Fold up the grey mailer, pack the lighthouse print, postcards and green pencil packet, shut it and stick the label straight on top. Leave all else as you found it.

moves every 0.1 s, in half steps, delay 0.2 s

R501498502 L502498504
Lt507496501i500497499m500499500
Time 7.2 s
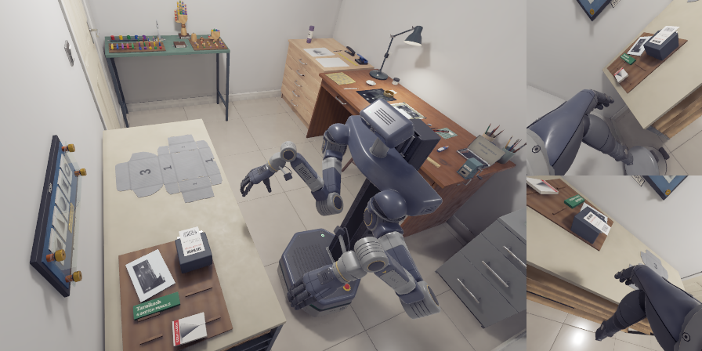C544 R520723448500600500403500475096t515488623i521606624m504606625r487607622l472604602e599721435 L558702333500600500597500525096t515512623i521394624m504394625r487393622l472396602e643699329

L501498502t537473501i501491496m500491499r500496499
Lt557443487i503475486m500478495r498487495l497496497
Lt549419466i505470479m500462483r496472485l494491493
Lt509414453i504473478m500465480r496470480l490484486
Lt485441465i503485485m500479484l491484485
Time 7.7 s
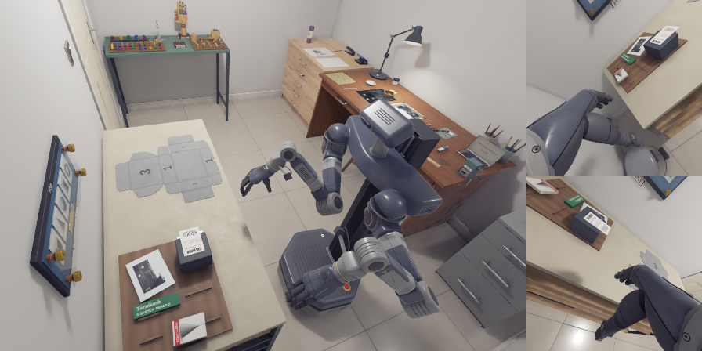C544 R520723448500600500403500475096t515488623i521606624m504606625r487607622l472604602e599720435 L558702333500600500597500525088t554486623i522384620m504383624r487388620l471395602e643699329

Lt479471484m501492492r499490491l494490489
Lt488491496m501497497r499495495
Lt492496499m500497496l499497496
Rt507504501i500503499m500501500 Lm500497496l499497497
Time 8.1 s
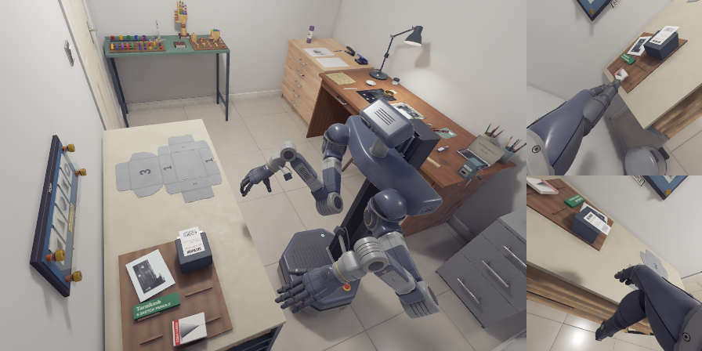C544 R520723448500600500403500475096t515488623i521606624m504606625r487607622l472604602e599720435 L558702333500600500597500525031t563401577i526360602m504349606r483357600l461380589e643699329

R502500504t537527501i501509496m500509499r500504499 Lm500499499
Rt557557487i503525486m500522495r499513495l497504497 Lt500499499l499498497
Rt549581466i505530479m500538483r497528485l494509493 Lm500501501l499498497
Rt509586453i504527478m500534480r496530480l490516486 Ll500500499
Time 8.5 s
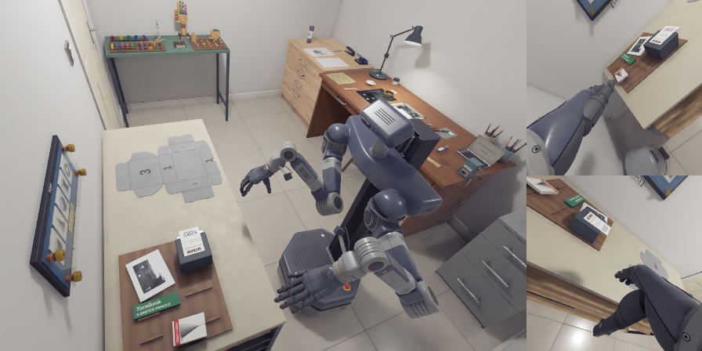C544 R520723448500600500403500475096t529495625i521609623m504609625r487608621l472604602e599721435 L558702333500600500597500525029t555397576i526360601m504346601r482355597l460378586e643699329

Rt485559465i503515485m501521484l491516485
Rt479529484i501505495m501508492r498509492l495507493 Lt501500499
Rt488509497i501503497m500501499l498502497
Rt494498506i501494505m500470519r500488510l499499501 Lt499500500
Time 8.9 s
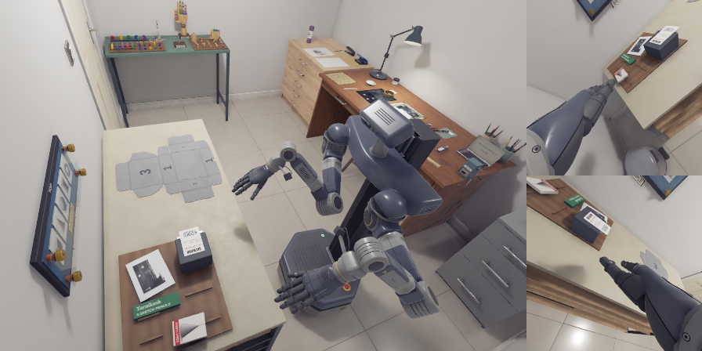C544 R520723448500600500403500475036t570593580i526639603m504650606r484640602l463618592e599721436 L558702333500600500597500525028t556396575i526360601m504347602r482355597l460377585e643699329

Rt491489513i502482514m500415516r503439521l502475513 Li500497496
Rt484483515i502475517m501395473r506402492l511434505
Rt477482511i502482511m501427444r506416449l516423471
Ri501489505m501474452r503460440l511452451
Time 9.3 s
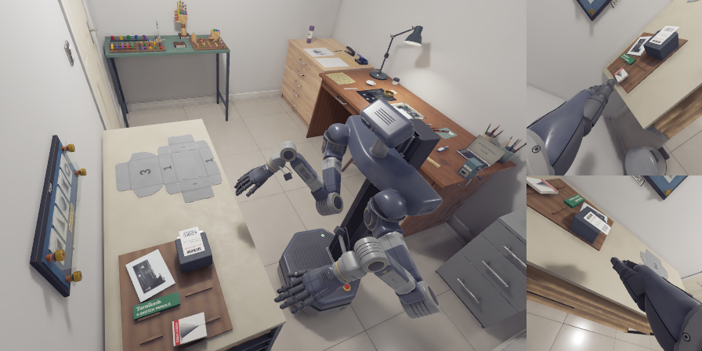C544 R520723448500600500403500475000t553594587i528627612m504588625r485600621l463601602e599721435 L558702333500600500597500525028t555396575i526360601m504347602r482355597l460378585e643699329

Rt491496501i500494503m500497481l507487461
Rt499497501m500500493
Rt500498501m500501495l501501495
R503494501t500498500i500499500m500501496 L502492504
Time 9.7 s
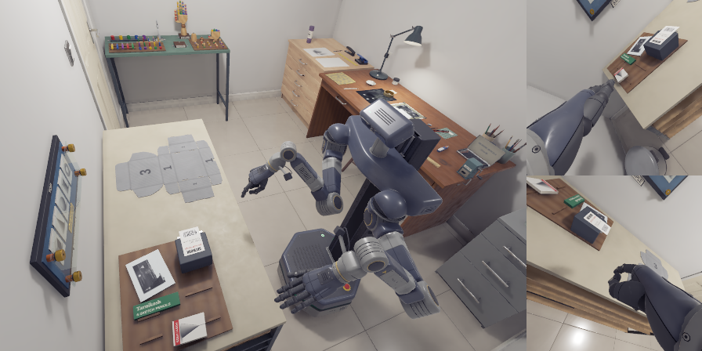C544 R520723448500600500403500475000t533580594i529612620m505539569r490537561l477537559e599721435 L558702333500600500597500525028t555396575i526360601m504347602r482355597l460378585e643699329

R503480501e500482500 L502478504e500482500
R501462502e500464500 L503462503e500466500
R502454504e500454500 L503454503e500456500
R502456504e500456500 L501454502e500458500
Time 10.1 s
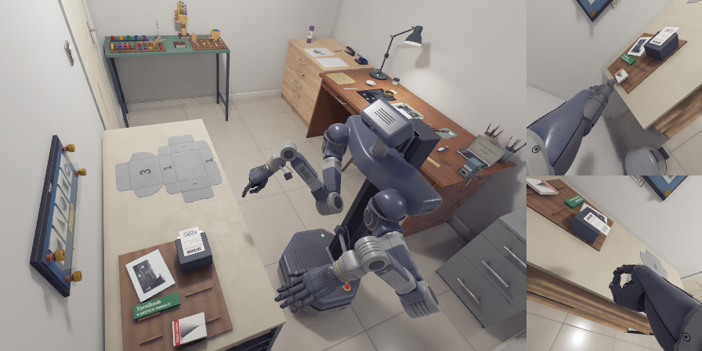C544 R520722448500600500403500475000t533579594i529610621m505540564r490537559l478538554e599719435 L558700333500600500597500525028t555396575i526360601m504347602r482355597l460378585e643698329

R501462502e503462501 L501462502e500462500
R501478502e503478501 L501478502e500478500
hold
hold
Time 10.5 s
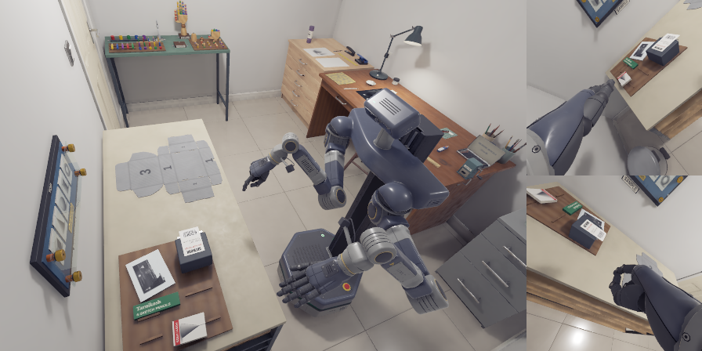C544 R520712448500600500403500475000t533579594i529610621m505540564r490537559l478538554e599709435 L558690333500600500597500525028t555396575i526360601m504347602r482355597l460378585e643688329

hold
L502496504
hold
B500498501
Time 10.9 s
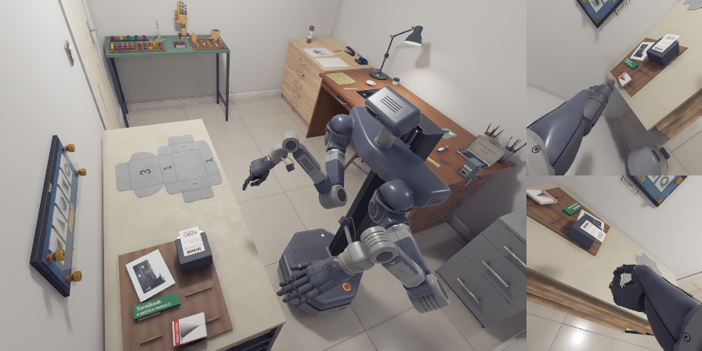C544 R520711448500600500403500475000t533579594i529610621m505540564r490537559l478538554e599708436 L558690333500600500597500525028t555396575i526360601m504347602r482355597l460378585e643687329

B502493502
R502498504 B503485504
B505477507
B507470509
B509463511
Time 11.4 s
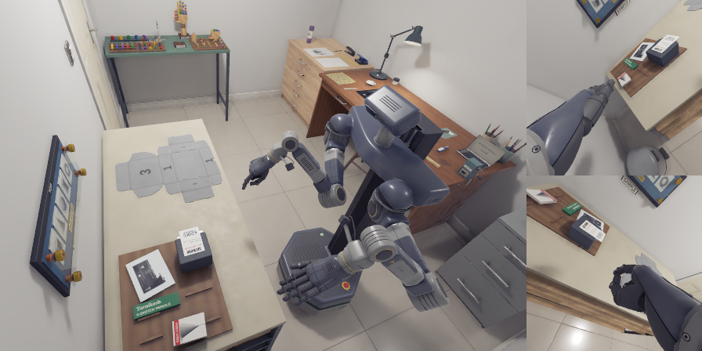C544 R519711449500600501403500475000t533579594i529610621m505540564r490537559l478538554e597708438 L558690335500600501597500525028t555396575i526360601m504347602r482355597l460378585e642687332

B510457513
B511451515
B512446517
B513441518
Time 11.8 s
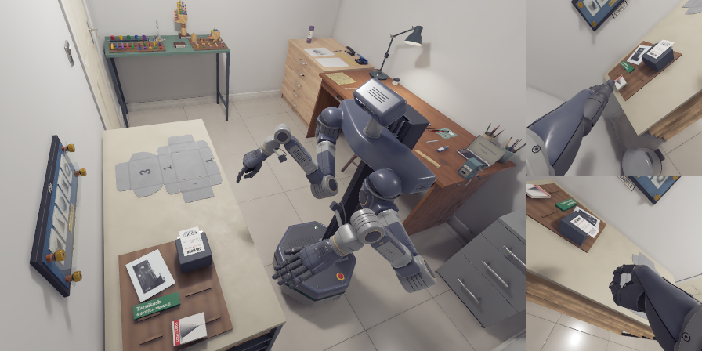C544 R511711460500600500404500472000t533579594i529610621m505540564r490537559l478538554e591708451 L554689347500600500596500529028t555396575i526360601m504347602r482355597l460378585e639687347

B514438519
B515435520
B516433520
B516432520
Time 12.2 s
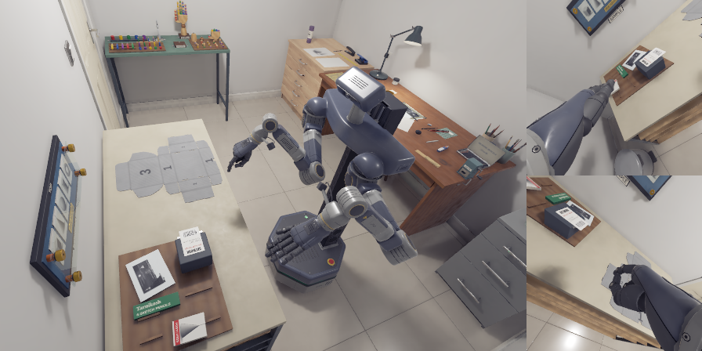C544 R500711476500600500406500466000t533579594i529610621m505540564r490537559l478538554e579708471 L549689366500600500594500534028t555396575i526360601m504347602r482355597l460378585e633687370

B516432521
B516433521
B515434520
B514437519
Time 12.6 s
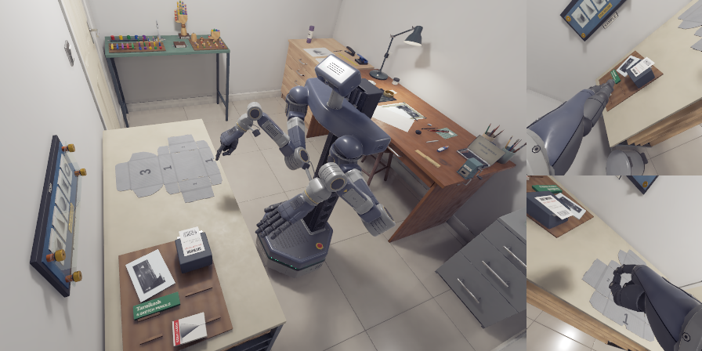C544 R484711494500600500408500460000t533579594i529610621m505540564r490537559l478538554e564708494 L540689387500600500592500540028t555396575i526360601m504347602r482355597l460378585e624687397

B514440519
B513444517
B512449516
B511454514
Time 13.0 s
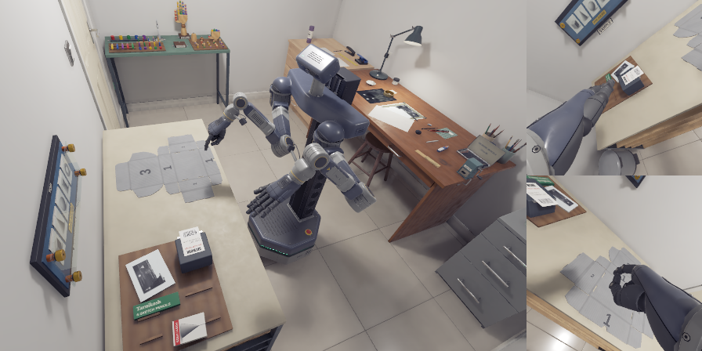C544 R469711510500600500411500455000t533579594i529610621m505540564r490537559l478538554e548708515 L531689407500600500589500545028t555396575i526360601m504347602r482355597l460378585e615687421

B509460512
B507467510
B506475508
B504482506
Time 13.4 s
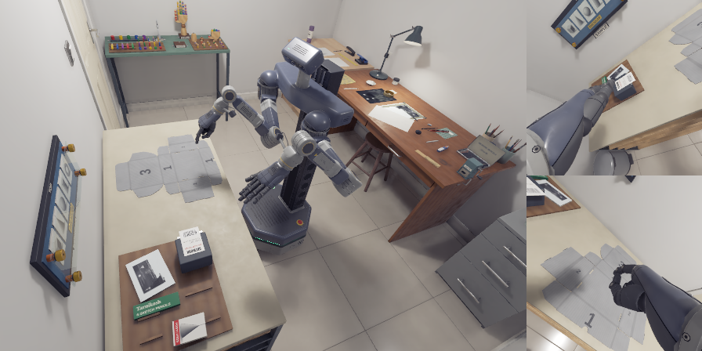C544 R457711521500600500413500451000t533579594i529610621m505540564r490537559l478538554e536708530 L524689420500600500587500549028t555396575i526360601m504347602r482355597l460378585e607687439

B502489503
hold
hold
hold
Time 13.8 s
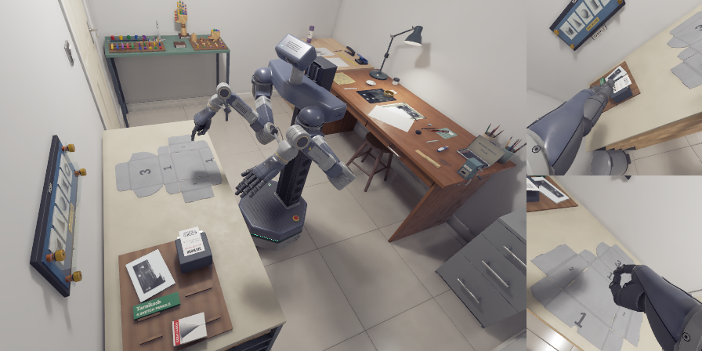C544 R451711526500600500414500449000t533579594i529610621m505540564r490537559l478538554e531708536 L520689426500600500586500551028t555396575i526360601m504347602r482355597l460378585e603687446

hold
hold
hold
R499498503
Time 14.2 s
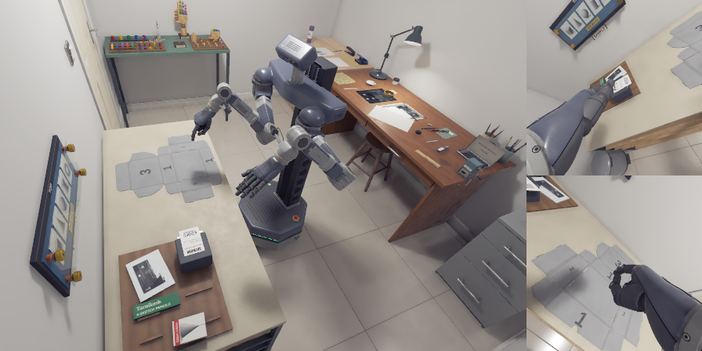C544 R452711525500600500414500449000t533579594i529610621m505540564r490537559l478538554e531708536 L521690426500600500586500551028t555396575i526359601m504347602r482355597l460378585e603687446

R496496502499500503500
R487490501498498505500e485506500
R475486502497498508500e472510501
R464484502496498510500e464512502
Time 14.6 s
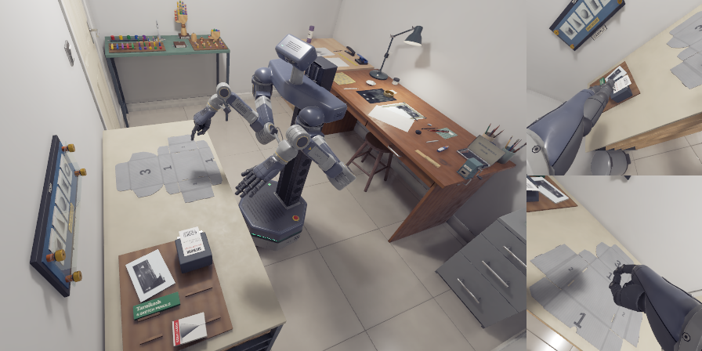C544 R451711526499600500414500449000t533579594i529610621m505540564r490537559l478538554e531708536 L521689426500600500586500551028t555396575i526359601m504347602r482355597l460378585e603687446

R458480502494496513500e454512504
R452476504495496515500e447516507 Li501497496
R444472506497494519500e437518510
R438472508496492521500e433524516
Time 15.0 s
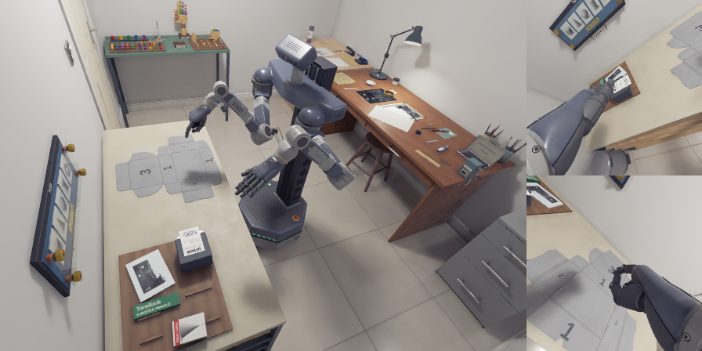C544 R443707525492600497415492448000t533579594i529610621m505540564r490537559l478538554e523711536 L521689426500600500586500551028t555396575i526359601m504347602r482355597l460378585e603687446

R435474511496492521500e429526522 Li500497496
R434476514499492520500e423524529
R434478518501490519500e419526535
R433484521501488519500e419528544
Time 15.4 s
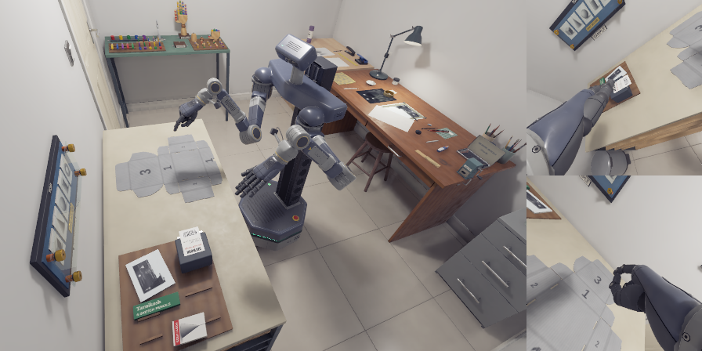C544 R429701526478597494420478444000t533579594i529610621m505540564r490537559l478538554e508715539 L521689426500600500586500551028t555396575i527359600m504347602r482355597l460378585e603687446

R433492525503488518500e422530553
R435502531507486517500e426530562
R439510536507486512500e429530570
R442520539506486509500e434530576
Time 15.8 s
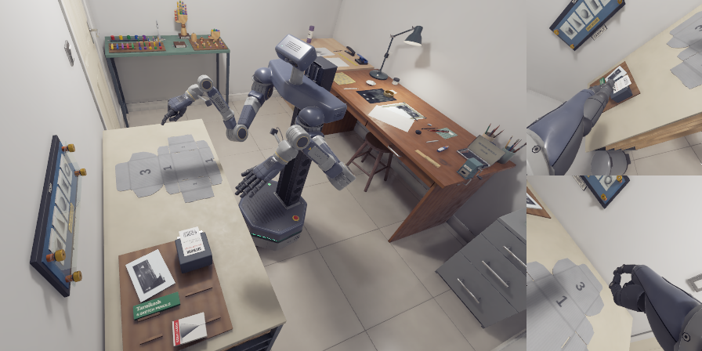C544 R414698530465593494429469437000t533579594i529610621m505540564r490537559l478538554e490721549 L521689426500600500586500551028t555396575i526359600m504347602r482355597l460378585e603687446

R446530543507484506500e443530584
R453540549507484501500e451530587
R459548553506486498500e461528589
R465554557502486495500e470528590
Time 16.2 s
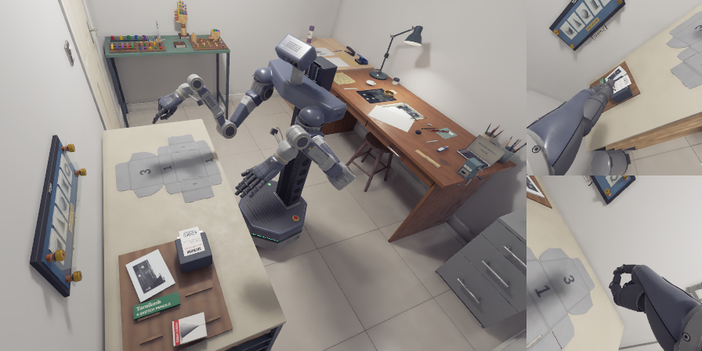C544 R401702538459591496439469427000t533579594i529610621m505540564r490537559l478538554e476727566 L521689426500600500586500551028t555396575i526359600m504347602r482355597l460378585e603687446

R470558560501488491500e480524588
R477562561500490489500e487524585
R486560562497490488500e495522582
R493560561495492487500e503520576
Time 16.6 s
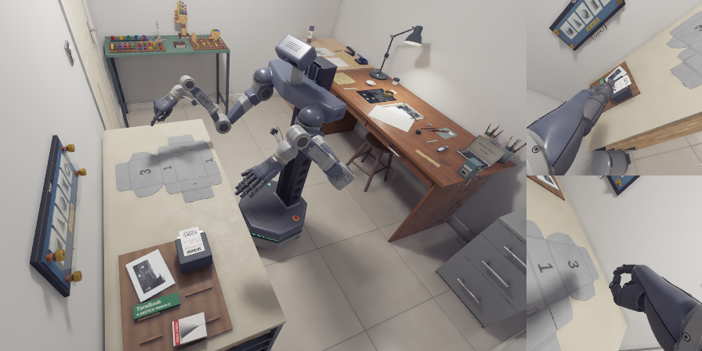C544 R393714550463593495446474420000t533579594i529610621m505540564r490537559l478538554e469733585 L521689426500600500586500551028t555396575i526359600m504347602r482355597l460378585e603687446

R498556559492494486500e507518571
R501552556490494487500e510516563
R503546550491496489500e514514555
R507542545491498489500e515510548
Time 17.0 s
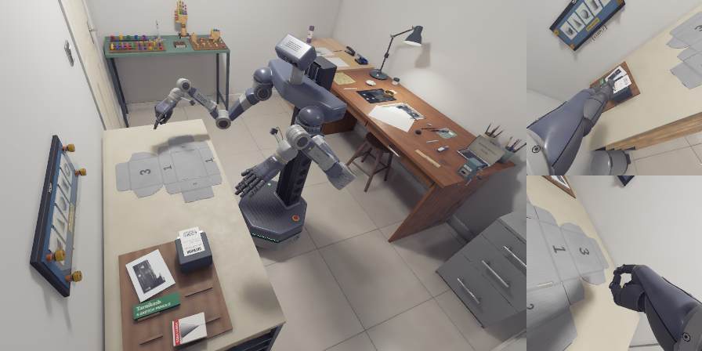C544 R391728563473596490448477418000t533579594i529610621m505540564r490537559l478538554e469738603 L520689426500600500586500551028t555396575i526359600m504347602r482355597l460378585e603687446

R509534539491498489500e515510542
R510528535492498490500e512508534
R508522529493500492500e511506526
R506516521493500494500e509504518
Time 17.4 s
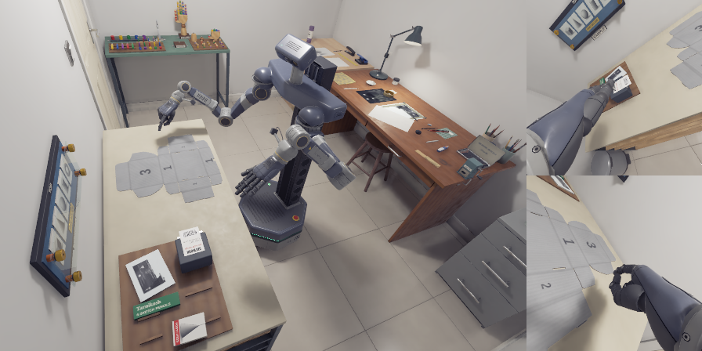C544 R393738573482597482448475418000t533579594i529610621m505540564r490537559l478538554e473741615 L520689426500600500586500551028t555396575i526359600m504347602r482355597l460378585e603687446

R505512513e506502510
R503506507e502500506
hold
hold
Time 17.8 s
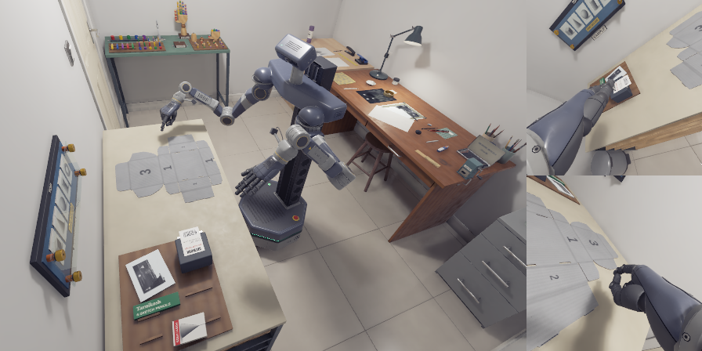C544 R394742577486597479447474419000t533579594i529610621m505540564r490537559l478538554e475742618 L520689426500600500586500551028t555396575i526359600m504347602r482355597l460378585e603687446

hold
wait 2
R503496501
hold
hold
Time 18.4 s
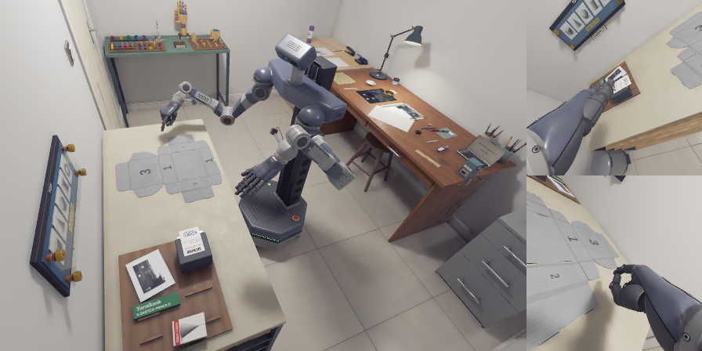C544 R394742577486597479447474419000t533579594i529610621m505540564r490537559l478538554e475742618 L520689426500600500586500551028t555396575i526359600m504347602r482355597l460378585e603687446

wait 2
L496500502
L483502500499504503500e480512493
L466504501496508506500e461528488
R501500502 L451508502497510508500e452538487
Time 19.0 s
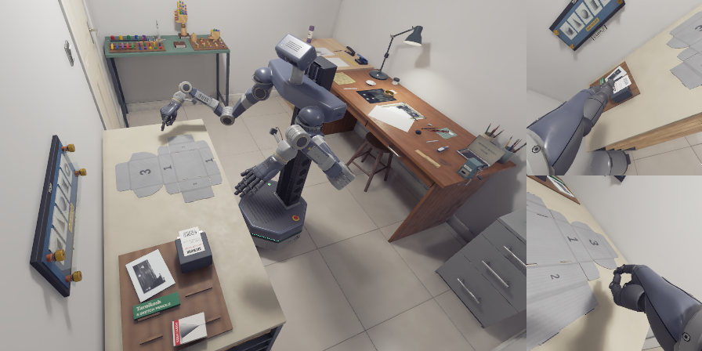C544 R394741577486597479447474419000t533579594i529610621m505540564r490537559l478538554e475742618 L520690426500600500586500550028t555396575i526359600m504347602r482355597l460378585e603687446

L438512506497512510500e439542488
L427518510496512510500e425552491
L417526514496514510500e410560498
L409534522497516510500e403566507
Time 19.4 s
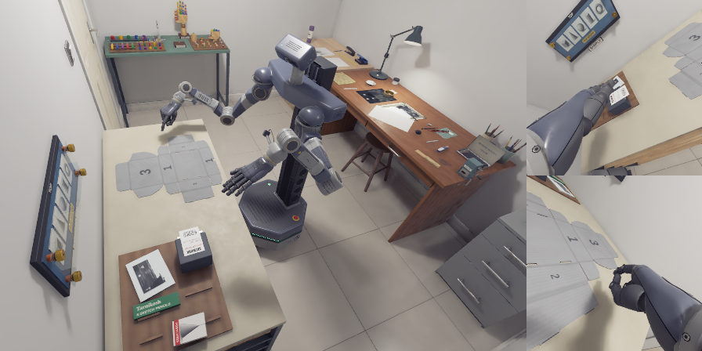C544 R394742577486597479447474419000t533579594i529610621m505540564r490537559l478538554e475742618 L507692427493600498590507543028t555396575i526359600m504347602r482355597l460378585e592695443

L404544530499514509500e402570518
L402554540500514506500e400570530
L406564549502514504500e403572544
L411572558500514500500e410570554
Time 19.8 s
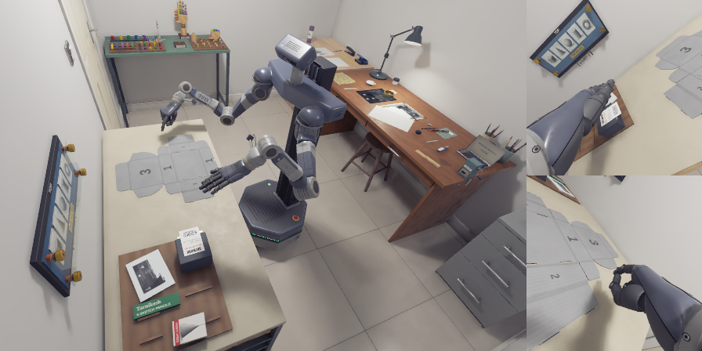C544 R394742577486597479447474419000t533579594i529610621m505540564r490537559l478538554e475742618 L486701432487599498594513533029t555396575i526359600m504347602r482355597l460378585e572709445

L419578565500512496500e420566563
L429584570501512493500e432560566
L441584572499512492500e446556569
L454580568498510490500e458550567
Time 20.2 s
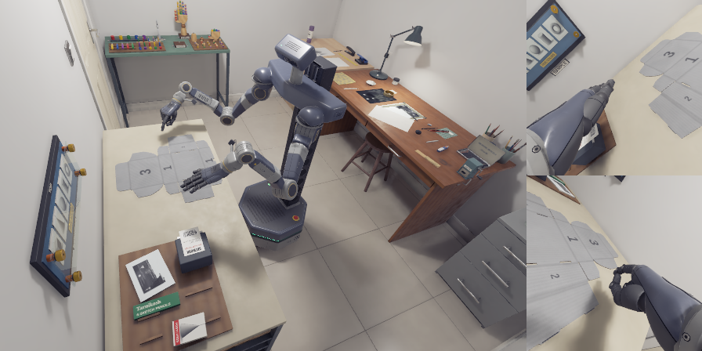C544 R394742578486597479447474419000t533579594i529610621m505540564r490537559l478538554e475742618 L467717445488599501597511523029t555396575i526359600m504347602r482355597l460378585e552724456

L467574563498510490500e468540560
L477564555499510492500e480534551
L486550545499508492500e486524540
L494536533498504494500e491516530
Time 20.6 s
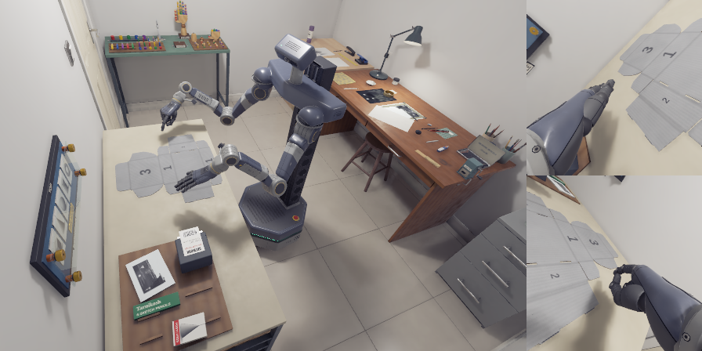C544 R394742578486597479447474419000t533579594i529610621m505540564r490537559l478538554e475742618 L457735460496600501599504515029t555396575i526359600m504347602r482355597l460378585e542735471

L497520519498502496500e496510517
L500506506
hold
hold
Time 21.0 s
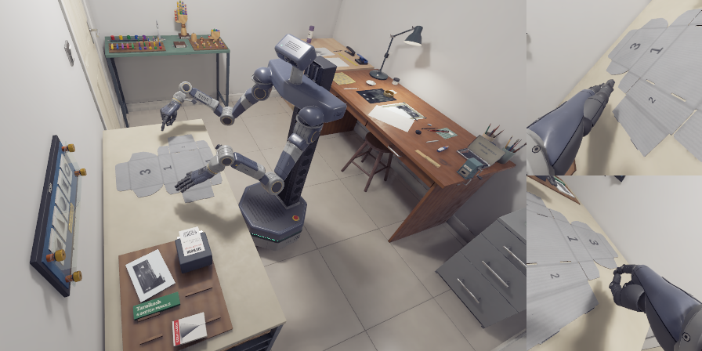C544 R394742578486597479447474419000t533579594i529610621m505540564r490537559l478538554e475742618 L456742466500600500599500512029t555396575i526359600m504347602r482355597l460378585e541739478

hold
hold
L504496498
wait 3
R503544501499500498500 L503544501
R503586501 L503586503501500502500
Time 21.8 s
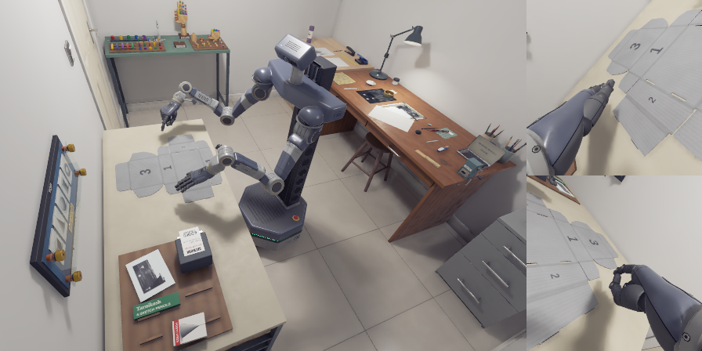C544 R394742578486597479447474419000t533579594i529610621m505540564r490537559l478538554e475742618 L456742465500600500599500512029t555396575i526359600m504347602r482355597l460378585e540739478

R503588501 L503590501
R504568498 L502568499
R504550498 L503550501
R502534499 L503536501
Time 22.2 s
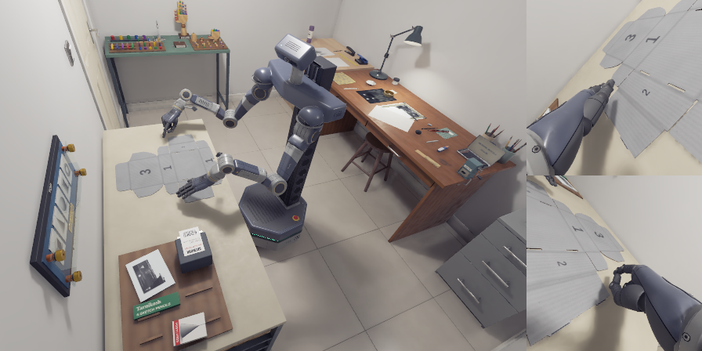C544 R394755578487597478447474419000t533579594i529610621m505540564r490537559l478538554e480746617 L456755466500600501599500512029t555396575i526358600m504347602r482355597l460378585e546745482

R503516501 L502520499
R503510501500500500500
hold
Ri499497502 Li500498497
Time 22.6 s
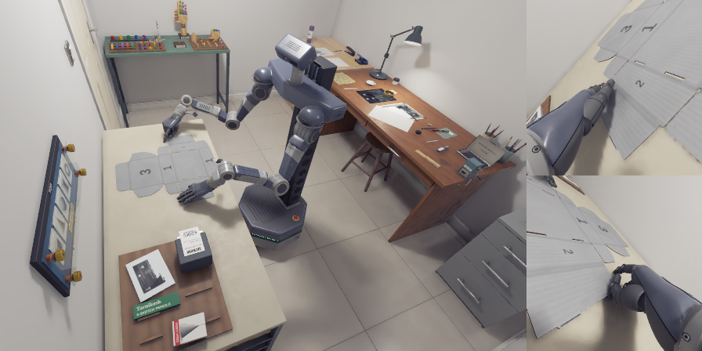C544 R394763578486596477447473419000t533579594i529612620m505540564r490537559l478538554e483748616 L456763466499600500599501512029t555396575i526358599m505346601r482355597l460378585e549747485

R502504499i499496502 L503502501
R507500501 L507500506
R514498507 L512498508i501498496
R525498514 L524496512i501498496m500502502
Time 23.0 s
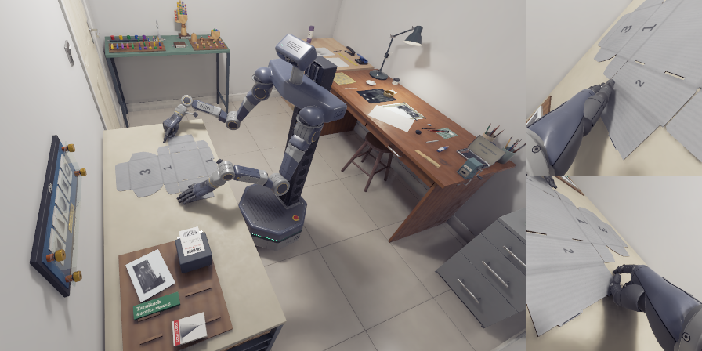C544 R394763578485596476447472420000t533579594i529612621m505540564r490537559l478538554e484748616 L456764466498600500599502512030t555396575i526358599m505346601r482355597l460378585e549748485

R537498517 L537498517i501498495
R547500520i500495502 L545498521m500503503
R554500521 L551498520i500500498
R561500523i500495502 L561500523i500500501
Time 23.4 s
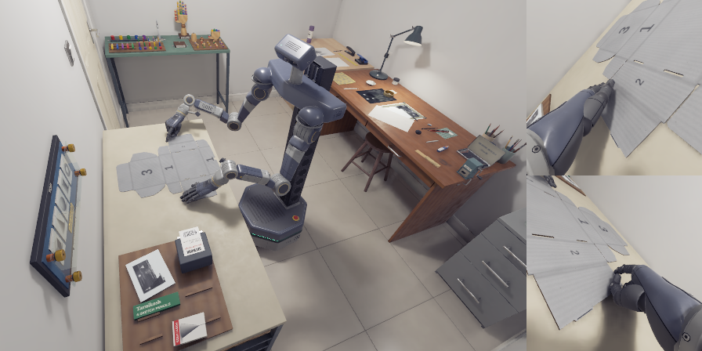C544 R398763580486596477447473420000t533579594i528612621m505540564r490537559l478538554e487750617 L461763468499600500599501512030t555396575i527356597m504346601r482355597l460378585e552750487

R570500528 L567500527i500502504
R574500528 L570500528i500501502
R572500529i501495501 L570500528
R564500526 L564500526
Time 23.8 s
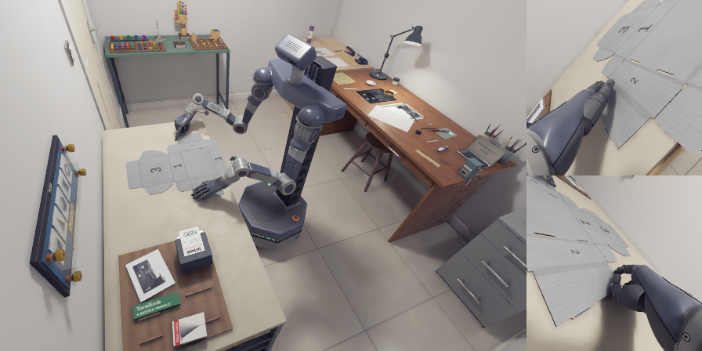C544 R411763585485596477447473420000t533579594i528611621m505540564r490537559l478538554e498755616 L473763473499600500599501512030t555396575i527356596m504347602r482355597l460378585e561755494

R557502522i501495501 L554500521
R541502516 L538502515m501502502
R526502511i500495502 L523502508
L510500504m501502503
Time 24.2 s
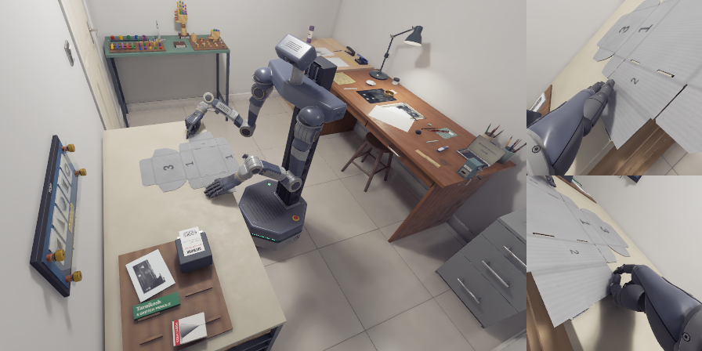C544 R425762591485596477447473420000t533579594i529610621m505540564r490537559l478538554e508758614 L487763479499600500599501512029t555396575i527357597m504347602r482355597l460378585e570759504

R505500502
hold
Ri501495502
R499496498 L501496502m500502502
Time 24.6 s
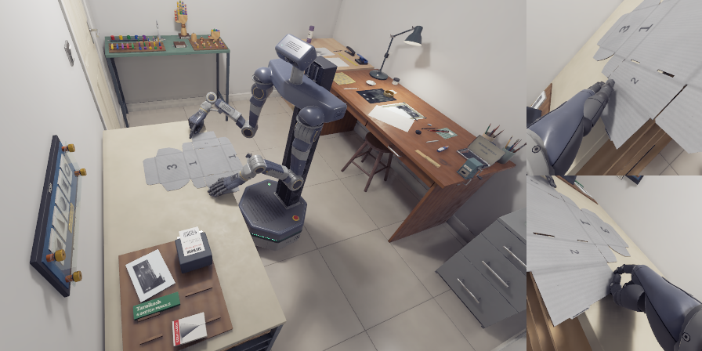C544 R428762592486596477447473420000t533579594i528610621m505540564r490537559l478538554e510759613 L490763480499600500599501512030t555396575i527357597m504346602r482355597l460378585e571759506

R491474493497492499500 L498468505
R479454485490484497500 L492442518500502504500
R465466473483474496500i500502499 L484462556499506513500m500499499
R460492465477464496500i500504499 L477500598498510522500
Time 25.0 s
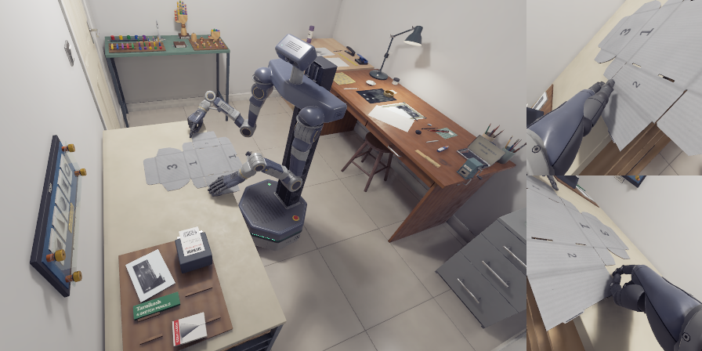C544 R427759591487596475450472418000t533579594i529606623m505540564r490537559l478538554e508758614 L489759481499600500599501512029t555396575i527357597m504348604r482355597l460378585e570759504

R458504461472460496500i499504499 L476520617500512526500
R458506461471460497500 L475524620501512528500m500499499
R456508462471460497500 L476526617499512529500
R458508461472460496500 L477526613499512529500
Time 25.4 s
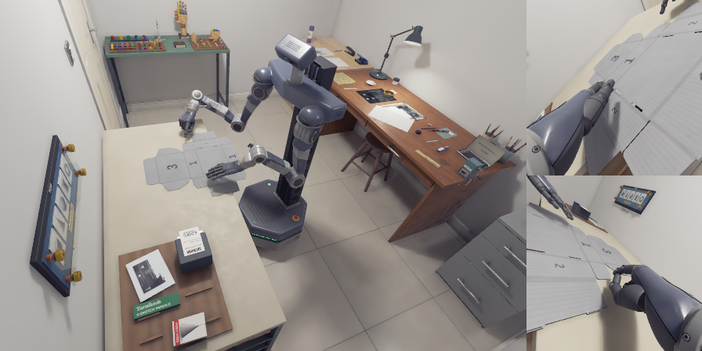C544 R418757582500590456472458414000t533579594i529610622m505540564r490537559l478538554e493753618 L484758502482598500598518504029t555396575i527357597m504347603r482355597l460378585e576760512

R464508465477466496500 L481526592501508523500
R470508469480472498500 L487524568501506519500e540488534
R474506474481476497500 L490522554500506517500
R485502484488486498500 L493524535499504513500
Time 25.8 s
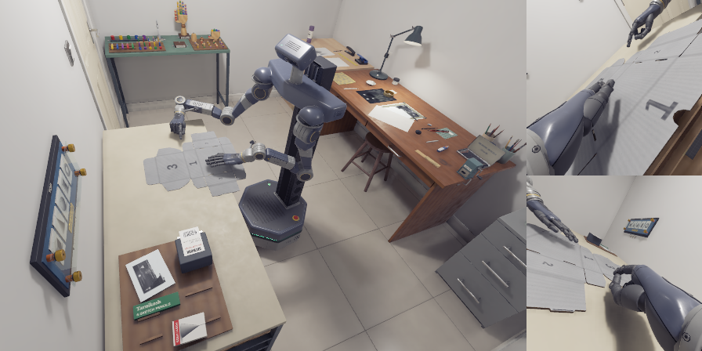C544 R410758574517580442495442419000t533579594i528610622m505540564r490537559l478538554e475742619 L478764524465594502593535497030t555396575i527357597m504346602r482355597l460378585e590758524

R498500494 L497528519499502509500
L500532504501500508500
R502500499502500499500 L501530502
R502500499 L500520500502500504500
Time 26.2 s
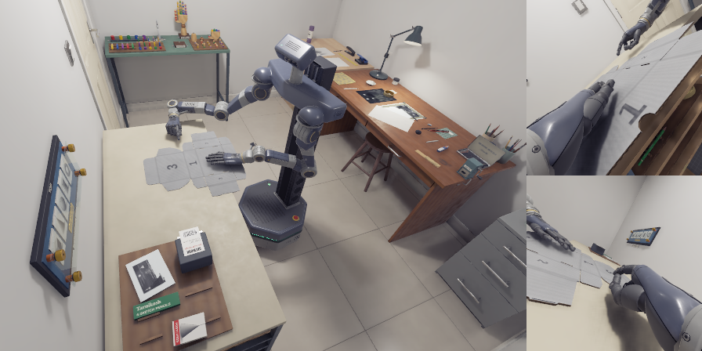C544 R407759571523575438501436423000t533579594i528610622m505540564r490537559l478538554e466733617 L476770531457590502590544495030t555396575i527357597m504346602r482355597l460378585e596756529

hold
hold
hold
hold
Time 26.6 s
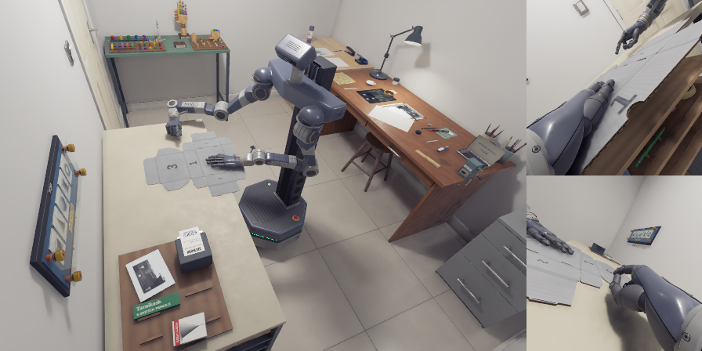C544 R407759571524575439501437423000t533579594i528610622m505540564r490537559l478538554e466733617 L475773531454589503589546495030t555396575i527357597m504346602r482355597l460378585e598755530

hold
R504498498
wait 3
L497504499496500512500
L492506497493500526500
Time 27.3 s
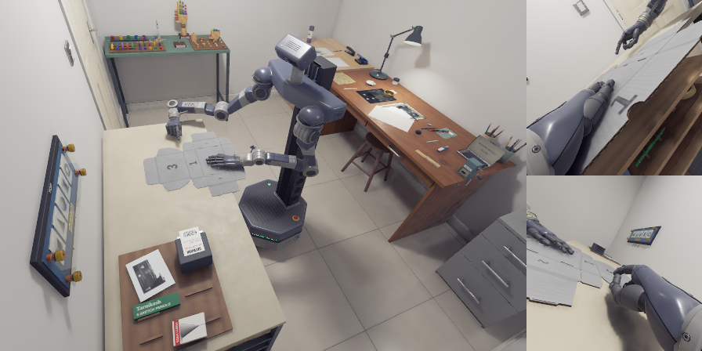C544 R407759571524575439501437423000t533579594i528610622m505540564r490537559l478538554e466733617 L475773531454589503589546495030t555396575i527357597m504346602r482355597l460378585e598755530

L492508497491500530500t499499500
L491508495487500531500
L490506496485500532500t500500499
R505498496 L489504494487500531500t501500500
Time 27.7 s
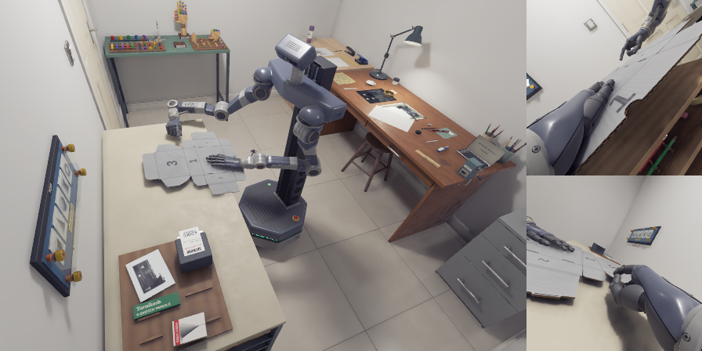C544 R407759571524575439501437423000t533579594i528610622m505540564r490537559l478538554e466733617 L473774531439579498579560492029t555396575i527357597m504346602r482355597l460378585e601754530

R513498480500496496500 L489502494489500531500t501500500
R524498462501490491500 L491502495489500526500
R529500456502488488500 L496500495493500516500
R529500456503490490500 L499500498
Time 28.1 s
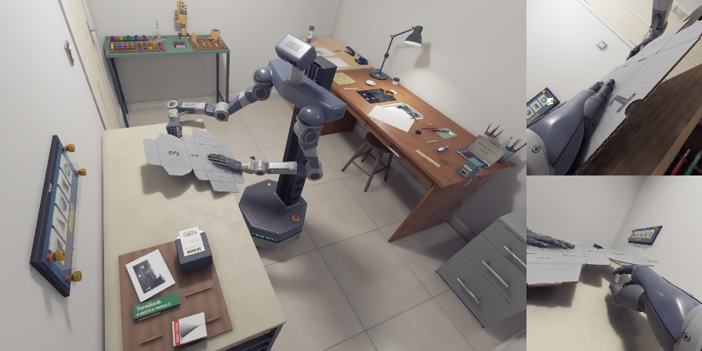C544 R409759568527575439501437423000t533579594i528610622m505540564r490537559l478538554e466734616 L470774529423563492563576486029t556396574i527357597m504346602r482355597l460378585e603755523

R525500460501492493500e504506488 Lt501501500
R522500465499494498500 Lt501500500
R520502468498496501500
R518502469498496501500
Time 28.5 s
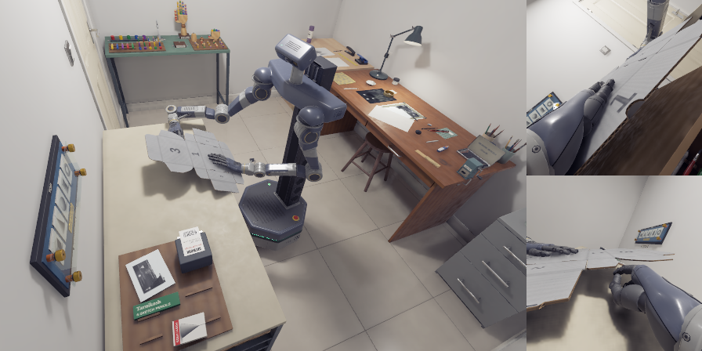C544 R415759559536574443503438422000t533579594i528610622m505540564r490537559l478538554e467735612 L469774529420559490560578484029t556396574i527357597m504346602r482355597l460378585e602755521

R513498480 L507500501506500487500t499500500
R509494494 L512502504510500472500
R510494503498498501500 L515500505512498465500
R510496504499496503500i501502499 L517498506512500461500l500501501
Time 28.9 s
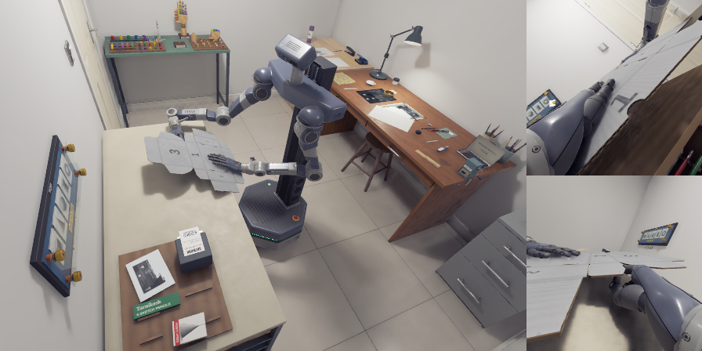C544 R417759553537573443505437423000t533579594i528610622m505540564r490537559l478538554e469737610 L470774529425565492566574486030t556396574i527357597m504346602r482355597l460378585e603755522

R510498504500496504500i501502499 L517500506513500458500m500502502r500501501l500501501
R512500502500496504500i502502499 L517502506512500454500
R512500502499496507500i503502499 L516506502511500452500m500504504r500503503e453514506
R514498503499496509500i504502498 L515508500508500451500i500502503r500504505e443522478
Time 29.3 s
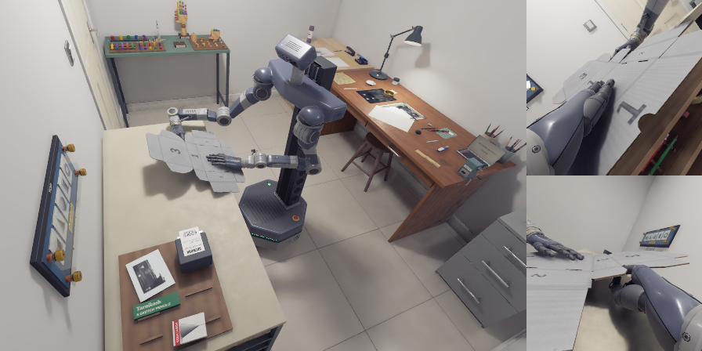C544 R419759554537573443508437423000t533579594i527609622m505540564r490537559l478538554e469738610 L474773531444583498583555493032t556396574i527355595m504343598r482352594l460377584e602753533

R519486505505492511500 L513510499504500457500
R523472510509488518500i504503498 L510512498501500465500i500503504m501506508
R529468512512488523500 L508516499500500474500i500503504m501507509r501506507l501501502
R531470513512492525500 Lm501509511
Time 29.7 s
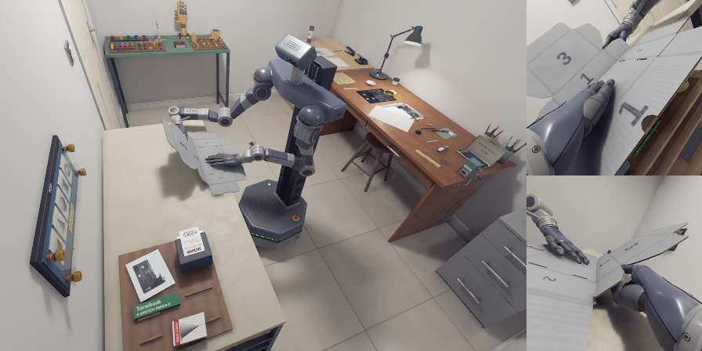C544 R422758556535577446515439422000t533579594i528607622m505540564r490537559l478538554e471740611 L477771531467594502594534495033t556396574i527354594m504342596r482351593l460377584e593756532

R532474515513494527500i502504498 Lm500508509r500507508l500500501
R532480515512496530500e527518524 Li500504505m499508510r500507508l500499499
R532488515513498527500i501502499e528516532 Lm499509510r500507508
R532494515514500524500i501503499e528516532 L504518500i499504504m499510511r500507508
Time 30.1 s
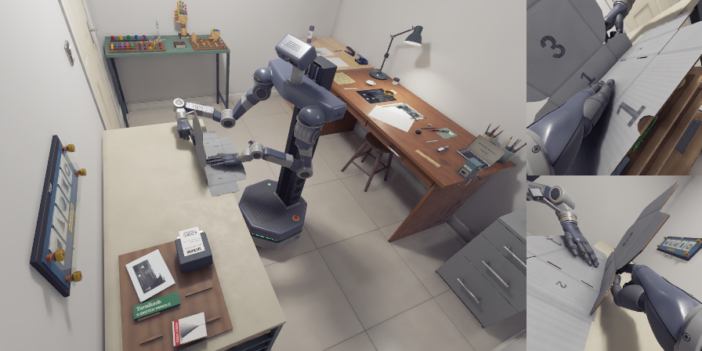C544 R427753559521587456530451418000t532578595i530610621m505540564r490537559l478538554e475743613 L478771531470596501595530495032t556396574i527354594m505344598r483353595l460377586e590757528

R531500513514500524500e529516529 Li499504504m499509509
R532504511514500524500i502501500e532518520 Li499504504m499510511r499507508
R527510508511500521500i503500500 Li499505506
R522514506508500514500 Lm499510511
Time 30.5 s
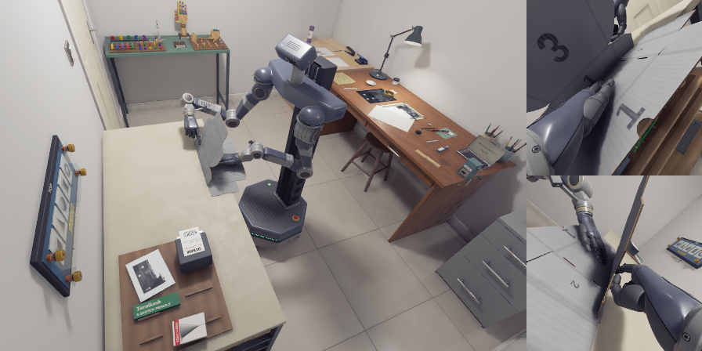C544 R433752563503594465537467413000t532578594i528613619m505540564r490537559l478538554e482747619 L478771531470595501595530494031t556396574i527356596m505345600r483355597l461377585e590757528

R514512503505500507500i502499501 Li499505505r500506506
R502504499 Lm499510511
R488494492500496496500i503497501 Lm499511511
R472484485498498490500t501499501i503496502 Li500505505m499510510r500506506
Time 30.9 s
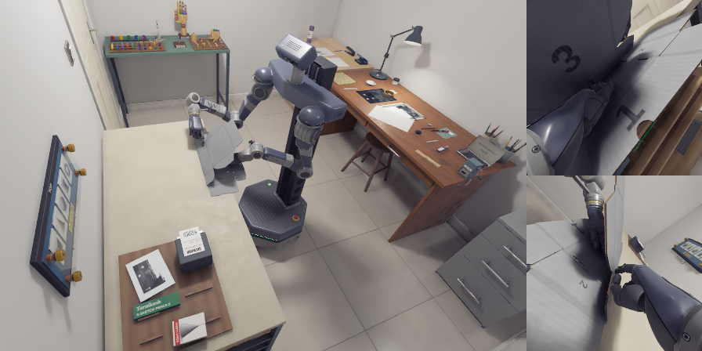C544 R436753564494595469539473412000t532579594i528614620m505540564r490537559l478538554e487750620 L478771531470595501595530494030t556396574i527357597m505346601r482355598l461377585e590758528

R459482484501500482500i502496502 Li500505506
R456488483504502479500i501496502 Li500504505m498511510
R459496484504508483500i500496501 Li499505506m498511511
R464502486504512490500 Li499505505
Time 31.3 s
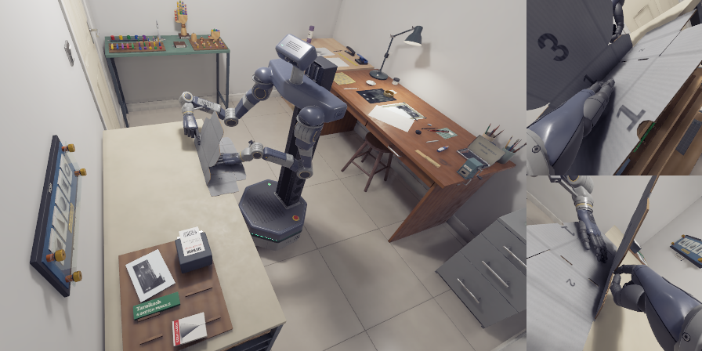C544 R430750561504595469536469412000t533578594i530611621m505540564r490537559l478538554e479745620 L478771531470595501595530494030t556396574i527357597m505346601r482356598l461377585e590758528

R467506488505510496500i499501499 Lm498511511r500505505
R467512492504508500500i498502499
R466524529505508502500 Li500504504
R470534564508508503500
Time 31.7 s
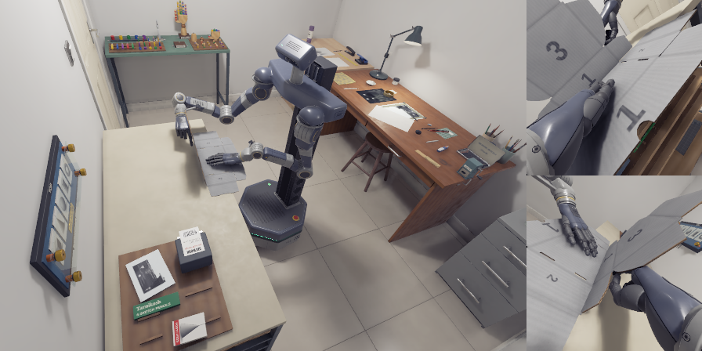C544 R422751559510595471528470409000t533578595i530609622m505540564r490537559l478538554e472740618 L478770531470595501595530494030t556396574i526357597m504346601r482356598l461377585e590758528

R481522553
Li500504505m498511512
hold
R501500497 Lm499512512r500504505
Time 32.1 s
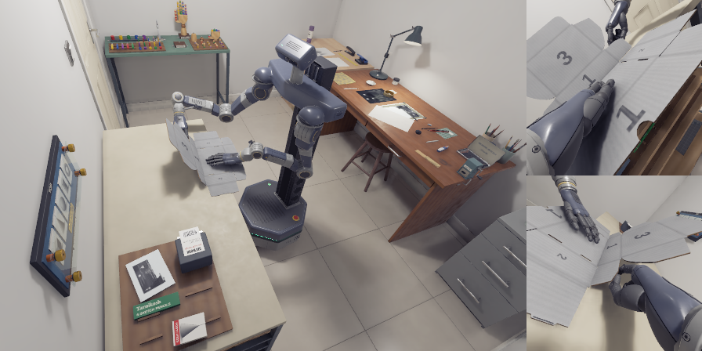C544 R416756568507596474524473407000t533578595i528610621m505540564r490537559l478538554e472739621 L478770531470595501595530494030t556396574i526357597m504346601r482356598l461377585e590758528

hold
R503500501 Li500504504
R509502516503506501500 Lr500504504
R516506534504510500500 Lr500503503
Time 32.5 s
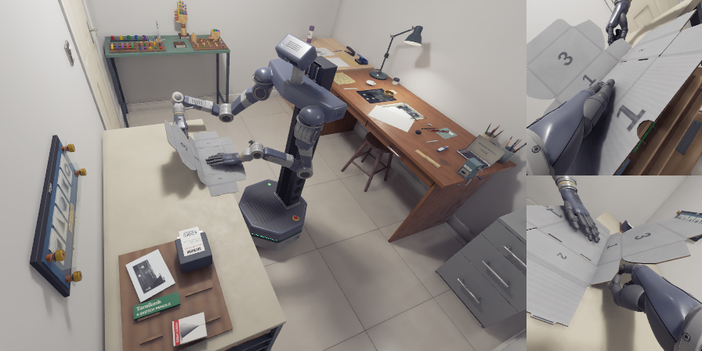C544 R416757568507596475524474407000t533578595i528610621m505540564r490537559l478538554e472738621 L478770531470595501595530494030t556396574i527357597m504346601r482355598l461377585e590758528

R520508544504512500500
R524506542503514503500i501500500 Lr500504504
R542500535504526509500e569542515 Lr500504504
R561494529503536518500
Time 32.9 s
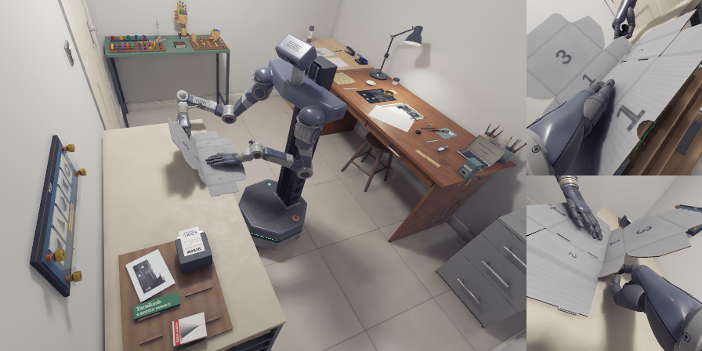C544 R419758576504597477517476404000t533578595i528610621m505540564r490537559l478538554e476742623 L478771531470595501595530494030t556396574i527357597m505346601r482355598l461377585e590758528

R577482514506544519500 Lm498513512
R585468496509550516500 Lr500503503
R579466477508544510500
R568472461507534506500i501500500 Li500503504
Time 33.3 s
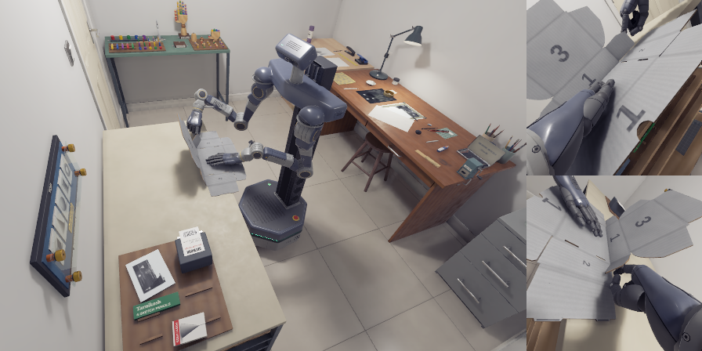C544 R432756581487597482490480402000t533578595i529610621m505540564r490537559l478538554e496753623 L478770531470595501595530494030t556396574i527357597m504346601r482356598l461377585e590757528

R557484449503530503500
R548494442501534502500 L504522500501500487500
R533504439496534502500i501501500 Li500502502
R521514440492532501500
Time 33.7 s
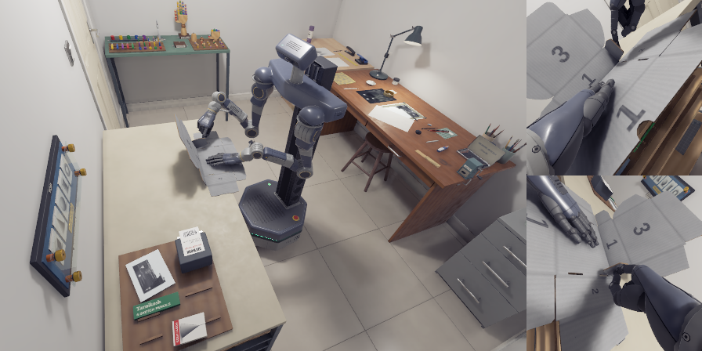C544 R446751573479597491464483408000t533578595i529609622m505540564r490537559l478538554e514759614 L478771531470595501595530494030t556396574i527356597m504346601r482355597l461377585e590757528

R509520447492528501500
R501520454494526500500i501501500 Li500503503m498514513r501503504
R498516468496518500500 Li500504504
Ri500502499 Lm498514514
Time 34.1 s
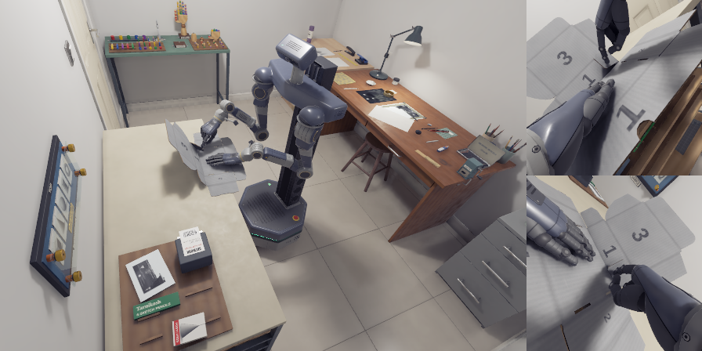C544 R450754560476597491443478421000t533578595i529610622m505540564r490537559l478538554e528760608 L478771531470595501595530494030t556396574i527356597m504346601r482355597l461377585e590757528

R504488500i500503499
R510468504i500502499 Lr501503503
R516456507
R517454506i500501499 Lm499515514
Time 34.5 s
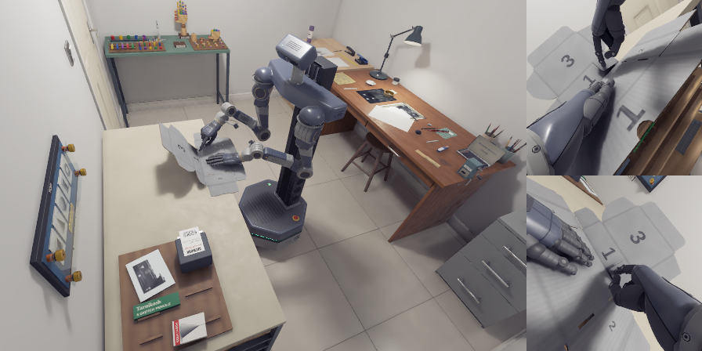C544 R451753558475596491439477424000t533578595i529612621m505540564r490537559l478538554e530759608 L478770531470595501595530494030t556396574i527357597m504346601r482355598l461377585e590757528

R519448505i500499500
R521440509i499498501
R506450504504482494500e385484531 L502506499
R483470494511456489500 L498482496
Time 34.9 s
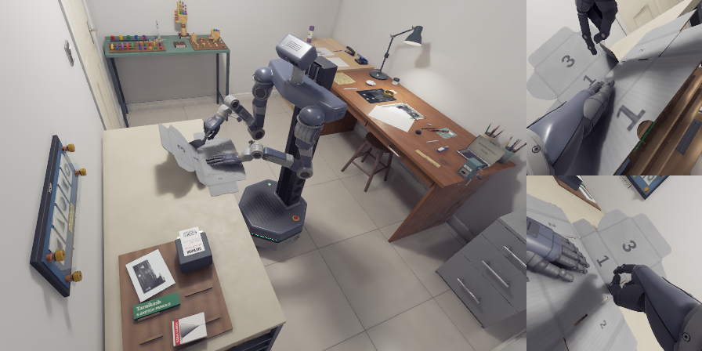C544 R455742559475596491439477424000t533578595i529612621m505540564r490537559l478538554e521760610 L478770531470595501595530494030t556396574i527357597m504346601r483355598l461377585e590757528

R465482493514442488500 L499458477501506497500r500502502
R464482491512438487500 L506438452505512511500i500499499r499499499
R468478489510438487500 L512426435507516523500i500497497m500499499r499497497
R469478489511438489500e404430530 L512422424506520530500i500497497m501492493
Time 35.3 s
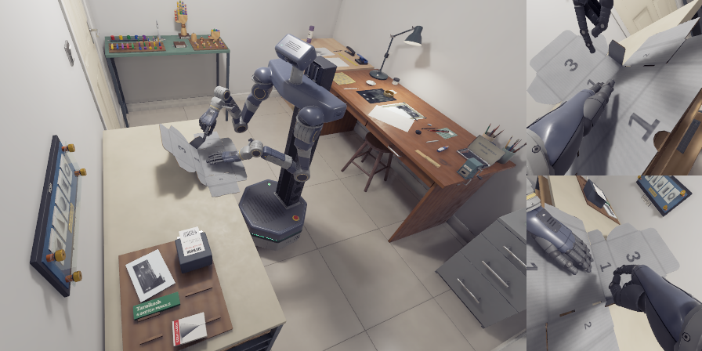C544 R450736558485599492466488407000t533578595i528610622m505540564r490537559l478538554e494754617 L477764528470595503595530491022t556396574i527360600m503359614r483358600l461377585e586759523

R468480489513438488500e406414545 L511422420505520533500m501490491
R466484490513440488500e414406537 L509424421505520533500m501491491
R477488492507460491500e444432521 L508446445503516524500m500494494
R492494497502484495500e480472508 L506476478
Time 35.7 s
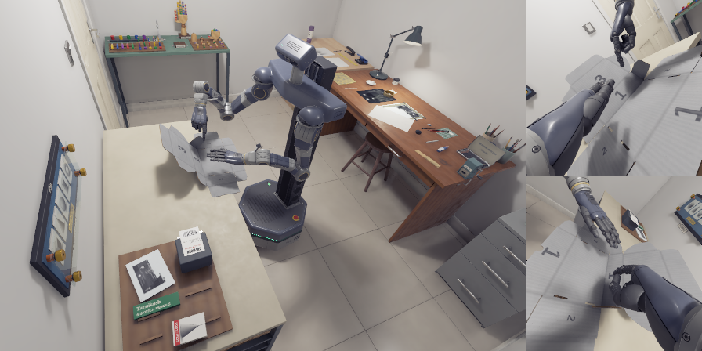C544 R442731556498600499518499402000t533578595i528610622m505540564r490537559l478538554e468733625 L479745509448584514582554479028t556396574i527357597m504350605r482355598l461377585e582759522

hold
L502500504
hold
hold
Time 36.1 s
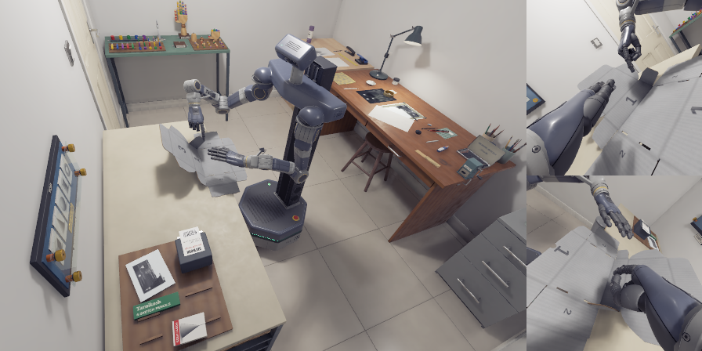C544 R441730556501600500525500403000t533578595i528610622m505540564r490537559l478538554e465729626 L479741507445582516578557476029t556396574i527357597m504347602r482355598l461377585e581760520

hold
R502500499 L500502500
hold
hold
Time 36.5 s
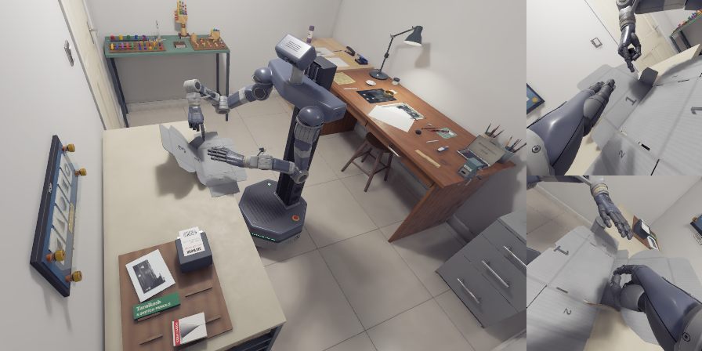C544 R441730556501600500525500403000t533578595i528610622m505540564r490537559l478538554e465729626 L479742507445582516579557476029t556396574i527357597m504347602r482355598l461377585e581760520

hold
Lt500501502i500502502m500503503
Lt499506508i502508508m500536523r501515513l500504504
Lt495513514i502520517m501590514r504562523l503530518
Lt487519516i502525518m501605469r507600494l512572509
Lt480518513m501569439r506584449l516578472
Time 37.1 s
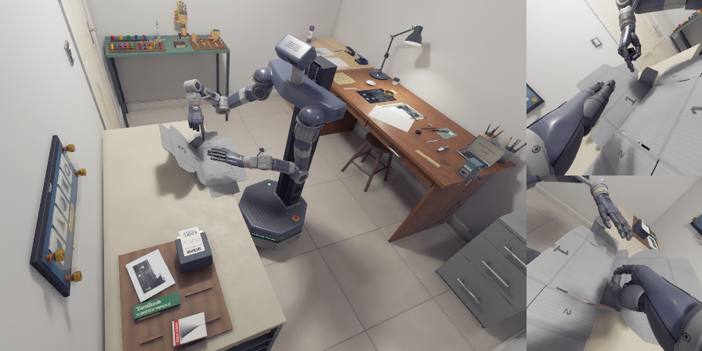C544 R441730556501600500525500403000t533578595i528610622m505540564r490537559l478538554e465729626 L479742507445582516579557476025t555398577i527360600m504357612r482359601l461378586e581760520

Lt483510506i501509505m500522454r504542444l511549452
Lt491503498i500506503r501507469
Lt498503500i500506503m500499494l503499486
Lt500504502r500499494l501499496
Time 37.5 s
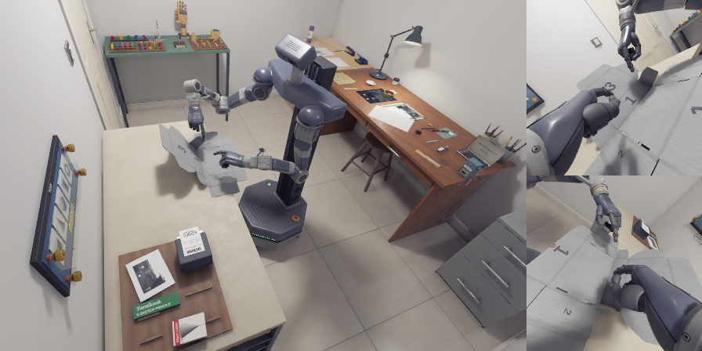C544 R441730556501600500525500403000t533578595i528610622m505540564r490537559l478538554e465729626 L479742507445582516579557476000t535418595i529384618m505461570r490463570l476463569e581760520

Lt500504502 B495500493
Lr500499497l500500499 B483500478
L505496502501500502500 B468501461
L509494507 B457502448
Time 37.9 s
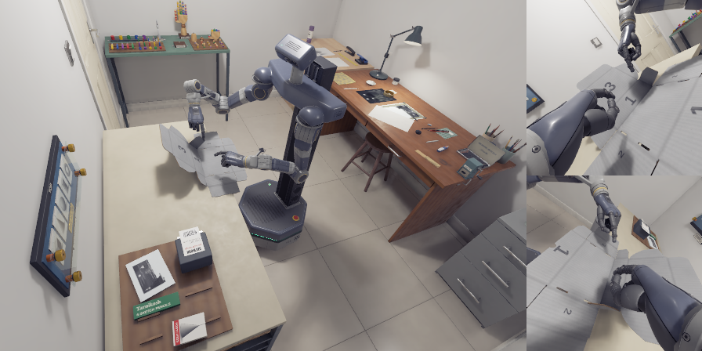C544 R441731557501600500524500403000t533578595i528610622m505540564r490537559l478538554e466729627 L479742507445582517579557476000t533421595i529390621m505460564r490463560l478462555e581760521

B452502441
B453501441
B459501449
B471501463
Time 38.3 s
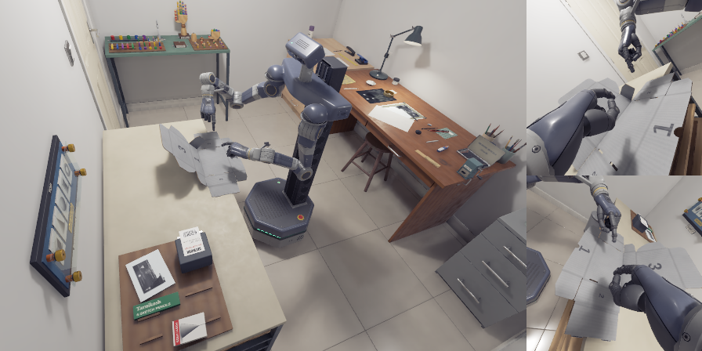C544 R457730584500600500510500400000t533578595i528610622m505540564r490537559l478538554e491729649 L486741529448582525574558465000t533422594i529390621m505460564r490463559l478462554e589759528

B486501482
L498502494
hold
hold
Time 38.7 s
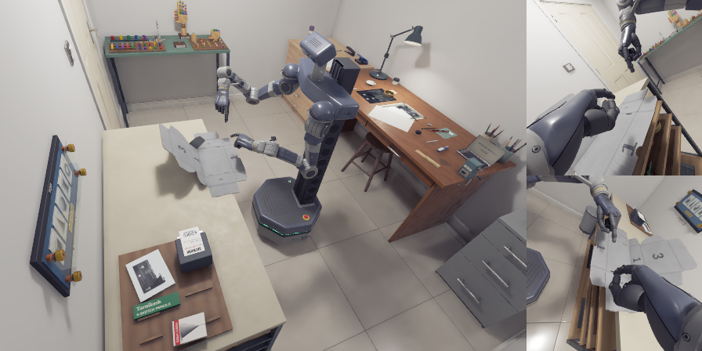C544 R471730603500600499498499400000t533578595i528610622m505540564r490537559l478538554e512729664 L494741545451582531569558457000t533422594i529390621m505460564r490463559l478462554e595760531

hold
hold
hold
hold
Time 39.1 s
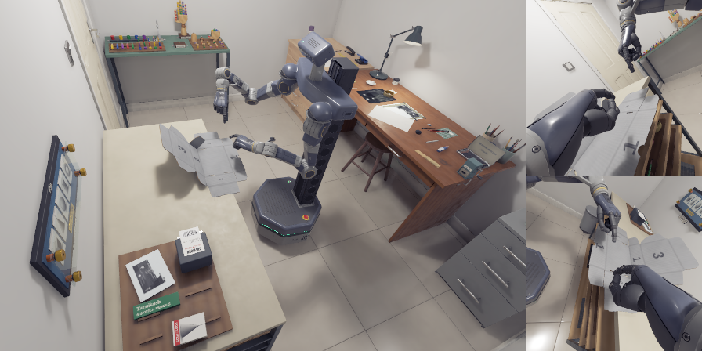C544 R469731601501600500498500400000t533578595i528610622m505540564r490537559l478538554e511729663 L493742544451582531569558457000t533422594i529390621m505460564r490463559l478462554e595760531

hold
hold
hold
Re498508486
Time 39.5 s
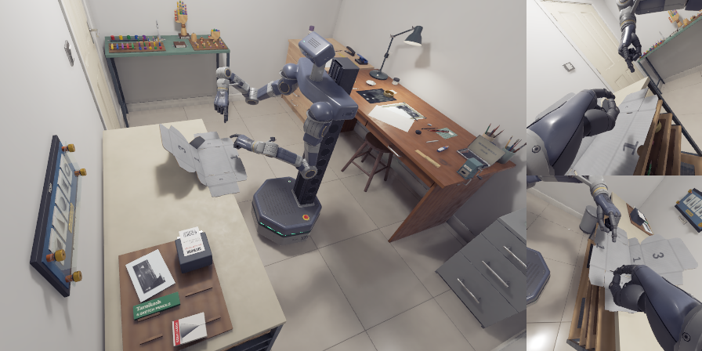C544 R470730602501600500498500400000t533578595i528610622m505540564r490537559l478538554e511729663 L493742544451582531569558457000t533422594i529390621m505460564r490463559l478462554e595760531

Re497520467
Re497526456
Re496524454
Re496520454
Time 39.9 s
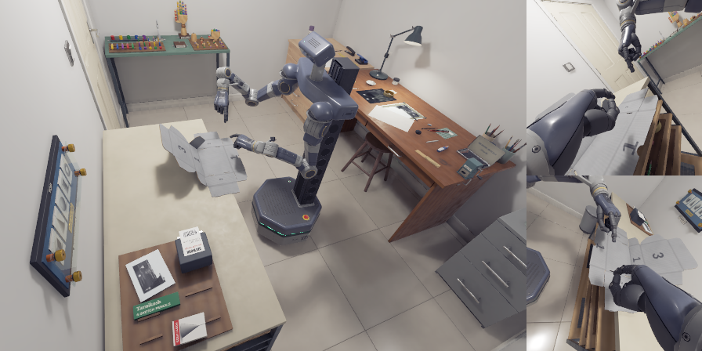C544 R470730602501600499498500400000t533578595i528610622m505540564r490537559l478538554e511731660 L493742544451582531569558457000t533422594i529390621m505460564r490463559l478462554e595759531

Re498514464
hold
hold
hold
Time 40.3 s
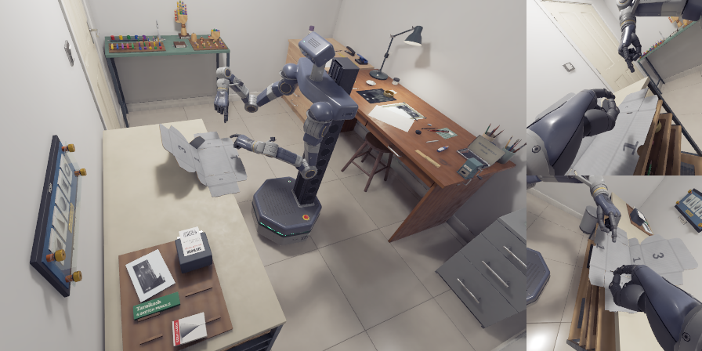C544 R470730602501600499498499400000t533578595i528610622m505540564r490537559l478538554e511736651 L493742544451582531569558457000t533422594i529390621m505460564r490463559l478462554e595760531

R490514454500494500500e488486507 L532526468503496507500
R476530408500488500500e472466511 L563552438507494512500
R473538392501486502500e465464493 L574560427508492514500
R473538390501486502500e465474462 L573560425508492514500
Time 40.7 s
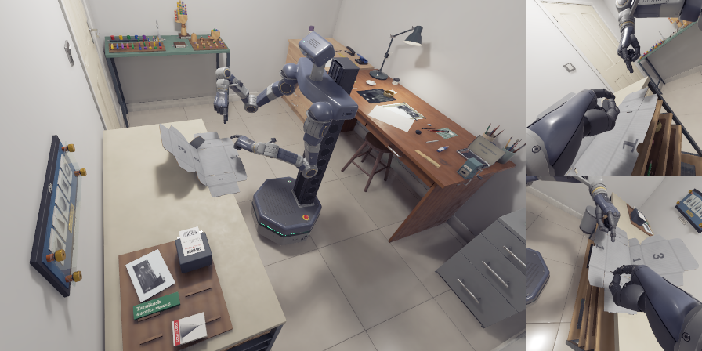C544 R469732598501600500500500400000t533578595i528610622m505540564r490537559l478538554e510735651 L496744542449580531569559458000t533422594i529390621m505460564r490463559l478462554e599759536

R470538389498484501500e465478441 L573562425508492514500
R470538389498484501500e468478433 L570564428508492514500
R473536390499486503500 L555570443505494511500
R473536392499486503500 L536576462503496507500
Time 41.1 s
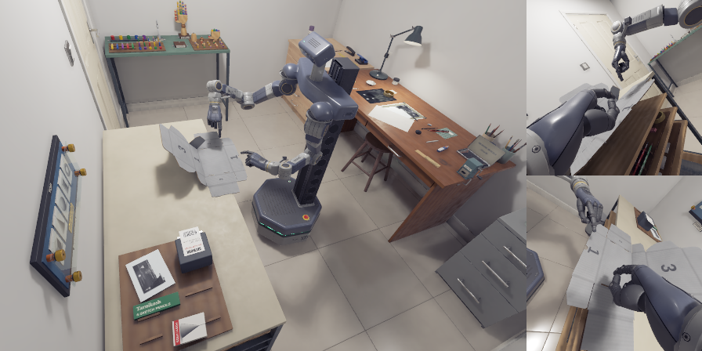C544 R462740574501600500511500401000t533578595i528610622m505540564r490537559l478538554e502728645 L511757526439572532564569467000t533422594i529390621m505460564r490463559l478462554e604753555

R475544402499488503500 L511576480
R480550420499490503500 L487566494501500502500
R487548453 L464536502
R496544484498498501500 L454508504
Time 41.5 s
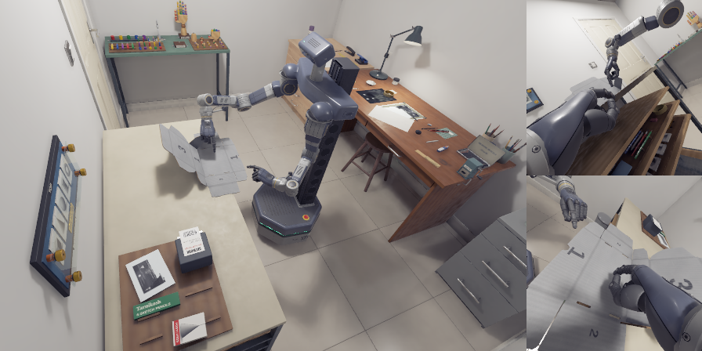C544 R456749551501600501522501402000t533578595i528610622m505540564r490537559l478538554e496722628 L518773517433567532560574471000t533422594i529390621m505460564r490463559l478462554e601753556

R500536500 L469496504
R503528501 L493494503
Ri500499500 L500484500
R504524500 L499474498499500498500
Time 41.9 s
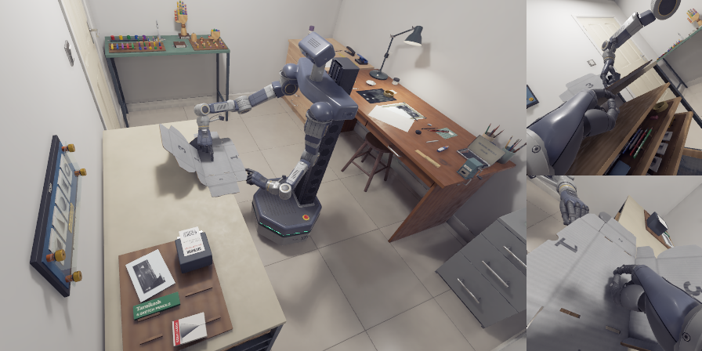C544 R454758545500600499524499403000t533578595i529611621m505540564r490537559l478538554e497722622 L510778517433567532560575471000t533422594i529390621m505460564r490463559l478462554e601755552

Ri500497501 L501460497498500494500
Ri500496502 L502446495495500489500i499499500
L497436493492500481500
Ri500494502 L490432491488500475500i500495498
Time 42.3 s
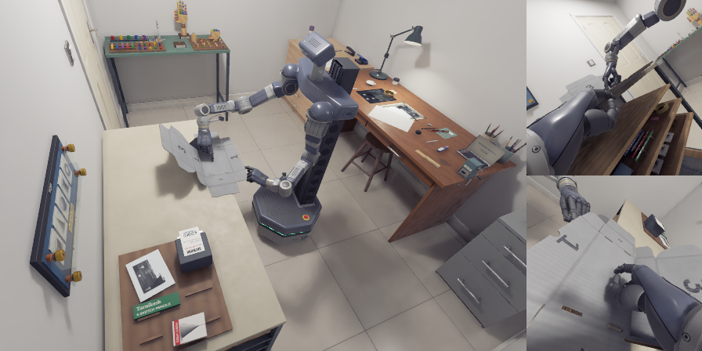C544 R453759545501600496524496403000t533578595i529614619m505540564r490537559l478538554e497724623 L511772517434568531561573470000t533422594i529393622m505460564r490463559l478462554e601755552

Ri500493503 L480432489485500467500i500494498
Ri500492503 L474436485482500462500i500493498
L465444482482500460500i499492497
Ri501491504 L458454482482498462500
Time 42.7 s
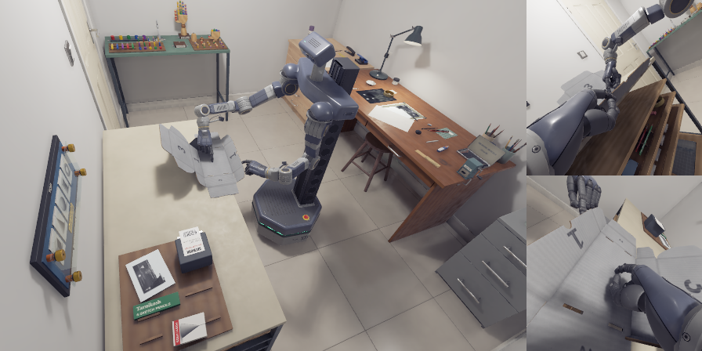C544 R454759545501600496524496403000t533578595i528615619m505540564r490537559l478538554e498724623 L509759515449582525574557464000t533422594i529395623m505460564r490463559l478462554e599757544

Ri501490504 L454466482485498467500
Ri502489504 L451478481488498470500i499491497
Ri502488504 L454490482489498472500i498491497
Ri502487504 L456498483488498475500i498490496
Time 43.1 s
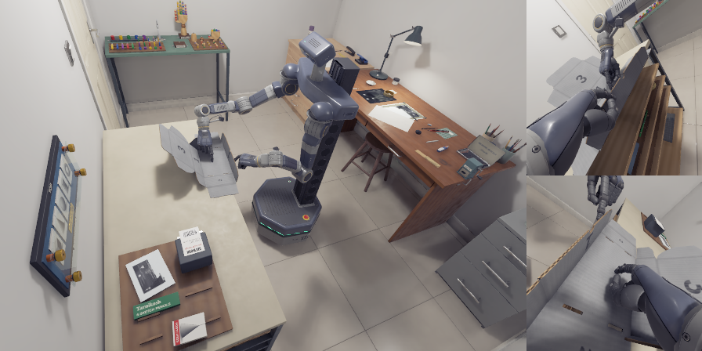C544 R454759545501600496524496403000t533578595i528615619m505540564r490537559l478538554e498724623 L502749511474596512586529458000t533422594i529394622m505460564r490463559l478462554e584759519

L460506486489498479500e452474450
R504518505 L468512489491498482500i497493497e466480464
L482510492
Ri502487505 L495504498
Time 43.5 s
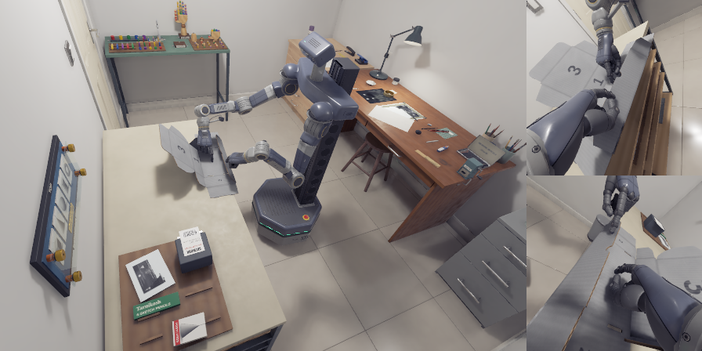C544 R454759545501600496524496403000t533578595i528614619m505540564r490537559l478538554e498724623 L493748508492600503589508456000t533422594i530388621m505460564r490463559l478462554e571754505

L514496503501498502500i496495498
Ri502486505 L534486510504498505500i496495498
Ri501484505 L546486513506498509500
L552494516505498511500i498498499
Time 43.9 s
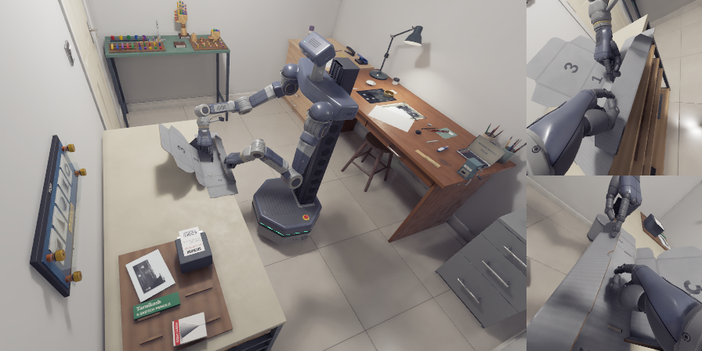C544 R453759545501600496523496403000t533578595i529613620m505540564r490537559l478538554e498724623 L493748507495600502590505456000t533422594i529388621m505460564r490463559l478462554e569753503

Ri500483505 L552508516506500510500
Ri500483505 L549518510506500510500
Ri500483505 L556528484506500510500i500501500
Ri500482505 L561530460505500507500i502503502
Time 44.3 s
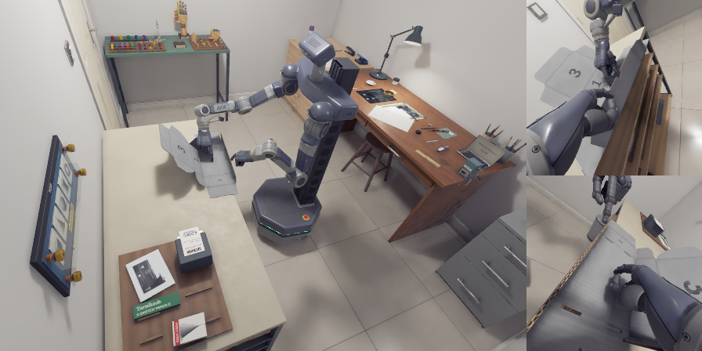C544 R453759545501600496523496403000t533578595i529612620m505540564r490537559l478538554e497724623 L503747511487599506589514457000t533422594i527386619m505460564r490463559l478462554e578757511

L541520468502500504500i502504502
Ri500482505
Ri500482505 L502500499
Ri500481505
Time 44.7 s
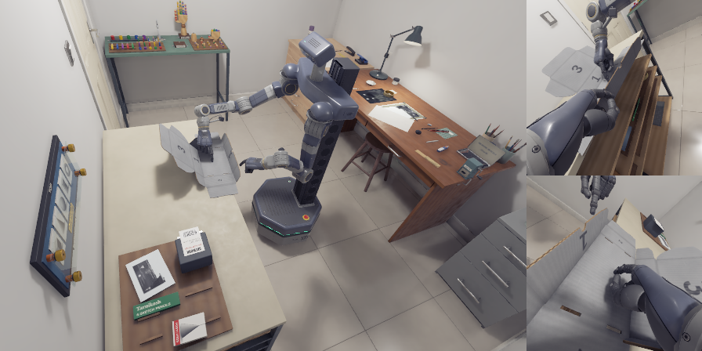C544 R454758544501600496523496403000t533578595i529611621m505540564r490537559l478538554e497724623 L514752506481598509588521458000t533422594i528388621m505460564r490463559l478462554e587760522

L501502497500498500500
L503512475500490500500
L505522453502482499500
Ri500480505 L507528443502478499500
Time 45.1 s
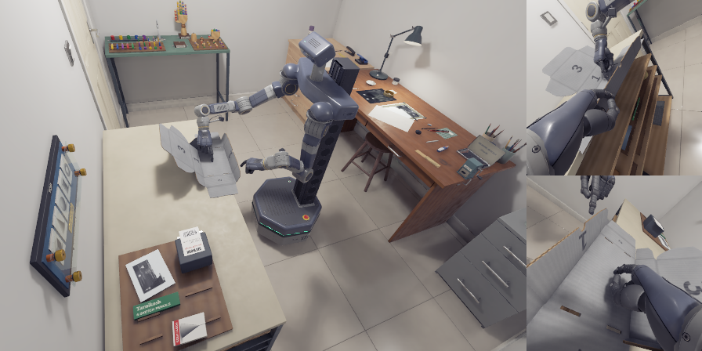C544 R454758544501600496524495403000t533578595i529611621m505540564r490537559l478538554e498724623 L514752505481598508588521458000t533422594i528390621m505460564r490463559l478462554e587760522

L503526443500480500500
L478510451498498501500
Ri500480505 L450494458497518499500
L432482471499532498500
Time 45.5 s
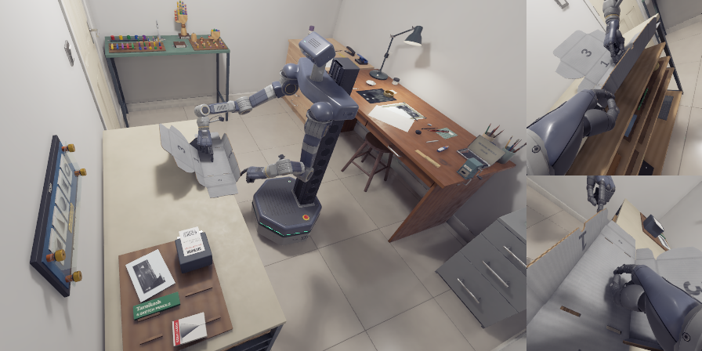C544 R454758544501600496523495403000t533578595i529611621m505540564r490537559l478538554e498724623 L515758493480598507593521472000t533422594i528390621m505460564r490463559l478462554e588760524

Ri500480505 L426478487500538500500
Ri500480505 L426478504498544501500
L430480520497548499500
L438486534497550497500
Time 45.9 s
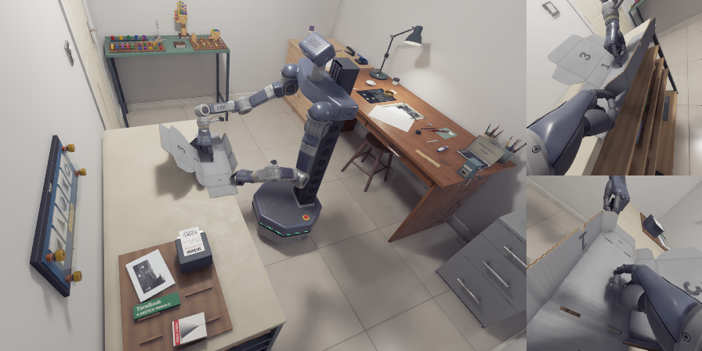C544 R454758544501600496524495403000t533578595i529610621m505540564r490537559l478538554e498724623 L501755487482598510586520453000t533422594i529391622m505460564r490463559l478462554e577756506

L449492540497548497500i501498499
L464498545495546498500
Ri499480505 L476502547492546497500
L487504542494542496500
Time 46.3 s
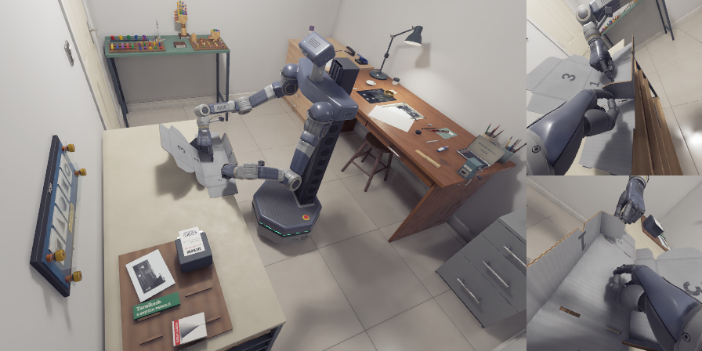C544 R454758544501600495524495403000t533578595i529610621m505540564r490537559l478538554e498724623 L488752493489598514563517424000t533422594i528391622m505460564r490463559l478462554e564747494

L495506535495536498500e478480487
L502508527496530500500e491484482
L505506522496524500500e495486483
L505504511e498490490
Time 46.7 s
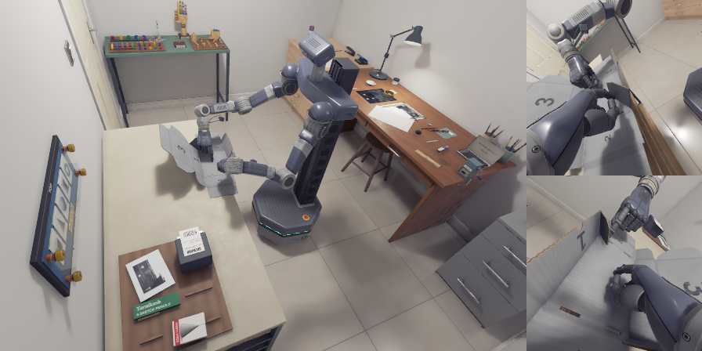C544 R454758544501600495524495403000t533578595i529610621m505540564r490537559l478538554e498724623 L485753501496599511535512407000t533422594i529390621m505460564r490463559l478462554e556741490

L502498504e500494494
L499480503500500500500e497488486
L496462502e492476475
L496454500e492470471
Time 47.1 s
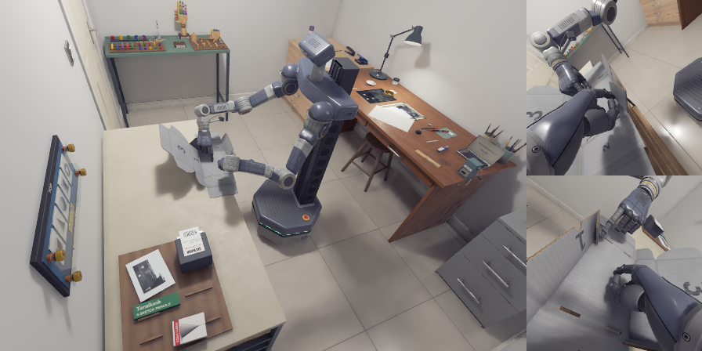C544 R454758544501600496524495403000t533578595i529610621m505540564r490537559l478538554e498724623 L485754504497599510525510404000t533422594i529390621m505460564r490463559l478462554e556739488

L496452500e492466469
L496444500e491458463
L494442491500498500500e493450457
L493464451500486500500e511458457
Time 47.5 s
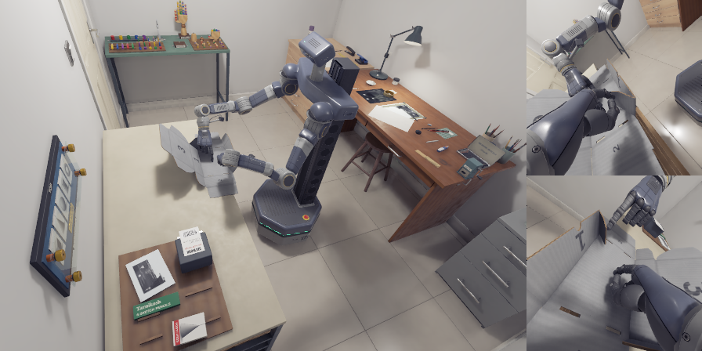C544 R454758544501600496524495403000t533578595i529610621m505540564r490537559l478538554e498724623 L484745504497600510525510404000t533422594i529390621m505460564r490463559l478462554e554733482

L494490410502472499500i500501500e522474465
L494502390502466499500e526484474
L491504387501464502500e521484478
L484508392501464502500
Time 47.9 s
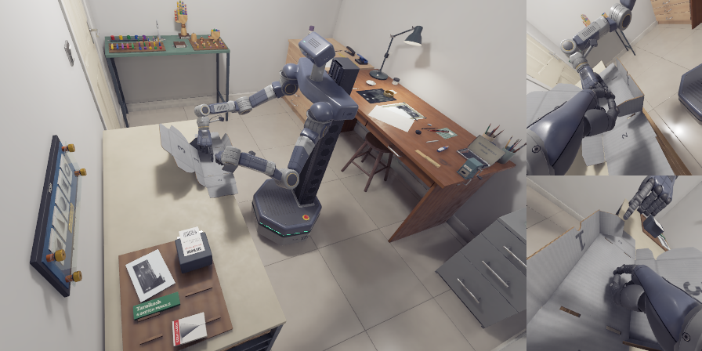C544 R454758544501600495524495403000t533578595i529610621m505540564r490537559l478538554e498724623 L483737493497599510535510407000t533422594i529390621m505460564r490463559l478462554e556725473

L472514399501466502500
L447524418502472504500
L425534438502478506500
L414542459504482505500
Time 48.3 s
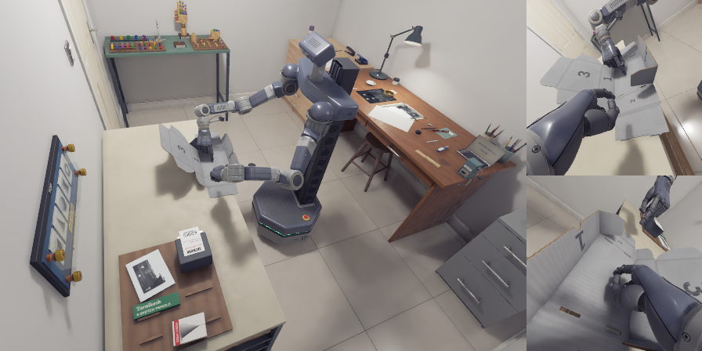C544 R454758544501600496524495403000t533578595i529610622m505540564r490537559l478538554e498724623 L479739469493599510559512420000t533422594i529391621m505460564r490463559l478462554e559720469

L417546476504486505500
L433548506502492504500
L453546532
L474530532496498502500
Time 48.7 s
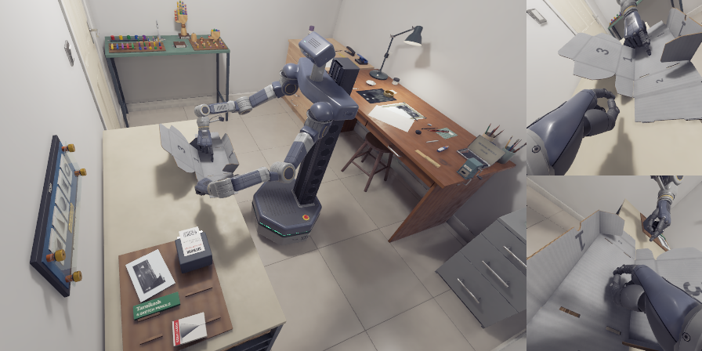C544 R454758544501600495524495403000t533578595i529610622m505540564r490537559l478538554e498724623 L462748458489598513569517430000t533422594i529391621m505460564r490463559l478462554e546711472

Ri499481504
hold
hold
hold
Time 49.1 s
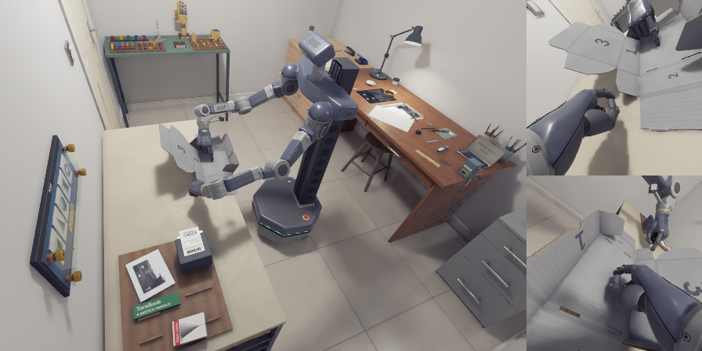C544 R454758544501600495524495403000t533578595i529610622m505540564r490537559l478538554e498724623 L455755462488599512571517431000t533422594i529391621m505460564r490463559l478462554e542712475

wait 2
L500498506
hold
L500498504
hold
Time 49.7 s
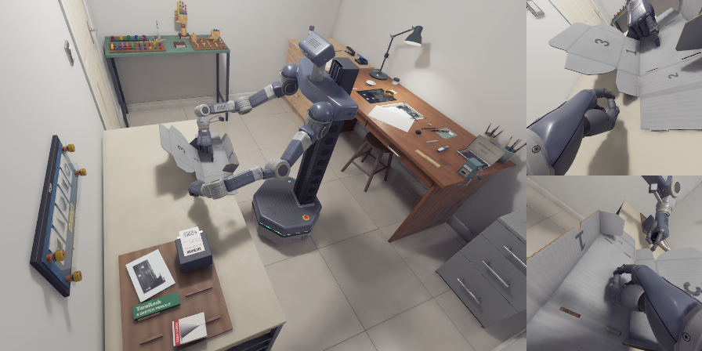C544 R454758544501600496524495403000t533578595i529610621m505540564r490537559l478538554e498724623 L455754463487599512570517431000t533422594i529391621m505460564r490463559l478462554e543712475

hold
L511504517500502500500
L522510532
L527512539500502500500
L527510539
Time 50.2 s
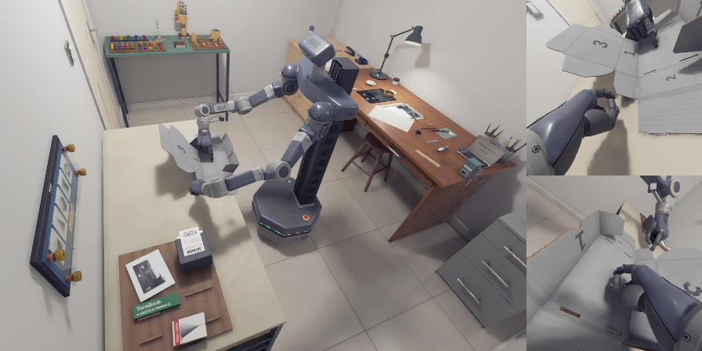C544 R454758544501600495524495403000t533578595i529610621m505540564r490537559l478538554e498724623 L456755465488599512570517431000t533422594i529391621m505460564r490463559l478462554e544714475

L537506528495500504500
Ri499482505 L548496522490496508500i500501501
L550482532487490512500
L545468547486486514500i501501501
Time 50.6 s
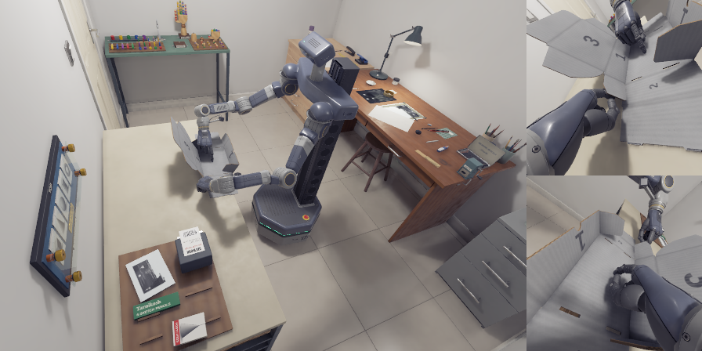C544 R454758544501600495524495403000t533578595i529610621m505540564r490537559l478538554e498724623 L464757471485598509570517430000t533422594i528390621m505460564r490463559l478462554e553726476

L534466562489480509500
L522472571493474503500i501499500e532538526
Ri500481505 L509484576496468502500i501498499e521532530
L499494576499466503500
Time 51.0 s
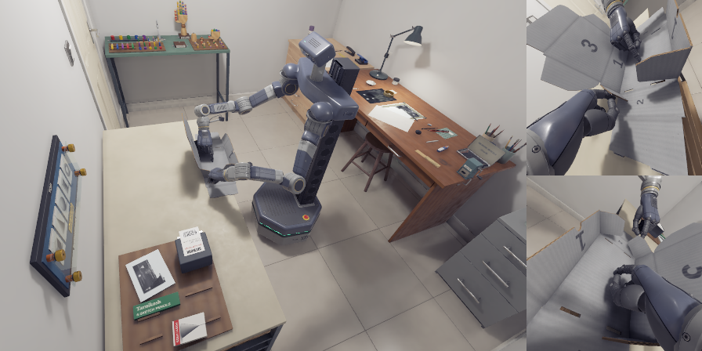C544 R454758544501600496524495403000t533578595i528610622m505540564r490537559l478538554e498724623 L472751482477597498578517439000t533422594i529391622m505460564r490463559l478462554e567739481

L487506570502468506500
Ri500482504 L481516560505468507500
L476522548506472504500
L475522538506476504500
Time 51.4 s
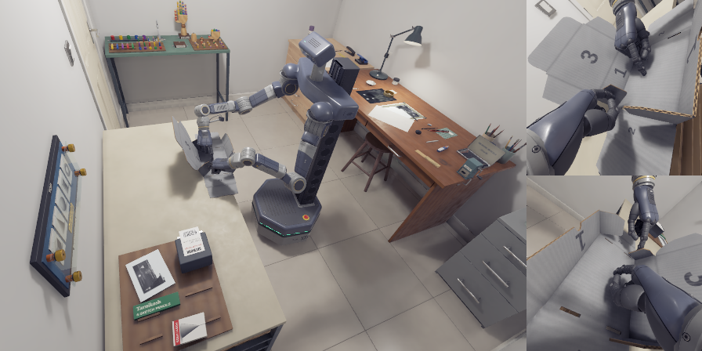C544 R454758544501600496524495403000t533578595i529610622m505540564r490537559l478538554e498723623 L471751496476597492590519461000t533422594i529391622m505460564r490463559l478462554e570746489

L483516522505484502500i500499499
L495504509
L507484501
L514464503
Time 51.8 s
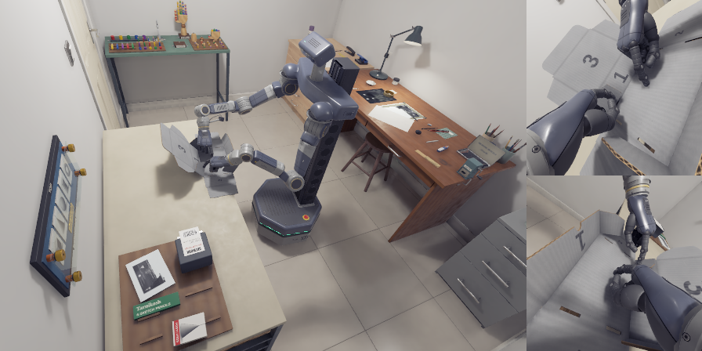C544 R454758544501600496524495403000t533578595i529610621m505540564r490537559l478538554e498723623 L467754503475596492594523476000t533422594i529390621m505460564r490463559l478462554e570750496

L517456506
R502516510 L518454508
R501478513 L520444507
R500432517i500481504 L523438508499500498500i500500501
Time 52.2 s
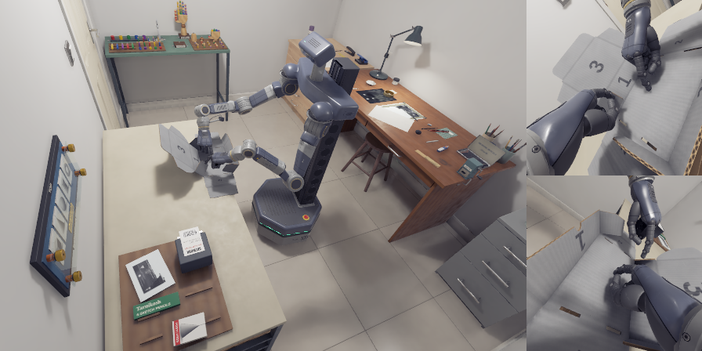C544 R454758544501600496524495403000t533578595i529610621m505540564r490537559l478538554e498724623 L470747504475596492594523476000t533422594i529390621m505460564r490463559l478462554e569749495

R503398523505502502500i500496501 L516458508
R508394536501508502500i499508499 L507484506500502500500
R521428567496520502500i499511498 L496502506500520494500i500501500e489482479
R534468600492532501500i500511497 L486510508497542488500
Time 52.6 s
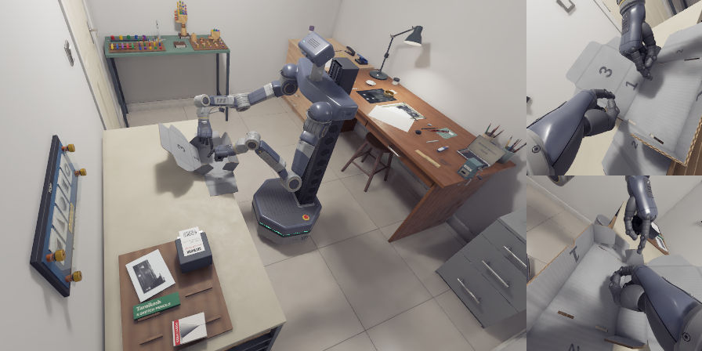C544 R454743548501600499522499403000t533578595i529594625m505540564r490537559l478538554e495719624 L473737505475597492594522476000t533422594i529389621m505460564r490463559l478462554e566746491

R540494615491538499500i501509497 L482512509497552486500
R542500619491540499500 L481510512498554484500
R544504618489542500500i500503499e580568575 L483512511498554484500
R549508614489542500500 L482514509498554486500
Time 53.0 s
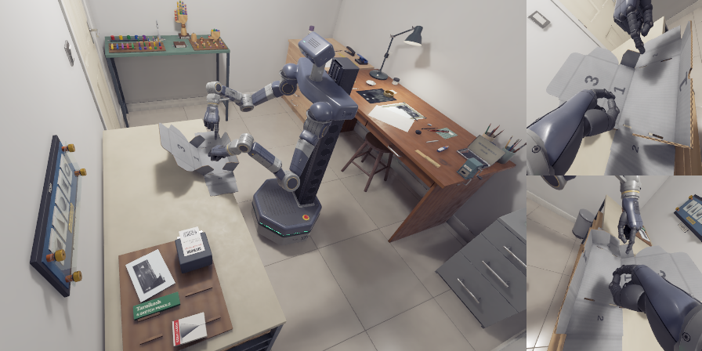C544 R461736569498600493498493400000t533578595i529608622m505540564r490537559l478538554e502729640 L471739507483598497584513447000t533422594i529390621m505460564r490463559l478462554e561740485

R561524598489544500500 L481518512498554486500
R575542579489548500500 L480522515498552486500
R576550555492544501500e645572480 L485532517498540490500
R570548534494536502500e638552463 L491542515500526494500
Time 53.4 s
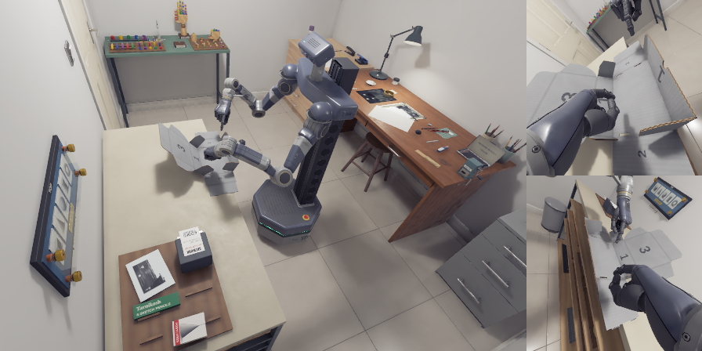C544 R475741594493599485461483409000t533578595i529609621m505540564r490537559l478538554e532750652 L466744510496600500552503415000t533422594i529390621m505460564r490463559l478462554e547727482

R565544521496530502500e633540435 L493546514498518494500
R543528511496520502500e589522438 L494546513498510496500
Re530506473 L496546510500504500500
L499540507
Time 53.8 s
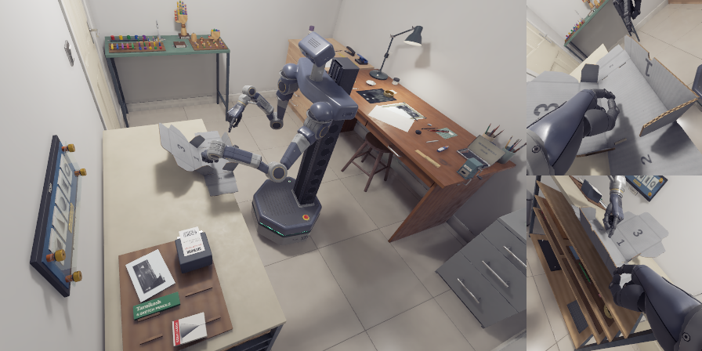C544 R487749599488598483443479421000t533578595i529609621m505540564r490537559l478538554e555758643 L464752513500600500539500408000t533422594i529390621m505460564r490463559l478462554e543726484

L502530504
L503522501
L503520501i499502501
hold
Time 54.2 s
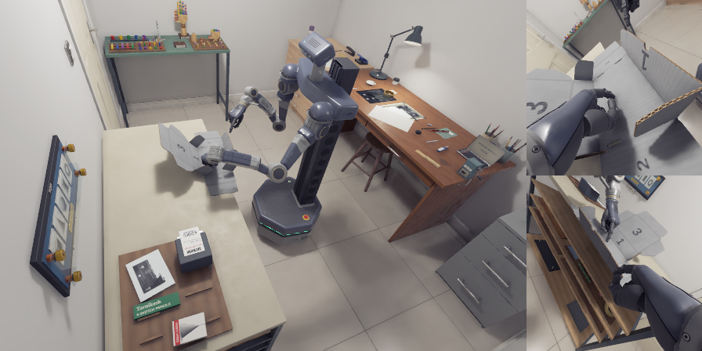C544 R487750599487598483442479421000t533578595i529609621m505540564r490537559l478538554e559759639 L464758514499600502538502408000t533422594i529388620m505460564r490463559l478462554e544728486

Li499504502
hold
Li498505502
hold
R500500504 Li498505502
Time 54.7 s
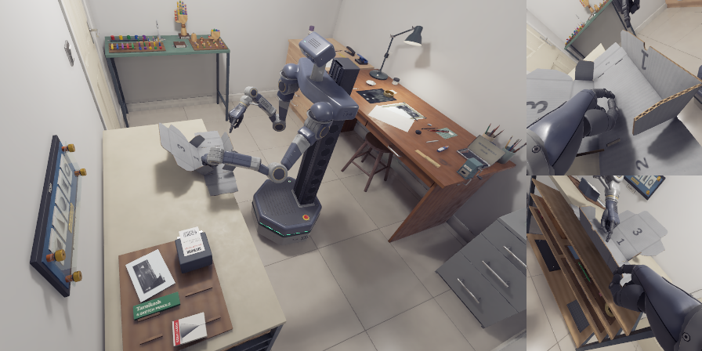C544 R487750599487598483442479421000t533578595i529609621m505540564r490537559l478538554e559759639 L464758514498600504538504408000t533422594i529388621m505460564r490463559l478462554e544729486

Li499505502
R500500504 Li499506502
hold
hold
R492516490500502500500 Li498506503
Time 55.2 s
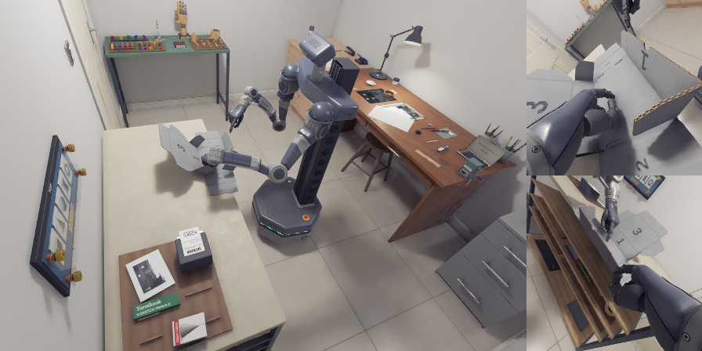C544 R487750600487598483442479421000t533578595i529609621m505540564r490537559l478538554e559759639 L464758514498600504538504408000t533422594i529389621m505460564r490463559l478462554e544729486

R486532482500506500500
R485538478500506500500 Li498506503
R478536479
R458518487500492500500 Li498505502
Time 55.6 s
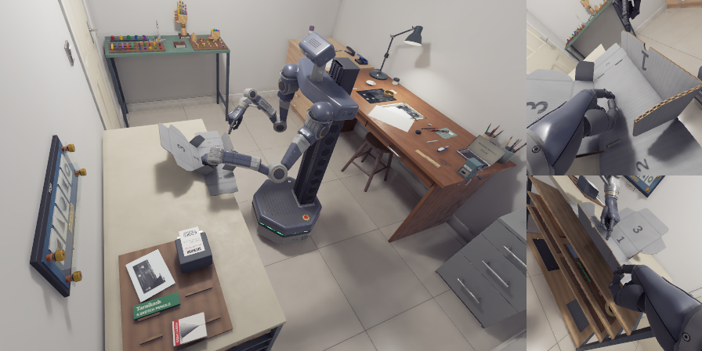C544 R486753598487598484440479423000t533578595i529609621m505540564r490537559l478538554e561760636 L464758514498600504538504408000t533422594i529389621m505460564r490463559l478462554e544729486

R439498494500478500500
R431484489500468500500 Li499505502
R433474473500462500500
R443472456500456500500 Li499505501
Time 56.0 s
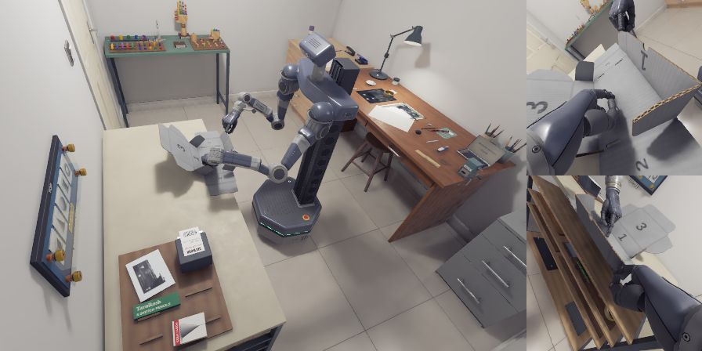C544 R477757595489598483446480419000t533578595i529609621m505540564r490537559l478538554e553758645 L464758514498600504538504408000t533422594i529389621m505460564r490463559l478462554e544729486

R454476445502452499500i500502499
R469484439502452499500i500503499 Li498506502
R483490438503452501500 Li498507502
R496498443505452502500i500504499e430450477
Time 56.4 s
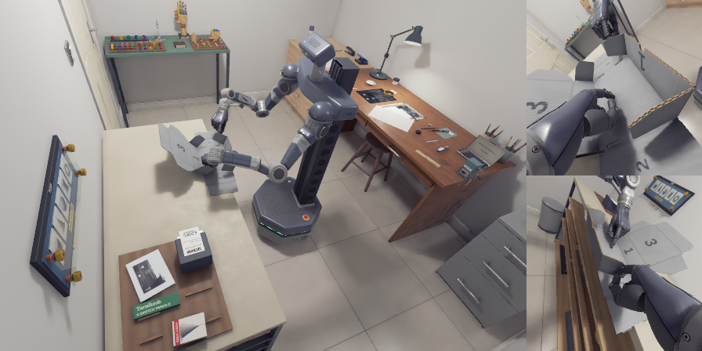C544 R464752586496598482475482405000t533578595i528607622m505540564r490537559l478538554e526745656 L463758514498600504538504408000t533422594i529389621m505460564r490463559l478462554e544729486

R506502450507454501500 Li498508503
R513508462506460500500i501503499 Li498508503
R514512471504464500500
R515512479505470502500
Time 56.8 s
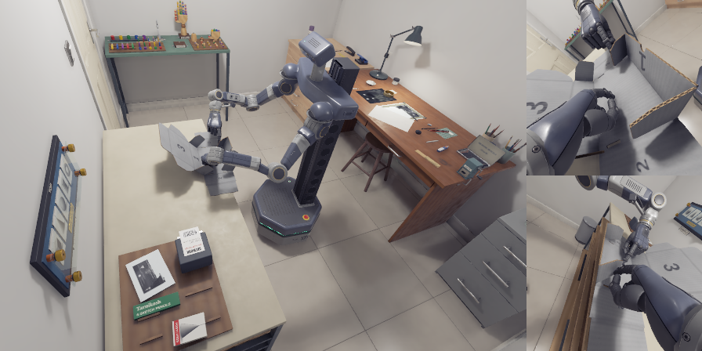C544 R463751574501599486511486402000t533578595i528610621m505540564r490537559l478538554e510734651 L463758514498600504538504408000t533422594i529389621m505460564r490463559l478462554e544729486

R514510488505476502500i501501499
R509506494 Li498509503
R502498499500496500500i501500500
R500482500i501499500
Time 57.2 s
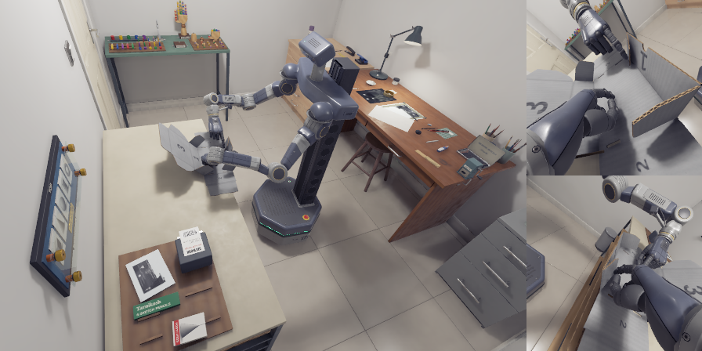C544 R466754569503599490534490406000t533578595i529612621m505540564r490537559l478538554e504730646 L463758514498600504538504408000t533422594i529389621m505460564r490463559l478462554e544729486

R497464499 Li498509504
R497454499i500499500
R496452500i500499501
R493446499i500499501
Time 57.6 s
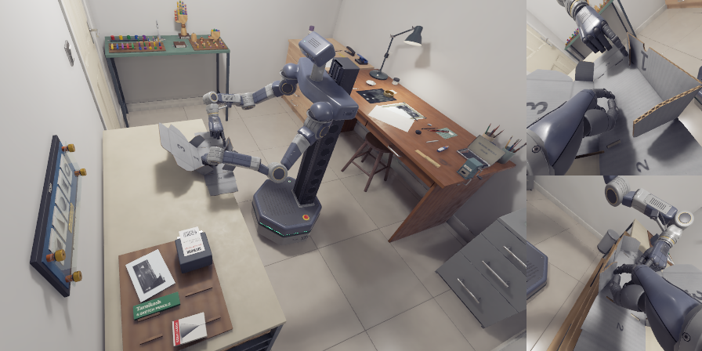C544 R466750568504599490536490407000t533578595i529611621m505540564r490537559l478538554e503728645 L463758514498600504538504408000t533422594i529389621m505460564r490463559l478462554e544729486

R493442505497504499500e483472505 Li498509503
R507464543488526498500e523516547
R521490582480548498500
R528502601475556497500 Li498510503
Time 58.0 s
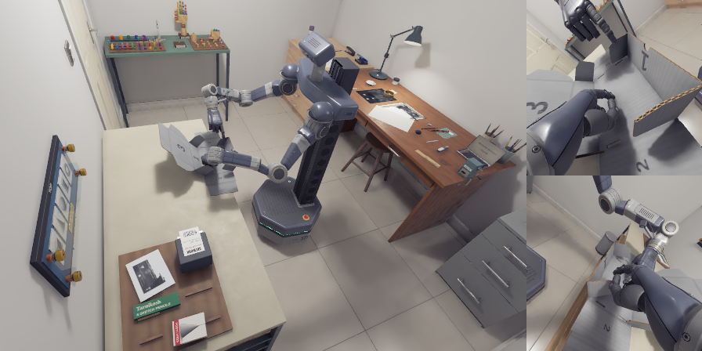C544 R465738568504599490534489407000t533578595i529610622m505540564r490537559l478538554e499723645 L463758514498600504538505408000t533422594i529390622m505460564r490463559l478462554e544729486

R531506598473556498500
R537522580468550502500 Li499508502
R541536563463542504500e663592475 Li499508502
R543544541462532507500e659576433
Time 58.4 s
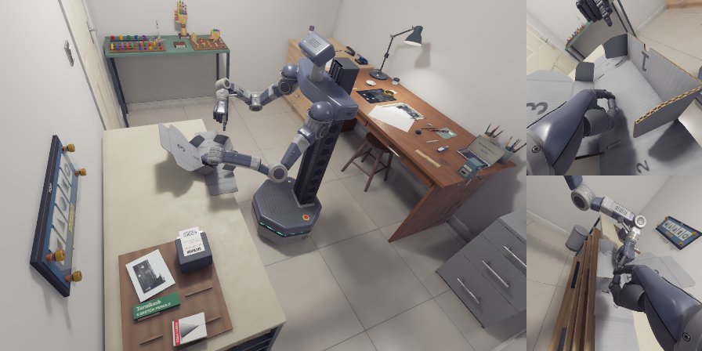C544 R470737587497596472496472404000t533578595i529610622m505540564r490537559l478538554e521741659 L463758515498600504538504408000t533422594i528391622m505460564r490463559l478462554e544729486

R542550524463524511500
R543554515466520512500
R541558511464518512500
R544562508462516513500
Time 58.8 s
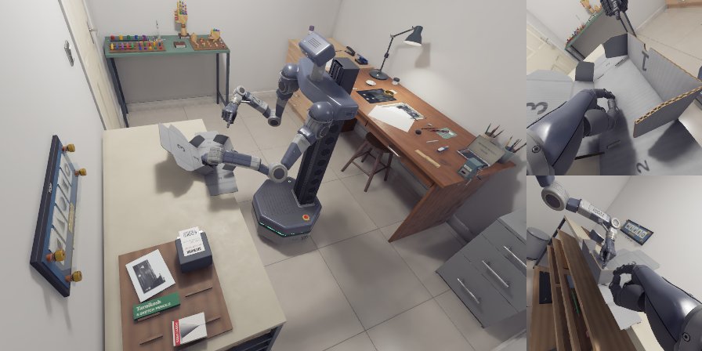C544 R479746597481583448475445421000t533578595i529610622m505540564r490537559l478538554e556758644 L463758515498600504538504408000t533422594i529390621m505460564r490463559l478462554e544729486

R542556507466514512500
R525534503481508506500
hold
hold
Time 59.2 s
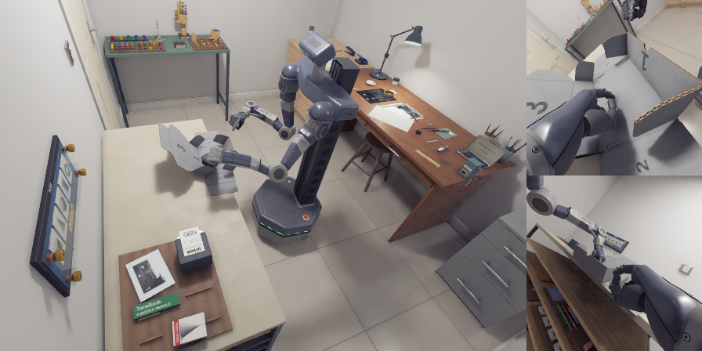C544 R487757598465563431472423443000t533578595i529610622m505540564r490537559l478538554e572757610 L463758514498600504538504408000t533422594i529389621m505460564r490463559l478462554e544729486

hold
hold
Li499510504
hold
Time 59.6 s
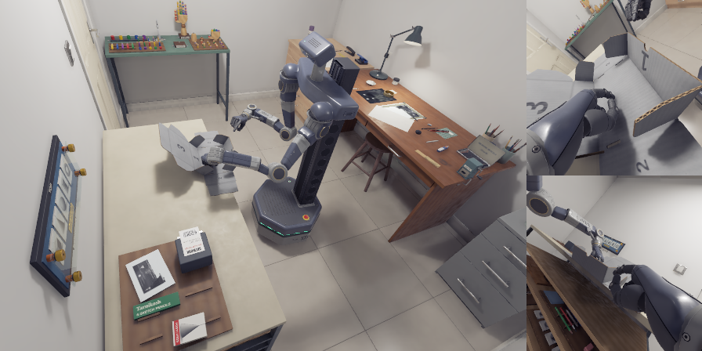C544 R488758598464562430472421445000t533578595i529610622m505540564r490537559l478538554e572756608 L463758514498600504538504408000t533422594i529389621m505460564r490463559l478462554e544729486

R502502499
hold
R500500500
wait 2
Rt500497504i499500500m500500501
Rt498479520i497499501m500496514r500498505l500499502 Li498509503
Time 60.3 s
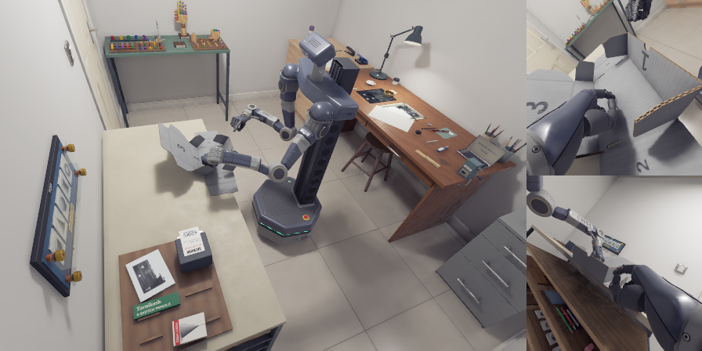C544 R488758598464562430472421445000t533578595i529610622m505540564r490537559l478538554e572756608 L463758514498600504538504408000t533422594i529390622m505460564r490463559l478462554e544729486

Rt492451530i494497502m499516546r499502535l502495518
Rt486427525i493496503m499544557r497530559l499511545
Rt487439511m499565541r498567552l493547550
Rt489458497m499550515r498560526l492569526 Li499509502
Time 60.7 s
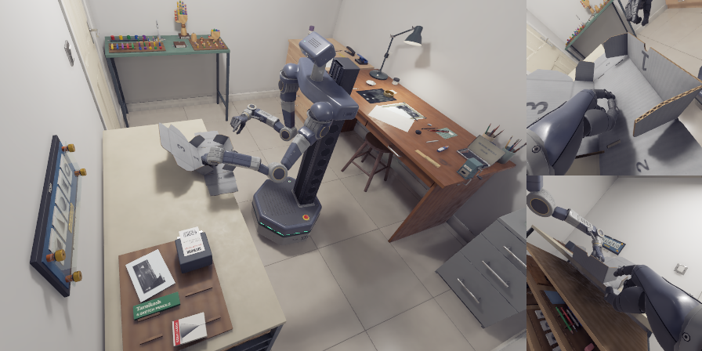C544 R488758598464562430472421445016t529545621i525608623m505543598r490534582l480533567e572756608 L463758514498600504538504408000t533422594i529390622m505460564r490463559l478462554e544729486

Rt494479495m500526501l496550503
Rm500510499r500515498l500522494 Li499510502
Ri500502499m500504499r500509498l501507497
Rr500506499l500505497 Li498511503
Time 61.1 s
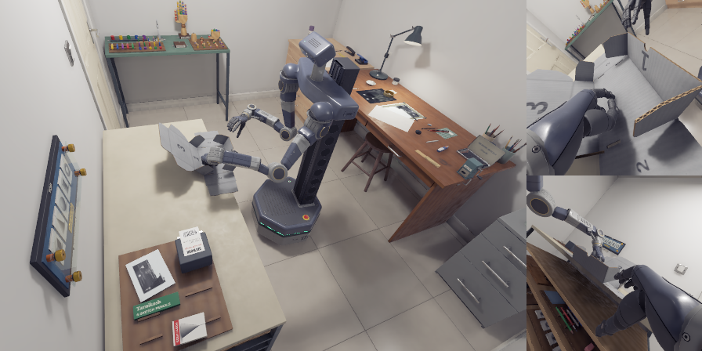C544 R488758598464562430472421445096t516490624i521604625m504604626r487599623l472598605e572756609 L463758515498600504538504408000t533422594i529390621m505460564r490463559l478462554e544729486

hold
hold
Li498511504
Rl500499501
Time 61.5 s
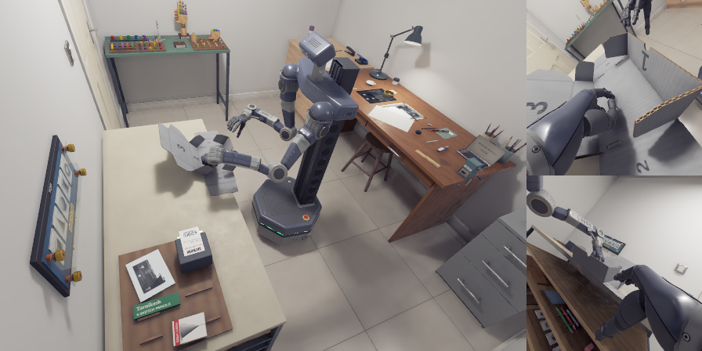C544 R488758598464562430472421445096t515488623i521602626m504606625r487607622l472604602e572756608 L463758515498600504538504408000t533422594i529390620m505460564r490463559l478462554e544729487

hold
Rl500501500 Li498511504
hold
hold
hold
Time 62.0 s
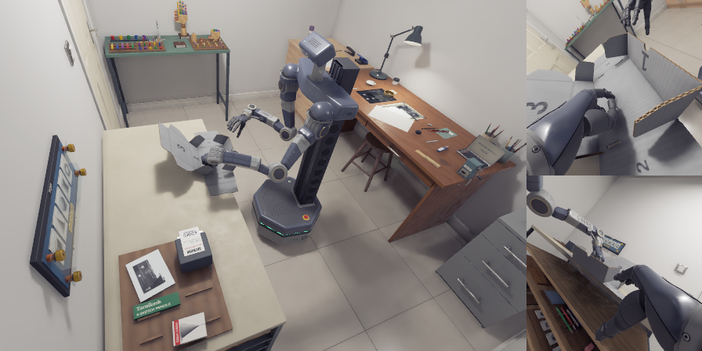C544 R488758598464562430472421445096t515488623i521602626m504606625r487607622l472604603e572756608 L463758515498600504538504408000t533422594i529390621m505460564r490463559l478462554e544729486

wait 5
Li499511504
hold
hold
hold
Li499510503
hold
hold
Li498510503
hold
R500502500
R498506496498500501500e506502509
R497514493e510504515
R496520491496498502500e511504517
R494526490496498502500e510502520
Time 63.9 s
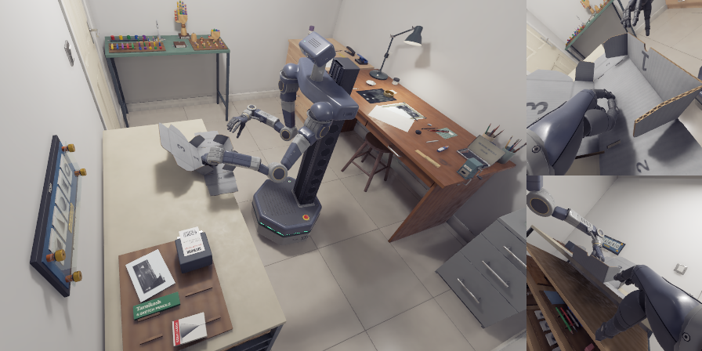C544 R488759597464561430472421445096t515488623i521602626m504606625r487607622l472604603e573756609 L463758515498600504538505408000t533422594i529390621m505460564r490463559l478462554e544729486

R492530486496500502500e512502523
R492534486496500502500e512502525
R490534487e508504525
R489530489499502503500e505504524 Li499511503
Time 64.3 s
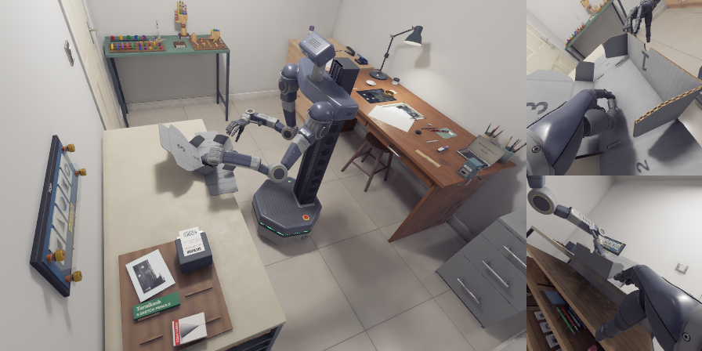C544 R486765594464559428473419448096t515488623i521602626m504606625r487607622l472604603e576757613 L463758515498600504538504408000t533422594i529390622m505460564r490463559l478462554e544729486

R493524492e505502517
R495518493e503500512
R497512497e501500508
hold
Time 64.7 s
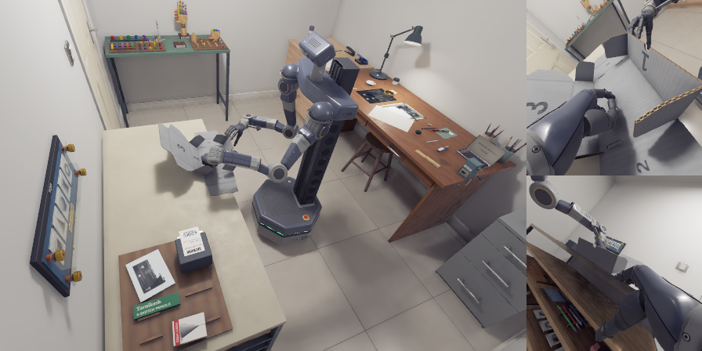C544 R484771592463558427474418449096t515488623i521602625m504606625r487607622l472604603e577758618 L463758515498600504538504408000t533422594i529390621m505460564r490463559l478462554e544729486

R500500500
hold
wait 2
R492522490497500499500t500502500i500502499m500498500r500498500l500499500
R481542480 Li498510503
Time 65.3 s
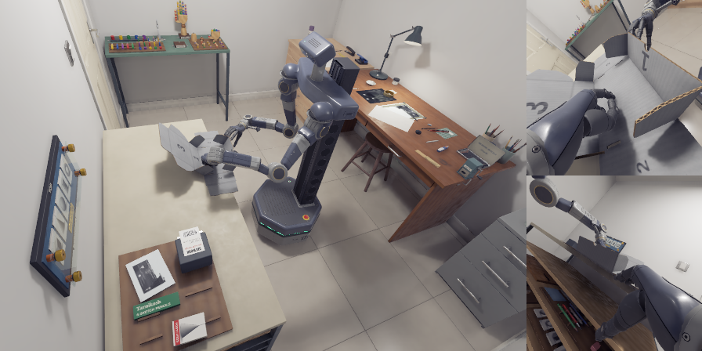C544 R484772592463558427474418448096t515488623i521602625m504606625r487607622l472604603e577758619 L463758515498600504538504408000t533422594i529390621m505460564r490463559l478462554e544729486

R469534472
R465512467t500500501
R463502468
R465496471
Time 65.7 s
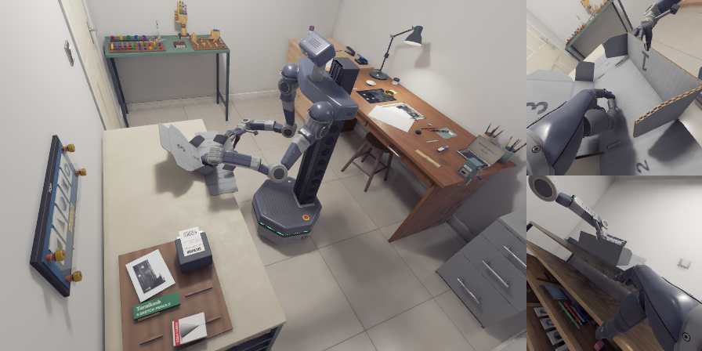C544 R480778588463557426474418450096t515490623i521600626m504605625r487605622l473600605e574758622 L463758515498600504538504408000t533422594i529390621m505460564r490463559l478462554e544729486

R478482483 Li498511503
R493464499500500500500
R497458508504494498500
R494456513507482497500
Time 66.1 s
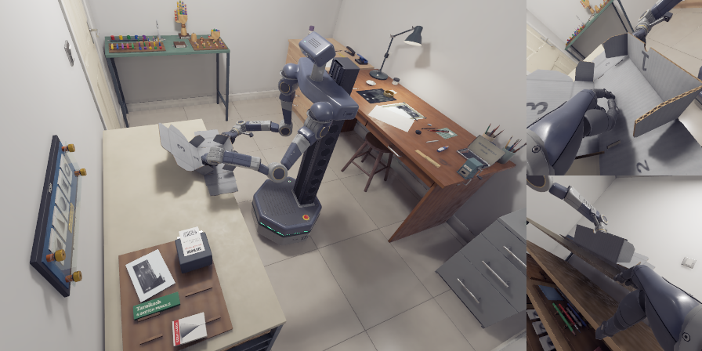C544 R473777582463557427474418449096t515489623i521600626m505604625r487605622l473600605e570759626 L463758515498600504538504408000t533422594i529390621m505460564r490463559l478462554e544729486

R492452516509464496500m499504500
R489448515512448497500m499505499
R488448507514442498500 Li499512504
R488450498516444498500m500505499
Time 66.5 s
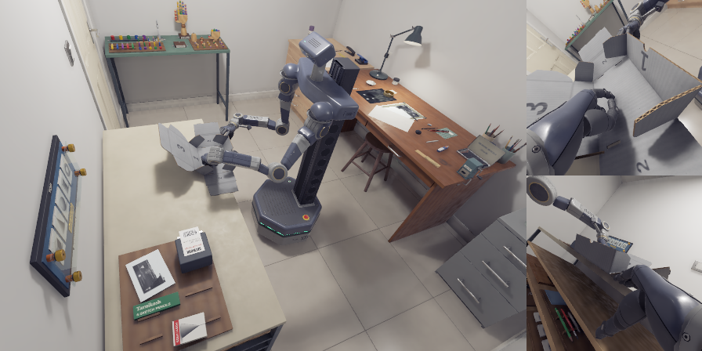C544 R472768584475561425480421442096t515490624i521600626m504602626r487605622l473600605e562760631 L463758515498600504538504408000t533422594i528390621m505460564r490463559l478462554e544729487

R495460487514456498500
R498470479512470502500m501505499 Li499511504
R500474474510478503500m501505499
R500476474510482503500e457480511
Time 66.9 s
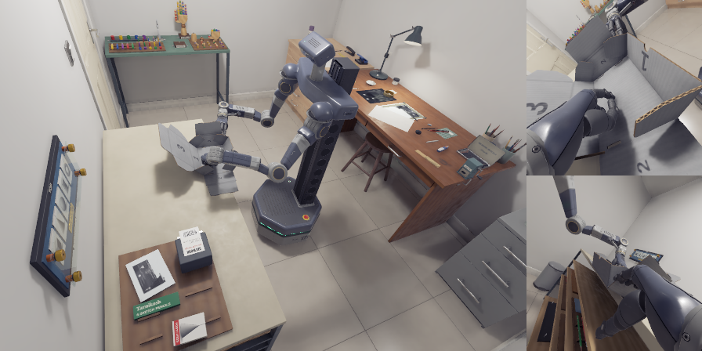C544 R471758585506570429505428430096t515489624i521600626m503603626r487605622l473600605e537755642 L463758515498600504538504408000t533422594i529390621m505460564r490463559l478462554e544729486

R503482475510486503500m501506499
R502492484505492502500
R503510507496508500500i501507498m500506499 Li499510503
R502528532488522496500i501508497
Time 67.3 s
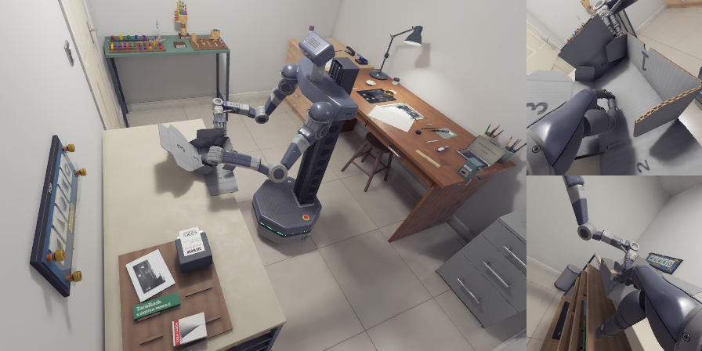C544 R471753580514575436516434426096t515489624i520598626m504603625r487605622l473600605e528750645 L463758515498600504538504408000t533422594i529390622m505460564r490463559l478462554e544729486

R501536540490528497500
R505536539498528501500i500502499 L504512498
R534536536500534500500i500501499m500499500 L504482494
R565524528502538499500t500507501i500498500m500495501r500496500l499495502 L507446491
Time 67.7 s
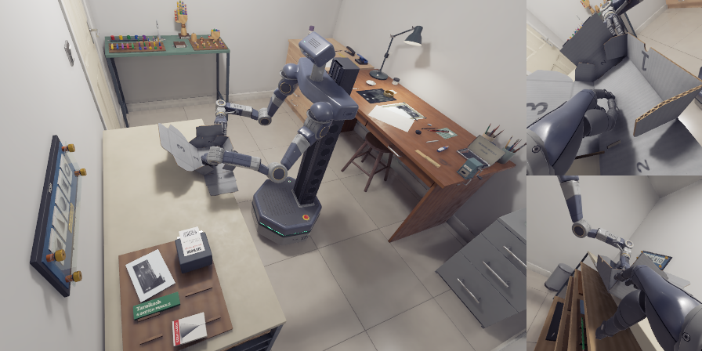C544 R471757584507571430507430429096t515490624i521603625m504608624r487605622l473600605e536754644 L463758515498600504538504408000t533422594i528390622m505460564r490463559l478462554e544729486

R584476505514528498500t500515501i500491500m500486501r500488500l499488505 L508414488i500504501
R588430477527516498500m500486500r500488500l500488503 L510402487i501493498e481452480
R582432441528514495500t500511500i500494498m500488500r500489500l500494501 L510400487i501491497e481448480
R573452410527518493500t500511500i500493499m500488500r500488500l500499499 L508408488499498498500e481452484
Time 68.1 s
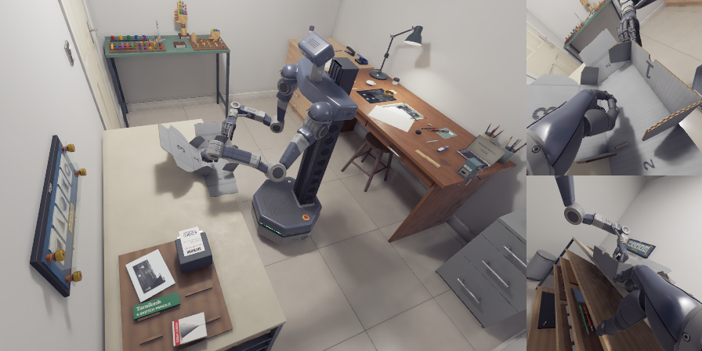C544 R482760590491574434489433427087t515497625i521596627m504602625r487599622l473592608e559760633 L464748513500600501538501408000t533422594i528400625m505460564r490463559l478462554e542725485

R567466395526520494500t500505500i500490500m500488501r500488500l499502499 L506444493
R559474396522522495500t500504500i500495500m500490500r500495500l499503498 L504480498i500499499
R536484436512514497500t500503500i500496500m500495500r500497500l499503498
R513494480i500496500m500498500l499504498
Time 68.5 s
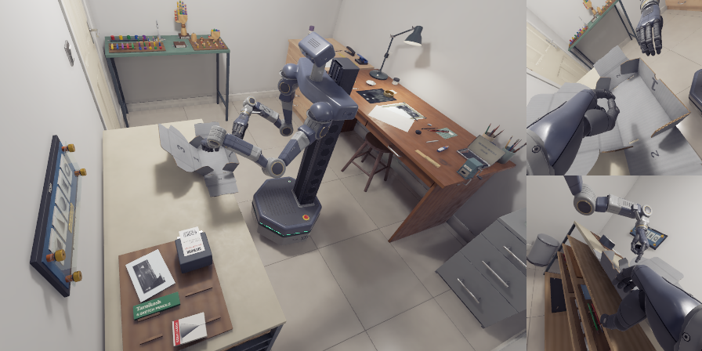C544 R499749573487587453475451416059t515511625i521585626m504585625r487583622l474582611e572759627 L466730510500600500539500408000t533422594i529391622m505460564r490463559l478462554e539716481

Rt500501500i500498500m500499500l499500498
Rt500509499i500495499m500496499
Rt500503500i500498500m500499500l499500498
Rt500499500i501500500l500500499
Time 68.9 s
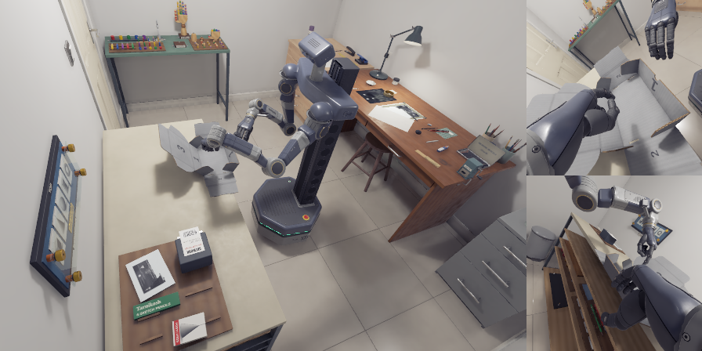C544 R503747564485590459469456416052t515513625i521580626m504580625r488580622l473583611e574759628 L465730510500600500539500408000t533422594i529391621m505460564r490463559l478462554e539715481

Ri500501500 L502500499
Ri500501500m500501500 L504500498
hold
hold
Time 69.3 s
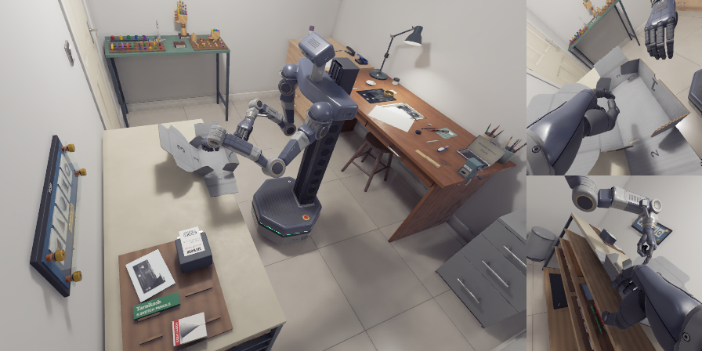C544 R503747564486590458469456416049t515515625i521579625m504579625r488580622l473582609e574759628 L466730510500600500539500408000t533422594i529391621m505460564r490463559l478462554e539715481

hold
Lt500501502
Lt499513515i498500501m500502510r500501503l500500501
Lt494539529i495504503m500492538r500502524l501504512
Lt490565528i494504503m499464555r497476556l500496538
Lt486572514i495505503m501442546r496441557l496464552
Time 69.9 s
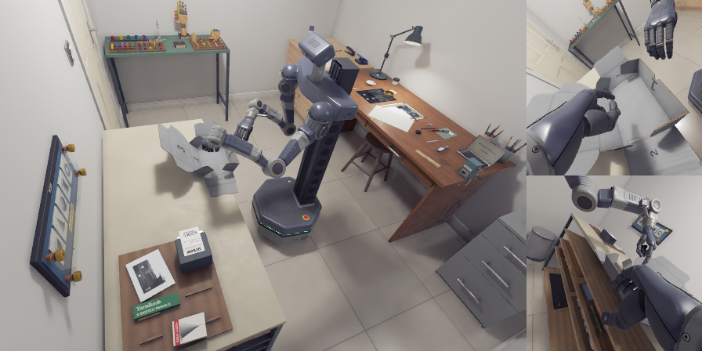C544 R503747564486590458469456416050t515514625i521579625m504579625r488580622l473581609e574759628 L466730510500600500539500408000t533429604i527390622m505462571r490464561l478463555e539716481

Lt487550501i497502501m500444522r498432533l497435534
Lt492527496i498501500m498468504r500454506l495441508
Lt496511497m499485499l496471495
Lr500493499l499491496
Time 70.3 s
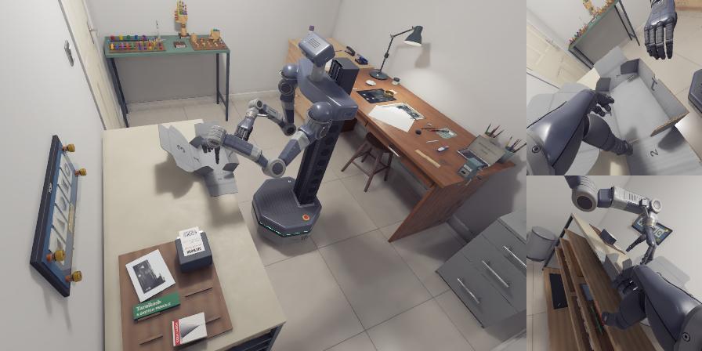C544 R503747564486590458469456416050t515514625i521579625m504579625r488580622l473581609e574759628 L466730510500600500539500408091t517505625i521395625m505402626r487404624l475416609e539716481

Ll499495497
Lt500501500l500497499
hold
Ll500499500
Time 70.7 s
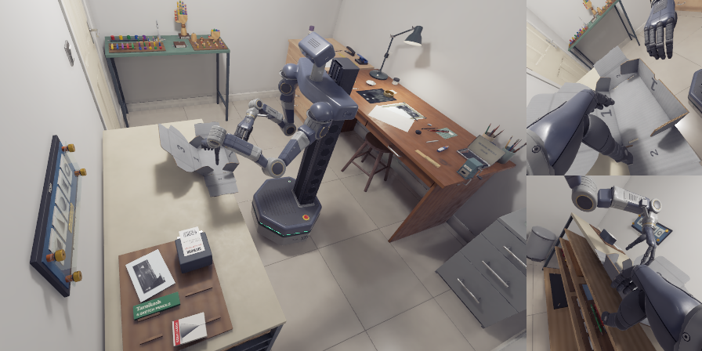C544 R503747564486590458469456416050t515514625i521579625m504579625r488580622l473581609e574759628 L466730510500600500539500408096t515512623i521399626m504393625r487393622l472397603e539716481

R504500494501500502500 L500498500504496500500t500495501i500502500m500506500r500506500l500502501
R511506463506494504500 L497494499522484495500t500487501i500509500m500513500r500513500l500508504
R516514433512488508500 L497492497539472489500t500487501m500513500l500510505
R517518420515486509500 L494492496546466486500t500487500i501506498m500512500r500511500l500511504
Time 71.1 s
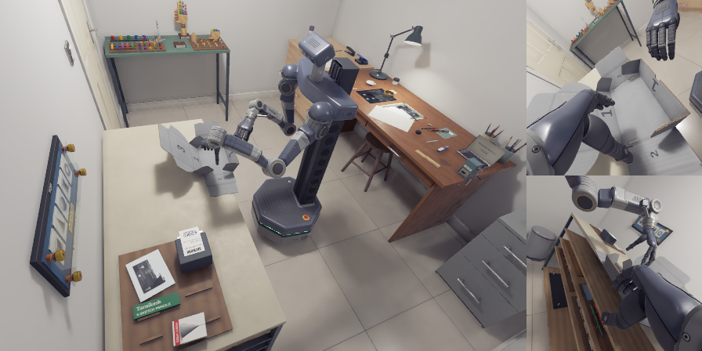C544 R503748563485590459470456415050t515514625i521579625m504579625r488580622l473581609e574759628 L466730510501600504542503409094t515509624i520402627m504397625r488397622l473399604e539716481

R517516420515486509500 L494494496549464487500t500488500i501507499m500512500r500511500l500512502
R517516420515486509500 L497494497549464487500t500488500i500511500m500512500r500511500l500511501
R519516419513486510500e389484504 L498492496549464487500t500490500i500512500m500511500r500511500l500504500
R518514422513486510500 L497492499547466487500t500495500i500503500m500501500r500506500l500501500
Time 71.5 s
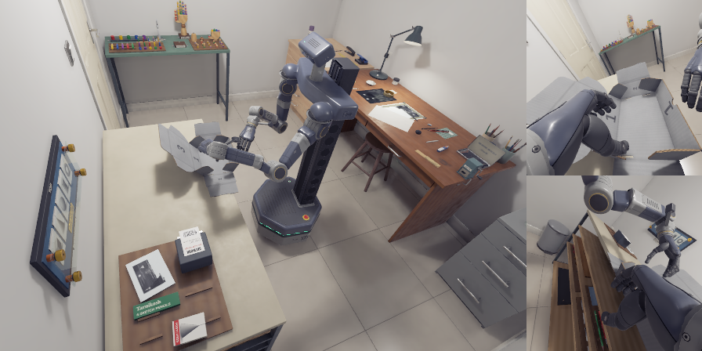C544 R507752546483593468482465408050t515514625i521579625m504579625r488580622l473581609e559760633 L464728510505592539565527429063t515492624i521413625m504414625r488413622l473416609e542722482

R510510429512488508500 L497494499547466487500t501483497i500508499m500503499r500505500l500502500
R498494451507492506500 L497496499549464487500t500499500i500502500m500501500
R486484476 L498498501549464487500t500490498i500509499m500506499e538550525
R491488493 L499498503547466487500t499506501i500499500m500502500
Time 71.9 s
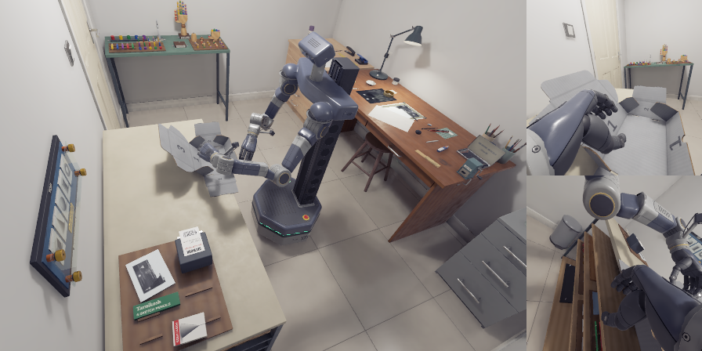C544 R509755529480595476493474404050t515514625i521579625m504579625r488580622l473581609e535755631 L463726511499571570583539461040t516477623i521423625m504421625r488421622l473419609e548732486

R498494501 L499498503546466486500
L497500503546466486500m500499501
L496504502545466488500
L494506502539472491500
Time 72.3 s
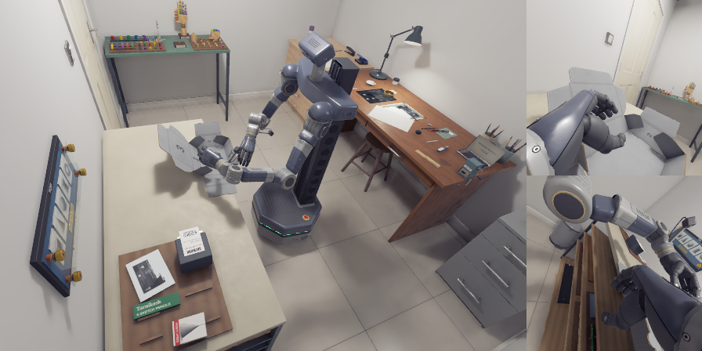C544 R507753527479595476494474404050t515514625i521579625m504579625r488580622l473581609e529752629 L462725511484543589593537500043t515481624i521424625m504424625r488422622l473420609e557743493

L494508502531478492500
L494510500519486494500
L492514501511492495500
L492514501
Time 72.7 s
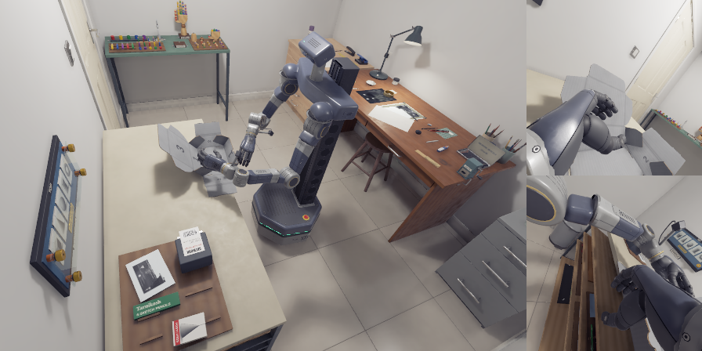C544 R507752528479595476494474404050t515514625i521579625m504579625r488580622l473582609e529753629 L460726511468519593593526527044t515483624i521423625m504423625r488422622l473420609e565751502

L491514499
L490514497
L493512499
L498508501
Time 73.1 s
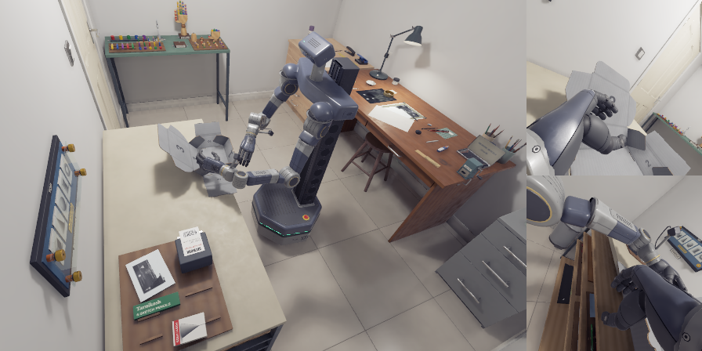C544 R507753528479595476494474404050t515514625i521579625m504579625r488580622l473582609e529753629 L457729511466517592592524530044t515483624i521423625m504423625r488422622l473420609e565752504

hold
L501498502
L501498502
hold
hold
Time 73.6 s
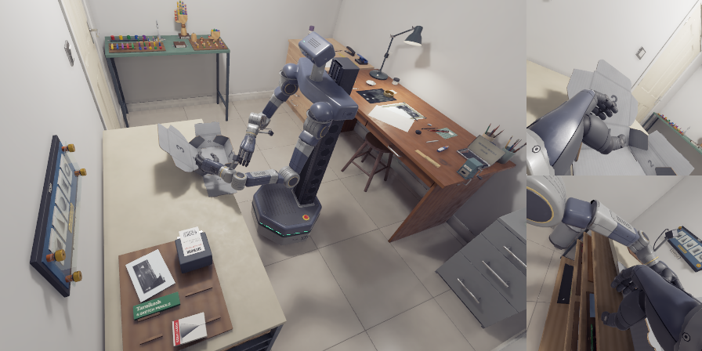C544 R507753528479595476494474404050t515514625i521579625m504579625r488580622l473582609e529753629 L456730510466517592592524530044t515483624i521423625m504423625r488422622l473420609e565751503

hold
R502498504
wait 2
R500498500 L501500502
R494494496500502500500 L501508502
R489490494 L500516500
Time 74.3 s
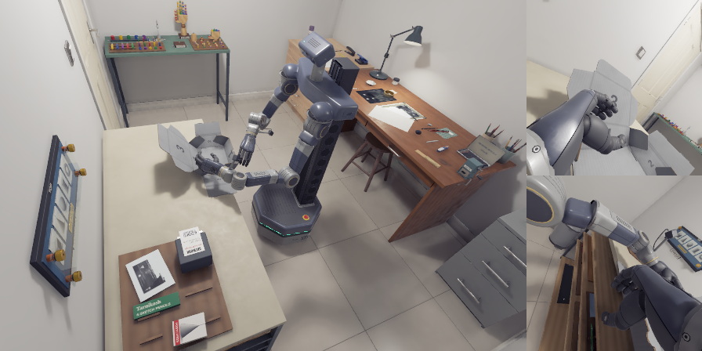C544 R507752528479595476494474404050t515514625i521579625m504579625r488580622l473581609e529753629 L456730511466517592592524530044t515483624i521423625m504423625r488422622l473420609e565751503

R486490493500502500500 L500520500501502502500
R486490493500502500500l499501500 L501520502500504500500
R486488493 L511514506
R485490495 L523506510l497502500
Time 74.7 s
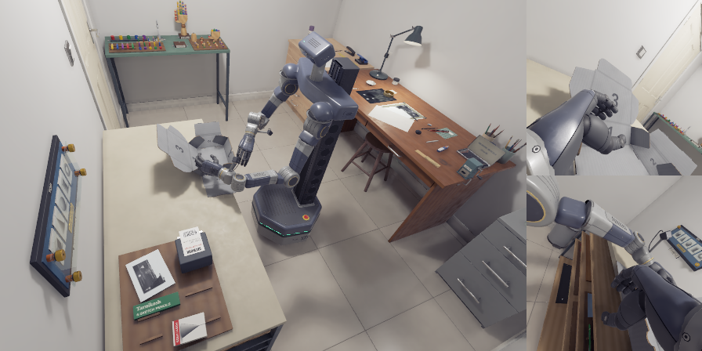C544 R505751526479595476493474404050t515514625i521579625m504579625r488580622l473581609e527751628 L456733510466517593592525529044t515483624i521423625m504423625r488422622l474420609e564752504

R483490496 L531504513l496503500
R483490496 L531504513l495503500
R483492496 L529508512l494502501
R483494496 L526512511
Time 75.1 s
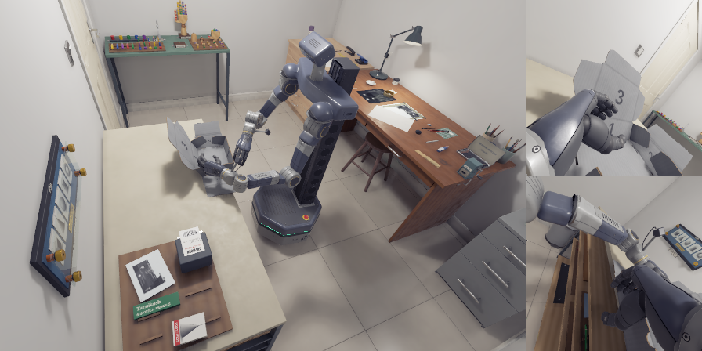C544 R501749525479595476492474404050t515514625i521579625m504579625r488580622l473582609e523749626 L460734511467518593593525528045t515483624i521423625m504423625r488422622l475420609e567753505

R483496496l499501501 L526514511
R483496496 L526514511l495502500
R488496498 L516512507
L508506503502500499500l495502500
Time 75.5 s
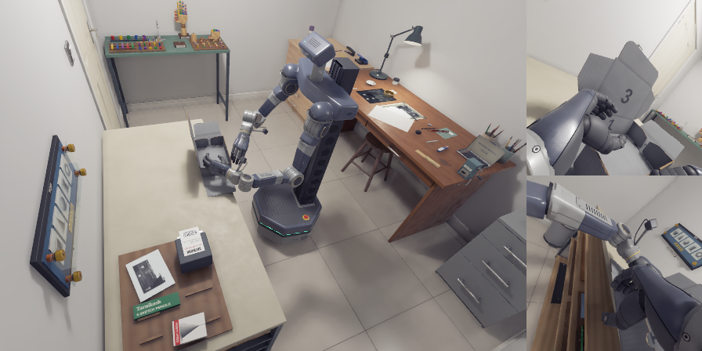C544 R498748524479595476492474404050t515514625i521579625m504579625r488580622l473582609e520747625 L466735513467518593593525528045t515483624i521423625m504423625r488422622l474421609e572755509

Rl500499499 L505510502499500507500
L505516502498500516500l495502501
L506518504497500519500l495502501
L506520504497500519500
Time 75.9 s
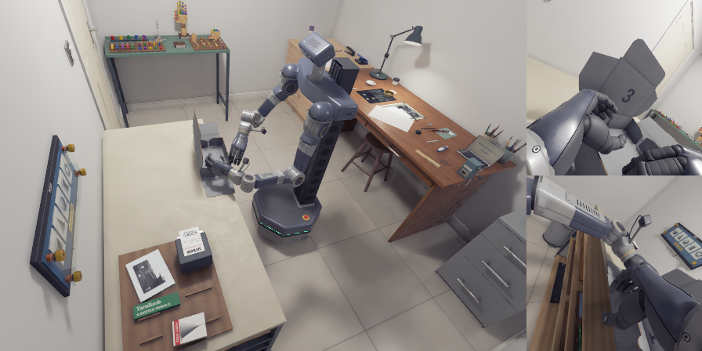C544 R496747524479595476492474404050t515514625i521579625m504579625r488580622l472582610e519747625 L468736514467518593592529528045t515483624i521423625m504423625r488422622l472420609e573756510

L505520502497500519500l496502501
R505502502 L503520503496500517500
R533506517 L502516504499500509500l496503500
R556506538497502499500 L502514504t497504500l496503500
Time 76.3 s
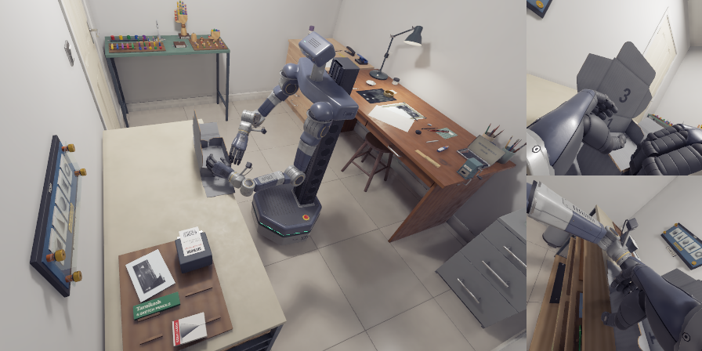C544 R496747524479595476492474404050t515514625i521579625m504579625r488580622l472582609e519747625 L469738514464516592585545526044t515483624i521423625m504423625r488422622l472420609e574757512

R531496576491504495500 Lt496506500
R491482610485504491500 Lt495507500
R469476625481504490500 Lt495508500
R463474627481504490500 Lt494508500
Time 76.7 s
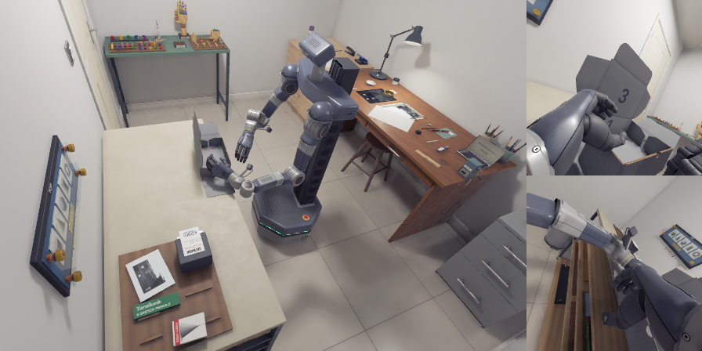C544 R503748532480594473490471405050t515514625i521579625m504579625r488580622l472582609e530753631 L469739514463516592583550525040t518479624i521423625m504423625r488422622l472422609e574756512

R461474628481504490500 Lt494509500
R461476626483502490500 Lt493509499
R455480624484500492500 Lt493509499
R449488624484494493500e485494528 Lt493509499
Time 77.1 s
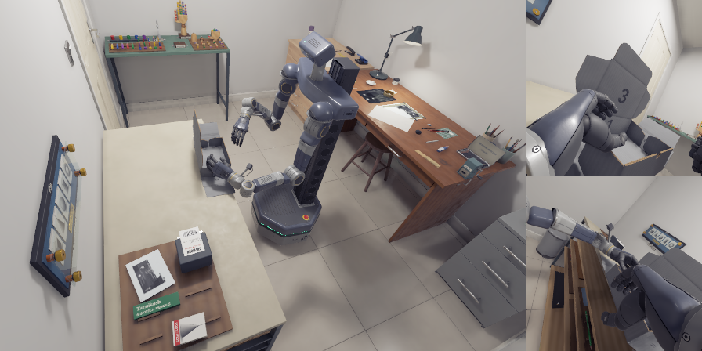C544 R496742559485590460485458411050t515514625i521579625m504579625r488580622l472582609e550758637 L469738514463517592584549524042t517480625i521423625m504423625r488422622l472422610e573756512

R441498621485488495500e462488546
R432506620488482498500 Lt493509499l497501500
R428510616489478500500 Lt493510499
R424512604489478500500
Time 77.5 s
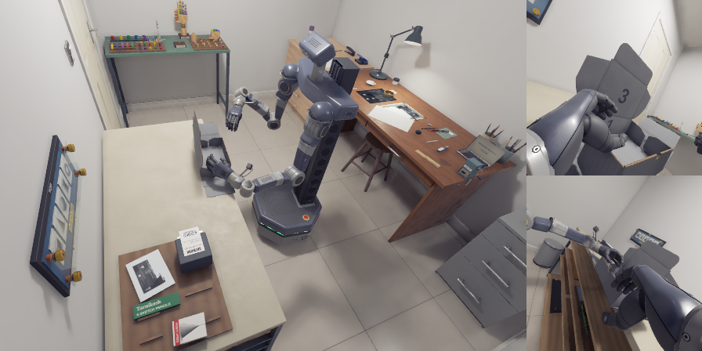C544 R486739586491585448486448416050t515514625i521579625m504579625r488580622l472582609e549758642 L469738514463517592584549524043t516481624i521423625m504423625r488422622l471422610e573756512

R412514566494482500500 Lt493510499
R402514520496488502500 Ll498500500
R400512482 Lt493510499
R409510461 Ll499500500
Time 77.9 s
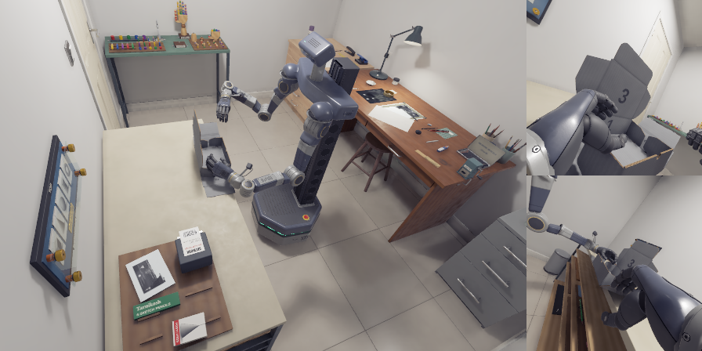C544 R469742607500581441499441419050t515514625i521579625m504579625r488580622l472582609e533750654 L469738514463517591584549524044t516482624i521423625m504423625r488422622l471422610e573757512

R445506471 Lt492510499l499500500
R482502488 Ll499500500
Ll498500500
Ll498500500
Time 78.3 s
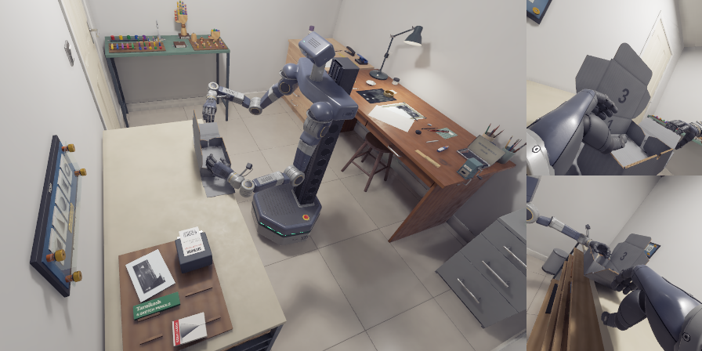C544 R451744602502580440501440420050t515514625i521579625m504579625r488580622l472582609e518741654 L469738514463517592584548524045t516483624i521423625m504423625r488422622l472422609e573757512

Ll498500500
hold
R500500496
Ll498500500
hold
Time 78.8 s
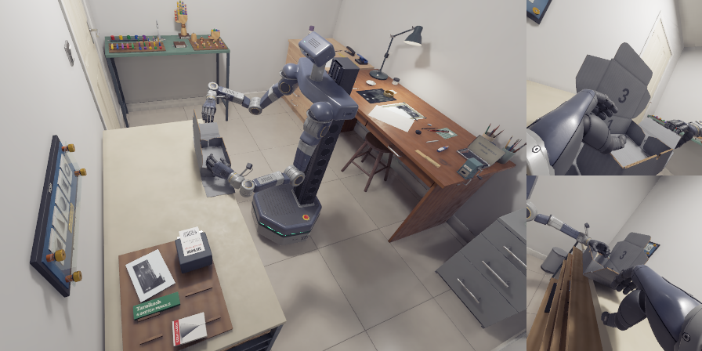C544 R451744602501580441501441420050t515514625i521579625m504579625r488580622l472582609e518741654 L469738514464517592584548524045t515483624i521423625m504423625r488422622l472421609e573757512

R501500497
Lt494509499l499500500
hold
R493510483497496499500
R478528457494492500500 L501518502
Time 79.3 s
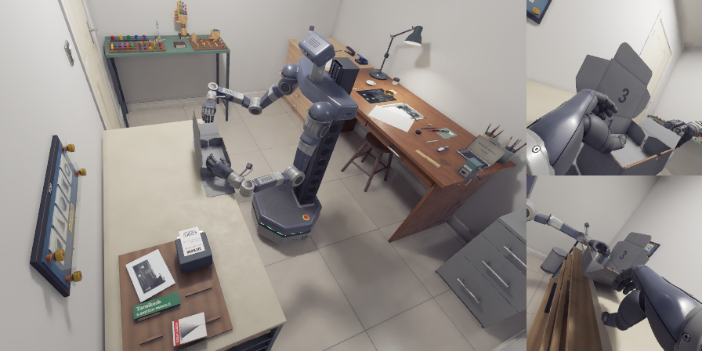C544 R451744602501581441501441419050t515514625i521579625m504579625r488580622l472582609e518741654 L469738514464517592584548524045t515483624i521423625m504423625r488422622l473421609e573757512

R479518442494492500500 L499518503
R494478448e485490489 L496518502
R508450456500494500500t500497500i500504500m500504500r500504500l500504500 L497516503
R512446454501482502500 L499516503
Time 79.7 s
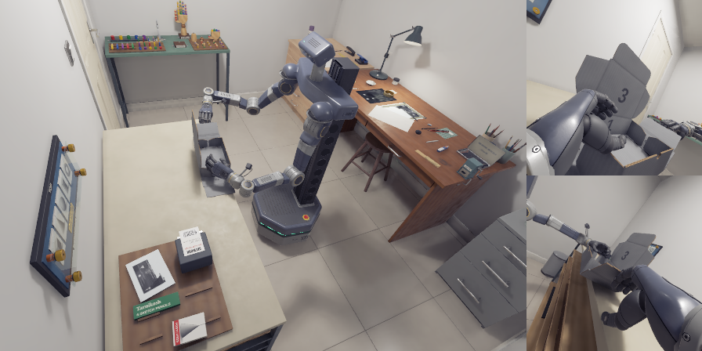C544 R447747593504578438504438422050t515514625i521579625m504579625r488580622l472582609e514739650 L468738514464517592584548524045t515483624i521423625m504423625r488422622l473421609e573756511

R512452443500474500500t500497500m500503500 L499516503l497500501
R511460431500470500500 Lt495507500
R514470423500472500500t500498500i500501500m500502500r500501500l500501500 Lt496507500
R517482426500480500500 Lt496505500
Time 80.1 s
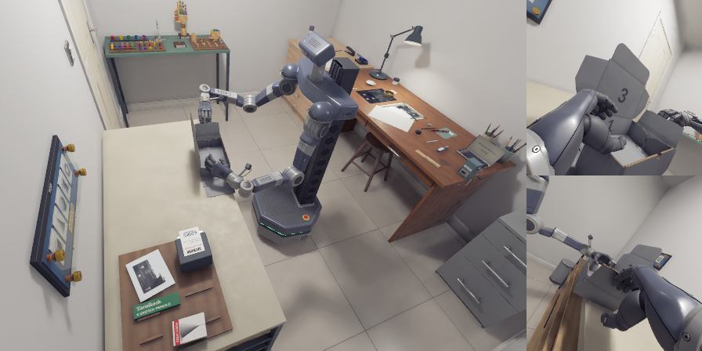C544 R450736582513578439516438423056t515511625i521583625m504582625r487584622l472586609e508734647 L467738513463517591584549524047t514485624i521423625m504423625r488422622l474420609e572756511

R515492446500490500500m500502500 Lt500497499i500501500m500501499l497501500
R507496475m500502500 Lt501491499i500503500m500502500l498501500
Lt501489499i500505500m500503500
Lt499493499i500503500m500501500
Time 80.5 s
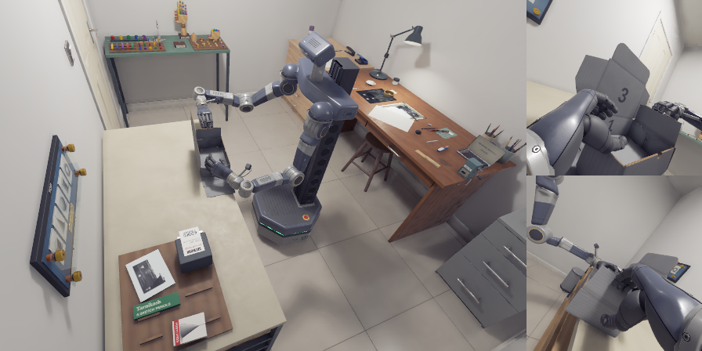C544 R453733568521579442526438426059t515510625i521584625m504584625r487584622l472587609e501729639 L467739513463517591584549525045t515484624i521424625m504424625r488422622l475419609e572756511

Lt499499500
Lt499503500i500498500m500499500
R502502495m500502500 Lt499505500m500499500
R509510475 Li500498500
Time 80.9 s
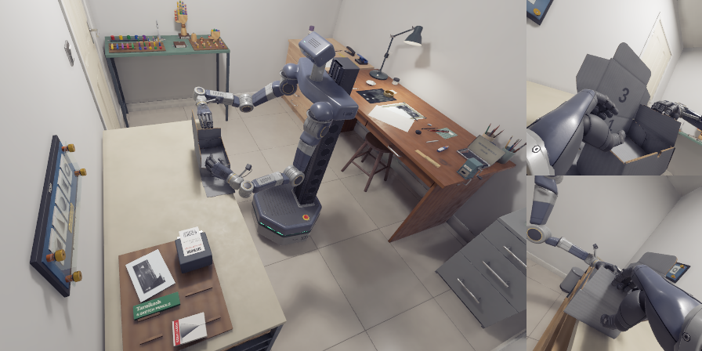C544 R453733568521579442525438426059t515510625i521584625m504584625r487584622l472587609e501729639 L468739514463517591583550525034t517476624i521427625m504425625r488422622l476419609e573756511

R515518453t500501500i500499500m500501500r500499500l500499500 Lt498505500m500499500
R518530448500498500500m500499500e506510483 Li500499500
R516536455503498501500t500503500i500498500m500497500r500497500l500497500
R511528469520500507500t500505500i500497500m500500501 Li500499500
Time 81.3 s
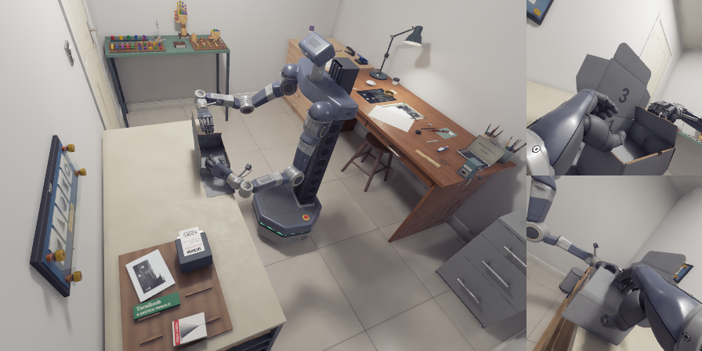C544 R455735562521578441526438426058t515510625i521582625m504584625r487584622l472586609e502730637 L467739514463516591583550525038t517477624i521425625m504424625r488422622l476420609e573756511

R508516482538500515500t501513499i500493500m500498501
R506510487546500518500t501518497i500490499m500496500 Lt498505500
R506512487545500516500t500498500i500498500m500496500r500496500l500496500
R504512488543500515500t500503500i500498500m500499500r500493500l500493500
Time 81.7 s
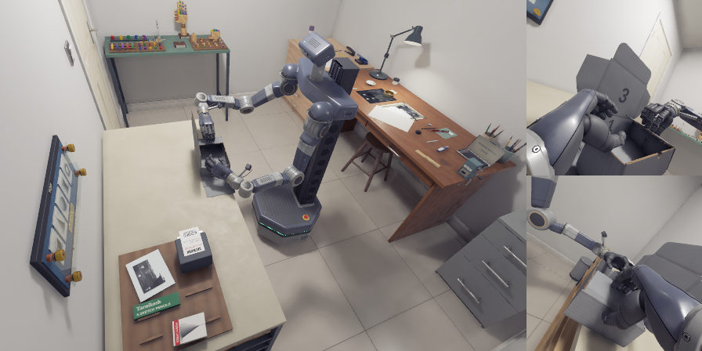C544 R456741556515589458530455416048t515516624i521578625m504581625r487581622l472584609e501729635 L467739514463516591583549525039t517478624i521424625m504424625r488422622l476420609e573756511

R503512490541498516500t500505500i500498500
R502514495541498516500t500509499i500496500m500499500r500495500l500496500e477460486
R502514495540498514500t500510499l500497500
R502514495535498512500t500510499i500495500m500497500r500498500
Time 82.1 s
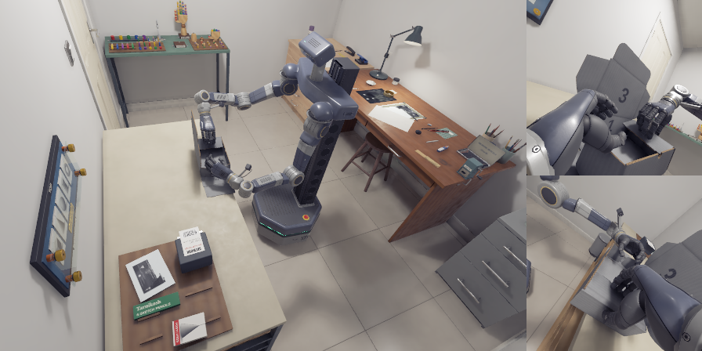C544 R456744556503600492534492406044t516518624i521575625m504579625r487574622l472577609e495720632 L467739513463516591583549525039t517479624i521424625m504424625r488422622l476420609e572756511

R503512497531498511500t500508499r500498500l500498500
R503512497529498512500t500509499i500496500m500497500r500498500l500498500
R503510497526498511500t500511498i500496499r500497500l500497500
R501510497525498509500t500513498i500496499m500497500
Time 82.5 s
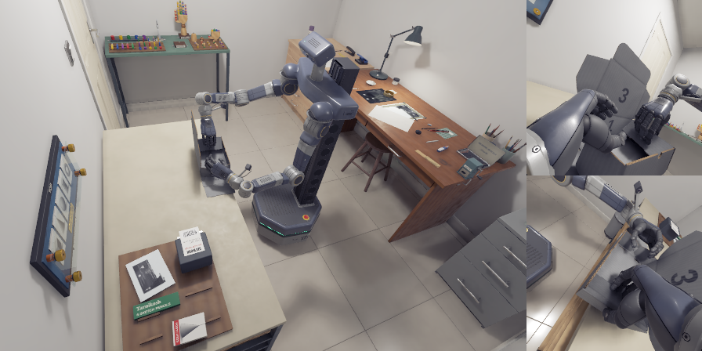C544 R456746556495599514535515408038t516521624i521572625m504576625r488572622l473574609e493715628 L467739513463516591583549525040t517479624i521424625m504424625r488422622l476420609e572756511

R501510497523498508500t500511498r500498500l500498500
R502508499521498509500t500508499i500498500
R502510499521498509500t500509499
R502510499525500509500
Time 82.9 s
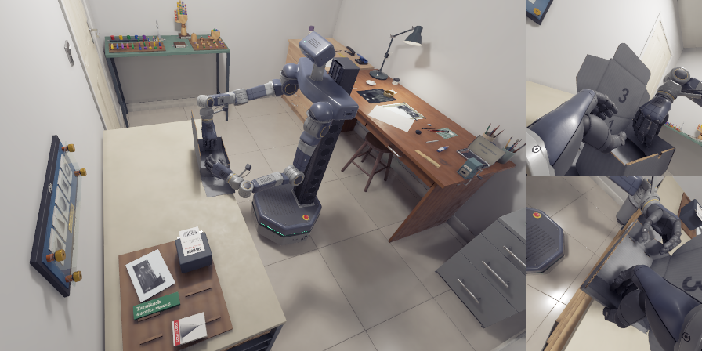C544 R456747556487594532534534412033t516523624i521569625m504573625r488569622l473571609e491710623 L467739513463517591583549525040t517479624i521424625m504424625r488422622l476420609e572756511

R502510499523498508500t500513497i499496499m500498499r500498500l500498500 L502510504
R498514505497496497500t501519495i499493499m500496499
R494516511470496484500t501520495i500493499m500495499r500498500l500498500 L502508504
R492516516456494481500t501519495i500493499l500498500e508540553 L502508506
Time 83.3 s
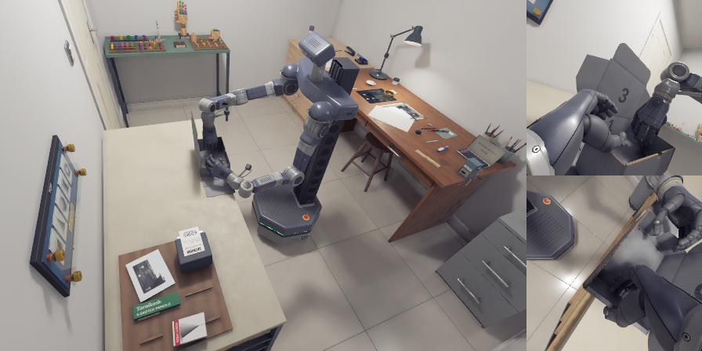C544 R456748557481587545533549419029t516525624i521567624m504572624r488568622l473570609e491707618 L467739513463517591583549525040t517479624i521424625m504424625r488422622l476420609e573756511

R493516514456494481500t500517495i500493498m500496499r500498500l500497500e511538549 L502508506
R496512506471498488500t500515495i500493498m500496499r500497500l500497500
Ri499491498r500497500l500497500
R500508500t500515495i499490498m500497500
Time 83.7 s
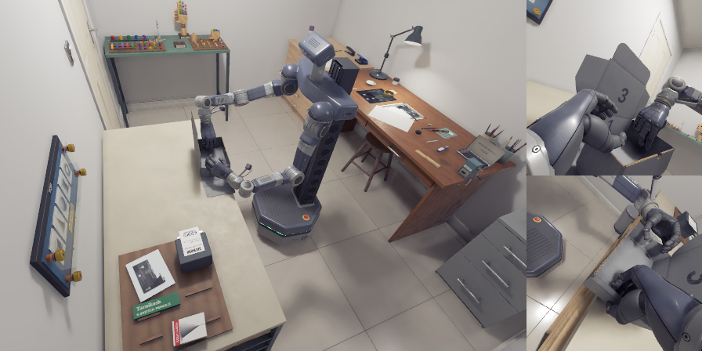C544 R455751559492598517540519410014t517535622i521562624m504566623r488566622l473567609e492714628 L468739514463516591583549525040t517479624i521424625m504424625r488422622l475420609e573756511

R500508500497500499500t500517494i499490497r500498500l500498500
R499506503486500493500t500519494i500489497m500497500r500498500
R497504503475498486500t501520493i500489497m500497500r500498500l500498500
R497502503468500485500t501520492i500489496m500497499r500498500l500498500
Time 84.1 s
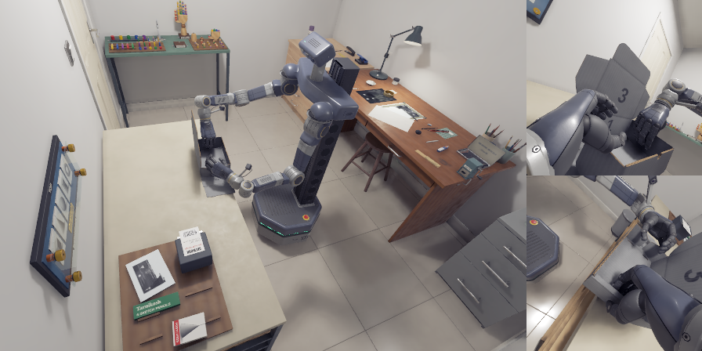C544 R455751559493599514540515410010t516536622i520560624m504563623r488563622l473564609e493715629 L468739514463516592584549525040t517479624i521424625m504424625r488422622l475420609e573756511

R499502503468500485500t501520492i499487495m500496499r500497500l500497500
R499500503468500485500t501520491i499485494 L503508501
R501498502466500486500t501520491i499483494m500496499r500498500l500498500
R501498502466500486500t502521490i499482493m500495498r500498500l500498500
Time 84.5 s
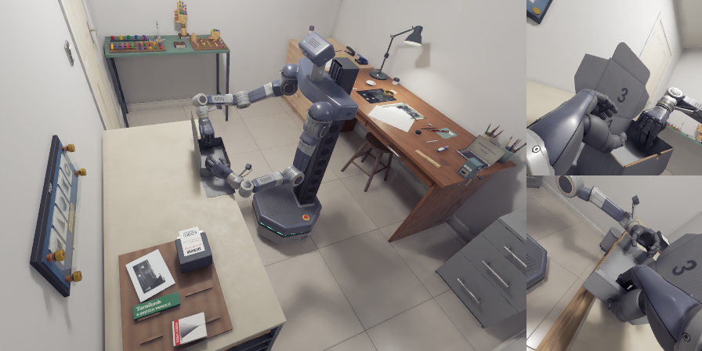C544 R454751560504600492541491409004t516541621i521560624m504560623r488560622l473562609e495720632 L468739514463516592584549525041t517480624i521424625m504424625r488422622l475420609e573756511

R499496503469500487500t502522490i499480492m500494498
R501496502481500490500t502523489i499479491m501493497r501494498
R502498499491500495500l500498500
hold
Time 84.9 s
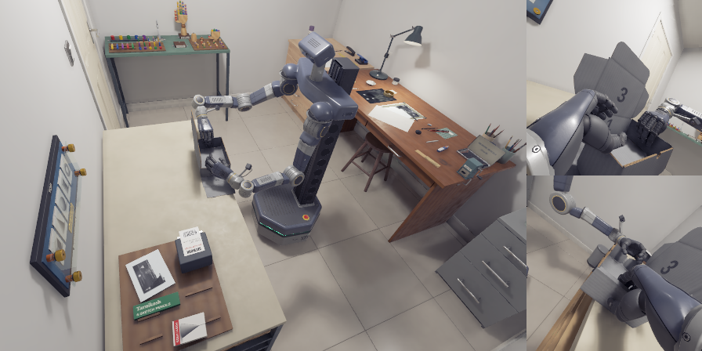C544 R454751560513595470539468414003t516542621i521560625m504560624r487559622l473561609e498725634 L468739514463516591584549525041t517480624i521424625m504424625r488422622l475420609e573756511

hold
Rl501497499
R501498497503500501500
R502502495511500506500
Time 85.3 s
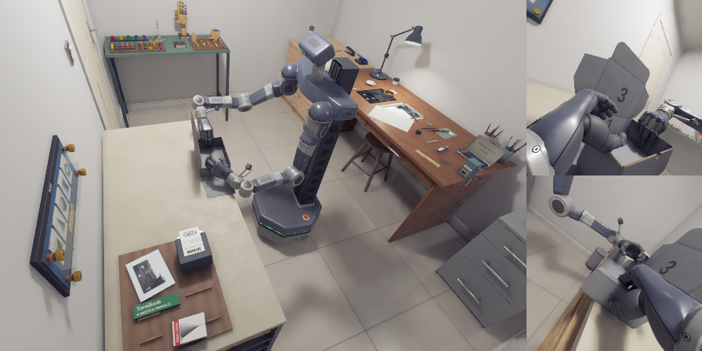C544 R454751560514594469539466414003t516541621i520559625m505559624r488558622l472560609e498725633 L468739514463516592584549525041t517480624i521424625m504424625r488422622l475420609e573756511

R503506492519500510500
R503510490523500510500
R504514490526500511500
R504518490526500511500e491482493
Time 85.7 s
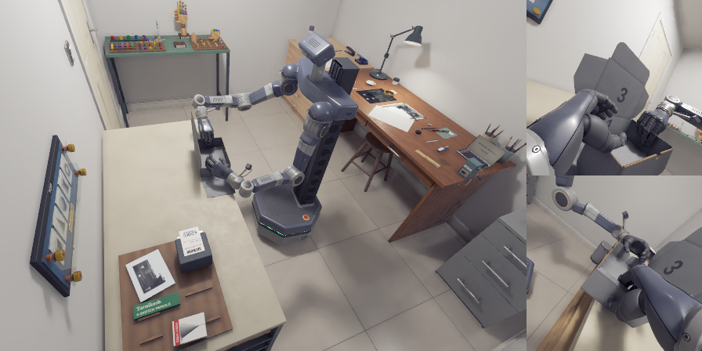C544 R454751560509597479541477412003t516541621i520559625m505559623r488557622l473558609e497724633 L468739514463516592584549525041t517480624i521424625m504424625r488422622l475420609e573756512

R503520490521500509500t501523489
R501522493512500504500t503527487i500483493m500496499
hold
hold
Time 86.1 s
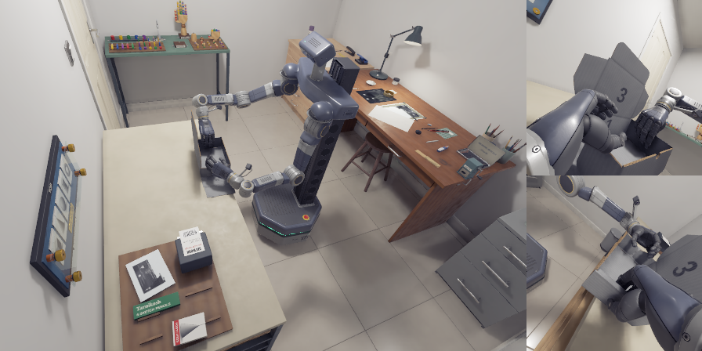C544 R454751559502600495542495409003t517540622i521558624m505557622r488555621l473557608e495719631 L468739514463516592583549525041t517480624i521424625m504424625r488422622l475420609e573756511

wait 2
R502526495
hold
R503528497t501521490i498488495m500498499r500498499
R503526497503500501500t500508498i499496499m500499500r500499500
R504522494504500500500t500499500i500501500m500501500r500501500l500501500
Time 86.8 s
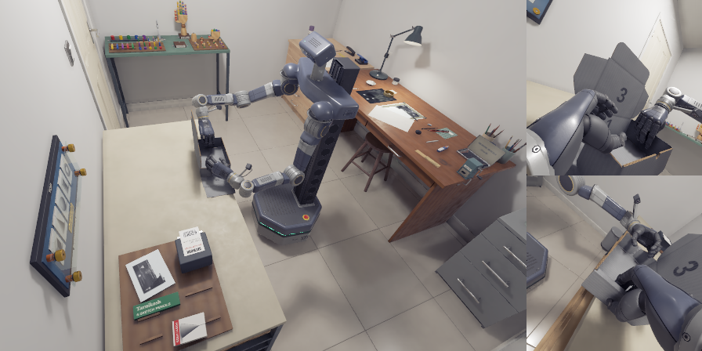C544 R454751559502600495542495409003t518539622i522558625m505557623r488555621l473557608e495719631 L468739514463516592584549525041t517480624i521424625m504424625r488422622l475420609e573756511

R502514495504500500500t500498500i501502500m500502500r500503500l500502500
R503500497503500501500t500498499i501504500m500504500r500504500l500504500
R504492498503500501500t499498499i500504500m500505500r500505500l500505500
R503492501t498490500i500510500m500511501r500510500l499513501
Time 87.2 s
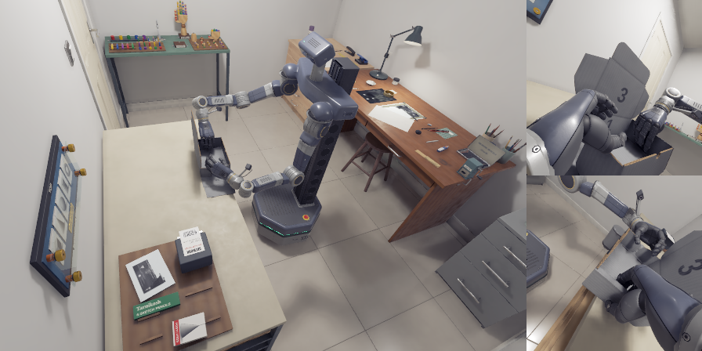C544 R454753558501600498542498409010t518535623i523560625m505559623r488557621l473559608e495719631 L468739514463516592584549525041t517480624i521424625m504424625r488422622l475420609e573756511

R503494501t497488501i499510500m500510502r500510501l500511501
Rt498490502i498509500m499508502r499509501l499508500
Rt499496501i498505500l500503500
Rr500503500
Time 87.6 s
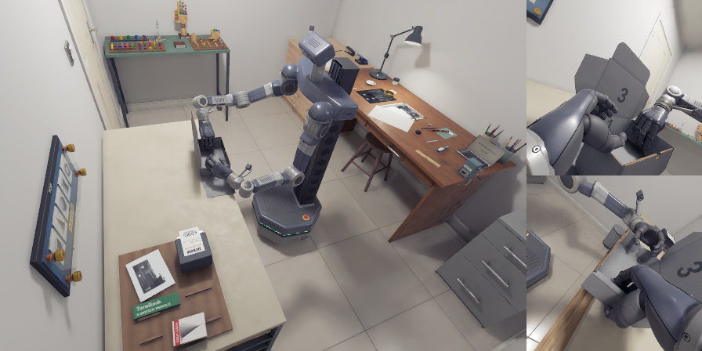C544 R454752558501600499542499409032t516524623i522572625m505570624r488568621l473571609e494719630 L468739514463516592583549525041t517480624i521424625m504424625r488422622l475420609e573756511

Rt500501500i499498500m500501500l500501500
Ri500496500r500501500
hold
Ri501496500
R499500503m500499500
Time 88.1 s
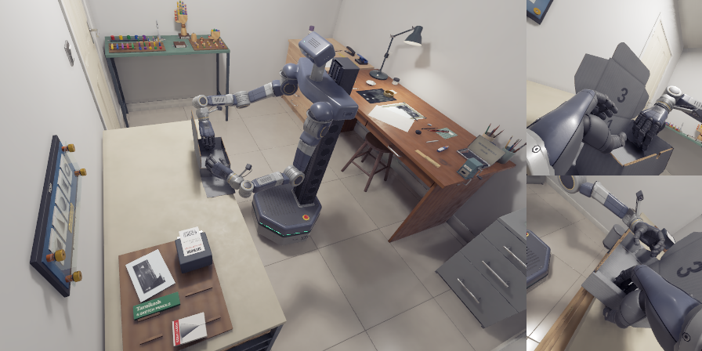C544 R454752558501600499542499409037t515522624i520575625m504573625r488572622l473574609e494719631 L468739514463516592584549525041t517480624i521424625m504424625r488422622l475420609e573756511

R500500504i500496500m500498500
R502500504501500502500i500496500
hold
hold
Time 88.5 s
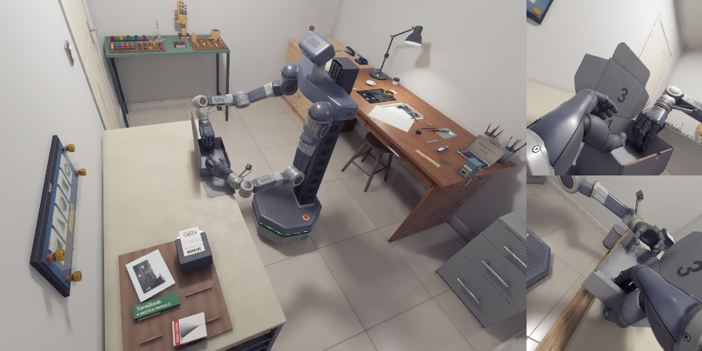C544 R454752558501600499542499409035t515522624i521573626m504572625r488572622l473574609e494719631 L468739514463516592584549525041t517480624i521424625m504424625r488422622l475420609e573756512

Ri500496499
R498498501500500504500
R490500497497500519500
R481500495493502535500
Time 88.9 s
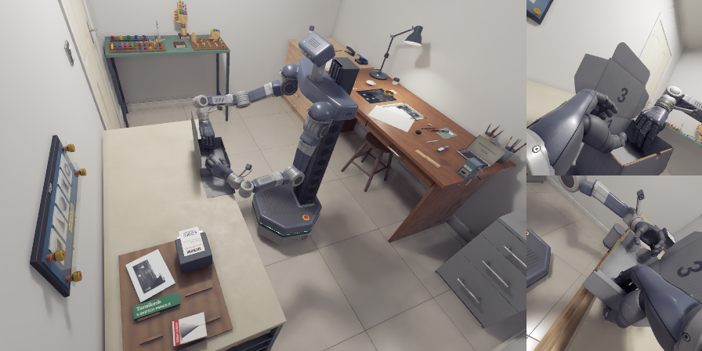C544 R454752559500600499542499409034t515522624i521572626m504572625r488572622l473574609e495719631 L468739514463516592584549525041t517480624i521424625m504424625r488422622l475420609e573756512

R478502494491502542500
R477502492492502544500i499498500
R477504492492502544500
R480504493494502539500t500504500i499500500m500496500r500495500l500495500
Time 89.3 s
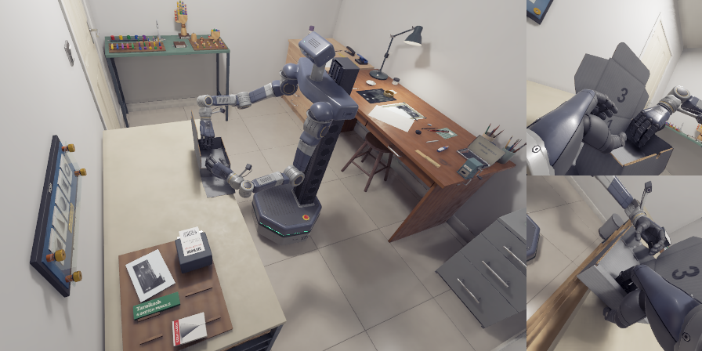C544 R450752557478597495541505409033t515522624i521570625m504571625r488572622l473574609e497723635 L468739514463516592584549525041t517480624i521424625m504424625r488422622l475420609e573756512

R490502496499502524500
R497502497505504511500m500495500r500495500l500495500e498496505
R502502499506504504500t499503500i501500500m500495500r500495500l500495500
R502502499507504501500t499503500m500501500r500495500l500495500
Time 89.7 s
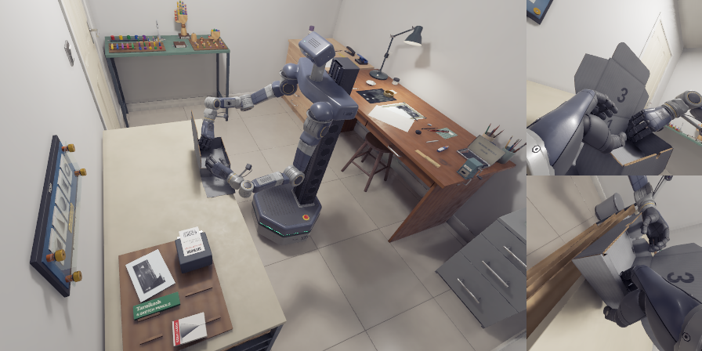C544 R445752556453588493537512408030t516525624i520571625m504569625r488568622l473570609e501728639 L468739514463516592584549525041t517480624i521424625m504424625r488422622l475420609e573756511

Rt500503500m500501500r500495500l500495500
R501500502500500500500t500503500r500495500l500495500
R500498504490494497500t500503500r500494500l500495500
R500496504480488493500t500503500r500500499l500495500
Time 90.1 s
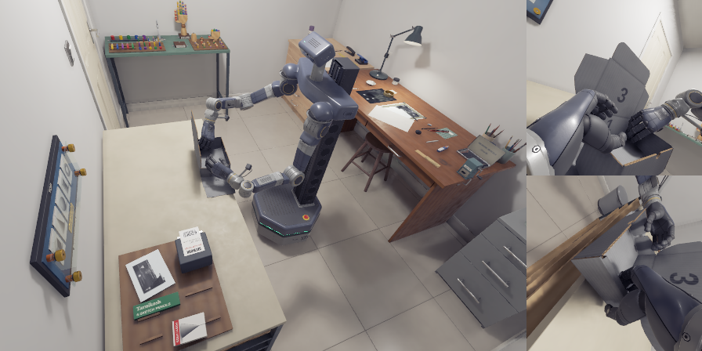C544 R445753555451587498534517407026t515529624i521572625m504568625r488562622l473564609e500726639 L468739514463516592584549525041t517480624i521424625m504424625r488422622l475420609e573756511

R499496507477488492500t500503500l500495500
R499496507477488492500t500503500l500495500
R498496505477486492500t500503500l500495500
R498496505477486492500t500503500
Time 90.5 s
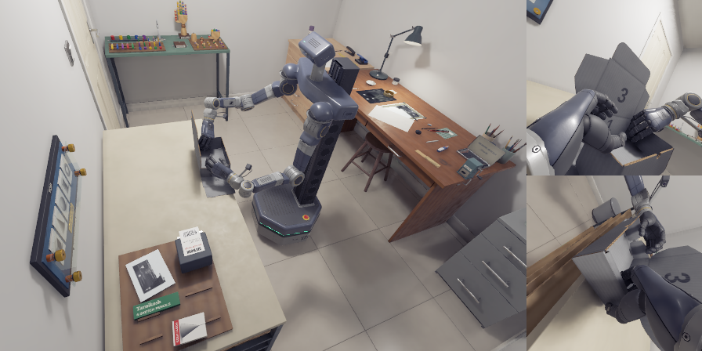C544 R445752556455588485541505409023t515532624i521572626m504568625r487562622l473558609e502729640 L468739514463516592584549525041t517480624i521424625m504424625r488422622l475420609e573756511

R499496507477488492500t500506498i499495499m500498499r500502500l500509500
R498498505481490495500t502519493i499488497m500494498l500512499
R501504502493498509500t503530486i499482495m500491497r500500499l501509499
R507508497503508523500t504529485i500483495m500491497r500496499l500504500
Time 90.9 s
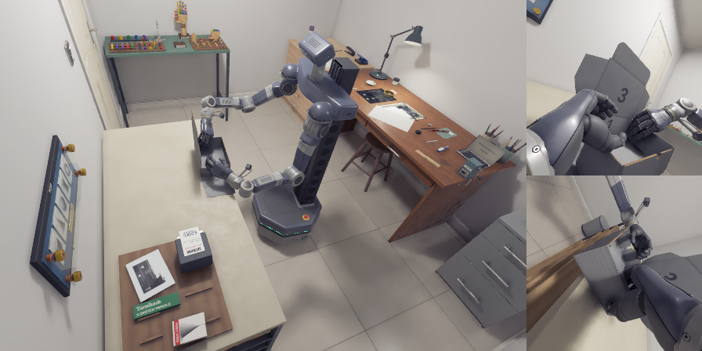C544 R445752556462586465549487414020t515534624i521572625m504568625r487563621l472557610e504732641 L468739514463516592584549525041t517480624i521424625m504424625r488422622l475420609e573756511

R512510493508512529500t503525487i500488497m500493498l500499500
R511510491508512531500
R510512492508512531500i499488497r501498500
R510516492508512529500t503525487i499487496m501493498r501498499l500498500
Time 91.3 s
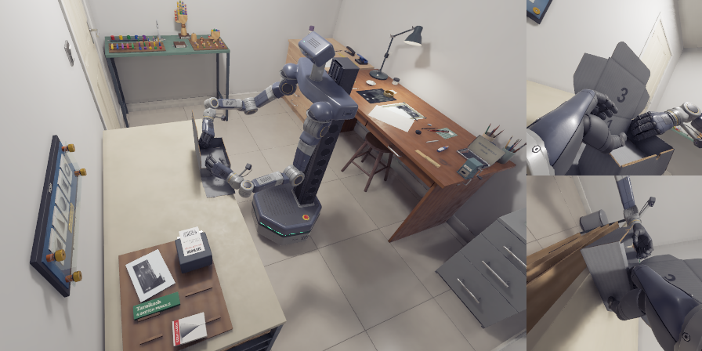C544 R444753557450580466548493412003t516544621i521563623m504562623r487561621l473565609e509736643 L468739514463516592584549525041t517480624i521424625m504424625r488422622l475420609e573756512

R508520493504506520500r500497499
R506526493502502510500t503526487m501492497
R506532493t504527486m500493497l500499500
R506536493501498508500i500486495l500499500e517514504
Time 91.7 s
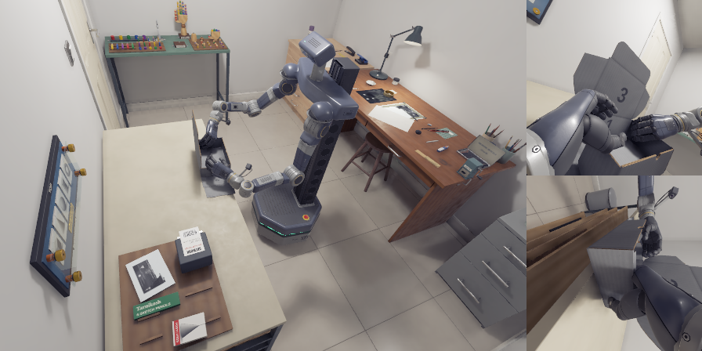C544 R444753557434570474541504409003t516543621i520562624m504561624r488560621l473563609e514741644 L468739514463516592583549525041t516480624i521424625m504424625r488422622l475420609e573756512

R506542493502498510500
R506546493503498512500
hold
R504542494t503519491i499490497m500495498r501498499l500499500
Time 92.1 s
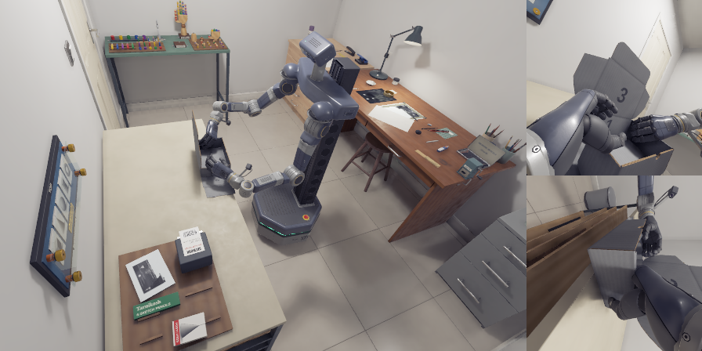C544 R444753557434570474540503408003t515543622i521562624m504561624r487560621l473562609e514740645 L468739514463516592583549525041t516480624i521424625m504424625r488422622l475420609e573756511

R504532494t501506498i500497499m500498499r500499500l500499500
R504522494502498510500t501499500i500501500m500501500r500501500l500501500
R504512494t501498500i500502500m500502500r500502500l500503500
R505504496503498503500t501498500i500503500m500504500r500504500l500505500
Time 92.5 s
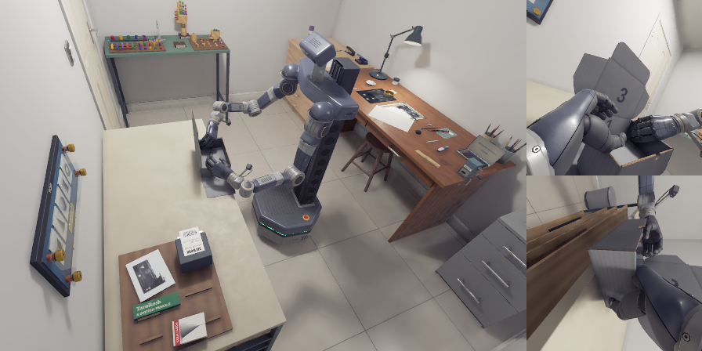C544 R445753557434571474540504408004t514543622i521563624m504562625r488561621l473561609e514740645 L468739514463516592583549525041t517480624i521424625m504424625r488422622l475420609e573756511

R513500499513498478500t500496500i500505500m500505500r500505500l500506500
R520494502520500453500t501484501i500509501m500507500r500508500l500509500
R523488504523500441500t501481501i500506501r500507500
R521490504524500436500t501488502i500501501m500503501l499505500
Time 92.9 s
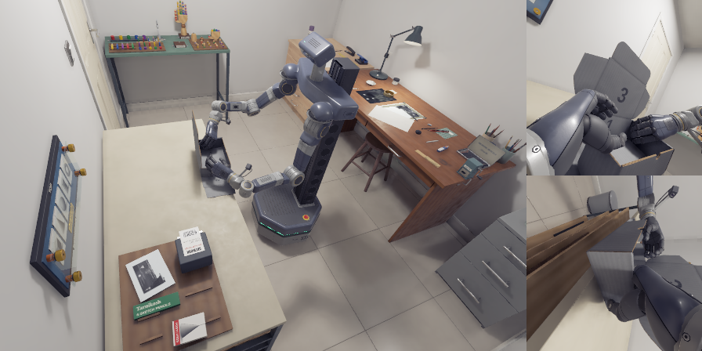C544 R446754557441578477541505409013t514538622i521566624m504566624r487565621l473566609e510738644 L468739514463516591583549525042t517481624i521424625m504424625r488422622l476420609e573757512

R521490504525502434500t500496501i500499501r500502501
R519490505523502441500i500499500
R512494502514500464500m500501500
R504498500
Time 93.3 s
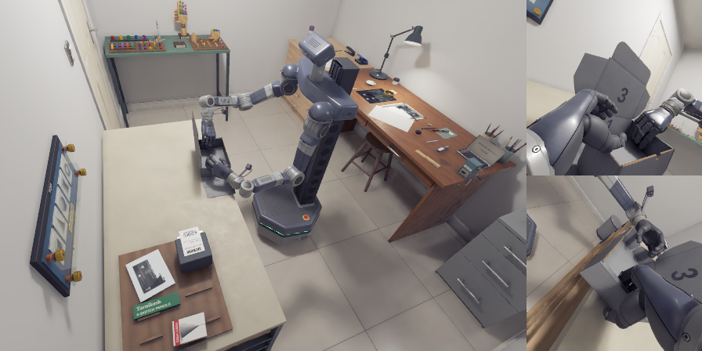C544 R453753558491599496542500409034t515522624i521571626m504571625r487572622l472574609e496721632 L468739514463516591583549525042t517481624i521424625m504424625r488422622l475420609e573756512

hold
hold
hold
Rm500499500r500498500l500499500 L501504502
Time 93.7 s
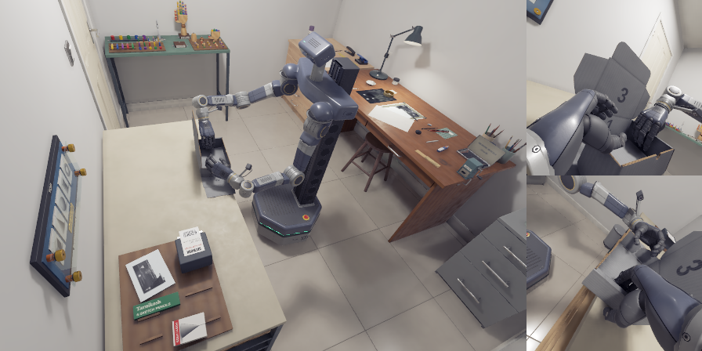C544 R454752559501600500542499409034t515522624i521571625m504572625r487572622l472574609e495719630 L468739514463516591583549525042t517481624i521424625m504424625r488422622l475420609e573756512

Rt500505500i500496500m500495500r500494500l500495500 L504480498t498505501i500497501m500496501r500497500l497498500
L511458491496500502500t498516502i500489502m500486501r500487501l497489499
Ri500496500m500495500r500494500l500495500 L538458476475500508500t500524501i500476501m500477501r500479501l498483496e508496482
Rt500504500i500496500m500495500r500494500l500495500 L568474461452500515500t500522499i500477499m500478500r500481499l500483495
Rt500504500i500496500m500495500r500494500l500495500 L585490455438500519500t500514498m500486499r500486498l500490496
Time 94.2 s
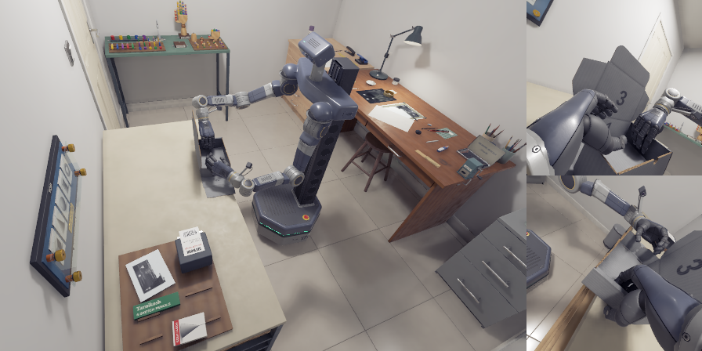C544 R454752559501600500542499409027t515526624i521568625m504568625r487567622l472570609e495719630 L469735513463517591583549524054t515488625i521419626m504418626r488418622l473416609e573756511

Rt500504500i500496500m500495500r500494500l500495500 L588500456434500518500
R503498501500498500500t500504500i500496500m500495500r500494500l500495500 L589504458434500518500l499497498
R502496499500496500500t500504500i500496500m500495500r500494500l500495500 L589504459434500518500i500499500
R502494499500494500500t500504500i500495500m500495500r500494499l500495500 L594510460433498521500
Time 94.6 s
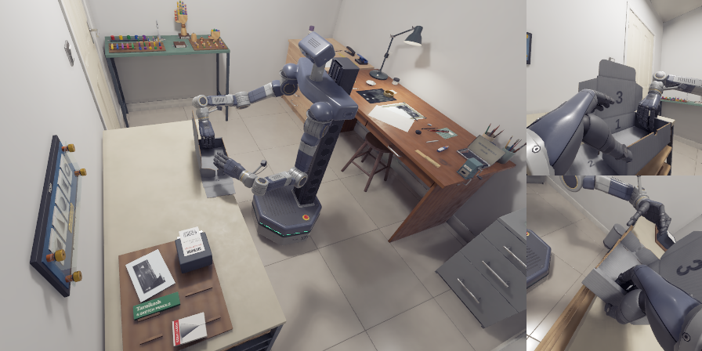C544 R454752559501600500542499409017t515530624i521563625m504562625r487560622l472564609e495719630 L485733503458549577576565500096t515510624i521397625m504396626r487396621l473399604e578756509

R502494499500492500500t500504500i500495500m500494500r500495499l500495500 L594524466437496521500l500501501
R502494499498494501500t500504500i500495500m500494500l500495500 L586556489459490525500
R503496501498494501500t499497500i500504500m500507500r500510500l500504500 L576590512482484529500l500501501
Rt499488499i500513499m500521501r500518500l501513500 L566610529499480530500l500499500
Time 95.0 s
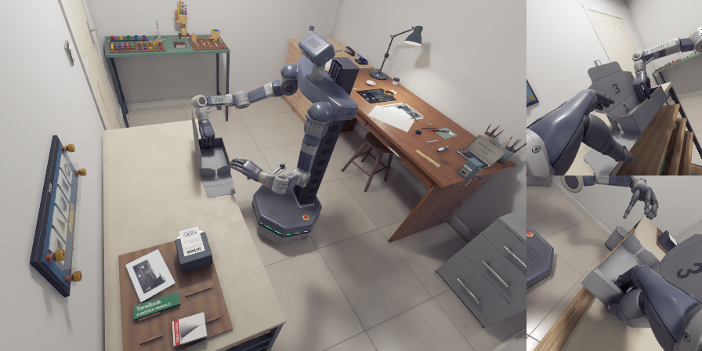C544 R454751558501600500546499411008t515534625i521558626m504556626r487553622l472557609e494718629 L504737493447572545566568469096t515511623i521397625m504396626r487396621l472397603e583758512

R501500502t499484499i500516499m501519499r501515500l500517500 L551608535509480529500
R500502500t500489500m501510499r500510500 L529568525509486516500
R500498500t500497500i500504500r500506500l500507500 L510524509
R502466499m500499500e491480504
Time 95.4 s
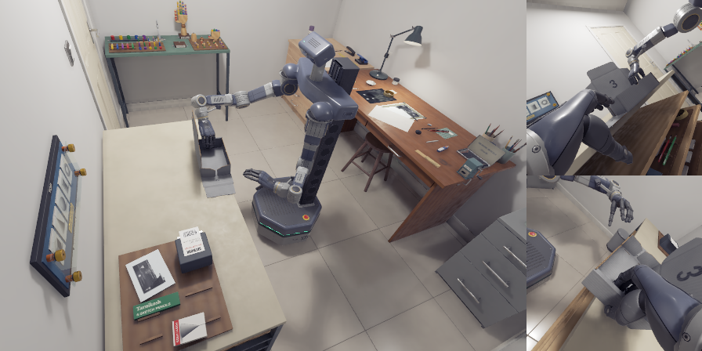C544 R454751558501600499548499412035t514521624i521571625m504573626r488568621l473570609e494717628 L518760498425558532553582477096t515511623i521397625m504396625r487396621l472398604e593758544

R502430499t500509500i500497500m500496500r500495500l500495500
R503414497501502502500t500507500i500491500m500495500r500495500l500496500
R505422485500504500500i500496500m500495500r500495500l500495500
R511456457502508499500t500503500i500496500m500495500r500497500l500497500
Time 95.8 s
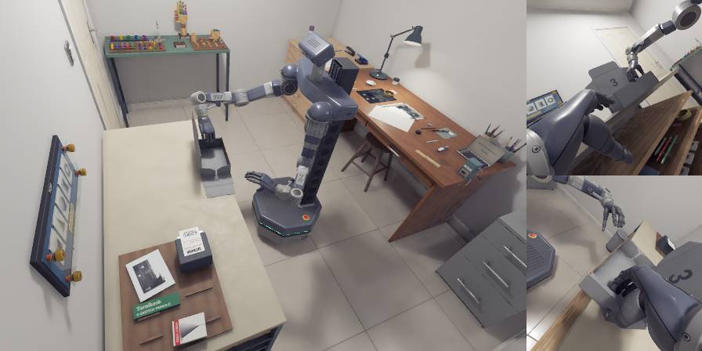C544 R454744558500600499548499412034t515522624i521572625m504572625r487571621l473573609e492713629 L519761498425558532553582477096t515511623i521397625m504396625r487396621l472399604e593758544

R515492431500512500500t501503500i500499500m500499500l500497500
R517522426500514500500t501511497i500495499m500498499
R515542436500514500500t500502500i500499500m500499500 L503500501501500502500
R508562462t500507498i500497499m500497499e511522485
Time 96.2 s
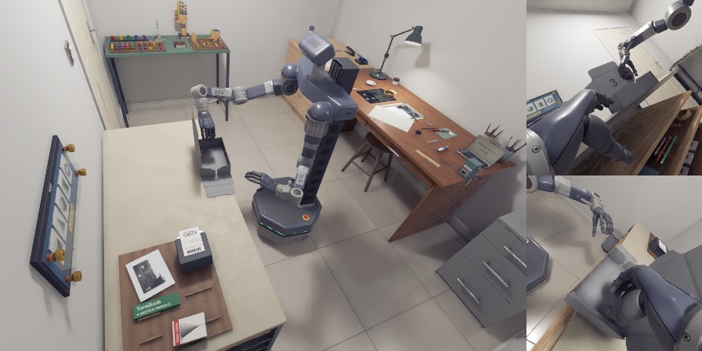C544 R456734549500600499543499410022t515529624i521566625m504566625r487565621l473568609e491709623 L519761498425558532553582477096t515511623i521397625m504396625r487396621l472399604e593758544

R504576488t500495501i500500501m500499500e513530499
R503578501e514534503
R503568501i500501501e513530501
R503548501
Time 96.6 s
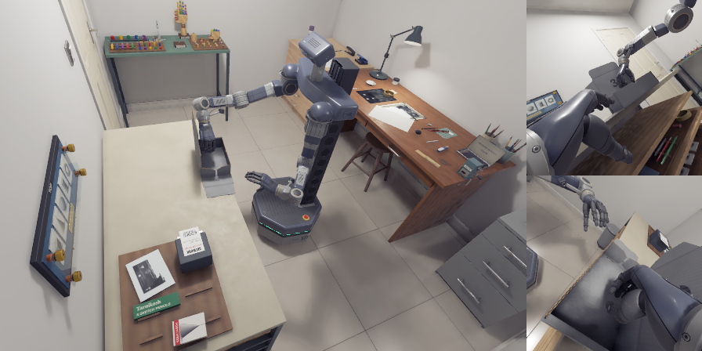C544 R458747540501600500537500407014t515535623i521563625m504564625r487565621l473567609e493713619 L519761498424557532553582478096t515511623i521397625m504396625r487396621l472399604e593758544

R503532501
R501524502
hold
Rt499500501
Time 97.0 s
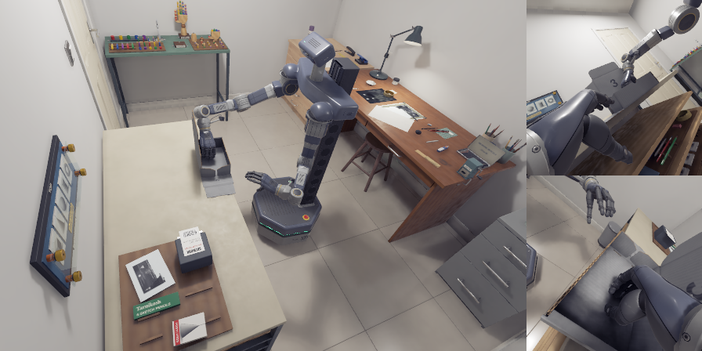C544 R458756539500600499538499407020t515529624i521563625m504564625r487565621l473567609e495718619 L519760498424557532552582478096t515511623i521397625m504396625r487396621l472399604e593758544

Ri500502500
Rt499501501
hold
L497500499
L497500497
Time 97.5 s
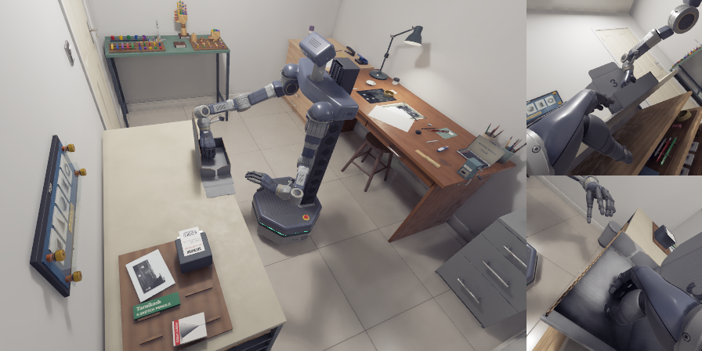C544 R458756540500600500538500407019t516530624i521564625m504564625r487565621l473567609e495717618 L519761498424557532552582477096t515511623i521397625m504396625r487396621l472399604e593758544

Rt498499501
hold
Rt497499500
R502524504t497499500
Ri500499500 L485514495500504500500
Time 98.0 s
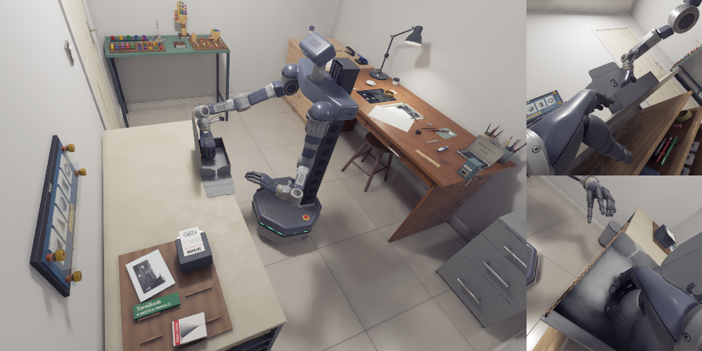C544 R458756539500600500538500407020t516530625i521565625m504564625r487565621l473567609e494717618 L519761498424557532552582478096t515511623i521397625m504396625r487396621l472399604e593758543

L461538483500512500500
L453556480500514500500
L466564490499508498500
L475560502
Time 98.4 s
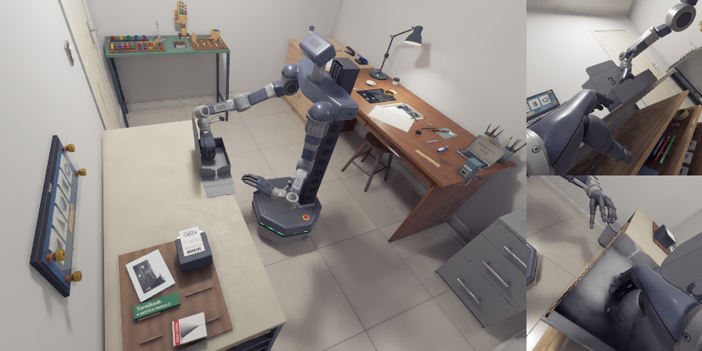C544 R458756540500600500538500407020t516530624i521565625m504564625r487565621l473567609e495717618 L513766496426557536551582475096t515511623i521397625m504396625r487396621l472399604e592759538

Rt496499500 L471546509500500500500
L462528513
L454510514
Ri500500501 L463490511
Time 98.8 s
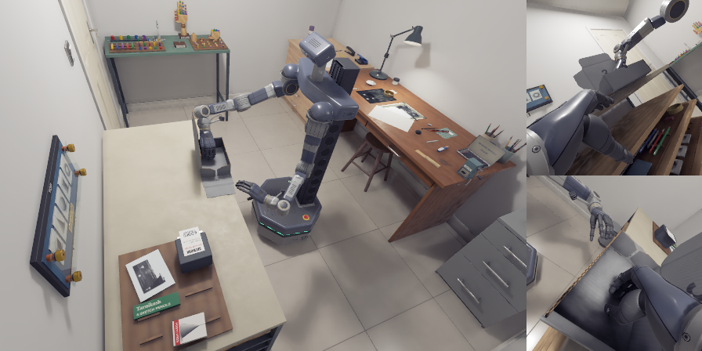C544 R458756539500600500537500407020t516529624i521564625m504564625r487565621l473567609e495717618 L507778497427557538551582474096t515511623i521397625m504396625r487396621l472399604e591760532

Rt499502500i500499500 L486472502
Rt500507499i500497500m500499500 L499460492497504499500
Rt500508498i500497499m500498500 L501458487496512495500
L494456481494526491500
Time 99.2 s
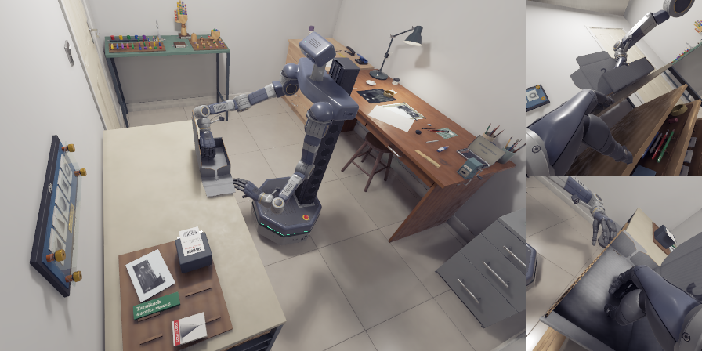C544 R458756539500600499538499407020t516529624i521564625m504564625r487565621l473567609e495717618 L501775498428557538551582473096t515511623i521397625m504396625r488396621l472399604e591760530

Rt500506499 L486450476494544490500r499496500
Rt500503500i500498500 L478446479491556489500e447474370
Rm500501500 L475444486489560489500r499495499e443458370
Rt499498501i500502501 L477444490487558490500t500488501i500507500m499507499r500507499l500507504
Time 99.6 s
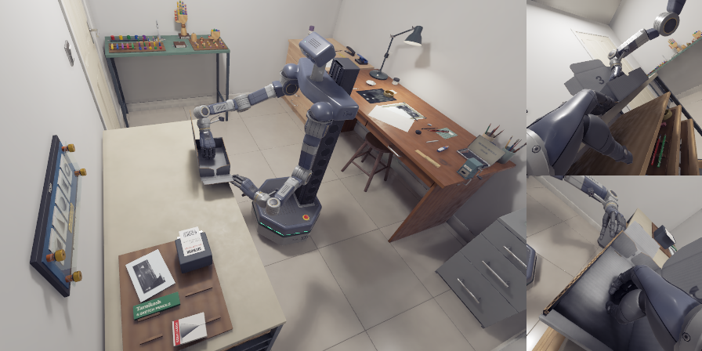C544 R458756539500600499538499407011t516535623i521561624m504562625r487565621l473567609e495718618 L499765494443564552547577457096t515511623i521397625m505397626r488397622l472399604e585759517

Rt499496501 L476440495489558494500t500485501i500511500m499511499r500510499l500510505
Ri500503501 L478442494492552497500t500487501i500511500m499511500r500510499l500511504e432428411
Rt499495502m500502501 L481452495493544499500t500490500i500511500m500510500r500511500l500505502e448428424
Ri500504501 L486458497493538499500t500496500i500505500m500505500r500505500l500504501e462420427
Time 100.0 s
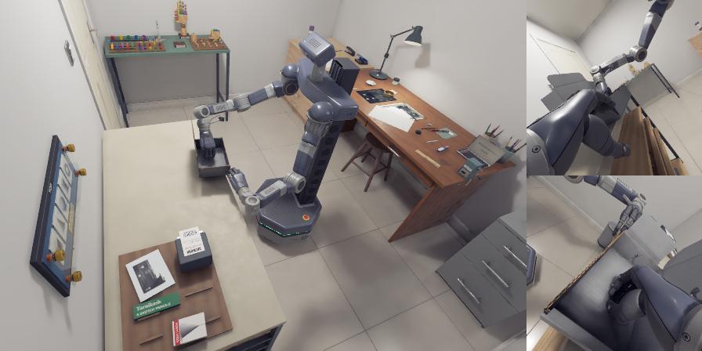C544 R458756539500600499538499407010t516536622i521560624m504562624r487565621l473567609e495718618 L495753492474571565526570434076t515498625i521406625m504407625r487406622l472407608e570748491

Rt499494502 L481460497495528498500t500496500i500504500m500504500r500504500e471418434
L471460497496514500500t500497500l500502500e470434458
L463460500496504500500t501488499i500506500m500503500
L460460501496500500500t501481498i500510500m500505500
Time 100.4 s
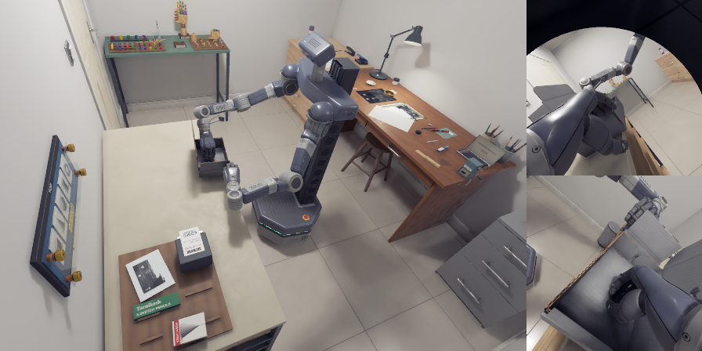C544 R458756539500600499538499407010t516537623i521560624m504563625r487565621l473567609e495718619 L492744491491575566510567426062t515492625i521414626m504415625r487415622l473413610e561731475

L453462511495492498500t500503500i500501500m500499500
L437464532493478499500i500497500m500496500
L439472542493474499500i500495500
L466486527496484500500t500504500m499496500
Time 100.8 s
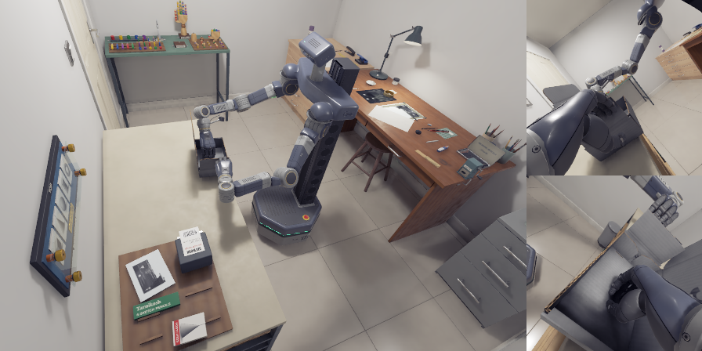C544 R458756539500600499538499407010t516537623i521560624m504563624r487565621l473567609e495718619 L482735492490577563513564424049t515483624i521419626m504419625r487415622l473413609e553722473

hold
hold
hold
hold
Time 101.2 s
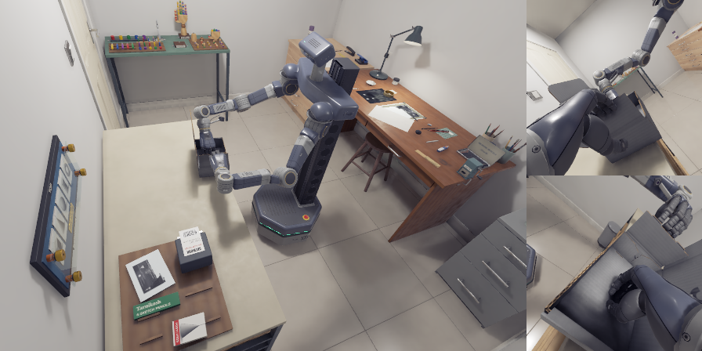C544 R458756539500600499538499407010t516537623i521560624m504563624r487565621l473567609e495718619 L475732497484579559520561424059t515490625i521416626m504415625r487415622l473413609e553724474

Lm500500501
L500502504
Lm501500500
Lm501500500
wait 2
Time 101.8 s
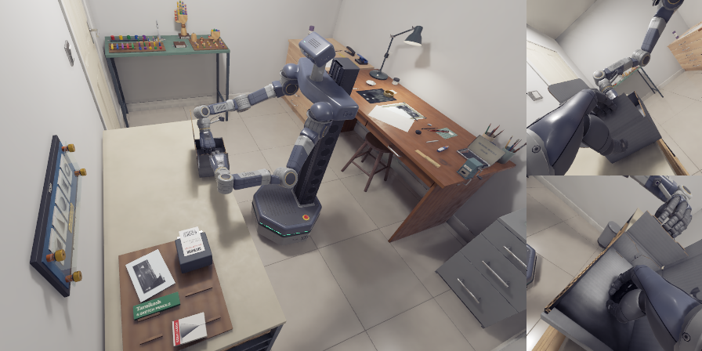C544 R458756539500600499538499407010t516537623i521560624m504563624r487565621l473567609e495718619 L475733497484579559520562424059t515490625i521416626m504415626r487415622l473413609e553724474

L485508521500504500500
L472518542500508500500r500501500l500501500
L472530548t500495500i500502500m500502500
L481536544496502500500t500497500i500502500m499503500r500503500l500503500
L491530532479500496500t500495500i500503500m499502500r500503500e500500500
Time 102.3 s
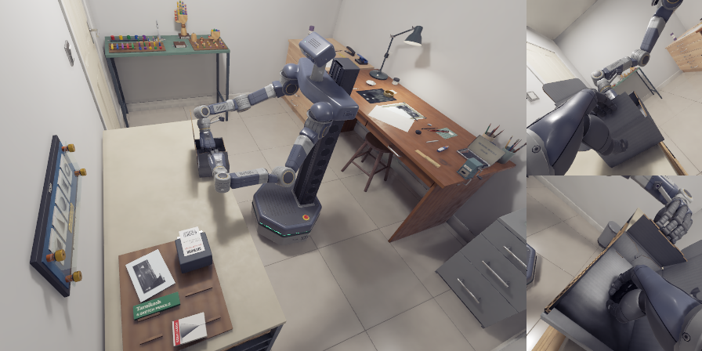C544 R458756539500600499538499407010t516537623i521560624m504563624r487565621l473567609e495718619 L473735501486579560518562424059t515490625i521417626m505416625r487415622l473414609e550723476

L495518519461500490500t500488499i500507500m499504500
L497510514452500489500t500501500i500501500m500501500
L496512512452500489500t500501500i500502500m500503500r500504500l500504500
L497512510455500490500t500498500i500502500m500501500r500508500l500507500
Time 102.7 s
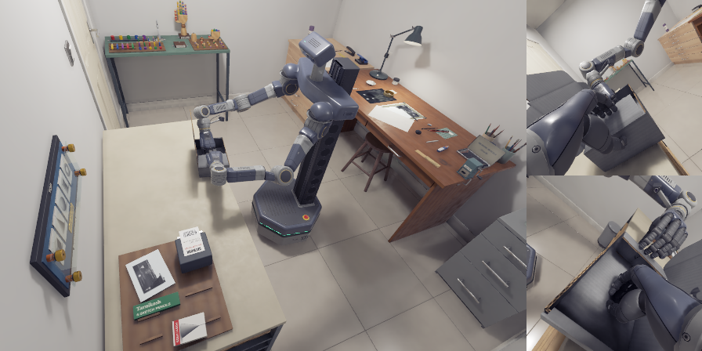C544 R458756539500600499538499407010t516537623i521560624m504563624r487565621l473567609e495718619 L470741507489587548519549415048t515483624i521421626m504419625r487418622l473416609e549723477

L497512508457500489500t500491499i500505499m500502500r500503500l500502500
L498510505458502491500t500490499i500505499
L498512505459502491500t500501500i500502500m500504500r500501500l500501500e479464496
L500510504465502493500t500499500m500501500r500504500l500505500
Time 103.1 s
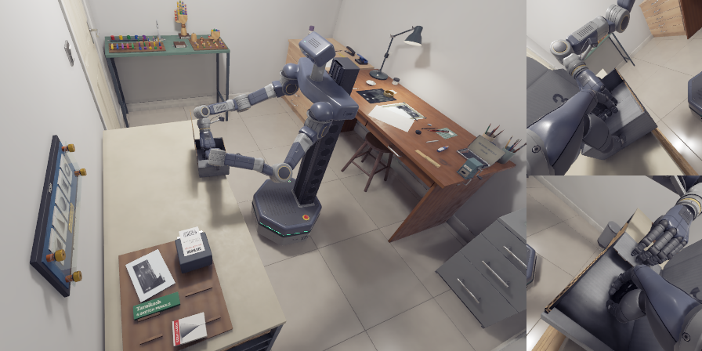C544 R458756539500600499538499407010t516537623i521560624m504563624r487565621l473567609e495718619 L470744508497599515521515404043t515480624i521423625m504421625r487424622l473422609e546718476

L499510503469502493500t500495499i500503500
L499510503472502494500t500502500i500501500m500502500r500499500l499500500
L499510503472502494500t500502500i500499500m500504500r500501500l499500500
L501510502474502493500t500498500i500502500m500501500r500503500l500503500
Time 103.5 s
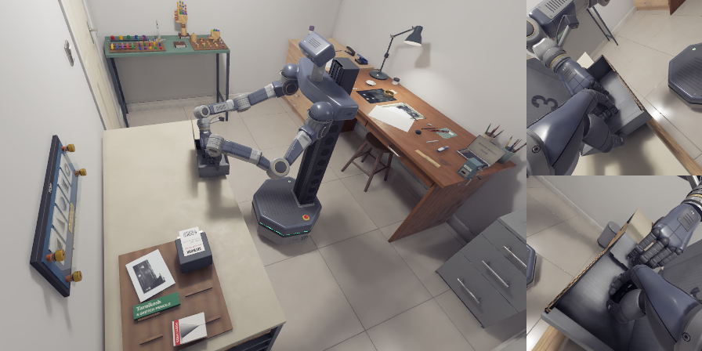C544 R458756539500600499538499407010t516537623i521560624m504563625r487565621l473567609e495718619 L470745508502599488520487403038t515478624i521425625m504423625r487426622l473425609e542711475

L503508501476500495500t500493499i499504500
L502508499477500496500
L500508500477502496500
L500508500474502495500t500496500i500504500m500501500r500502500l500501500
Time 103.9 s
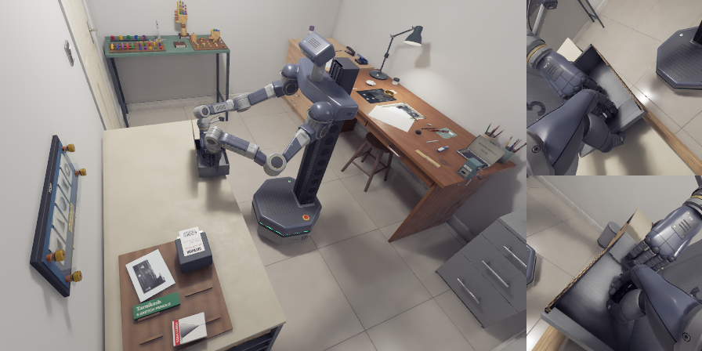C544 R458756539500600498538499407010t516537623i521560624m504563625r487565621l473567609e495718619 L470747508506595468518468407036t515476624i521426625m504425625r487429622l473427609e538708477

L501508497476502495500t500496500m500502500l500502500
L501510493502504499500t500495499i500503499
L501514487533504506500t500495499i500504499m500503500r500502500l500502500
L500518478547504509500m500502500l500502500e537534479
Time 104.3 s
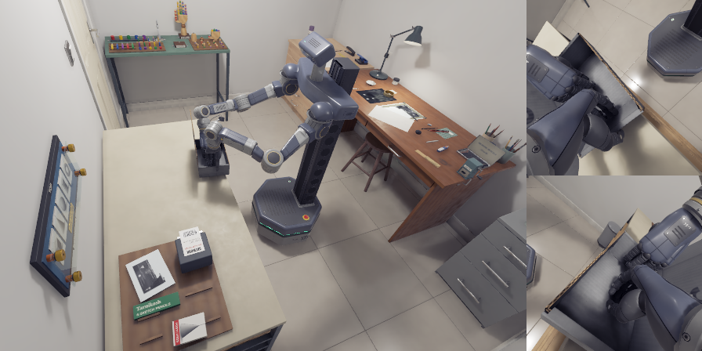C544 R458756539500600498538499407010t516537623i521560624m504563625r487565621l473567609e495718619 L470748507509587452515451414031t515473624i521429625m504426625r487431622l473428609e535705479

L499520477546504507500e533530485
L501516482528504504500t500499500
L500512489510502503500i500503500
hold
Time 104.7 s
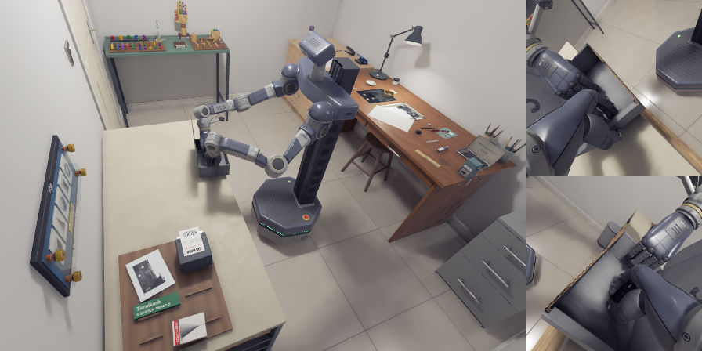C544 R458756539500600498538498407010t516537622i521561624m504563625r487565621l473567609e495718619 L470751505503598479514478403025t515469623i521429625m504428625r487432622l473430609e541711476

hold
L501508493
hold
R500500500500500500500 L500500500500500500500
hold
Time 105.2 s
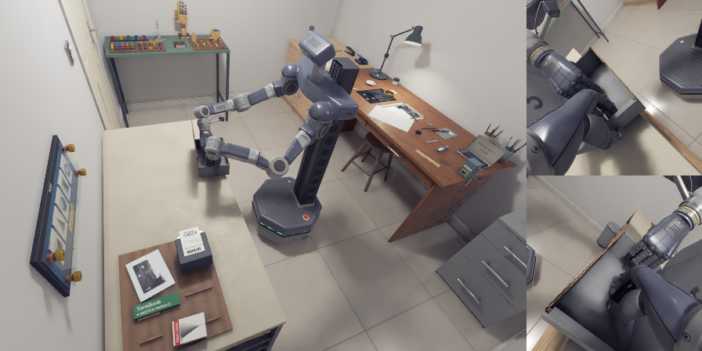C544 R458756539500600498538498407010t516537622i521561624m504563625r487565621l473567609e495718619 L470751505502599483513483402026t515469623i521428625m504428625r487432622l473431609e542712476

hold
Lt500499500i500504500m500501500r500501500l500501500
hold
Rt499496501 L501502497
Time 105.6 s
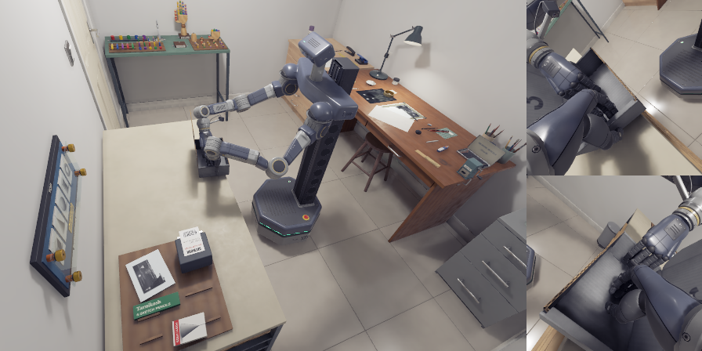C544 R457756539500600498538498407015t516533624i521564625m504564625r487565621l473567609e495718618 L470751505502599483513483402025t515469623i521429625m504428625r487432622l473431609e542712476

R502512506502500499500t499495501 L502506495
R503524507504500500500t499494501 L503512490
R503528507t499493501i500501500 L504510488509498501500
R501528508t500492502 L503508486522498502500
Rt500491502 L503506486531500502500r500501500
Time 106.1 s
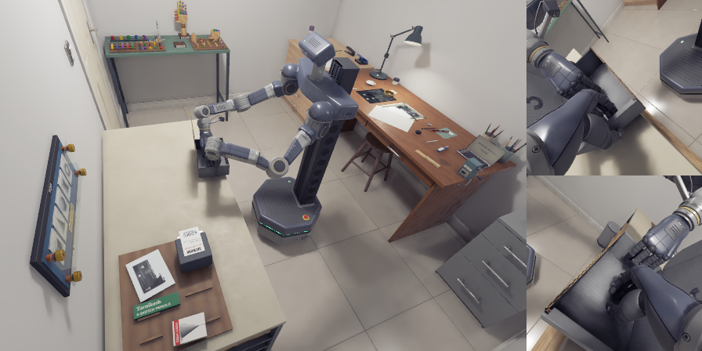C544 R458756539499600499537499407015t515533623i521563625m504564625r487565621l473567609e495718618 L470751505501599484513484402024t515468623i521428625m504429625r487433622l473431609e542712476

Ri501501501m499501500 L503504486534500504500
Rt500490502 L502502488525500503500t500499500i500506499
Rt500489503 Lt500498500i500507499r500502499
Rt499489503m500501501 Lt500496499i500508498m500503499l500501500
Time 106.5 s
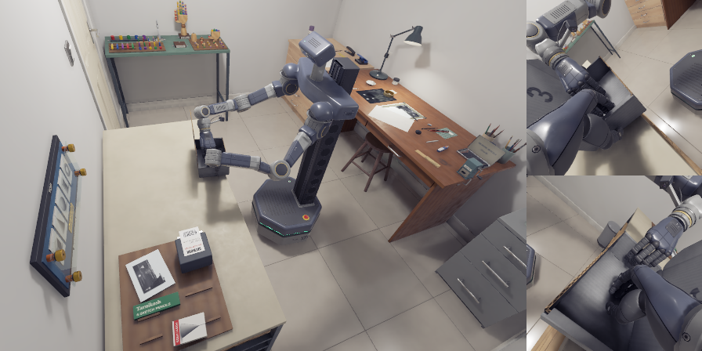C544 R458756539499600499537499407015t515533623i521563625m504564625r487565621l473567609e495718618 L470752504499600507513507401025t515468623i521428626m504428625r487432622l473431609e544716476

R500500500500500500500t499488503i500503502 L500500500t500495498i500509498l500502500
Rt499487502 L500500500t500495498i500510498m500503499
Rt499489502m500499500 Lt500495499
Rt499493501i500499499 Lt501494499m500502500
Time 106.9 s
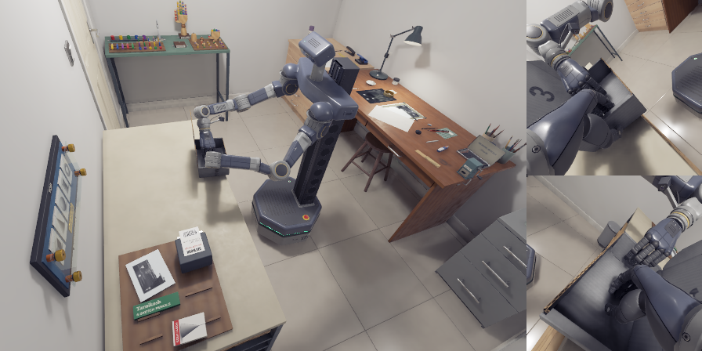C544 R457755538500600499537499407023t515527625i521565626m504565626r487565621l473567609e495717618 L470752504499600509513509401020t516465622i521429625m504430624r487433621l473433609e544716476

R502504506t499495501 Lt501493498i499509498
R500506506t500497500i500499499 L502498499503500501500t501491497i499511498m500503500
R502518510502500499500t500499500 L502496495514500503500t501490497i500512498m500504499l500501500
R502530514t500500499 L503492492528500504500t501489496r500502500
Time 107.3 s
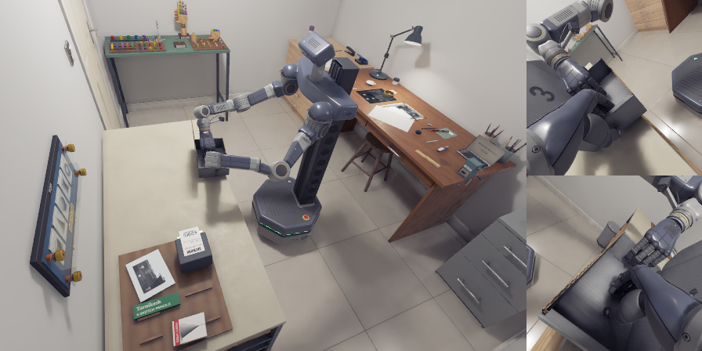C544 R458755538499600499537499407026t515524626i521565626m504564626r487565621l473567609e495717618 L470752504499600509513509401019t516464622i521430625m504431625r487433621l473433609e544716476

R503532514504500498500t500500499 L503492490533500506500t501487496i500514497m500505499l500501500
Rt501499500 L501492491533500506500t501486495i499514496m500505499l499502500
L500494494523498504500t501485495i499515496m500505499r501503499
R502530510501500497500t502500501 Lt501484494i499516496m500506498r501504499
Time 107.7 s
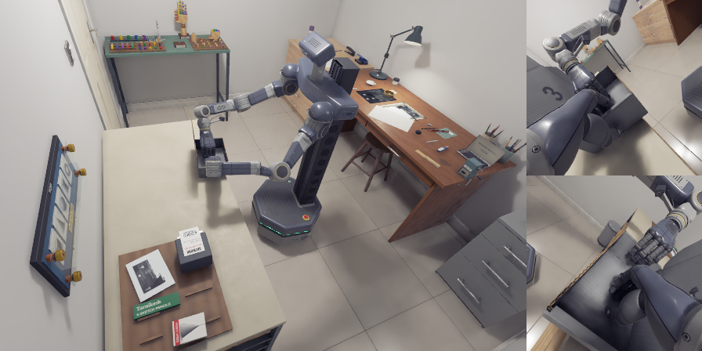C544 R458756539499600499537500407022t513527624i521564625m504564625r487565621l473567609e495718618 L470751503496596527512527405017t516463622i521430626m504432625r487434622l473434609e545718477

Rm501501500 Lt502483494i500517496m500507498
Rt502501501 Lt502482493i500517495l501501500
Rt503501501 L499494498503500501500t502480492i500518495m501507498l501502500
L501492497507500501500t502479491i499519494m501508497l500502500
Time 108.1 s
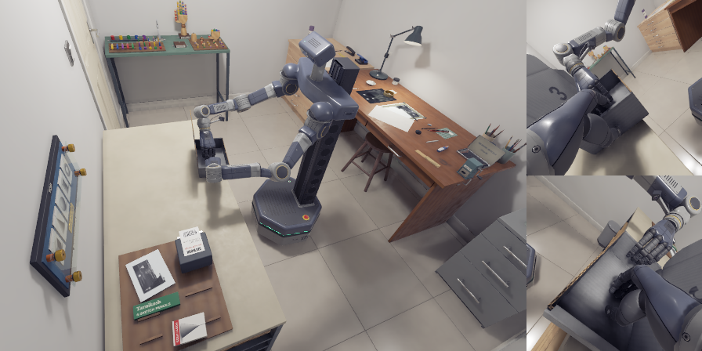C544 R457756539499600499537499407022t514528624i521565625m504565625r487565621l473567609e495718618 L470751503496594533513533407016t516463623i521431626m504433625r488434622l472436609e545719478

L500490496512500502500t502477490r500504499
Ri500498500 L500490496512500504500
Rt504501501 L500488496512500504500t503475489i499520494m500508497l500503499
L500488496510498503500
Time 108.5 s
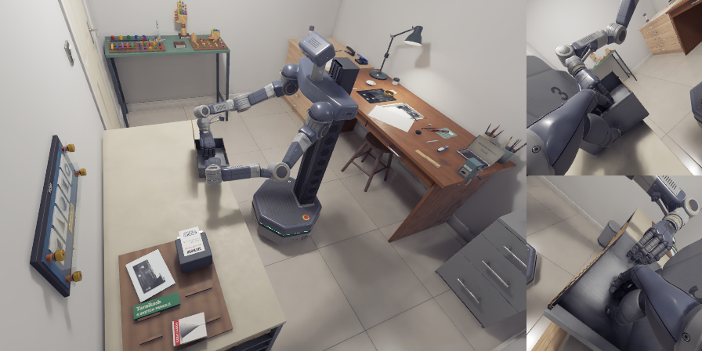C544 R457756539499600499537500407022t514528624i521566625m505565625r487565621l473567609e495718618 L470751503496593537512537408015t516463623i521432626m504433625r488435622l472436610e545719478

Lt503473487i499521493m500509497r500504499l501503499
Ri499497500 L499488498t503471486
Rt504501500
Rt505501500 Lt504469484i500520492m500508497r500503499
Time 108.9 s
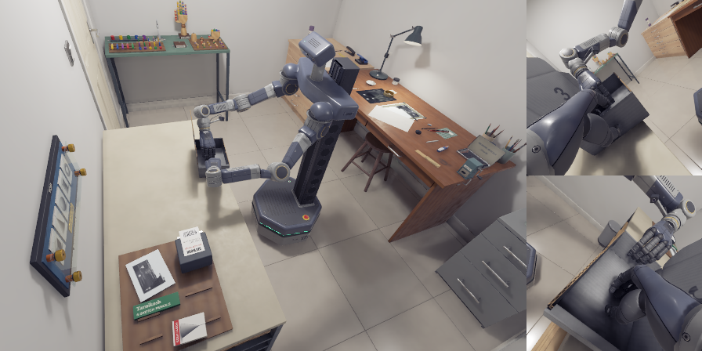C544 R457756539499600500537500407021t514529625i521565626m505565625r487565621l473567609e495718618 L470751503495591541512541410012t515462623i521435626m504436625r487437621l472437609e545720478

Rt505502500 L498490501496500502500t503478490i500514495m500505498l500501500
Ri500498499 L498494505471500497500t501494498i499504499m500501500r500501500
Rt506503500 L498498512443500493500t500502500i499498500m500498500r500498500l500499500e500478485
Rt506504500 L497504514432500491500t500503500i499496500m500496500r500496500l500497500e492468486
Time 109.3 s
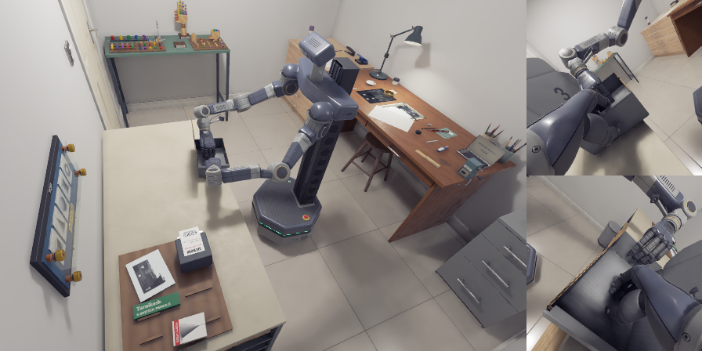C544 R457756539499600499538500407022t514527625i521564626m505565625r487565621l473567609e495718618 L470751503495593537512537408009t515461623i521437625m504438625r487438621l472437609e545720478

L496510512436500491500t500496499i500504499m500501500r500504501l500502500e484466493
L497508510458500493500t502482494i500513497m501506499
Ri500501500m499500500 L500504504481500497500t503470487i500519494m501510497
Rt506501500 L501504502491500499500t504468484i499519493
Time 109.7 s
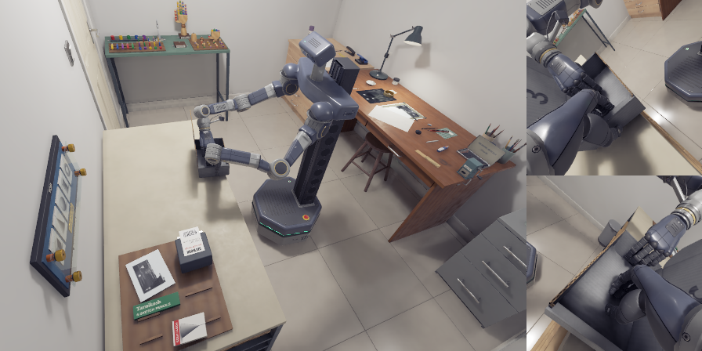C544 R457756540499600500537500407018t514530624i521563625m505565625r487565621l473567609e495717618 L470752504501600491513491401012t516463623i521436625m504436625r487438622l472438609e543714476

Rm499499500 L501504502493500499500r501505498
Li499517494m500506498r501505498l500501500
Ri500502501
Rt507501501 L500502504500500500500
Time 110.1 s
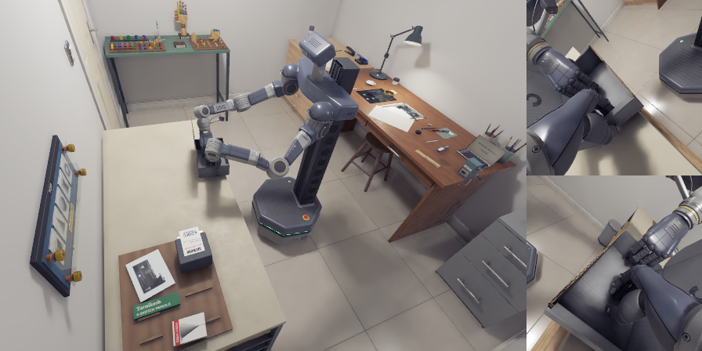C544 R457756540499600500537501407018t514530624i521562625m504564625r487565621l473567609e495717618 L470752503502599483513483402004t516459622i520439625m505440624r488442622l472440609e542712476

Rm501500500 L500502504504500500500r500503499
Ri501503501 L500500500516500502500
L499498498529500503500
Ri500504501 L501498497535500505500
Ri500504501 L501496497535500505500
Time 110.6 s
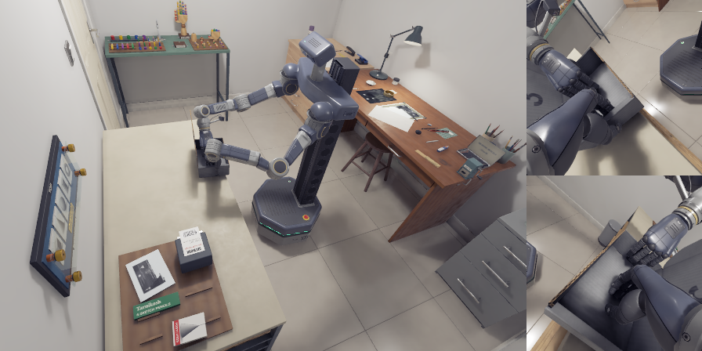C544 R457756540499600500537500407018t515530624i521563625m504564625r487565621l473567609e495717618 L470752503502599488514487402004t516459622i520440625m504441624r487443622l472440609e543713476

L499494498536500505500
L499492498537500506500t504473486i500518492m500507496
Rt507500500i500505501 L500492500537500506500
L500490500533500506500
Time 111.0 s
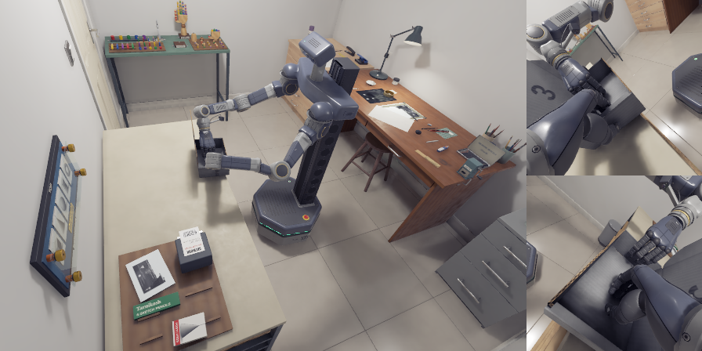C544 R457756540499600500537501407018t515530624i521563625m504564625r487565621l473567609e495717618 L470752503499599513514513402003t516458622i520439625m504440625r487442622l472440609e545717476

L498490501521500504500t503474486l501502500
Rt507500501i500506502
hold
Ri499507502
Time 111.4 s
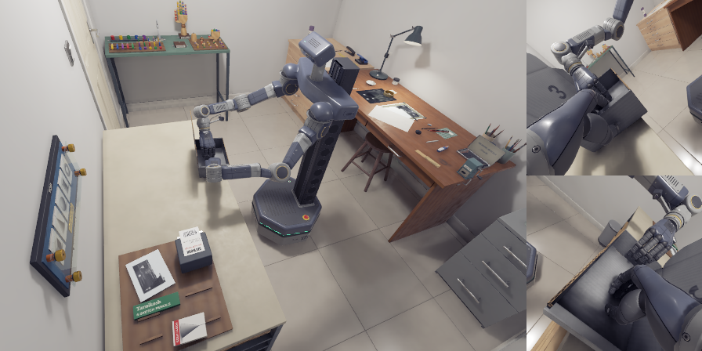C544 R457756540499600500538500407018t515530624i521563625m504564625r487565621l473567609e495717618 L470752503496595532513533406003t516458622i521439625m504440624r487441622l472439609e545719478

L498490505501500502500
L499494507491500499500
Ri500507501 L499498507482500499500
L497500510478500498500e499488492
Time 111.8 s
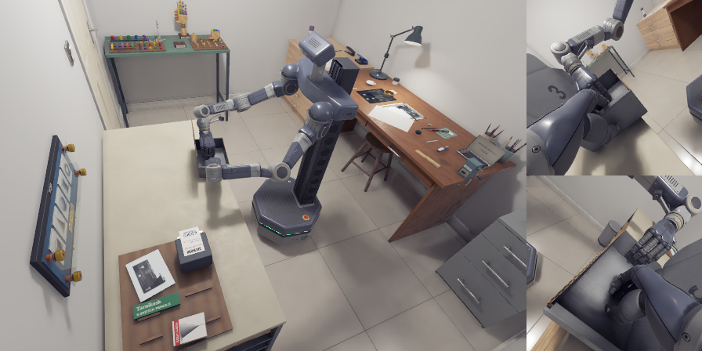C544 R457756540499600500538500407019t515529625i521563625m504564625r487565621l473567609e495717618 L470752503496595531513531406003t516458622i521439625m504440624r487442622l473440610e545719478

Ri500507501 L497506510475500497500
L497510510475498497500
L497514510477498496500
Rt507499501 L497514508486500497500
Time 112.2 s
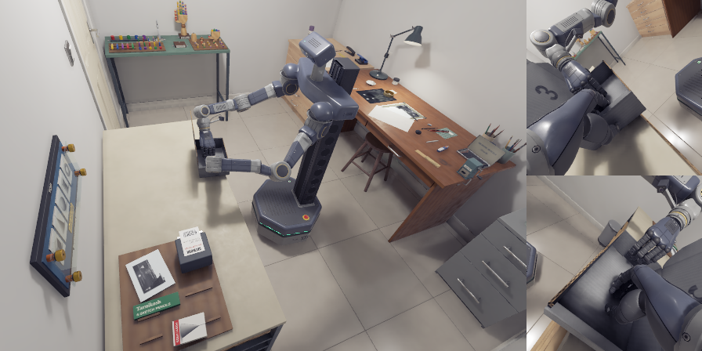C544 R457756540499600500537500407019t515530624i521565625m504564625r487565621l473567609e495717618 L470752503498599512513512402003t516458622i521439625m504440624r487442622l473441609e545717476

L498514505
Ri501505502
Rt507498500
hold
L497516503
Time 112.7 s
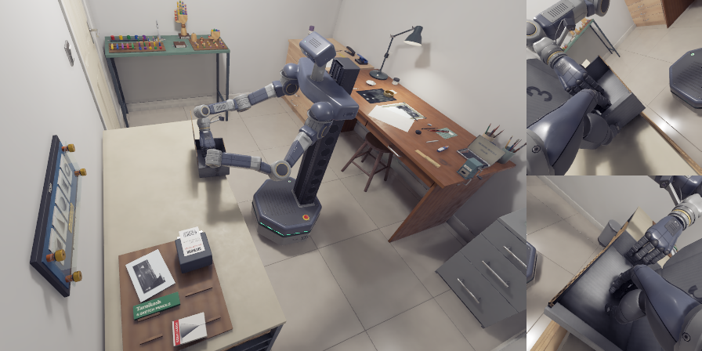C544 R457756540499600500537500407019t515530625i521565625m504564625r487565621l473567609e495717618 L470752503499600503513504401003t516458622i521440625m504441623r487443622l473442609e544716476

L499518503
L500520504
Lt501481492i500512496m500505498r500502499
Rt507500501 L498518505499500498500t500494498i500503499m500501500r500501500
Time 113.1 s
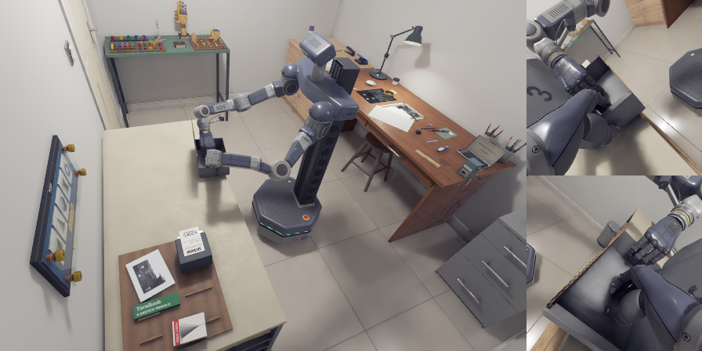C544 R457756539499600499537499407020t515528624i521564626m504564625r487565621l473567609e495718618 L470752503499600504513504401003t516458622i521440625m504441623r487443622l473442609e544716476

Rt507501501i501507501 L498514505497500497500t500501500i500499500m500499500r500499500l500499500
L499510503t500502500i500498500m500497500r500497500l500497500
L499500503497500499500t500502499i500496500m500496500r500496500l500496500
L502494504t500504499i500495500m500495500r500494500l500494500
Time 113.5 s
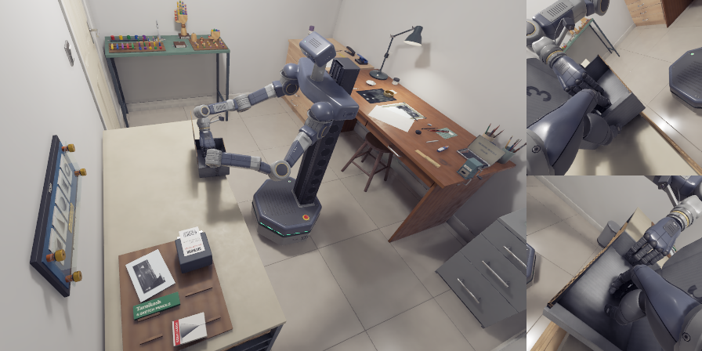C544 R457756540499600499537499407020t515529624i521564626m504564625r487565621l473567609e495718618 L470753503500600502513502401006t516461623i521439625m504441623r487443622l473442609e544716476

Ri500505501 L501492502498500501500t499514501i500491500m500491501r500490500l500491500
Ri500504501 Lt499516502i500494501r500490500l500491500
Rt506498501 Lt499511502m500495502l499492500
Lt500504501i500499500m500498501
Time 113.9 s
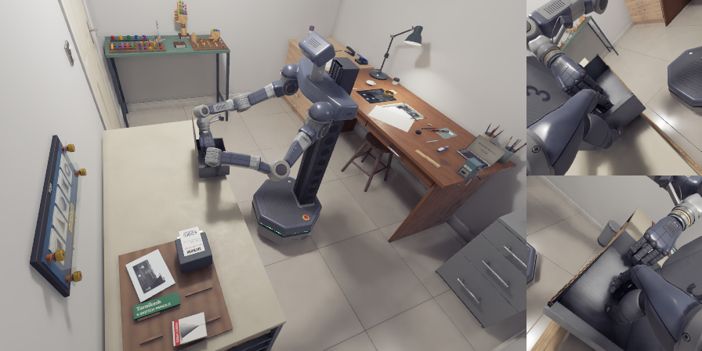C544 R457756540499600499537500407019t516530624i521566626m504564625r487565621l473567609e495717619 L470752504500600501513501401019t516467622i521433625m504434624r487435622l473434609e544716476

hold
Ri500503501 Lt500499500l500499500
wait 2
R507530506501502497500t505498501 Lt500499500r500501500l500501500
R503526503501514497500t505498500 L500498500t500495500i500504500m500505500r500505500l500505500
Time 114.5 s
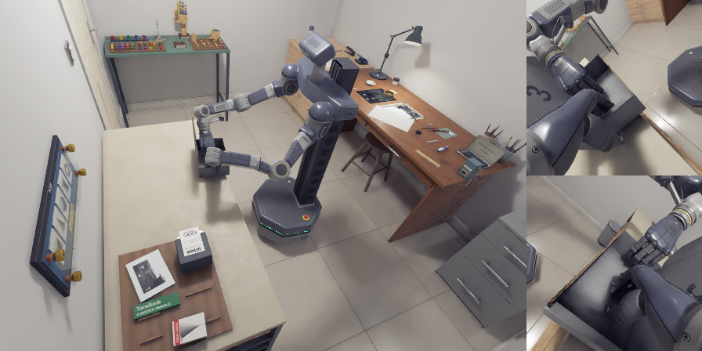C544 R457756540499600499537500407019t515530625i521565626m504564625r487565621l473567609e495717618 L470752503500600500514500401034t515478624i521429625m504429625r487428622l472426609e544715476

R499522503501524497500 L500494500
R499522503499518498500 L500492500t500495500m500505500r500505500l500505500
R500520504i500503501 L500494500t500496500i500504500m500505500r500505500l500505500
L502496499t500496500m500505500r500505500l500505500
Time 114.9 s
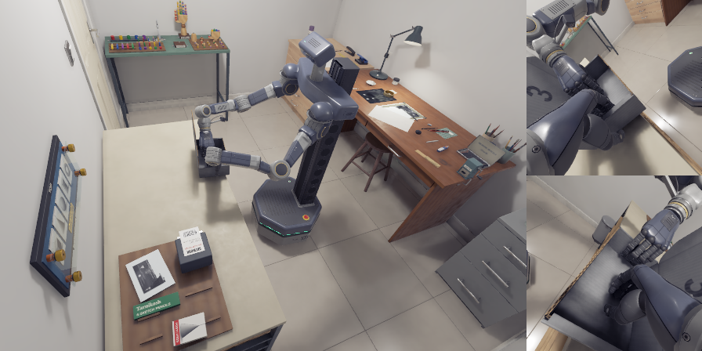C544 R457756539500600500528500404021t517528624i521565626m504564625r487565621l473567609e495719620 L470751503500600500514500401025t515473624i521433625m504433625r487433622l472431609e544715476

R502520506502502499500t501500501 L502496499t500496500i500504500m500505500r500505500l500506500
L500496500t499496500i500504500m500505500r500505500l500506500
Rt500500501i499502500 Lt499496500i500504500m500505500r500505500l500506500
Rt499500500 Lt500496500i500502500m500500499r500505500l500506500
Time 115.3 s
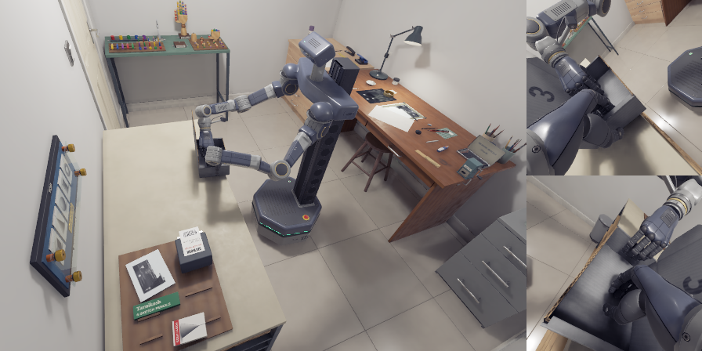C544 R456756539500600499526499403020t518529624i521565626m504564625r487565621l473567609e496720621 L470750503500600501514501401016t516468624i521437625m504439625r487439622l472438609e544715475

Lt500496500i500499500m500499499r500505500l500506500
Rt498499500 Lt500495500r500501500l500505500
Ri500500501 Lt500495500
Rt497499500 Lt500497500l501501500 B501501501
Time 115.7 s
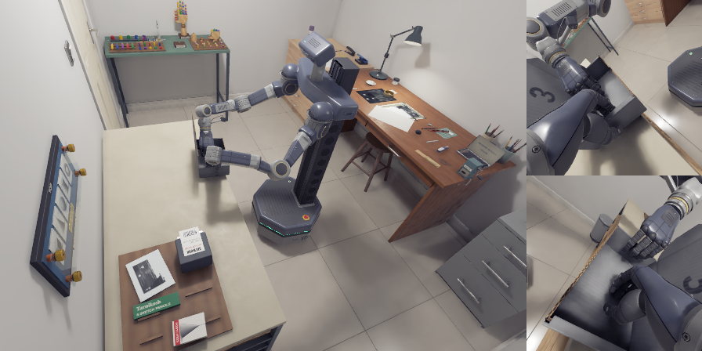C544 R457756540500600499526500403020t518530624i521566625m504564625r487565621l473567609e496720621 L470750503500600501513501401010t515464624i521438625m504440625r487444622l472445610e544715476

Lt501493497i500504499m500502500l501496499 B502502501
Ri500501500 Lt502483492i499510497m501505498r501502499l501496499 B503503501
Rt496501500i500501500 Lt503475488i499515495m501508497r501504498 B503504502
Rt495502500 Lr501505498 B504505503
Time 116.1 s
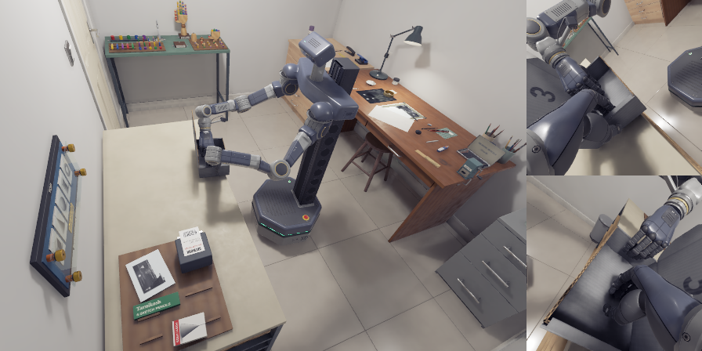C544 R457756539500600499526499403021t518528624i521564626m504564625r487565621l473567609e495720620 L470750503500600500513500401006t515460624i521438625m504439625r487442623l473443609e544715475

R500520500 Lt502478490r501507497l500501500 B505505504
Rt494502500 Lm500508497l500501500 B506506504
Ri500502500 Lr500506498 B506507504
Rt493503500 Ll500501500 B507508504
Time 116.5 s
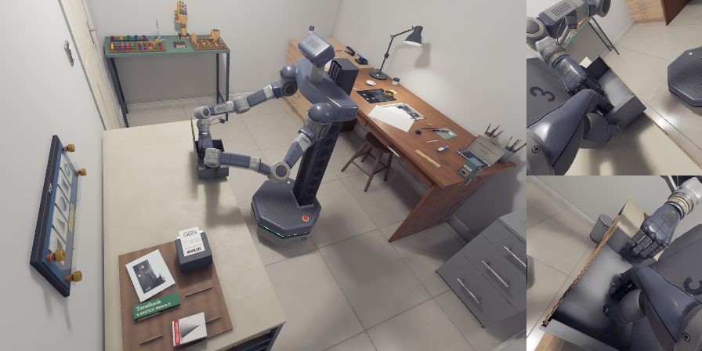C544 R456756535500600500527500404021t518527625i521564625m504564625r487565621l473567609e494720617 L469750499500600501514501401004t516458623i521439625m504440625r488442622l473442609e543715472

B507507505
Rt493503500 B507507505
Ri500499500 B507507504
Rt493503499 B507508504
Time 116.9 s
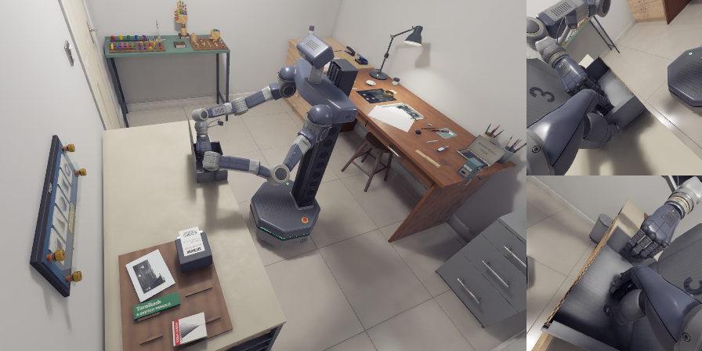C544 R454756529500600500528500404021t516528625i521566625m504564625r487565621l473567609e491720612 L468750493500600501516501401004t516458623i521439625m504440625r487443622l473443609e543715468

B506507504
Rt494503499 B505506504
B505505503
Rt495504499 B505505503
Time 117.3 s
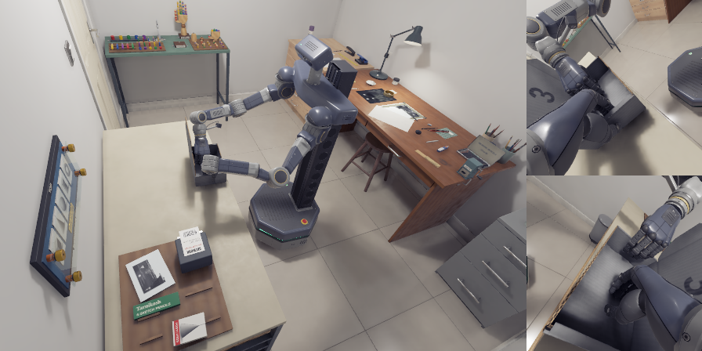C544 R453756524500600501529501404020t515529625i521564625m504564625r487565621l473567609e489719606 L468750488500600501517501401004t516458623i521439625m504440625r487443622l473443609e542715463

B504504502
B502503502
hold
Ri501500500 B501501501
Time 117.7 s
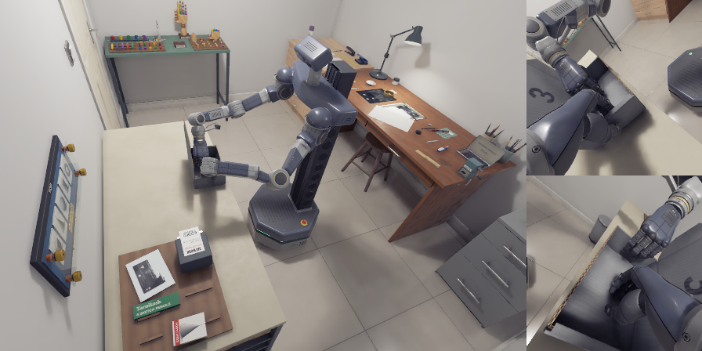C544 R452756520500600500530501404020t514529625i521564625m504564625r487565621l473567609e487720603 L467750484500600501518501402004t516458623i521439625m504440625r487443622l473443609e542715460

Rt496504499 B507507504
Rt497504499 B517518510
B526529517
Ri500499500 B532535520
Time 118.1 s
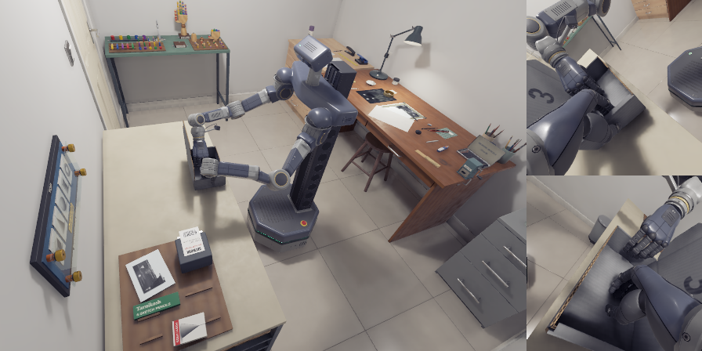C544 R452756517499600500531500405019t513530624i521565625m504564625r487565621l473567609e486720601 L467750481500600500519500402004t516459623i521439625m504441625r487443622l473443609e542715458

Rt498503499 Lt501478490i500514495m500507496r501504498l500499500 B532536520
B526530517
B516519511
Ri499501501
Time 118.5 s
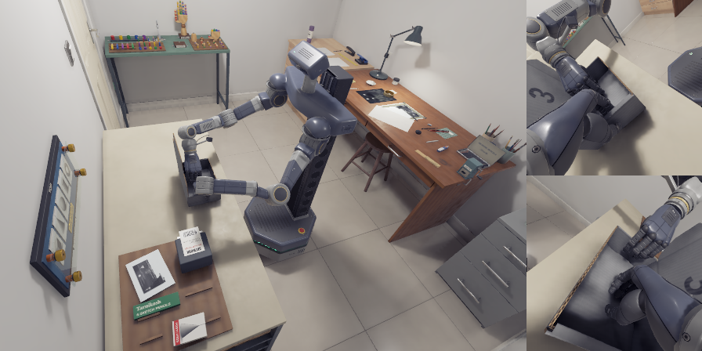C544 R446756489500600500536500407020t514528624i522563625m504564625r487565621l473567609e477719577 L464750455500600501525501403004t516458623i521439625m504441625r487443622l473443609e540714438

Rt499505500
hold
Rt501503500
hold
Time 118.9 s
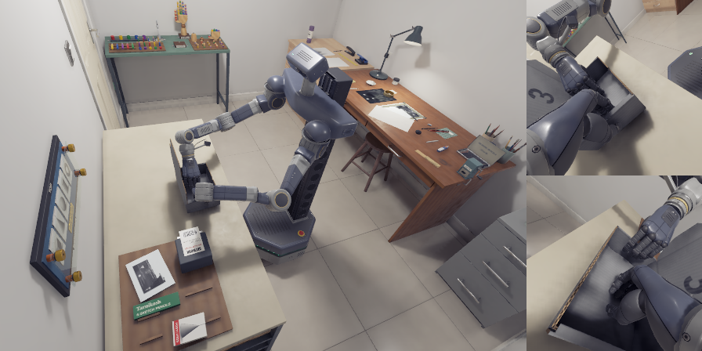C544 R446756484500600499537499407018t512531624i521564626m504564625r487565621l473567609e475720570 L464750449500600500526500404004t516459623i521439625m504441624r487444622l473442609e541715431

Rt502500500i500501500
Rt502499500
hold
Rt503498501
Ri500502501 Lt500479490l500501500
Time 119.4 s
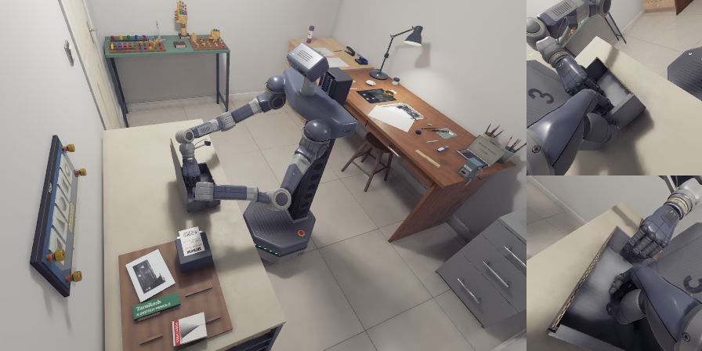C544 R446756484500600499538499407016t513532624i521563625m504564625r487565621l473567609e475720570 L464750450500600501526501403004t516459623i521439625m504441624r487444621l473442609e541715432

R500500500500500500500t504498501 Lt500486494i499509497m501505498r500503499
Rt504497501 Lt500497499i500502500m500501500r500501500l500499500
R501502502 L501500502t500501500i500499500m500499500r500499500l500498500
Rt501498500 Lt500502500i500497500m500497500r500497500l500497500
Lt500503500i500496500m500496500r500496500l500496500
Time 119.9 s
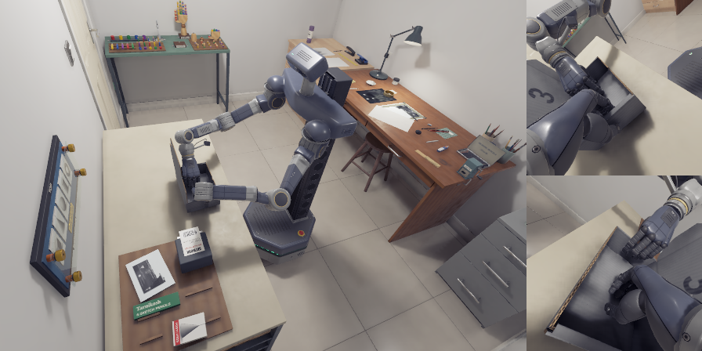C544 R446756484500600499538499407018t516530624i521564626m504564625r487565621l473567609e475720569 L464750450500600501526501403006t516460624i521438625m504441625r487443622l473442609e541715432

L503500501t500507500i500495500m500495500r500493500l500493500
Rt500498501i501502500 Lt500517500i500488500m500488500r500485500l499486500
Lt499515501i500491500m500491501l499487500
Rt499498501 Li500496500
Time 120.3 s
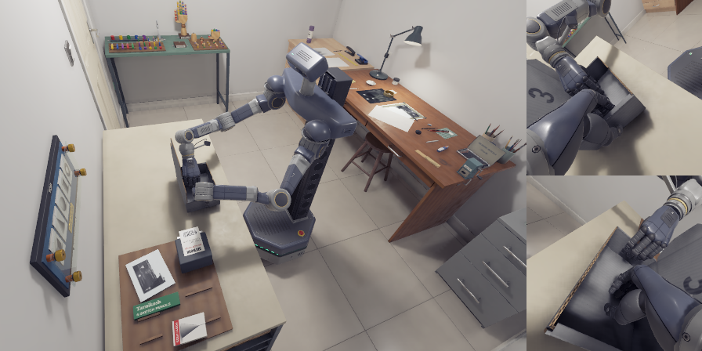C544 R446756484500600499538499407019t516530624i521564626m504564625r487565621l473567609e475720570 L464750450500600501526501403017t516466624i521433625m504435624r487437622l473436609e541715432

Rt499498500i500500499
Ri499499500 Lt500502500m500499500
Rt499498500i499499500
R502488504
R503448503i500499500
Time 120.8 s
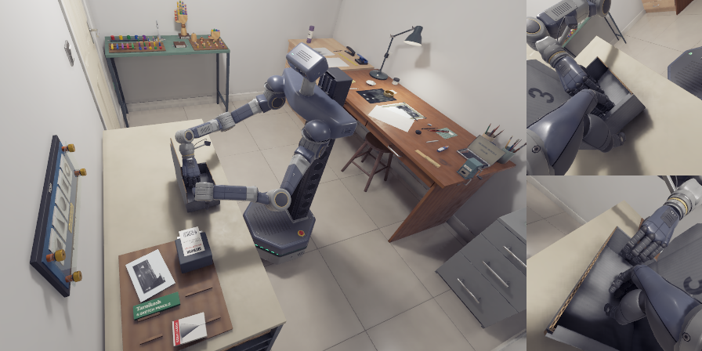C544 R446756484500600499538499407020t516529624i521565625m504564625r487565621l473567609e475720570 L464750450500600501526501403037t515479625i521427625m504427625r487426622l472425609e541715432

R506408504t499500500 L503484503
R506394504t500501500 L506440504
R505398513498502501500t500495500i500506500m500507500r500506500l500506500 L508404503500498500500
R507410538492510501500t500487500i500514500m500515500r500514500l500513500e485482536 L513394499500492500500
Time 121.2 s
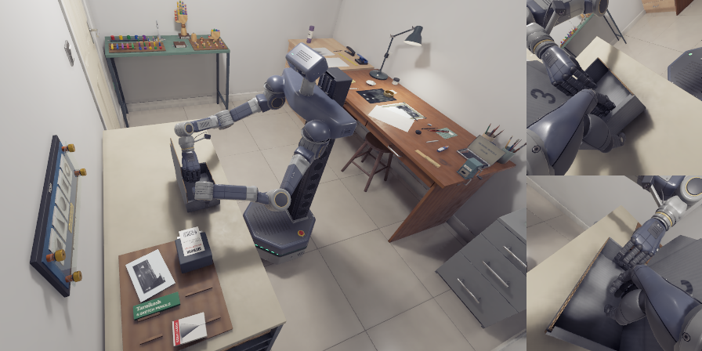C544 R447743484500600499538499407021t515528625i521564626m504564625r487565621l473567609e473716570 L464747450500600501526501403038t515480625i521427625m504427625r487426622l472425609e541714431

R503430572486520502500t500479500i500522500m500522500r500521500l499521500 L522408491501478502500t500506500i500494500m500494500r500495500l500494500
R501460603477528503500t500476500i500524500m500519501r500518501l500519498 L535436475503454503500t500514500i500486500m500486500r500487500l500486500e554500469
R502484622471534503500m500516500r500516500 L545462462503436503500t500521500i500479500m500481500r501483501l501484498e580520468
R503494628469536504500l500507497 L552478457503430503500t500525499i500479500m500477500r500478500l500483495
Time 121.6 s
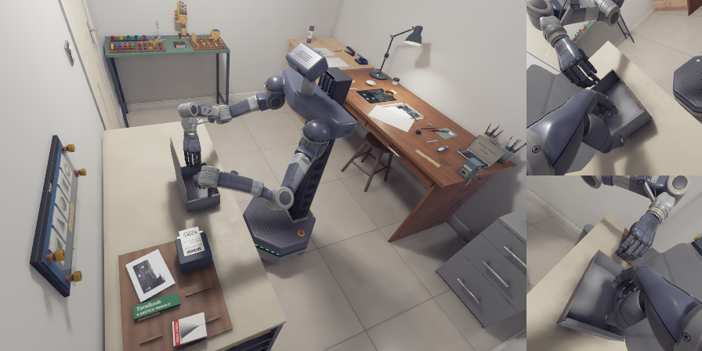C544 R447725495498600491528492404056t515512625i521583626m504582625r487583622l472586610e470713578 L468727448499600501538501407045t515483625i521423625m504423625r487423622l472421609e542708428

R501494629472536505500l499506498 L552484457504428505500t500520498i500482498m500480499r500480499l500487495
R501496629472536505500 L549486456504428505500t500511498m500488499
R501496629471536503500 L549486456503428503500i500495499l500495497
R501496629471536503500 L549486456503428503500e567520501
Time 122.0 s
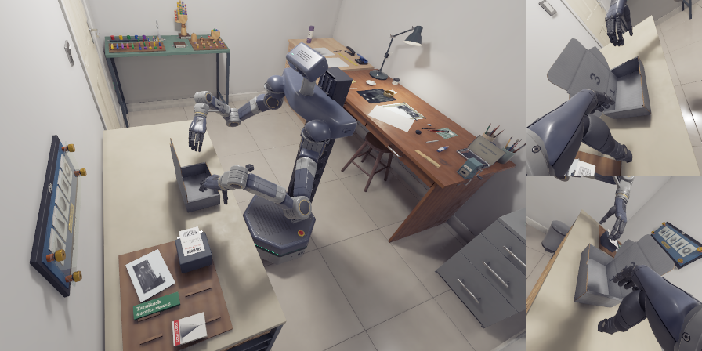C544 R447723525487594468498467405081t515499625i521595626m504594625r487595622l472594607e489738605 L480721437494600502584506446096t515512623i521396624m504395625r487395622l472399604e565716422

R500498627472536505500 L543488463503436503500e557514503
R500498627472536505500 L524494479503464501500l499497498
R500498627472536505500
R500498627471536503500 L500500500500500500500
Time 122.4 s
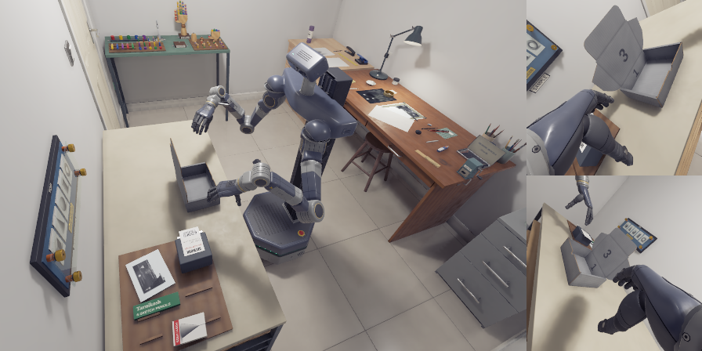C544 R447721553472584453475447419081t515499625i521595626m504594625r487595622l472595607e512751609 L488719429491600501599509486096t515513623i521394624m504394625r487394621l473399604e577720423

R500498627469536504500
R502498627470536506500
R501498610476530503500
R500500563486518502500
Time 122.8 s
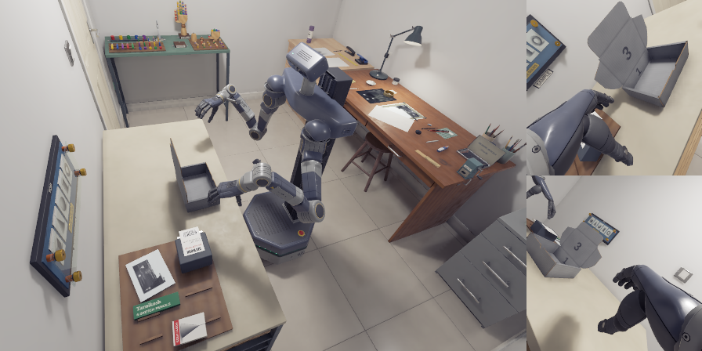C544 R446720577457572446460431440081t515499625i521595626m504594625r487595622l472595607e524756605 L488719429491600501599509487096t515513623i521394624m504394625r487394621l473399604e577720423

hold
hold
hold
hold
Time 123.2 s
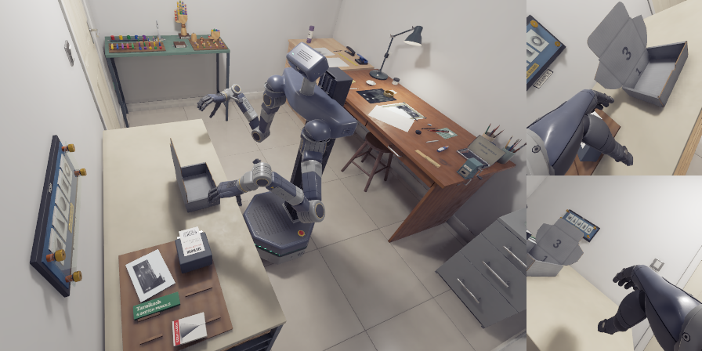C544 R446720588450567445455425451081t515499625i521595626m504594625r487595622l472595607e528757602 L488719429491600501599509487096t515513623i521394624m504394625r487394621l473399604e577720423

hold
L503498503
hold
L504498500
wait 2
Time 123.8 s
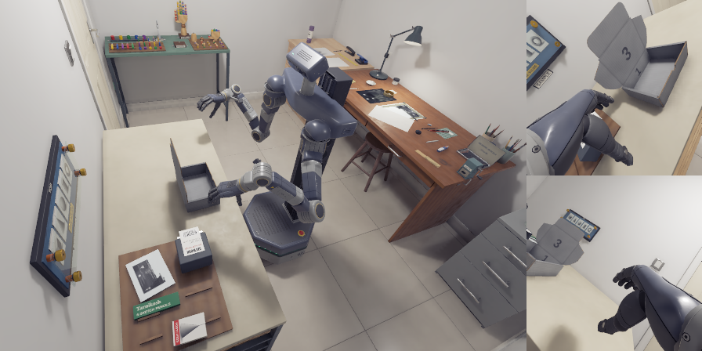C544 R446720588450567445455426451081t515499625i521595626m504594625r487595622l472595607e528757602 L488719429491600501599509486096t515513623i521394624m504394625r487394621l473399604e577720423

L501498502
Lt500501499i500498499m500499500
Lt500508496i500490495m500494497r500497499l499496498
Lt499516492i500479488m500485492r500490495l499492495
Lt500520487i500482487m501484489r500483490l498484488
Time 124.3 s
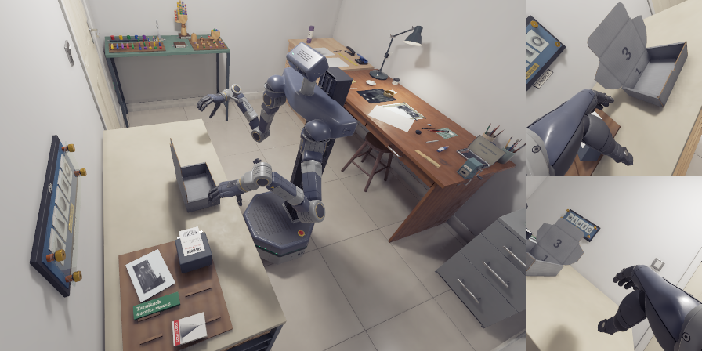C544 R446720588450567445455426451081t515499625i521595626m504594625r487595622l472595607e528757602 L488719429491600501599509486096t515513623i521393624m504393625r487394621l473399604e577720423

Lt500516488i500487488m501484488r500483488l498483486
Lt499507492l497484485
Lt500503496m500493495r500493494
Lr500495495
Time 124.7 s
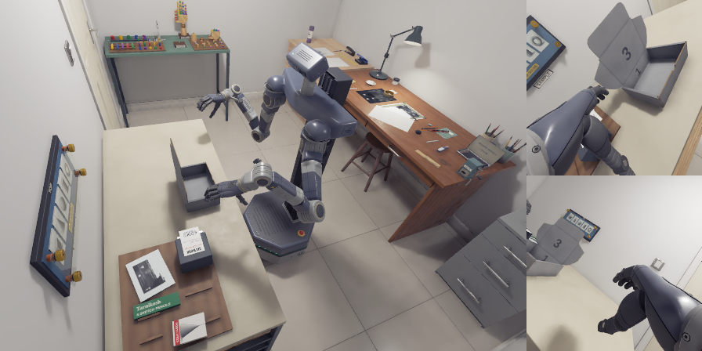C544 R446720588450567445455426451081t515499625i521595626m504594625r487595622l472595607e528757602 L488719429491600501599509486096t515535609i521372609m504374612r487375610l471382592e577720423

L503500501t501501499l500498497
L534500514
L576498532l500499499
R503498503 L570498530
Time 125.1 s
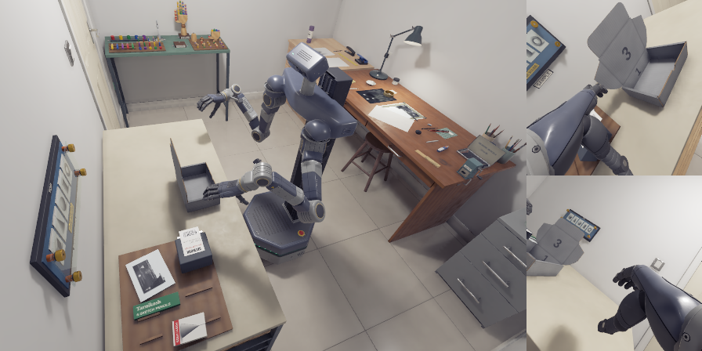C544 R446720588450567445455426451081t515499625i521595626m504594625r487595622l472595607e528757602 L489719430491600501599509486096t515536607i521370607m504369609r487369604l470376585e577720423

L532498515
L506500504
hold
hold
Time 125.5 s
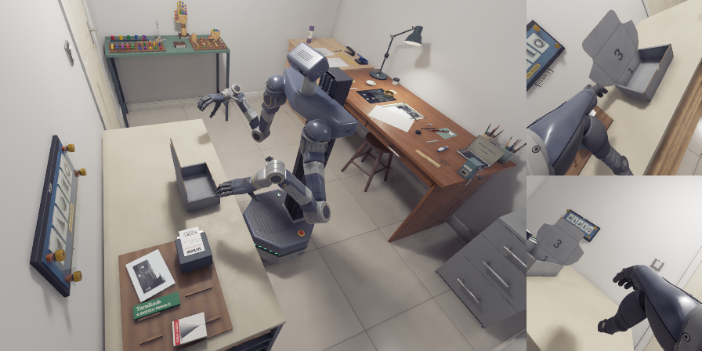C544 R446719588450567445455425451081t515499625i521595626m504594625r487595622l472595607e528757602 L500719434491600501599509487096t515536606i521370607m504369609r487369604l469375583e584724426

hold
B500501499
B498505495
B497513488
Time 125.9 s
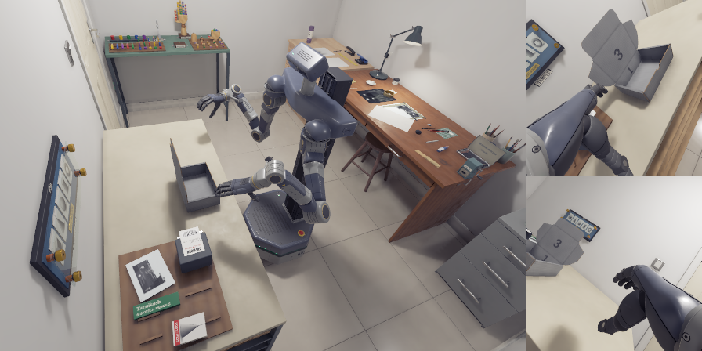C544 R446720588450567445455426451081t515499625i521595626m504594625r487595622l472595607e528757602 L500719434491600501599509486096t515536606i521370607m504369609r487369604l469375583e584724426

B495521481
B493529474
B491536467
B490543460
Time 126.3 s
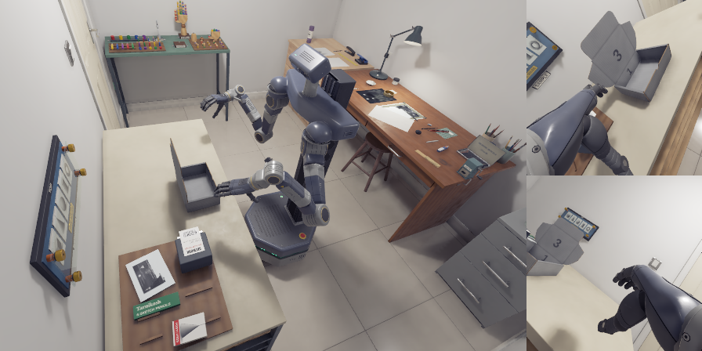C544 R452720589447567447452426453081t515499625i521595626m504594625r487595622l472595607e533757599 L499719432491600501598509482096t515536606i521370607m504369609r487369604l469375583e583724421

B489549455
B489555450
B488559446
B487562442
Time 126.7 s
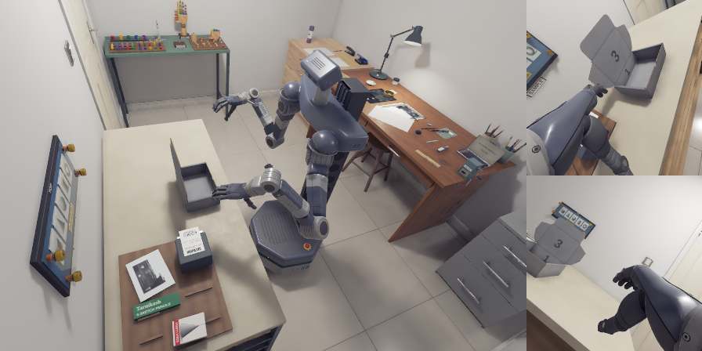C544 R470720587441567454447425460081t515499625i521595626m504594625r487595622l472595607e550757589 L497719426492600502595509470096t515536606i521370607m504369609r487369604l469375583e579724406

B487565440
B487567438
B487568438
B486568438
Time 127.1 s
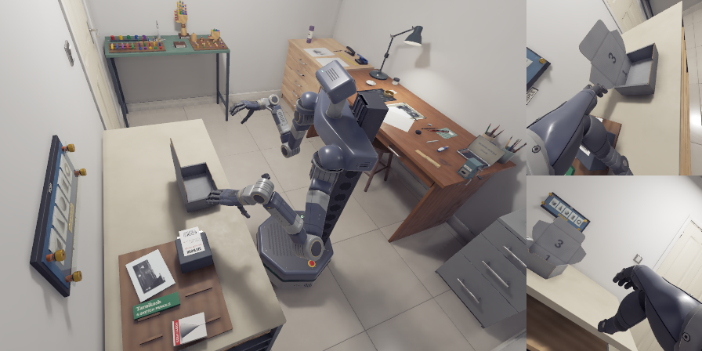C544 R494720582434567466441425470081t515499625i521595626m504594625r487595622l472595607e573757569 L492719418492600504588509453096t515536606i521370607m504369609r487369604l469375583e569724384

B486567439
B487564440
B488561443
B488557447
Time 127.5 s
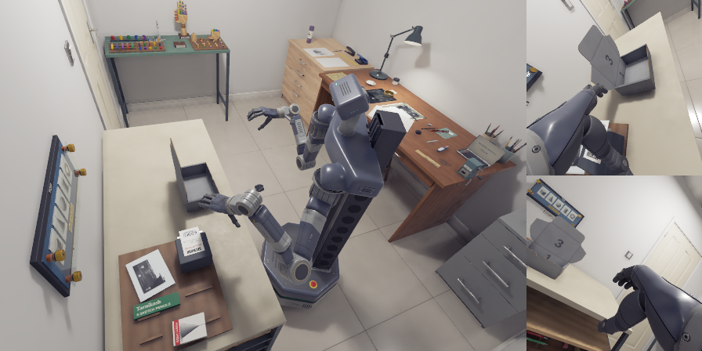C544 R519719570429567479436426482081t515499625i521595626m504594625r487595622l472595607e594757543 L485719411493600506577509437096t515536606i521370607m504369609r487369604l469375583e554724362

B489553452
B490547457
R503500501 B491540463
B492533469
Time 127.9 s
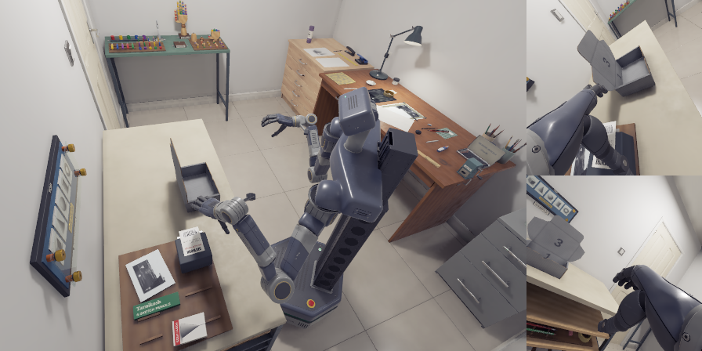C544 R536719558426567491434426492081t515499625i521595626m504594625r487595622l472595607e607757518 L478719406494600507567509426096t515536606i521370607m504369609r487369604l469375583e538724346

B494526476
B496518483
B497510490
hold
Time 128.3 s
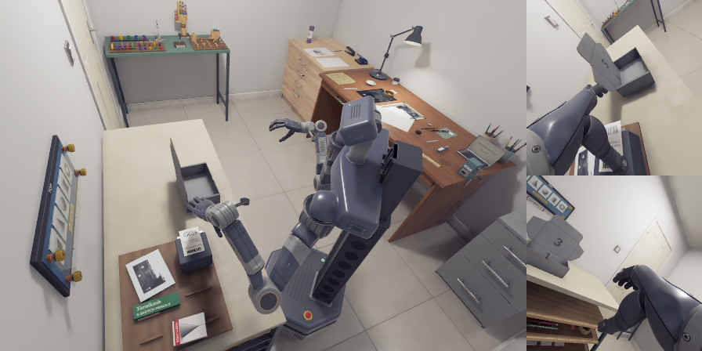C544 R546719550426567497433426498081t515499625i521595626m504594625r487595622l472595607e613757503 L474719403495600507560509420096t515536606i521370607m504369609r487369604l469375583e528724338

hold
hold
hold
hold
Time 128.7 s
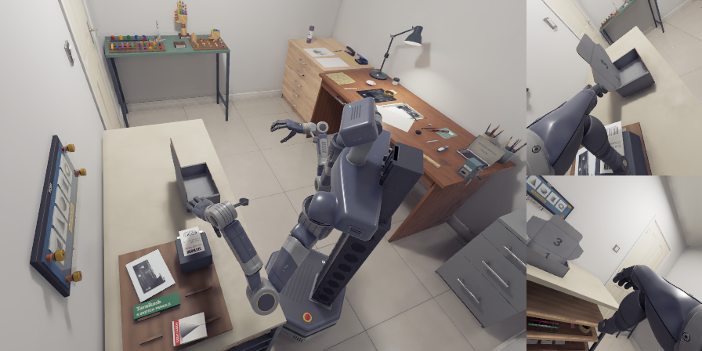C544 R547720549426567498433426499081t515499625i521595626m504594625r487595622l472595607e614757500 L474719404495600507559509420096t515536606i521370607m504369609r487369604l469375583e526724337

hold
hold
hold
L472502479499474498500t500495505i500505505m500506505r500505505l501504505
L441506455498446496500
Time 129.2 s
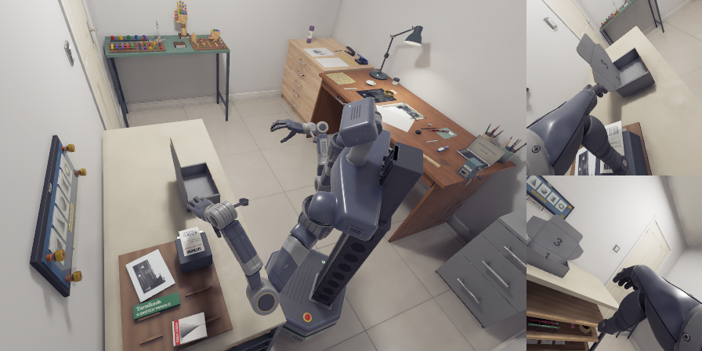C544 R547720549426567498433426499081t515499625i521595626m504594625r487595622l472595607e614757500 L473719403495600507559509420096t515536606i521370607m504369609r487369604l469375583e526724337

L431508446500436496500i500505504m500505504r500505504l501504505
L431508448501438497500i500502501m500501500r500503502
L431508448499438498500t500495502i500504502m500503501e485482500
L430508449498436496500t500499501i500499500m500501500e479478502
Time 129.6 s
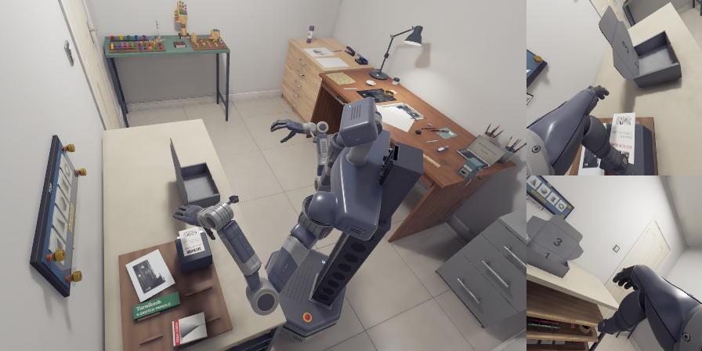C544 R547720549426567498433426499081t515499625i521595626m504594625r487595622l472595607e614757500 L463720396495600505581507442096t515532611i521375612m504375613r487374609l470379588e526723337

L430506449498436496500t500497501i500502501m500502501e473476509
L432508450497436497500t500493504i500505503m500503502e469476515
L431508448497436499500t500502499i500501500m500499500e464474519
L430508449499438498500t500500501i500501501m500499500e461472522
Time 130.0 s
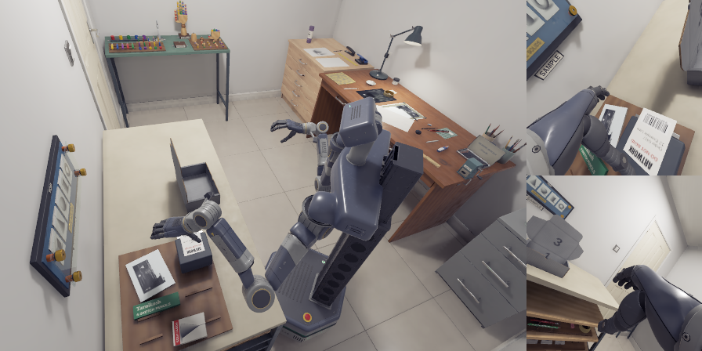C544 R547719549426567498433426499081t515499625i521595626m504594625r487595622l472595607e614757500 L447722385497600503599504486096t515529613i521377612m504377614r487376610l471380589e521719337

L430514449498438496500t500505498i500497498m500498499e458470530
L433524452498438496500e460472534
L447546461497450499500i500498499
L465570471498466501500
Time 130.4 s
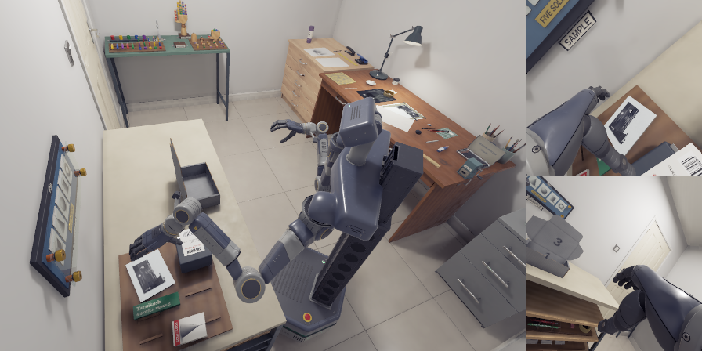C544 R547720549426567498433426499081t515499625i521595626m504594625r487595622l472595607e614757500 L432725373499600501594501533096t515528614i521379614m504377614r487376610l471380589e513713342

L482588483500482500500
L496588495500494500500
L503554501
L503518501
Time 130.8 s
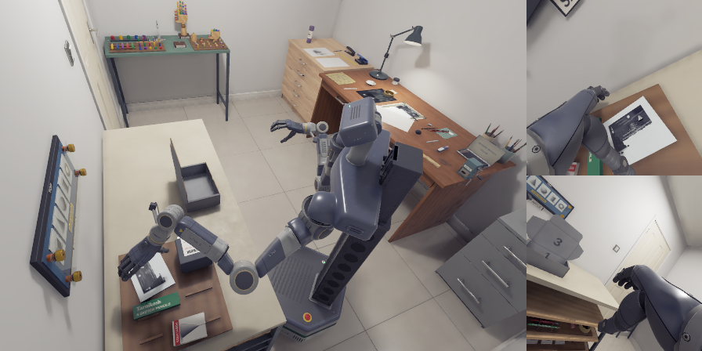C544 R547720549426567498433426499081t515499625i521595626m504594625r487595622l472595607e614757500 L423739367500600500581500558096t515530613i521377613m504376614r487376610l471380589e510715348

hold
hold
L502530499
L502560499e512520502
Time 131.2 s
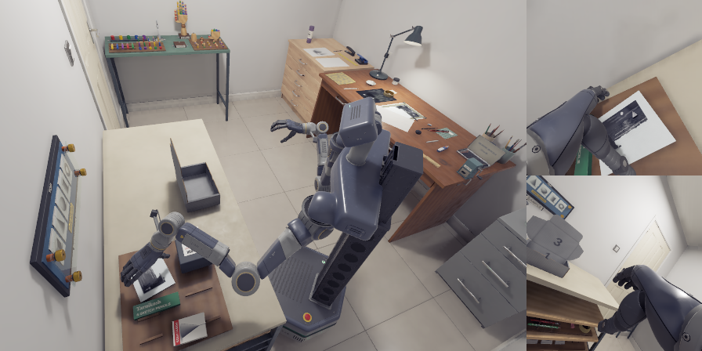C544 R547720549426567498433426499081t515499625i521595626m504594625r487595622l472595607e614757500 L423746367500600500581500558096t515530613i521377613m504376614r487376610l471380589e512719349

L502554499
L502532499
L503514501
hold
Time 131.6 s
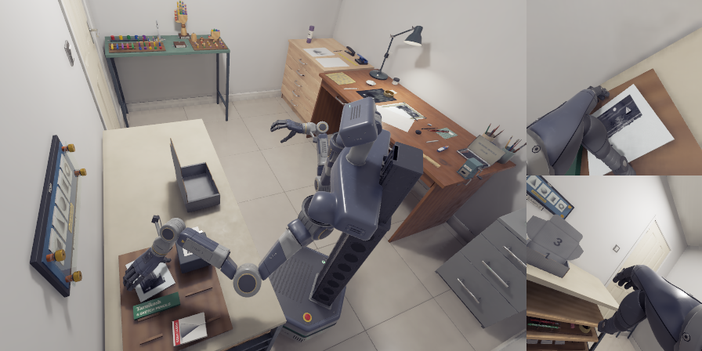C544 R547720549426567498433426499081t515499625i521595626m504594625r487595622l472595607e614757500 L423756367500600500581500558096t515530613i521377613m504376614r487376610l471380589e514722349

hold
L502498499t500496502i500504503m500504503r500503503l501504504
Lt500489506i500512508m500512508r500511508l501511510
Lt500488506i500512508m500512508r500512508l501511510
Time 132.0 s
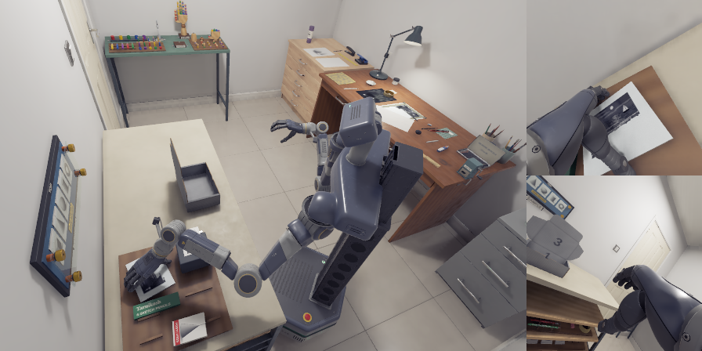C544 R547720549426567498433426499081t515499625i521595626m504594625r487595622l472595607e614757500 L423758367500600500581500558096t515530613i521377613m504376614r487376610l471380589e515723349

Lt500491505i500507505m500513508r500508505l500505504
Lt500504498i500499499m500509504r500502501l500503502
Lt500506496i500501500l500502501
Lt500500499i500506502m500506501l500503502
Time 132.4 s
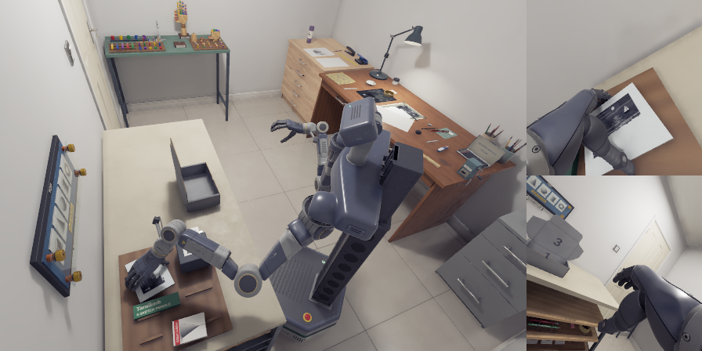C544 R547720549426567498433426499081t515499625i521595626m504594625r487595622l472595607e614757500 L422756366499600499581502558096t515523617i521385619m504380620r487386617l472391599e515723349

Lt500492503i500509504m500509502l500501500
Lt500488505i500510504m500510502r500501500l500502502
Lm500510503
Li499512504m500510503l500503502
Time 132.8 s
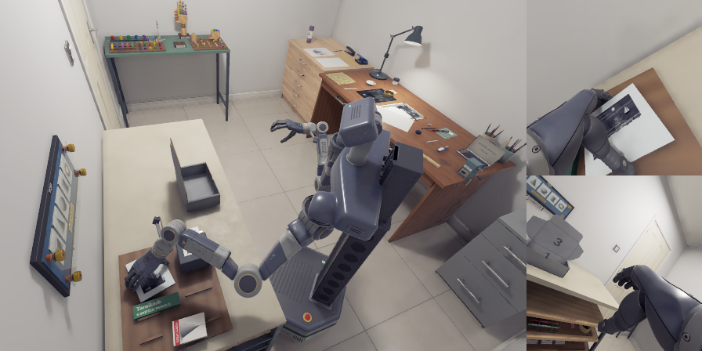C544 R547720549426567498433426499081t515499625i521595626m504594625r487595622l472595607e614757500 L422757366498600499581502558096t515524616i521387620m504381619r487387618l472394600e515723349

Li499513505l500502501
hold
Lt499494502
hold
hold
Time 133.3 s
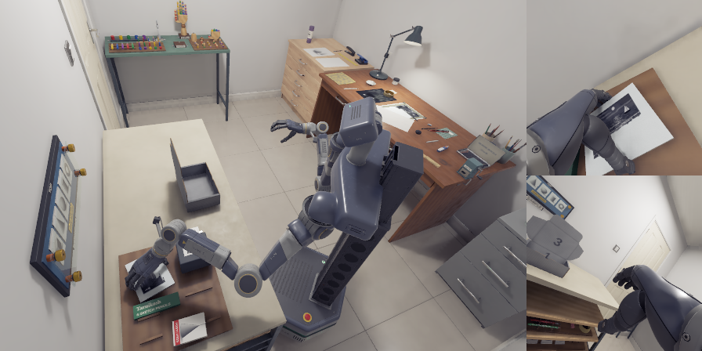C544 R547720549426567498433426499081t515499625i521595626m504594625r487595622l472595607e614757500 L422756367498600499581502558096t516522618i521386620m504384620r487386617l472396602e515723349

L504490500
L504466500
L503428501i500513504m500504501r501500500
L503400501
L509390507500500500500e474446493
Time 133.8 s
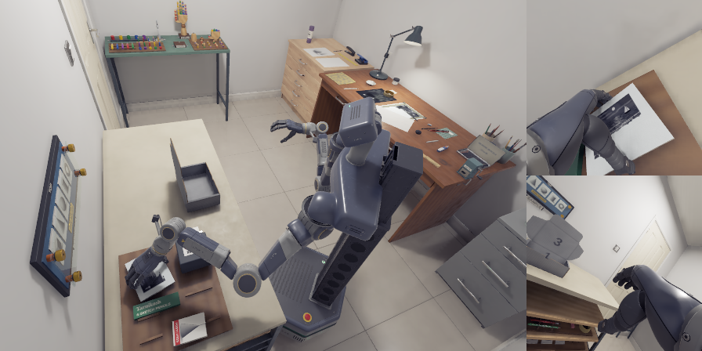C544 R547720549426567498433426499081t515499625i521595626m504594625r487595622l472595607e614757500 L423752367500600500581500558096t516522617i521387621m504387621r487387617l472396602e514722349

L522396517498502501500
L552422544497504503500
L582450570495504509500
L601476584494506511500t498494502i499513505r499500500e512524502
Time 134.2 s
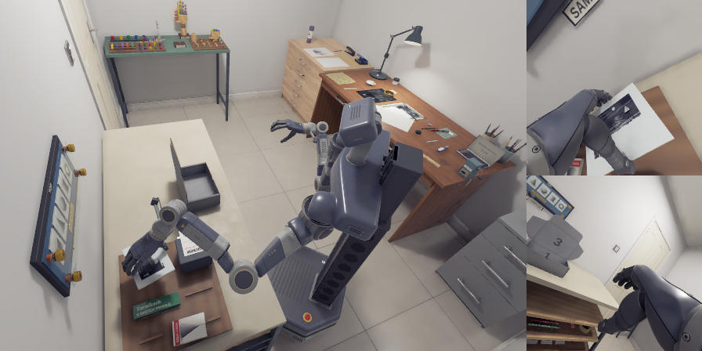C544 R547720549426567498433426499081t515499625i521595626m504594625r487595622l472595607e614757500 L426729369499600499582501558096t516522617i522387620m504387621r488386617l472396602e509712347

L608494590495506509500e508526510
L602502586495506509500e501524519
L594500583495506509500e488486507
L594498587497508508500e469404478
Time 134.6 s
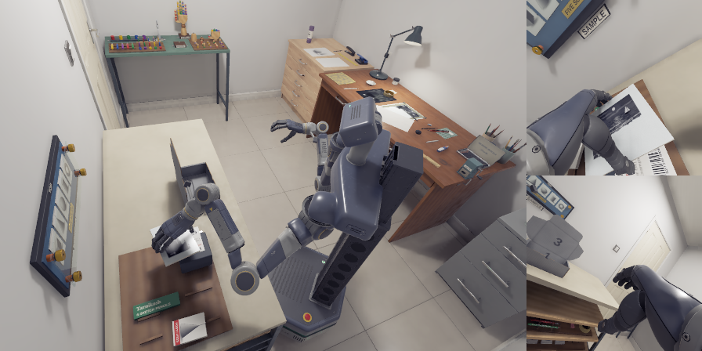C544 R547719549426567498433426499081t515499625i521595626m504594625r487595622l472595607e614757500 L447725388491599495584511554096t515522617i521387621m504387621r487386617l472396602e511716348

L601500589497508508500e455342484
L600504591494506507500e444328533
L588504605494506507500e442344591
L556504617494506507500e452372636
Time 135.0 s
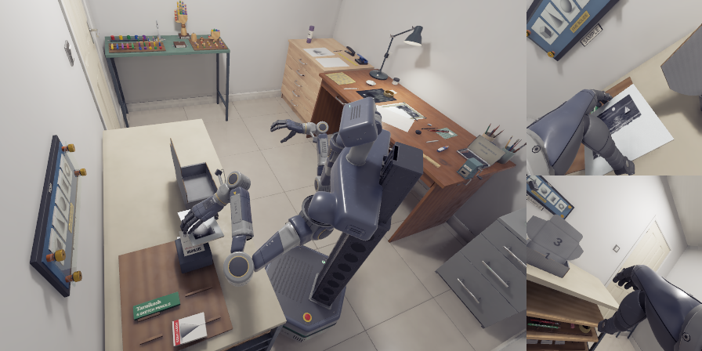C544 R547720549426567498433426499081t515499625i521595626m504594625r487595622l472595607e614757500 L468725406483598492585519548096t515522617i521387621m504387621r487386617l472396602e505699346

L518502624494506507500e471394646
L482502626496504506500e491412644
L456500621500504504500e503450624
L443498616500504504500e504490606
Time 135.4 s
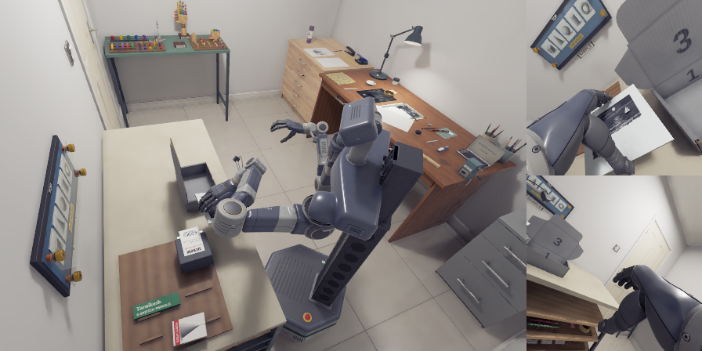C544 R547720549426567498433426499081t515499625i521595626m504594625r487595622l472595607e614757500 L476726432476596487586527543096t515522617i521387621m504387621r487386617l472396602e496670372

L440502613498504505500e505520604
L438502614499504507500e511528601
L438502614499506507500e520530602
L444514596e524534590
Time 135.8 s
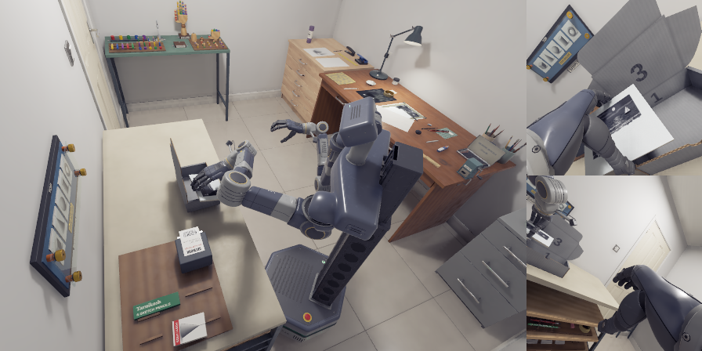C544 R547720549426567498433426499081t515499625i521595626m504594625r487595622l472595607e614757500 L464726458473595486586531541096t515522617i521387621m504387621r487386617l472396602e497665398

L451538565500504504500t499495501i500514504m500503501
L464540534
L484522509
L497506497
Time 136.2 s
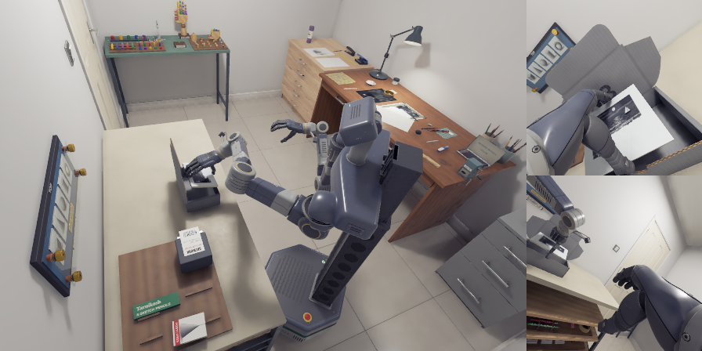C544 R547720550426567498433426499081t515499625i521595626m504594625r487595622l472595607e614757500 L452731477469594486586534539096t515522617i521387621m504387621r487386617l472396602e501673417

hold
hold
hold
hold
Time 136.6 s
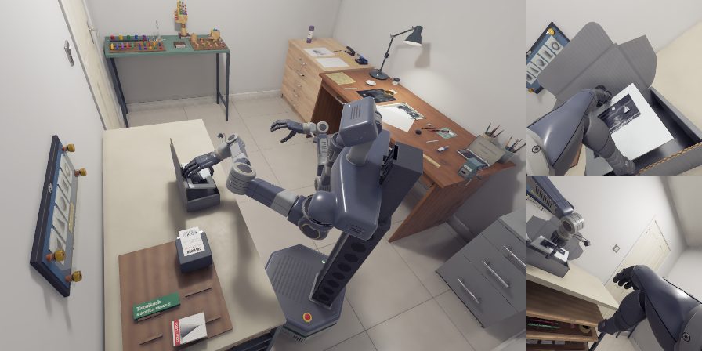C544 R547720549426567498433426499081t515499625i521595626m504594625r487595622l472595607e614757500 L451733478469594486586534538096t515522617i522387621m504386621r487386617l472396602e502675419

L498500496
hold
hold
hold
L491522493
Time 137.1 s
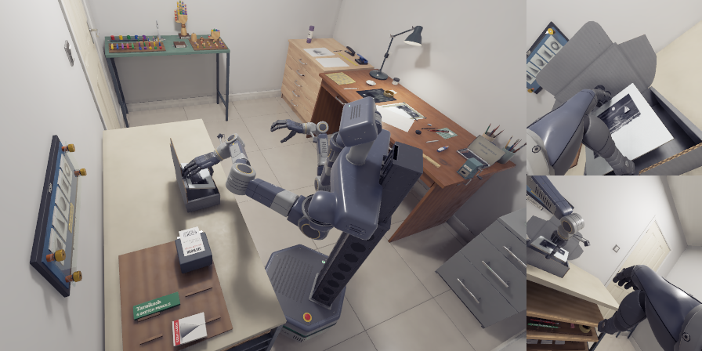C544 R547720549426567498433426499081t515499625i521595626m504594625r487595622l472595607e614757500 L451733477469594486586534538096t515522617i522387621m504386621r487386617l472396602e502676419

L482548488
L485554491
L496548495e503526512
L503542497
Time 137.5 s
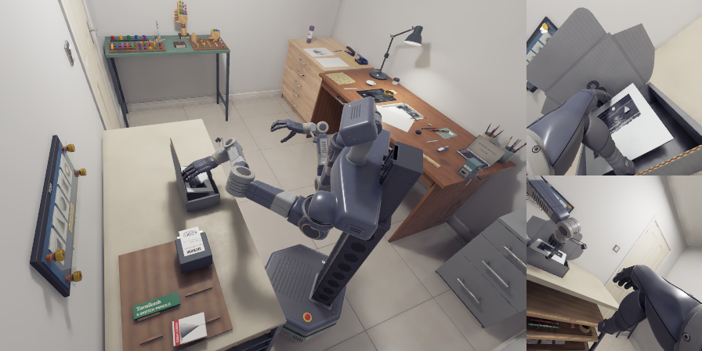C544 R547720549426567498433426499081t515499625i521595626m504594625r487595622l472595607e614757500 L448740476469594486586534538096t515522617i522387621m504386621r487386617l472396602e501679419

L503536497
L501530497
L499524498
L501512497
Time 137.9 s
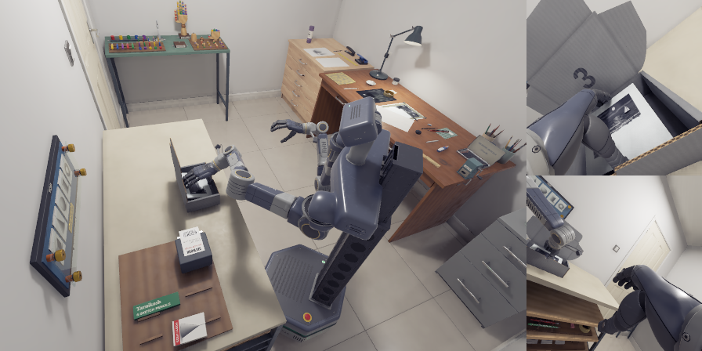C544 R547720549426567498433426499081t515499625i521595626m504594625r487595622l472595607e614757500 L448749476469594486586534538096t515522617i522387621m504386621r487386617l472396602e502684420

L501502497t498496502i499511504m500503501
Lt498499500i500504501m500501500
Lt499500500i500499500m500499500r500499499l500499500
Lt501501498i500497498m500497498r500497498l500498499
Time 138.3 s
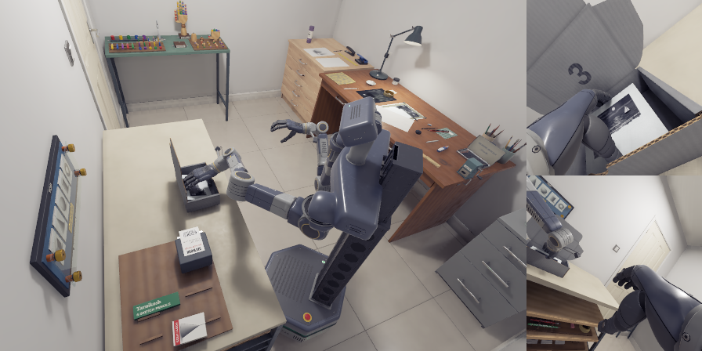C544 R547720549426567498433426499081t515499625i521595626m504594625r487595622l472595607e614757500 L448752476469594486586534538096t515523617i521387621m504386622r487386617l472396602e502687421

Lt501503498i500497498m500496497r500496497l500496498
L501498497t503505497i500497497m500496497r500496497l500496497
Lt500503499i500497498r500498499
Lt499502499m500497498l500497498
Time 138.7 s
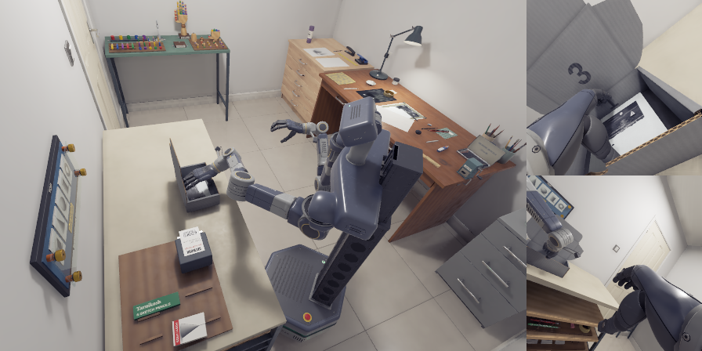C544 R547720549426567498433426499081t515499625i521595626m504594625r487595622l472595607e614757500 L448752476469594486586534538096t515525616i522384619m504384619r487383615l472393600e502687421

Lm500496498
Lt499502498
Li500498499
hold
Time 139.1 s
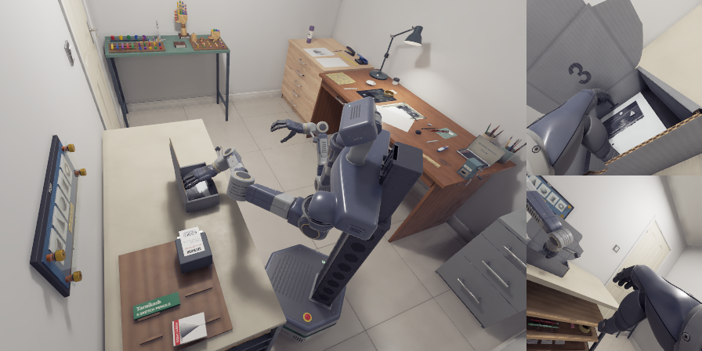C544 R547720549426567498433426499081t515499625i521595626m504594625r487595622l472595607e614757500 L448752476469594486586534538096t515525616i522382617m504382618r487382614l472391599e502687421

Lt500503498m500497499
Lt500504498m500497499
hold
L501496497i500498499m500496499
Lt500505498
Lt500504498
Lt501504497
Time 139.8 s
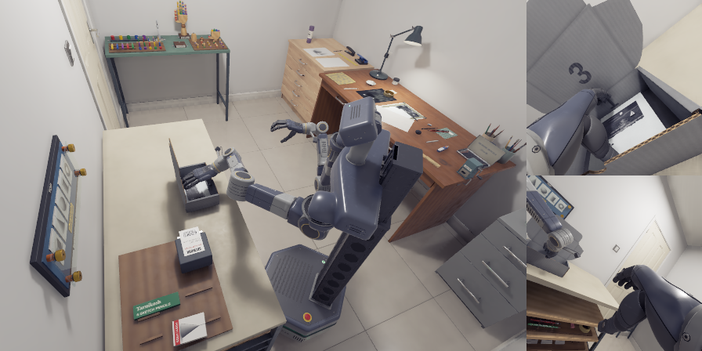C544 R547720549426567498433426499081t515499625i521595626m504594625r487595622l472595607e614757500 L448752476469594486586534538096t515525615i522382617m504381618r487382614l472390598e502687421

hold
Lt501505497
L501488497t500498501i500507504m500505503r500504503l500501501
L503472497t500493504
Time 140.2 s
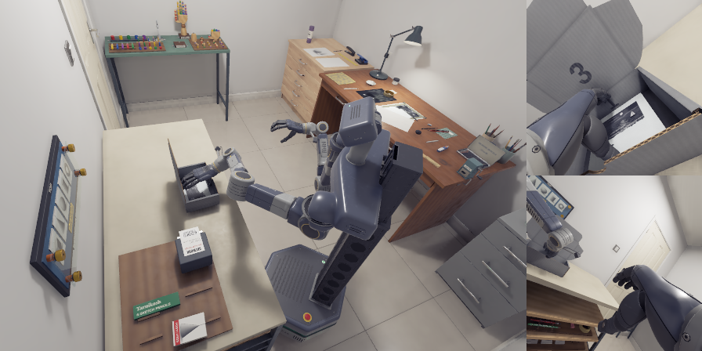C544 R547720549426567498433426499081t515499625i521595626m504594625r487595622l472595607e614757500 L448752476469594486586534538096t515526615i522382617m504381618r487382614l472390598e502686421

L504450498t500492505i499507504m500506504r500504503
L504428500t500494504i499502501m500501500r500504503e498460496
L517418504t500501499i500504502m500503501e503448501
L536420514t500505497i500501500m500503501
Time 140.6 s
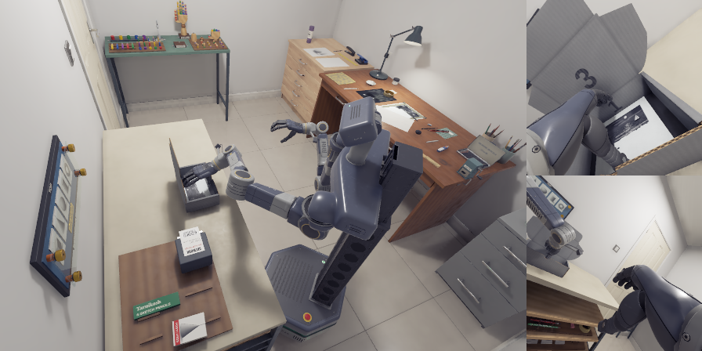C544 R547720549426567498433426499081t515499625i521595626m504594625r487595622l472595607e614757500 L448746476469594486586534538096t515520618i521388621m504386621r487386617l472391599e501683420

L555430523t500499501
L570442528t500497502
L559460523
L531482511t500497501i500499500m500499500
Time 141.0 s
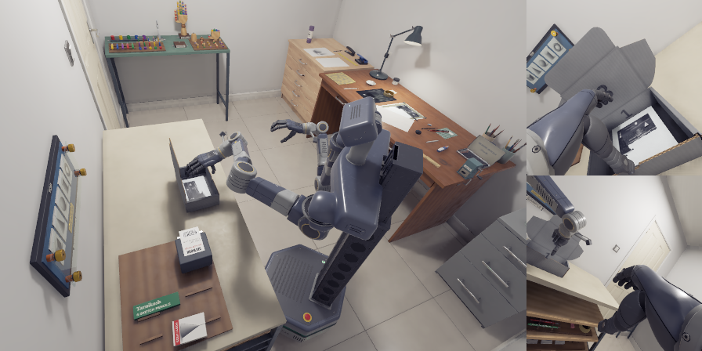C544 R547720549426567498433426499081t515499625i521595626m504594625r487595622l472595607e614757500 L455729479469594487586534538096t515522618i521390622m504389622r487388619l472391599e503673420

Lt500494502i500501501m499500500
Lt500499500i500499500m500499500
Li500501500m500500501
hold
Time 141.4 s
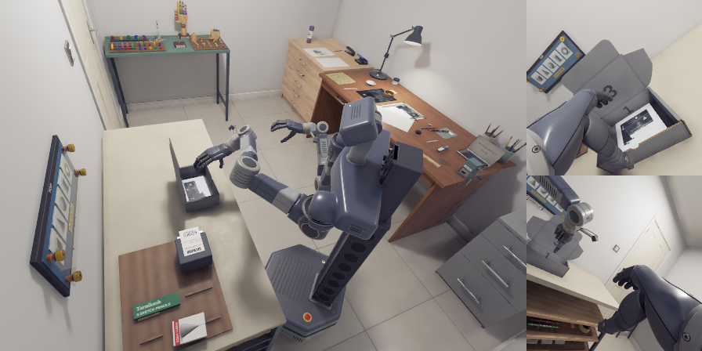C544 R547720550426567498433426499081t515499625i521595626m504594625r487595622l472595607e614757500 L463724483469594486586534538096t515516621i521389622m504389622r487389619l472391599e505671423

Lm500501500
Li500499500
Le496518502
Le493530499
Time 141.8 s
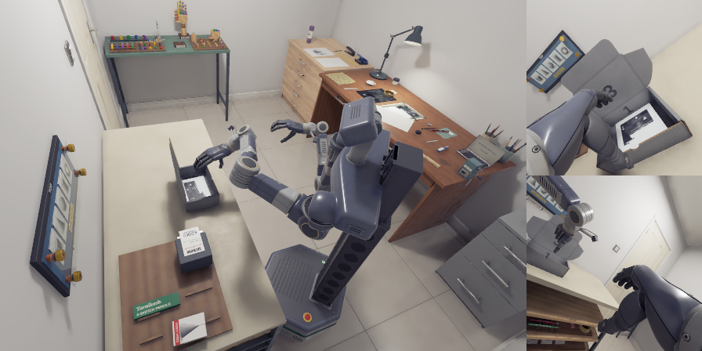C544 R547720549426567498433426499081t515499625i521595626m504594625r487595622l472595607e614757500 L463724483469594486586534538096t515516620i521390622m504389623r487389619l472391599e505671423

L508500477498514496500
L519500451499534492500
L526498431500544489500
L532500420501552487500
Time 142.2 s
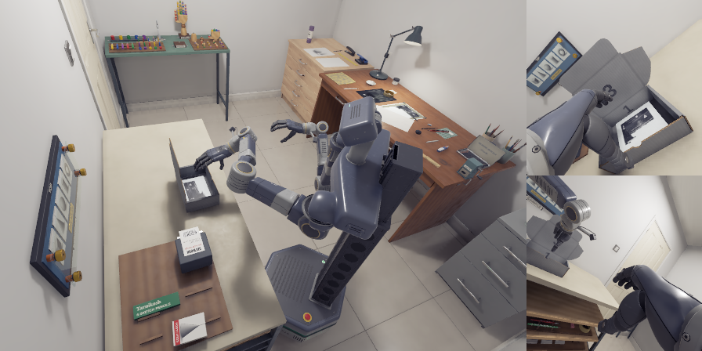C544 R547720550426567498433426499081t515499625i521595626m504594625r487595622l472595607e614757500 L464724480470595488589533531096t515516620i521389622m504389623r487389619l472391599e502674419

L534502415500558485500
L536502408500560483500
L532502398500560483500t500497502i500506503m500504503r500506502l500507504
L526502384500558485500
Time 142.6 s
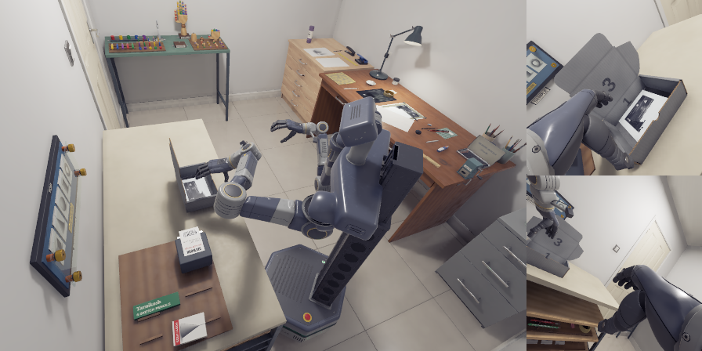C544 R547720549426567498433425499081t515499625i521595626m504594625r487595622l472595607e614757500 L471725463477597499597523492096t515516620i521389622m504389623r487389619l472391599e494670389

L521502371498552486500t500497502i500506503m500505502r500505502l500505503
L511500362500544489500t500497501i500504501m500505500r500504501l500500501e610510324
L500500357501536491500t500496502
L493500356501530491500t500499500i500501500m499500500l500501500
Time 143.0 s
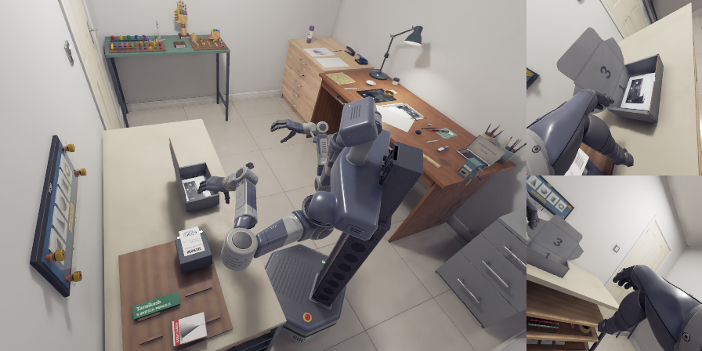C544 R547720549426567498433425499081t515499625i521595626m504594625r487595622l472595607e614757500 L476725437489599506587513453096t515514622i521396625m504394625r487395622l472397603e504672348

L491500357499526492500t500496501i500503501m500501500
L490498357498526494500t500498501i500499500
L491500357500526494500i500499500m500501500
L491500357499528492500e574550474
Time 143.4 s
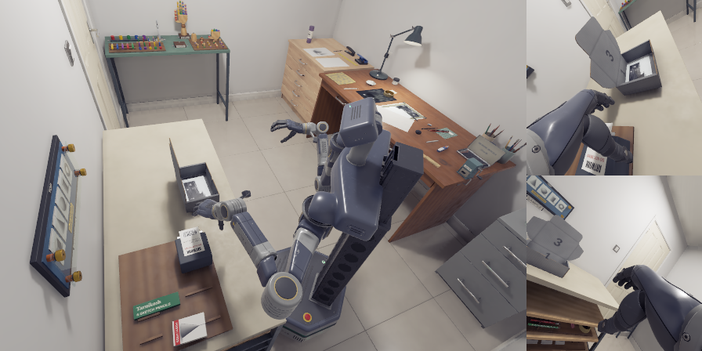C544 R547720549426567498433426499081t515499625i521595626m504594625r487595622l472595607e614757500 L475725406496600508575508435096t515510624i521399625m504397625r487397622l473401605e533677319

L492500359497530493500e552536485
L493500360497528493500e530530494
Re501502502 L493500360499528492500e510518498
L493500360499528492500e490500502
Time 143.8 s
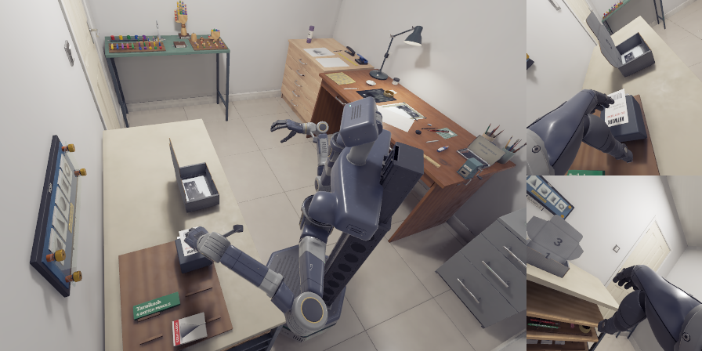C544 R547720549426567498433426499081t515499625i521595626m504594625r487595622l472595607e614757500 L473725375502600508561505421096t515509624i521397625m504397625r487397622l473401605e551688312

L493500360497528493500e476496505
L492498363497528493500e459486510
L491502367497528493500e446474516
L494522384496524495500
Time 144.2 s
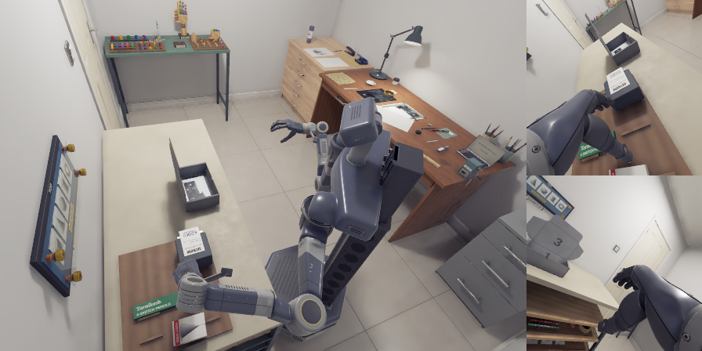C544 R547719549426567498433426499081t515499625i521595626m504594625r487595622l472595607e614757500 L471725344509599507544503410096t515509624i521397625m504397625r487397622l473401605e550690312

L495546407496520495500
L497572445496512495500
L499584481
L502558499e497520503
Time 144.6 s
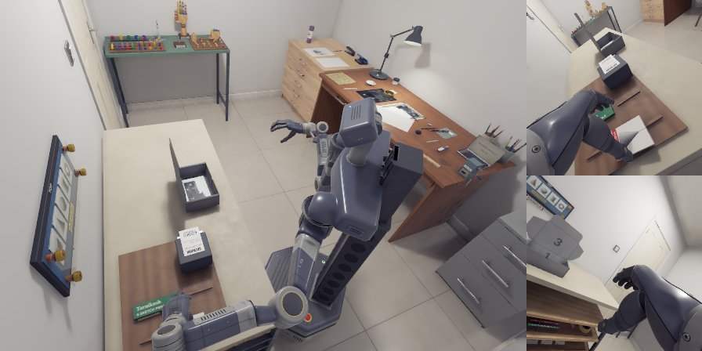C544 R547720549426567498433426499081t515499625i521595626m504594625r487595622l472595607e614757500 L470733320513599506529502404096t515509624i521397625m504397625r487397622l473401605e539689316

hold
L501498502
hold
L501502502
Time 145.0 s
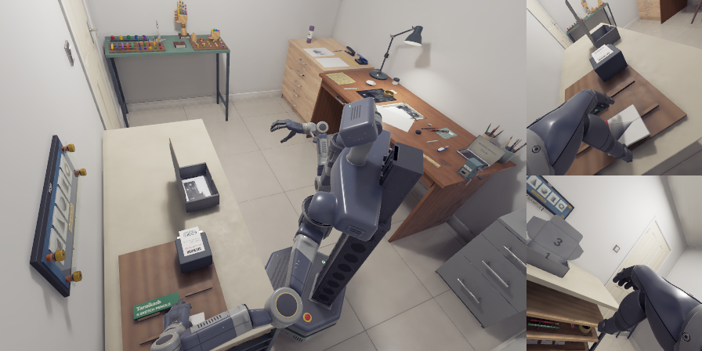C544 R547719549426567498433426499081t515499625i521595626m504594625r487595622l472595607e614757500 L470743319514599504528500404096t515509624i521397625m504397625r487397622l473401605e537693317

L502526499
L502552499
L503550501
L503534501
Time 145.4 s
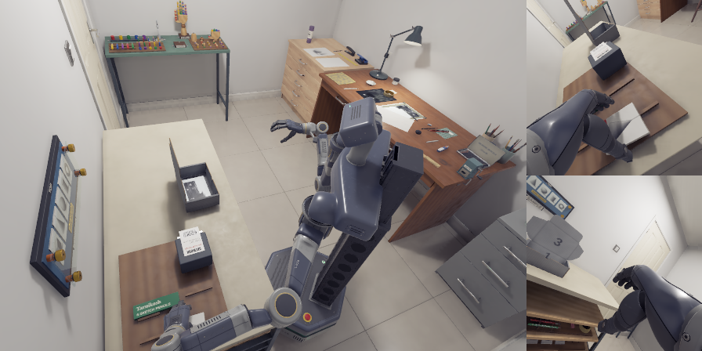C544 R547720549426567498433426499081t515499625i521595626m504594625r487595622l472595607e614757500 L469747319514599504528500404096t515509624i521397625m504397625r487397622l473401605e536694318

L503516501
hold
hold
Lt500496500i500504500m500504500r500502500l499504502
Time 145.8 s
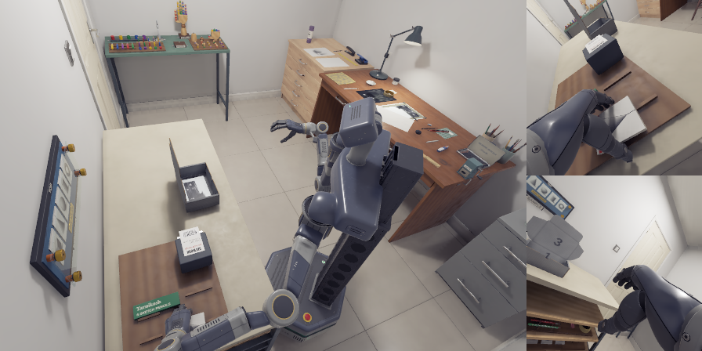C544 R547720549426567498433426499081t515499625i521595626m504594625r487595622l472595607e614757500 L469754319514599504528500404096t515509624i521397625m504397625r487397622l473401605e536699319

Lt500488500i500512500m500512500r500511500l500511504
Lt500488500i500512500m500512500
Lt500489500i500511500m500512500r500511500
Lt500497500i500502500m500502500r500508500
Lt500492500i500503500m500501500
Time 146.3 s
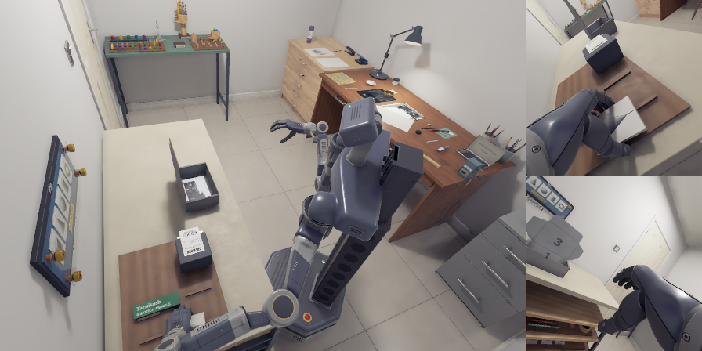C544 R547720549426567498433426499081t515499625i521595626m504594625r487595622l472595607e614757500 L469754319514599504528500404075t516498624i521408625m504407625r487406622l474413610e536699319

Lt500485500i500505500m500502500r500500499
Lt499484500i500506500m500503500
Lt499484500i500508500m500506500r500501500l499499499
Li500509500r500503500l499499499
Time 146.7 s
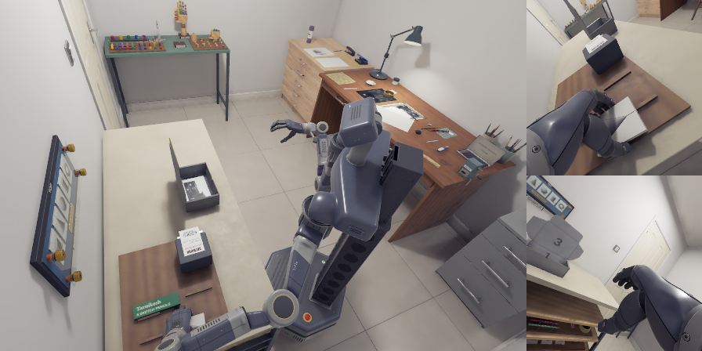C544 R547720549426567498433426499081t515499625i521595626m504594625r487595622l472595607e614757500 L469754319514599504528500404070t516496624i521411625m504410625r487411622l474416610e536699319

Ll499499499
Ll499497498
Ll499496498
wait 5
L503498503
hold
hold
L503480501
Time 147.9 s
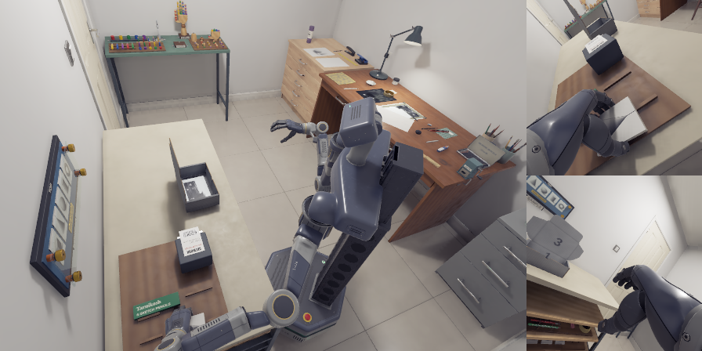C544 R547720549426567498433426499081t515499625i521595626m504594625r487595622l472595607e614757500 L470754320514599504528500404069t515495625i521411625m504411625r487410621l474417611e536699319

L503456501
L503426501e503462492
L502404506e503452492
L503396523500496500500e513452490
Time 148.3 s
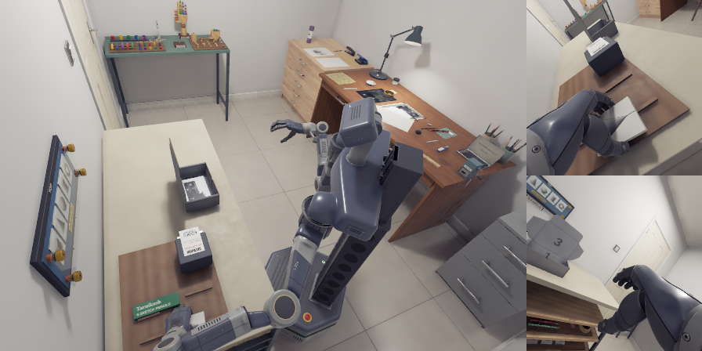C544 R547720549426567498433426499081t515499625i521595626m504594625r487595622l472595607e614757500 L470748320514599504528500404069t515495625i521411625m504411625r487410621l474417611e537694317

L502406547500488500500
L503438581498478501500
L504472611497470503500e551506482
L505490630499466503500e546506486
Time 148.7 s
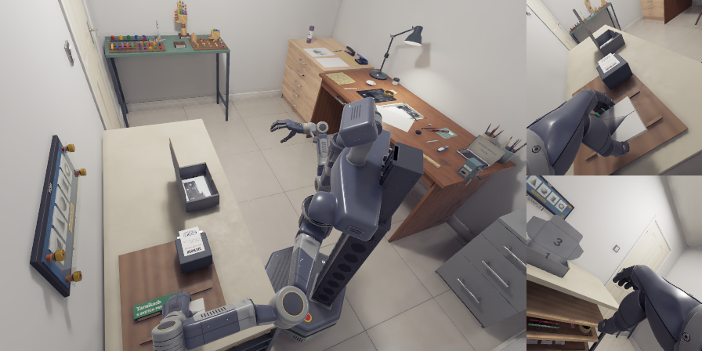C544 R547720549426567498433426499081t515499625i521595626m504594625r487595622l472595607e614757500 L470729325514599504532499405069t515495625i521411625m504411625r487410621l474417611e540687315

L504496637498462501500e533500491
L503500641499462503500e516492496
L503500641499462503500e499478498
L503498641497462503500
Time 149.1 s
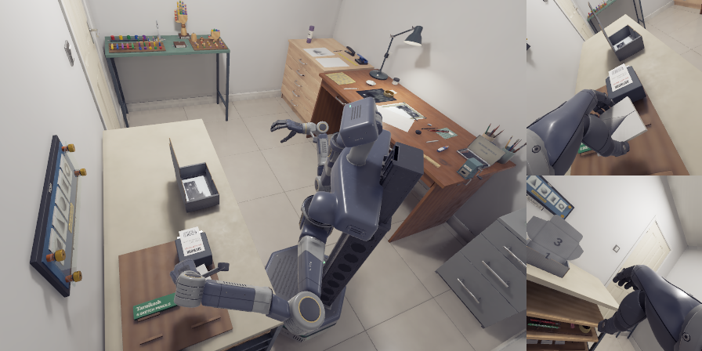C544 R547720549426567498433426499081t515499625i521595626m504594625r487595622l472595607e614757500 L470725351512599504555497416069t515495625i521411625m504411625r487410621l474417611e549688312

L502498642497462503500r501503501l499498498
L501498640499462503500e437436526
L503500639499462503500e419420544
L503500641497462503500r500501500e395442564
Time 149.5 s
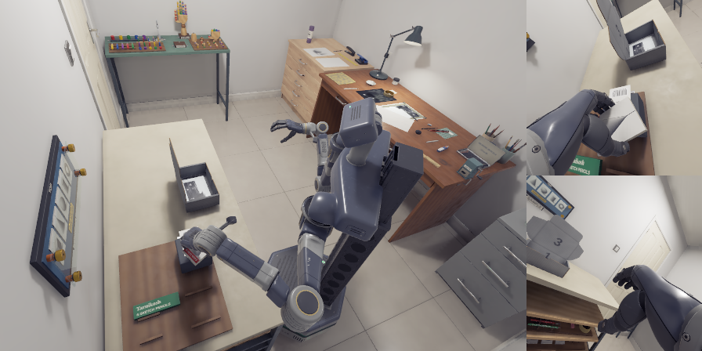C544 R547720549426567498433426499081t515499625i521595626m504594625r487595622l472595607e614757500 L470725382509599505576496435069t515495625i521411625m504411625r487410622l474416611e545680314

L503498641497462503500e375492581
L501496640499460503500e367522604
L498498639499460503500e373516629
L493498637499458503500
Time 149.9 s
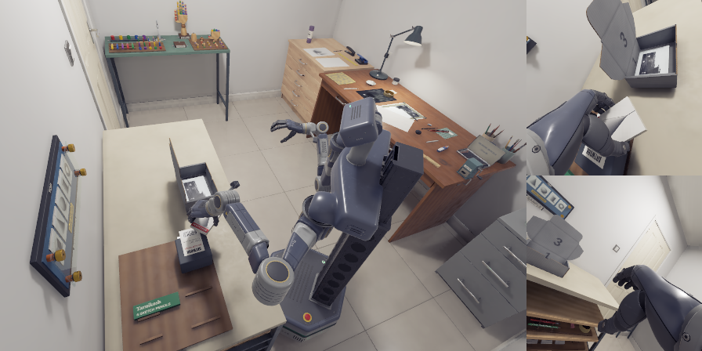C544 R547720549426567498433426499081t515499625i521595626m504594625r487595622l472595607e614757500 L471725413506600504591496459069t515495625i521411625m504411625r487410622l473415609e523669327

L484498636497456503500
L472500632496454502500e438488683
L461502626496452502500e463496681
L454502609497454503500e486506661
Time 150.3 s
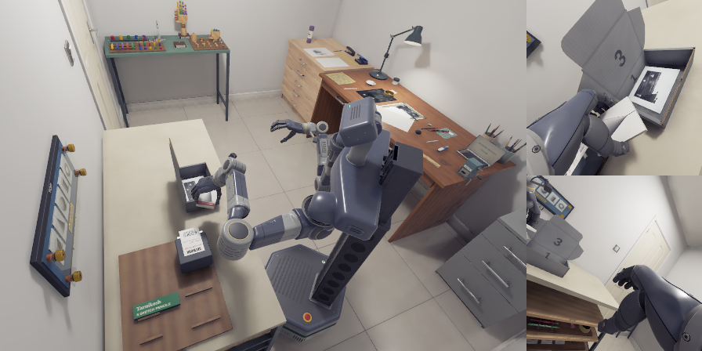C544 R547720549426567498433426499081t515499625i521595626m504594625r487595622l472595607e614757500 L468725443503600503599497490069t515495625i521411625m504411625r487410622l473415609e499670359

L452502595497458503500e504514647
L453508580497464503500e516520634
L456530561499470503500e521528610
L462542539501478502500
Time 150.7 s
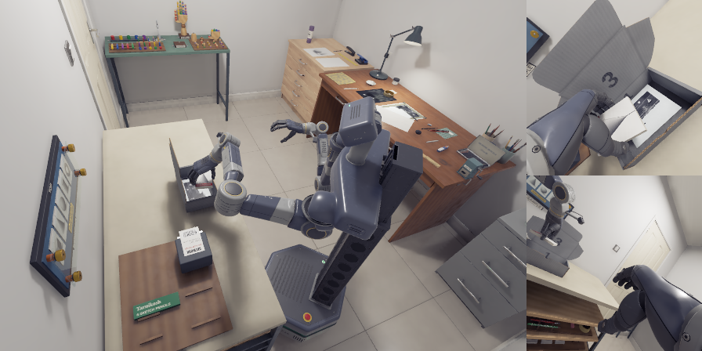C544 R547720549426567498433426499081t515499625i521595626m504594625r487595622l472595607e614757500 L458726468501600501597499525069t515495625i521411625m504411625r487410622l473415609e495671396

L476528516
hold
L500500496
hold
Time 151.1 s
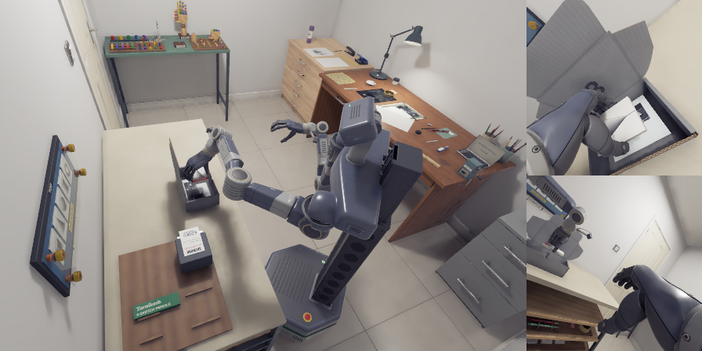C544 R547720550426567498433426499081t515499625i521595626m504594625r487595622l472595607e614757500 L450733478500600500591500540069t515495625i521411625m504411625r487410622l473415609e499676413

L501500497500500500500
L501500497
L493518494
L485544489
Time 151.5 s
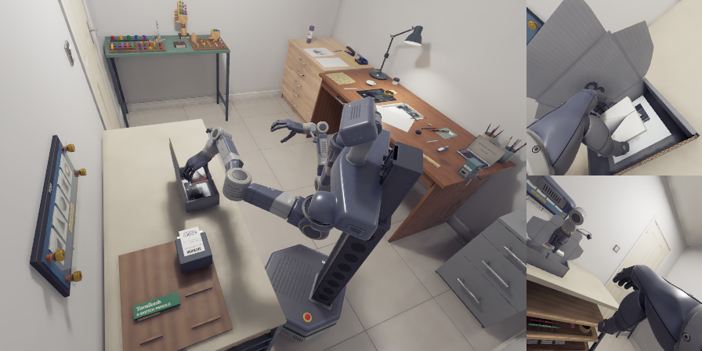C544 R547720549426567498433426499081t515499625i521595626m504594625r487595622l472595607e614757500 L450733478500600500592500540069t515495625i521411625m504411625r487410622l473415609e499676413

L485560489
L493564494
L501556497
L502542499
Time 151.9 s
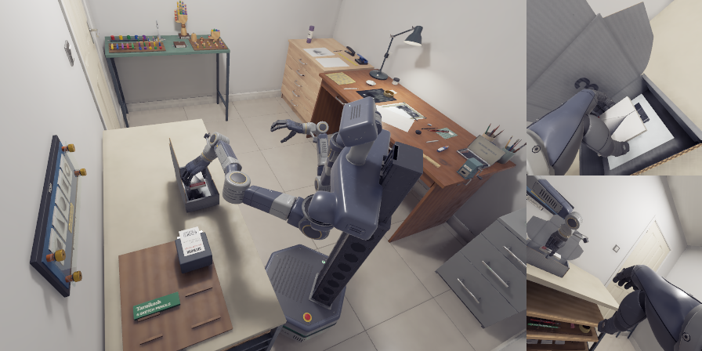C544 R547720549426567498433426499081t515499625i521595626m504594625r487595622l472595607e614757500 L447741476500600500592500540069t515495625i521411625m504411625r487410622l473415609e498681413

L502530499
L501522497e502508510
L501512497t501484499
Lt501486499i500508500m500505499
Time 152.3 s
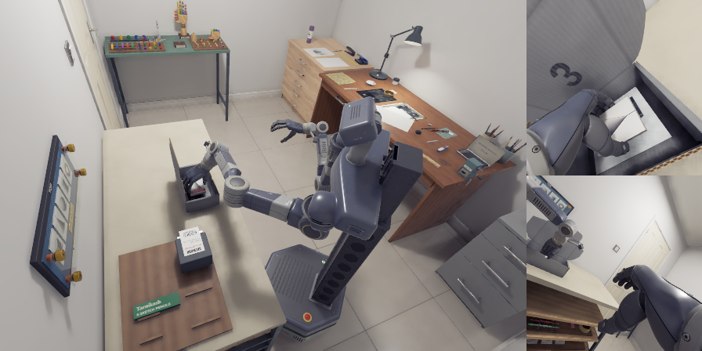C544 R547720549426567498433426499081t515499625i521595626m504594625r487595622l472595607e614757500 L447752476500600500592500540069t515495625i521411625m504411625r487410622l473415609e499687414

Lt500494500i500503500m500502500r500501500
Lt499500500i500499500m500499500r500499500
Lt499502500i500498500m500498500r500498500l500498500
Lt500503500i500497500m500497500r500496500l500496500
Lt500504500i500496500m500496500r500496500l500496500
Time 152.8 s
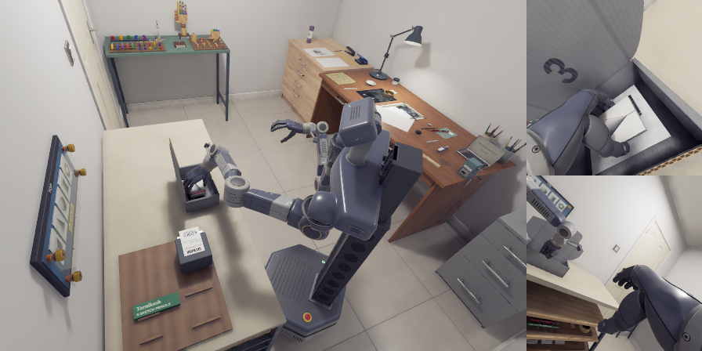C544 R547720549426567498433426499081t515499625i521595626m504594625r487595622l472595607e614758500 L447753476500600500592500540071t516496624i521410625m504410625r487410622l473415609e499687414

Lt500506500i500493500m500494500r500494500l500492498
L501500497l500493497
Lt500503500i500497500l500493497
hold
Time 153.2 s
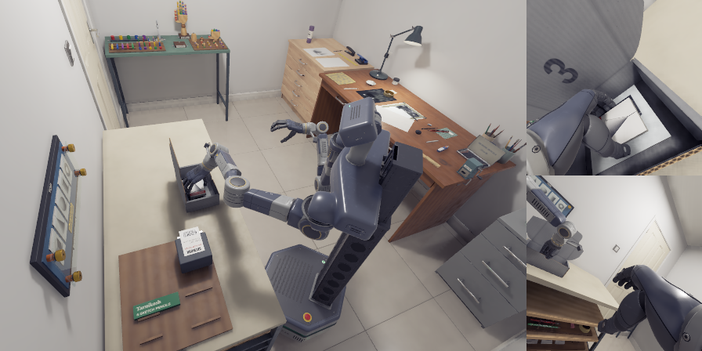C544 R547720549426567498433426499081t515499625i521595626m504594625r487595622l472595607e614758500 L447753476500600500592500540081t515501624i521405625m504405625r487405622l473408608e499687414

hold
Ll499498499
hold
hold
hold
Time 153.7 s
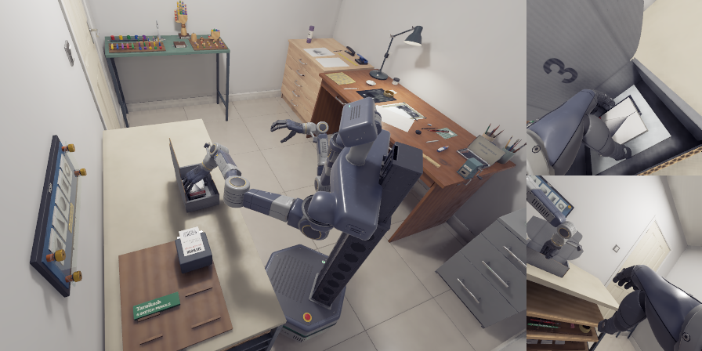C544 R547720549426567498433426499081t515499625i521595626m504594625r487595622l472595607e614758500 L447754476500600500592500540087t515504624i521402625m504403625r487402622l473403606e499687414

hold
L500498496
hold
L500498496
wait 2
L501478497
L503454497
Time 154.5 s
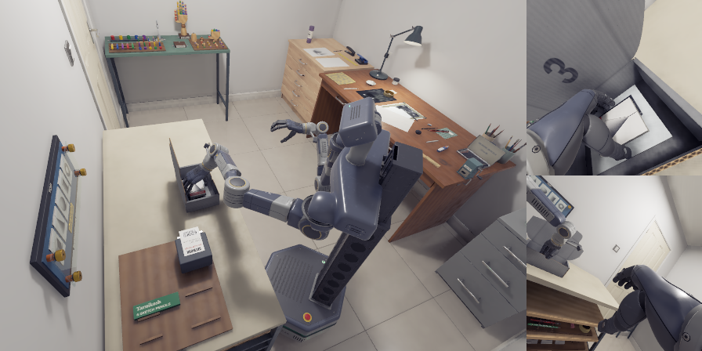C544 R547720549426567498433426499081t515499625i521595626m504594625r487595622l472595607e614758500 L447754476500600500592500540087t515504624i521402625m504403625r487402622l473404607e499687413

L506428498
L511414495500504500500e497452488
L528422478500520500500
L545440458500536500500
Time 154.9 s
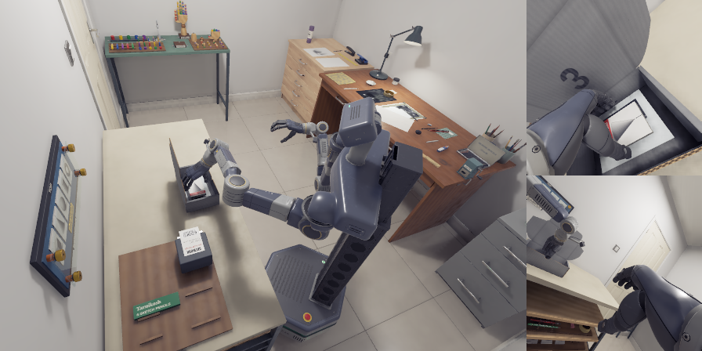C544 R547720549426567498433426499081t515499625i521595626m504594625r487595622l472595607e614758500 L448745476500600500592500540087t515504624i521402625m504403625r487402622l473404607e498683412

L558458440500546500500
L567472432499554498500e491470376
L571480424499558498500e503474365
L569482416499562498500t500498500i500502500m500501500l499500500e517484355
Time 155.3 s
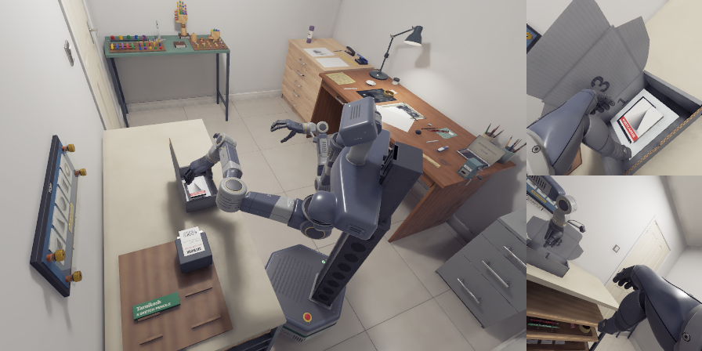C544 R547720549426567498433425499081t515499625i521595626m504594625r487595622l472595607e614757500 L456731468499600500598501518087t515504624i521402625m504403625r487402622l473404607e494673395

L556484398499562498500t500494500i500506500m500505500r500508499l500505502e535494341
L535486378501558497500r500510499l500505502e556524328
L509490367501550497500t500495500i500505500m500505500r500504500e574552332
L483494362502540499500t500495500i500505500m500505500r500503500e588554356
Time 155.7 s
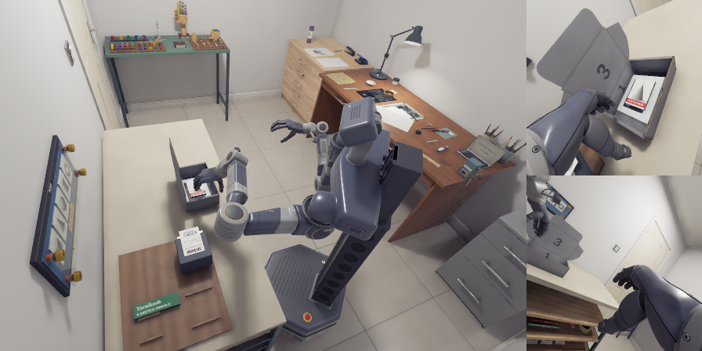C544 R547720549426567498433425499081t515499625i521595626m504594625r487595622l472595607e614757500 L470727449499600499596501473082t515502624i521405625m504404625r487404622l473407608e498669363

L466498363500534500500t500497500i500502500m500501500e592542387
L460500365500530500500t500492500i500504500m500502500r500502500e591538411
L460500365500528500500t500497500
L460498365498528501500t499500500i500501500m500502500
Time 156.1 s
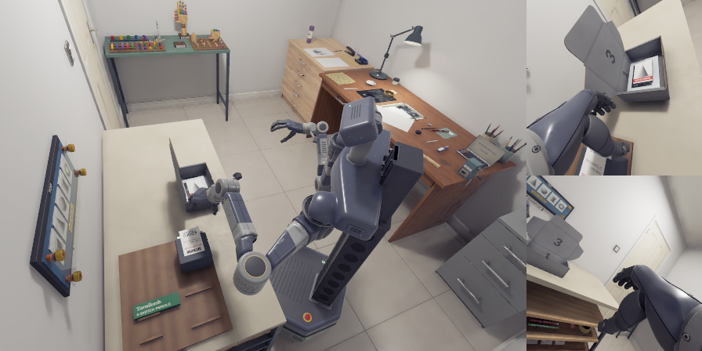C544 R547719549426567498433426499081t515499625i521595626m504594625r487595622l472595607e614757500 L467725420500600500582500443070t515495624i521411625m504410625r487411621l473410609e516679331

L460498365498530501500e549540472
L460500365498530501500t500502500e529532486
L461500367498530501500t500501500e513522495
L461500367498530501500e497512503
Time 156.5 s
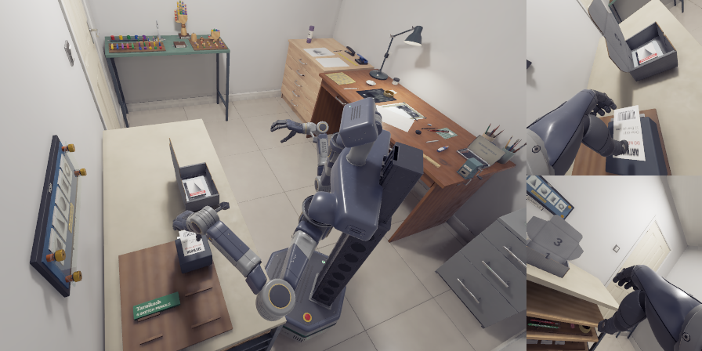C544 R547719549426567498433426499081t515499625i521595626m504594625r487595622l472595607e614757500 L458725390500600501569500427066t515493624i521413625m504412625r487412622l473410609e532688319

L461498371498528501500e480500510
L462500375498526501500e466492518
L467512386498524501500e458490524
L472538404498522501500e454494530
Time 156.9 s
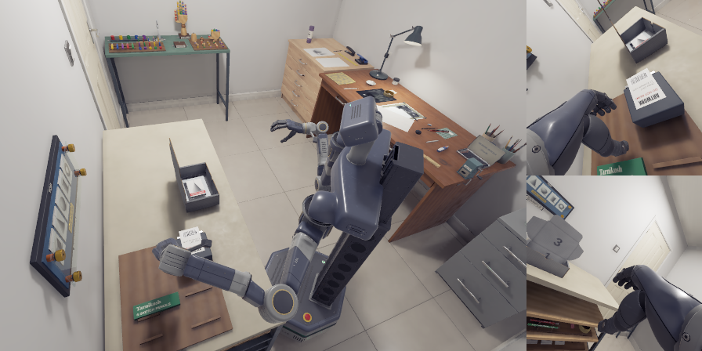C544 R547720549426567498433426499081t515499625i521595626m504594625r487595622l472595607e614757500 L449725361500600501551501414067t515494624i521413625m504412625r487412622l473410609e532692319

L479566433498516501500
L491584467
L501574491
L502536499
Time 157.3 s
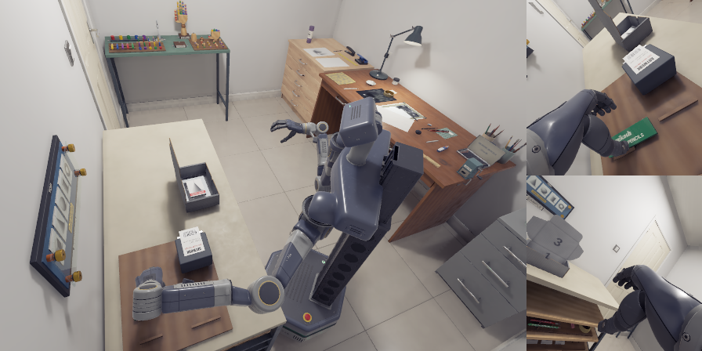C544 R547720549426567498433426499081t515499625i521595626m504594625r487595622l472595607e614757500 L442733340500600501537501407067t515494624i521413625m504412625r487412622l473410609e523692325

L503506501
hold
hold
hold
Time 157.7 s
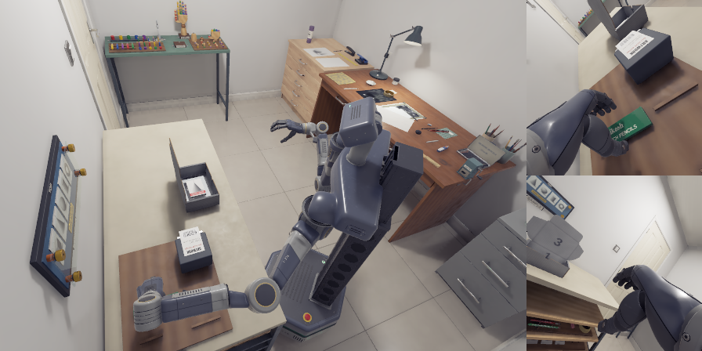C544 R547719549426567498433426499081t515499625i521595626m504594625r487595622l472595607e614757500 L442744339500600500537501407067t515494624i521413625m504412625r487412622l473410609e523697326

hold
L503496503
hold
hold
hold
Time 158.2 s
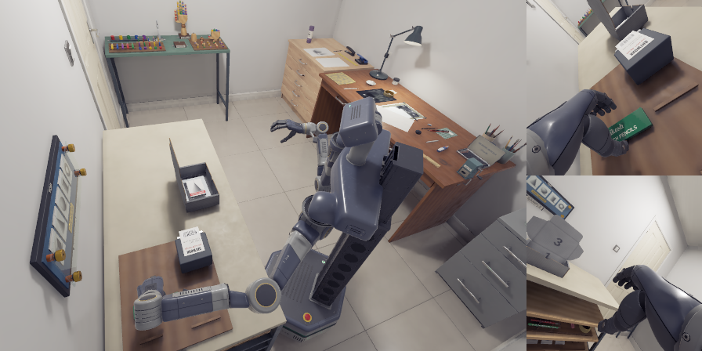C544 R547720549426567498433426499081t515499625i521595626m504594625r487595622l472595607e614757500 L442743339500600500537500407067t515494624i521413625m504412625r487412622l473410609e523697326

L501530502
L501560502
L502556499
L502532499e499508503
L503512501
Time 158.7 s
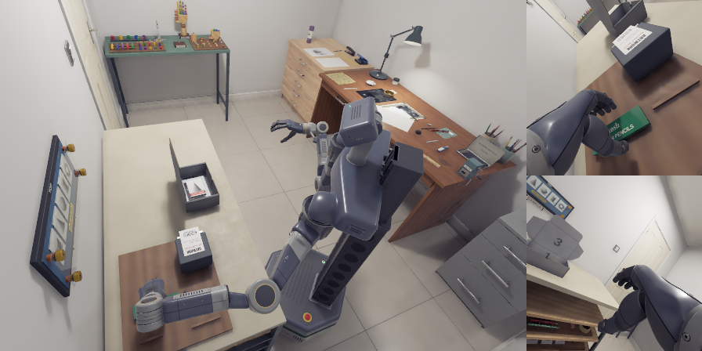C544 R547720549426567498433426499081t515499625i521595626m504594625r487595622l472595607e614757500 L442752340500600500537500407067t515494624i521413625m504412625r487412622l473410609e523702328

hold
hold
Lt500496500i500505500m500504500r500504500l500503500
Lt500488500i500513500m500512500r500512500l500511500
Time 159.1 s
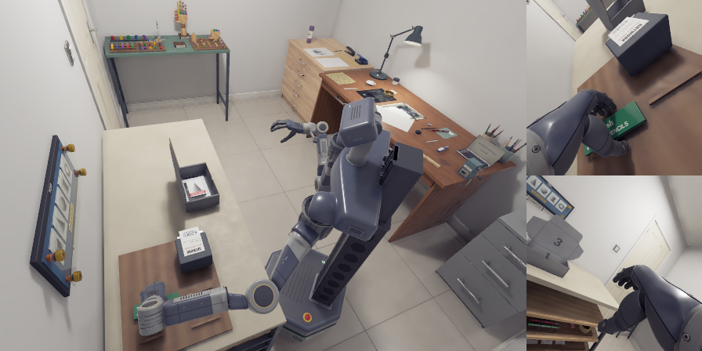C544 R547720549426567498433426499081t515499625i521595626m504594625r487595622l472595607e614757500 L442755340500600500537500407067t515494624i521413625m504412625r487412622l473410609e523701327

Lt500488500m500512500r500512500
Lt500489500i500512500m500512500r500512500l499507499
Lt500491500i500505500m500505500r500505500l499507499
Lt500502500i500499500m500505500r500505500l500505500
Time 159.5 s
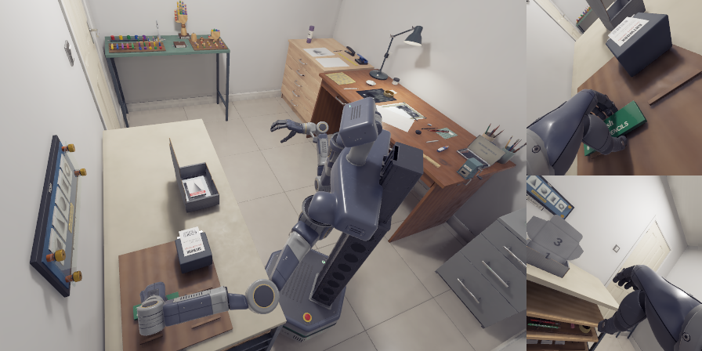C544 R547720549426567498433426499081t515499625i521595626m504594625r487595622l472595607e614757500 L442754340500600500537500407046t515484624i521425625m504423625r487423622l473421609e523701327

Lt500498499i500502499m500501499r500501500l500506500
Lt501492498i500506499m500502499r500501500
Lt501485498i500508499m500502499r500502499
hold
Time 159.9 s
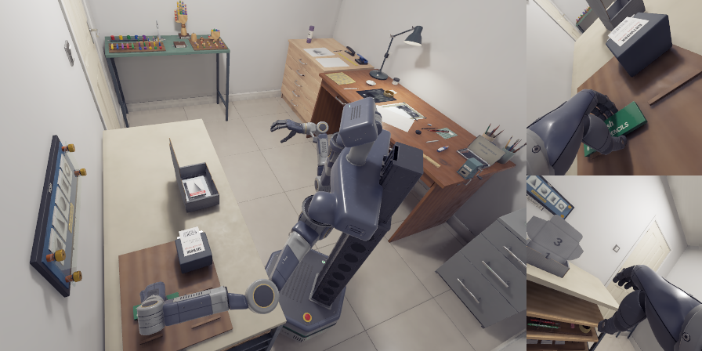C544 R547720549426567498433426499081t515499625i521595626m504594625r487595622l472595607e614757500 L442755340500600500537500407043t515484624i521427625m504427625r487427622l473428609e523701327

Lt501485498i500509499m500504500l500502500
Lm500505499
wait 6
L502480499
L502456499
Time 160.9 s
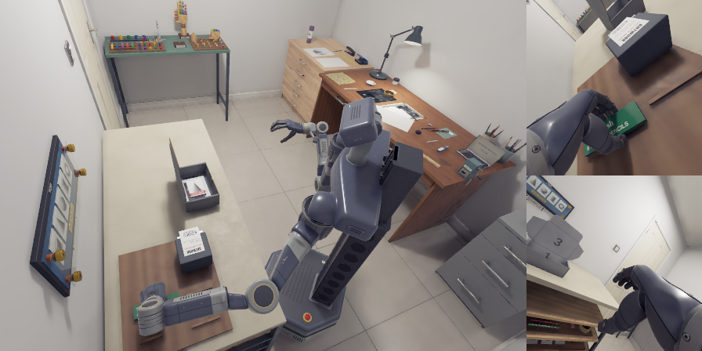C544 R547720549426567498433426499081t515499625i521595626m504594625r487595622l472595607e614757500 L442754340500600500537500407040t515482624i521428626m504427625r487427621l472431609e523701327

L503424501
L504400505
L508394520500494500500e511454485
L513404542500488500500t499486497e520458479
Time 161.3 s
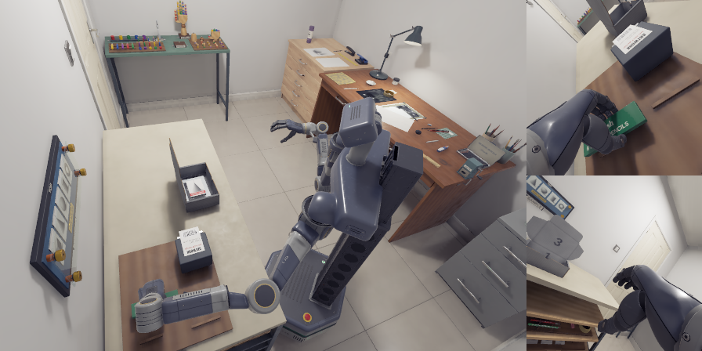C544 R547720549426567498433426499081t515499625i521595626m504594625r487595622l472595607e614757500 L442746339500600500537500407040t515482624i521428626m504427625r487427621l472431609e523698326

L521436573499478498500
L528468601500470500500
L533488618500464500500e539504478
L538496631500460500500e528494484
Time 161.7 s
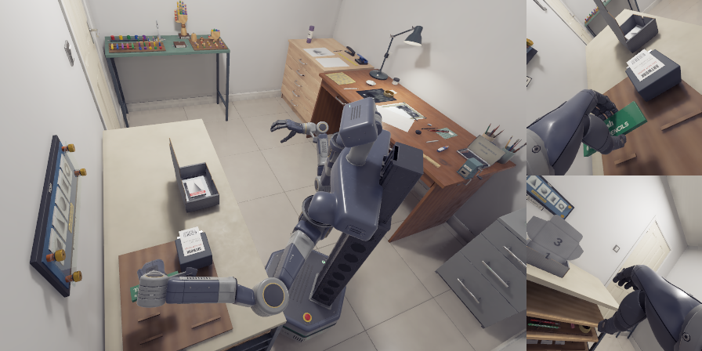C544 R547720549426567498433426499081t515499625i521595626m504594625r487595622l472595607e614757500 L444726349500600500545499411040t515482624i521428626m504427625r487427621l472431609e528690322

L539498639503458501500e509482494
L539498639503458501500e489466505
L539498639502460499500e469452515
L539498639502460499500e446444533
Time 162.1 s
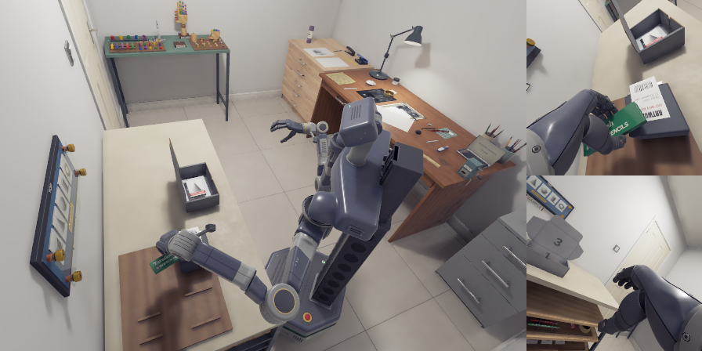C544 R547719549426567498433426499081t515499625i521595626m504594625r487595622l472595607e614757500 L452725376500600499569499428040t515482624i521428626m504427625r487427621l472431609e534689318

L539498638502458499500
L539498638502456499500
L539500638503456501500
L534498637501456502500e397490628
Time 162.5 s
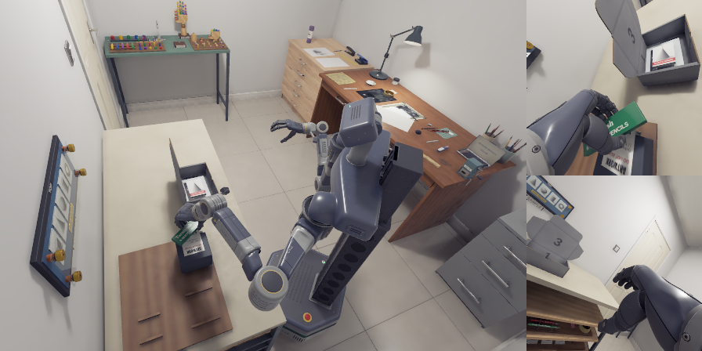C544 R547719549426567498433426499081t515499625i521595626m504594625r487595622l472595607e614757500 L460725407500600499588499452040t515482624i521428626m504427625r487427621l472431609e522677326

L521498636500456500500
L504500639502454499500
L486500635503454501500
L468500629500454500500e473498677
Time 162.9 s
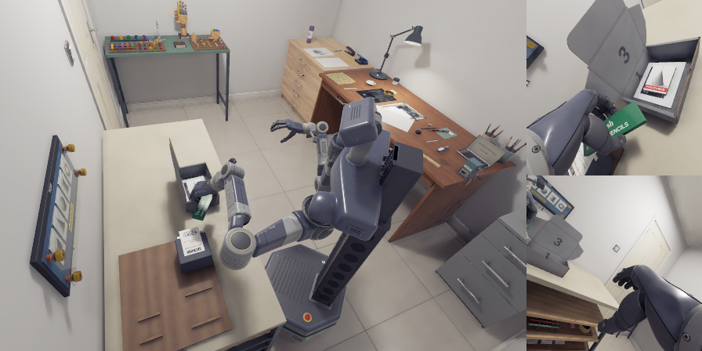C544 R547720549426567498433426499081t515499625i521595626m504594625r487595622l472595607e614757500 L467725437500600499599500483040t515482624i521428626m504427625r487427621l472431609e501673353

L458502614500458500500
L453502597501464502500
L451504582501466502500
L455522564503472501500t501485498i499509498m501504499r501501500
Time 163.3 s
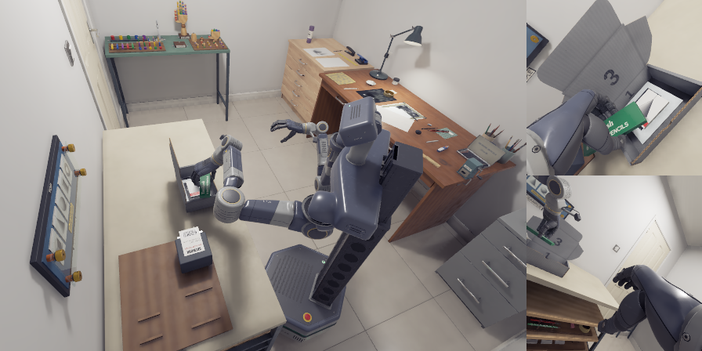C544 R547720549426567498433426499081t515499625i521595626m504594625r487595622l472595607e614757500 L460726465500600499598500518040t515482624i521428626m504427625r487427621l472431609e494674391

L459544547503480501500
L473536524501490502500
L490514506
L498500496
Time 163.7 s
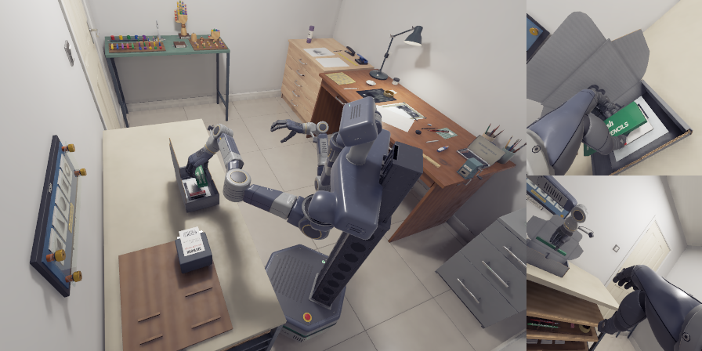C544 R547720550426567498433426499081t515499625i521595626m504594625r487595622l472595607e614757500 L450731480500600500592500539040t515482624i521428626m504427625r488427621l472431609e499679415

hold
L498502496
L490528496
L481558490e500526506
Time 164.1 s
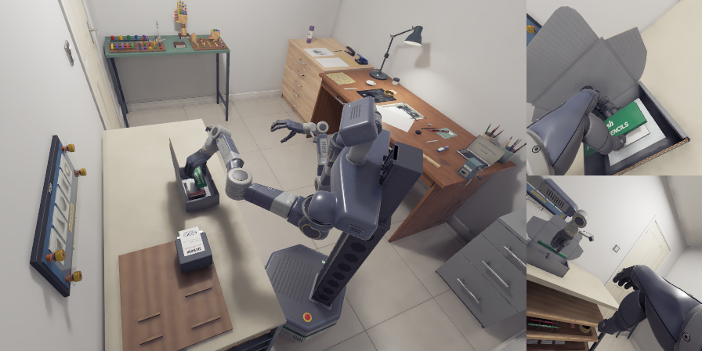C544 R547720549426567498433426499081t515499625i521595626m504594625r487595622l472595607e614757500 L449733481499600500592501540040t515482624i521428626m504427625r488427621l472431609e500680417

L485566491e502530504
L496558495502498499500e503528507
L503544497
L503530497500500500500
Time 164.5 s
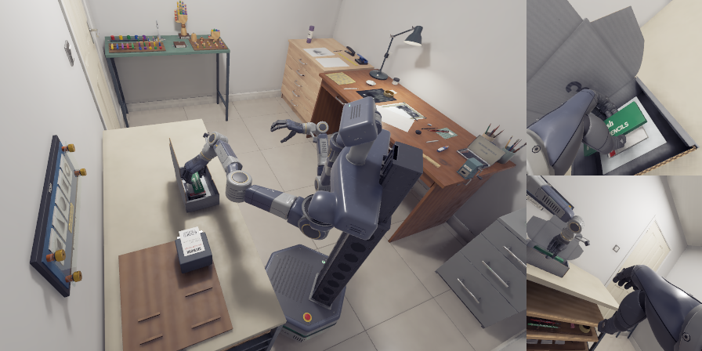C544 R547720549426567498433426499081t515499625i521595626m504594625r487595622l472595607e614757500 L446743480500600500592501540040t515482624i521428626m504427625r488427621l472431609e500685417

L501514497
Lt501488498i500507498m500503499r500501500
Lt500496500i500503500m500501500
Lt500501500i500499500m500499500r500499500l500499500
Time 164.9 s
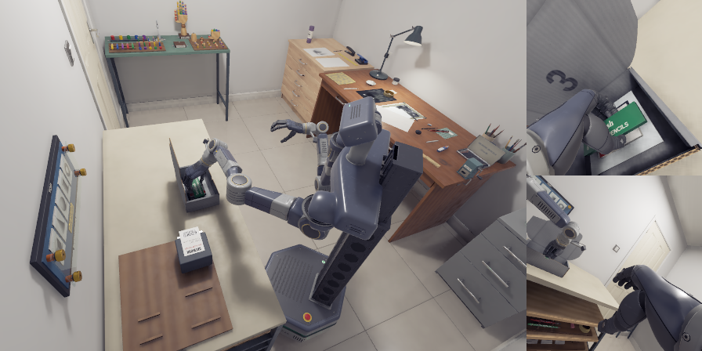C544 R547720549426567498433426499081t515499625i521595626m504594625r487595622l472595607e614757500 L446750480500600500592500540040t515482624i521428626m504427625r488427621l472431609e501688418

Lt500502500i500498500m500498500r500498500l500498500
Lt500503500i500497500m500497500r500496500l500496500
Lt500503500i500496500m500496500r500495500l500495500
Lt500506500i500492500m500492500r500492500l500488500
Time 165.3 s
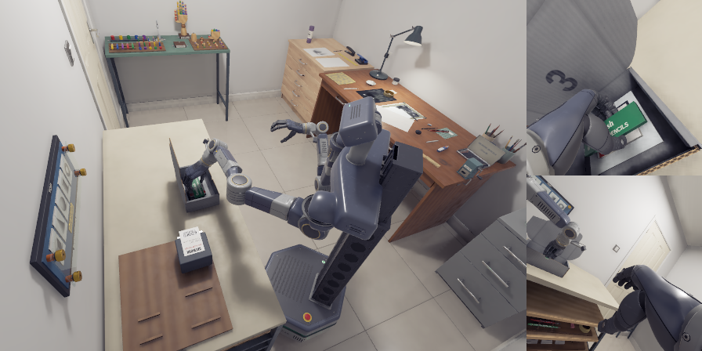C544 R547720549426567498433426499081t515499625i521595626m504594625r487595622l472595607e614757500 L446750480500600500592500540044t515485624i521426626m504426625r488426622l473430609e501689418

Lt500504500
Lt500502500
Ll500496500
hold
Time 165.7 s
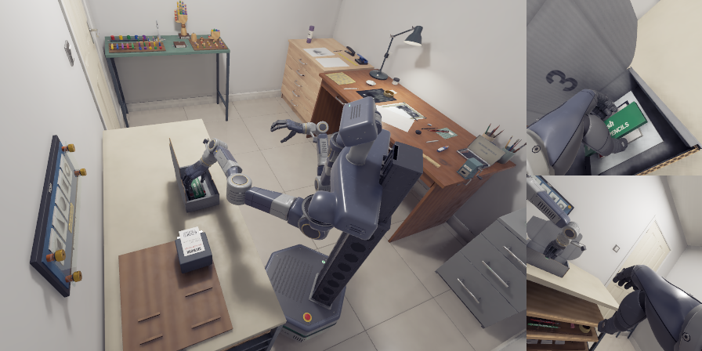C544 R547720549426567498433426499081t515499625i521595626m504594625r487595622l472595607e614757500 L446750480500600500592500540056t515490625i521419626m504418625r488418622l472419609e501688418

Lt500499500
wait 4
L500500496
hold
hold
hold
L503460497
L507422495
L517406489
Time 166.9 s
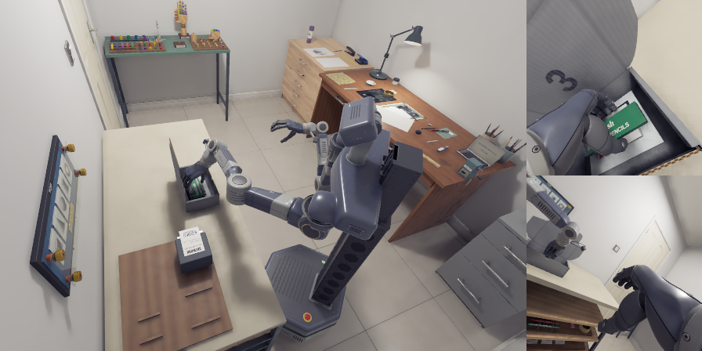C544 R547720549426567498433426499081t515499625i521595626m504594625r487595622l472595607e614757500 L446751480500600500592500540057t515489625i521418626m504417625r488417622l472415609e501689418

L530408479500502500500e489446468
L541416464501510502500
L550428452502522506500t500504500i500495500m500496500r500496500l500496500
L551444449504540509500t500513500i500487500m500487500r500487500l501492498
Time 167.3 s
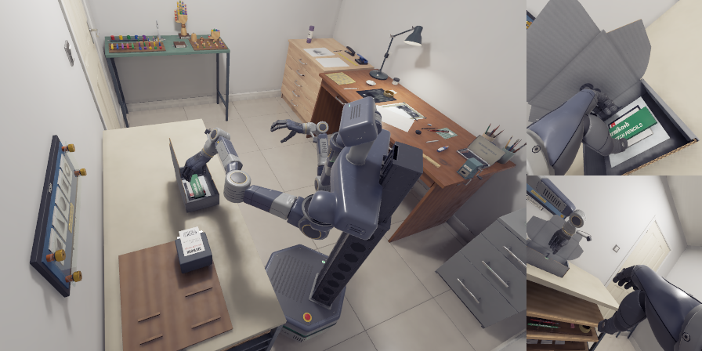C544 R547720549426567498433426499081t515499625i521595626m504594625r487595622l472595607e614757500 L449732478500600500592500540057t515489625i521418626m504417625r488417622l472415609e499679413

L549460450503554514500t500516500i500484500m500485500r500484500l500490497
L545472451505564517500m500489500l500492497e497480376
L542478455505568517500l499493497e507488370
L542482455505568517500l499496498e517502372
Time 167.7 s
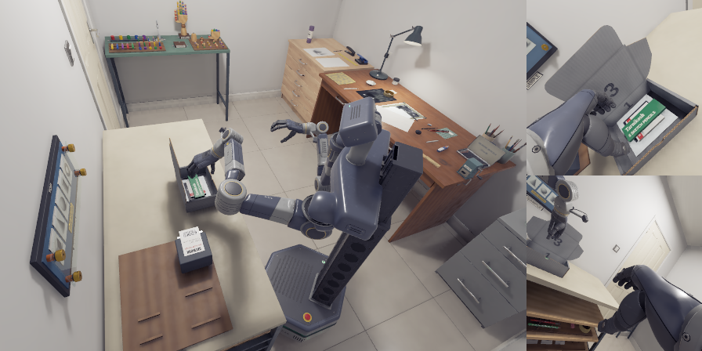C544 R547720549426567498433425499081t515499625i521595626m504594625r487595622l472595607e614757500 L459720468492600503599507513080t514501625i521405626m504405626r488405622l473408608e494671390

L540482456505568517500e528512372
L541482457505568517500e539518374
L541482457507568517500e552522379
L538482456507566517500
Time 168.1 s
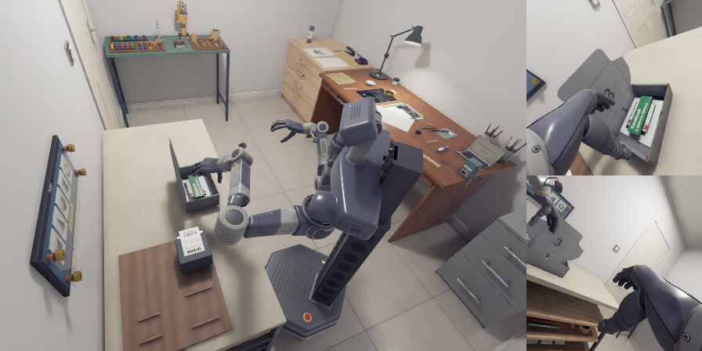C544 R547720549426567498433426499081t515499625i521595626m504594625r487595622l472595607e614757500 L468715458482597514590522463090t514506624i521400626m504401626r488400622l472401605e498670362

L535482458506564515500
L522486474505542511500
L507492491502516506500
hold
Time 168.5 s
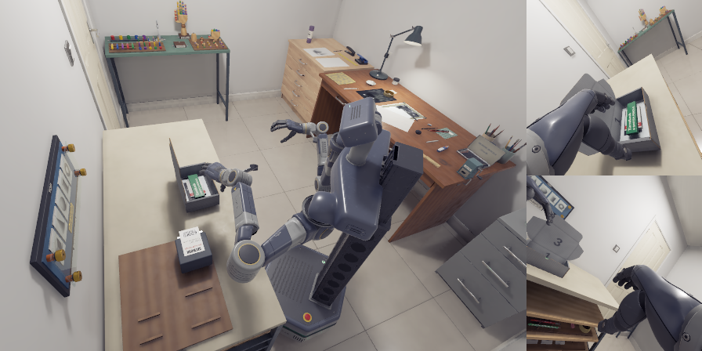C544 R547720549426567498433426499081t515499625i521595626m504594625r487595622l472595607e614757500 L476711450480594527558534426090t514506624i521400626m504401626r488400622l472401605e511675338

hold
hold
hold
B500499502
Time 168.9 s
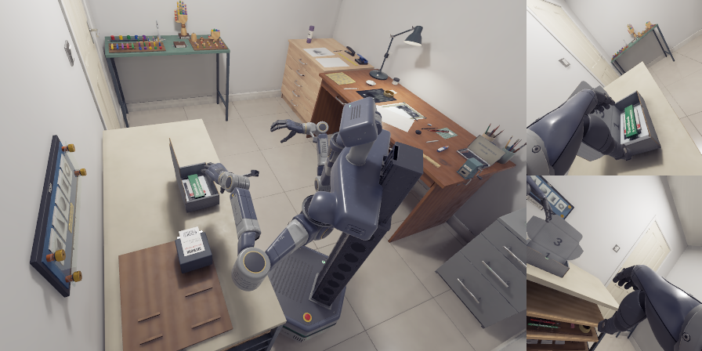C544 R547720549426567498433426499081t515499625i521595626m504594625r487595622l472595607e614757500 L477710449480593530551536422090t514506624i521400626m504401626r488400622l472401605e513676335

B502494508
B505485517
B508477527
B511469537
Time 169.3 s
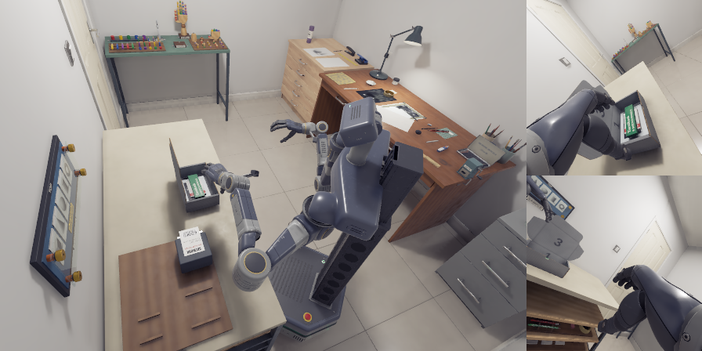C544 R546719549426567497433426498081t515499625i521595626m504594625r487595622l472595607e613757501 L477710448480593530552536423090t514506624i521400626m504401626r488400622l472401605e514676335

L502498506500500500500 B514462546
B517455554
B520450561
B522445568
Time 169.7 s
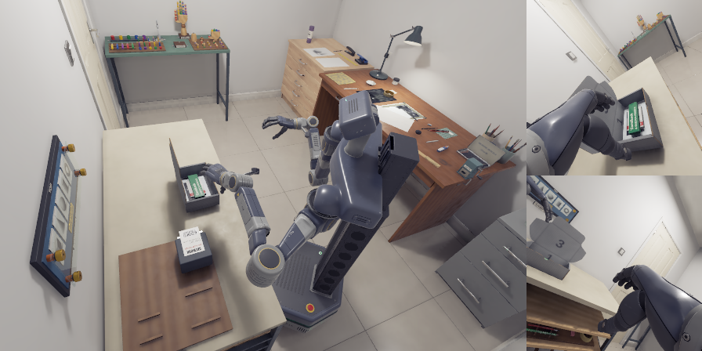C544 R534719556426567489434426491081t515499625i521595626m504594625r487595622l472595607e606757515 L475710448477593527560536429090t514506624i521400626m504401626r488400622l472401605e524676339

B523442572
L503500501 B524439575
B526438578
B526437579
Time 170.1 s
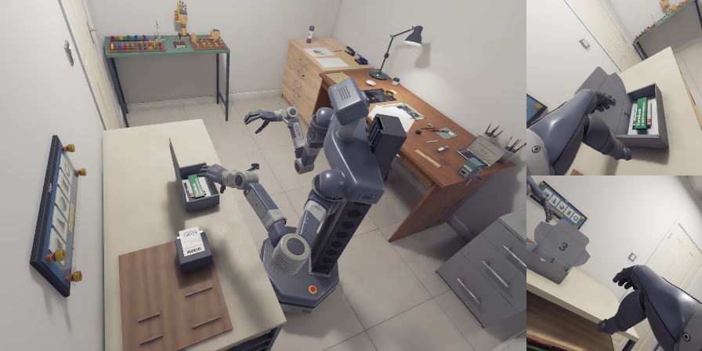C544 R505720564431567472438426476081t515499625i521595626m504594625r487595622l472595607e581757544 L473710446471593521575536445090t514506624i521400626m504401626r488400622l472401605e549676354

B526437578
B525438576
B523441573
B521445568
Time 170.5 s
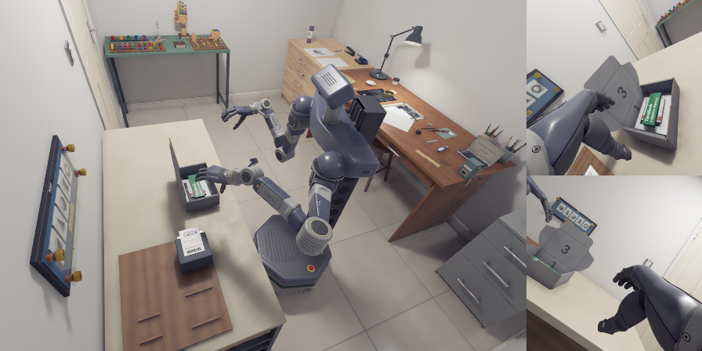C544 R477720566438567458444426463081t515499625i521595626m504594625r487595622l472595607e560757560 L472710444467593514585536462090t514506624i521400626m504401626r488400622l472401605e563676367

B520450562
B518456555
B515462547
B511468539
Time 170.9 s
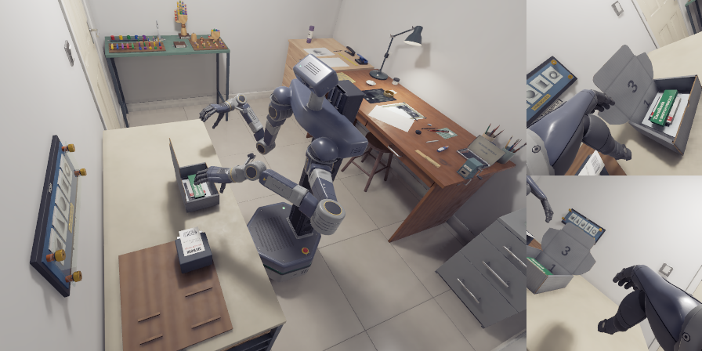C544 R450720562448567446453425452081t515499625i521595626m504594625r487595622l472595607e533757574 L471710441465593507591536481090t514506624i521400626m504401626r488400622l472401605e576676385

B508476529
B505484519
B503492509
hold
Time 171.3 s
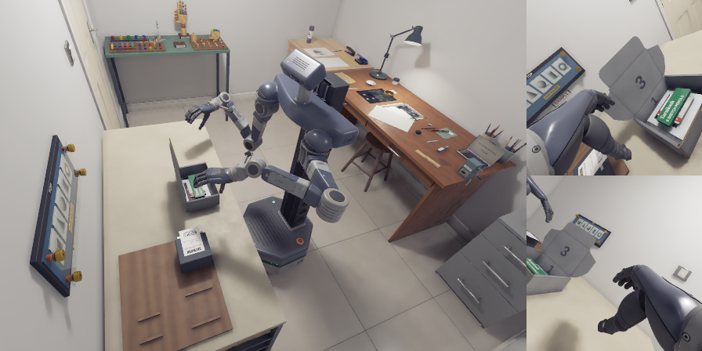C544 R435720557456567440459426447081t515499625i521595626m504594625r487595622l472595607e515757579 L470710440464593503593536492090t514506624i521400626m504401626r488400622l472401605e582676397

hold
hold
hold
hold
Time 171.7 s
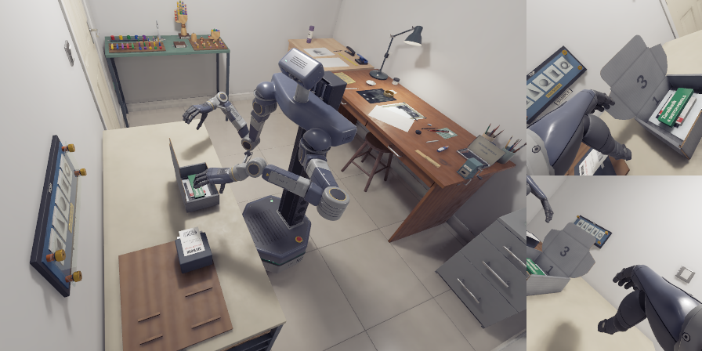C544 R433720556456567440460426446081t515499625i521595626m504594625r487595622l472595607e513757579 L470710439464593502593536494090t514506624i521400626m504401626r488400622l472401605e582676399

hold
L500502500501502502500
L498508494504504505500
L495516489506504510500
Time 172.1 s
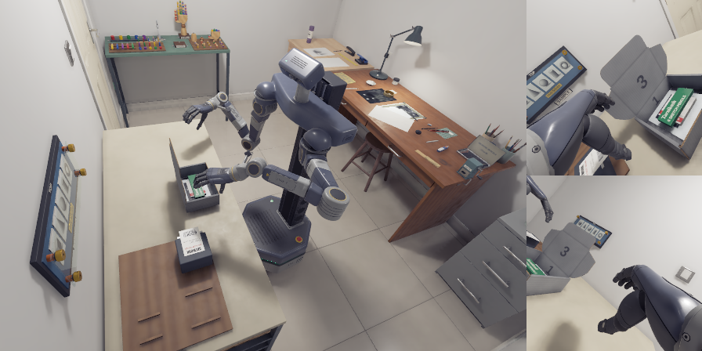C544 R433720556456567440460426446081t515499625i521595626m504594625r487595622l472595607e513757579 L470710439464593502593536494090t514506624i521400626m504401626r488400622l472401605e582676399

L492522486509506518500
L491528484512508523500
L492532480511506528500
L491532473511500532500
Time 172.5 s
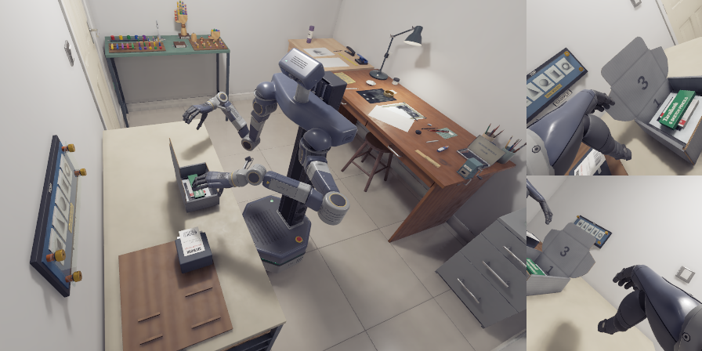C544 R433720556456567440460426446081t515499625i521595626m504594625r487595622l472595607e513757579 L468714437457590508590543492090t514506624i521400626m504401626r488400622l472401605e585684398

L493532473511496537500
L497530471508492540500e533582528
L501528471505488539500e530584535
L505526474504484535500
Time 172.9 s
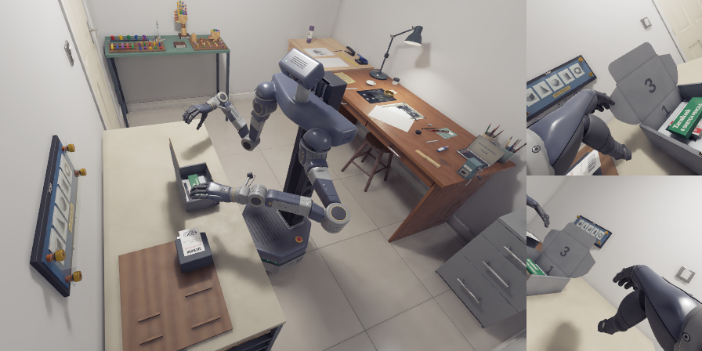C544 R433720556456567440460426446081t515499625i521595626m504594625r487595622l472595607e513757579 L465720432437576516577564496090t514506624i521400626m504401626r488400622l472401605e592701402

L505522476501482530500
L505518481500482526500e512556534
L507512486499486520500
L507508491500490511500
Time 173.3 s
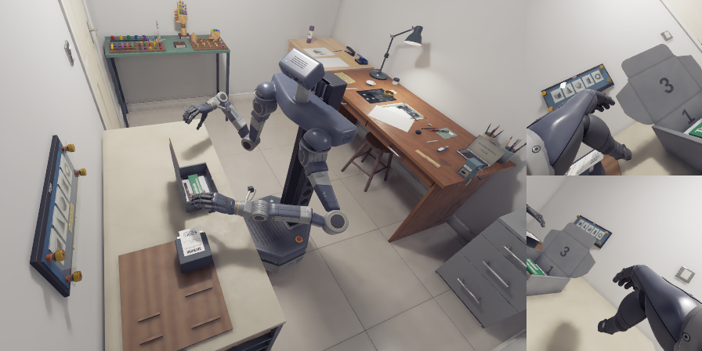C544 R433720556456567440460426446081t515499625i521595626m504594625r487595622l472595607e513757579 L465726426418556509557582505090t514506624i521400626m504401626r488400622l472401605e598719410

L503504497500494504500
hold
hold
R489512451489506505500t500496500i500505500m500505500r500505500l500504498 L482502499
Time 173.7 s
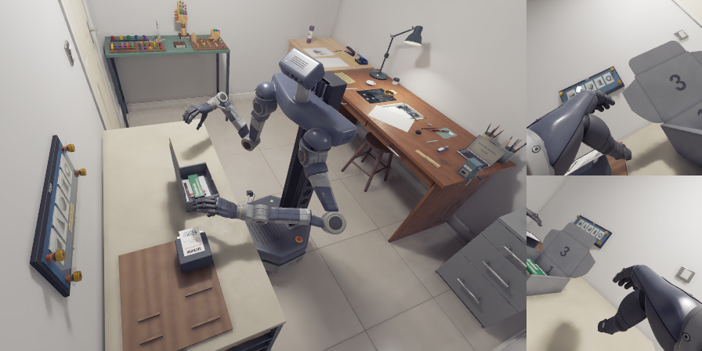C544 R433720556456567440460426446081t515499625i521595626m504594625r487595622l472595607e513757579 L466727423412547502547588509090t515506624i521400626m504401626r488400622l472401605e600725415

R476526398478514509500 L462504496
R472532378475516508500 L453508495501500502500
R469530381475516508500 L453506495
R460526391480514508500 L454504499e452500487
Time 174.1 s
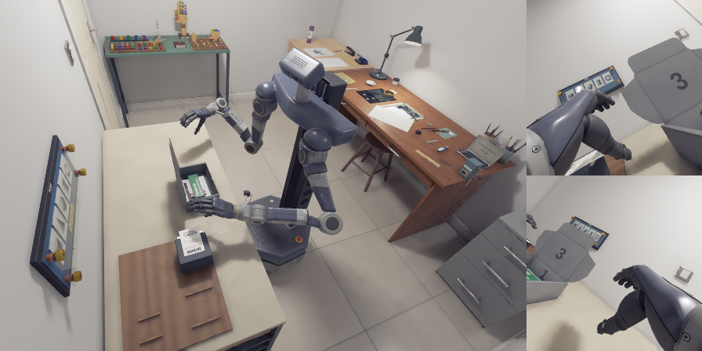C544 R430722545452560437460420454088t515495625i521599626m504598625r487599622l472597606e520759572 L461728423412548502547588509090t515506624i521400626m504401626r488400622l472401605e595727414

R447524403485510506500 L459504499e455494486
R433520415 L475502497e472498494
R431514431 L492500501e489502500
R456506460499502503500 L501498502e498502501
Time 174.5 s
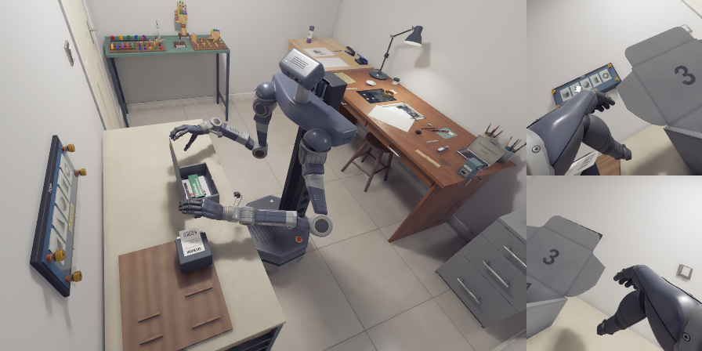C544 R418728519443548433461413471090t515495625i521600626m504599625r487600622l473598606e523760569 L450730422412547502547588510090t515506624i521400626m504401626r488400622l472401605e584728412

hold
hold
R503498501
hold
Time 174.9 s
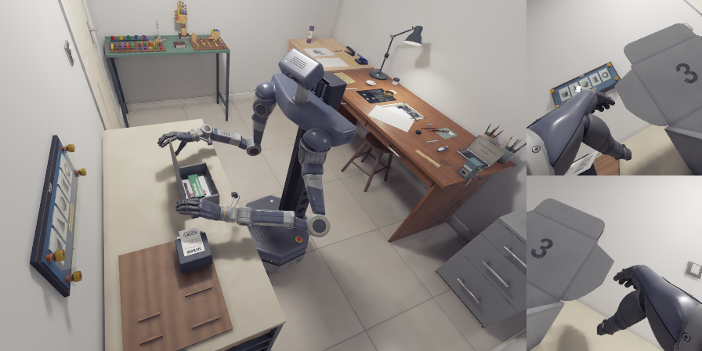C544 R410730512442547434461412472090t515495625i521600626m504599625r487600622l473598606e517759571 L450730422412547502547588510090t515506624i521400626m504401626r488400622l472401605e584728412

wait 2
L501500502
R503498501
hold
L501498502
hold
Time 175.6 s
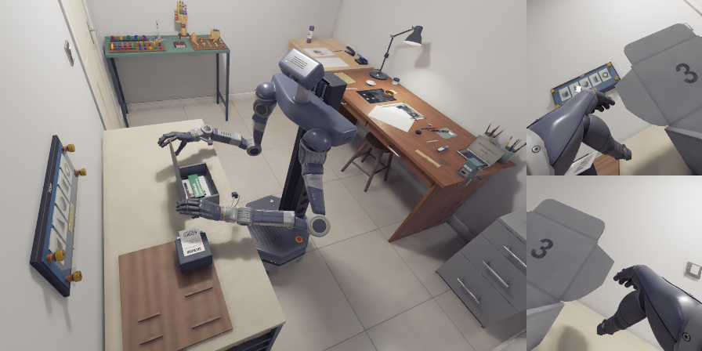C544 R410730511442547434461412472090t515495625i521600626m504599625r487600622l473598606e517759571 L450730422412547502547588510090t515506624i521400626m504401626r488400622l472401605e584728412

R509498494 L501498513
R520498481 L501498530
R530498479 L506498536
R535498490 L515498533
R536498498499500498500 L525498529
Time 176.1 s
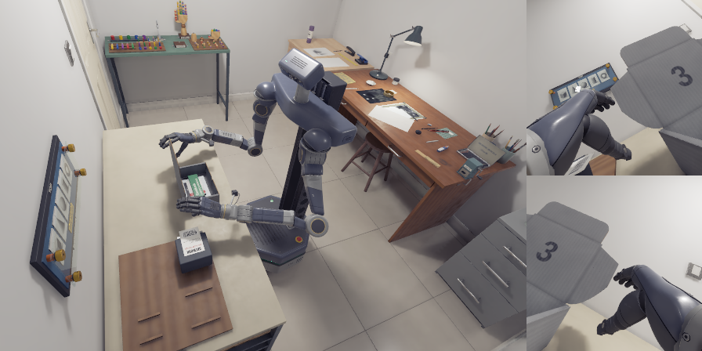C544 R413730509442547434461412472090t515495625i521600626m504599625r487600622l473598606e519759570 L450730426412547502547588510090t515506624i521400626m504401626r488400622l472401605e584732415

R541498501499500498500 L528498532502500499500
R548502496497502497500 L529502540504500498500i502500500
R556508488496502495500 L529510551506498500500
R558510479500496496500 L524512559503502497500i503500500
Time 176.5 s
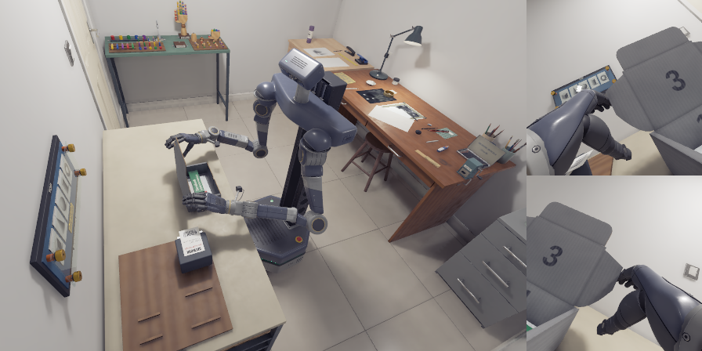C544 R421730509441547434460412474089t515495625i518599625m504599625r487600622l473598606e527760567 L455730431411546502546588512090t515506624i518400625m504401626r488400622l472401605e587744428

R556510473507490495500i507498500 L517510564499510492500i505501500
R547512477510492492500i507497500 L516514554499510487500i506502501
R540514482505496485500 L515518543507504484500i505503501
R537514485507494484500 L513516538508504484500i505503501
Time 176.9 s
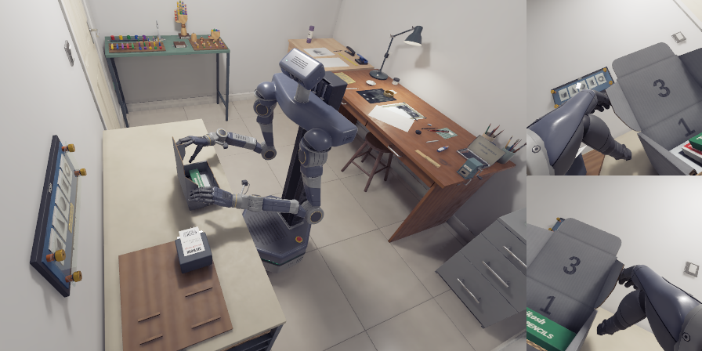C544 R432731506444549433456414474090t515495625i520599625m504600625r487600622l472598606e539759563 L460731441413548505548586515091t515506624i519399625m504401625r488400622l472401605e589755450

R532512489511490491500i503497501 L513510531500508485500
R524508490511490495500t501499500i503495502 L510508524495510487500
R516506491507492497500 L504508516
R501500502506492498500t504498499i503495502 L504504500498508494500e499496481
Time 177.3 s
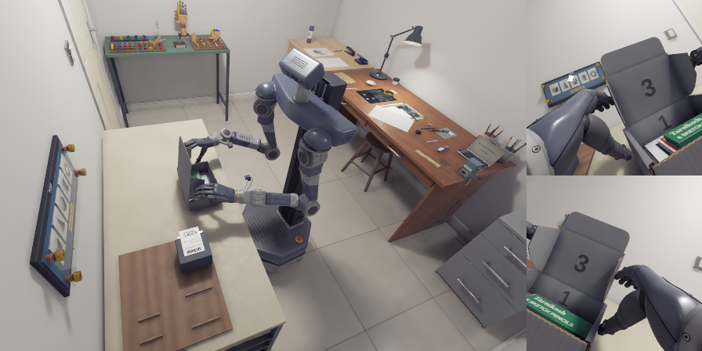C544 R439734504451557434450419468090t513495625i521602624m504600625r487600622l472598606e544758562 L463734448418556509557581515091t515506624i521400625m504401626r488400622l472401605e588758464

R484490519506490498500t505498499 L506496478497512493500e500490448
R470482534506488498500i501496500m500498500r500499500l500498501 L506486461497514493500t500499500i502506501m500501500r500501500l500495497
R456478535510480503500t500502501i499500500m500499500r500495500 L498478447491520493500t500496500i499506500m500505500r500505500l500501501e501462374
R441472535515470509500t499515502i498495500m500495500 L486472434483530496500t500496500i498504500l500503502e483448362
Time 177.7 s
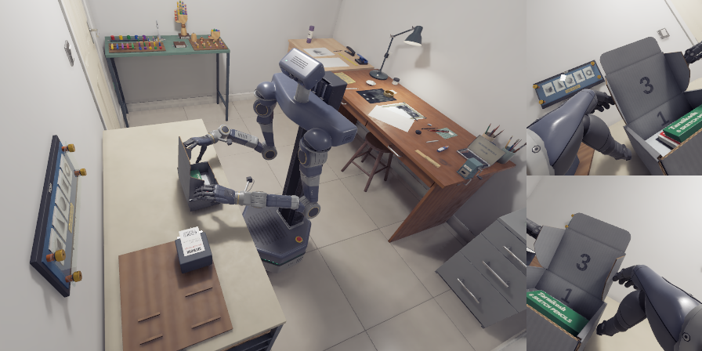C544 R437733507456560433451422462088t516494624i523596626m504599625r487600622l472598606e540758563 L464733445421560513561578511090t515506625i523401625m504401626r488400622l472401605e587758460

R437466530516466508500t499521502i498493501m500494500r500495500l500497501 L480464435483536496500t500492500i498506500m500508500r500509500e464440374
R454464514516470485500t499500499i499499499m500496500l500497501 L478460461501530480500t500489500i499512500m500512500r500512500l501508503e455428384
R475464497516476459500t500500498i500494499m500491500r500490500l500491502 L480462487519524462500t500489500m500512500r500512500l501510503e451414390
R487466488516478448500t500502498i500493499m500488500r500488500l500486502 L481466497529520454500t500490500i500511500m500512500r500512500e446406405
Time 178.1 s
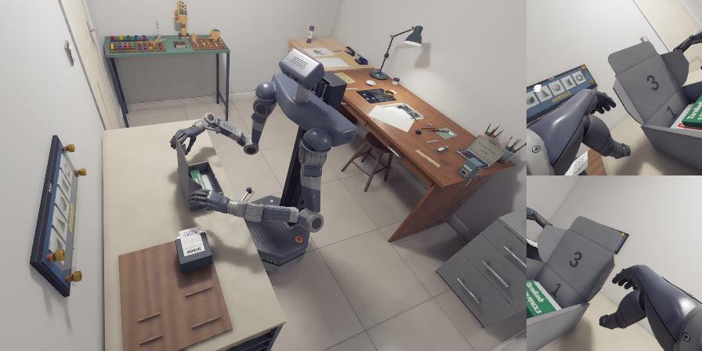C544 R425727513469566432463426444067t515510626i521590627m504594625r487594622l473594607e514758572 L461727432429566524566574489075t515499625i521409626m504408626r488408622l472403606e584747432

R486468486518480448500t500508499i500489500m500488500r500489500l500492501 L481468497528520452500t500490500i500505500m500505500r500505500l500509501
R485470484518480448500t500511500i500489500m500489500r500495500l500495500 L480470498528520452500t500492500i500505500m500505500r500505500
R483470485518480448500t500511500i500494500m500498500r500496500l500498500 L478472498528520452500t500498500m500503500l500506500
R483470485518480448500t500502500m500497500r500496500l500496500 L478472498526520453500t500502500m500501500l500505500
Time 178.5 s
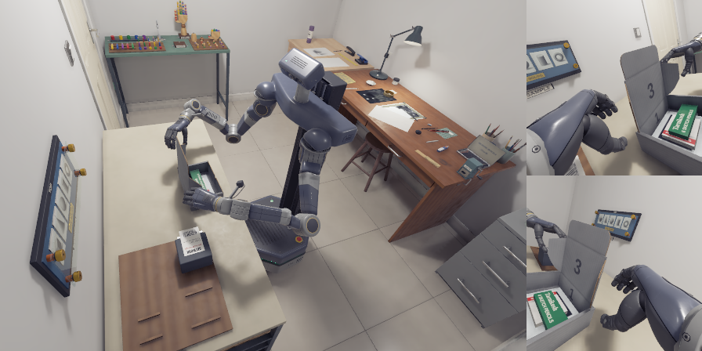C544 R423721510509579439450451429055t515511624i521581626m504581625r487581622l473582609e486747580 L458721432462579548586549488049t515485625i521422626m504421626r488421622l473416609e572727412

R485472484516480448500t500502500i500497500 L478472500526520453500t500496499i500504499m500502499
R486474486516480448500t501511498i500491499m500494499r500498500 L480474499526520453500t500498500i500501500m500501500
R488476487516482455500t500499500i500499500m499500500 L483476500523518456500t500496500i500502500m500502500
R494486491509488475500t500498500m499500500 L489486500514510475500t500501500i500499500m500500501e443452514
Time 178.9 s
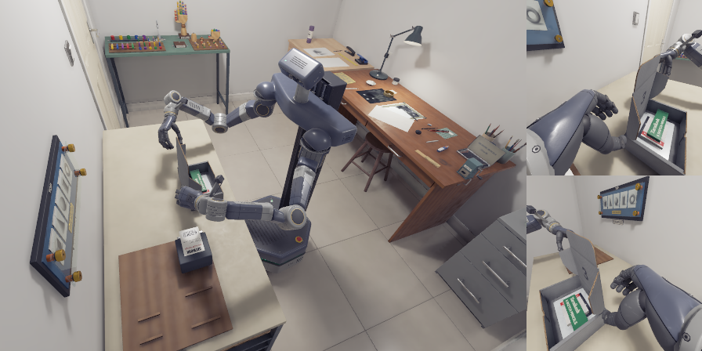C544 R421715507550574454448483416043t515518624i521575625m504577625r487577622l473578609e467729579 L454715432500574567597518481043t515483624i521426625m504424625r488423622l473421609e553710406

R499494498503496492500 L500496500t500501500i500499500m500499500
L506500500500500500500t500501500m500499500
Rm501500500
hold
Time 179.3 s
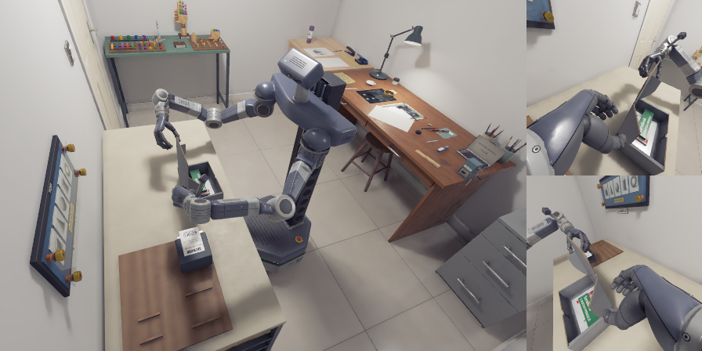C544 R420712506565566463453497412042t515518624i521575625m503576625r487577622l473578609e459719574 L452712433516567573597504475043t515482624i521425625m504424626r488423622l473422609e541700409

R506502509501504502500t500494500i500506500m500505500r500505500l500505500
R527504539511514511500t500489500i500510500m500510500r500510500l500510500
R548506571524522521500i500509500
R564510578530528527500
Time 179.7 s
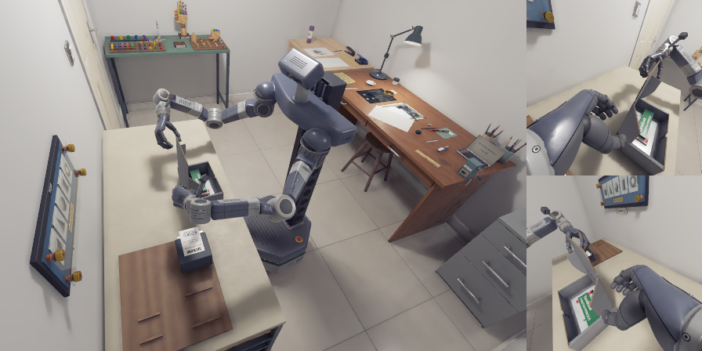C544 R421712508563568462451497413048t515515624i521579626m504579625r487580622l473581609e460719575 L452712432516567573597504475043t515482624i521425625m504424626r488423622l473422609e541700409

R575514569534532530500l500501500e549530577
R586518543537534532500e545510585
R598526497540534534500e526498554
R603530456539534532500e491476521
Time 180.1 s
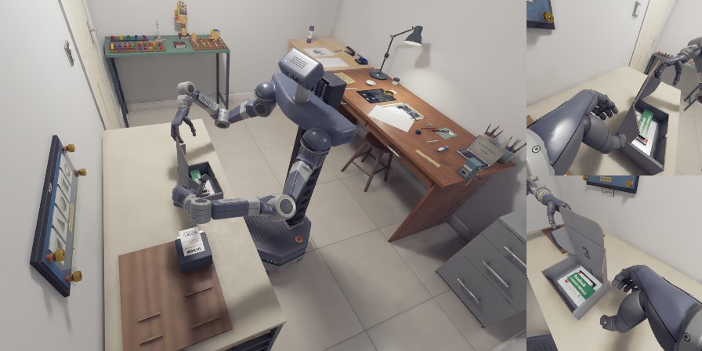C544 R434716524538587469432504427063t515508624i521586626m504586625r487586622l473588609e470728590 L452712432516567573597504475043t515482624i521425625m504424626r488423622l473422609e541700409

R597532426536532531500e448436489
R579532407531528528500e412390454
R542528390521520520500e411398404
R506526383513514510500e439440376
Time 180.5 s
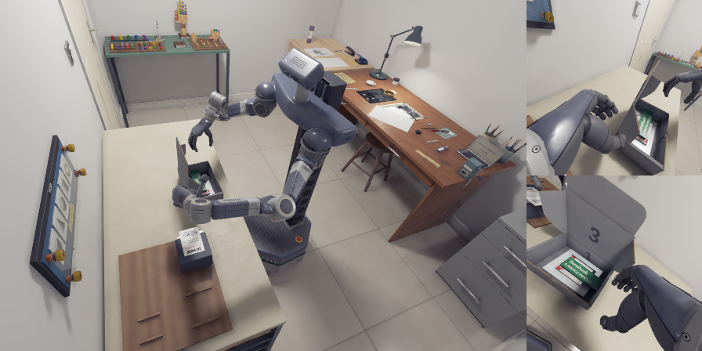C544 R454723513510599490415503448063t515507624i521586626m504586625r487587622l473588609e468722596 L452712432516567573597504475043t515482624i521425625m504424626r488423622l473422609e541700409

R490530385507508506500e470476383
R482540404504506505500e488496412
R478558440e502516458
R478570472e512534493
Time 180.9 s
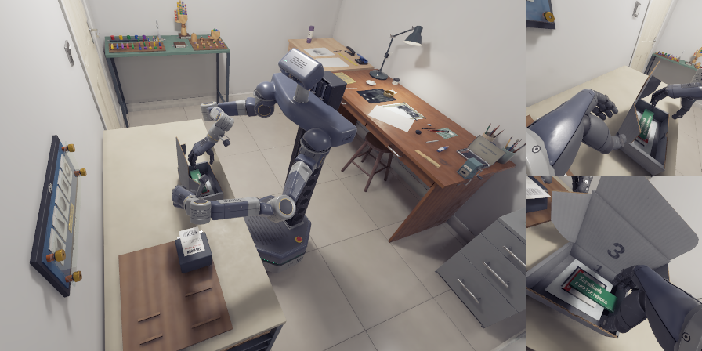C544 R455730489500600500410500456063t515507624i521586626m504586625r487587622l473588609e454707573 L452712432516567573597504475043t515482624i521425625m504424626r488423622l473422609e541700409

R484572492e513536512
R491564499
R498546501
R501528502
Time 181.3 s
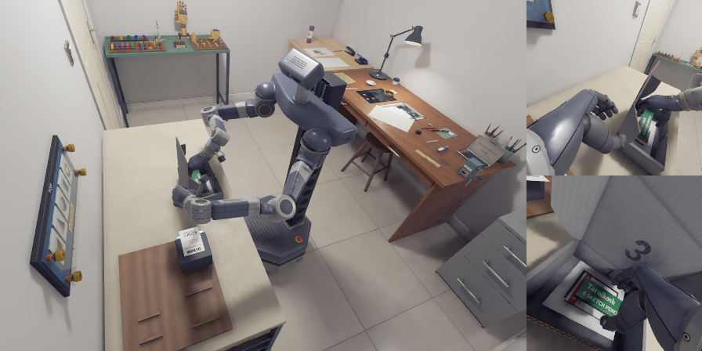C544 R450745482500600500410500457063t515507624i521586626m504586625r487587622l473588609e455711568 L452712432516567573597504475043t515482624i521425625m504424626r488423622l473422609e541700409

R501512502
hold
hold
hold
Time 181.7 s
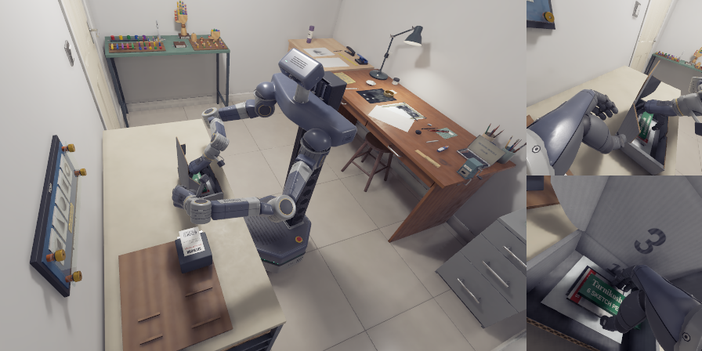C544 R450750482500600500410500457063t515507624i521586626m504586625r487587622l473588609e457715569 L452712432516567573597504475043t515482624i521425625m504424626r488423622l473422609e541700409

hold
hold
R502498504
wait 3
Rt500507500i500495500m500495500r500495500l500495500
hold
Ri500495500m500495500r500495500l500496500
Rt500503500i500499500m500499500r500497500l500498500
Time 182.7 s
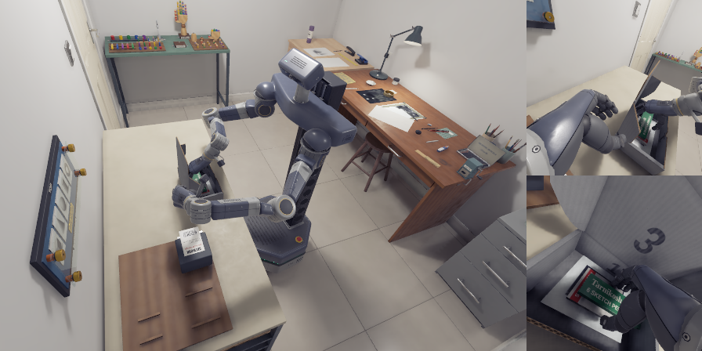C544 R450750482500600500410500457061t515509624i521585626m504585625r487585622l473587609e457715570 L452712432516567573597504475043t515482624i521425625m504424626r488423622l473422609e541700409

Rt500500501i500499500m500499500r500499500l499500500
Rt500503500i500498500m500499500r500499500l500499500
Rt499500500i500499500r500498500l500498500
Rt500504500i500495500m500491500r500495500l500491500
Rt500504500i500495500m500490500r500495500l500491500
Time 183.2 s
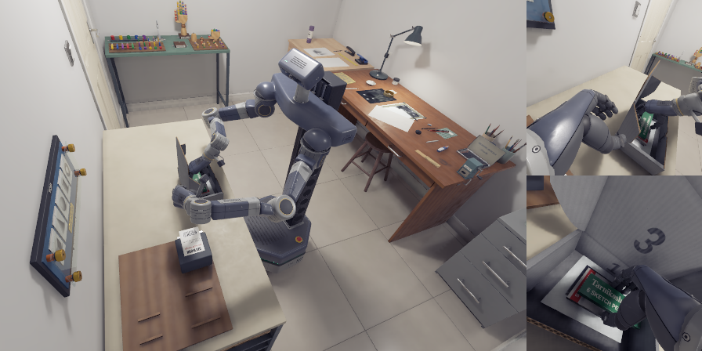C544 R450750482500600500410500457049t515515624i521579626m504580625r487580622l473582609e457715570 L452712432516567573597504475043t515482624i521425625m504424626r488423622l473422609e541700409

Rt500504500i500495500m500495500r500495500l500496500
Rt500499500i500494500m500501500r500494500l500498500
Rt500503500i500498500m500498500r500493500l500496500
Rt501510499i500497499m500496499r500495500
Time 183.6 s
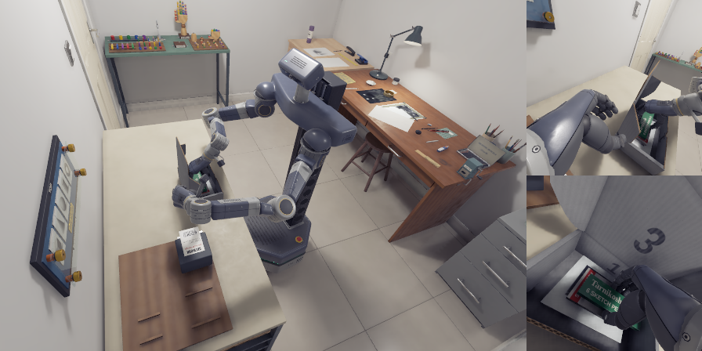C544 R450750482500600500410500457042t515517624i521574626m504574626r487574622l473574609e457715570 L452712432516567573597504475043t515482624i521425625m504424626r488423622l473422609e541700409

Rt501517498i500495499m500495499r500498499l500498500
Rt501517497i500494499r500497499
Rt500517497i500492499m500495499l500498500
Rt500516497m500494499r500497499
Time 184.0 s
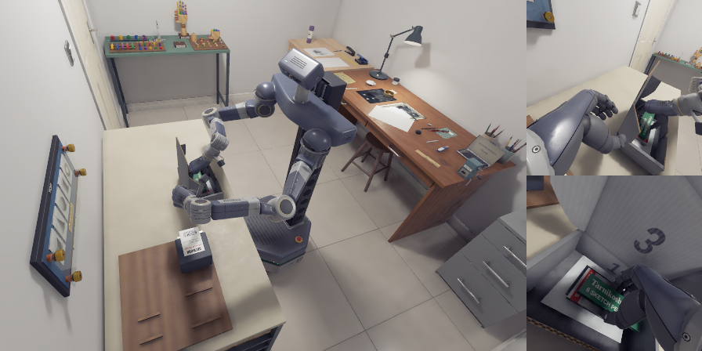C544 R450750482500600500410500457040t516518625i521573625m504573625r487572622l473570609e457715570 L452712432516567573597504475043t515482624i521425625m504424626r488423622l473422609e541700409

Rt499515497
R504498498
R506498489
R510498481
R513498480
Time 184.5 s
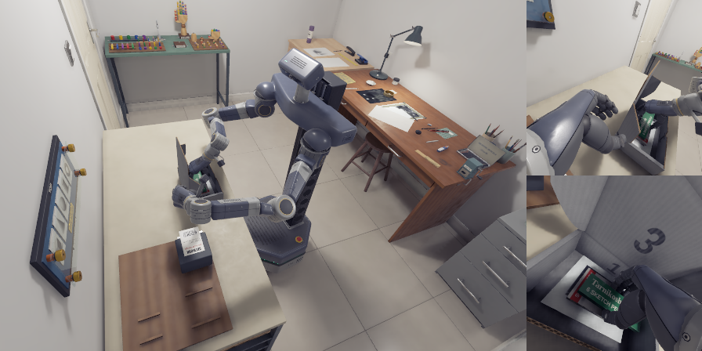C544 R450750482500600500410500457039t516518625i521573626m504572626r487571622l473569609e457715569 L452712432516567573597504475043t515482624i521425625m504424626r488423622l473422609e541700409

R513498480
R513498478
R510498483
R507498491
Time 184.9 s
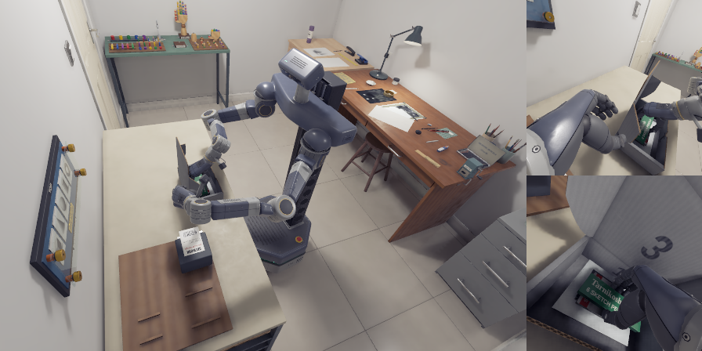C544 R453750477500600500410500457039t516518624i521573626m504572626r487571622l473569609e457715564 L452712432516567573597504475043t515482624i521425625m504424626r488423622l473422609e541700409

Rt499510498i500495499m500497499r501499500
R501498502t500502500i500499500m500499500r500499500
Rt500499500i500501500m500501500r500501500l500501500
Rt500498500i500503500m500503500r500502500l500503500
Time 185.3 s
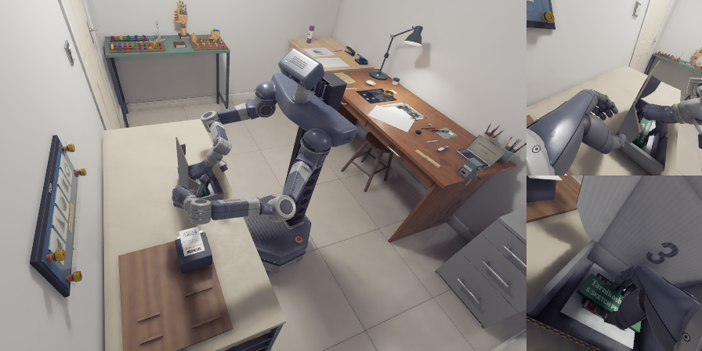C544 R454750475500600500410500457040t516518624i521573626m504572626r487571622l473569609e457715561 L452712432516567573597504475043t515482624i521425625m504424626r488423622l473422609e541700409

Rt500497500i500504500m500504500r500504500l500504500
Rt500496500i500506500m500507500r500507500l500507500
Rt500493500i500509500m500510500r500511500l500515500
Rt499495500
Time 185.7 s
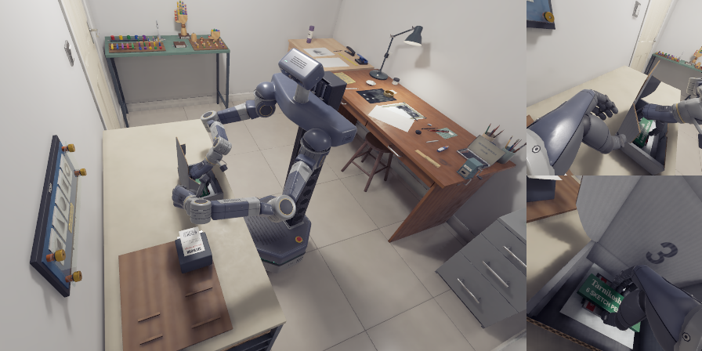C544 R454750475500600500410500457046t516515625i521576626m504575626r487574622l473571609e457715561 L452712432516567573597504475043t515482624i521425625m504424626r488423622l473422609e541700409

Rt499498500m500504500l500508499
Ri500501500
hold
hold
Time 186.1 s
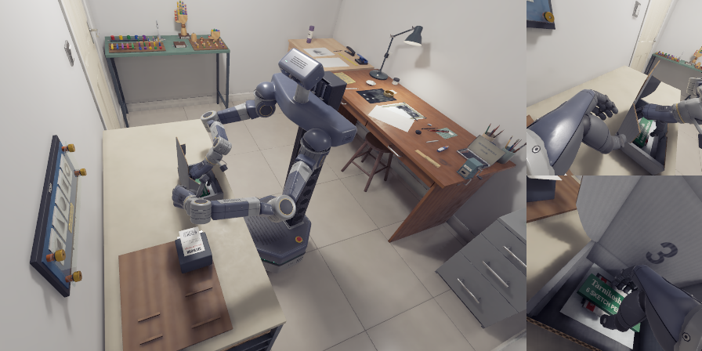C544 R454750475500600500410500457060t515509625i521585626m504585626r487584622l473586609e457715561 L452712432516567573597504475043t515482624i521425625m504424626r488423622l473422609e541700409

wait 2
R503476503e492482497
R507450506
R510430515
R514422529t500504500i500497500m500495500r500496500l500495500
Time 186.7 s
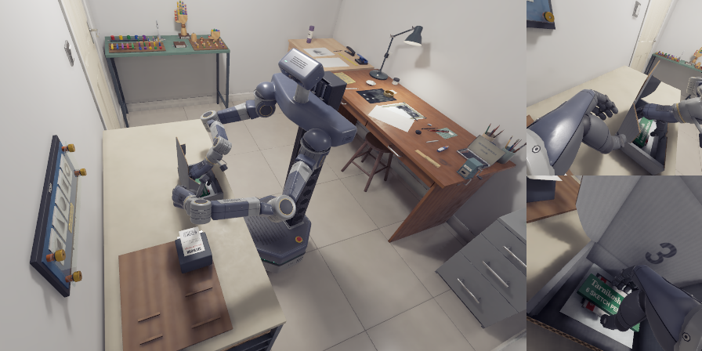C544 R454747475500600500410500457060t515509625i521585626m504585626r487585622l473586609e456712560 L452712432516567573597504475043t515482624i521425625m504424626r488423622l473422609e541700409

R511430560499498498500i500496500r500495500l500494500e490474539
R509444591497496497500t500505500i500496500m500494500r500495500l500494500
R507460612494494496500t500504500i500496500m500495500r500495500l500496500
R504470621493494492500t500504500i500495500e524506633
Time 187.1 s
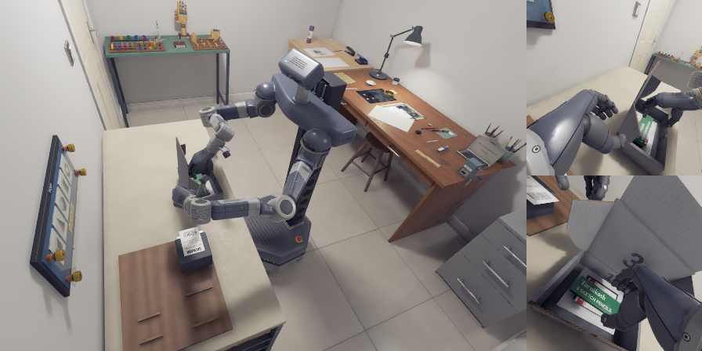C544 R456733482500600499410500457054t515512625i521582626m504581626r487582622l473582609e454708564 L452712432516566573597504475043t515482624i521425625m504424626r488423622l473422609e541700409

R491472622489490489500t500500499i500499500e545502654
R475470618485484484500t500505499i500497499m500498499e573524652
R441468599477474475500t500502500i500498500m500500499
R410466576468468468500t500503500i500497499m500499499
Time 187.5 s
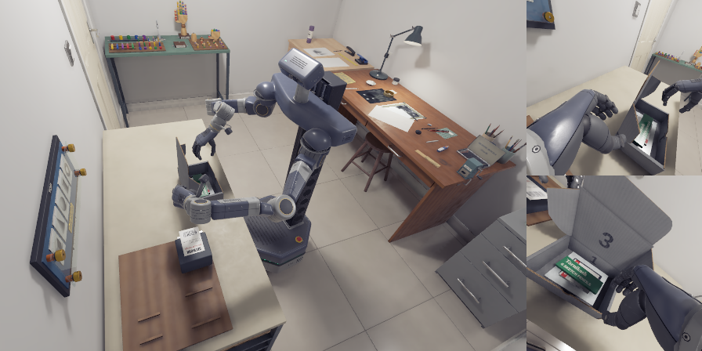C544 R456724510507599492413502450046t515516624i521578626m504576626r487577622l473578609e464711600 L452712432516567573597504475043t515482624i521425625m504424626r488423622l473422609e541700409

R398468548463464468500t500499500i500499500m500501500
R404472524463464468500t500499500
R416476484464464469500i500501500
R426482446465466473500
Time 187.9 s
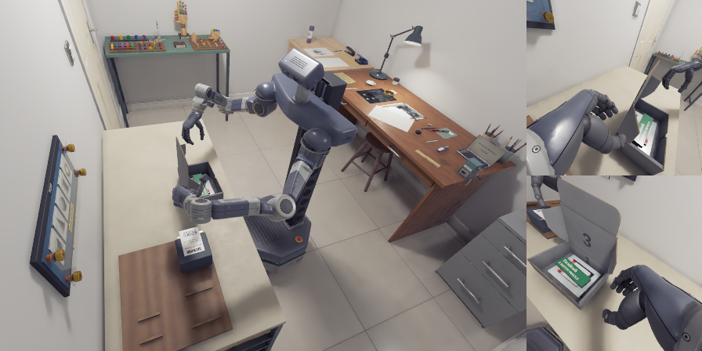C544 R440718523530592475427506432041t515519624i521575625m504575625r487577622l473578609e473718608 L452712433516567573597504475043t515482624i521425625m504424626r488423622l473422609e541700409

R437488424471468475500e439470413
R444490421473472476500e443460407
R463494442481482484500
R488498475493492492500
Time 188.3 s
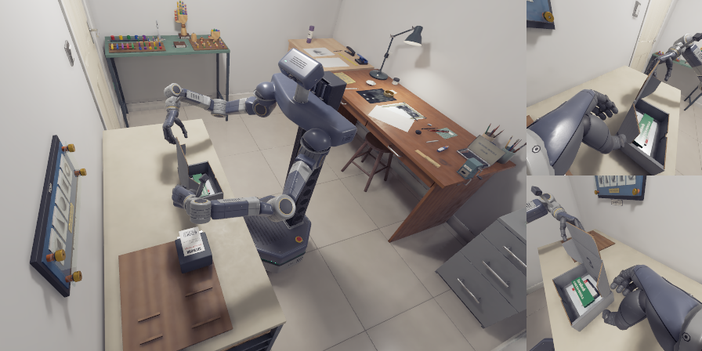C544 R424713514557574465448500415043t515518624i521576625m504576625r487577622l473578609e463714593 L452712432516567573597504475043t515482624i521425625m504424626r488423622l473422609e541700409

R499498498
hold
R501500502501502502500
R507500486 L498498516500498500500
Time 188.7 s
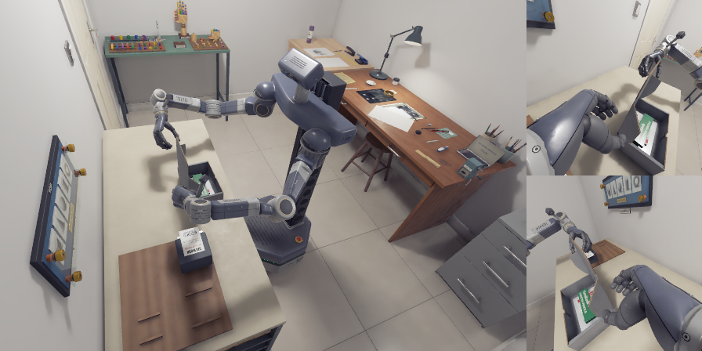C544 R419712506566566465456496410043t515518624i521576625m504576625r487577622l473578609e458710583 L452712432516567573597504475043t515482624i521425625m504424626r488423622l473422609e541700409

R519500466 L495498541500496500500
R527500459500502500500 L495498552500492500500
R526500463500506500500 L495500545500490500500
R526500474500514500500 L497500536500484500500
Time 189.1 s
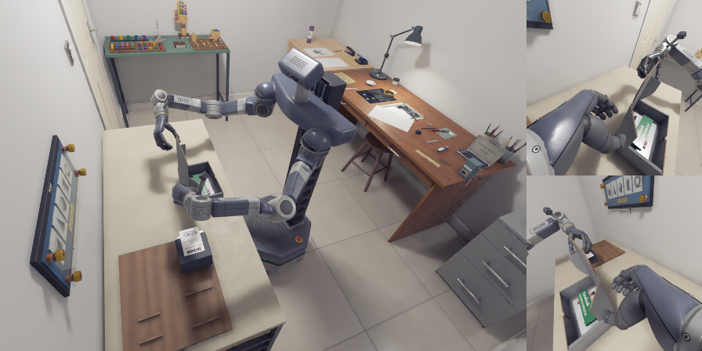C544 R421712503566567464455496411043t515518624i521576625m504576625r487577622l473578609e458711582 L451712437515567573597504477043t515482624i521425625m504424626r488423622l473422609e542701409

R526502485499524498500 L503502529502476499500
R527502491496526502500 L509504527502476504500e540520488
R529502491496520506500e523530525 L511504528499482507500t501499500
R529506492494510511500e523528519 L514506529494490513500
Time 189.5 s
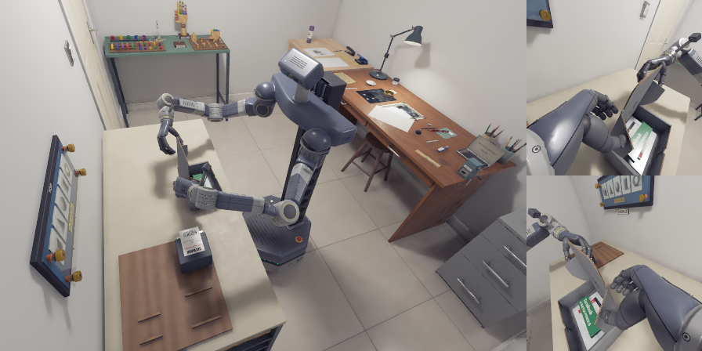C544 R426712496562566458446496416044t515517624i521576625m504576625r487577622l473578609e461717584 L450712445506566575599504489044t514483625i521425625m504424626r488423622l473422609e547706407

R531512496490500517500t501501500e524532512 L516512528492500518500t502498500
R538520502486494529500 L526520526485506528500
R543528511482492542500t501502500 L537528526479508539500
R549534519479494550500 L545534527475506549500
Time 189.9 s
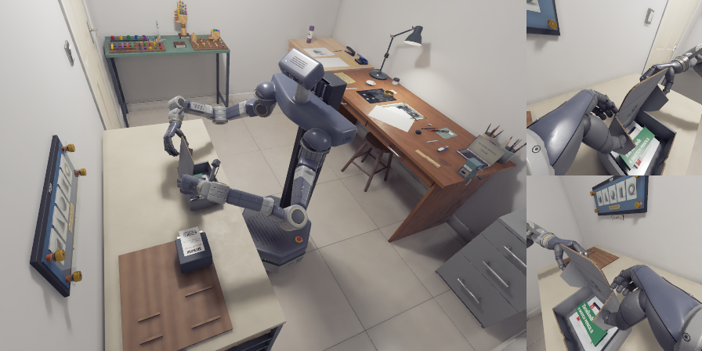C544 R431714495552569449440487421044t514517624i521576625m504576625r487577622l473578609e466724589 L453714450494569572599513496044t514483624i521425625m504424626r488423622l473422609e554711406

R550540523474496554500 L547540526472504554500e576592543
R546544522473498556500t500504500i500498500m500499500r500495500l500495500 L546546522473502556500e579598561
R541548520473500556500t500507500i500496500m500498500 L542550518471500557500e575602584
R534548519474500554500 L536550514472500554500t500498500e562596600
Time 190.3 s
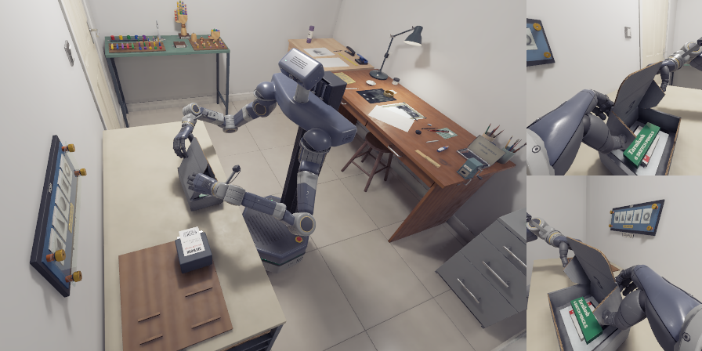C544 R440721498528574439454455423044t515517624i521577625m504576625r487577622l473578609e483741591 L461721455471575560589545487044t516483624i521423625m504424626r488423622l473422609e568727412

R526546515477498550500t500506499i500495500r500497500l500498500 L530548509475502549500e547580606
R512540525483498544500t500503500m500499500r500497500l500498500 L528542495478502541500i500502500e535560596
R498534544488498535500t500502500i499496500 L533536476480502532500i499503500e527540577
R492506544492498523500t501500500 L528508469487502520500e515516537
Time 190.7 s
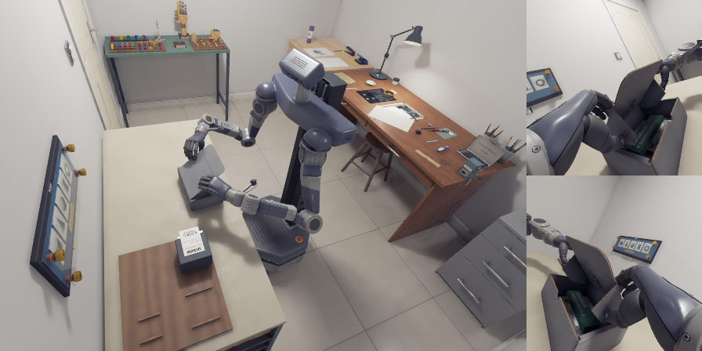C544 R447731501498567425479427435039t515521624i522577625m504574625r487571622l473573609e510756583 L468731457441567546564573475044t516482625i521422626m504424626r488423622l473422609e583747432

R494468528t500495500i500499500m500502500r500507500l500506500 L517474478t499502500e504494490
R491446525i500501500 L508452482t499510500i500493500m500492500r499492500l500491500e499480460
R486442534 L506446478t499519500i501481499m500483500r500484500l500485499e496474452
R467456541507494501500t500499500 L506446461t500525500i501470498m500479500r500480500l500483496e494470448
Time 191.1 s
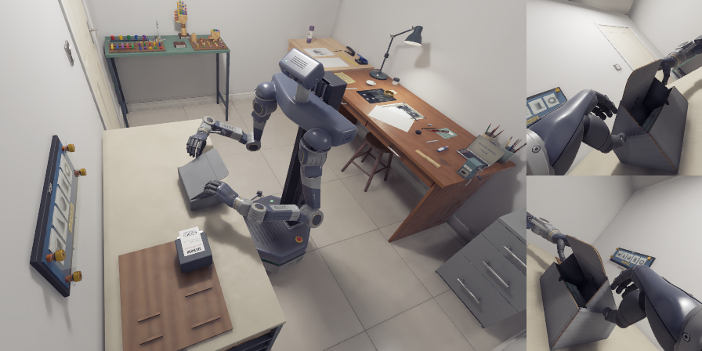C544 R445731509487560421493420440038t515521624i521574626m504574625r487571622l473573609e516758580 L472732452431560540551580468042t516481624i520424626m504424626r488423622l473422609e587752441

R442476543518488501500 L503450438t500521499m500478500r500481500l500486494e491466445
R417502519530478501500e371426550 L491452437500494494500t500513498i500491499l499489495e491456437
R404526476544466502500e344402514 L480448452501484480500i500499499m500493499r500492499l499494497
R407536451548464502500e344388483 L472450475499476470500i500501500
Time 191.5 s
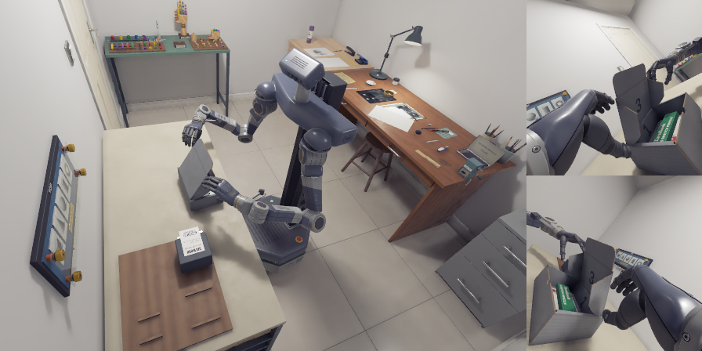C544 R438722517491565425496425435043t515518624i521576626m504576625r487576622l473578609e501750592 L473720443431561540551579467094t515507625i521395624m504401626r488401622l473402606e585745430

R418534451546468503500 L470456499498472468500l500499499
R427532458542472502500 L471460514500470468500r500499500
R449520471529480503500 L468458522499468466500l500499500e449398439
R478508489514492503500 L461456522499466461500e416396452
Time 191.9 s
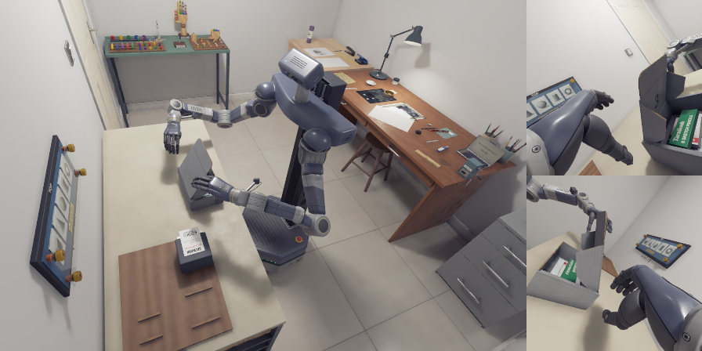C544 R418730511507587451516450415043t515518624i521576626m504576625r487576622l473578609e469727590 L467711436439574529570567476096t515512623i521394624m504394625r488394621l472396602e583728412

L457452522500462457500e395382465
L453450523499458455500e381362484
L450448525498456453500
L449448523498456451500
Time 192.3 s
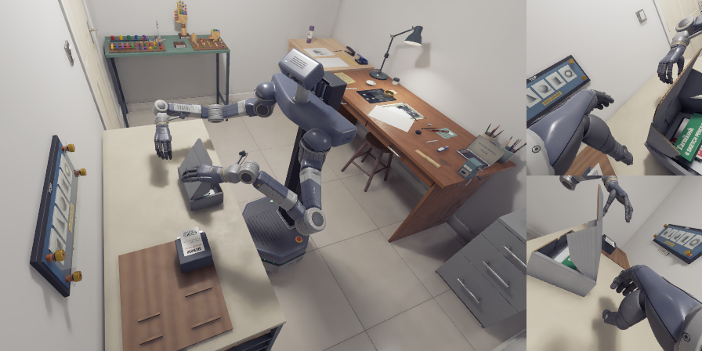C544 R411733507510593464525463411043t515518624i521576626m504576625r487576622l473578609e460717583 L459702440459590515591542496096t515512623i521394624m504394625r488393621l472395602e567704401

L449448523498458453500
L453450521499460455500
L461458520499464460500
L479474513499480477500
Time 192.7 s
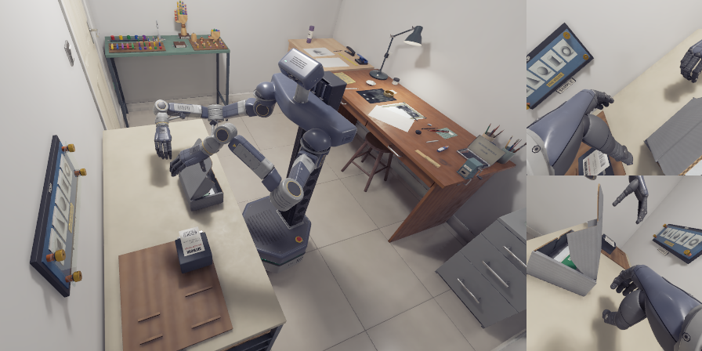C544 R411733507510593464525463411043t515518624i521576626m504576625r487576622l473578609e460717583 L449692444491599505596508527096t515512623i521394624m504394625r488393621l472396602e540674408

L497492503500494494500
hold
hold
hold
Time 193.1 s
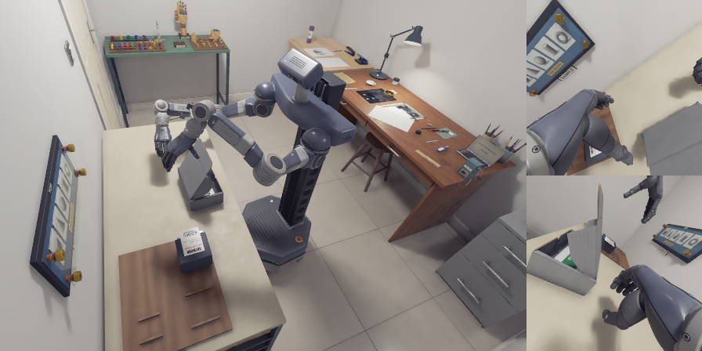C544 R411733508510593464525463411043t515518624i521576626m504576625r487576622l473578609e460717583 L444686448510599505590489543096t515512623i521394624m504394625r488393621l472396602e527663421

R504502494500498500500 L500502506
R518520460500490500500 L495512535
R533540422500480500500 L490526565e472502527
R539550404500474500500 L487532579
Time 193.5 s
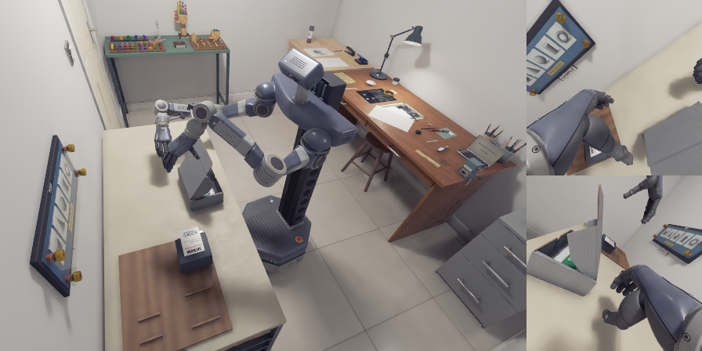C544 R411733507510593464525463411043t515518624i521576626m504576625r487576622l473578609e460717583 L444686448509599505590490543096t515512623i521394624m504394625r488393621l472396602e527664421

R541548405500476500500 L486532581
R550536415500486500500e501506450 L489532580
R554524431 L493530574
R539510463 L500528563
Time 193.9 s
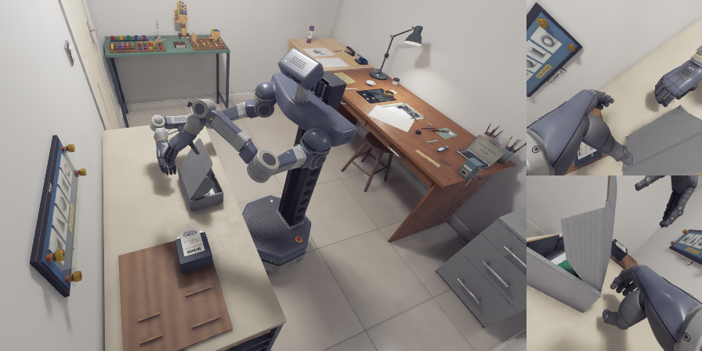C544 R419744488516593466540463416043t515518624i521576626m504576625r487576622l473578609e458718569 L441693464509599505590490543096t515512623i521394624m504394625r488393621l472396602e520665428

R520502490 L511528554500500500500
R507498501 L540544544e498514496
L570560539e510522477
L576568532e511530474
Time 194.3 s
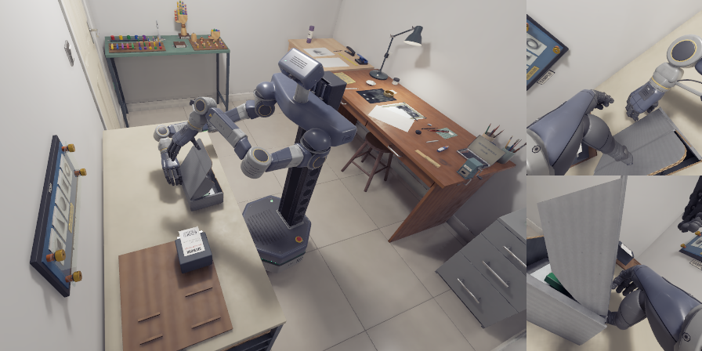C544 R426747479517593467541463417043t515518624i521576626m504576625r487576622l473578609e460721566 L440700478509599504590490543096t515512623i521394624m504394625r488393621l472396602e514668434

L565574528e507536480
L553580524e503540486
L545584521500500500500t500501499e501542491
L537588517497500503500e498542496
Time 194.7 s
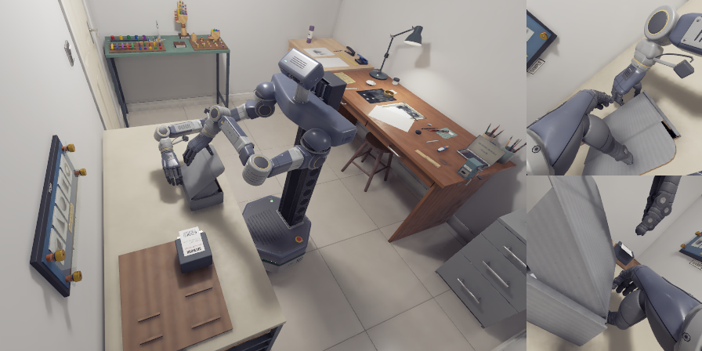C544 R427747479517593467541463417043t515518624i521576626m504576625r487576622l473578609e460722566 L454714486509600505590490543096t515511623i521394624m504394625r488393621l472396602e516673429

L529586512495500509500e500542496
L521568509492500518500t501501500e498532501
L518548508488500524500e495518504
L516530507487500527500
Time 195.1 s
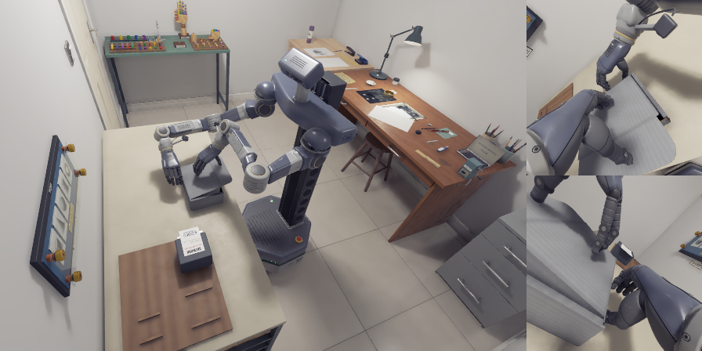C544 R427747479517593467541462417043t515518624i521576626m504576625r487576622l473578609e460721566 L462733489506600503590494543096t515512623i521394624m504394625r488393621l472396602e516682428

L513524506487500527500
L510522504485500528500i500498499
L513524506485500528500t501495502i500503501m500502501
L523524510484500530500t500494502
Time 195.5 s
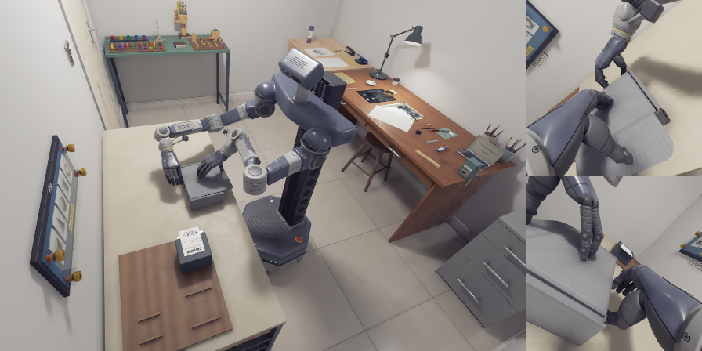C544 R427747479517593467541462417043t515518624i521576626m504576625r487576622l473578609e460721566 L464741490486599494589515543096t515512623i521394624m504393625r488393621l472396602e515685429

L531520513484500530500t501495502e476512538
L520508507490500523500t500499500i500500501
L504494498494500513500t501502500
L493476492497498503500t500497501i500502501m500504500r500510500l500507504
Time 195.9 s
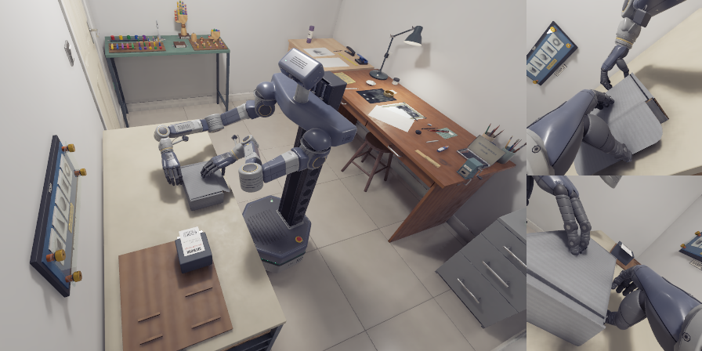C544 R427747479517593467541462417043t515518624i521576626m504576625r487576622l473578609e460721566 L468744492465592484583538540096t515507624i521397625m504394626r488393621l472396602e511688436

L490460491500498496500t501500500i499500500m500501500r500502500l500501501
Ri501500500 L487454490503500492500t500497501i500498500
L482454488502500495500t500498501i500501500m500501500r500499500l500499500e512468482
L477460486500498500500t499492503m500501500r500505500l500503502
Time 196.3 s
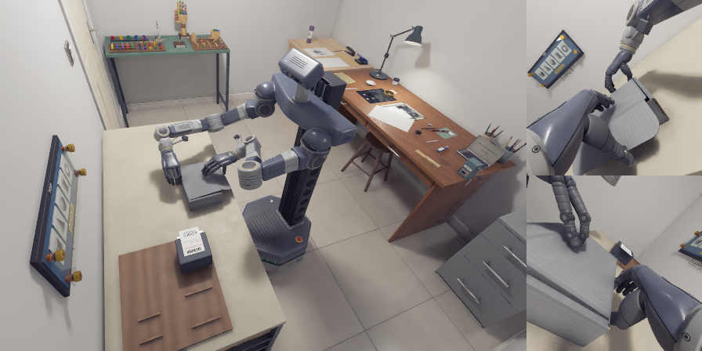C544 R426747479517593466541462417043t515518624i520576626m504576625r487576622l473578609e460721566 L468740492462591482582541539096t516514622i521398625m504397626r488399622l472399604e511686436

L472466483498498505500t499485505i500503501m500502500
Ri502500499 L468476480496498506500t500479506i500502500m500503500
L466484479495498509500t500482506i500499500m500502500
Ri503500500 L466494479498500505500t500483505i500501500m500502500
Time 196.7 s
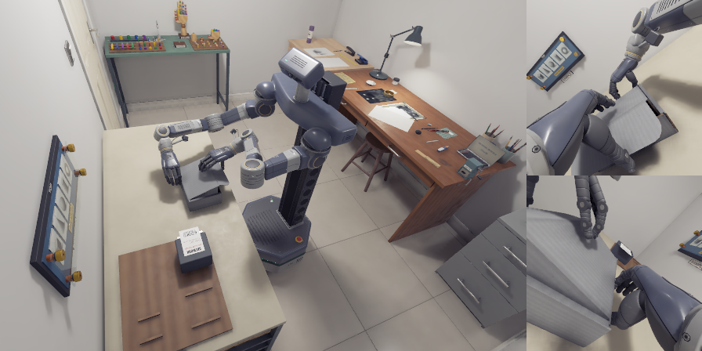C544 R426747479517593466540462417043t515518624i519576625m504576625r487576622l473578609e460721566 L463732490464592483583540539096t515518621i521402627m504398626r488401621l472402606e513680433

L468502480t500491503i500499500m500499500e509496485
L472508483501500497500t500491502i500501500m500501500e507498491
Ri502500500 L475512486502498495500t500496501i500499500m500499500e505502491
L480514489508498482500t500493501i500501500m500501500e507506491
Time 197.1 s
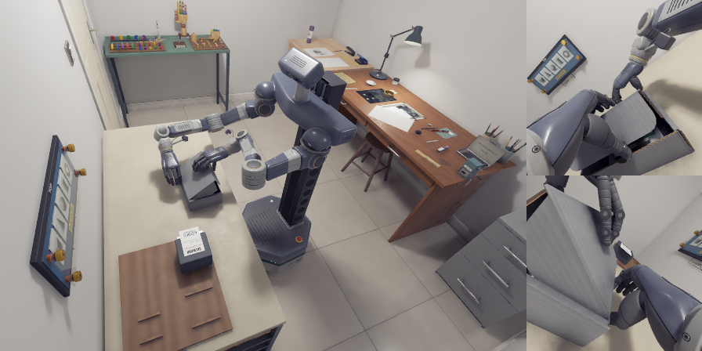C544 R426747479517593467540463417043t515518624i521576625m504576625r487576622l473578609e460721566 L457731487462591482582542539088t515505625i521403627m504400626r488401621l473403606e514680431

L486514493514500471500t500493501i500502500e511504485
L499512498513500478500t500490502i500505501m500504500r500503500l500501500
L510510503507500486500i500506501m500505500r500504500l500502501
L512512504506500487500t500495501i500507501m500504500r500504500
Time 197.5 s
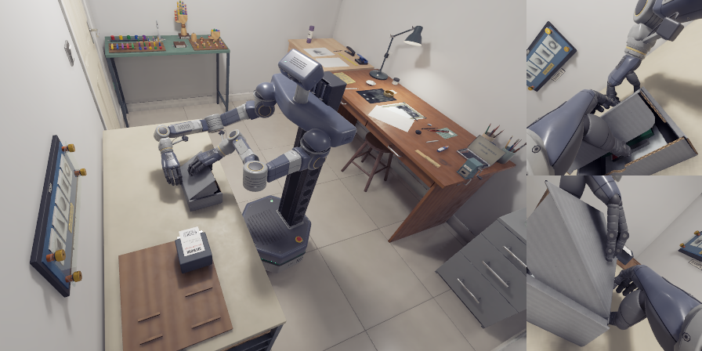C544 R426747479517593466541462417043t515518624i522576625m504576625r487576622l473578609e460722566 L453735485474596488587528541084t515501626i521403627m504400626r488401621l473403606e515681429

L512512504507500486500t500501500i500506501m500503500r500501500
Ri500500501 L515510505507500486500m500503500r500501500
L517512506507500484500
L513510506r500501500
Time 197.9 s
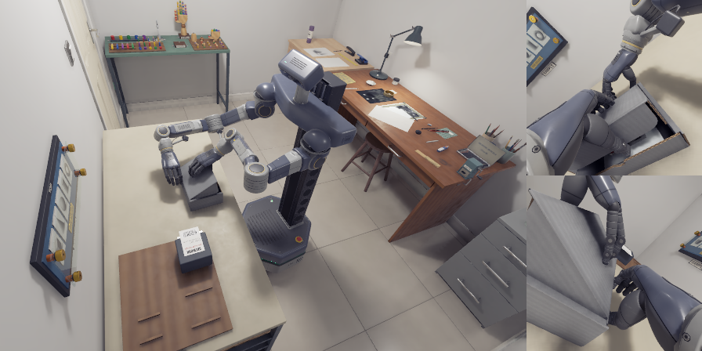C544 R426747479517593466541462417043t515518624i522576625m504576625r487576622l473578609e460722566 L455736486482598492588520542086t515501626i521400626m504399625r488403621l473405607e516682428

Ri499500500 L508506503
hold
hold
hold
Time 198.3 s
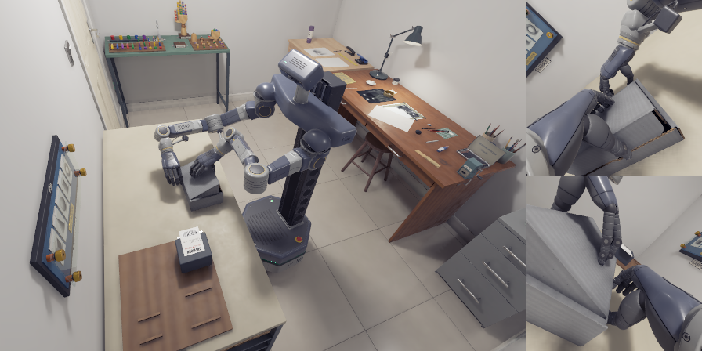C544 R427747479517593467541462417043t515518624i521576626m504576625r487576622l473578609e460722566 L456737487486599494589515543092t515505625i521398625m504397625r488403621l473405607e516682428

hold
R502498499
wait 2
L502498499500500500500
hold
Lt501495501i500506501m500503500r500503501
hold
L502498499500500500500
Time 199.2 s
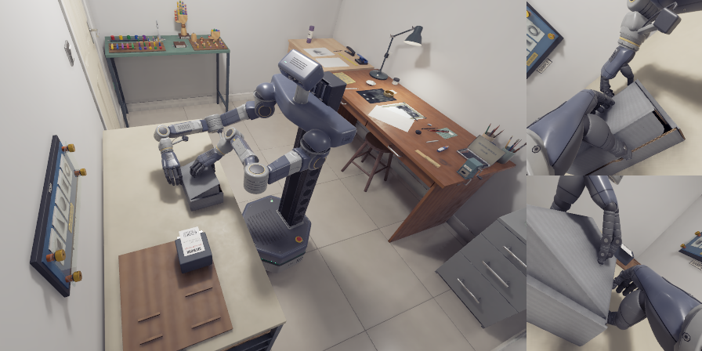C544 R427747479517593467541462417043t515518624i521576626m504576625r487576622l473578609e460722566 L456736486485599493589516542091t515506625i521400626m504399625r488403621l473405607e516682428

hold
hold
hold
Lt500494501i500505501r500500499
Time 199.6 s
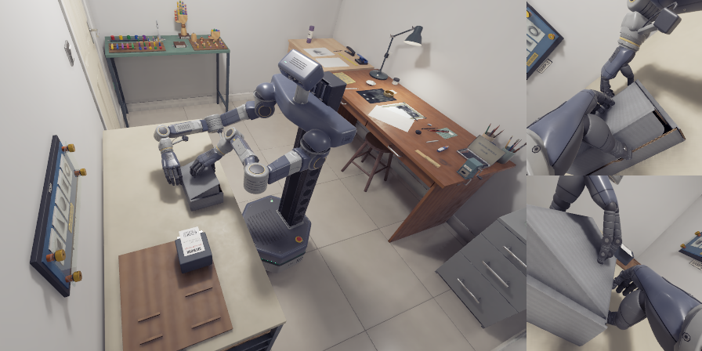C544 R427747479517593467541462417043t515518624i521576626m504576625r487576622l473578609e460722566 L456736486485599493589516542090t516506625i521401625m504400625r488405622l473405607e516682428

L503502501501500497500
L505508502503500492500
L507510501505500491500m500502501r500502501
L504508500504500494500i500505501m500504501r500503501
L504508500503500492500i500504501m500504501r500501501
L507510501504500490500t500501500i500500501m500501501r500496500l499496498
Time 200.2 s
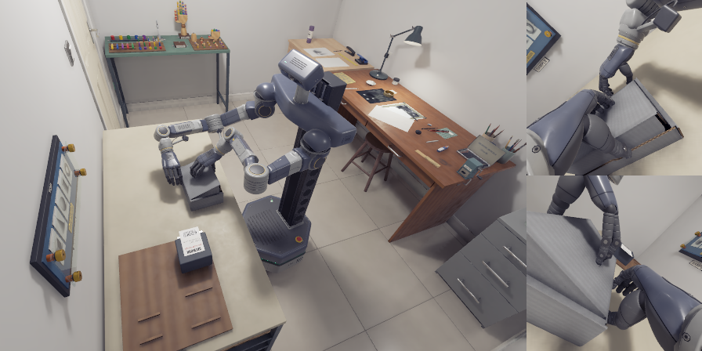C544 R427747479517593467541462417043t515518624i521576626m504576625r487576622l473578609e460722566 L457737487488599495590513543089t515504625i521401625m504399625r488405621l473405607e516682428

L510512503504500490500t500505499i500498500m500497501r500491500l499493497
L512512504506500489500t500507498i500496499m500497500r500491500l500493496
L510512503506500489500r500493500l500494497
L504512500506500489500i500496498m500499500
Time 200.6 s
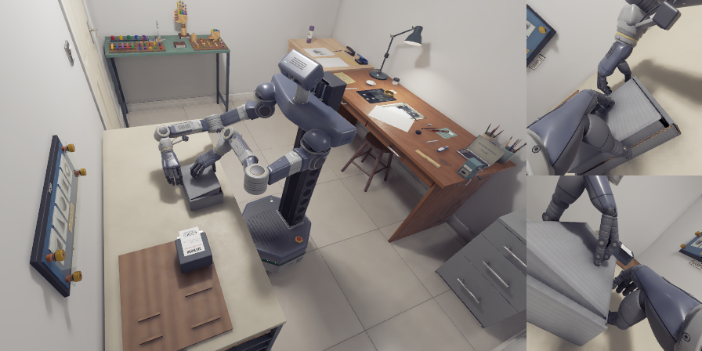C544 R427747479517593467541462417043t515518624i521576626m504576625r487576622l473578609e460722566 L458738487493600497590508543094t515507625i521399626m504397625r488400622l472402605e516683428

L503512501506500489500
L502512499504500490500i500497499m500501501
R498478501t500505500i500493499m500496500r500494500l499494500 L502508499503500492500i500497499
R490442502 Li500498499m500502502
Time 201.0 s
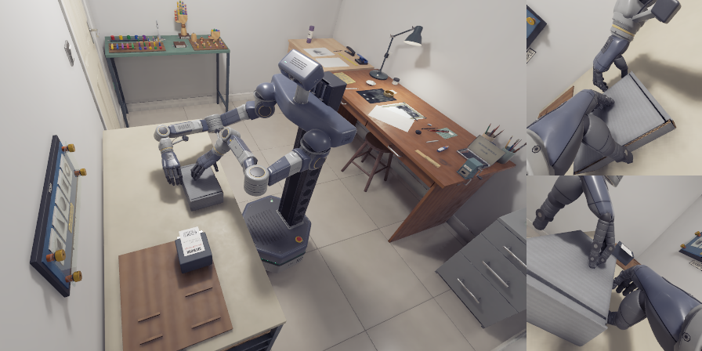C544 R427747479517593467541462417043t515518624i521576626m504576625r487576622l473578609e460722566 L458739488499600500590501543096t516510623i521398625m504394624r488395622l472397603e516685428

R489416509496502500500m500496500 L504490498502500495500
R497410519493504499500t500501500i500499500m500500501l500499500 L504456498e502476499
R513414538485510495500t500506499i500497500m500499500r500499500 L517428484502508504500e523462476
R534420557475516491500t500501500i499500500 L545424462501526513500m500500499e564468433
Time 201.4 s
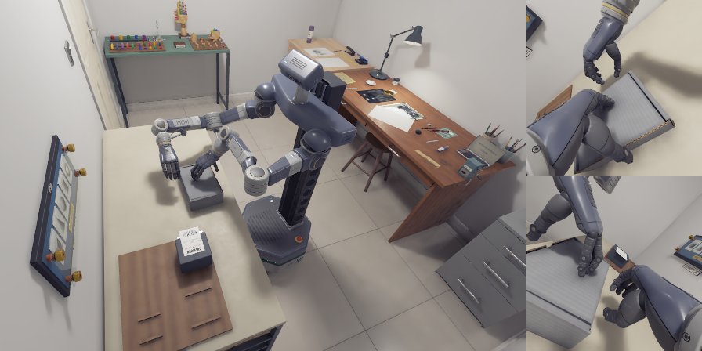C544 R425736480517592465541461417033t515522624i521569625m504572625r487571622l472572609e458718566 L459739487502600501590498543096t516510623i521399626m504395626r488395622l472397603e516684428

R546428570469520487500t501506499i500497499m500497499e543558575 L568436440499540520500e606486401
R549434568469520487500t500500501i500500501m500499500e553560567 L581450424498548522500
R539448553475514491500t500504499i500498500m500499500e528532532 L583456419499550524500e671562400
R521474526487506494500t500497501i500502501e522524517 L585460416499550524500e687616428
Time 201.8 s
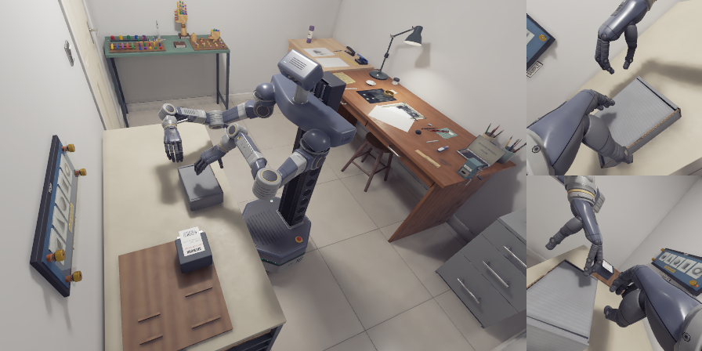C544 R430718491517584448529446421028t515526624i521568625m504570625r487570622l472572609e463725579 L466724480494600501596506527096t516510623i521400626m504396625r488395622l472397603e529678415

Ri500502500 L580460416499550524500e698612463
L575460420499548524500e689588499
Rt500499500 L570462428498544522500
L545476456499528513500
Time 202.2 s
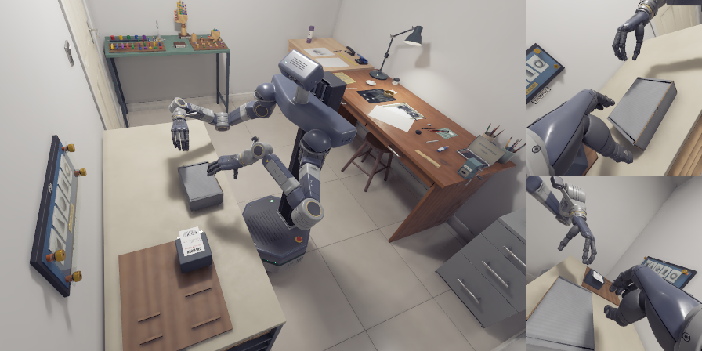C544 R435711497517576438521436426028t515525624i521568626m504570625r487570622l472572609e469731585 L484715462476597506596524489096t516510623i521400626m504396625r488395622l472397603e570696399

L516492485
hold
L498502501502500499500
hold
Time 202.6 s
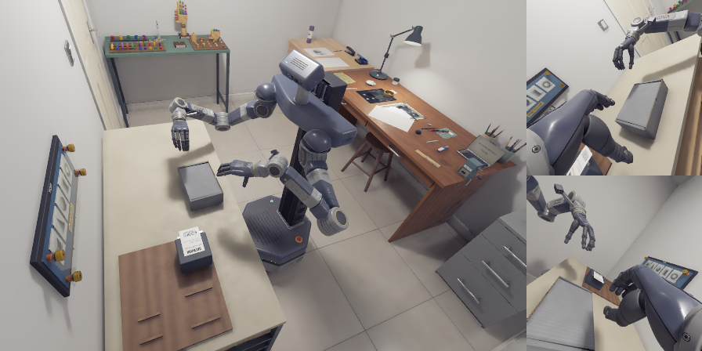C544 R436711497517577438521436426030t515524624i521569625m504570625r487570622l472572609e469731585 L493709452467594511588535468096t516510623i521400626m504396625r488395622l472397603e591707402

hold
hold
hold
R501500502
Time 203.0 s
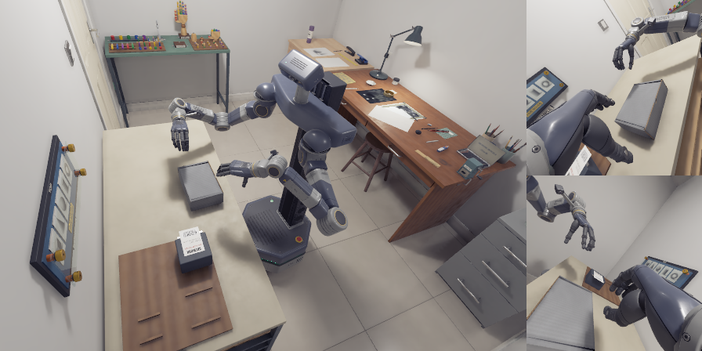C544 R435711497517577438521436426030t515524624i521569625m504570625r487570622l472572609e469731585 L493709452467594512588535469096t516510623i521400626m504396625r488395622l472397603e592707403

R499500503
L503498501
hold
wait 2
Lt512495502i501491497m500497500
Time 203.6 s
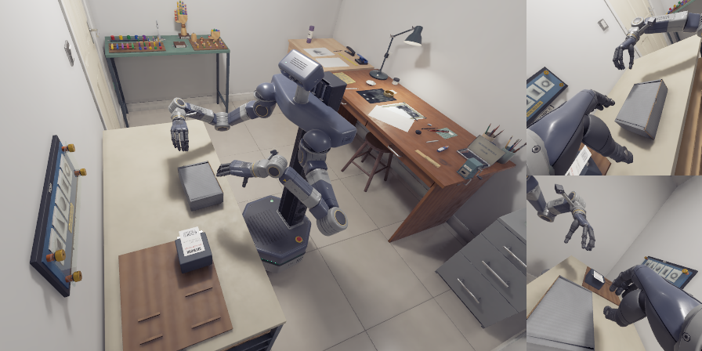C544 R435712497517577438521436426030t515524624i521569625m504570625r487570622l472572609e469731585 L493709452467594512588535469096t516510623i521400626m504396625r488395622l472397603e591707403

Lt544466498i502481492m500485498r499493498l499498499
Lt558436482i504467481m500472492r498480491l496496498
Lt541415461i505464473m500462483r497474487l492489492
Lt496417453i504476480m501469481r496470479l490484486
Lt479447468i502490490m501485489r497480484l492485485
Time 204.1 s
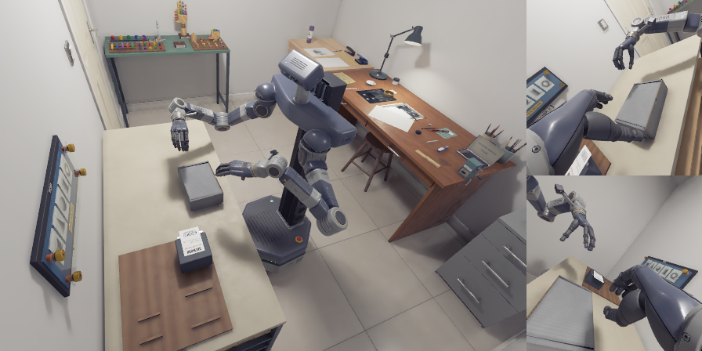C544 R435712497517577438521436426030t515524624i521569625m504570625r487570622l472572609e469731585 L493709452467594512588535469084t560479621i523382618m504379623r487386619l471395602e591707403

Lt481477487i501497496m500492492r498489490
Lt491493497i501497496m500496496
Lt496498499
B499508508
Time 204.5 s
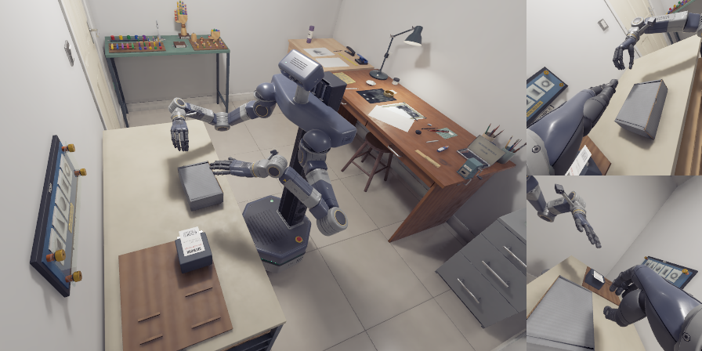C544 R435712497517577438521436426030t515524624i521569625m504570625r487570622l472572609e469731585 L493709452467594512588535469029t559398576i526360602m504349605r483356599l461380589e591707403

B496523521
R507498495 B494538534
B493545540
B493542538
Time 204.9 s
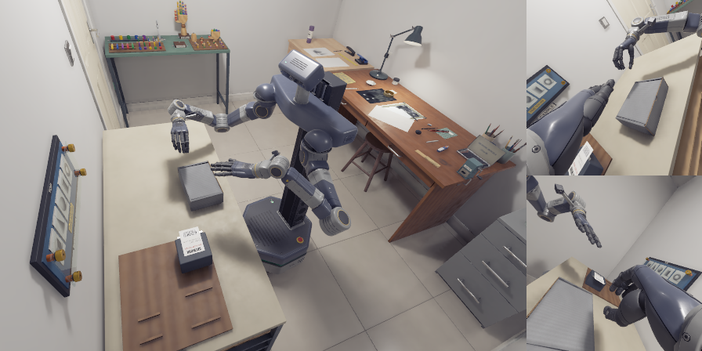C544 R437712492519576438523435427030t515524624i521569625m504570625r487570622l472572609e470731579 L496709448468594510589534471028t555396575i527360601m504346602r482355598l461380588e598707400

B494530528
L493498514497500499500 B497513513
hold
hold
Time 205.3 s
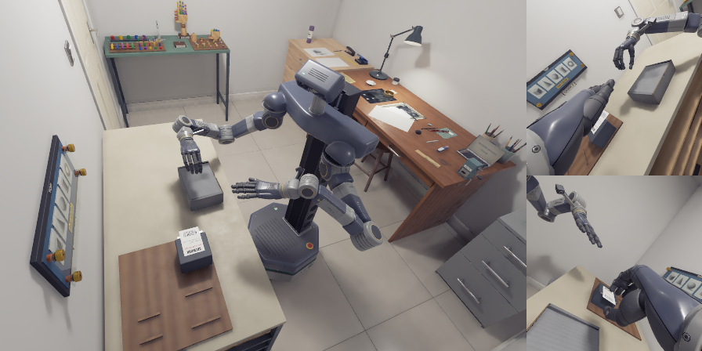C544 R456711461525577442531436429030t515524624i521569625m504570625r487570622l472572609e476731554 L520709424465594508592535482028t555396575i527360601m504346602r482355598l461379588e623707390

hold
hold
hold
L504498500
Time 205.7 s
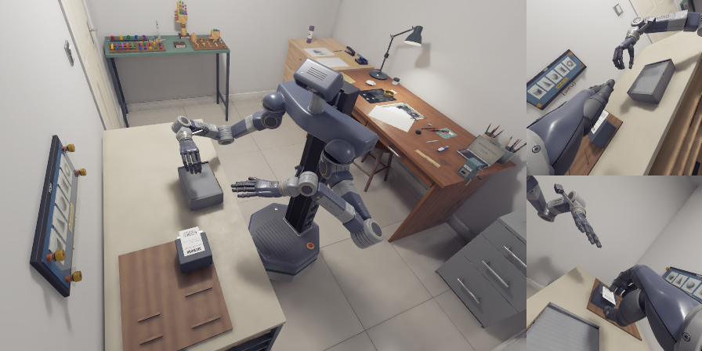C544 R454712463526576441531435430030t515524624i521569625m504570625r487570622l472572609e476731554 L518709427467594506592534481028t555396575i527360601m504346602r482355598l461379588e623707390

hold
hold
hold
R490514450497502499500
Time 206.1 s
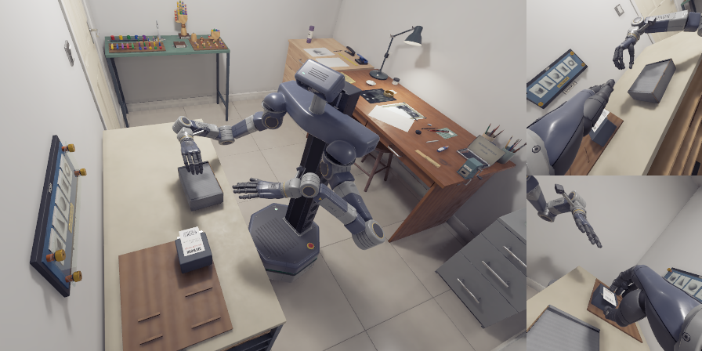C544 R455712462526577441531436430030t515524624i521569625m504570625r487570622l472572609e477731554 L519709425466594507592534482028t555396575i527360601m504346602r482355598l461379588e624707390

R479530401492502497500
R473536381492502497500
R472536384492504497500
R479540390492504497500e493480423
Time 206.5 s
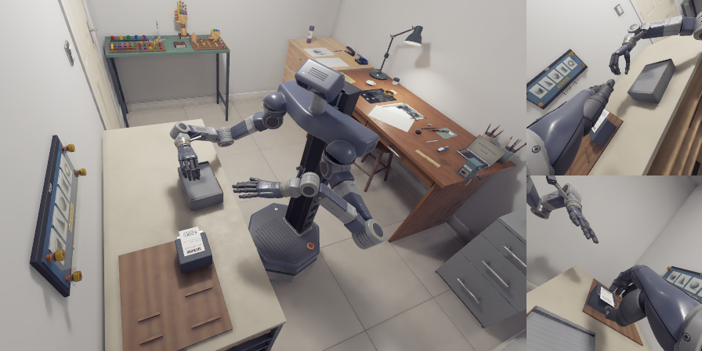C544 R453715451527575439530433432030t515524624i521569625m504570625r487570622l472572609e475731547 L519709426466594506592534482028t555396575i527360601m504346602r482355598l461379588e624707390

R486544398493504499500e498480425 Li500497496
R498546416494502500500e504490436
R510550433e511500448
R515554446498502501500e515504457
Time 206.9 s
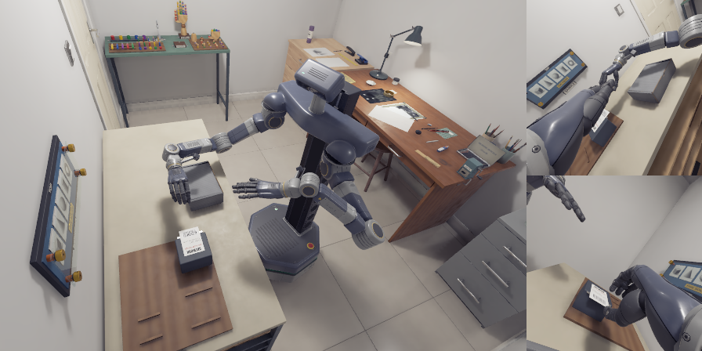C544 R448724427528571435527429435030t515524624i521569625m504570625r487570622l472572609e474726530 L519709425466594507592534482028t555396575i527360601m504346602r482355598l461379588e624707390

R519552456e515502464
R514532475
hold
R501498502
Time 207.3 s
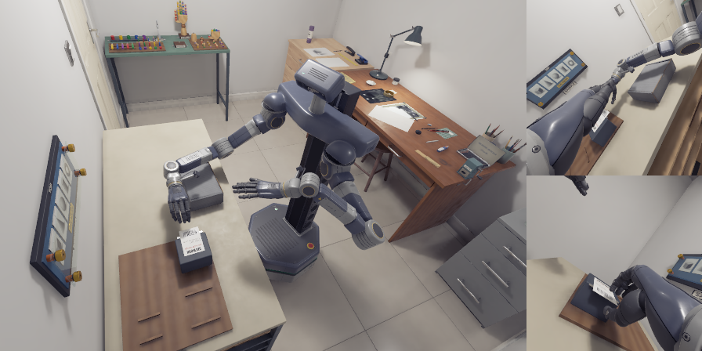C544 R450735414527570434526428435030t515524624i521569625m504570625r487570622l472572609e476727520 L519709425466594507592534482028t555396575i526360601m504346602r482355598l461379588e624707390

hold
R502498499
R506500487
R513502473
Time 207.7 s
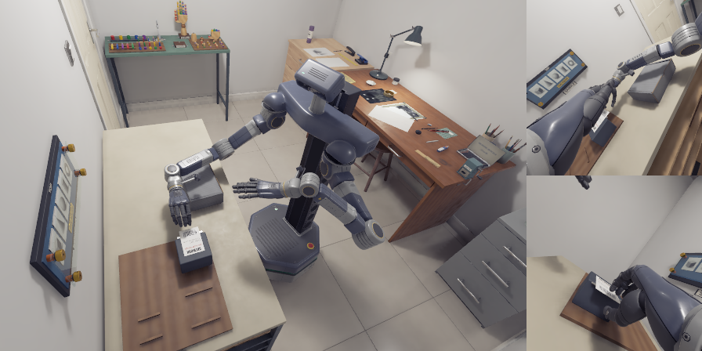C544 R451737412527570434526428436030t515524624i521569625m504570625r487570622l472572609e477727520 L519709425466594507592534482028t555396575i526360601m504346602r482355598l460379587e624707390

R517502467
R515500468
R512500476
R507498486
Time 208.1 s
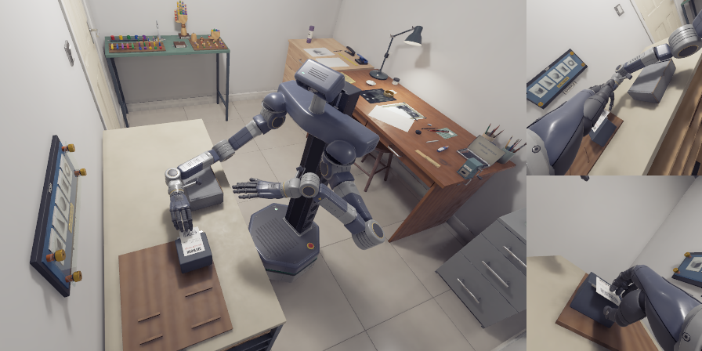C544 R453738406527570434526428436030t515524624i521569625m504570625r487570622l472572609e478726515 L519709425466594507592534482028t555396575i526360601m504346602r482355598l460379587e624707390

R505498496
R503498501
hold
Rt500504500i500495500m500496500r500495500l500495500 Ll500500499
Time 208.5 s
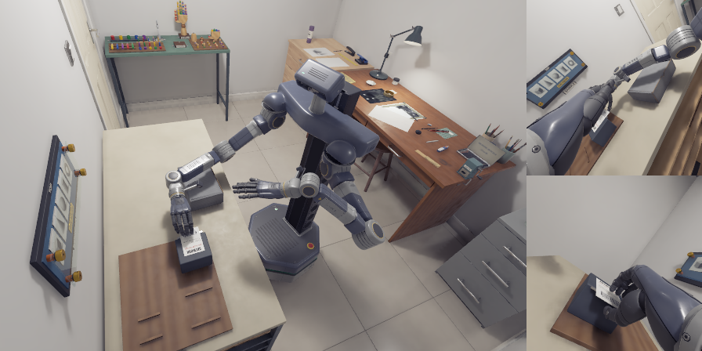C544 R455738403527570434526428435030t515524624i521569625m504570625r487570622l472572609e478725512 L519709425466594507592534482028t555396575i526360601m504346602r482355598l460378587e624707390

Rt500505500r500494500
Rt500505500i500494500m500496500r500494500l500495500
Rt500505500i500494500m500496500r500494500l500495500 Ll500500499
Rt500504500i500494500m500496500r500494500l500495500 Ll499497496
Rt500504500i500494500m500496500r500494500l500495500
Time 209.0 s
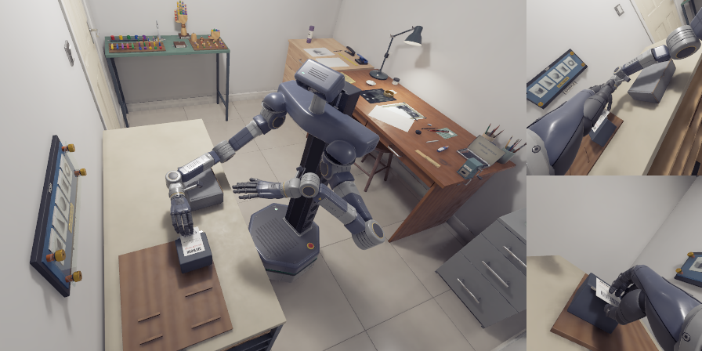C544 R455738403527570434526428435021t515529624i521564626m504566625r487564622l472567609e478725512 L519709425466594507592534482028t555396575i526360601m504346602r482355598l461380589e624707390

Rt500504500i500494500m500496500r500494500l500495500
Rt500505500i500494500m500496500r500494500l500495500
Rt500505500i500494500m500495500r500494499l500495500
Rt499506500i500499499m500495500l500495500
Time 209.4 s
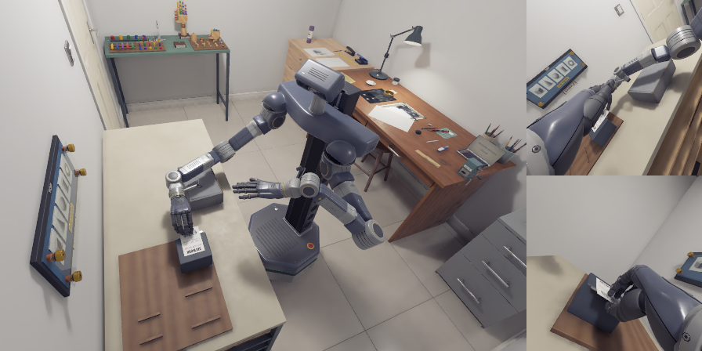C544 R455738403527570434526428435010t515534625i521557626m504561625r487557622l472561609e478725512 L519709425466594507592534482028t555396575i526360601m504346602r482355598l460380589e624707390

Rt500501499m500495500r500499500l500495500
Rm500495500
Rt500506498i500495499m500500499r501499500l500496500
Rt500511498i500493499m500499499r501498499
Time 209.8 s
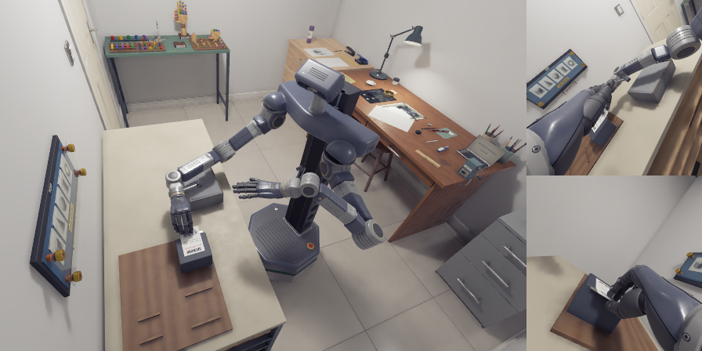C544 R454737403527569433526428436005t515536625i521556626m504556625r487552622l472554609e478725512 L519709426466594507592534482028t555396575i526360601m504346602r482355598l460380588e624707390

Rt501512498
Ri499492497m500497499
Rt501510497i499491497
Rt501510496i499490496r500497498
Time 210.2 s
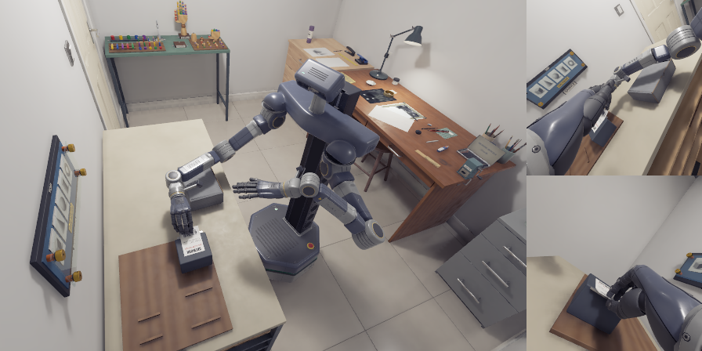C544 R454737403527569433526428436001t515539625i522555626m504555625r488553622l472551609e478725512 L519709426466594507592534482028t555396575i526360601m504346602r482355598l460380588e624707390

Rt501511496m501497498
hold
Rt501510497
Rm500497499
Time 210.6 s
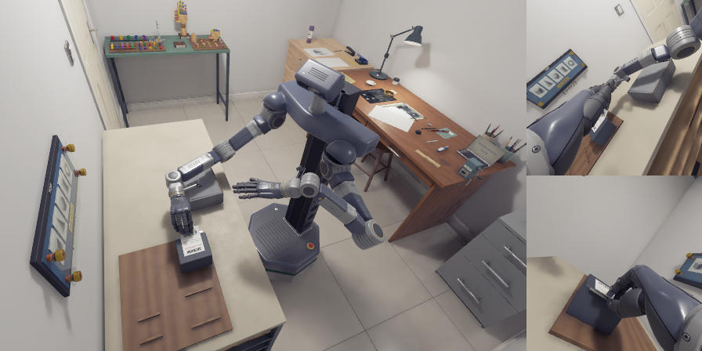C544 R454737403527569433526428436000t515541624i522554626m504555625r487553621l472550609e478724512 L519709425466594507592534482028t555396575i526359601m504346602r482355598l460379588e624707390

hold
R502504504
R500496506
R498488512
R496482517
R493476525
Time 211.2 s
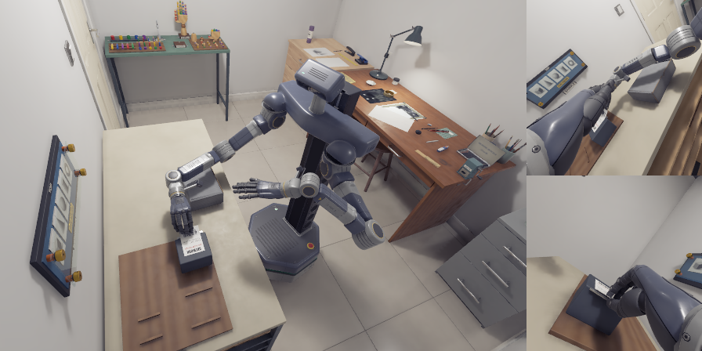C544 R454736403527569433526428436000t515541624i522554626m504555625r487552621l472550609e478724513 L519709425466594507592534482028t555396575i526359601m504346602r482355598l460379588e624707390

R488460535497500499500
R483444548492500497500t501508497i498491497r500501500 L497502503500504500500
R476430568487500494500e485504547 L479516502498528496500
R477426587484500492500e485510558 L458530502494552491500
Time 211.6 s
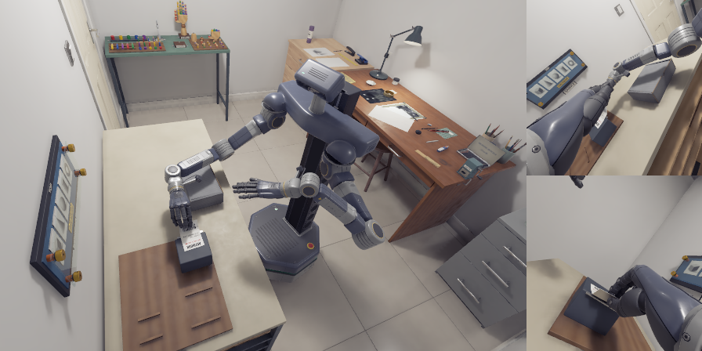C544 R453731408527569433526428436000t515542624i522552625m504554625r488550620l472550609e477725516 L519709426466594507592534482028t555396575i526359601m504346602r482355598l460379588e624707390

R501440603484498492500 L447538502494564490500
R531460613484494493500 L443542504494564491500
R556480616490492496500 L436546507495560493500
R563494617492492497500e552560574 L430550509493554494500
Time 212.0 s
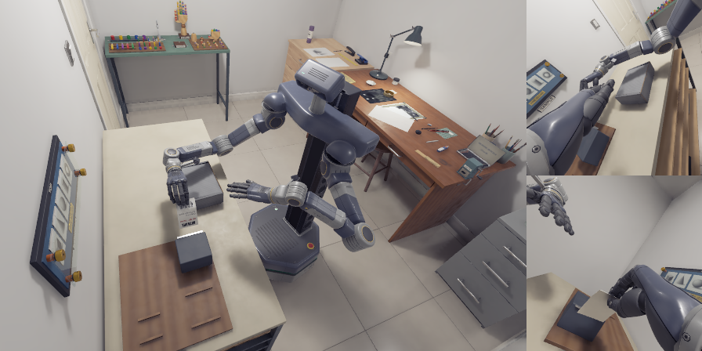C544 R450716426530560426522420444000t515541624i520551626m504554625r488552621l472550609e475729530 L512715426475596514583529452028t555396575i526359601m504346602r482355598l460379588e611709387

R544506618491494495500e552550565 L427550512494536496500
R517512621491496495500e548538554 L427548517497520499500
R487520616492496497500e532522541 L428548519
R465524609492496497500e515508533 L433544516
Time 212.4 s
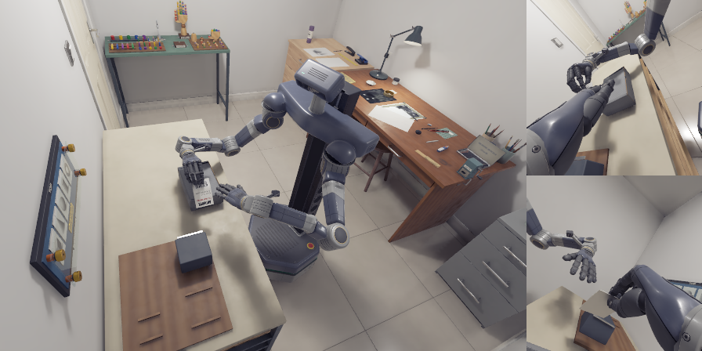C544 R461714451535553423522415452000t515541624i520551626m504554625r488552621l472550609e486742546 L497726428486597518559523423028t555396575i526359600m504346602r482355598l460379588e588709387

R454528605493498494500e503498529 L461526509i500497496
R454524599494498496500 L488508503
R473514561496498500500
R492504518
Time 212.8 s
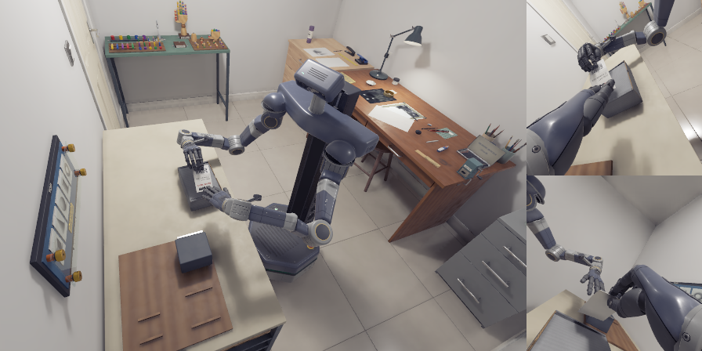C544 R455719475537547420520412457000t515541624i520551626m504554625r488552621l472550609e492746554 L483735431487597519556523421028t555396575i526359600m504346602r482355598l460379588e576711391

L504498498500500500500
hold
Ll500500499
hold
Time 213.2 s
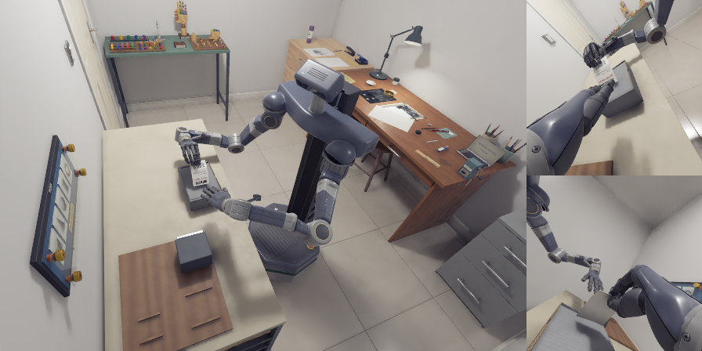C544 R451720483538545419520411459000t515541624i520551626m504554625r488552621l472550609e491745556 L483735431487597519556523421029t555396575i526359600m504346602r482355598l460379587e576711391

Ll500500499
L503498501l500497496
Rt503509497m500499500
L503498501
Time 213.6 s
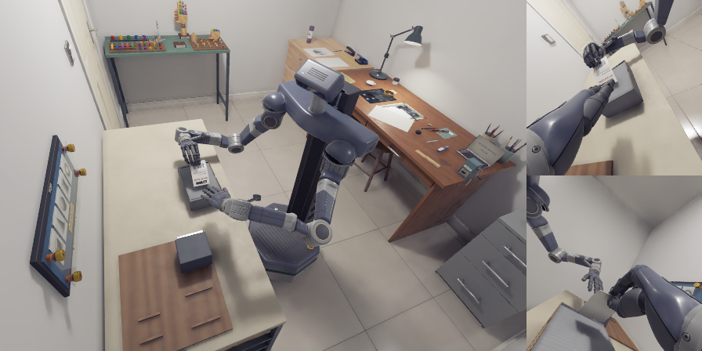C544 R451720483538546420520411459000t515541624i520551626m504554625r488552621l472550609e491745556 L483735431487597519556523421029t555396575i526359600m504346602r482355598l461381590e576711391

hold
hold
R502504499503500492500
R502508499507500484500
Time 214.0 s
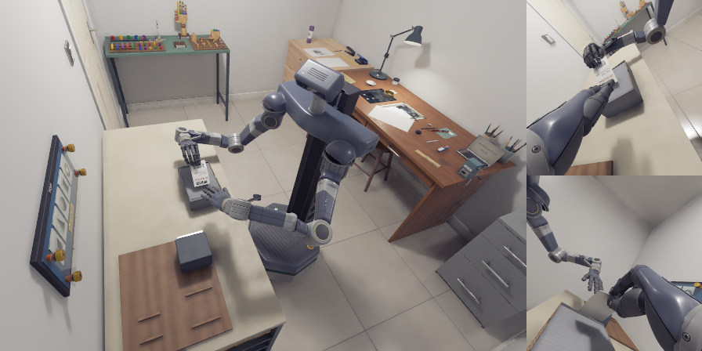C544 R451720483538546420520411459000t515541624i520551626m504555625r488552621l472550609e491745556 L483735431487597519556523421029t555396575i526359600m504346602r482355598l461379588e576711391

R503512501
R503516501503500497500
R503518501
R502518504 L502500504l499498497
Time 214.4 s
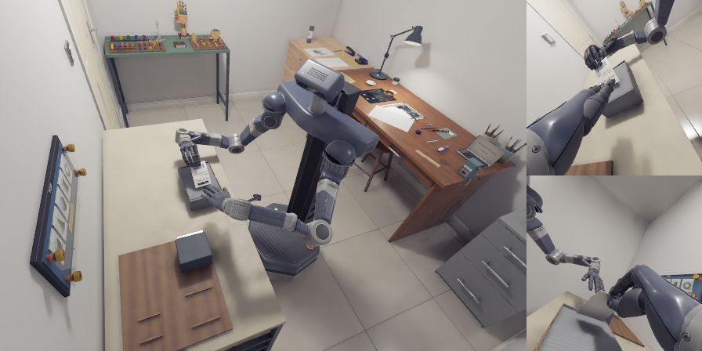C544 R451723483542545421513411456000t515541624i520551626m504555625r488552621l472550609e492746556 L483735431487597519556523421029t555396575i526359600m504346602r482355598l461379588e576711391

R497524510 L491512525
R494530517 L480526547
R492532518501500502500 L475530555e471508514
R493530516503500501500 L474530558e471506514
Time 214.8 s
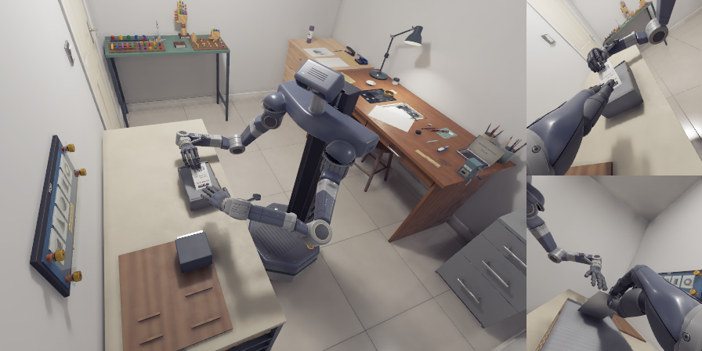C544 R451727484542545421513411456000t515541624i520551626m504555625r488552621l472550609e493746556 L482736433487597519556523421029t555396575i526359600m504346602r482355598l461380588e575711391

R498528512505500502500 L476530557e469510519
R500524506 L478532552e472514520
R502514504 L486536536e481516516
L494544517
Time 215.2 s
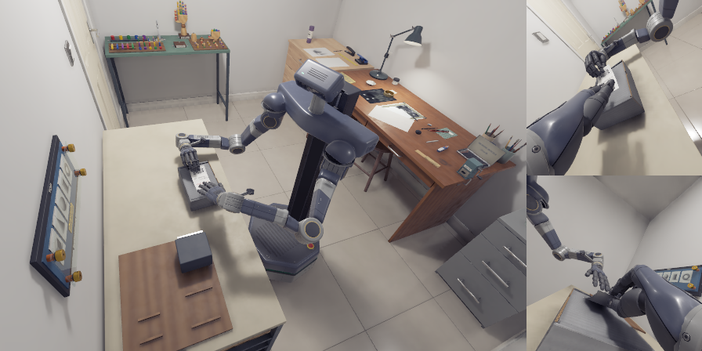C544 R449734487541547422514412454000t515541624i520551626m504555625r488552621l472550609e493746556 L476743446487597518556522421029t555396575i526359600m504346602r482355598l461380588e568713395

L499546507
R502496499t502507498i500494497 L500542504
R503494501t501502499i500498499m500499499 L502528504i500498498m500501501
R501492502t500499500i500501500m500501500r500501500l500501500 Li501499499r500501501
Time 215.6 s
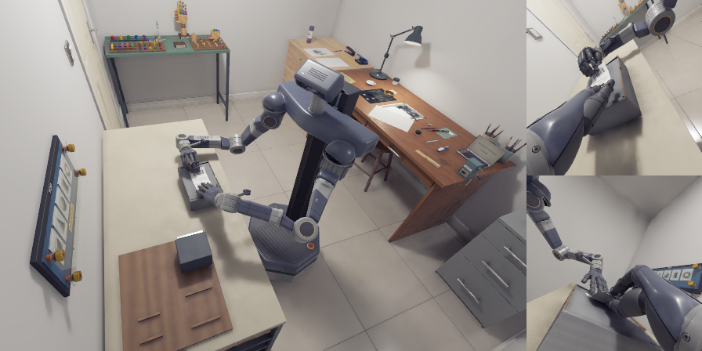C544 R449736488541548422514413454000t515541624i520551626m504555625r488552621l472550609e493746556 L474752451487597519556523421030t555396575i526358599m505345601r482355598l461380588e566718398

Rt500497500i500502500m500502500r500502500l500503500
Rt500496500i500503500m500504500r500504500l500504500 Lm500505506r500503503l500498497
R500498500501500502500t500496500i500505500m500505500r500505500l500505500 Li501501501r500504505l500498497
Rt501490500i500511500m500508500r500509501l500513500 Lm499506507l499498496
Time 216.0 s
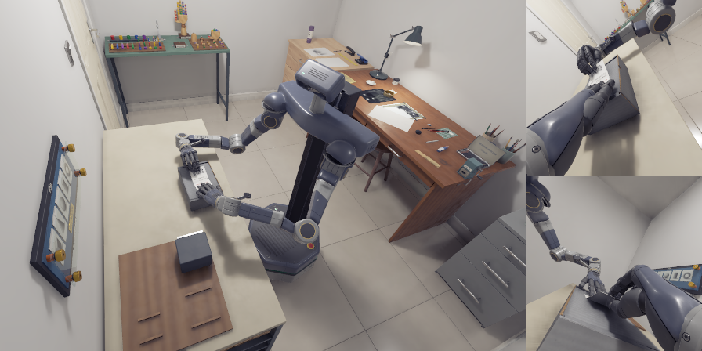C544 R449735488541548422514413454000t514540624i520553625m504556625r488553621l472552609e493746556 L474754451484596521556527422033t555396575i527354594m505343597r482352594l460379587e568721399

Rt501489500m500506500r500509501l500511500 Li500502501m499507508r500504505l499498496
Rt501490500 Li500502501r500505505l499498495
Rt502494500l500503500 Li500502501r500505506l500500499
Rl500502500 L504514500i501501500m499507508r500505506l500500499
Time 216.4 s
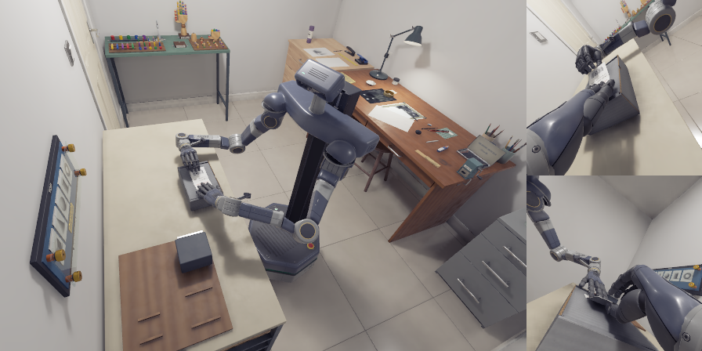C544 R449735488541549423515413453018t514530624i520562625m504564625r488562621l472563609e493746556 L473754451484596522556527422032t555396575i527355595m505343598r482353595l460379587e568721399

Rt502500500 Li501501499m500507508
Li501500498m500508509
Ri501495500m500495500r500495500l500495500 Li501500498r500505506
R502500504t501501500 Li501499496m500508510r500506506
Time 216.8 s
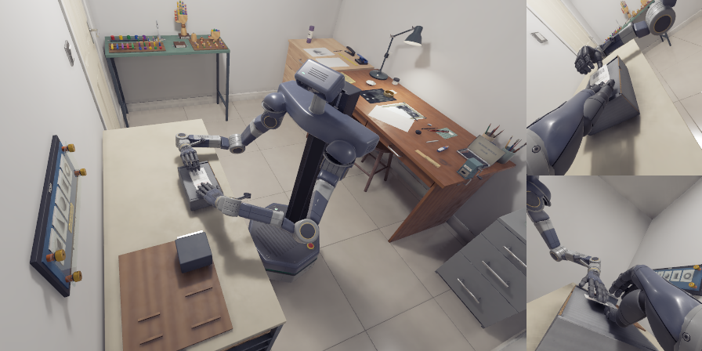C544 R449735487541549423515413453025t514524624i520564625m504565625r488565622l472567609e493746556 L473754452483596522556527422031t555396575i527356596m504344599r482354596l460378585e568721399

R502502504i500495500m500495500r500495500l500495500 Li501498496m500509510r500505506
R501502502i500495500m500495500r500495500l500495500 Li501497494m500510511r500506506
R501502502i500495500m500495500r500495500l500495500 Li500501500m500511512r501507507
Ri500495500m500495500r500495500l500495500 Li499502503r501506506
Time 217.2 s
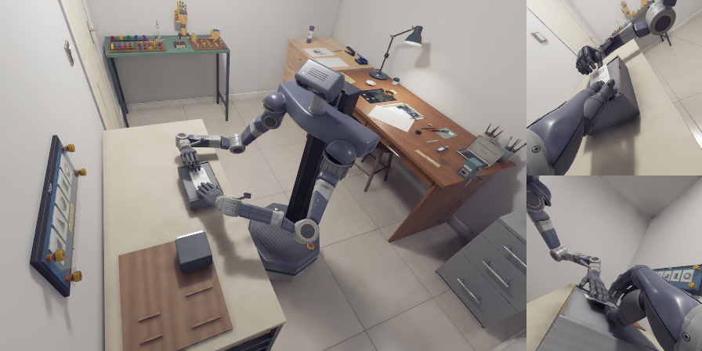C544 R449735488541549423515413453019t514526624i521560625m504560625r488560622l472562609e493746556 L473754452483596522556527422032t555396575i527355594m504344599r482354596l460377585e568721399

Ri500494500m500495500r500495500l500495500 Lr501507507
Rt500502500i500497500m500499500r500496500l500496500 Li500501503
R502500499500502500500t500508499i500497498m500499499 L504512498i500501503m500511511
Rt500507500i500498500m500498500 L502510499492502490500r501507508
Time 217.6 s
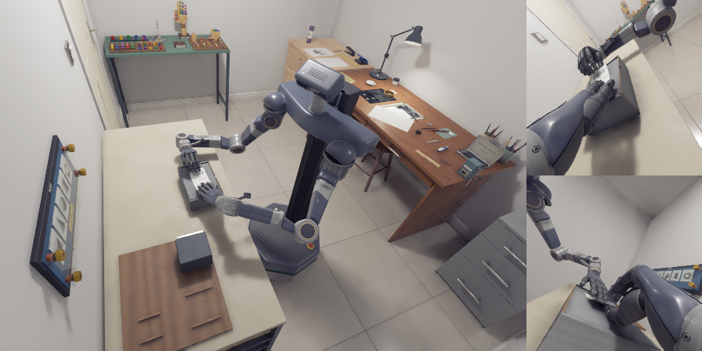C544 R449736488541549423515413453012t515526624i521554626m504554625r488553622l472556609e493746556 L473754452483596522556528422031t555396575i527355594m504345600r482355596l460377585e568721399

R505498502500504500500t500506500m500497500 L501508497492504490500m500512512r501507508
R506498504500508500500t500504500 L500510496493508492500i500499499m500512512
R508500503500508500500t500505500 L500512494493510492500r500506506
R507500501500508500500t500505500 L500512494493510492500
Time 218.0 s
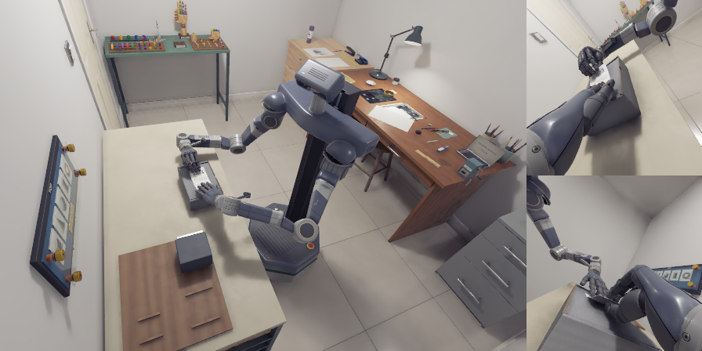C544 R449736488539549422514413453003t515533624i521551626m504551625r488551622l472553609e494747557 L473753452484596522555527421030t555396575i527356597m505346601r483356598l460377585e567720399

R507500501500508500500t501505500 L500512494493508492500r501505505
R507498501500506500500t501502499i500498499r500499499l500496500 L500512496493506492500
R507500501t502506498i499495498m500497498r500497499 L501512497493504492500r500504504
Rt503510497i499494498m500495498
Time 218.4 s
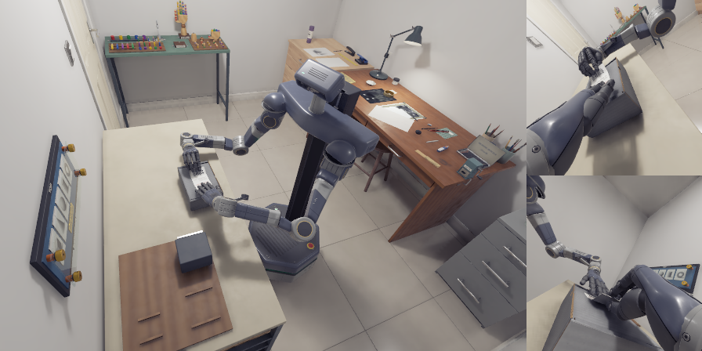C544 R450736488534549419511413452000t514536624i521550625m504552626r487552622l472553609e499750557 L472753451485596522550527418031t555396575i527355595m504346602r483356599l460377585e564720400

R504500500500500500500t504512496i500497499m500496498
Rt504513496i500497499r501498499
Ri500496498r501497499
Rt503507498i500498499m500498499r500498499 Lm500511511r500503504
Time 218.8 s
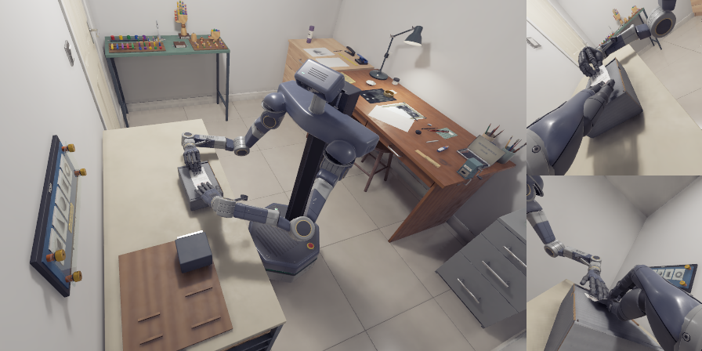C544 R450736489533548419510413452000t513536624i521547624m504550625r487551622l472549609e500750557 L472753450486596522549527417031t555396575i527355595m504347602r483357599l460377585e563719400

R503498501t500501500i500499500m500499500r499500500 Lr499503503
Rt500498500i500501500m500501500r500501500l500501500 Lr499503503
R503496501t500497500i500502501m500503500r500503500l500503500 Lm500512512r499503503
R501494502t501499500i499501501m500501500r500502500l500502500e497496508 Lr499502503
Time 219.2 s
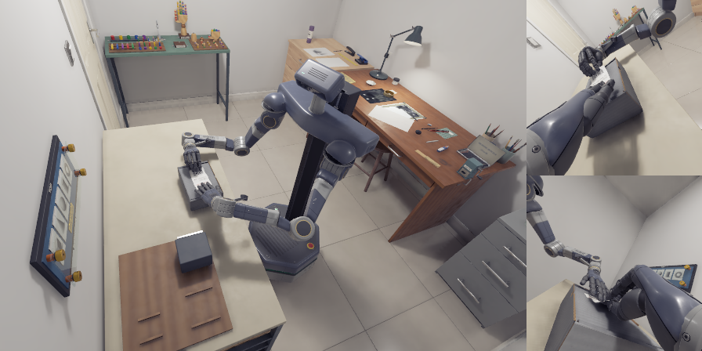C544 R450736489533548419510413452000t513537624i522547625m504551625r487551622l472549609e500750557 L472753450486596522549527417031t555396575i527355595m504346602r483356599l460377585e563719400

R500496504t501498500i499502501m500502500r500502500l500502500
R497496508500498500500t502491500i500515502m500511500r501508499l499512500 Lr500502502
R491496515500494500500t503487500i500516500m500512500r500513500l499515500
R487496520502490499500t504488500i500509499m500510500r500511500l500512500 Lr500502502
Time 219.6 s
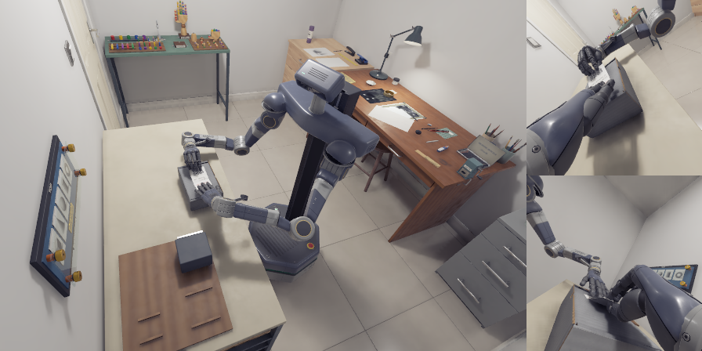C544 R451735489533549419510413452004t511533624i521550625m504553625r487554622l473552609e499750558 L472753450486596522549527417031t555396575i527355595m504346602r482355598l460377585e563719401

R486496523503488501500t503492499i500506499l501507500
R484496524504490505500t501502500
R480492532508494510500t499506500
R476490542512498514500t499508500
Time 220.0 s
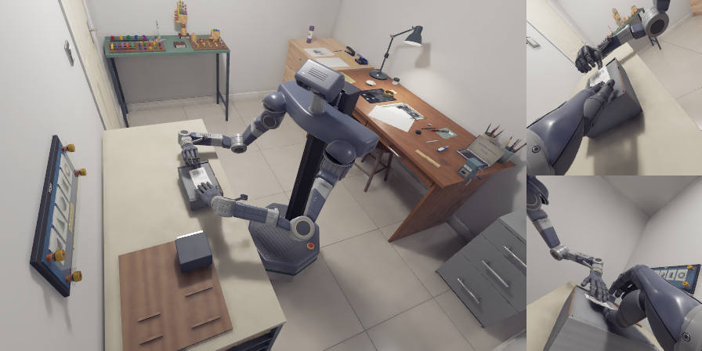C544 R448735493538549422514413452028t516520624i521563625m504565625r487566621l472567609e494746559 L472753451486597522549526417031t555396575i527355595m504346602r482355598l460377585e563719401

R476490547511500517500
R478496546514500518500 Lm500513512
R481510549519498514500e480468532
R486524551524498512500e487466542
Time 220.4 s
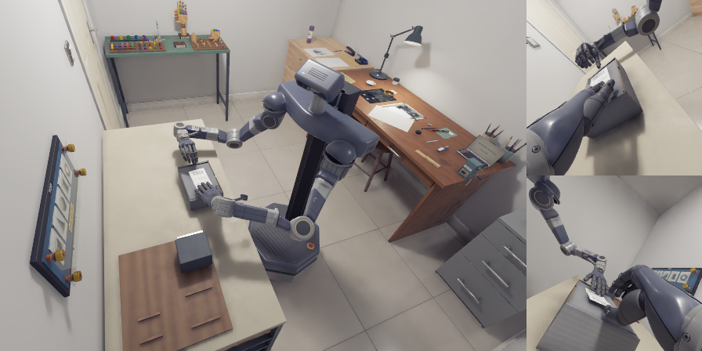C544 R443733501535558427523419446023t515527624i521565625m504566625r487566621l473568609e489741562 L472753451486597522549526417031t555396575i527355595m505346601r482355598l460377585e563719401

R488528550526500511500e492464549
R492534540524500512500e496470543 L506514498
R502548510520500511500e505492522 L508516499493494494500
R509550485516500507500 L512518502493490494500m499513513
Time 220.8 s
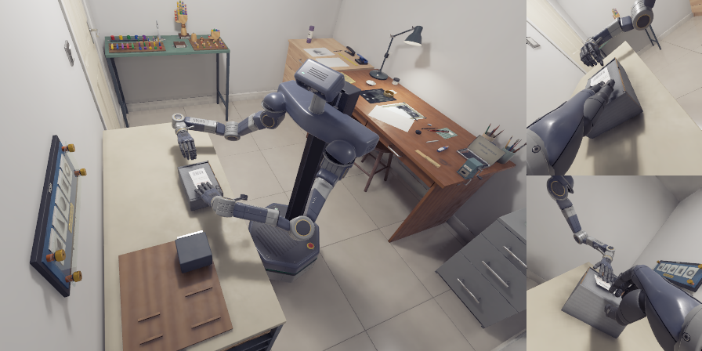C544 R439738513529573438531431434022t515528624i521565625m504566625r487566621l473568609e486734571 L472753451486597522549526417031t555396575i527355595m505347602r482355598l460377585e563719401

R511530478508500503500 L512518502493490494500m499513513r499503502
R510510481 L507518508493492492500r499503502
L496516523493494492500e484486502
L486516540m499515514r500504504e469482508
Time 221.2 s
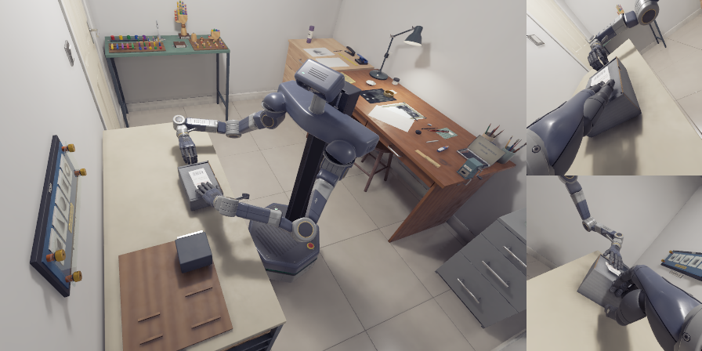C544 R440747513525581447534441427022t515528624i521565625m504565625r487566621l473568609e487734573 L473754452484596522553527420031t555396575i527355595m505345600r482354597l460377585e566721400

Rm501504502 L481516549e458482515
Rm501505502 L481516549r501503503e456482518
Rm500506502 L483518548r501502503
Rm500506502 L484518550m501513513
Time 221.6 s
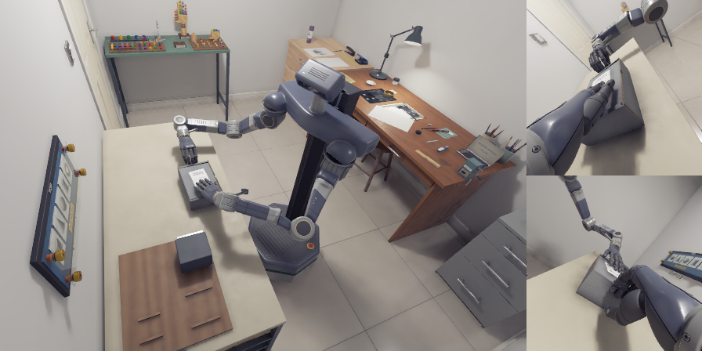C544 R440747512524580446534441427020t515528624i521565625m504562624r487566621l473568609e487734573 L470753458483596522556528422030t555396575i527355595m503347602r482357598l460377585e563720401

Rm500507503 L482518551m502513513r501502503
Rm500507503 L484516550m502512512r501502502
L484516550m503512512r501501501
Rm500507502 L487516542
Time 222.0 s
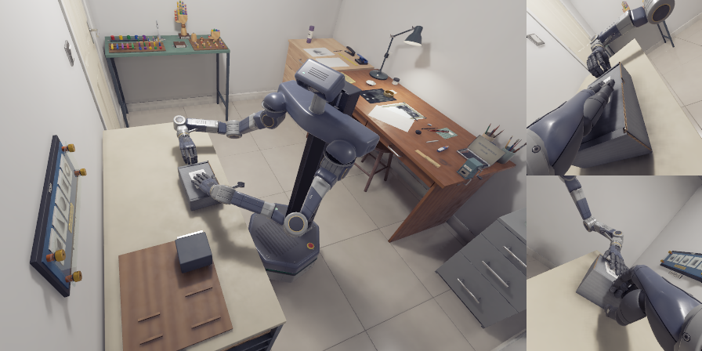C544 R440747512524580446534440427021t515528624i521565625m504563624r487566621l473568609e487734573 L465753468483596523556528422030t555396575i527355595m503347603r482357599l460377585e557719405

Rm500507502 L495516524e469478515
R506504493m500507502 Lm503512511
Rm500507502
Rm500508502
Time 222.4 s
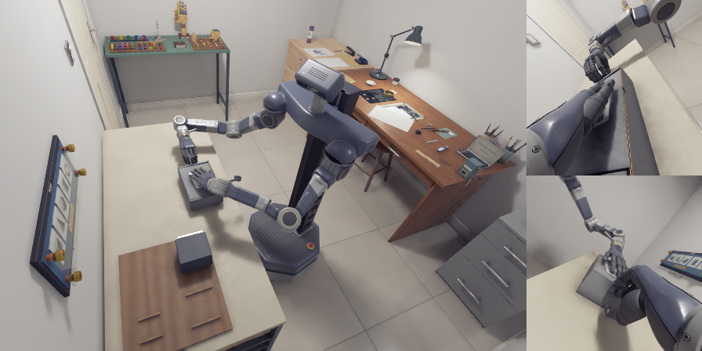C544 R440747512525580446534440427021t515528624i521565625m504564625r487566621l473568609e487734573 L462753475483596522556528422030t555396575i527355595m504347603r483356598l460377585e552718409

R502494499t500493500i500507500m500516501r500507500l500507500 L506504504
R495470515t500486501i500514500m500519501r501511500l500514500 L508472499
R492446533503502501500m500521499r500512500 L518442491m503510510
R496432549501510502500m500511499e502474536 L536428472493496494500m502508507r499498499e514454464
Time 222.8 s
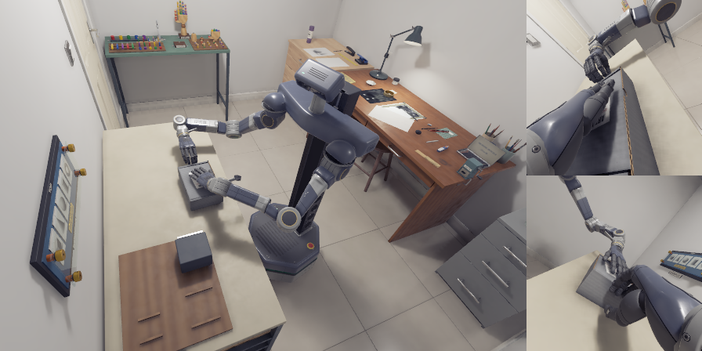C544 R439746513525580446534441427031t515525624i521569625m504572626r487570622l473572609e487734573 L462752475484596522556527422029t555396575i527355595m504349605r483357599l460377585e552717409

R509426555500518500500t500497500m500499499e519478553 L557430455497488497500m499494495r499498498e544462448
R521428556500526500500m500493500r500501500e539492553 L578446438499484498500m498489490e572478438
R525432557500530500500e547504546 L590458429500482500500m498491492e593490441
R527434556500530500500e547506537 L593462426500480500500m499495494r500501500e600494449
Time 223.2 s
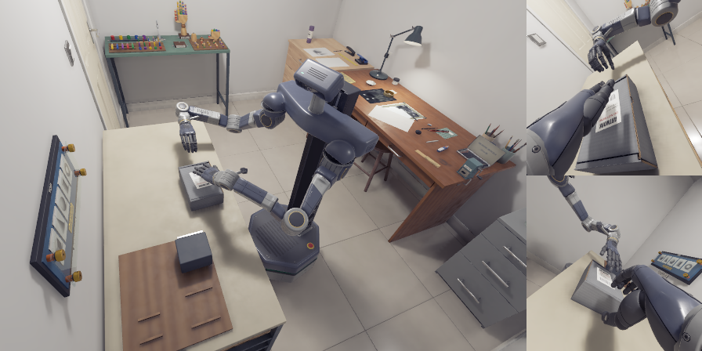C544 R439732524519581445527441423052t515514625i521579625m504584625r487580621l473582609e488730581 L471738468485597518561523424027t555396575i527355595m506354610r482356599l460377585e556710401

R527434556500530500500e544504534 L591462426499480498500m500497496r500501500e604492458
R525432557499532498500e541500533 L592460428499482498500m500500499r500496495e606492468
R521444547499528498500e535496527 L592460428500482500500m500501500e609494477
R514470524 L593460426502480499500e611494487
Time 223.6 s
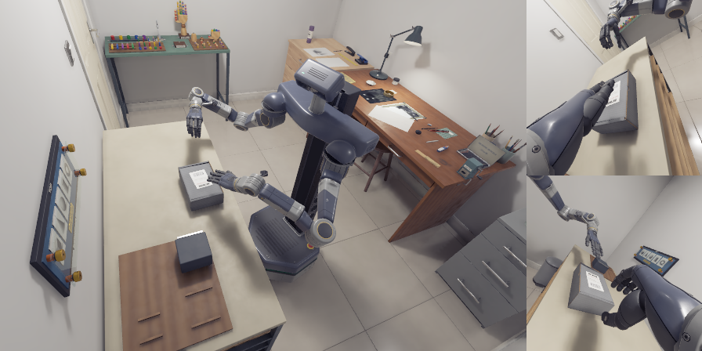C544 R444717536505581442508442419050t515514625i521579625m504580625r487580621l473582609e499730590 L490730452483597515572523434030t555396575i527355595m505349605r483361604l460377585e578708389

L578466438501484497500m500496495
L540482466499492498500
L510494492r500501500
L500500500r500497496
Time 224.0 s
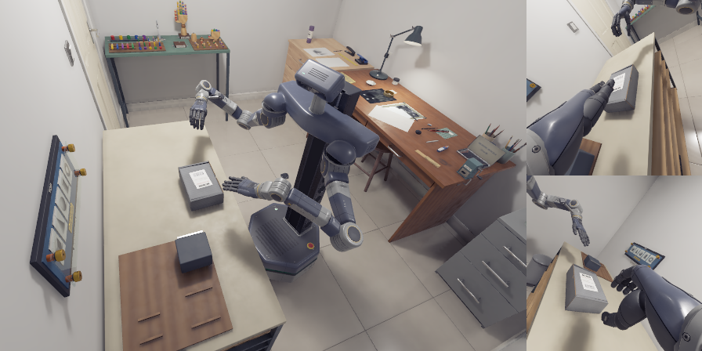C544 R446711541500581441500441419050t515514625i521579625m504580625r487580621l473582609e504730594 L508722438481597513580523444028t555396575i527355595m505351607r483358601l460377585e601707386

hold
L488506507500504500500
L448524526500516500500m500501500
L413540540500528500500m500497496
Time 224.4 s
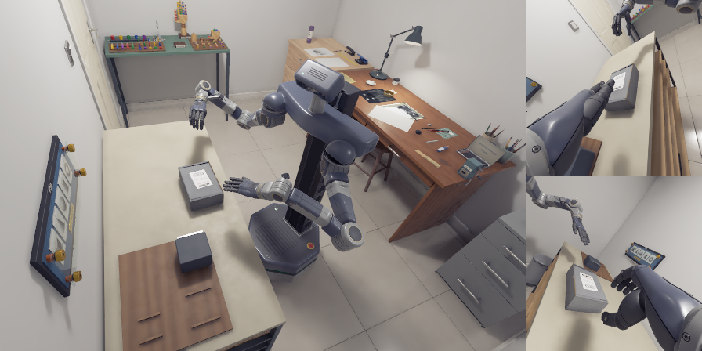C544 R446712541501581441500441419050t515514625i521579625m504580625r487580621l473582609e503730594 L507722437482597513580522444029t555396575i527355595m505350606r483358602l460377585e603707386

L400544547500532500500r500501500e385510519
L403544548501530502500r499497496e388506528
L407548547501528502500e393510539
L421556541501524502500e410518543
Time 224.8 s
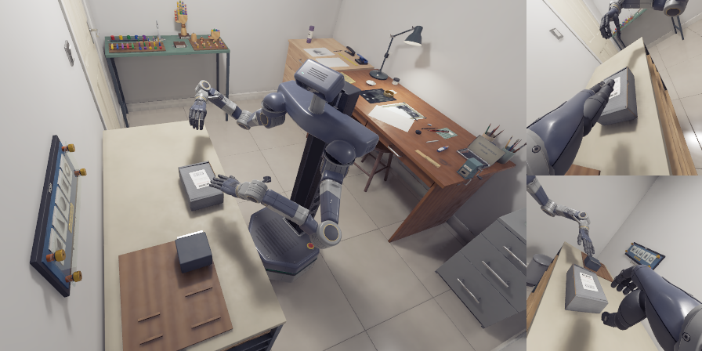C544 R445712541501581441500441419050t515514625i521579625m504580625r487580621l473582609e503730594 L489731446485598516567522429029t555396575i527355595m505350607r483360603l460377585e583709388

L452566530501514502500e448528536
L480568519e482534525
L495556509499502503500r500497496e497528514
L499544503
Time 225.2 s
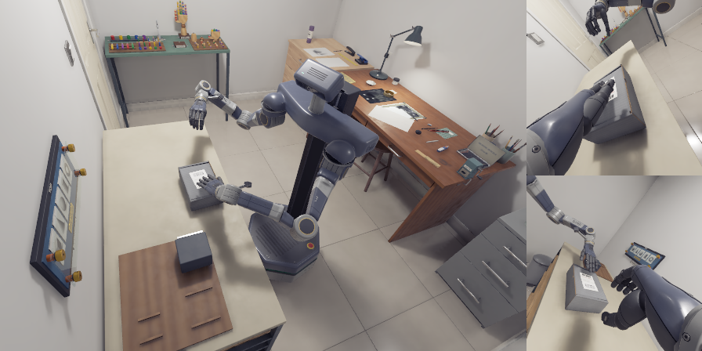C544 R446712541501581441500441419050t515514625i521579625m504580625r487580621l473582609e504730594 L474744455488598519556522420029t555396575i527355595m505350606r482358601l460377585e564712396

L501540502r500501500
L501536502m500498497r500497496
L503530501
L504522500m499504503r499499498
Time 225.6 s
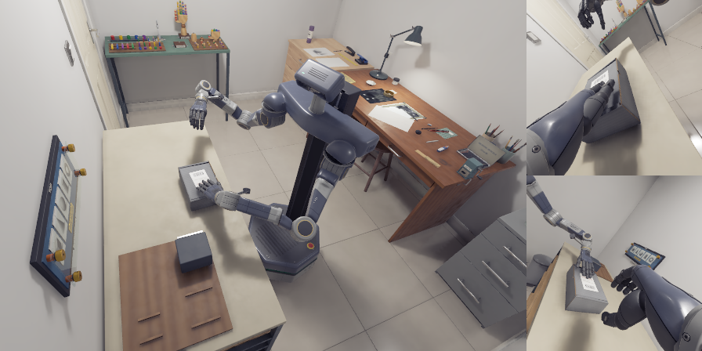C544 R446712541501581441500441419050t515514625i521579625m504580625r487580621l473582609e503730594 L473753455485597520555525420031t555396575i527355595m505346602r483356599l460377585e565718399

L505516496m499504504r499503503
L507516491493500492500i500501502m499504504r499501500
L510516487i500501500m499505504r499504503
L510516483i500501501m499505504r499501500
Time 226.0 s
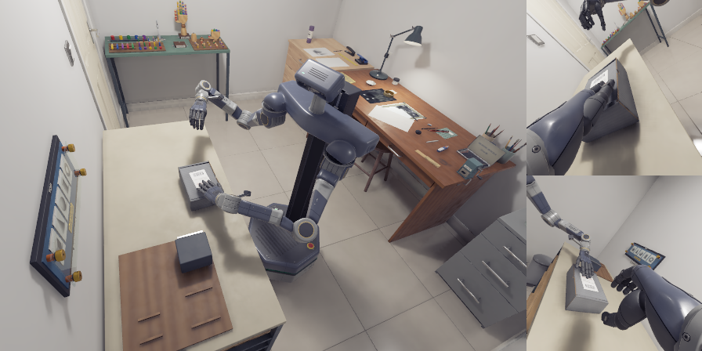C544 R446712541501581441500441419050t515514625i521579625m504580625r487580621l473582609e503730594 L474754455484596522554527420032t555396575i527355595m505344599r483354596l460377585e566721400

L511516480r499504503
L510516483i500503503m499504502r499502500
R502498499 L508514488m500505504r499504502
L506512493i500504505m500506506r499502500
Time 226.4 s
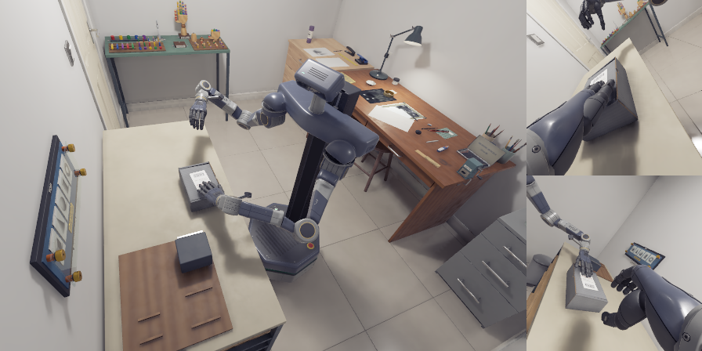C544 R446712541501581441500441419050t515514625i521579625m504580625r487580621l473582609e503730594 L475754453484596521554527420033t555396575i527354594m504343597r482353595l460377585e568721399

Li500503504m500506508r500505503
Li500504505m500507509r500503503
Li500506507r500503504
Lm500508510r500503505l500500501
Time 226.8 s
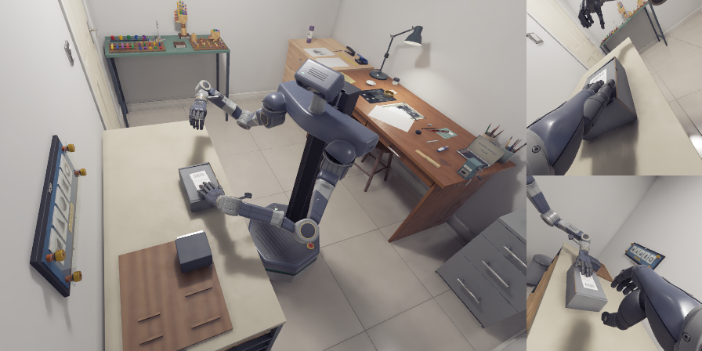C544 R446712541501581441500441419050t515514625i521579625m504580625r487580621l473582609e503730594 L475755452485597521554526420033t555396575i527353592m504342595r482353592l460377585e568721399

Lm500509511r500504506
Li499507508m500509511r500504506
L504500494m500511513r500504506l500500499
L506472493i499507508l500500499e489468489
L510446492495498493500i499507507m500510511r500504505e492456481
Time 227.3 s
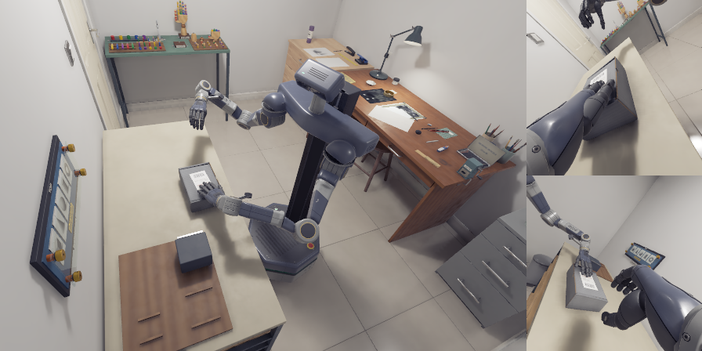C544 R446712541501581441500441419050t515514625i521579625m504580625r487580621l473582609e503730594 L475754452484597521554526420033t555396575i527354594m504343596r482353593l460377585e568721399

L520428490496494495500i500502502m500507507r500501501e504456477
L537424485497490499500i500497497m500496497r500499499e527466472
L565432474500482500500i501495495m500494494l500500501e561474464
L585442465500474500500m500494494
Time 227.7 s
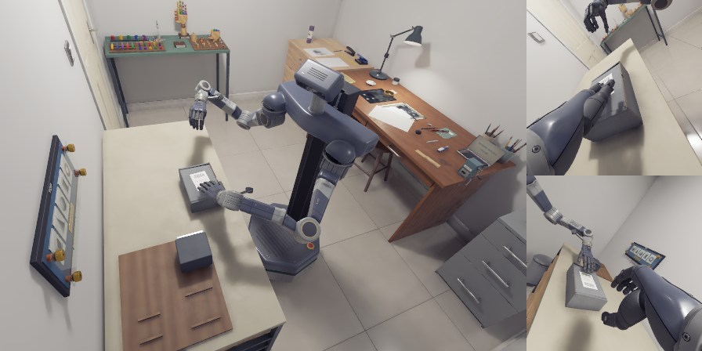C544 R446712541501581441500441419050t515514625i521579625m504580625r487580621l473582609e503730594 L477744451487597519557523421023t555396575i526362602m504354609r482357599l460377585e568714395

L593446462500472500500
L593446462500472500500l500500499
L591446463501472497500l500499499e599476483
L576456469501476497500l500500499
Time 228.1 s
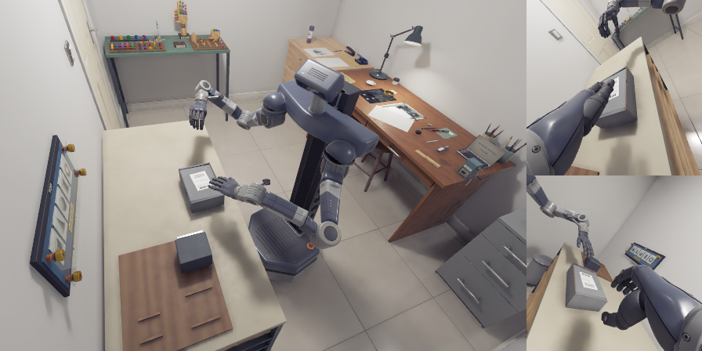C544 R446712541501581441500441419050t515514625i521579625m504580625r487580621l473582609e503730594 L493731444483597516569523432029t555396575i527357597m504347602r482356598l460377585e586710388

L542478485l500501501
L511494495
hold
hold
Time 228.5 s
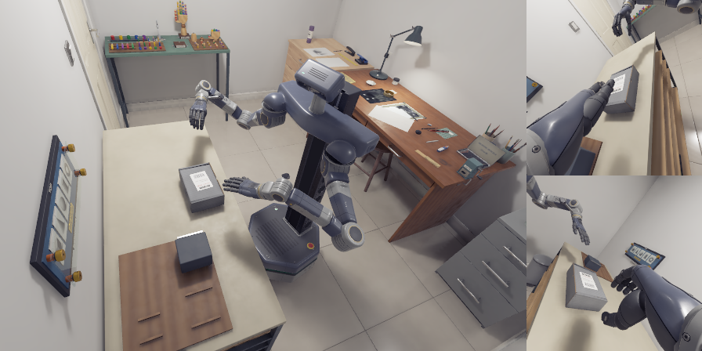C544 R446712541501581441500441419050t515514625i521579625m504580625r487580621l473582609e503730594 L508722437481597513580523444030t555396575i527357597m504346602r482356598l460377585e603707386

L503500501
hold
L504500498
hold
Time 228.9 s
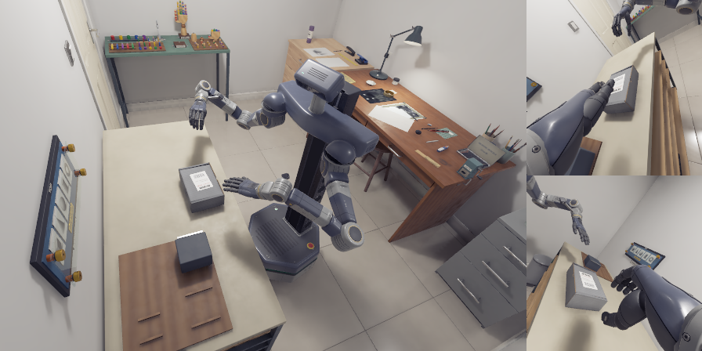C544 R446712541501581441500441419050t515514625i521579625m504580625r487580621l473582609e503730594 L508722437482597513580523444030t555396575i527357597m504346602r482356598l460378585e603707386

hold
hold
hold
hold
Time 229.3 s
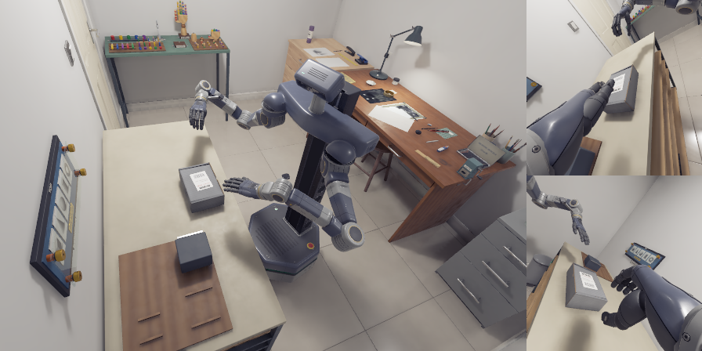C544 R446712541501581441500441419050t515514625i521579625m504580625r487580621l473582609e503730594 L508722437482597513580523444030t555396575i527357597m504346602r482356598l460378585e603707386

hold
hold
hold
hold
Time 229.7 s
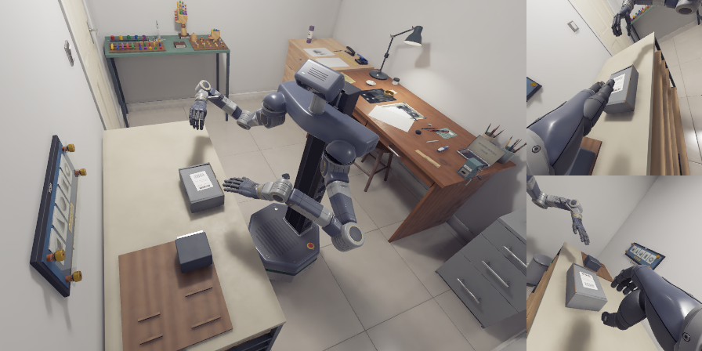C544 R446712541501581441500441419050t515514625i521579625m504580625r487580621l473582609e503730594 L508722437482597513580523444030t555396575i527357597m504346602r482356598l460378585e603707386

hold
hold
hold
hold
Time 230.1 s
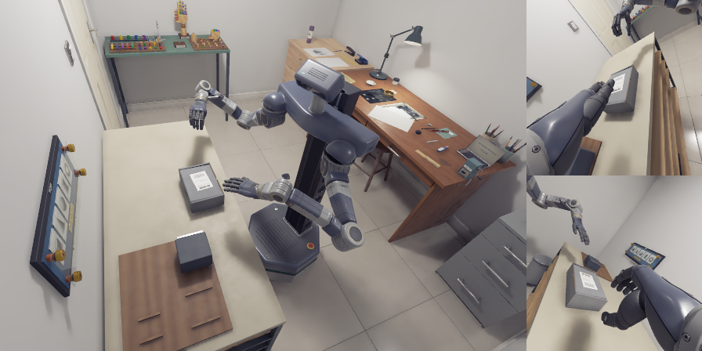C544 R446712541501581441500441419050t515514625i521579625m504580625r487580621l473582609e503730594 L508722437482597513580523444030t555396575i527357597m504346602r482356598l460378585e603707386

done
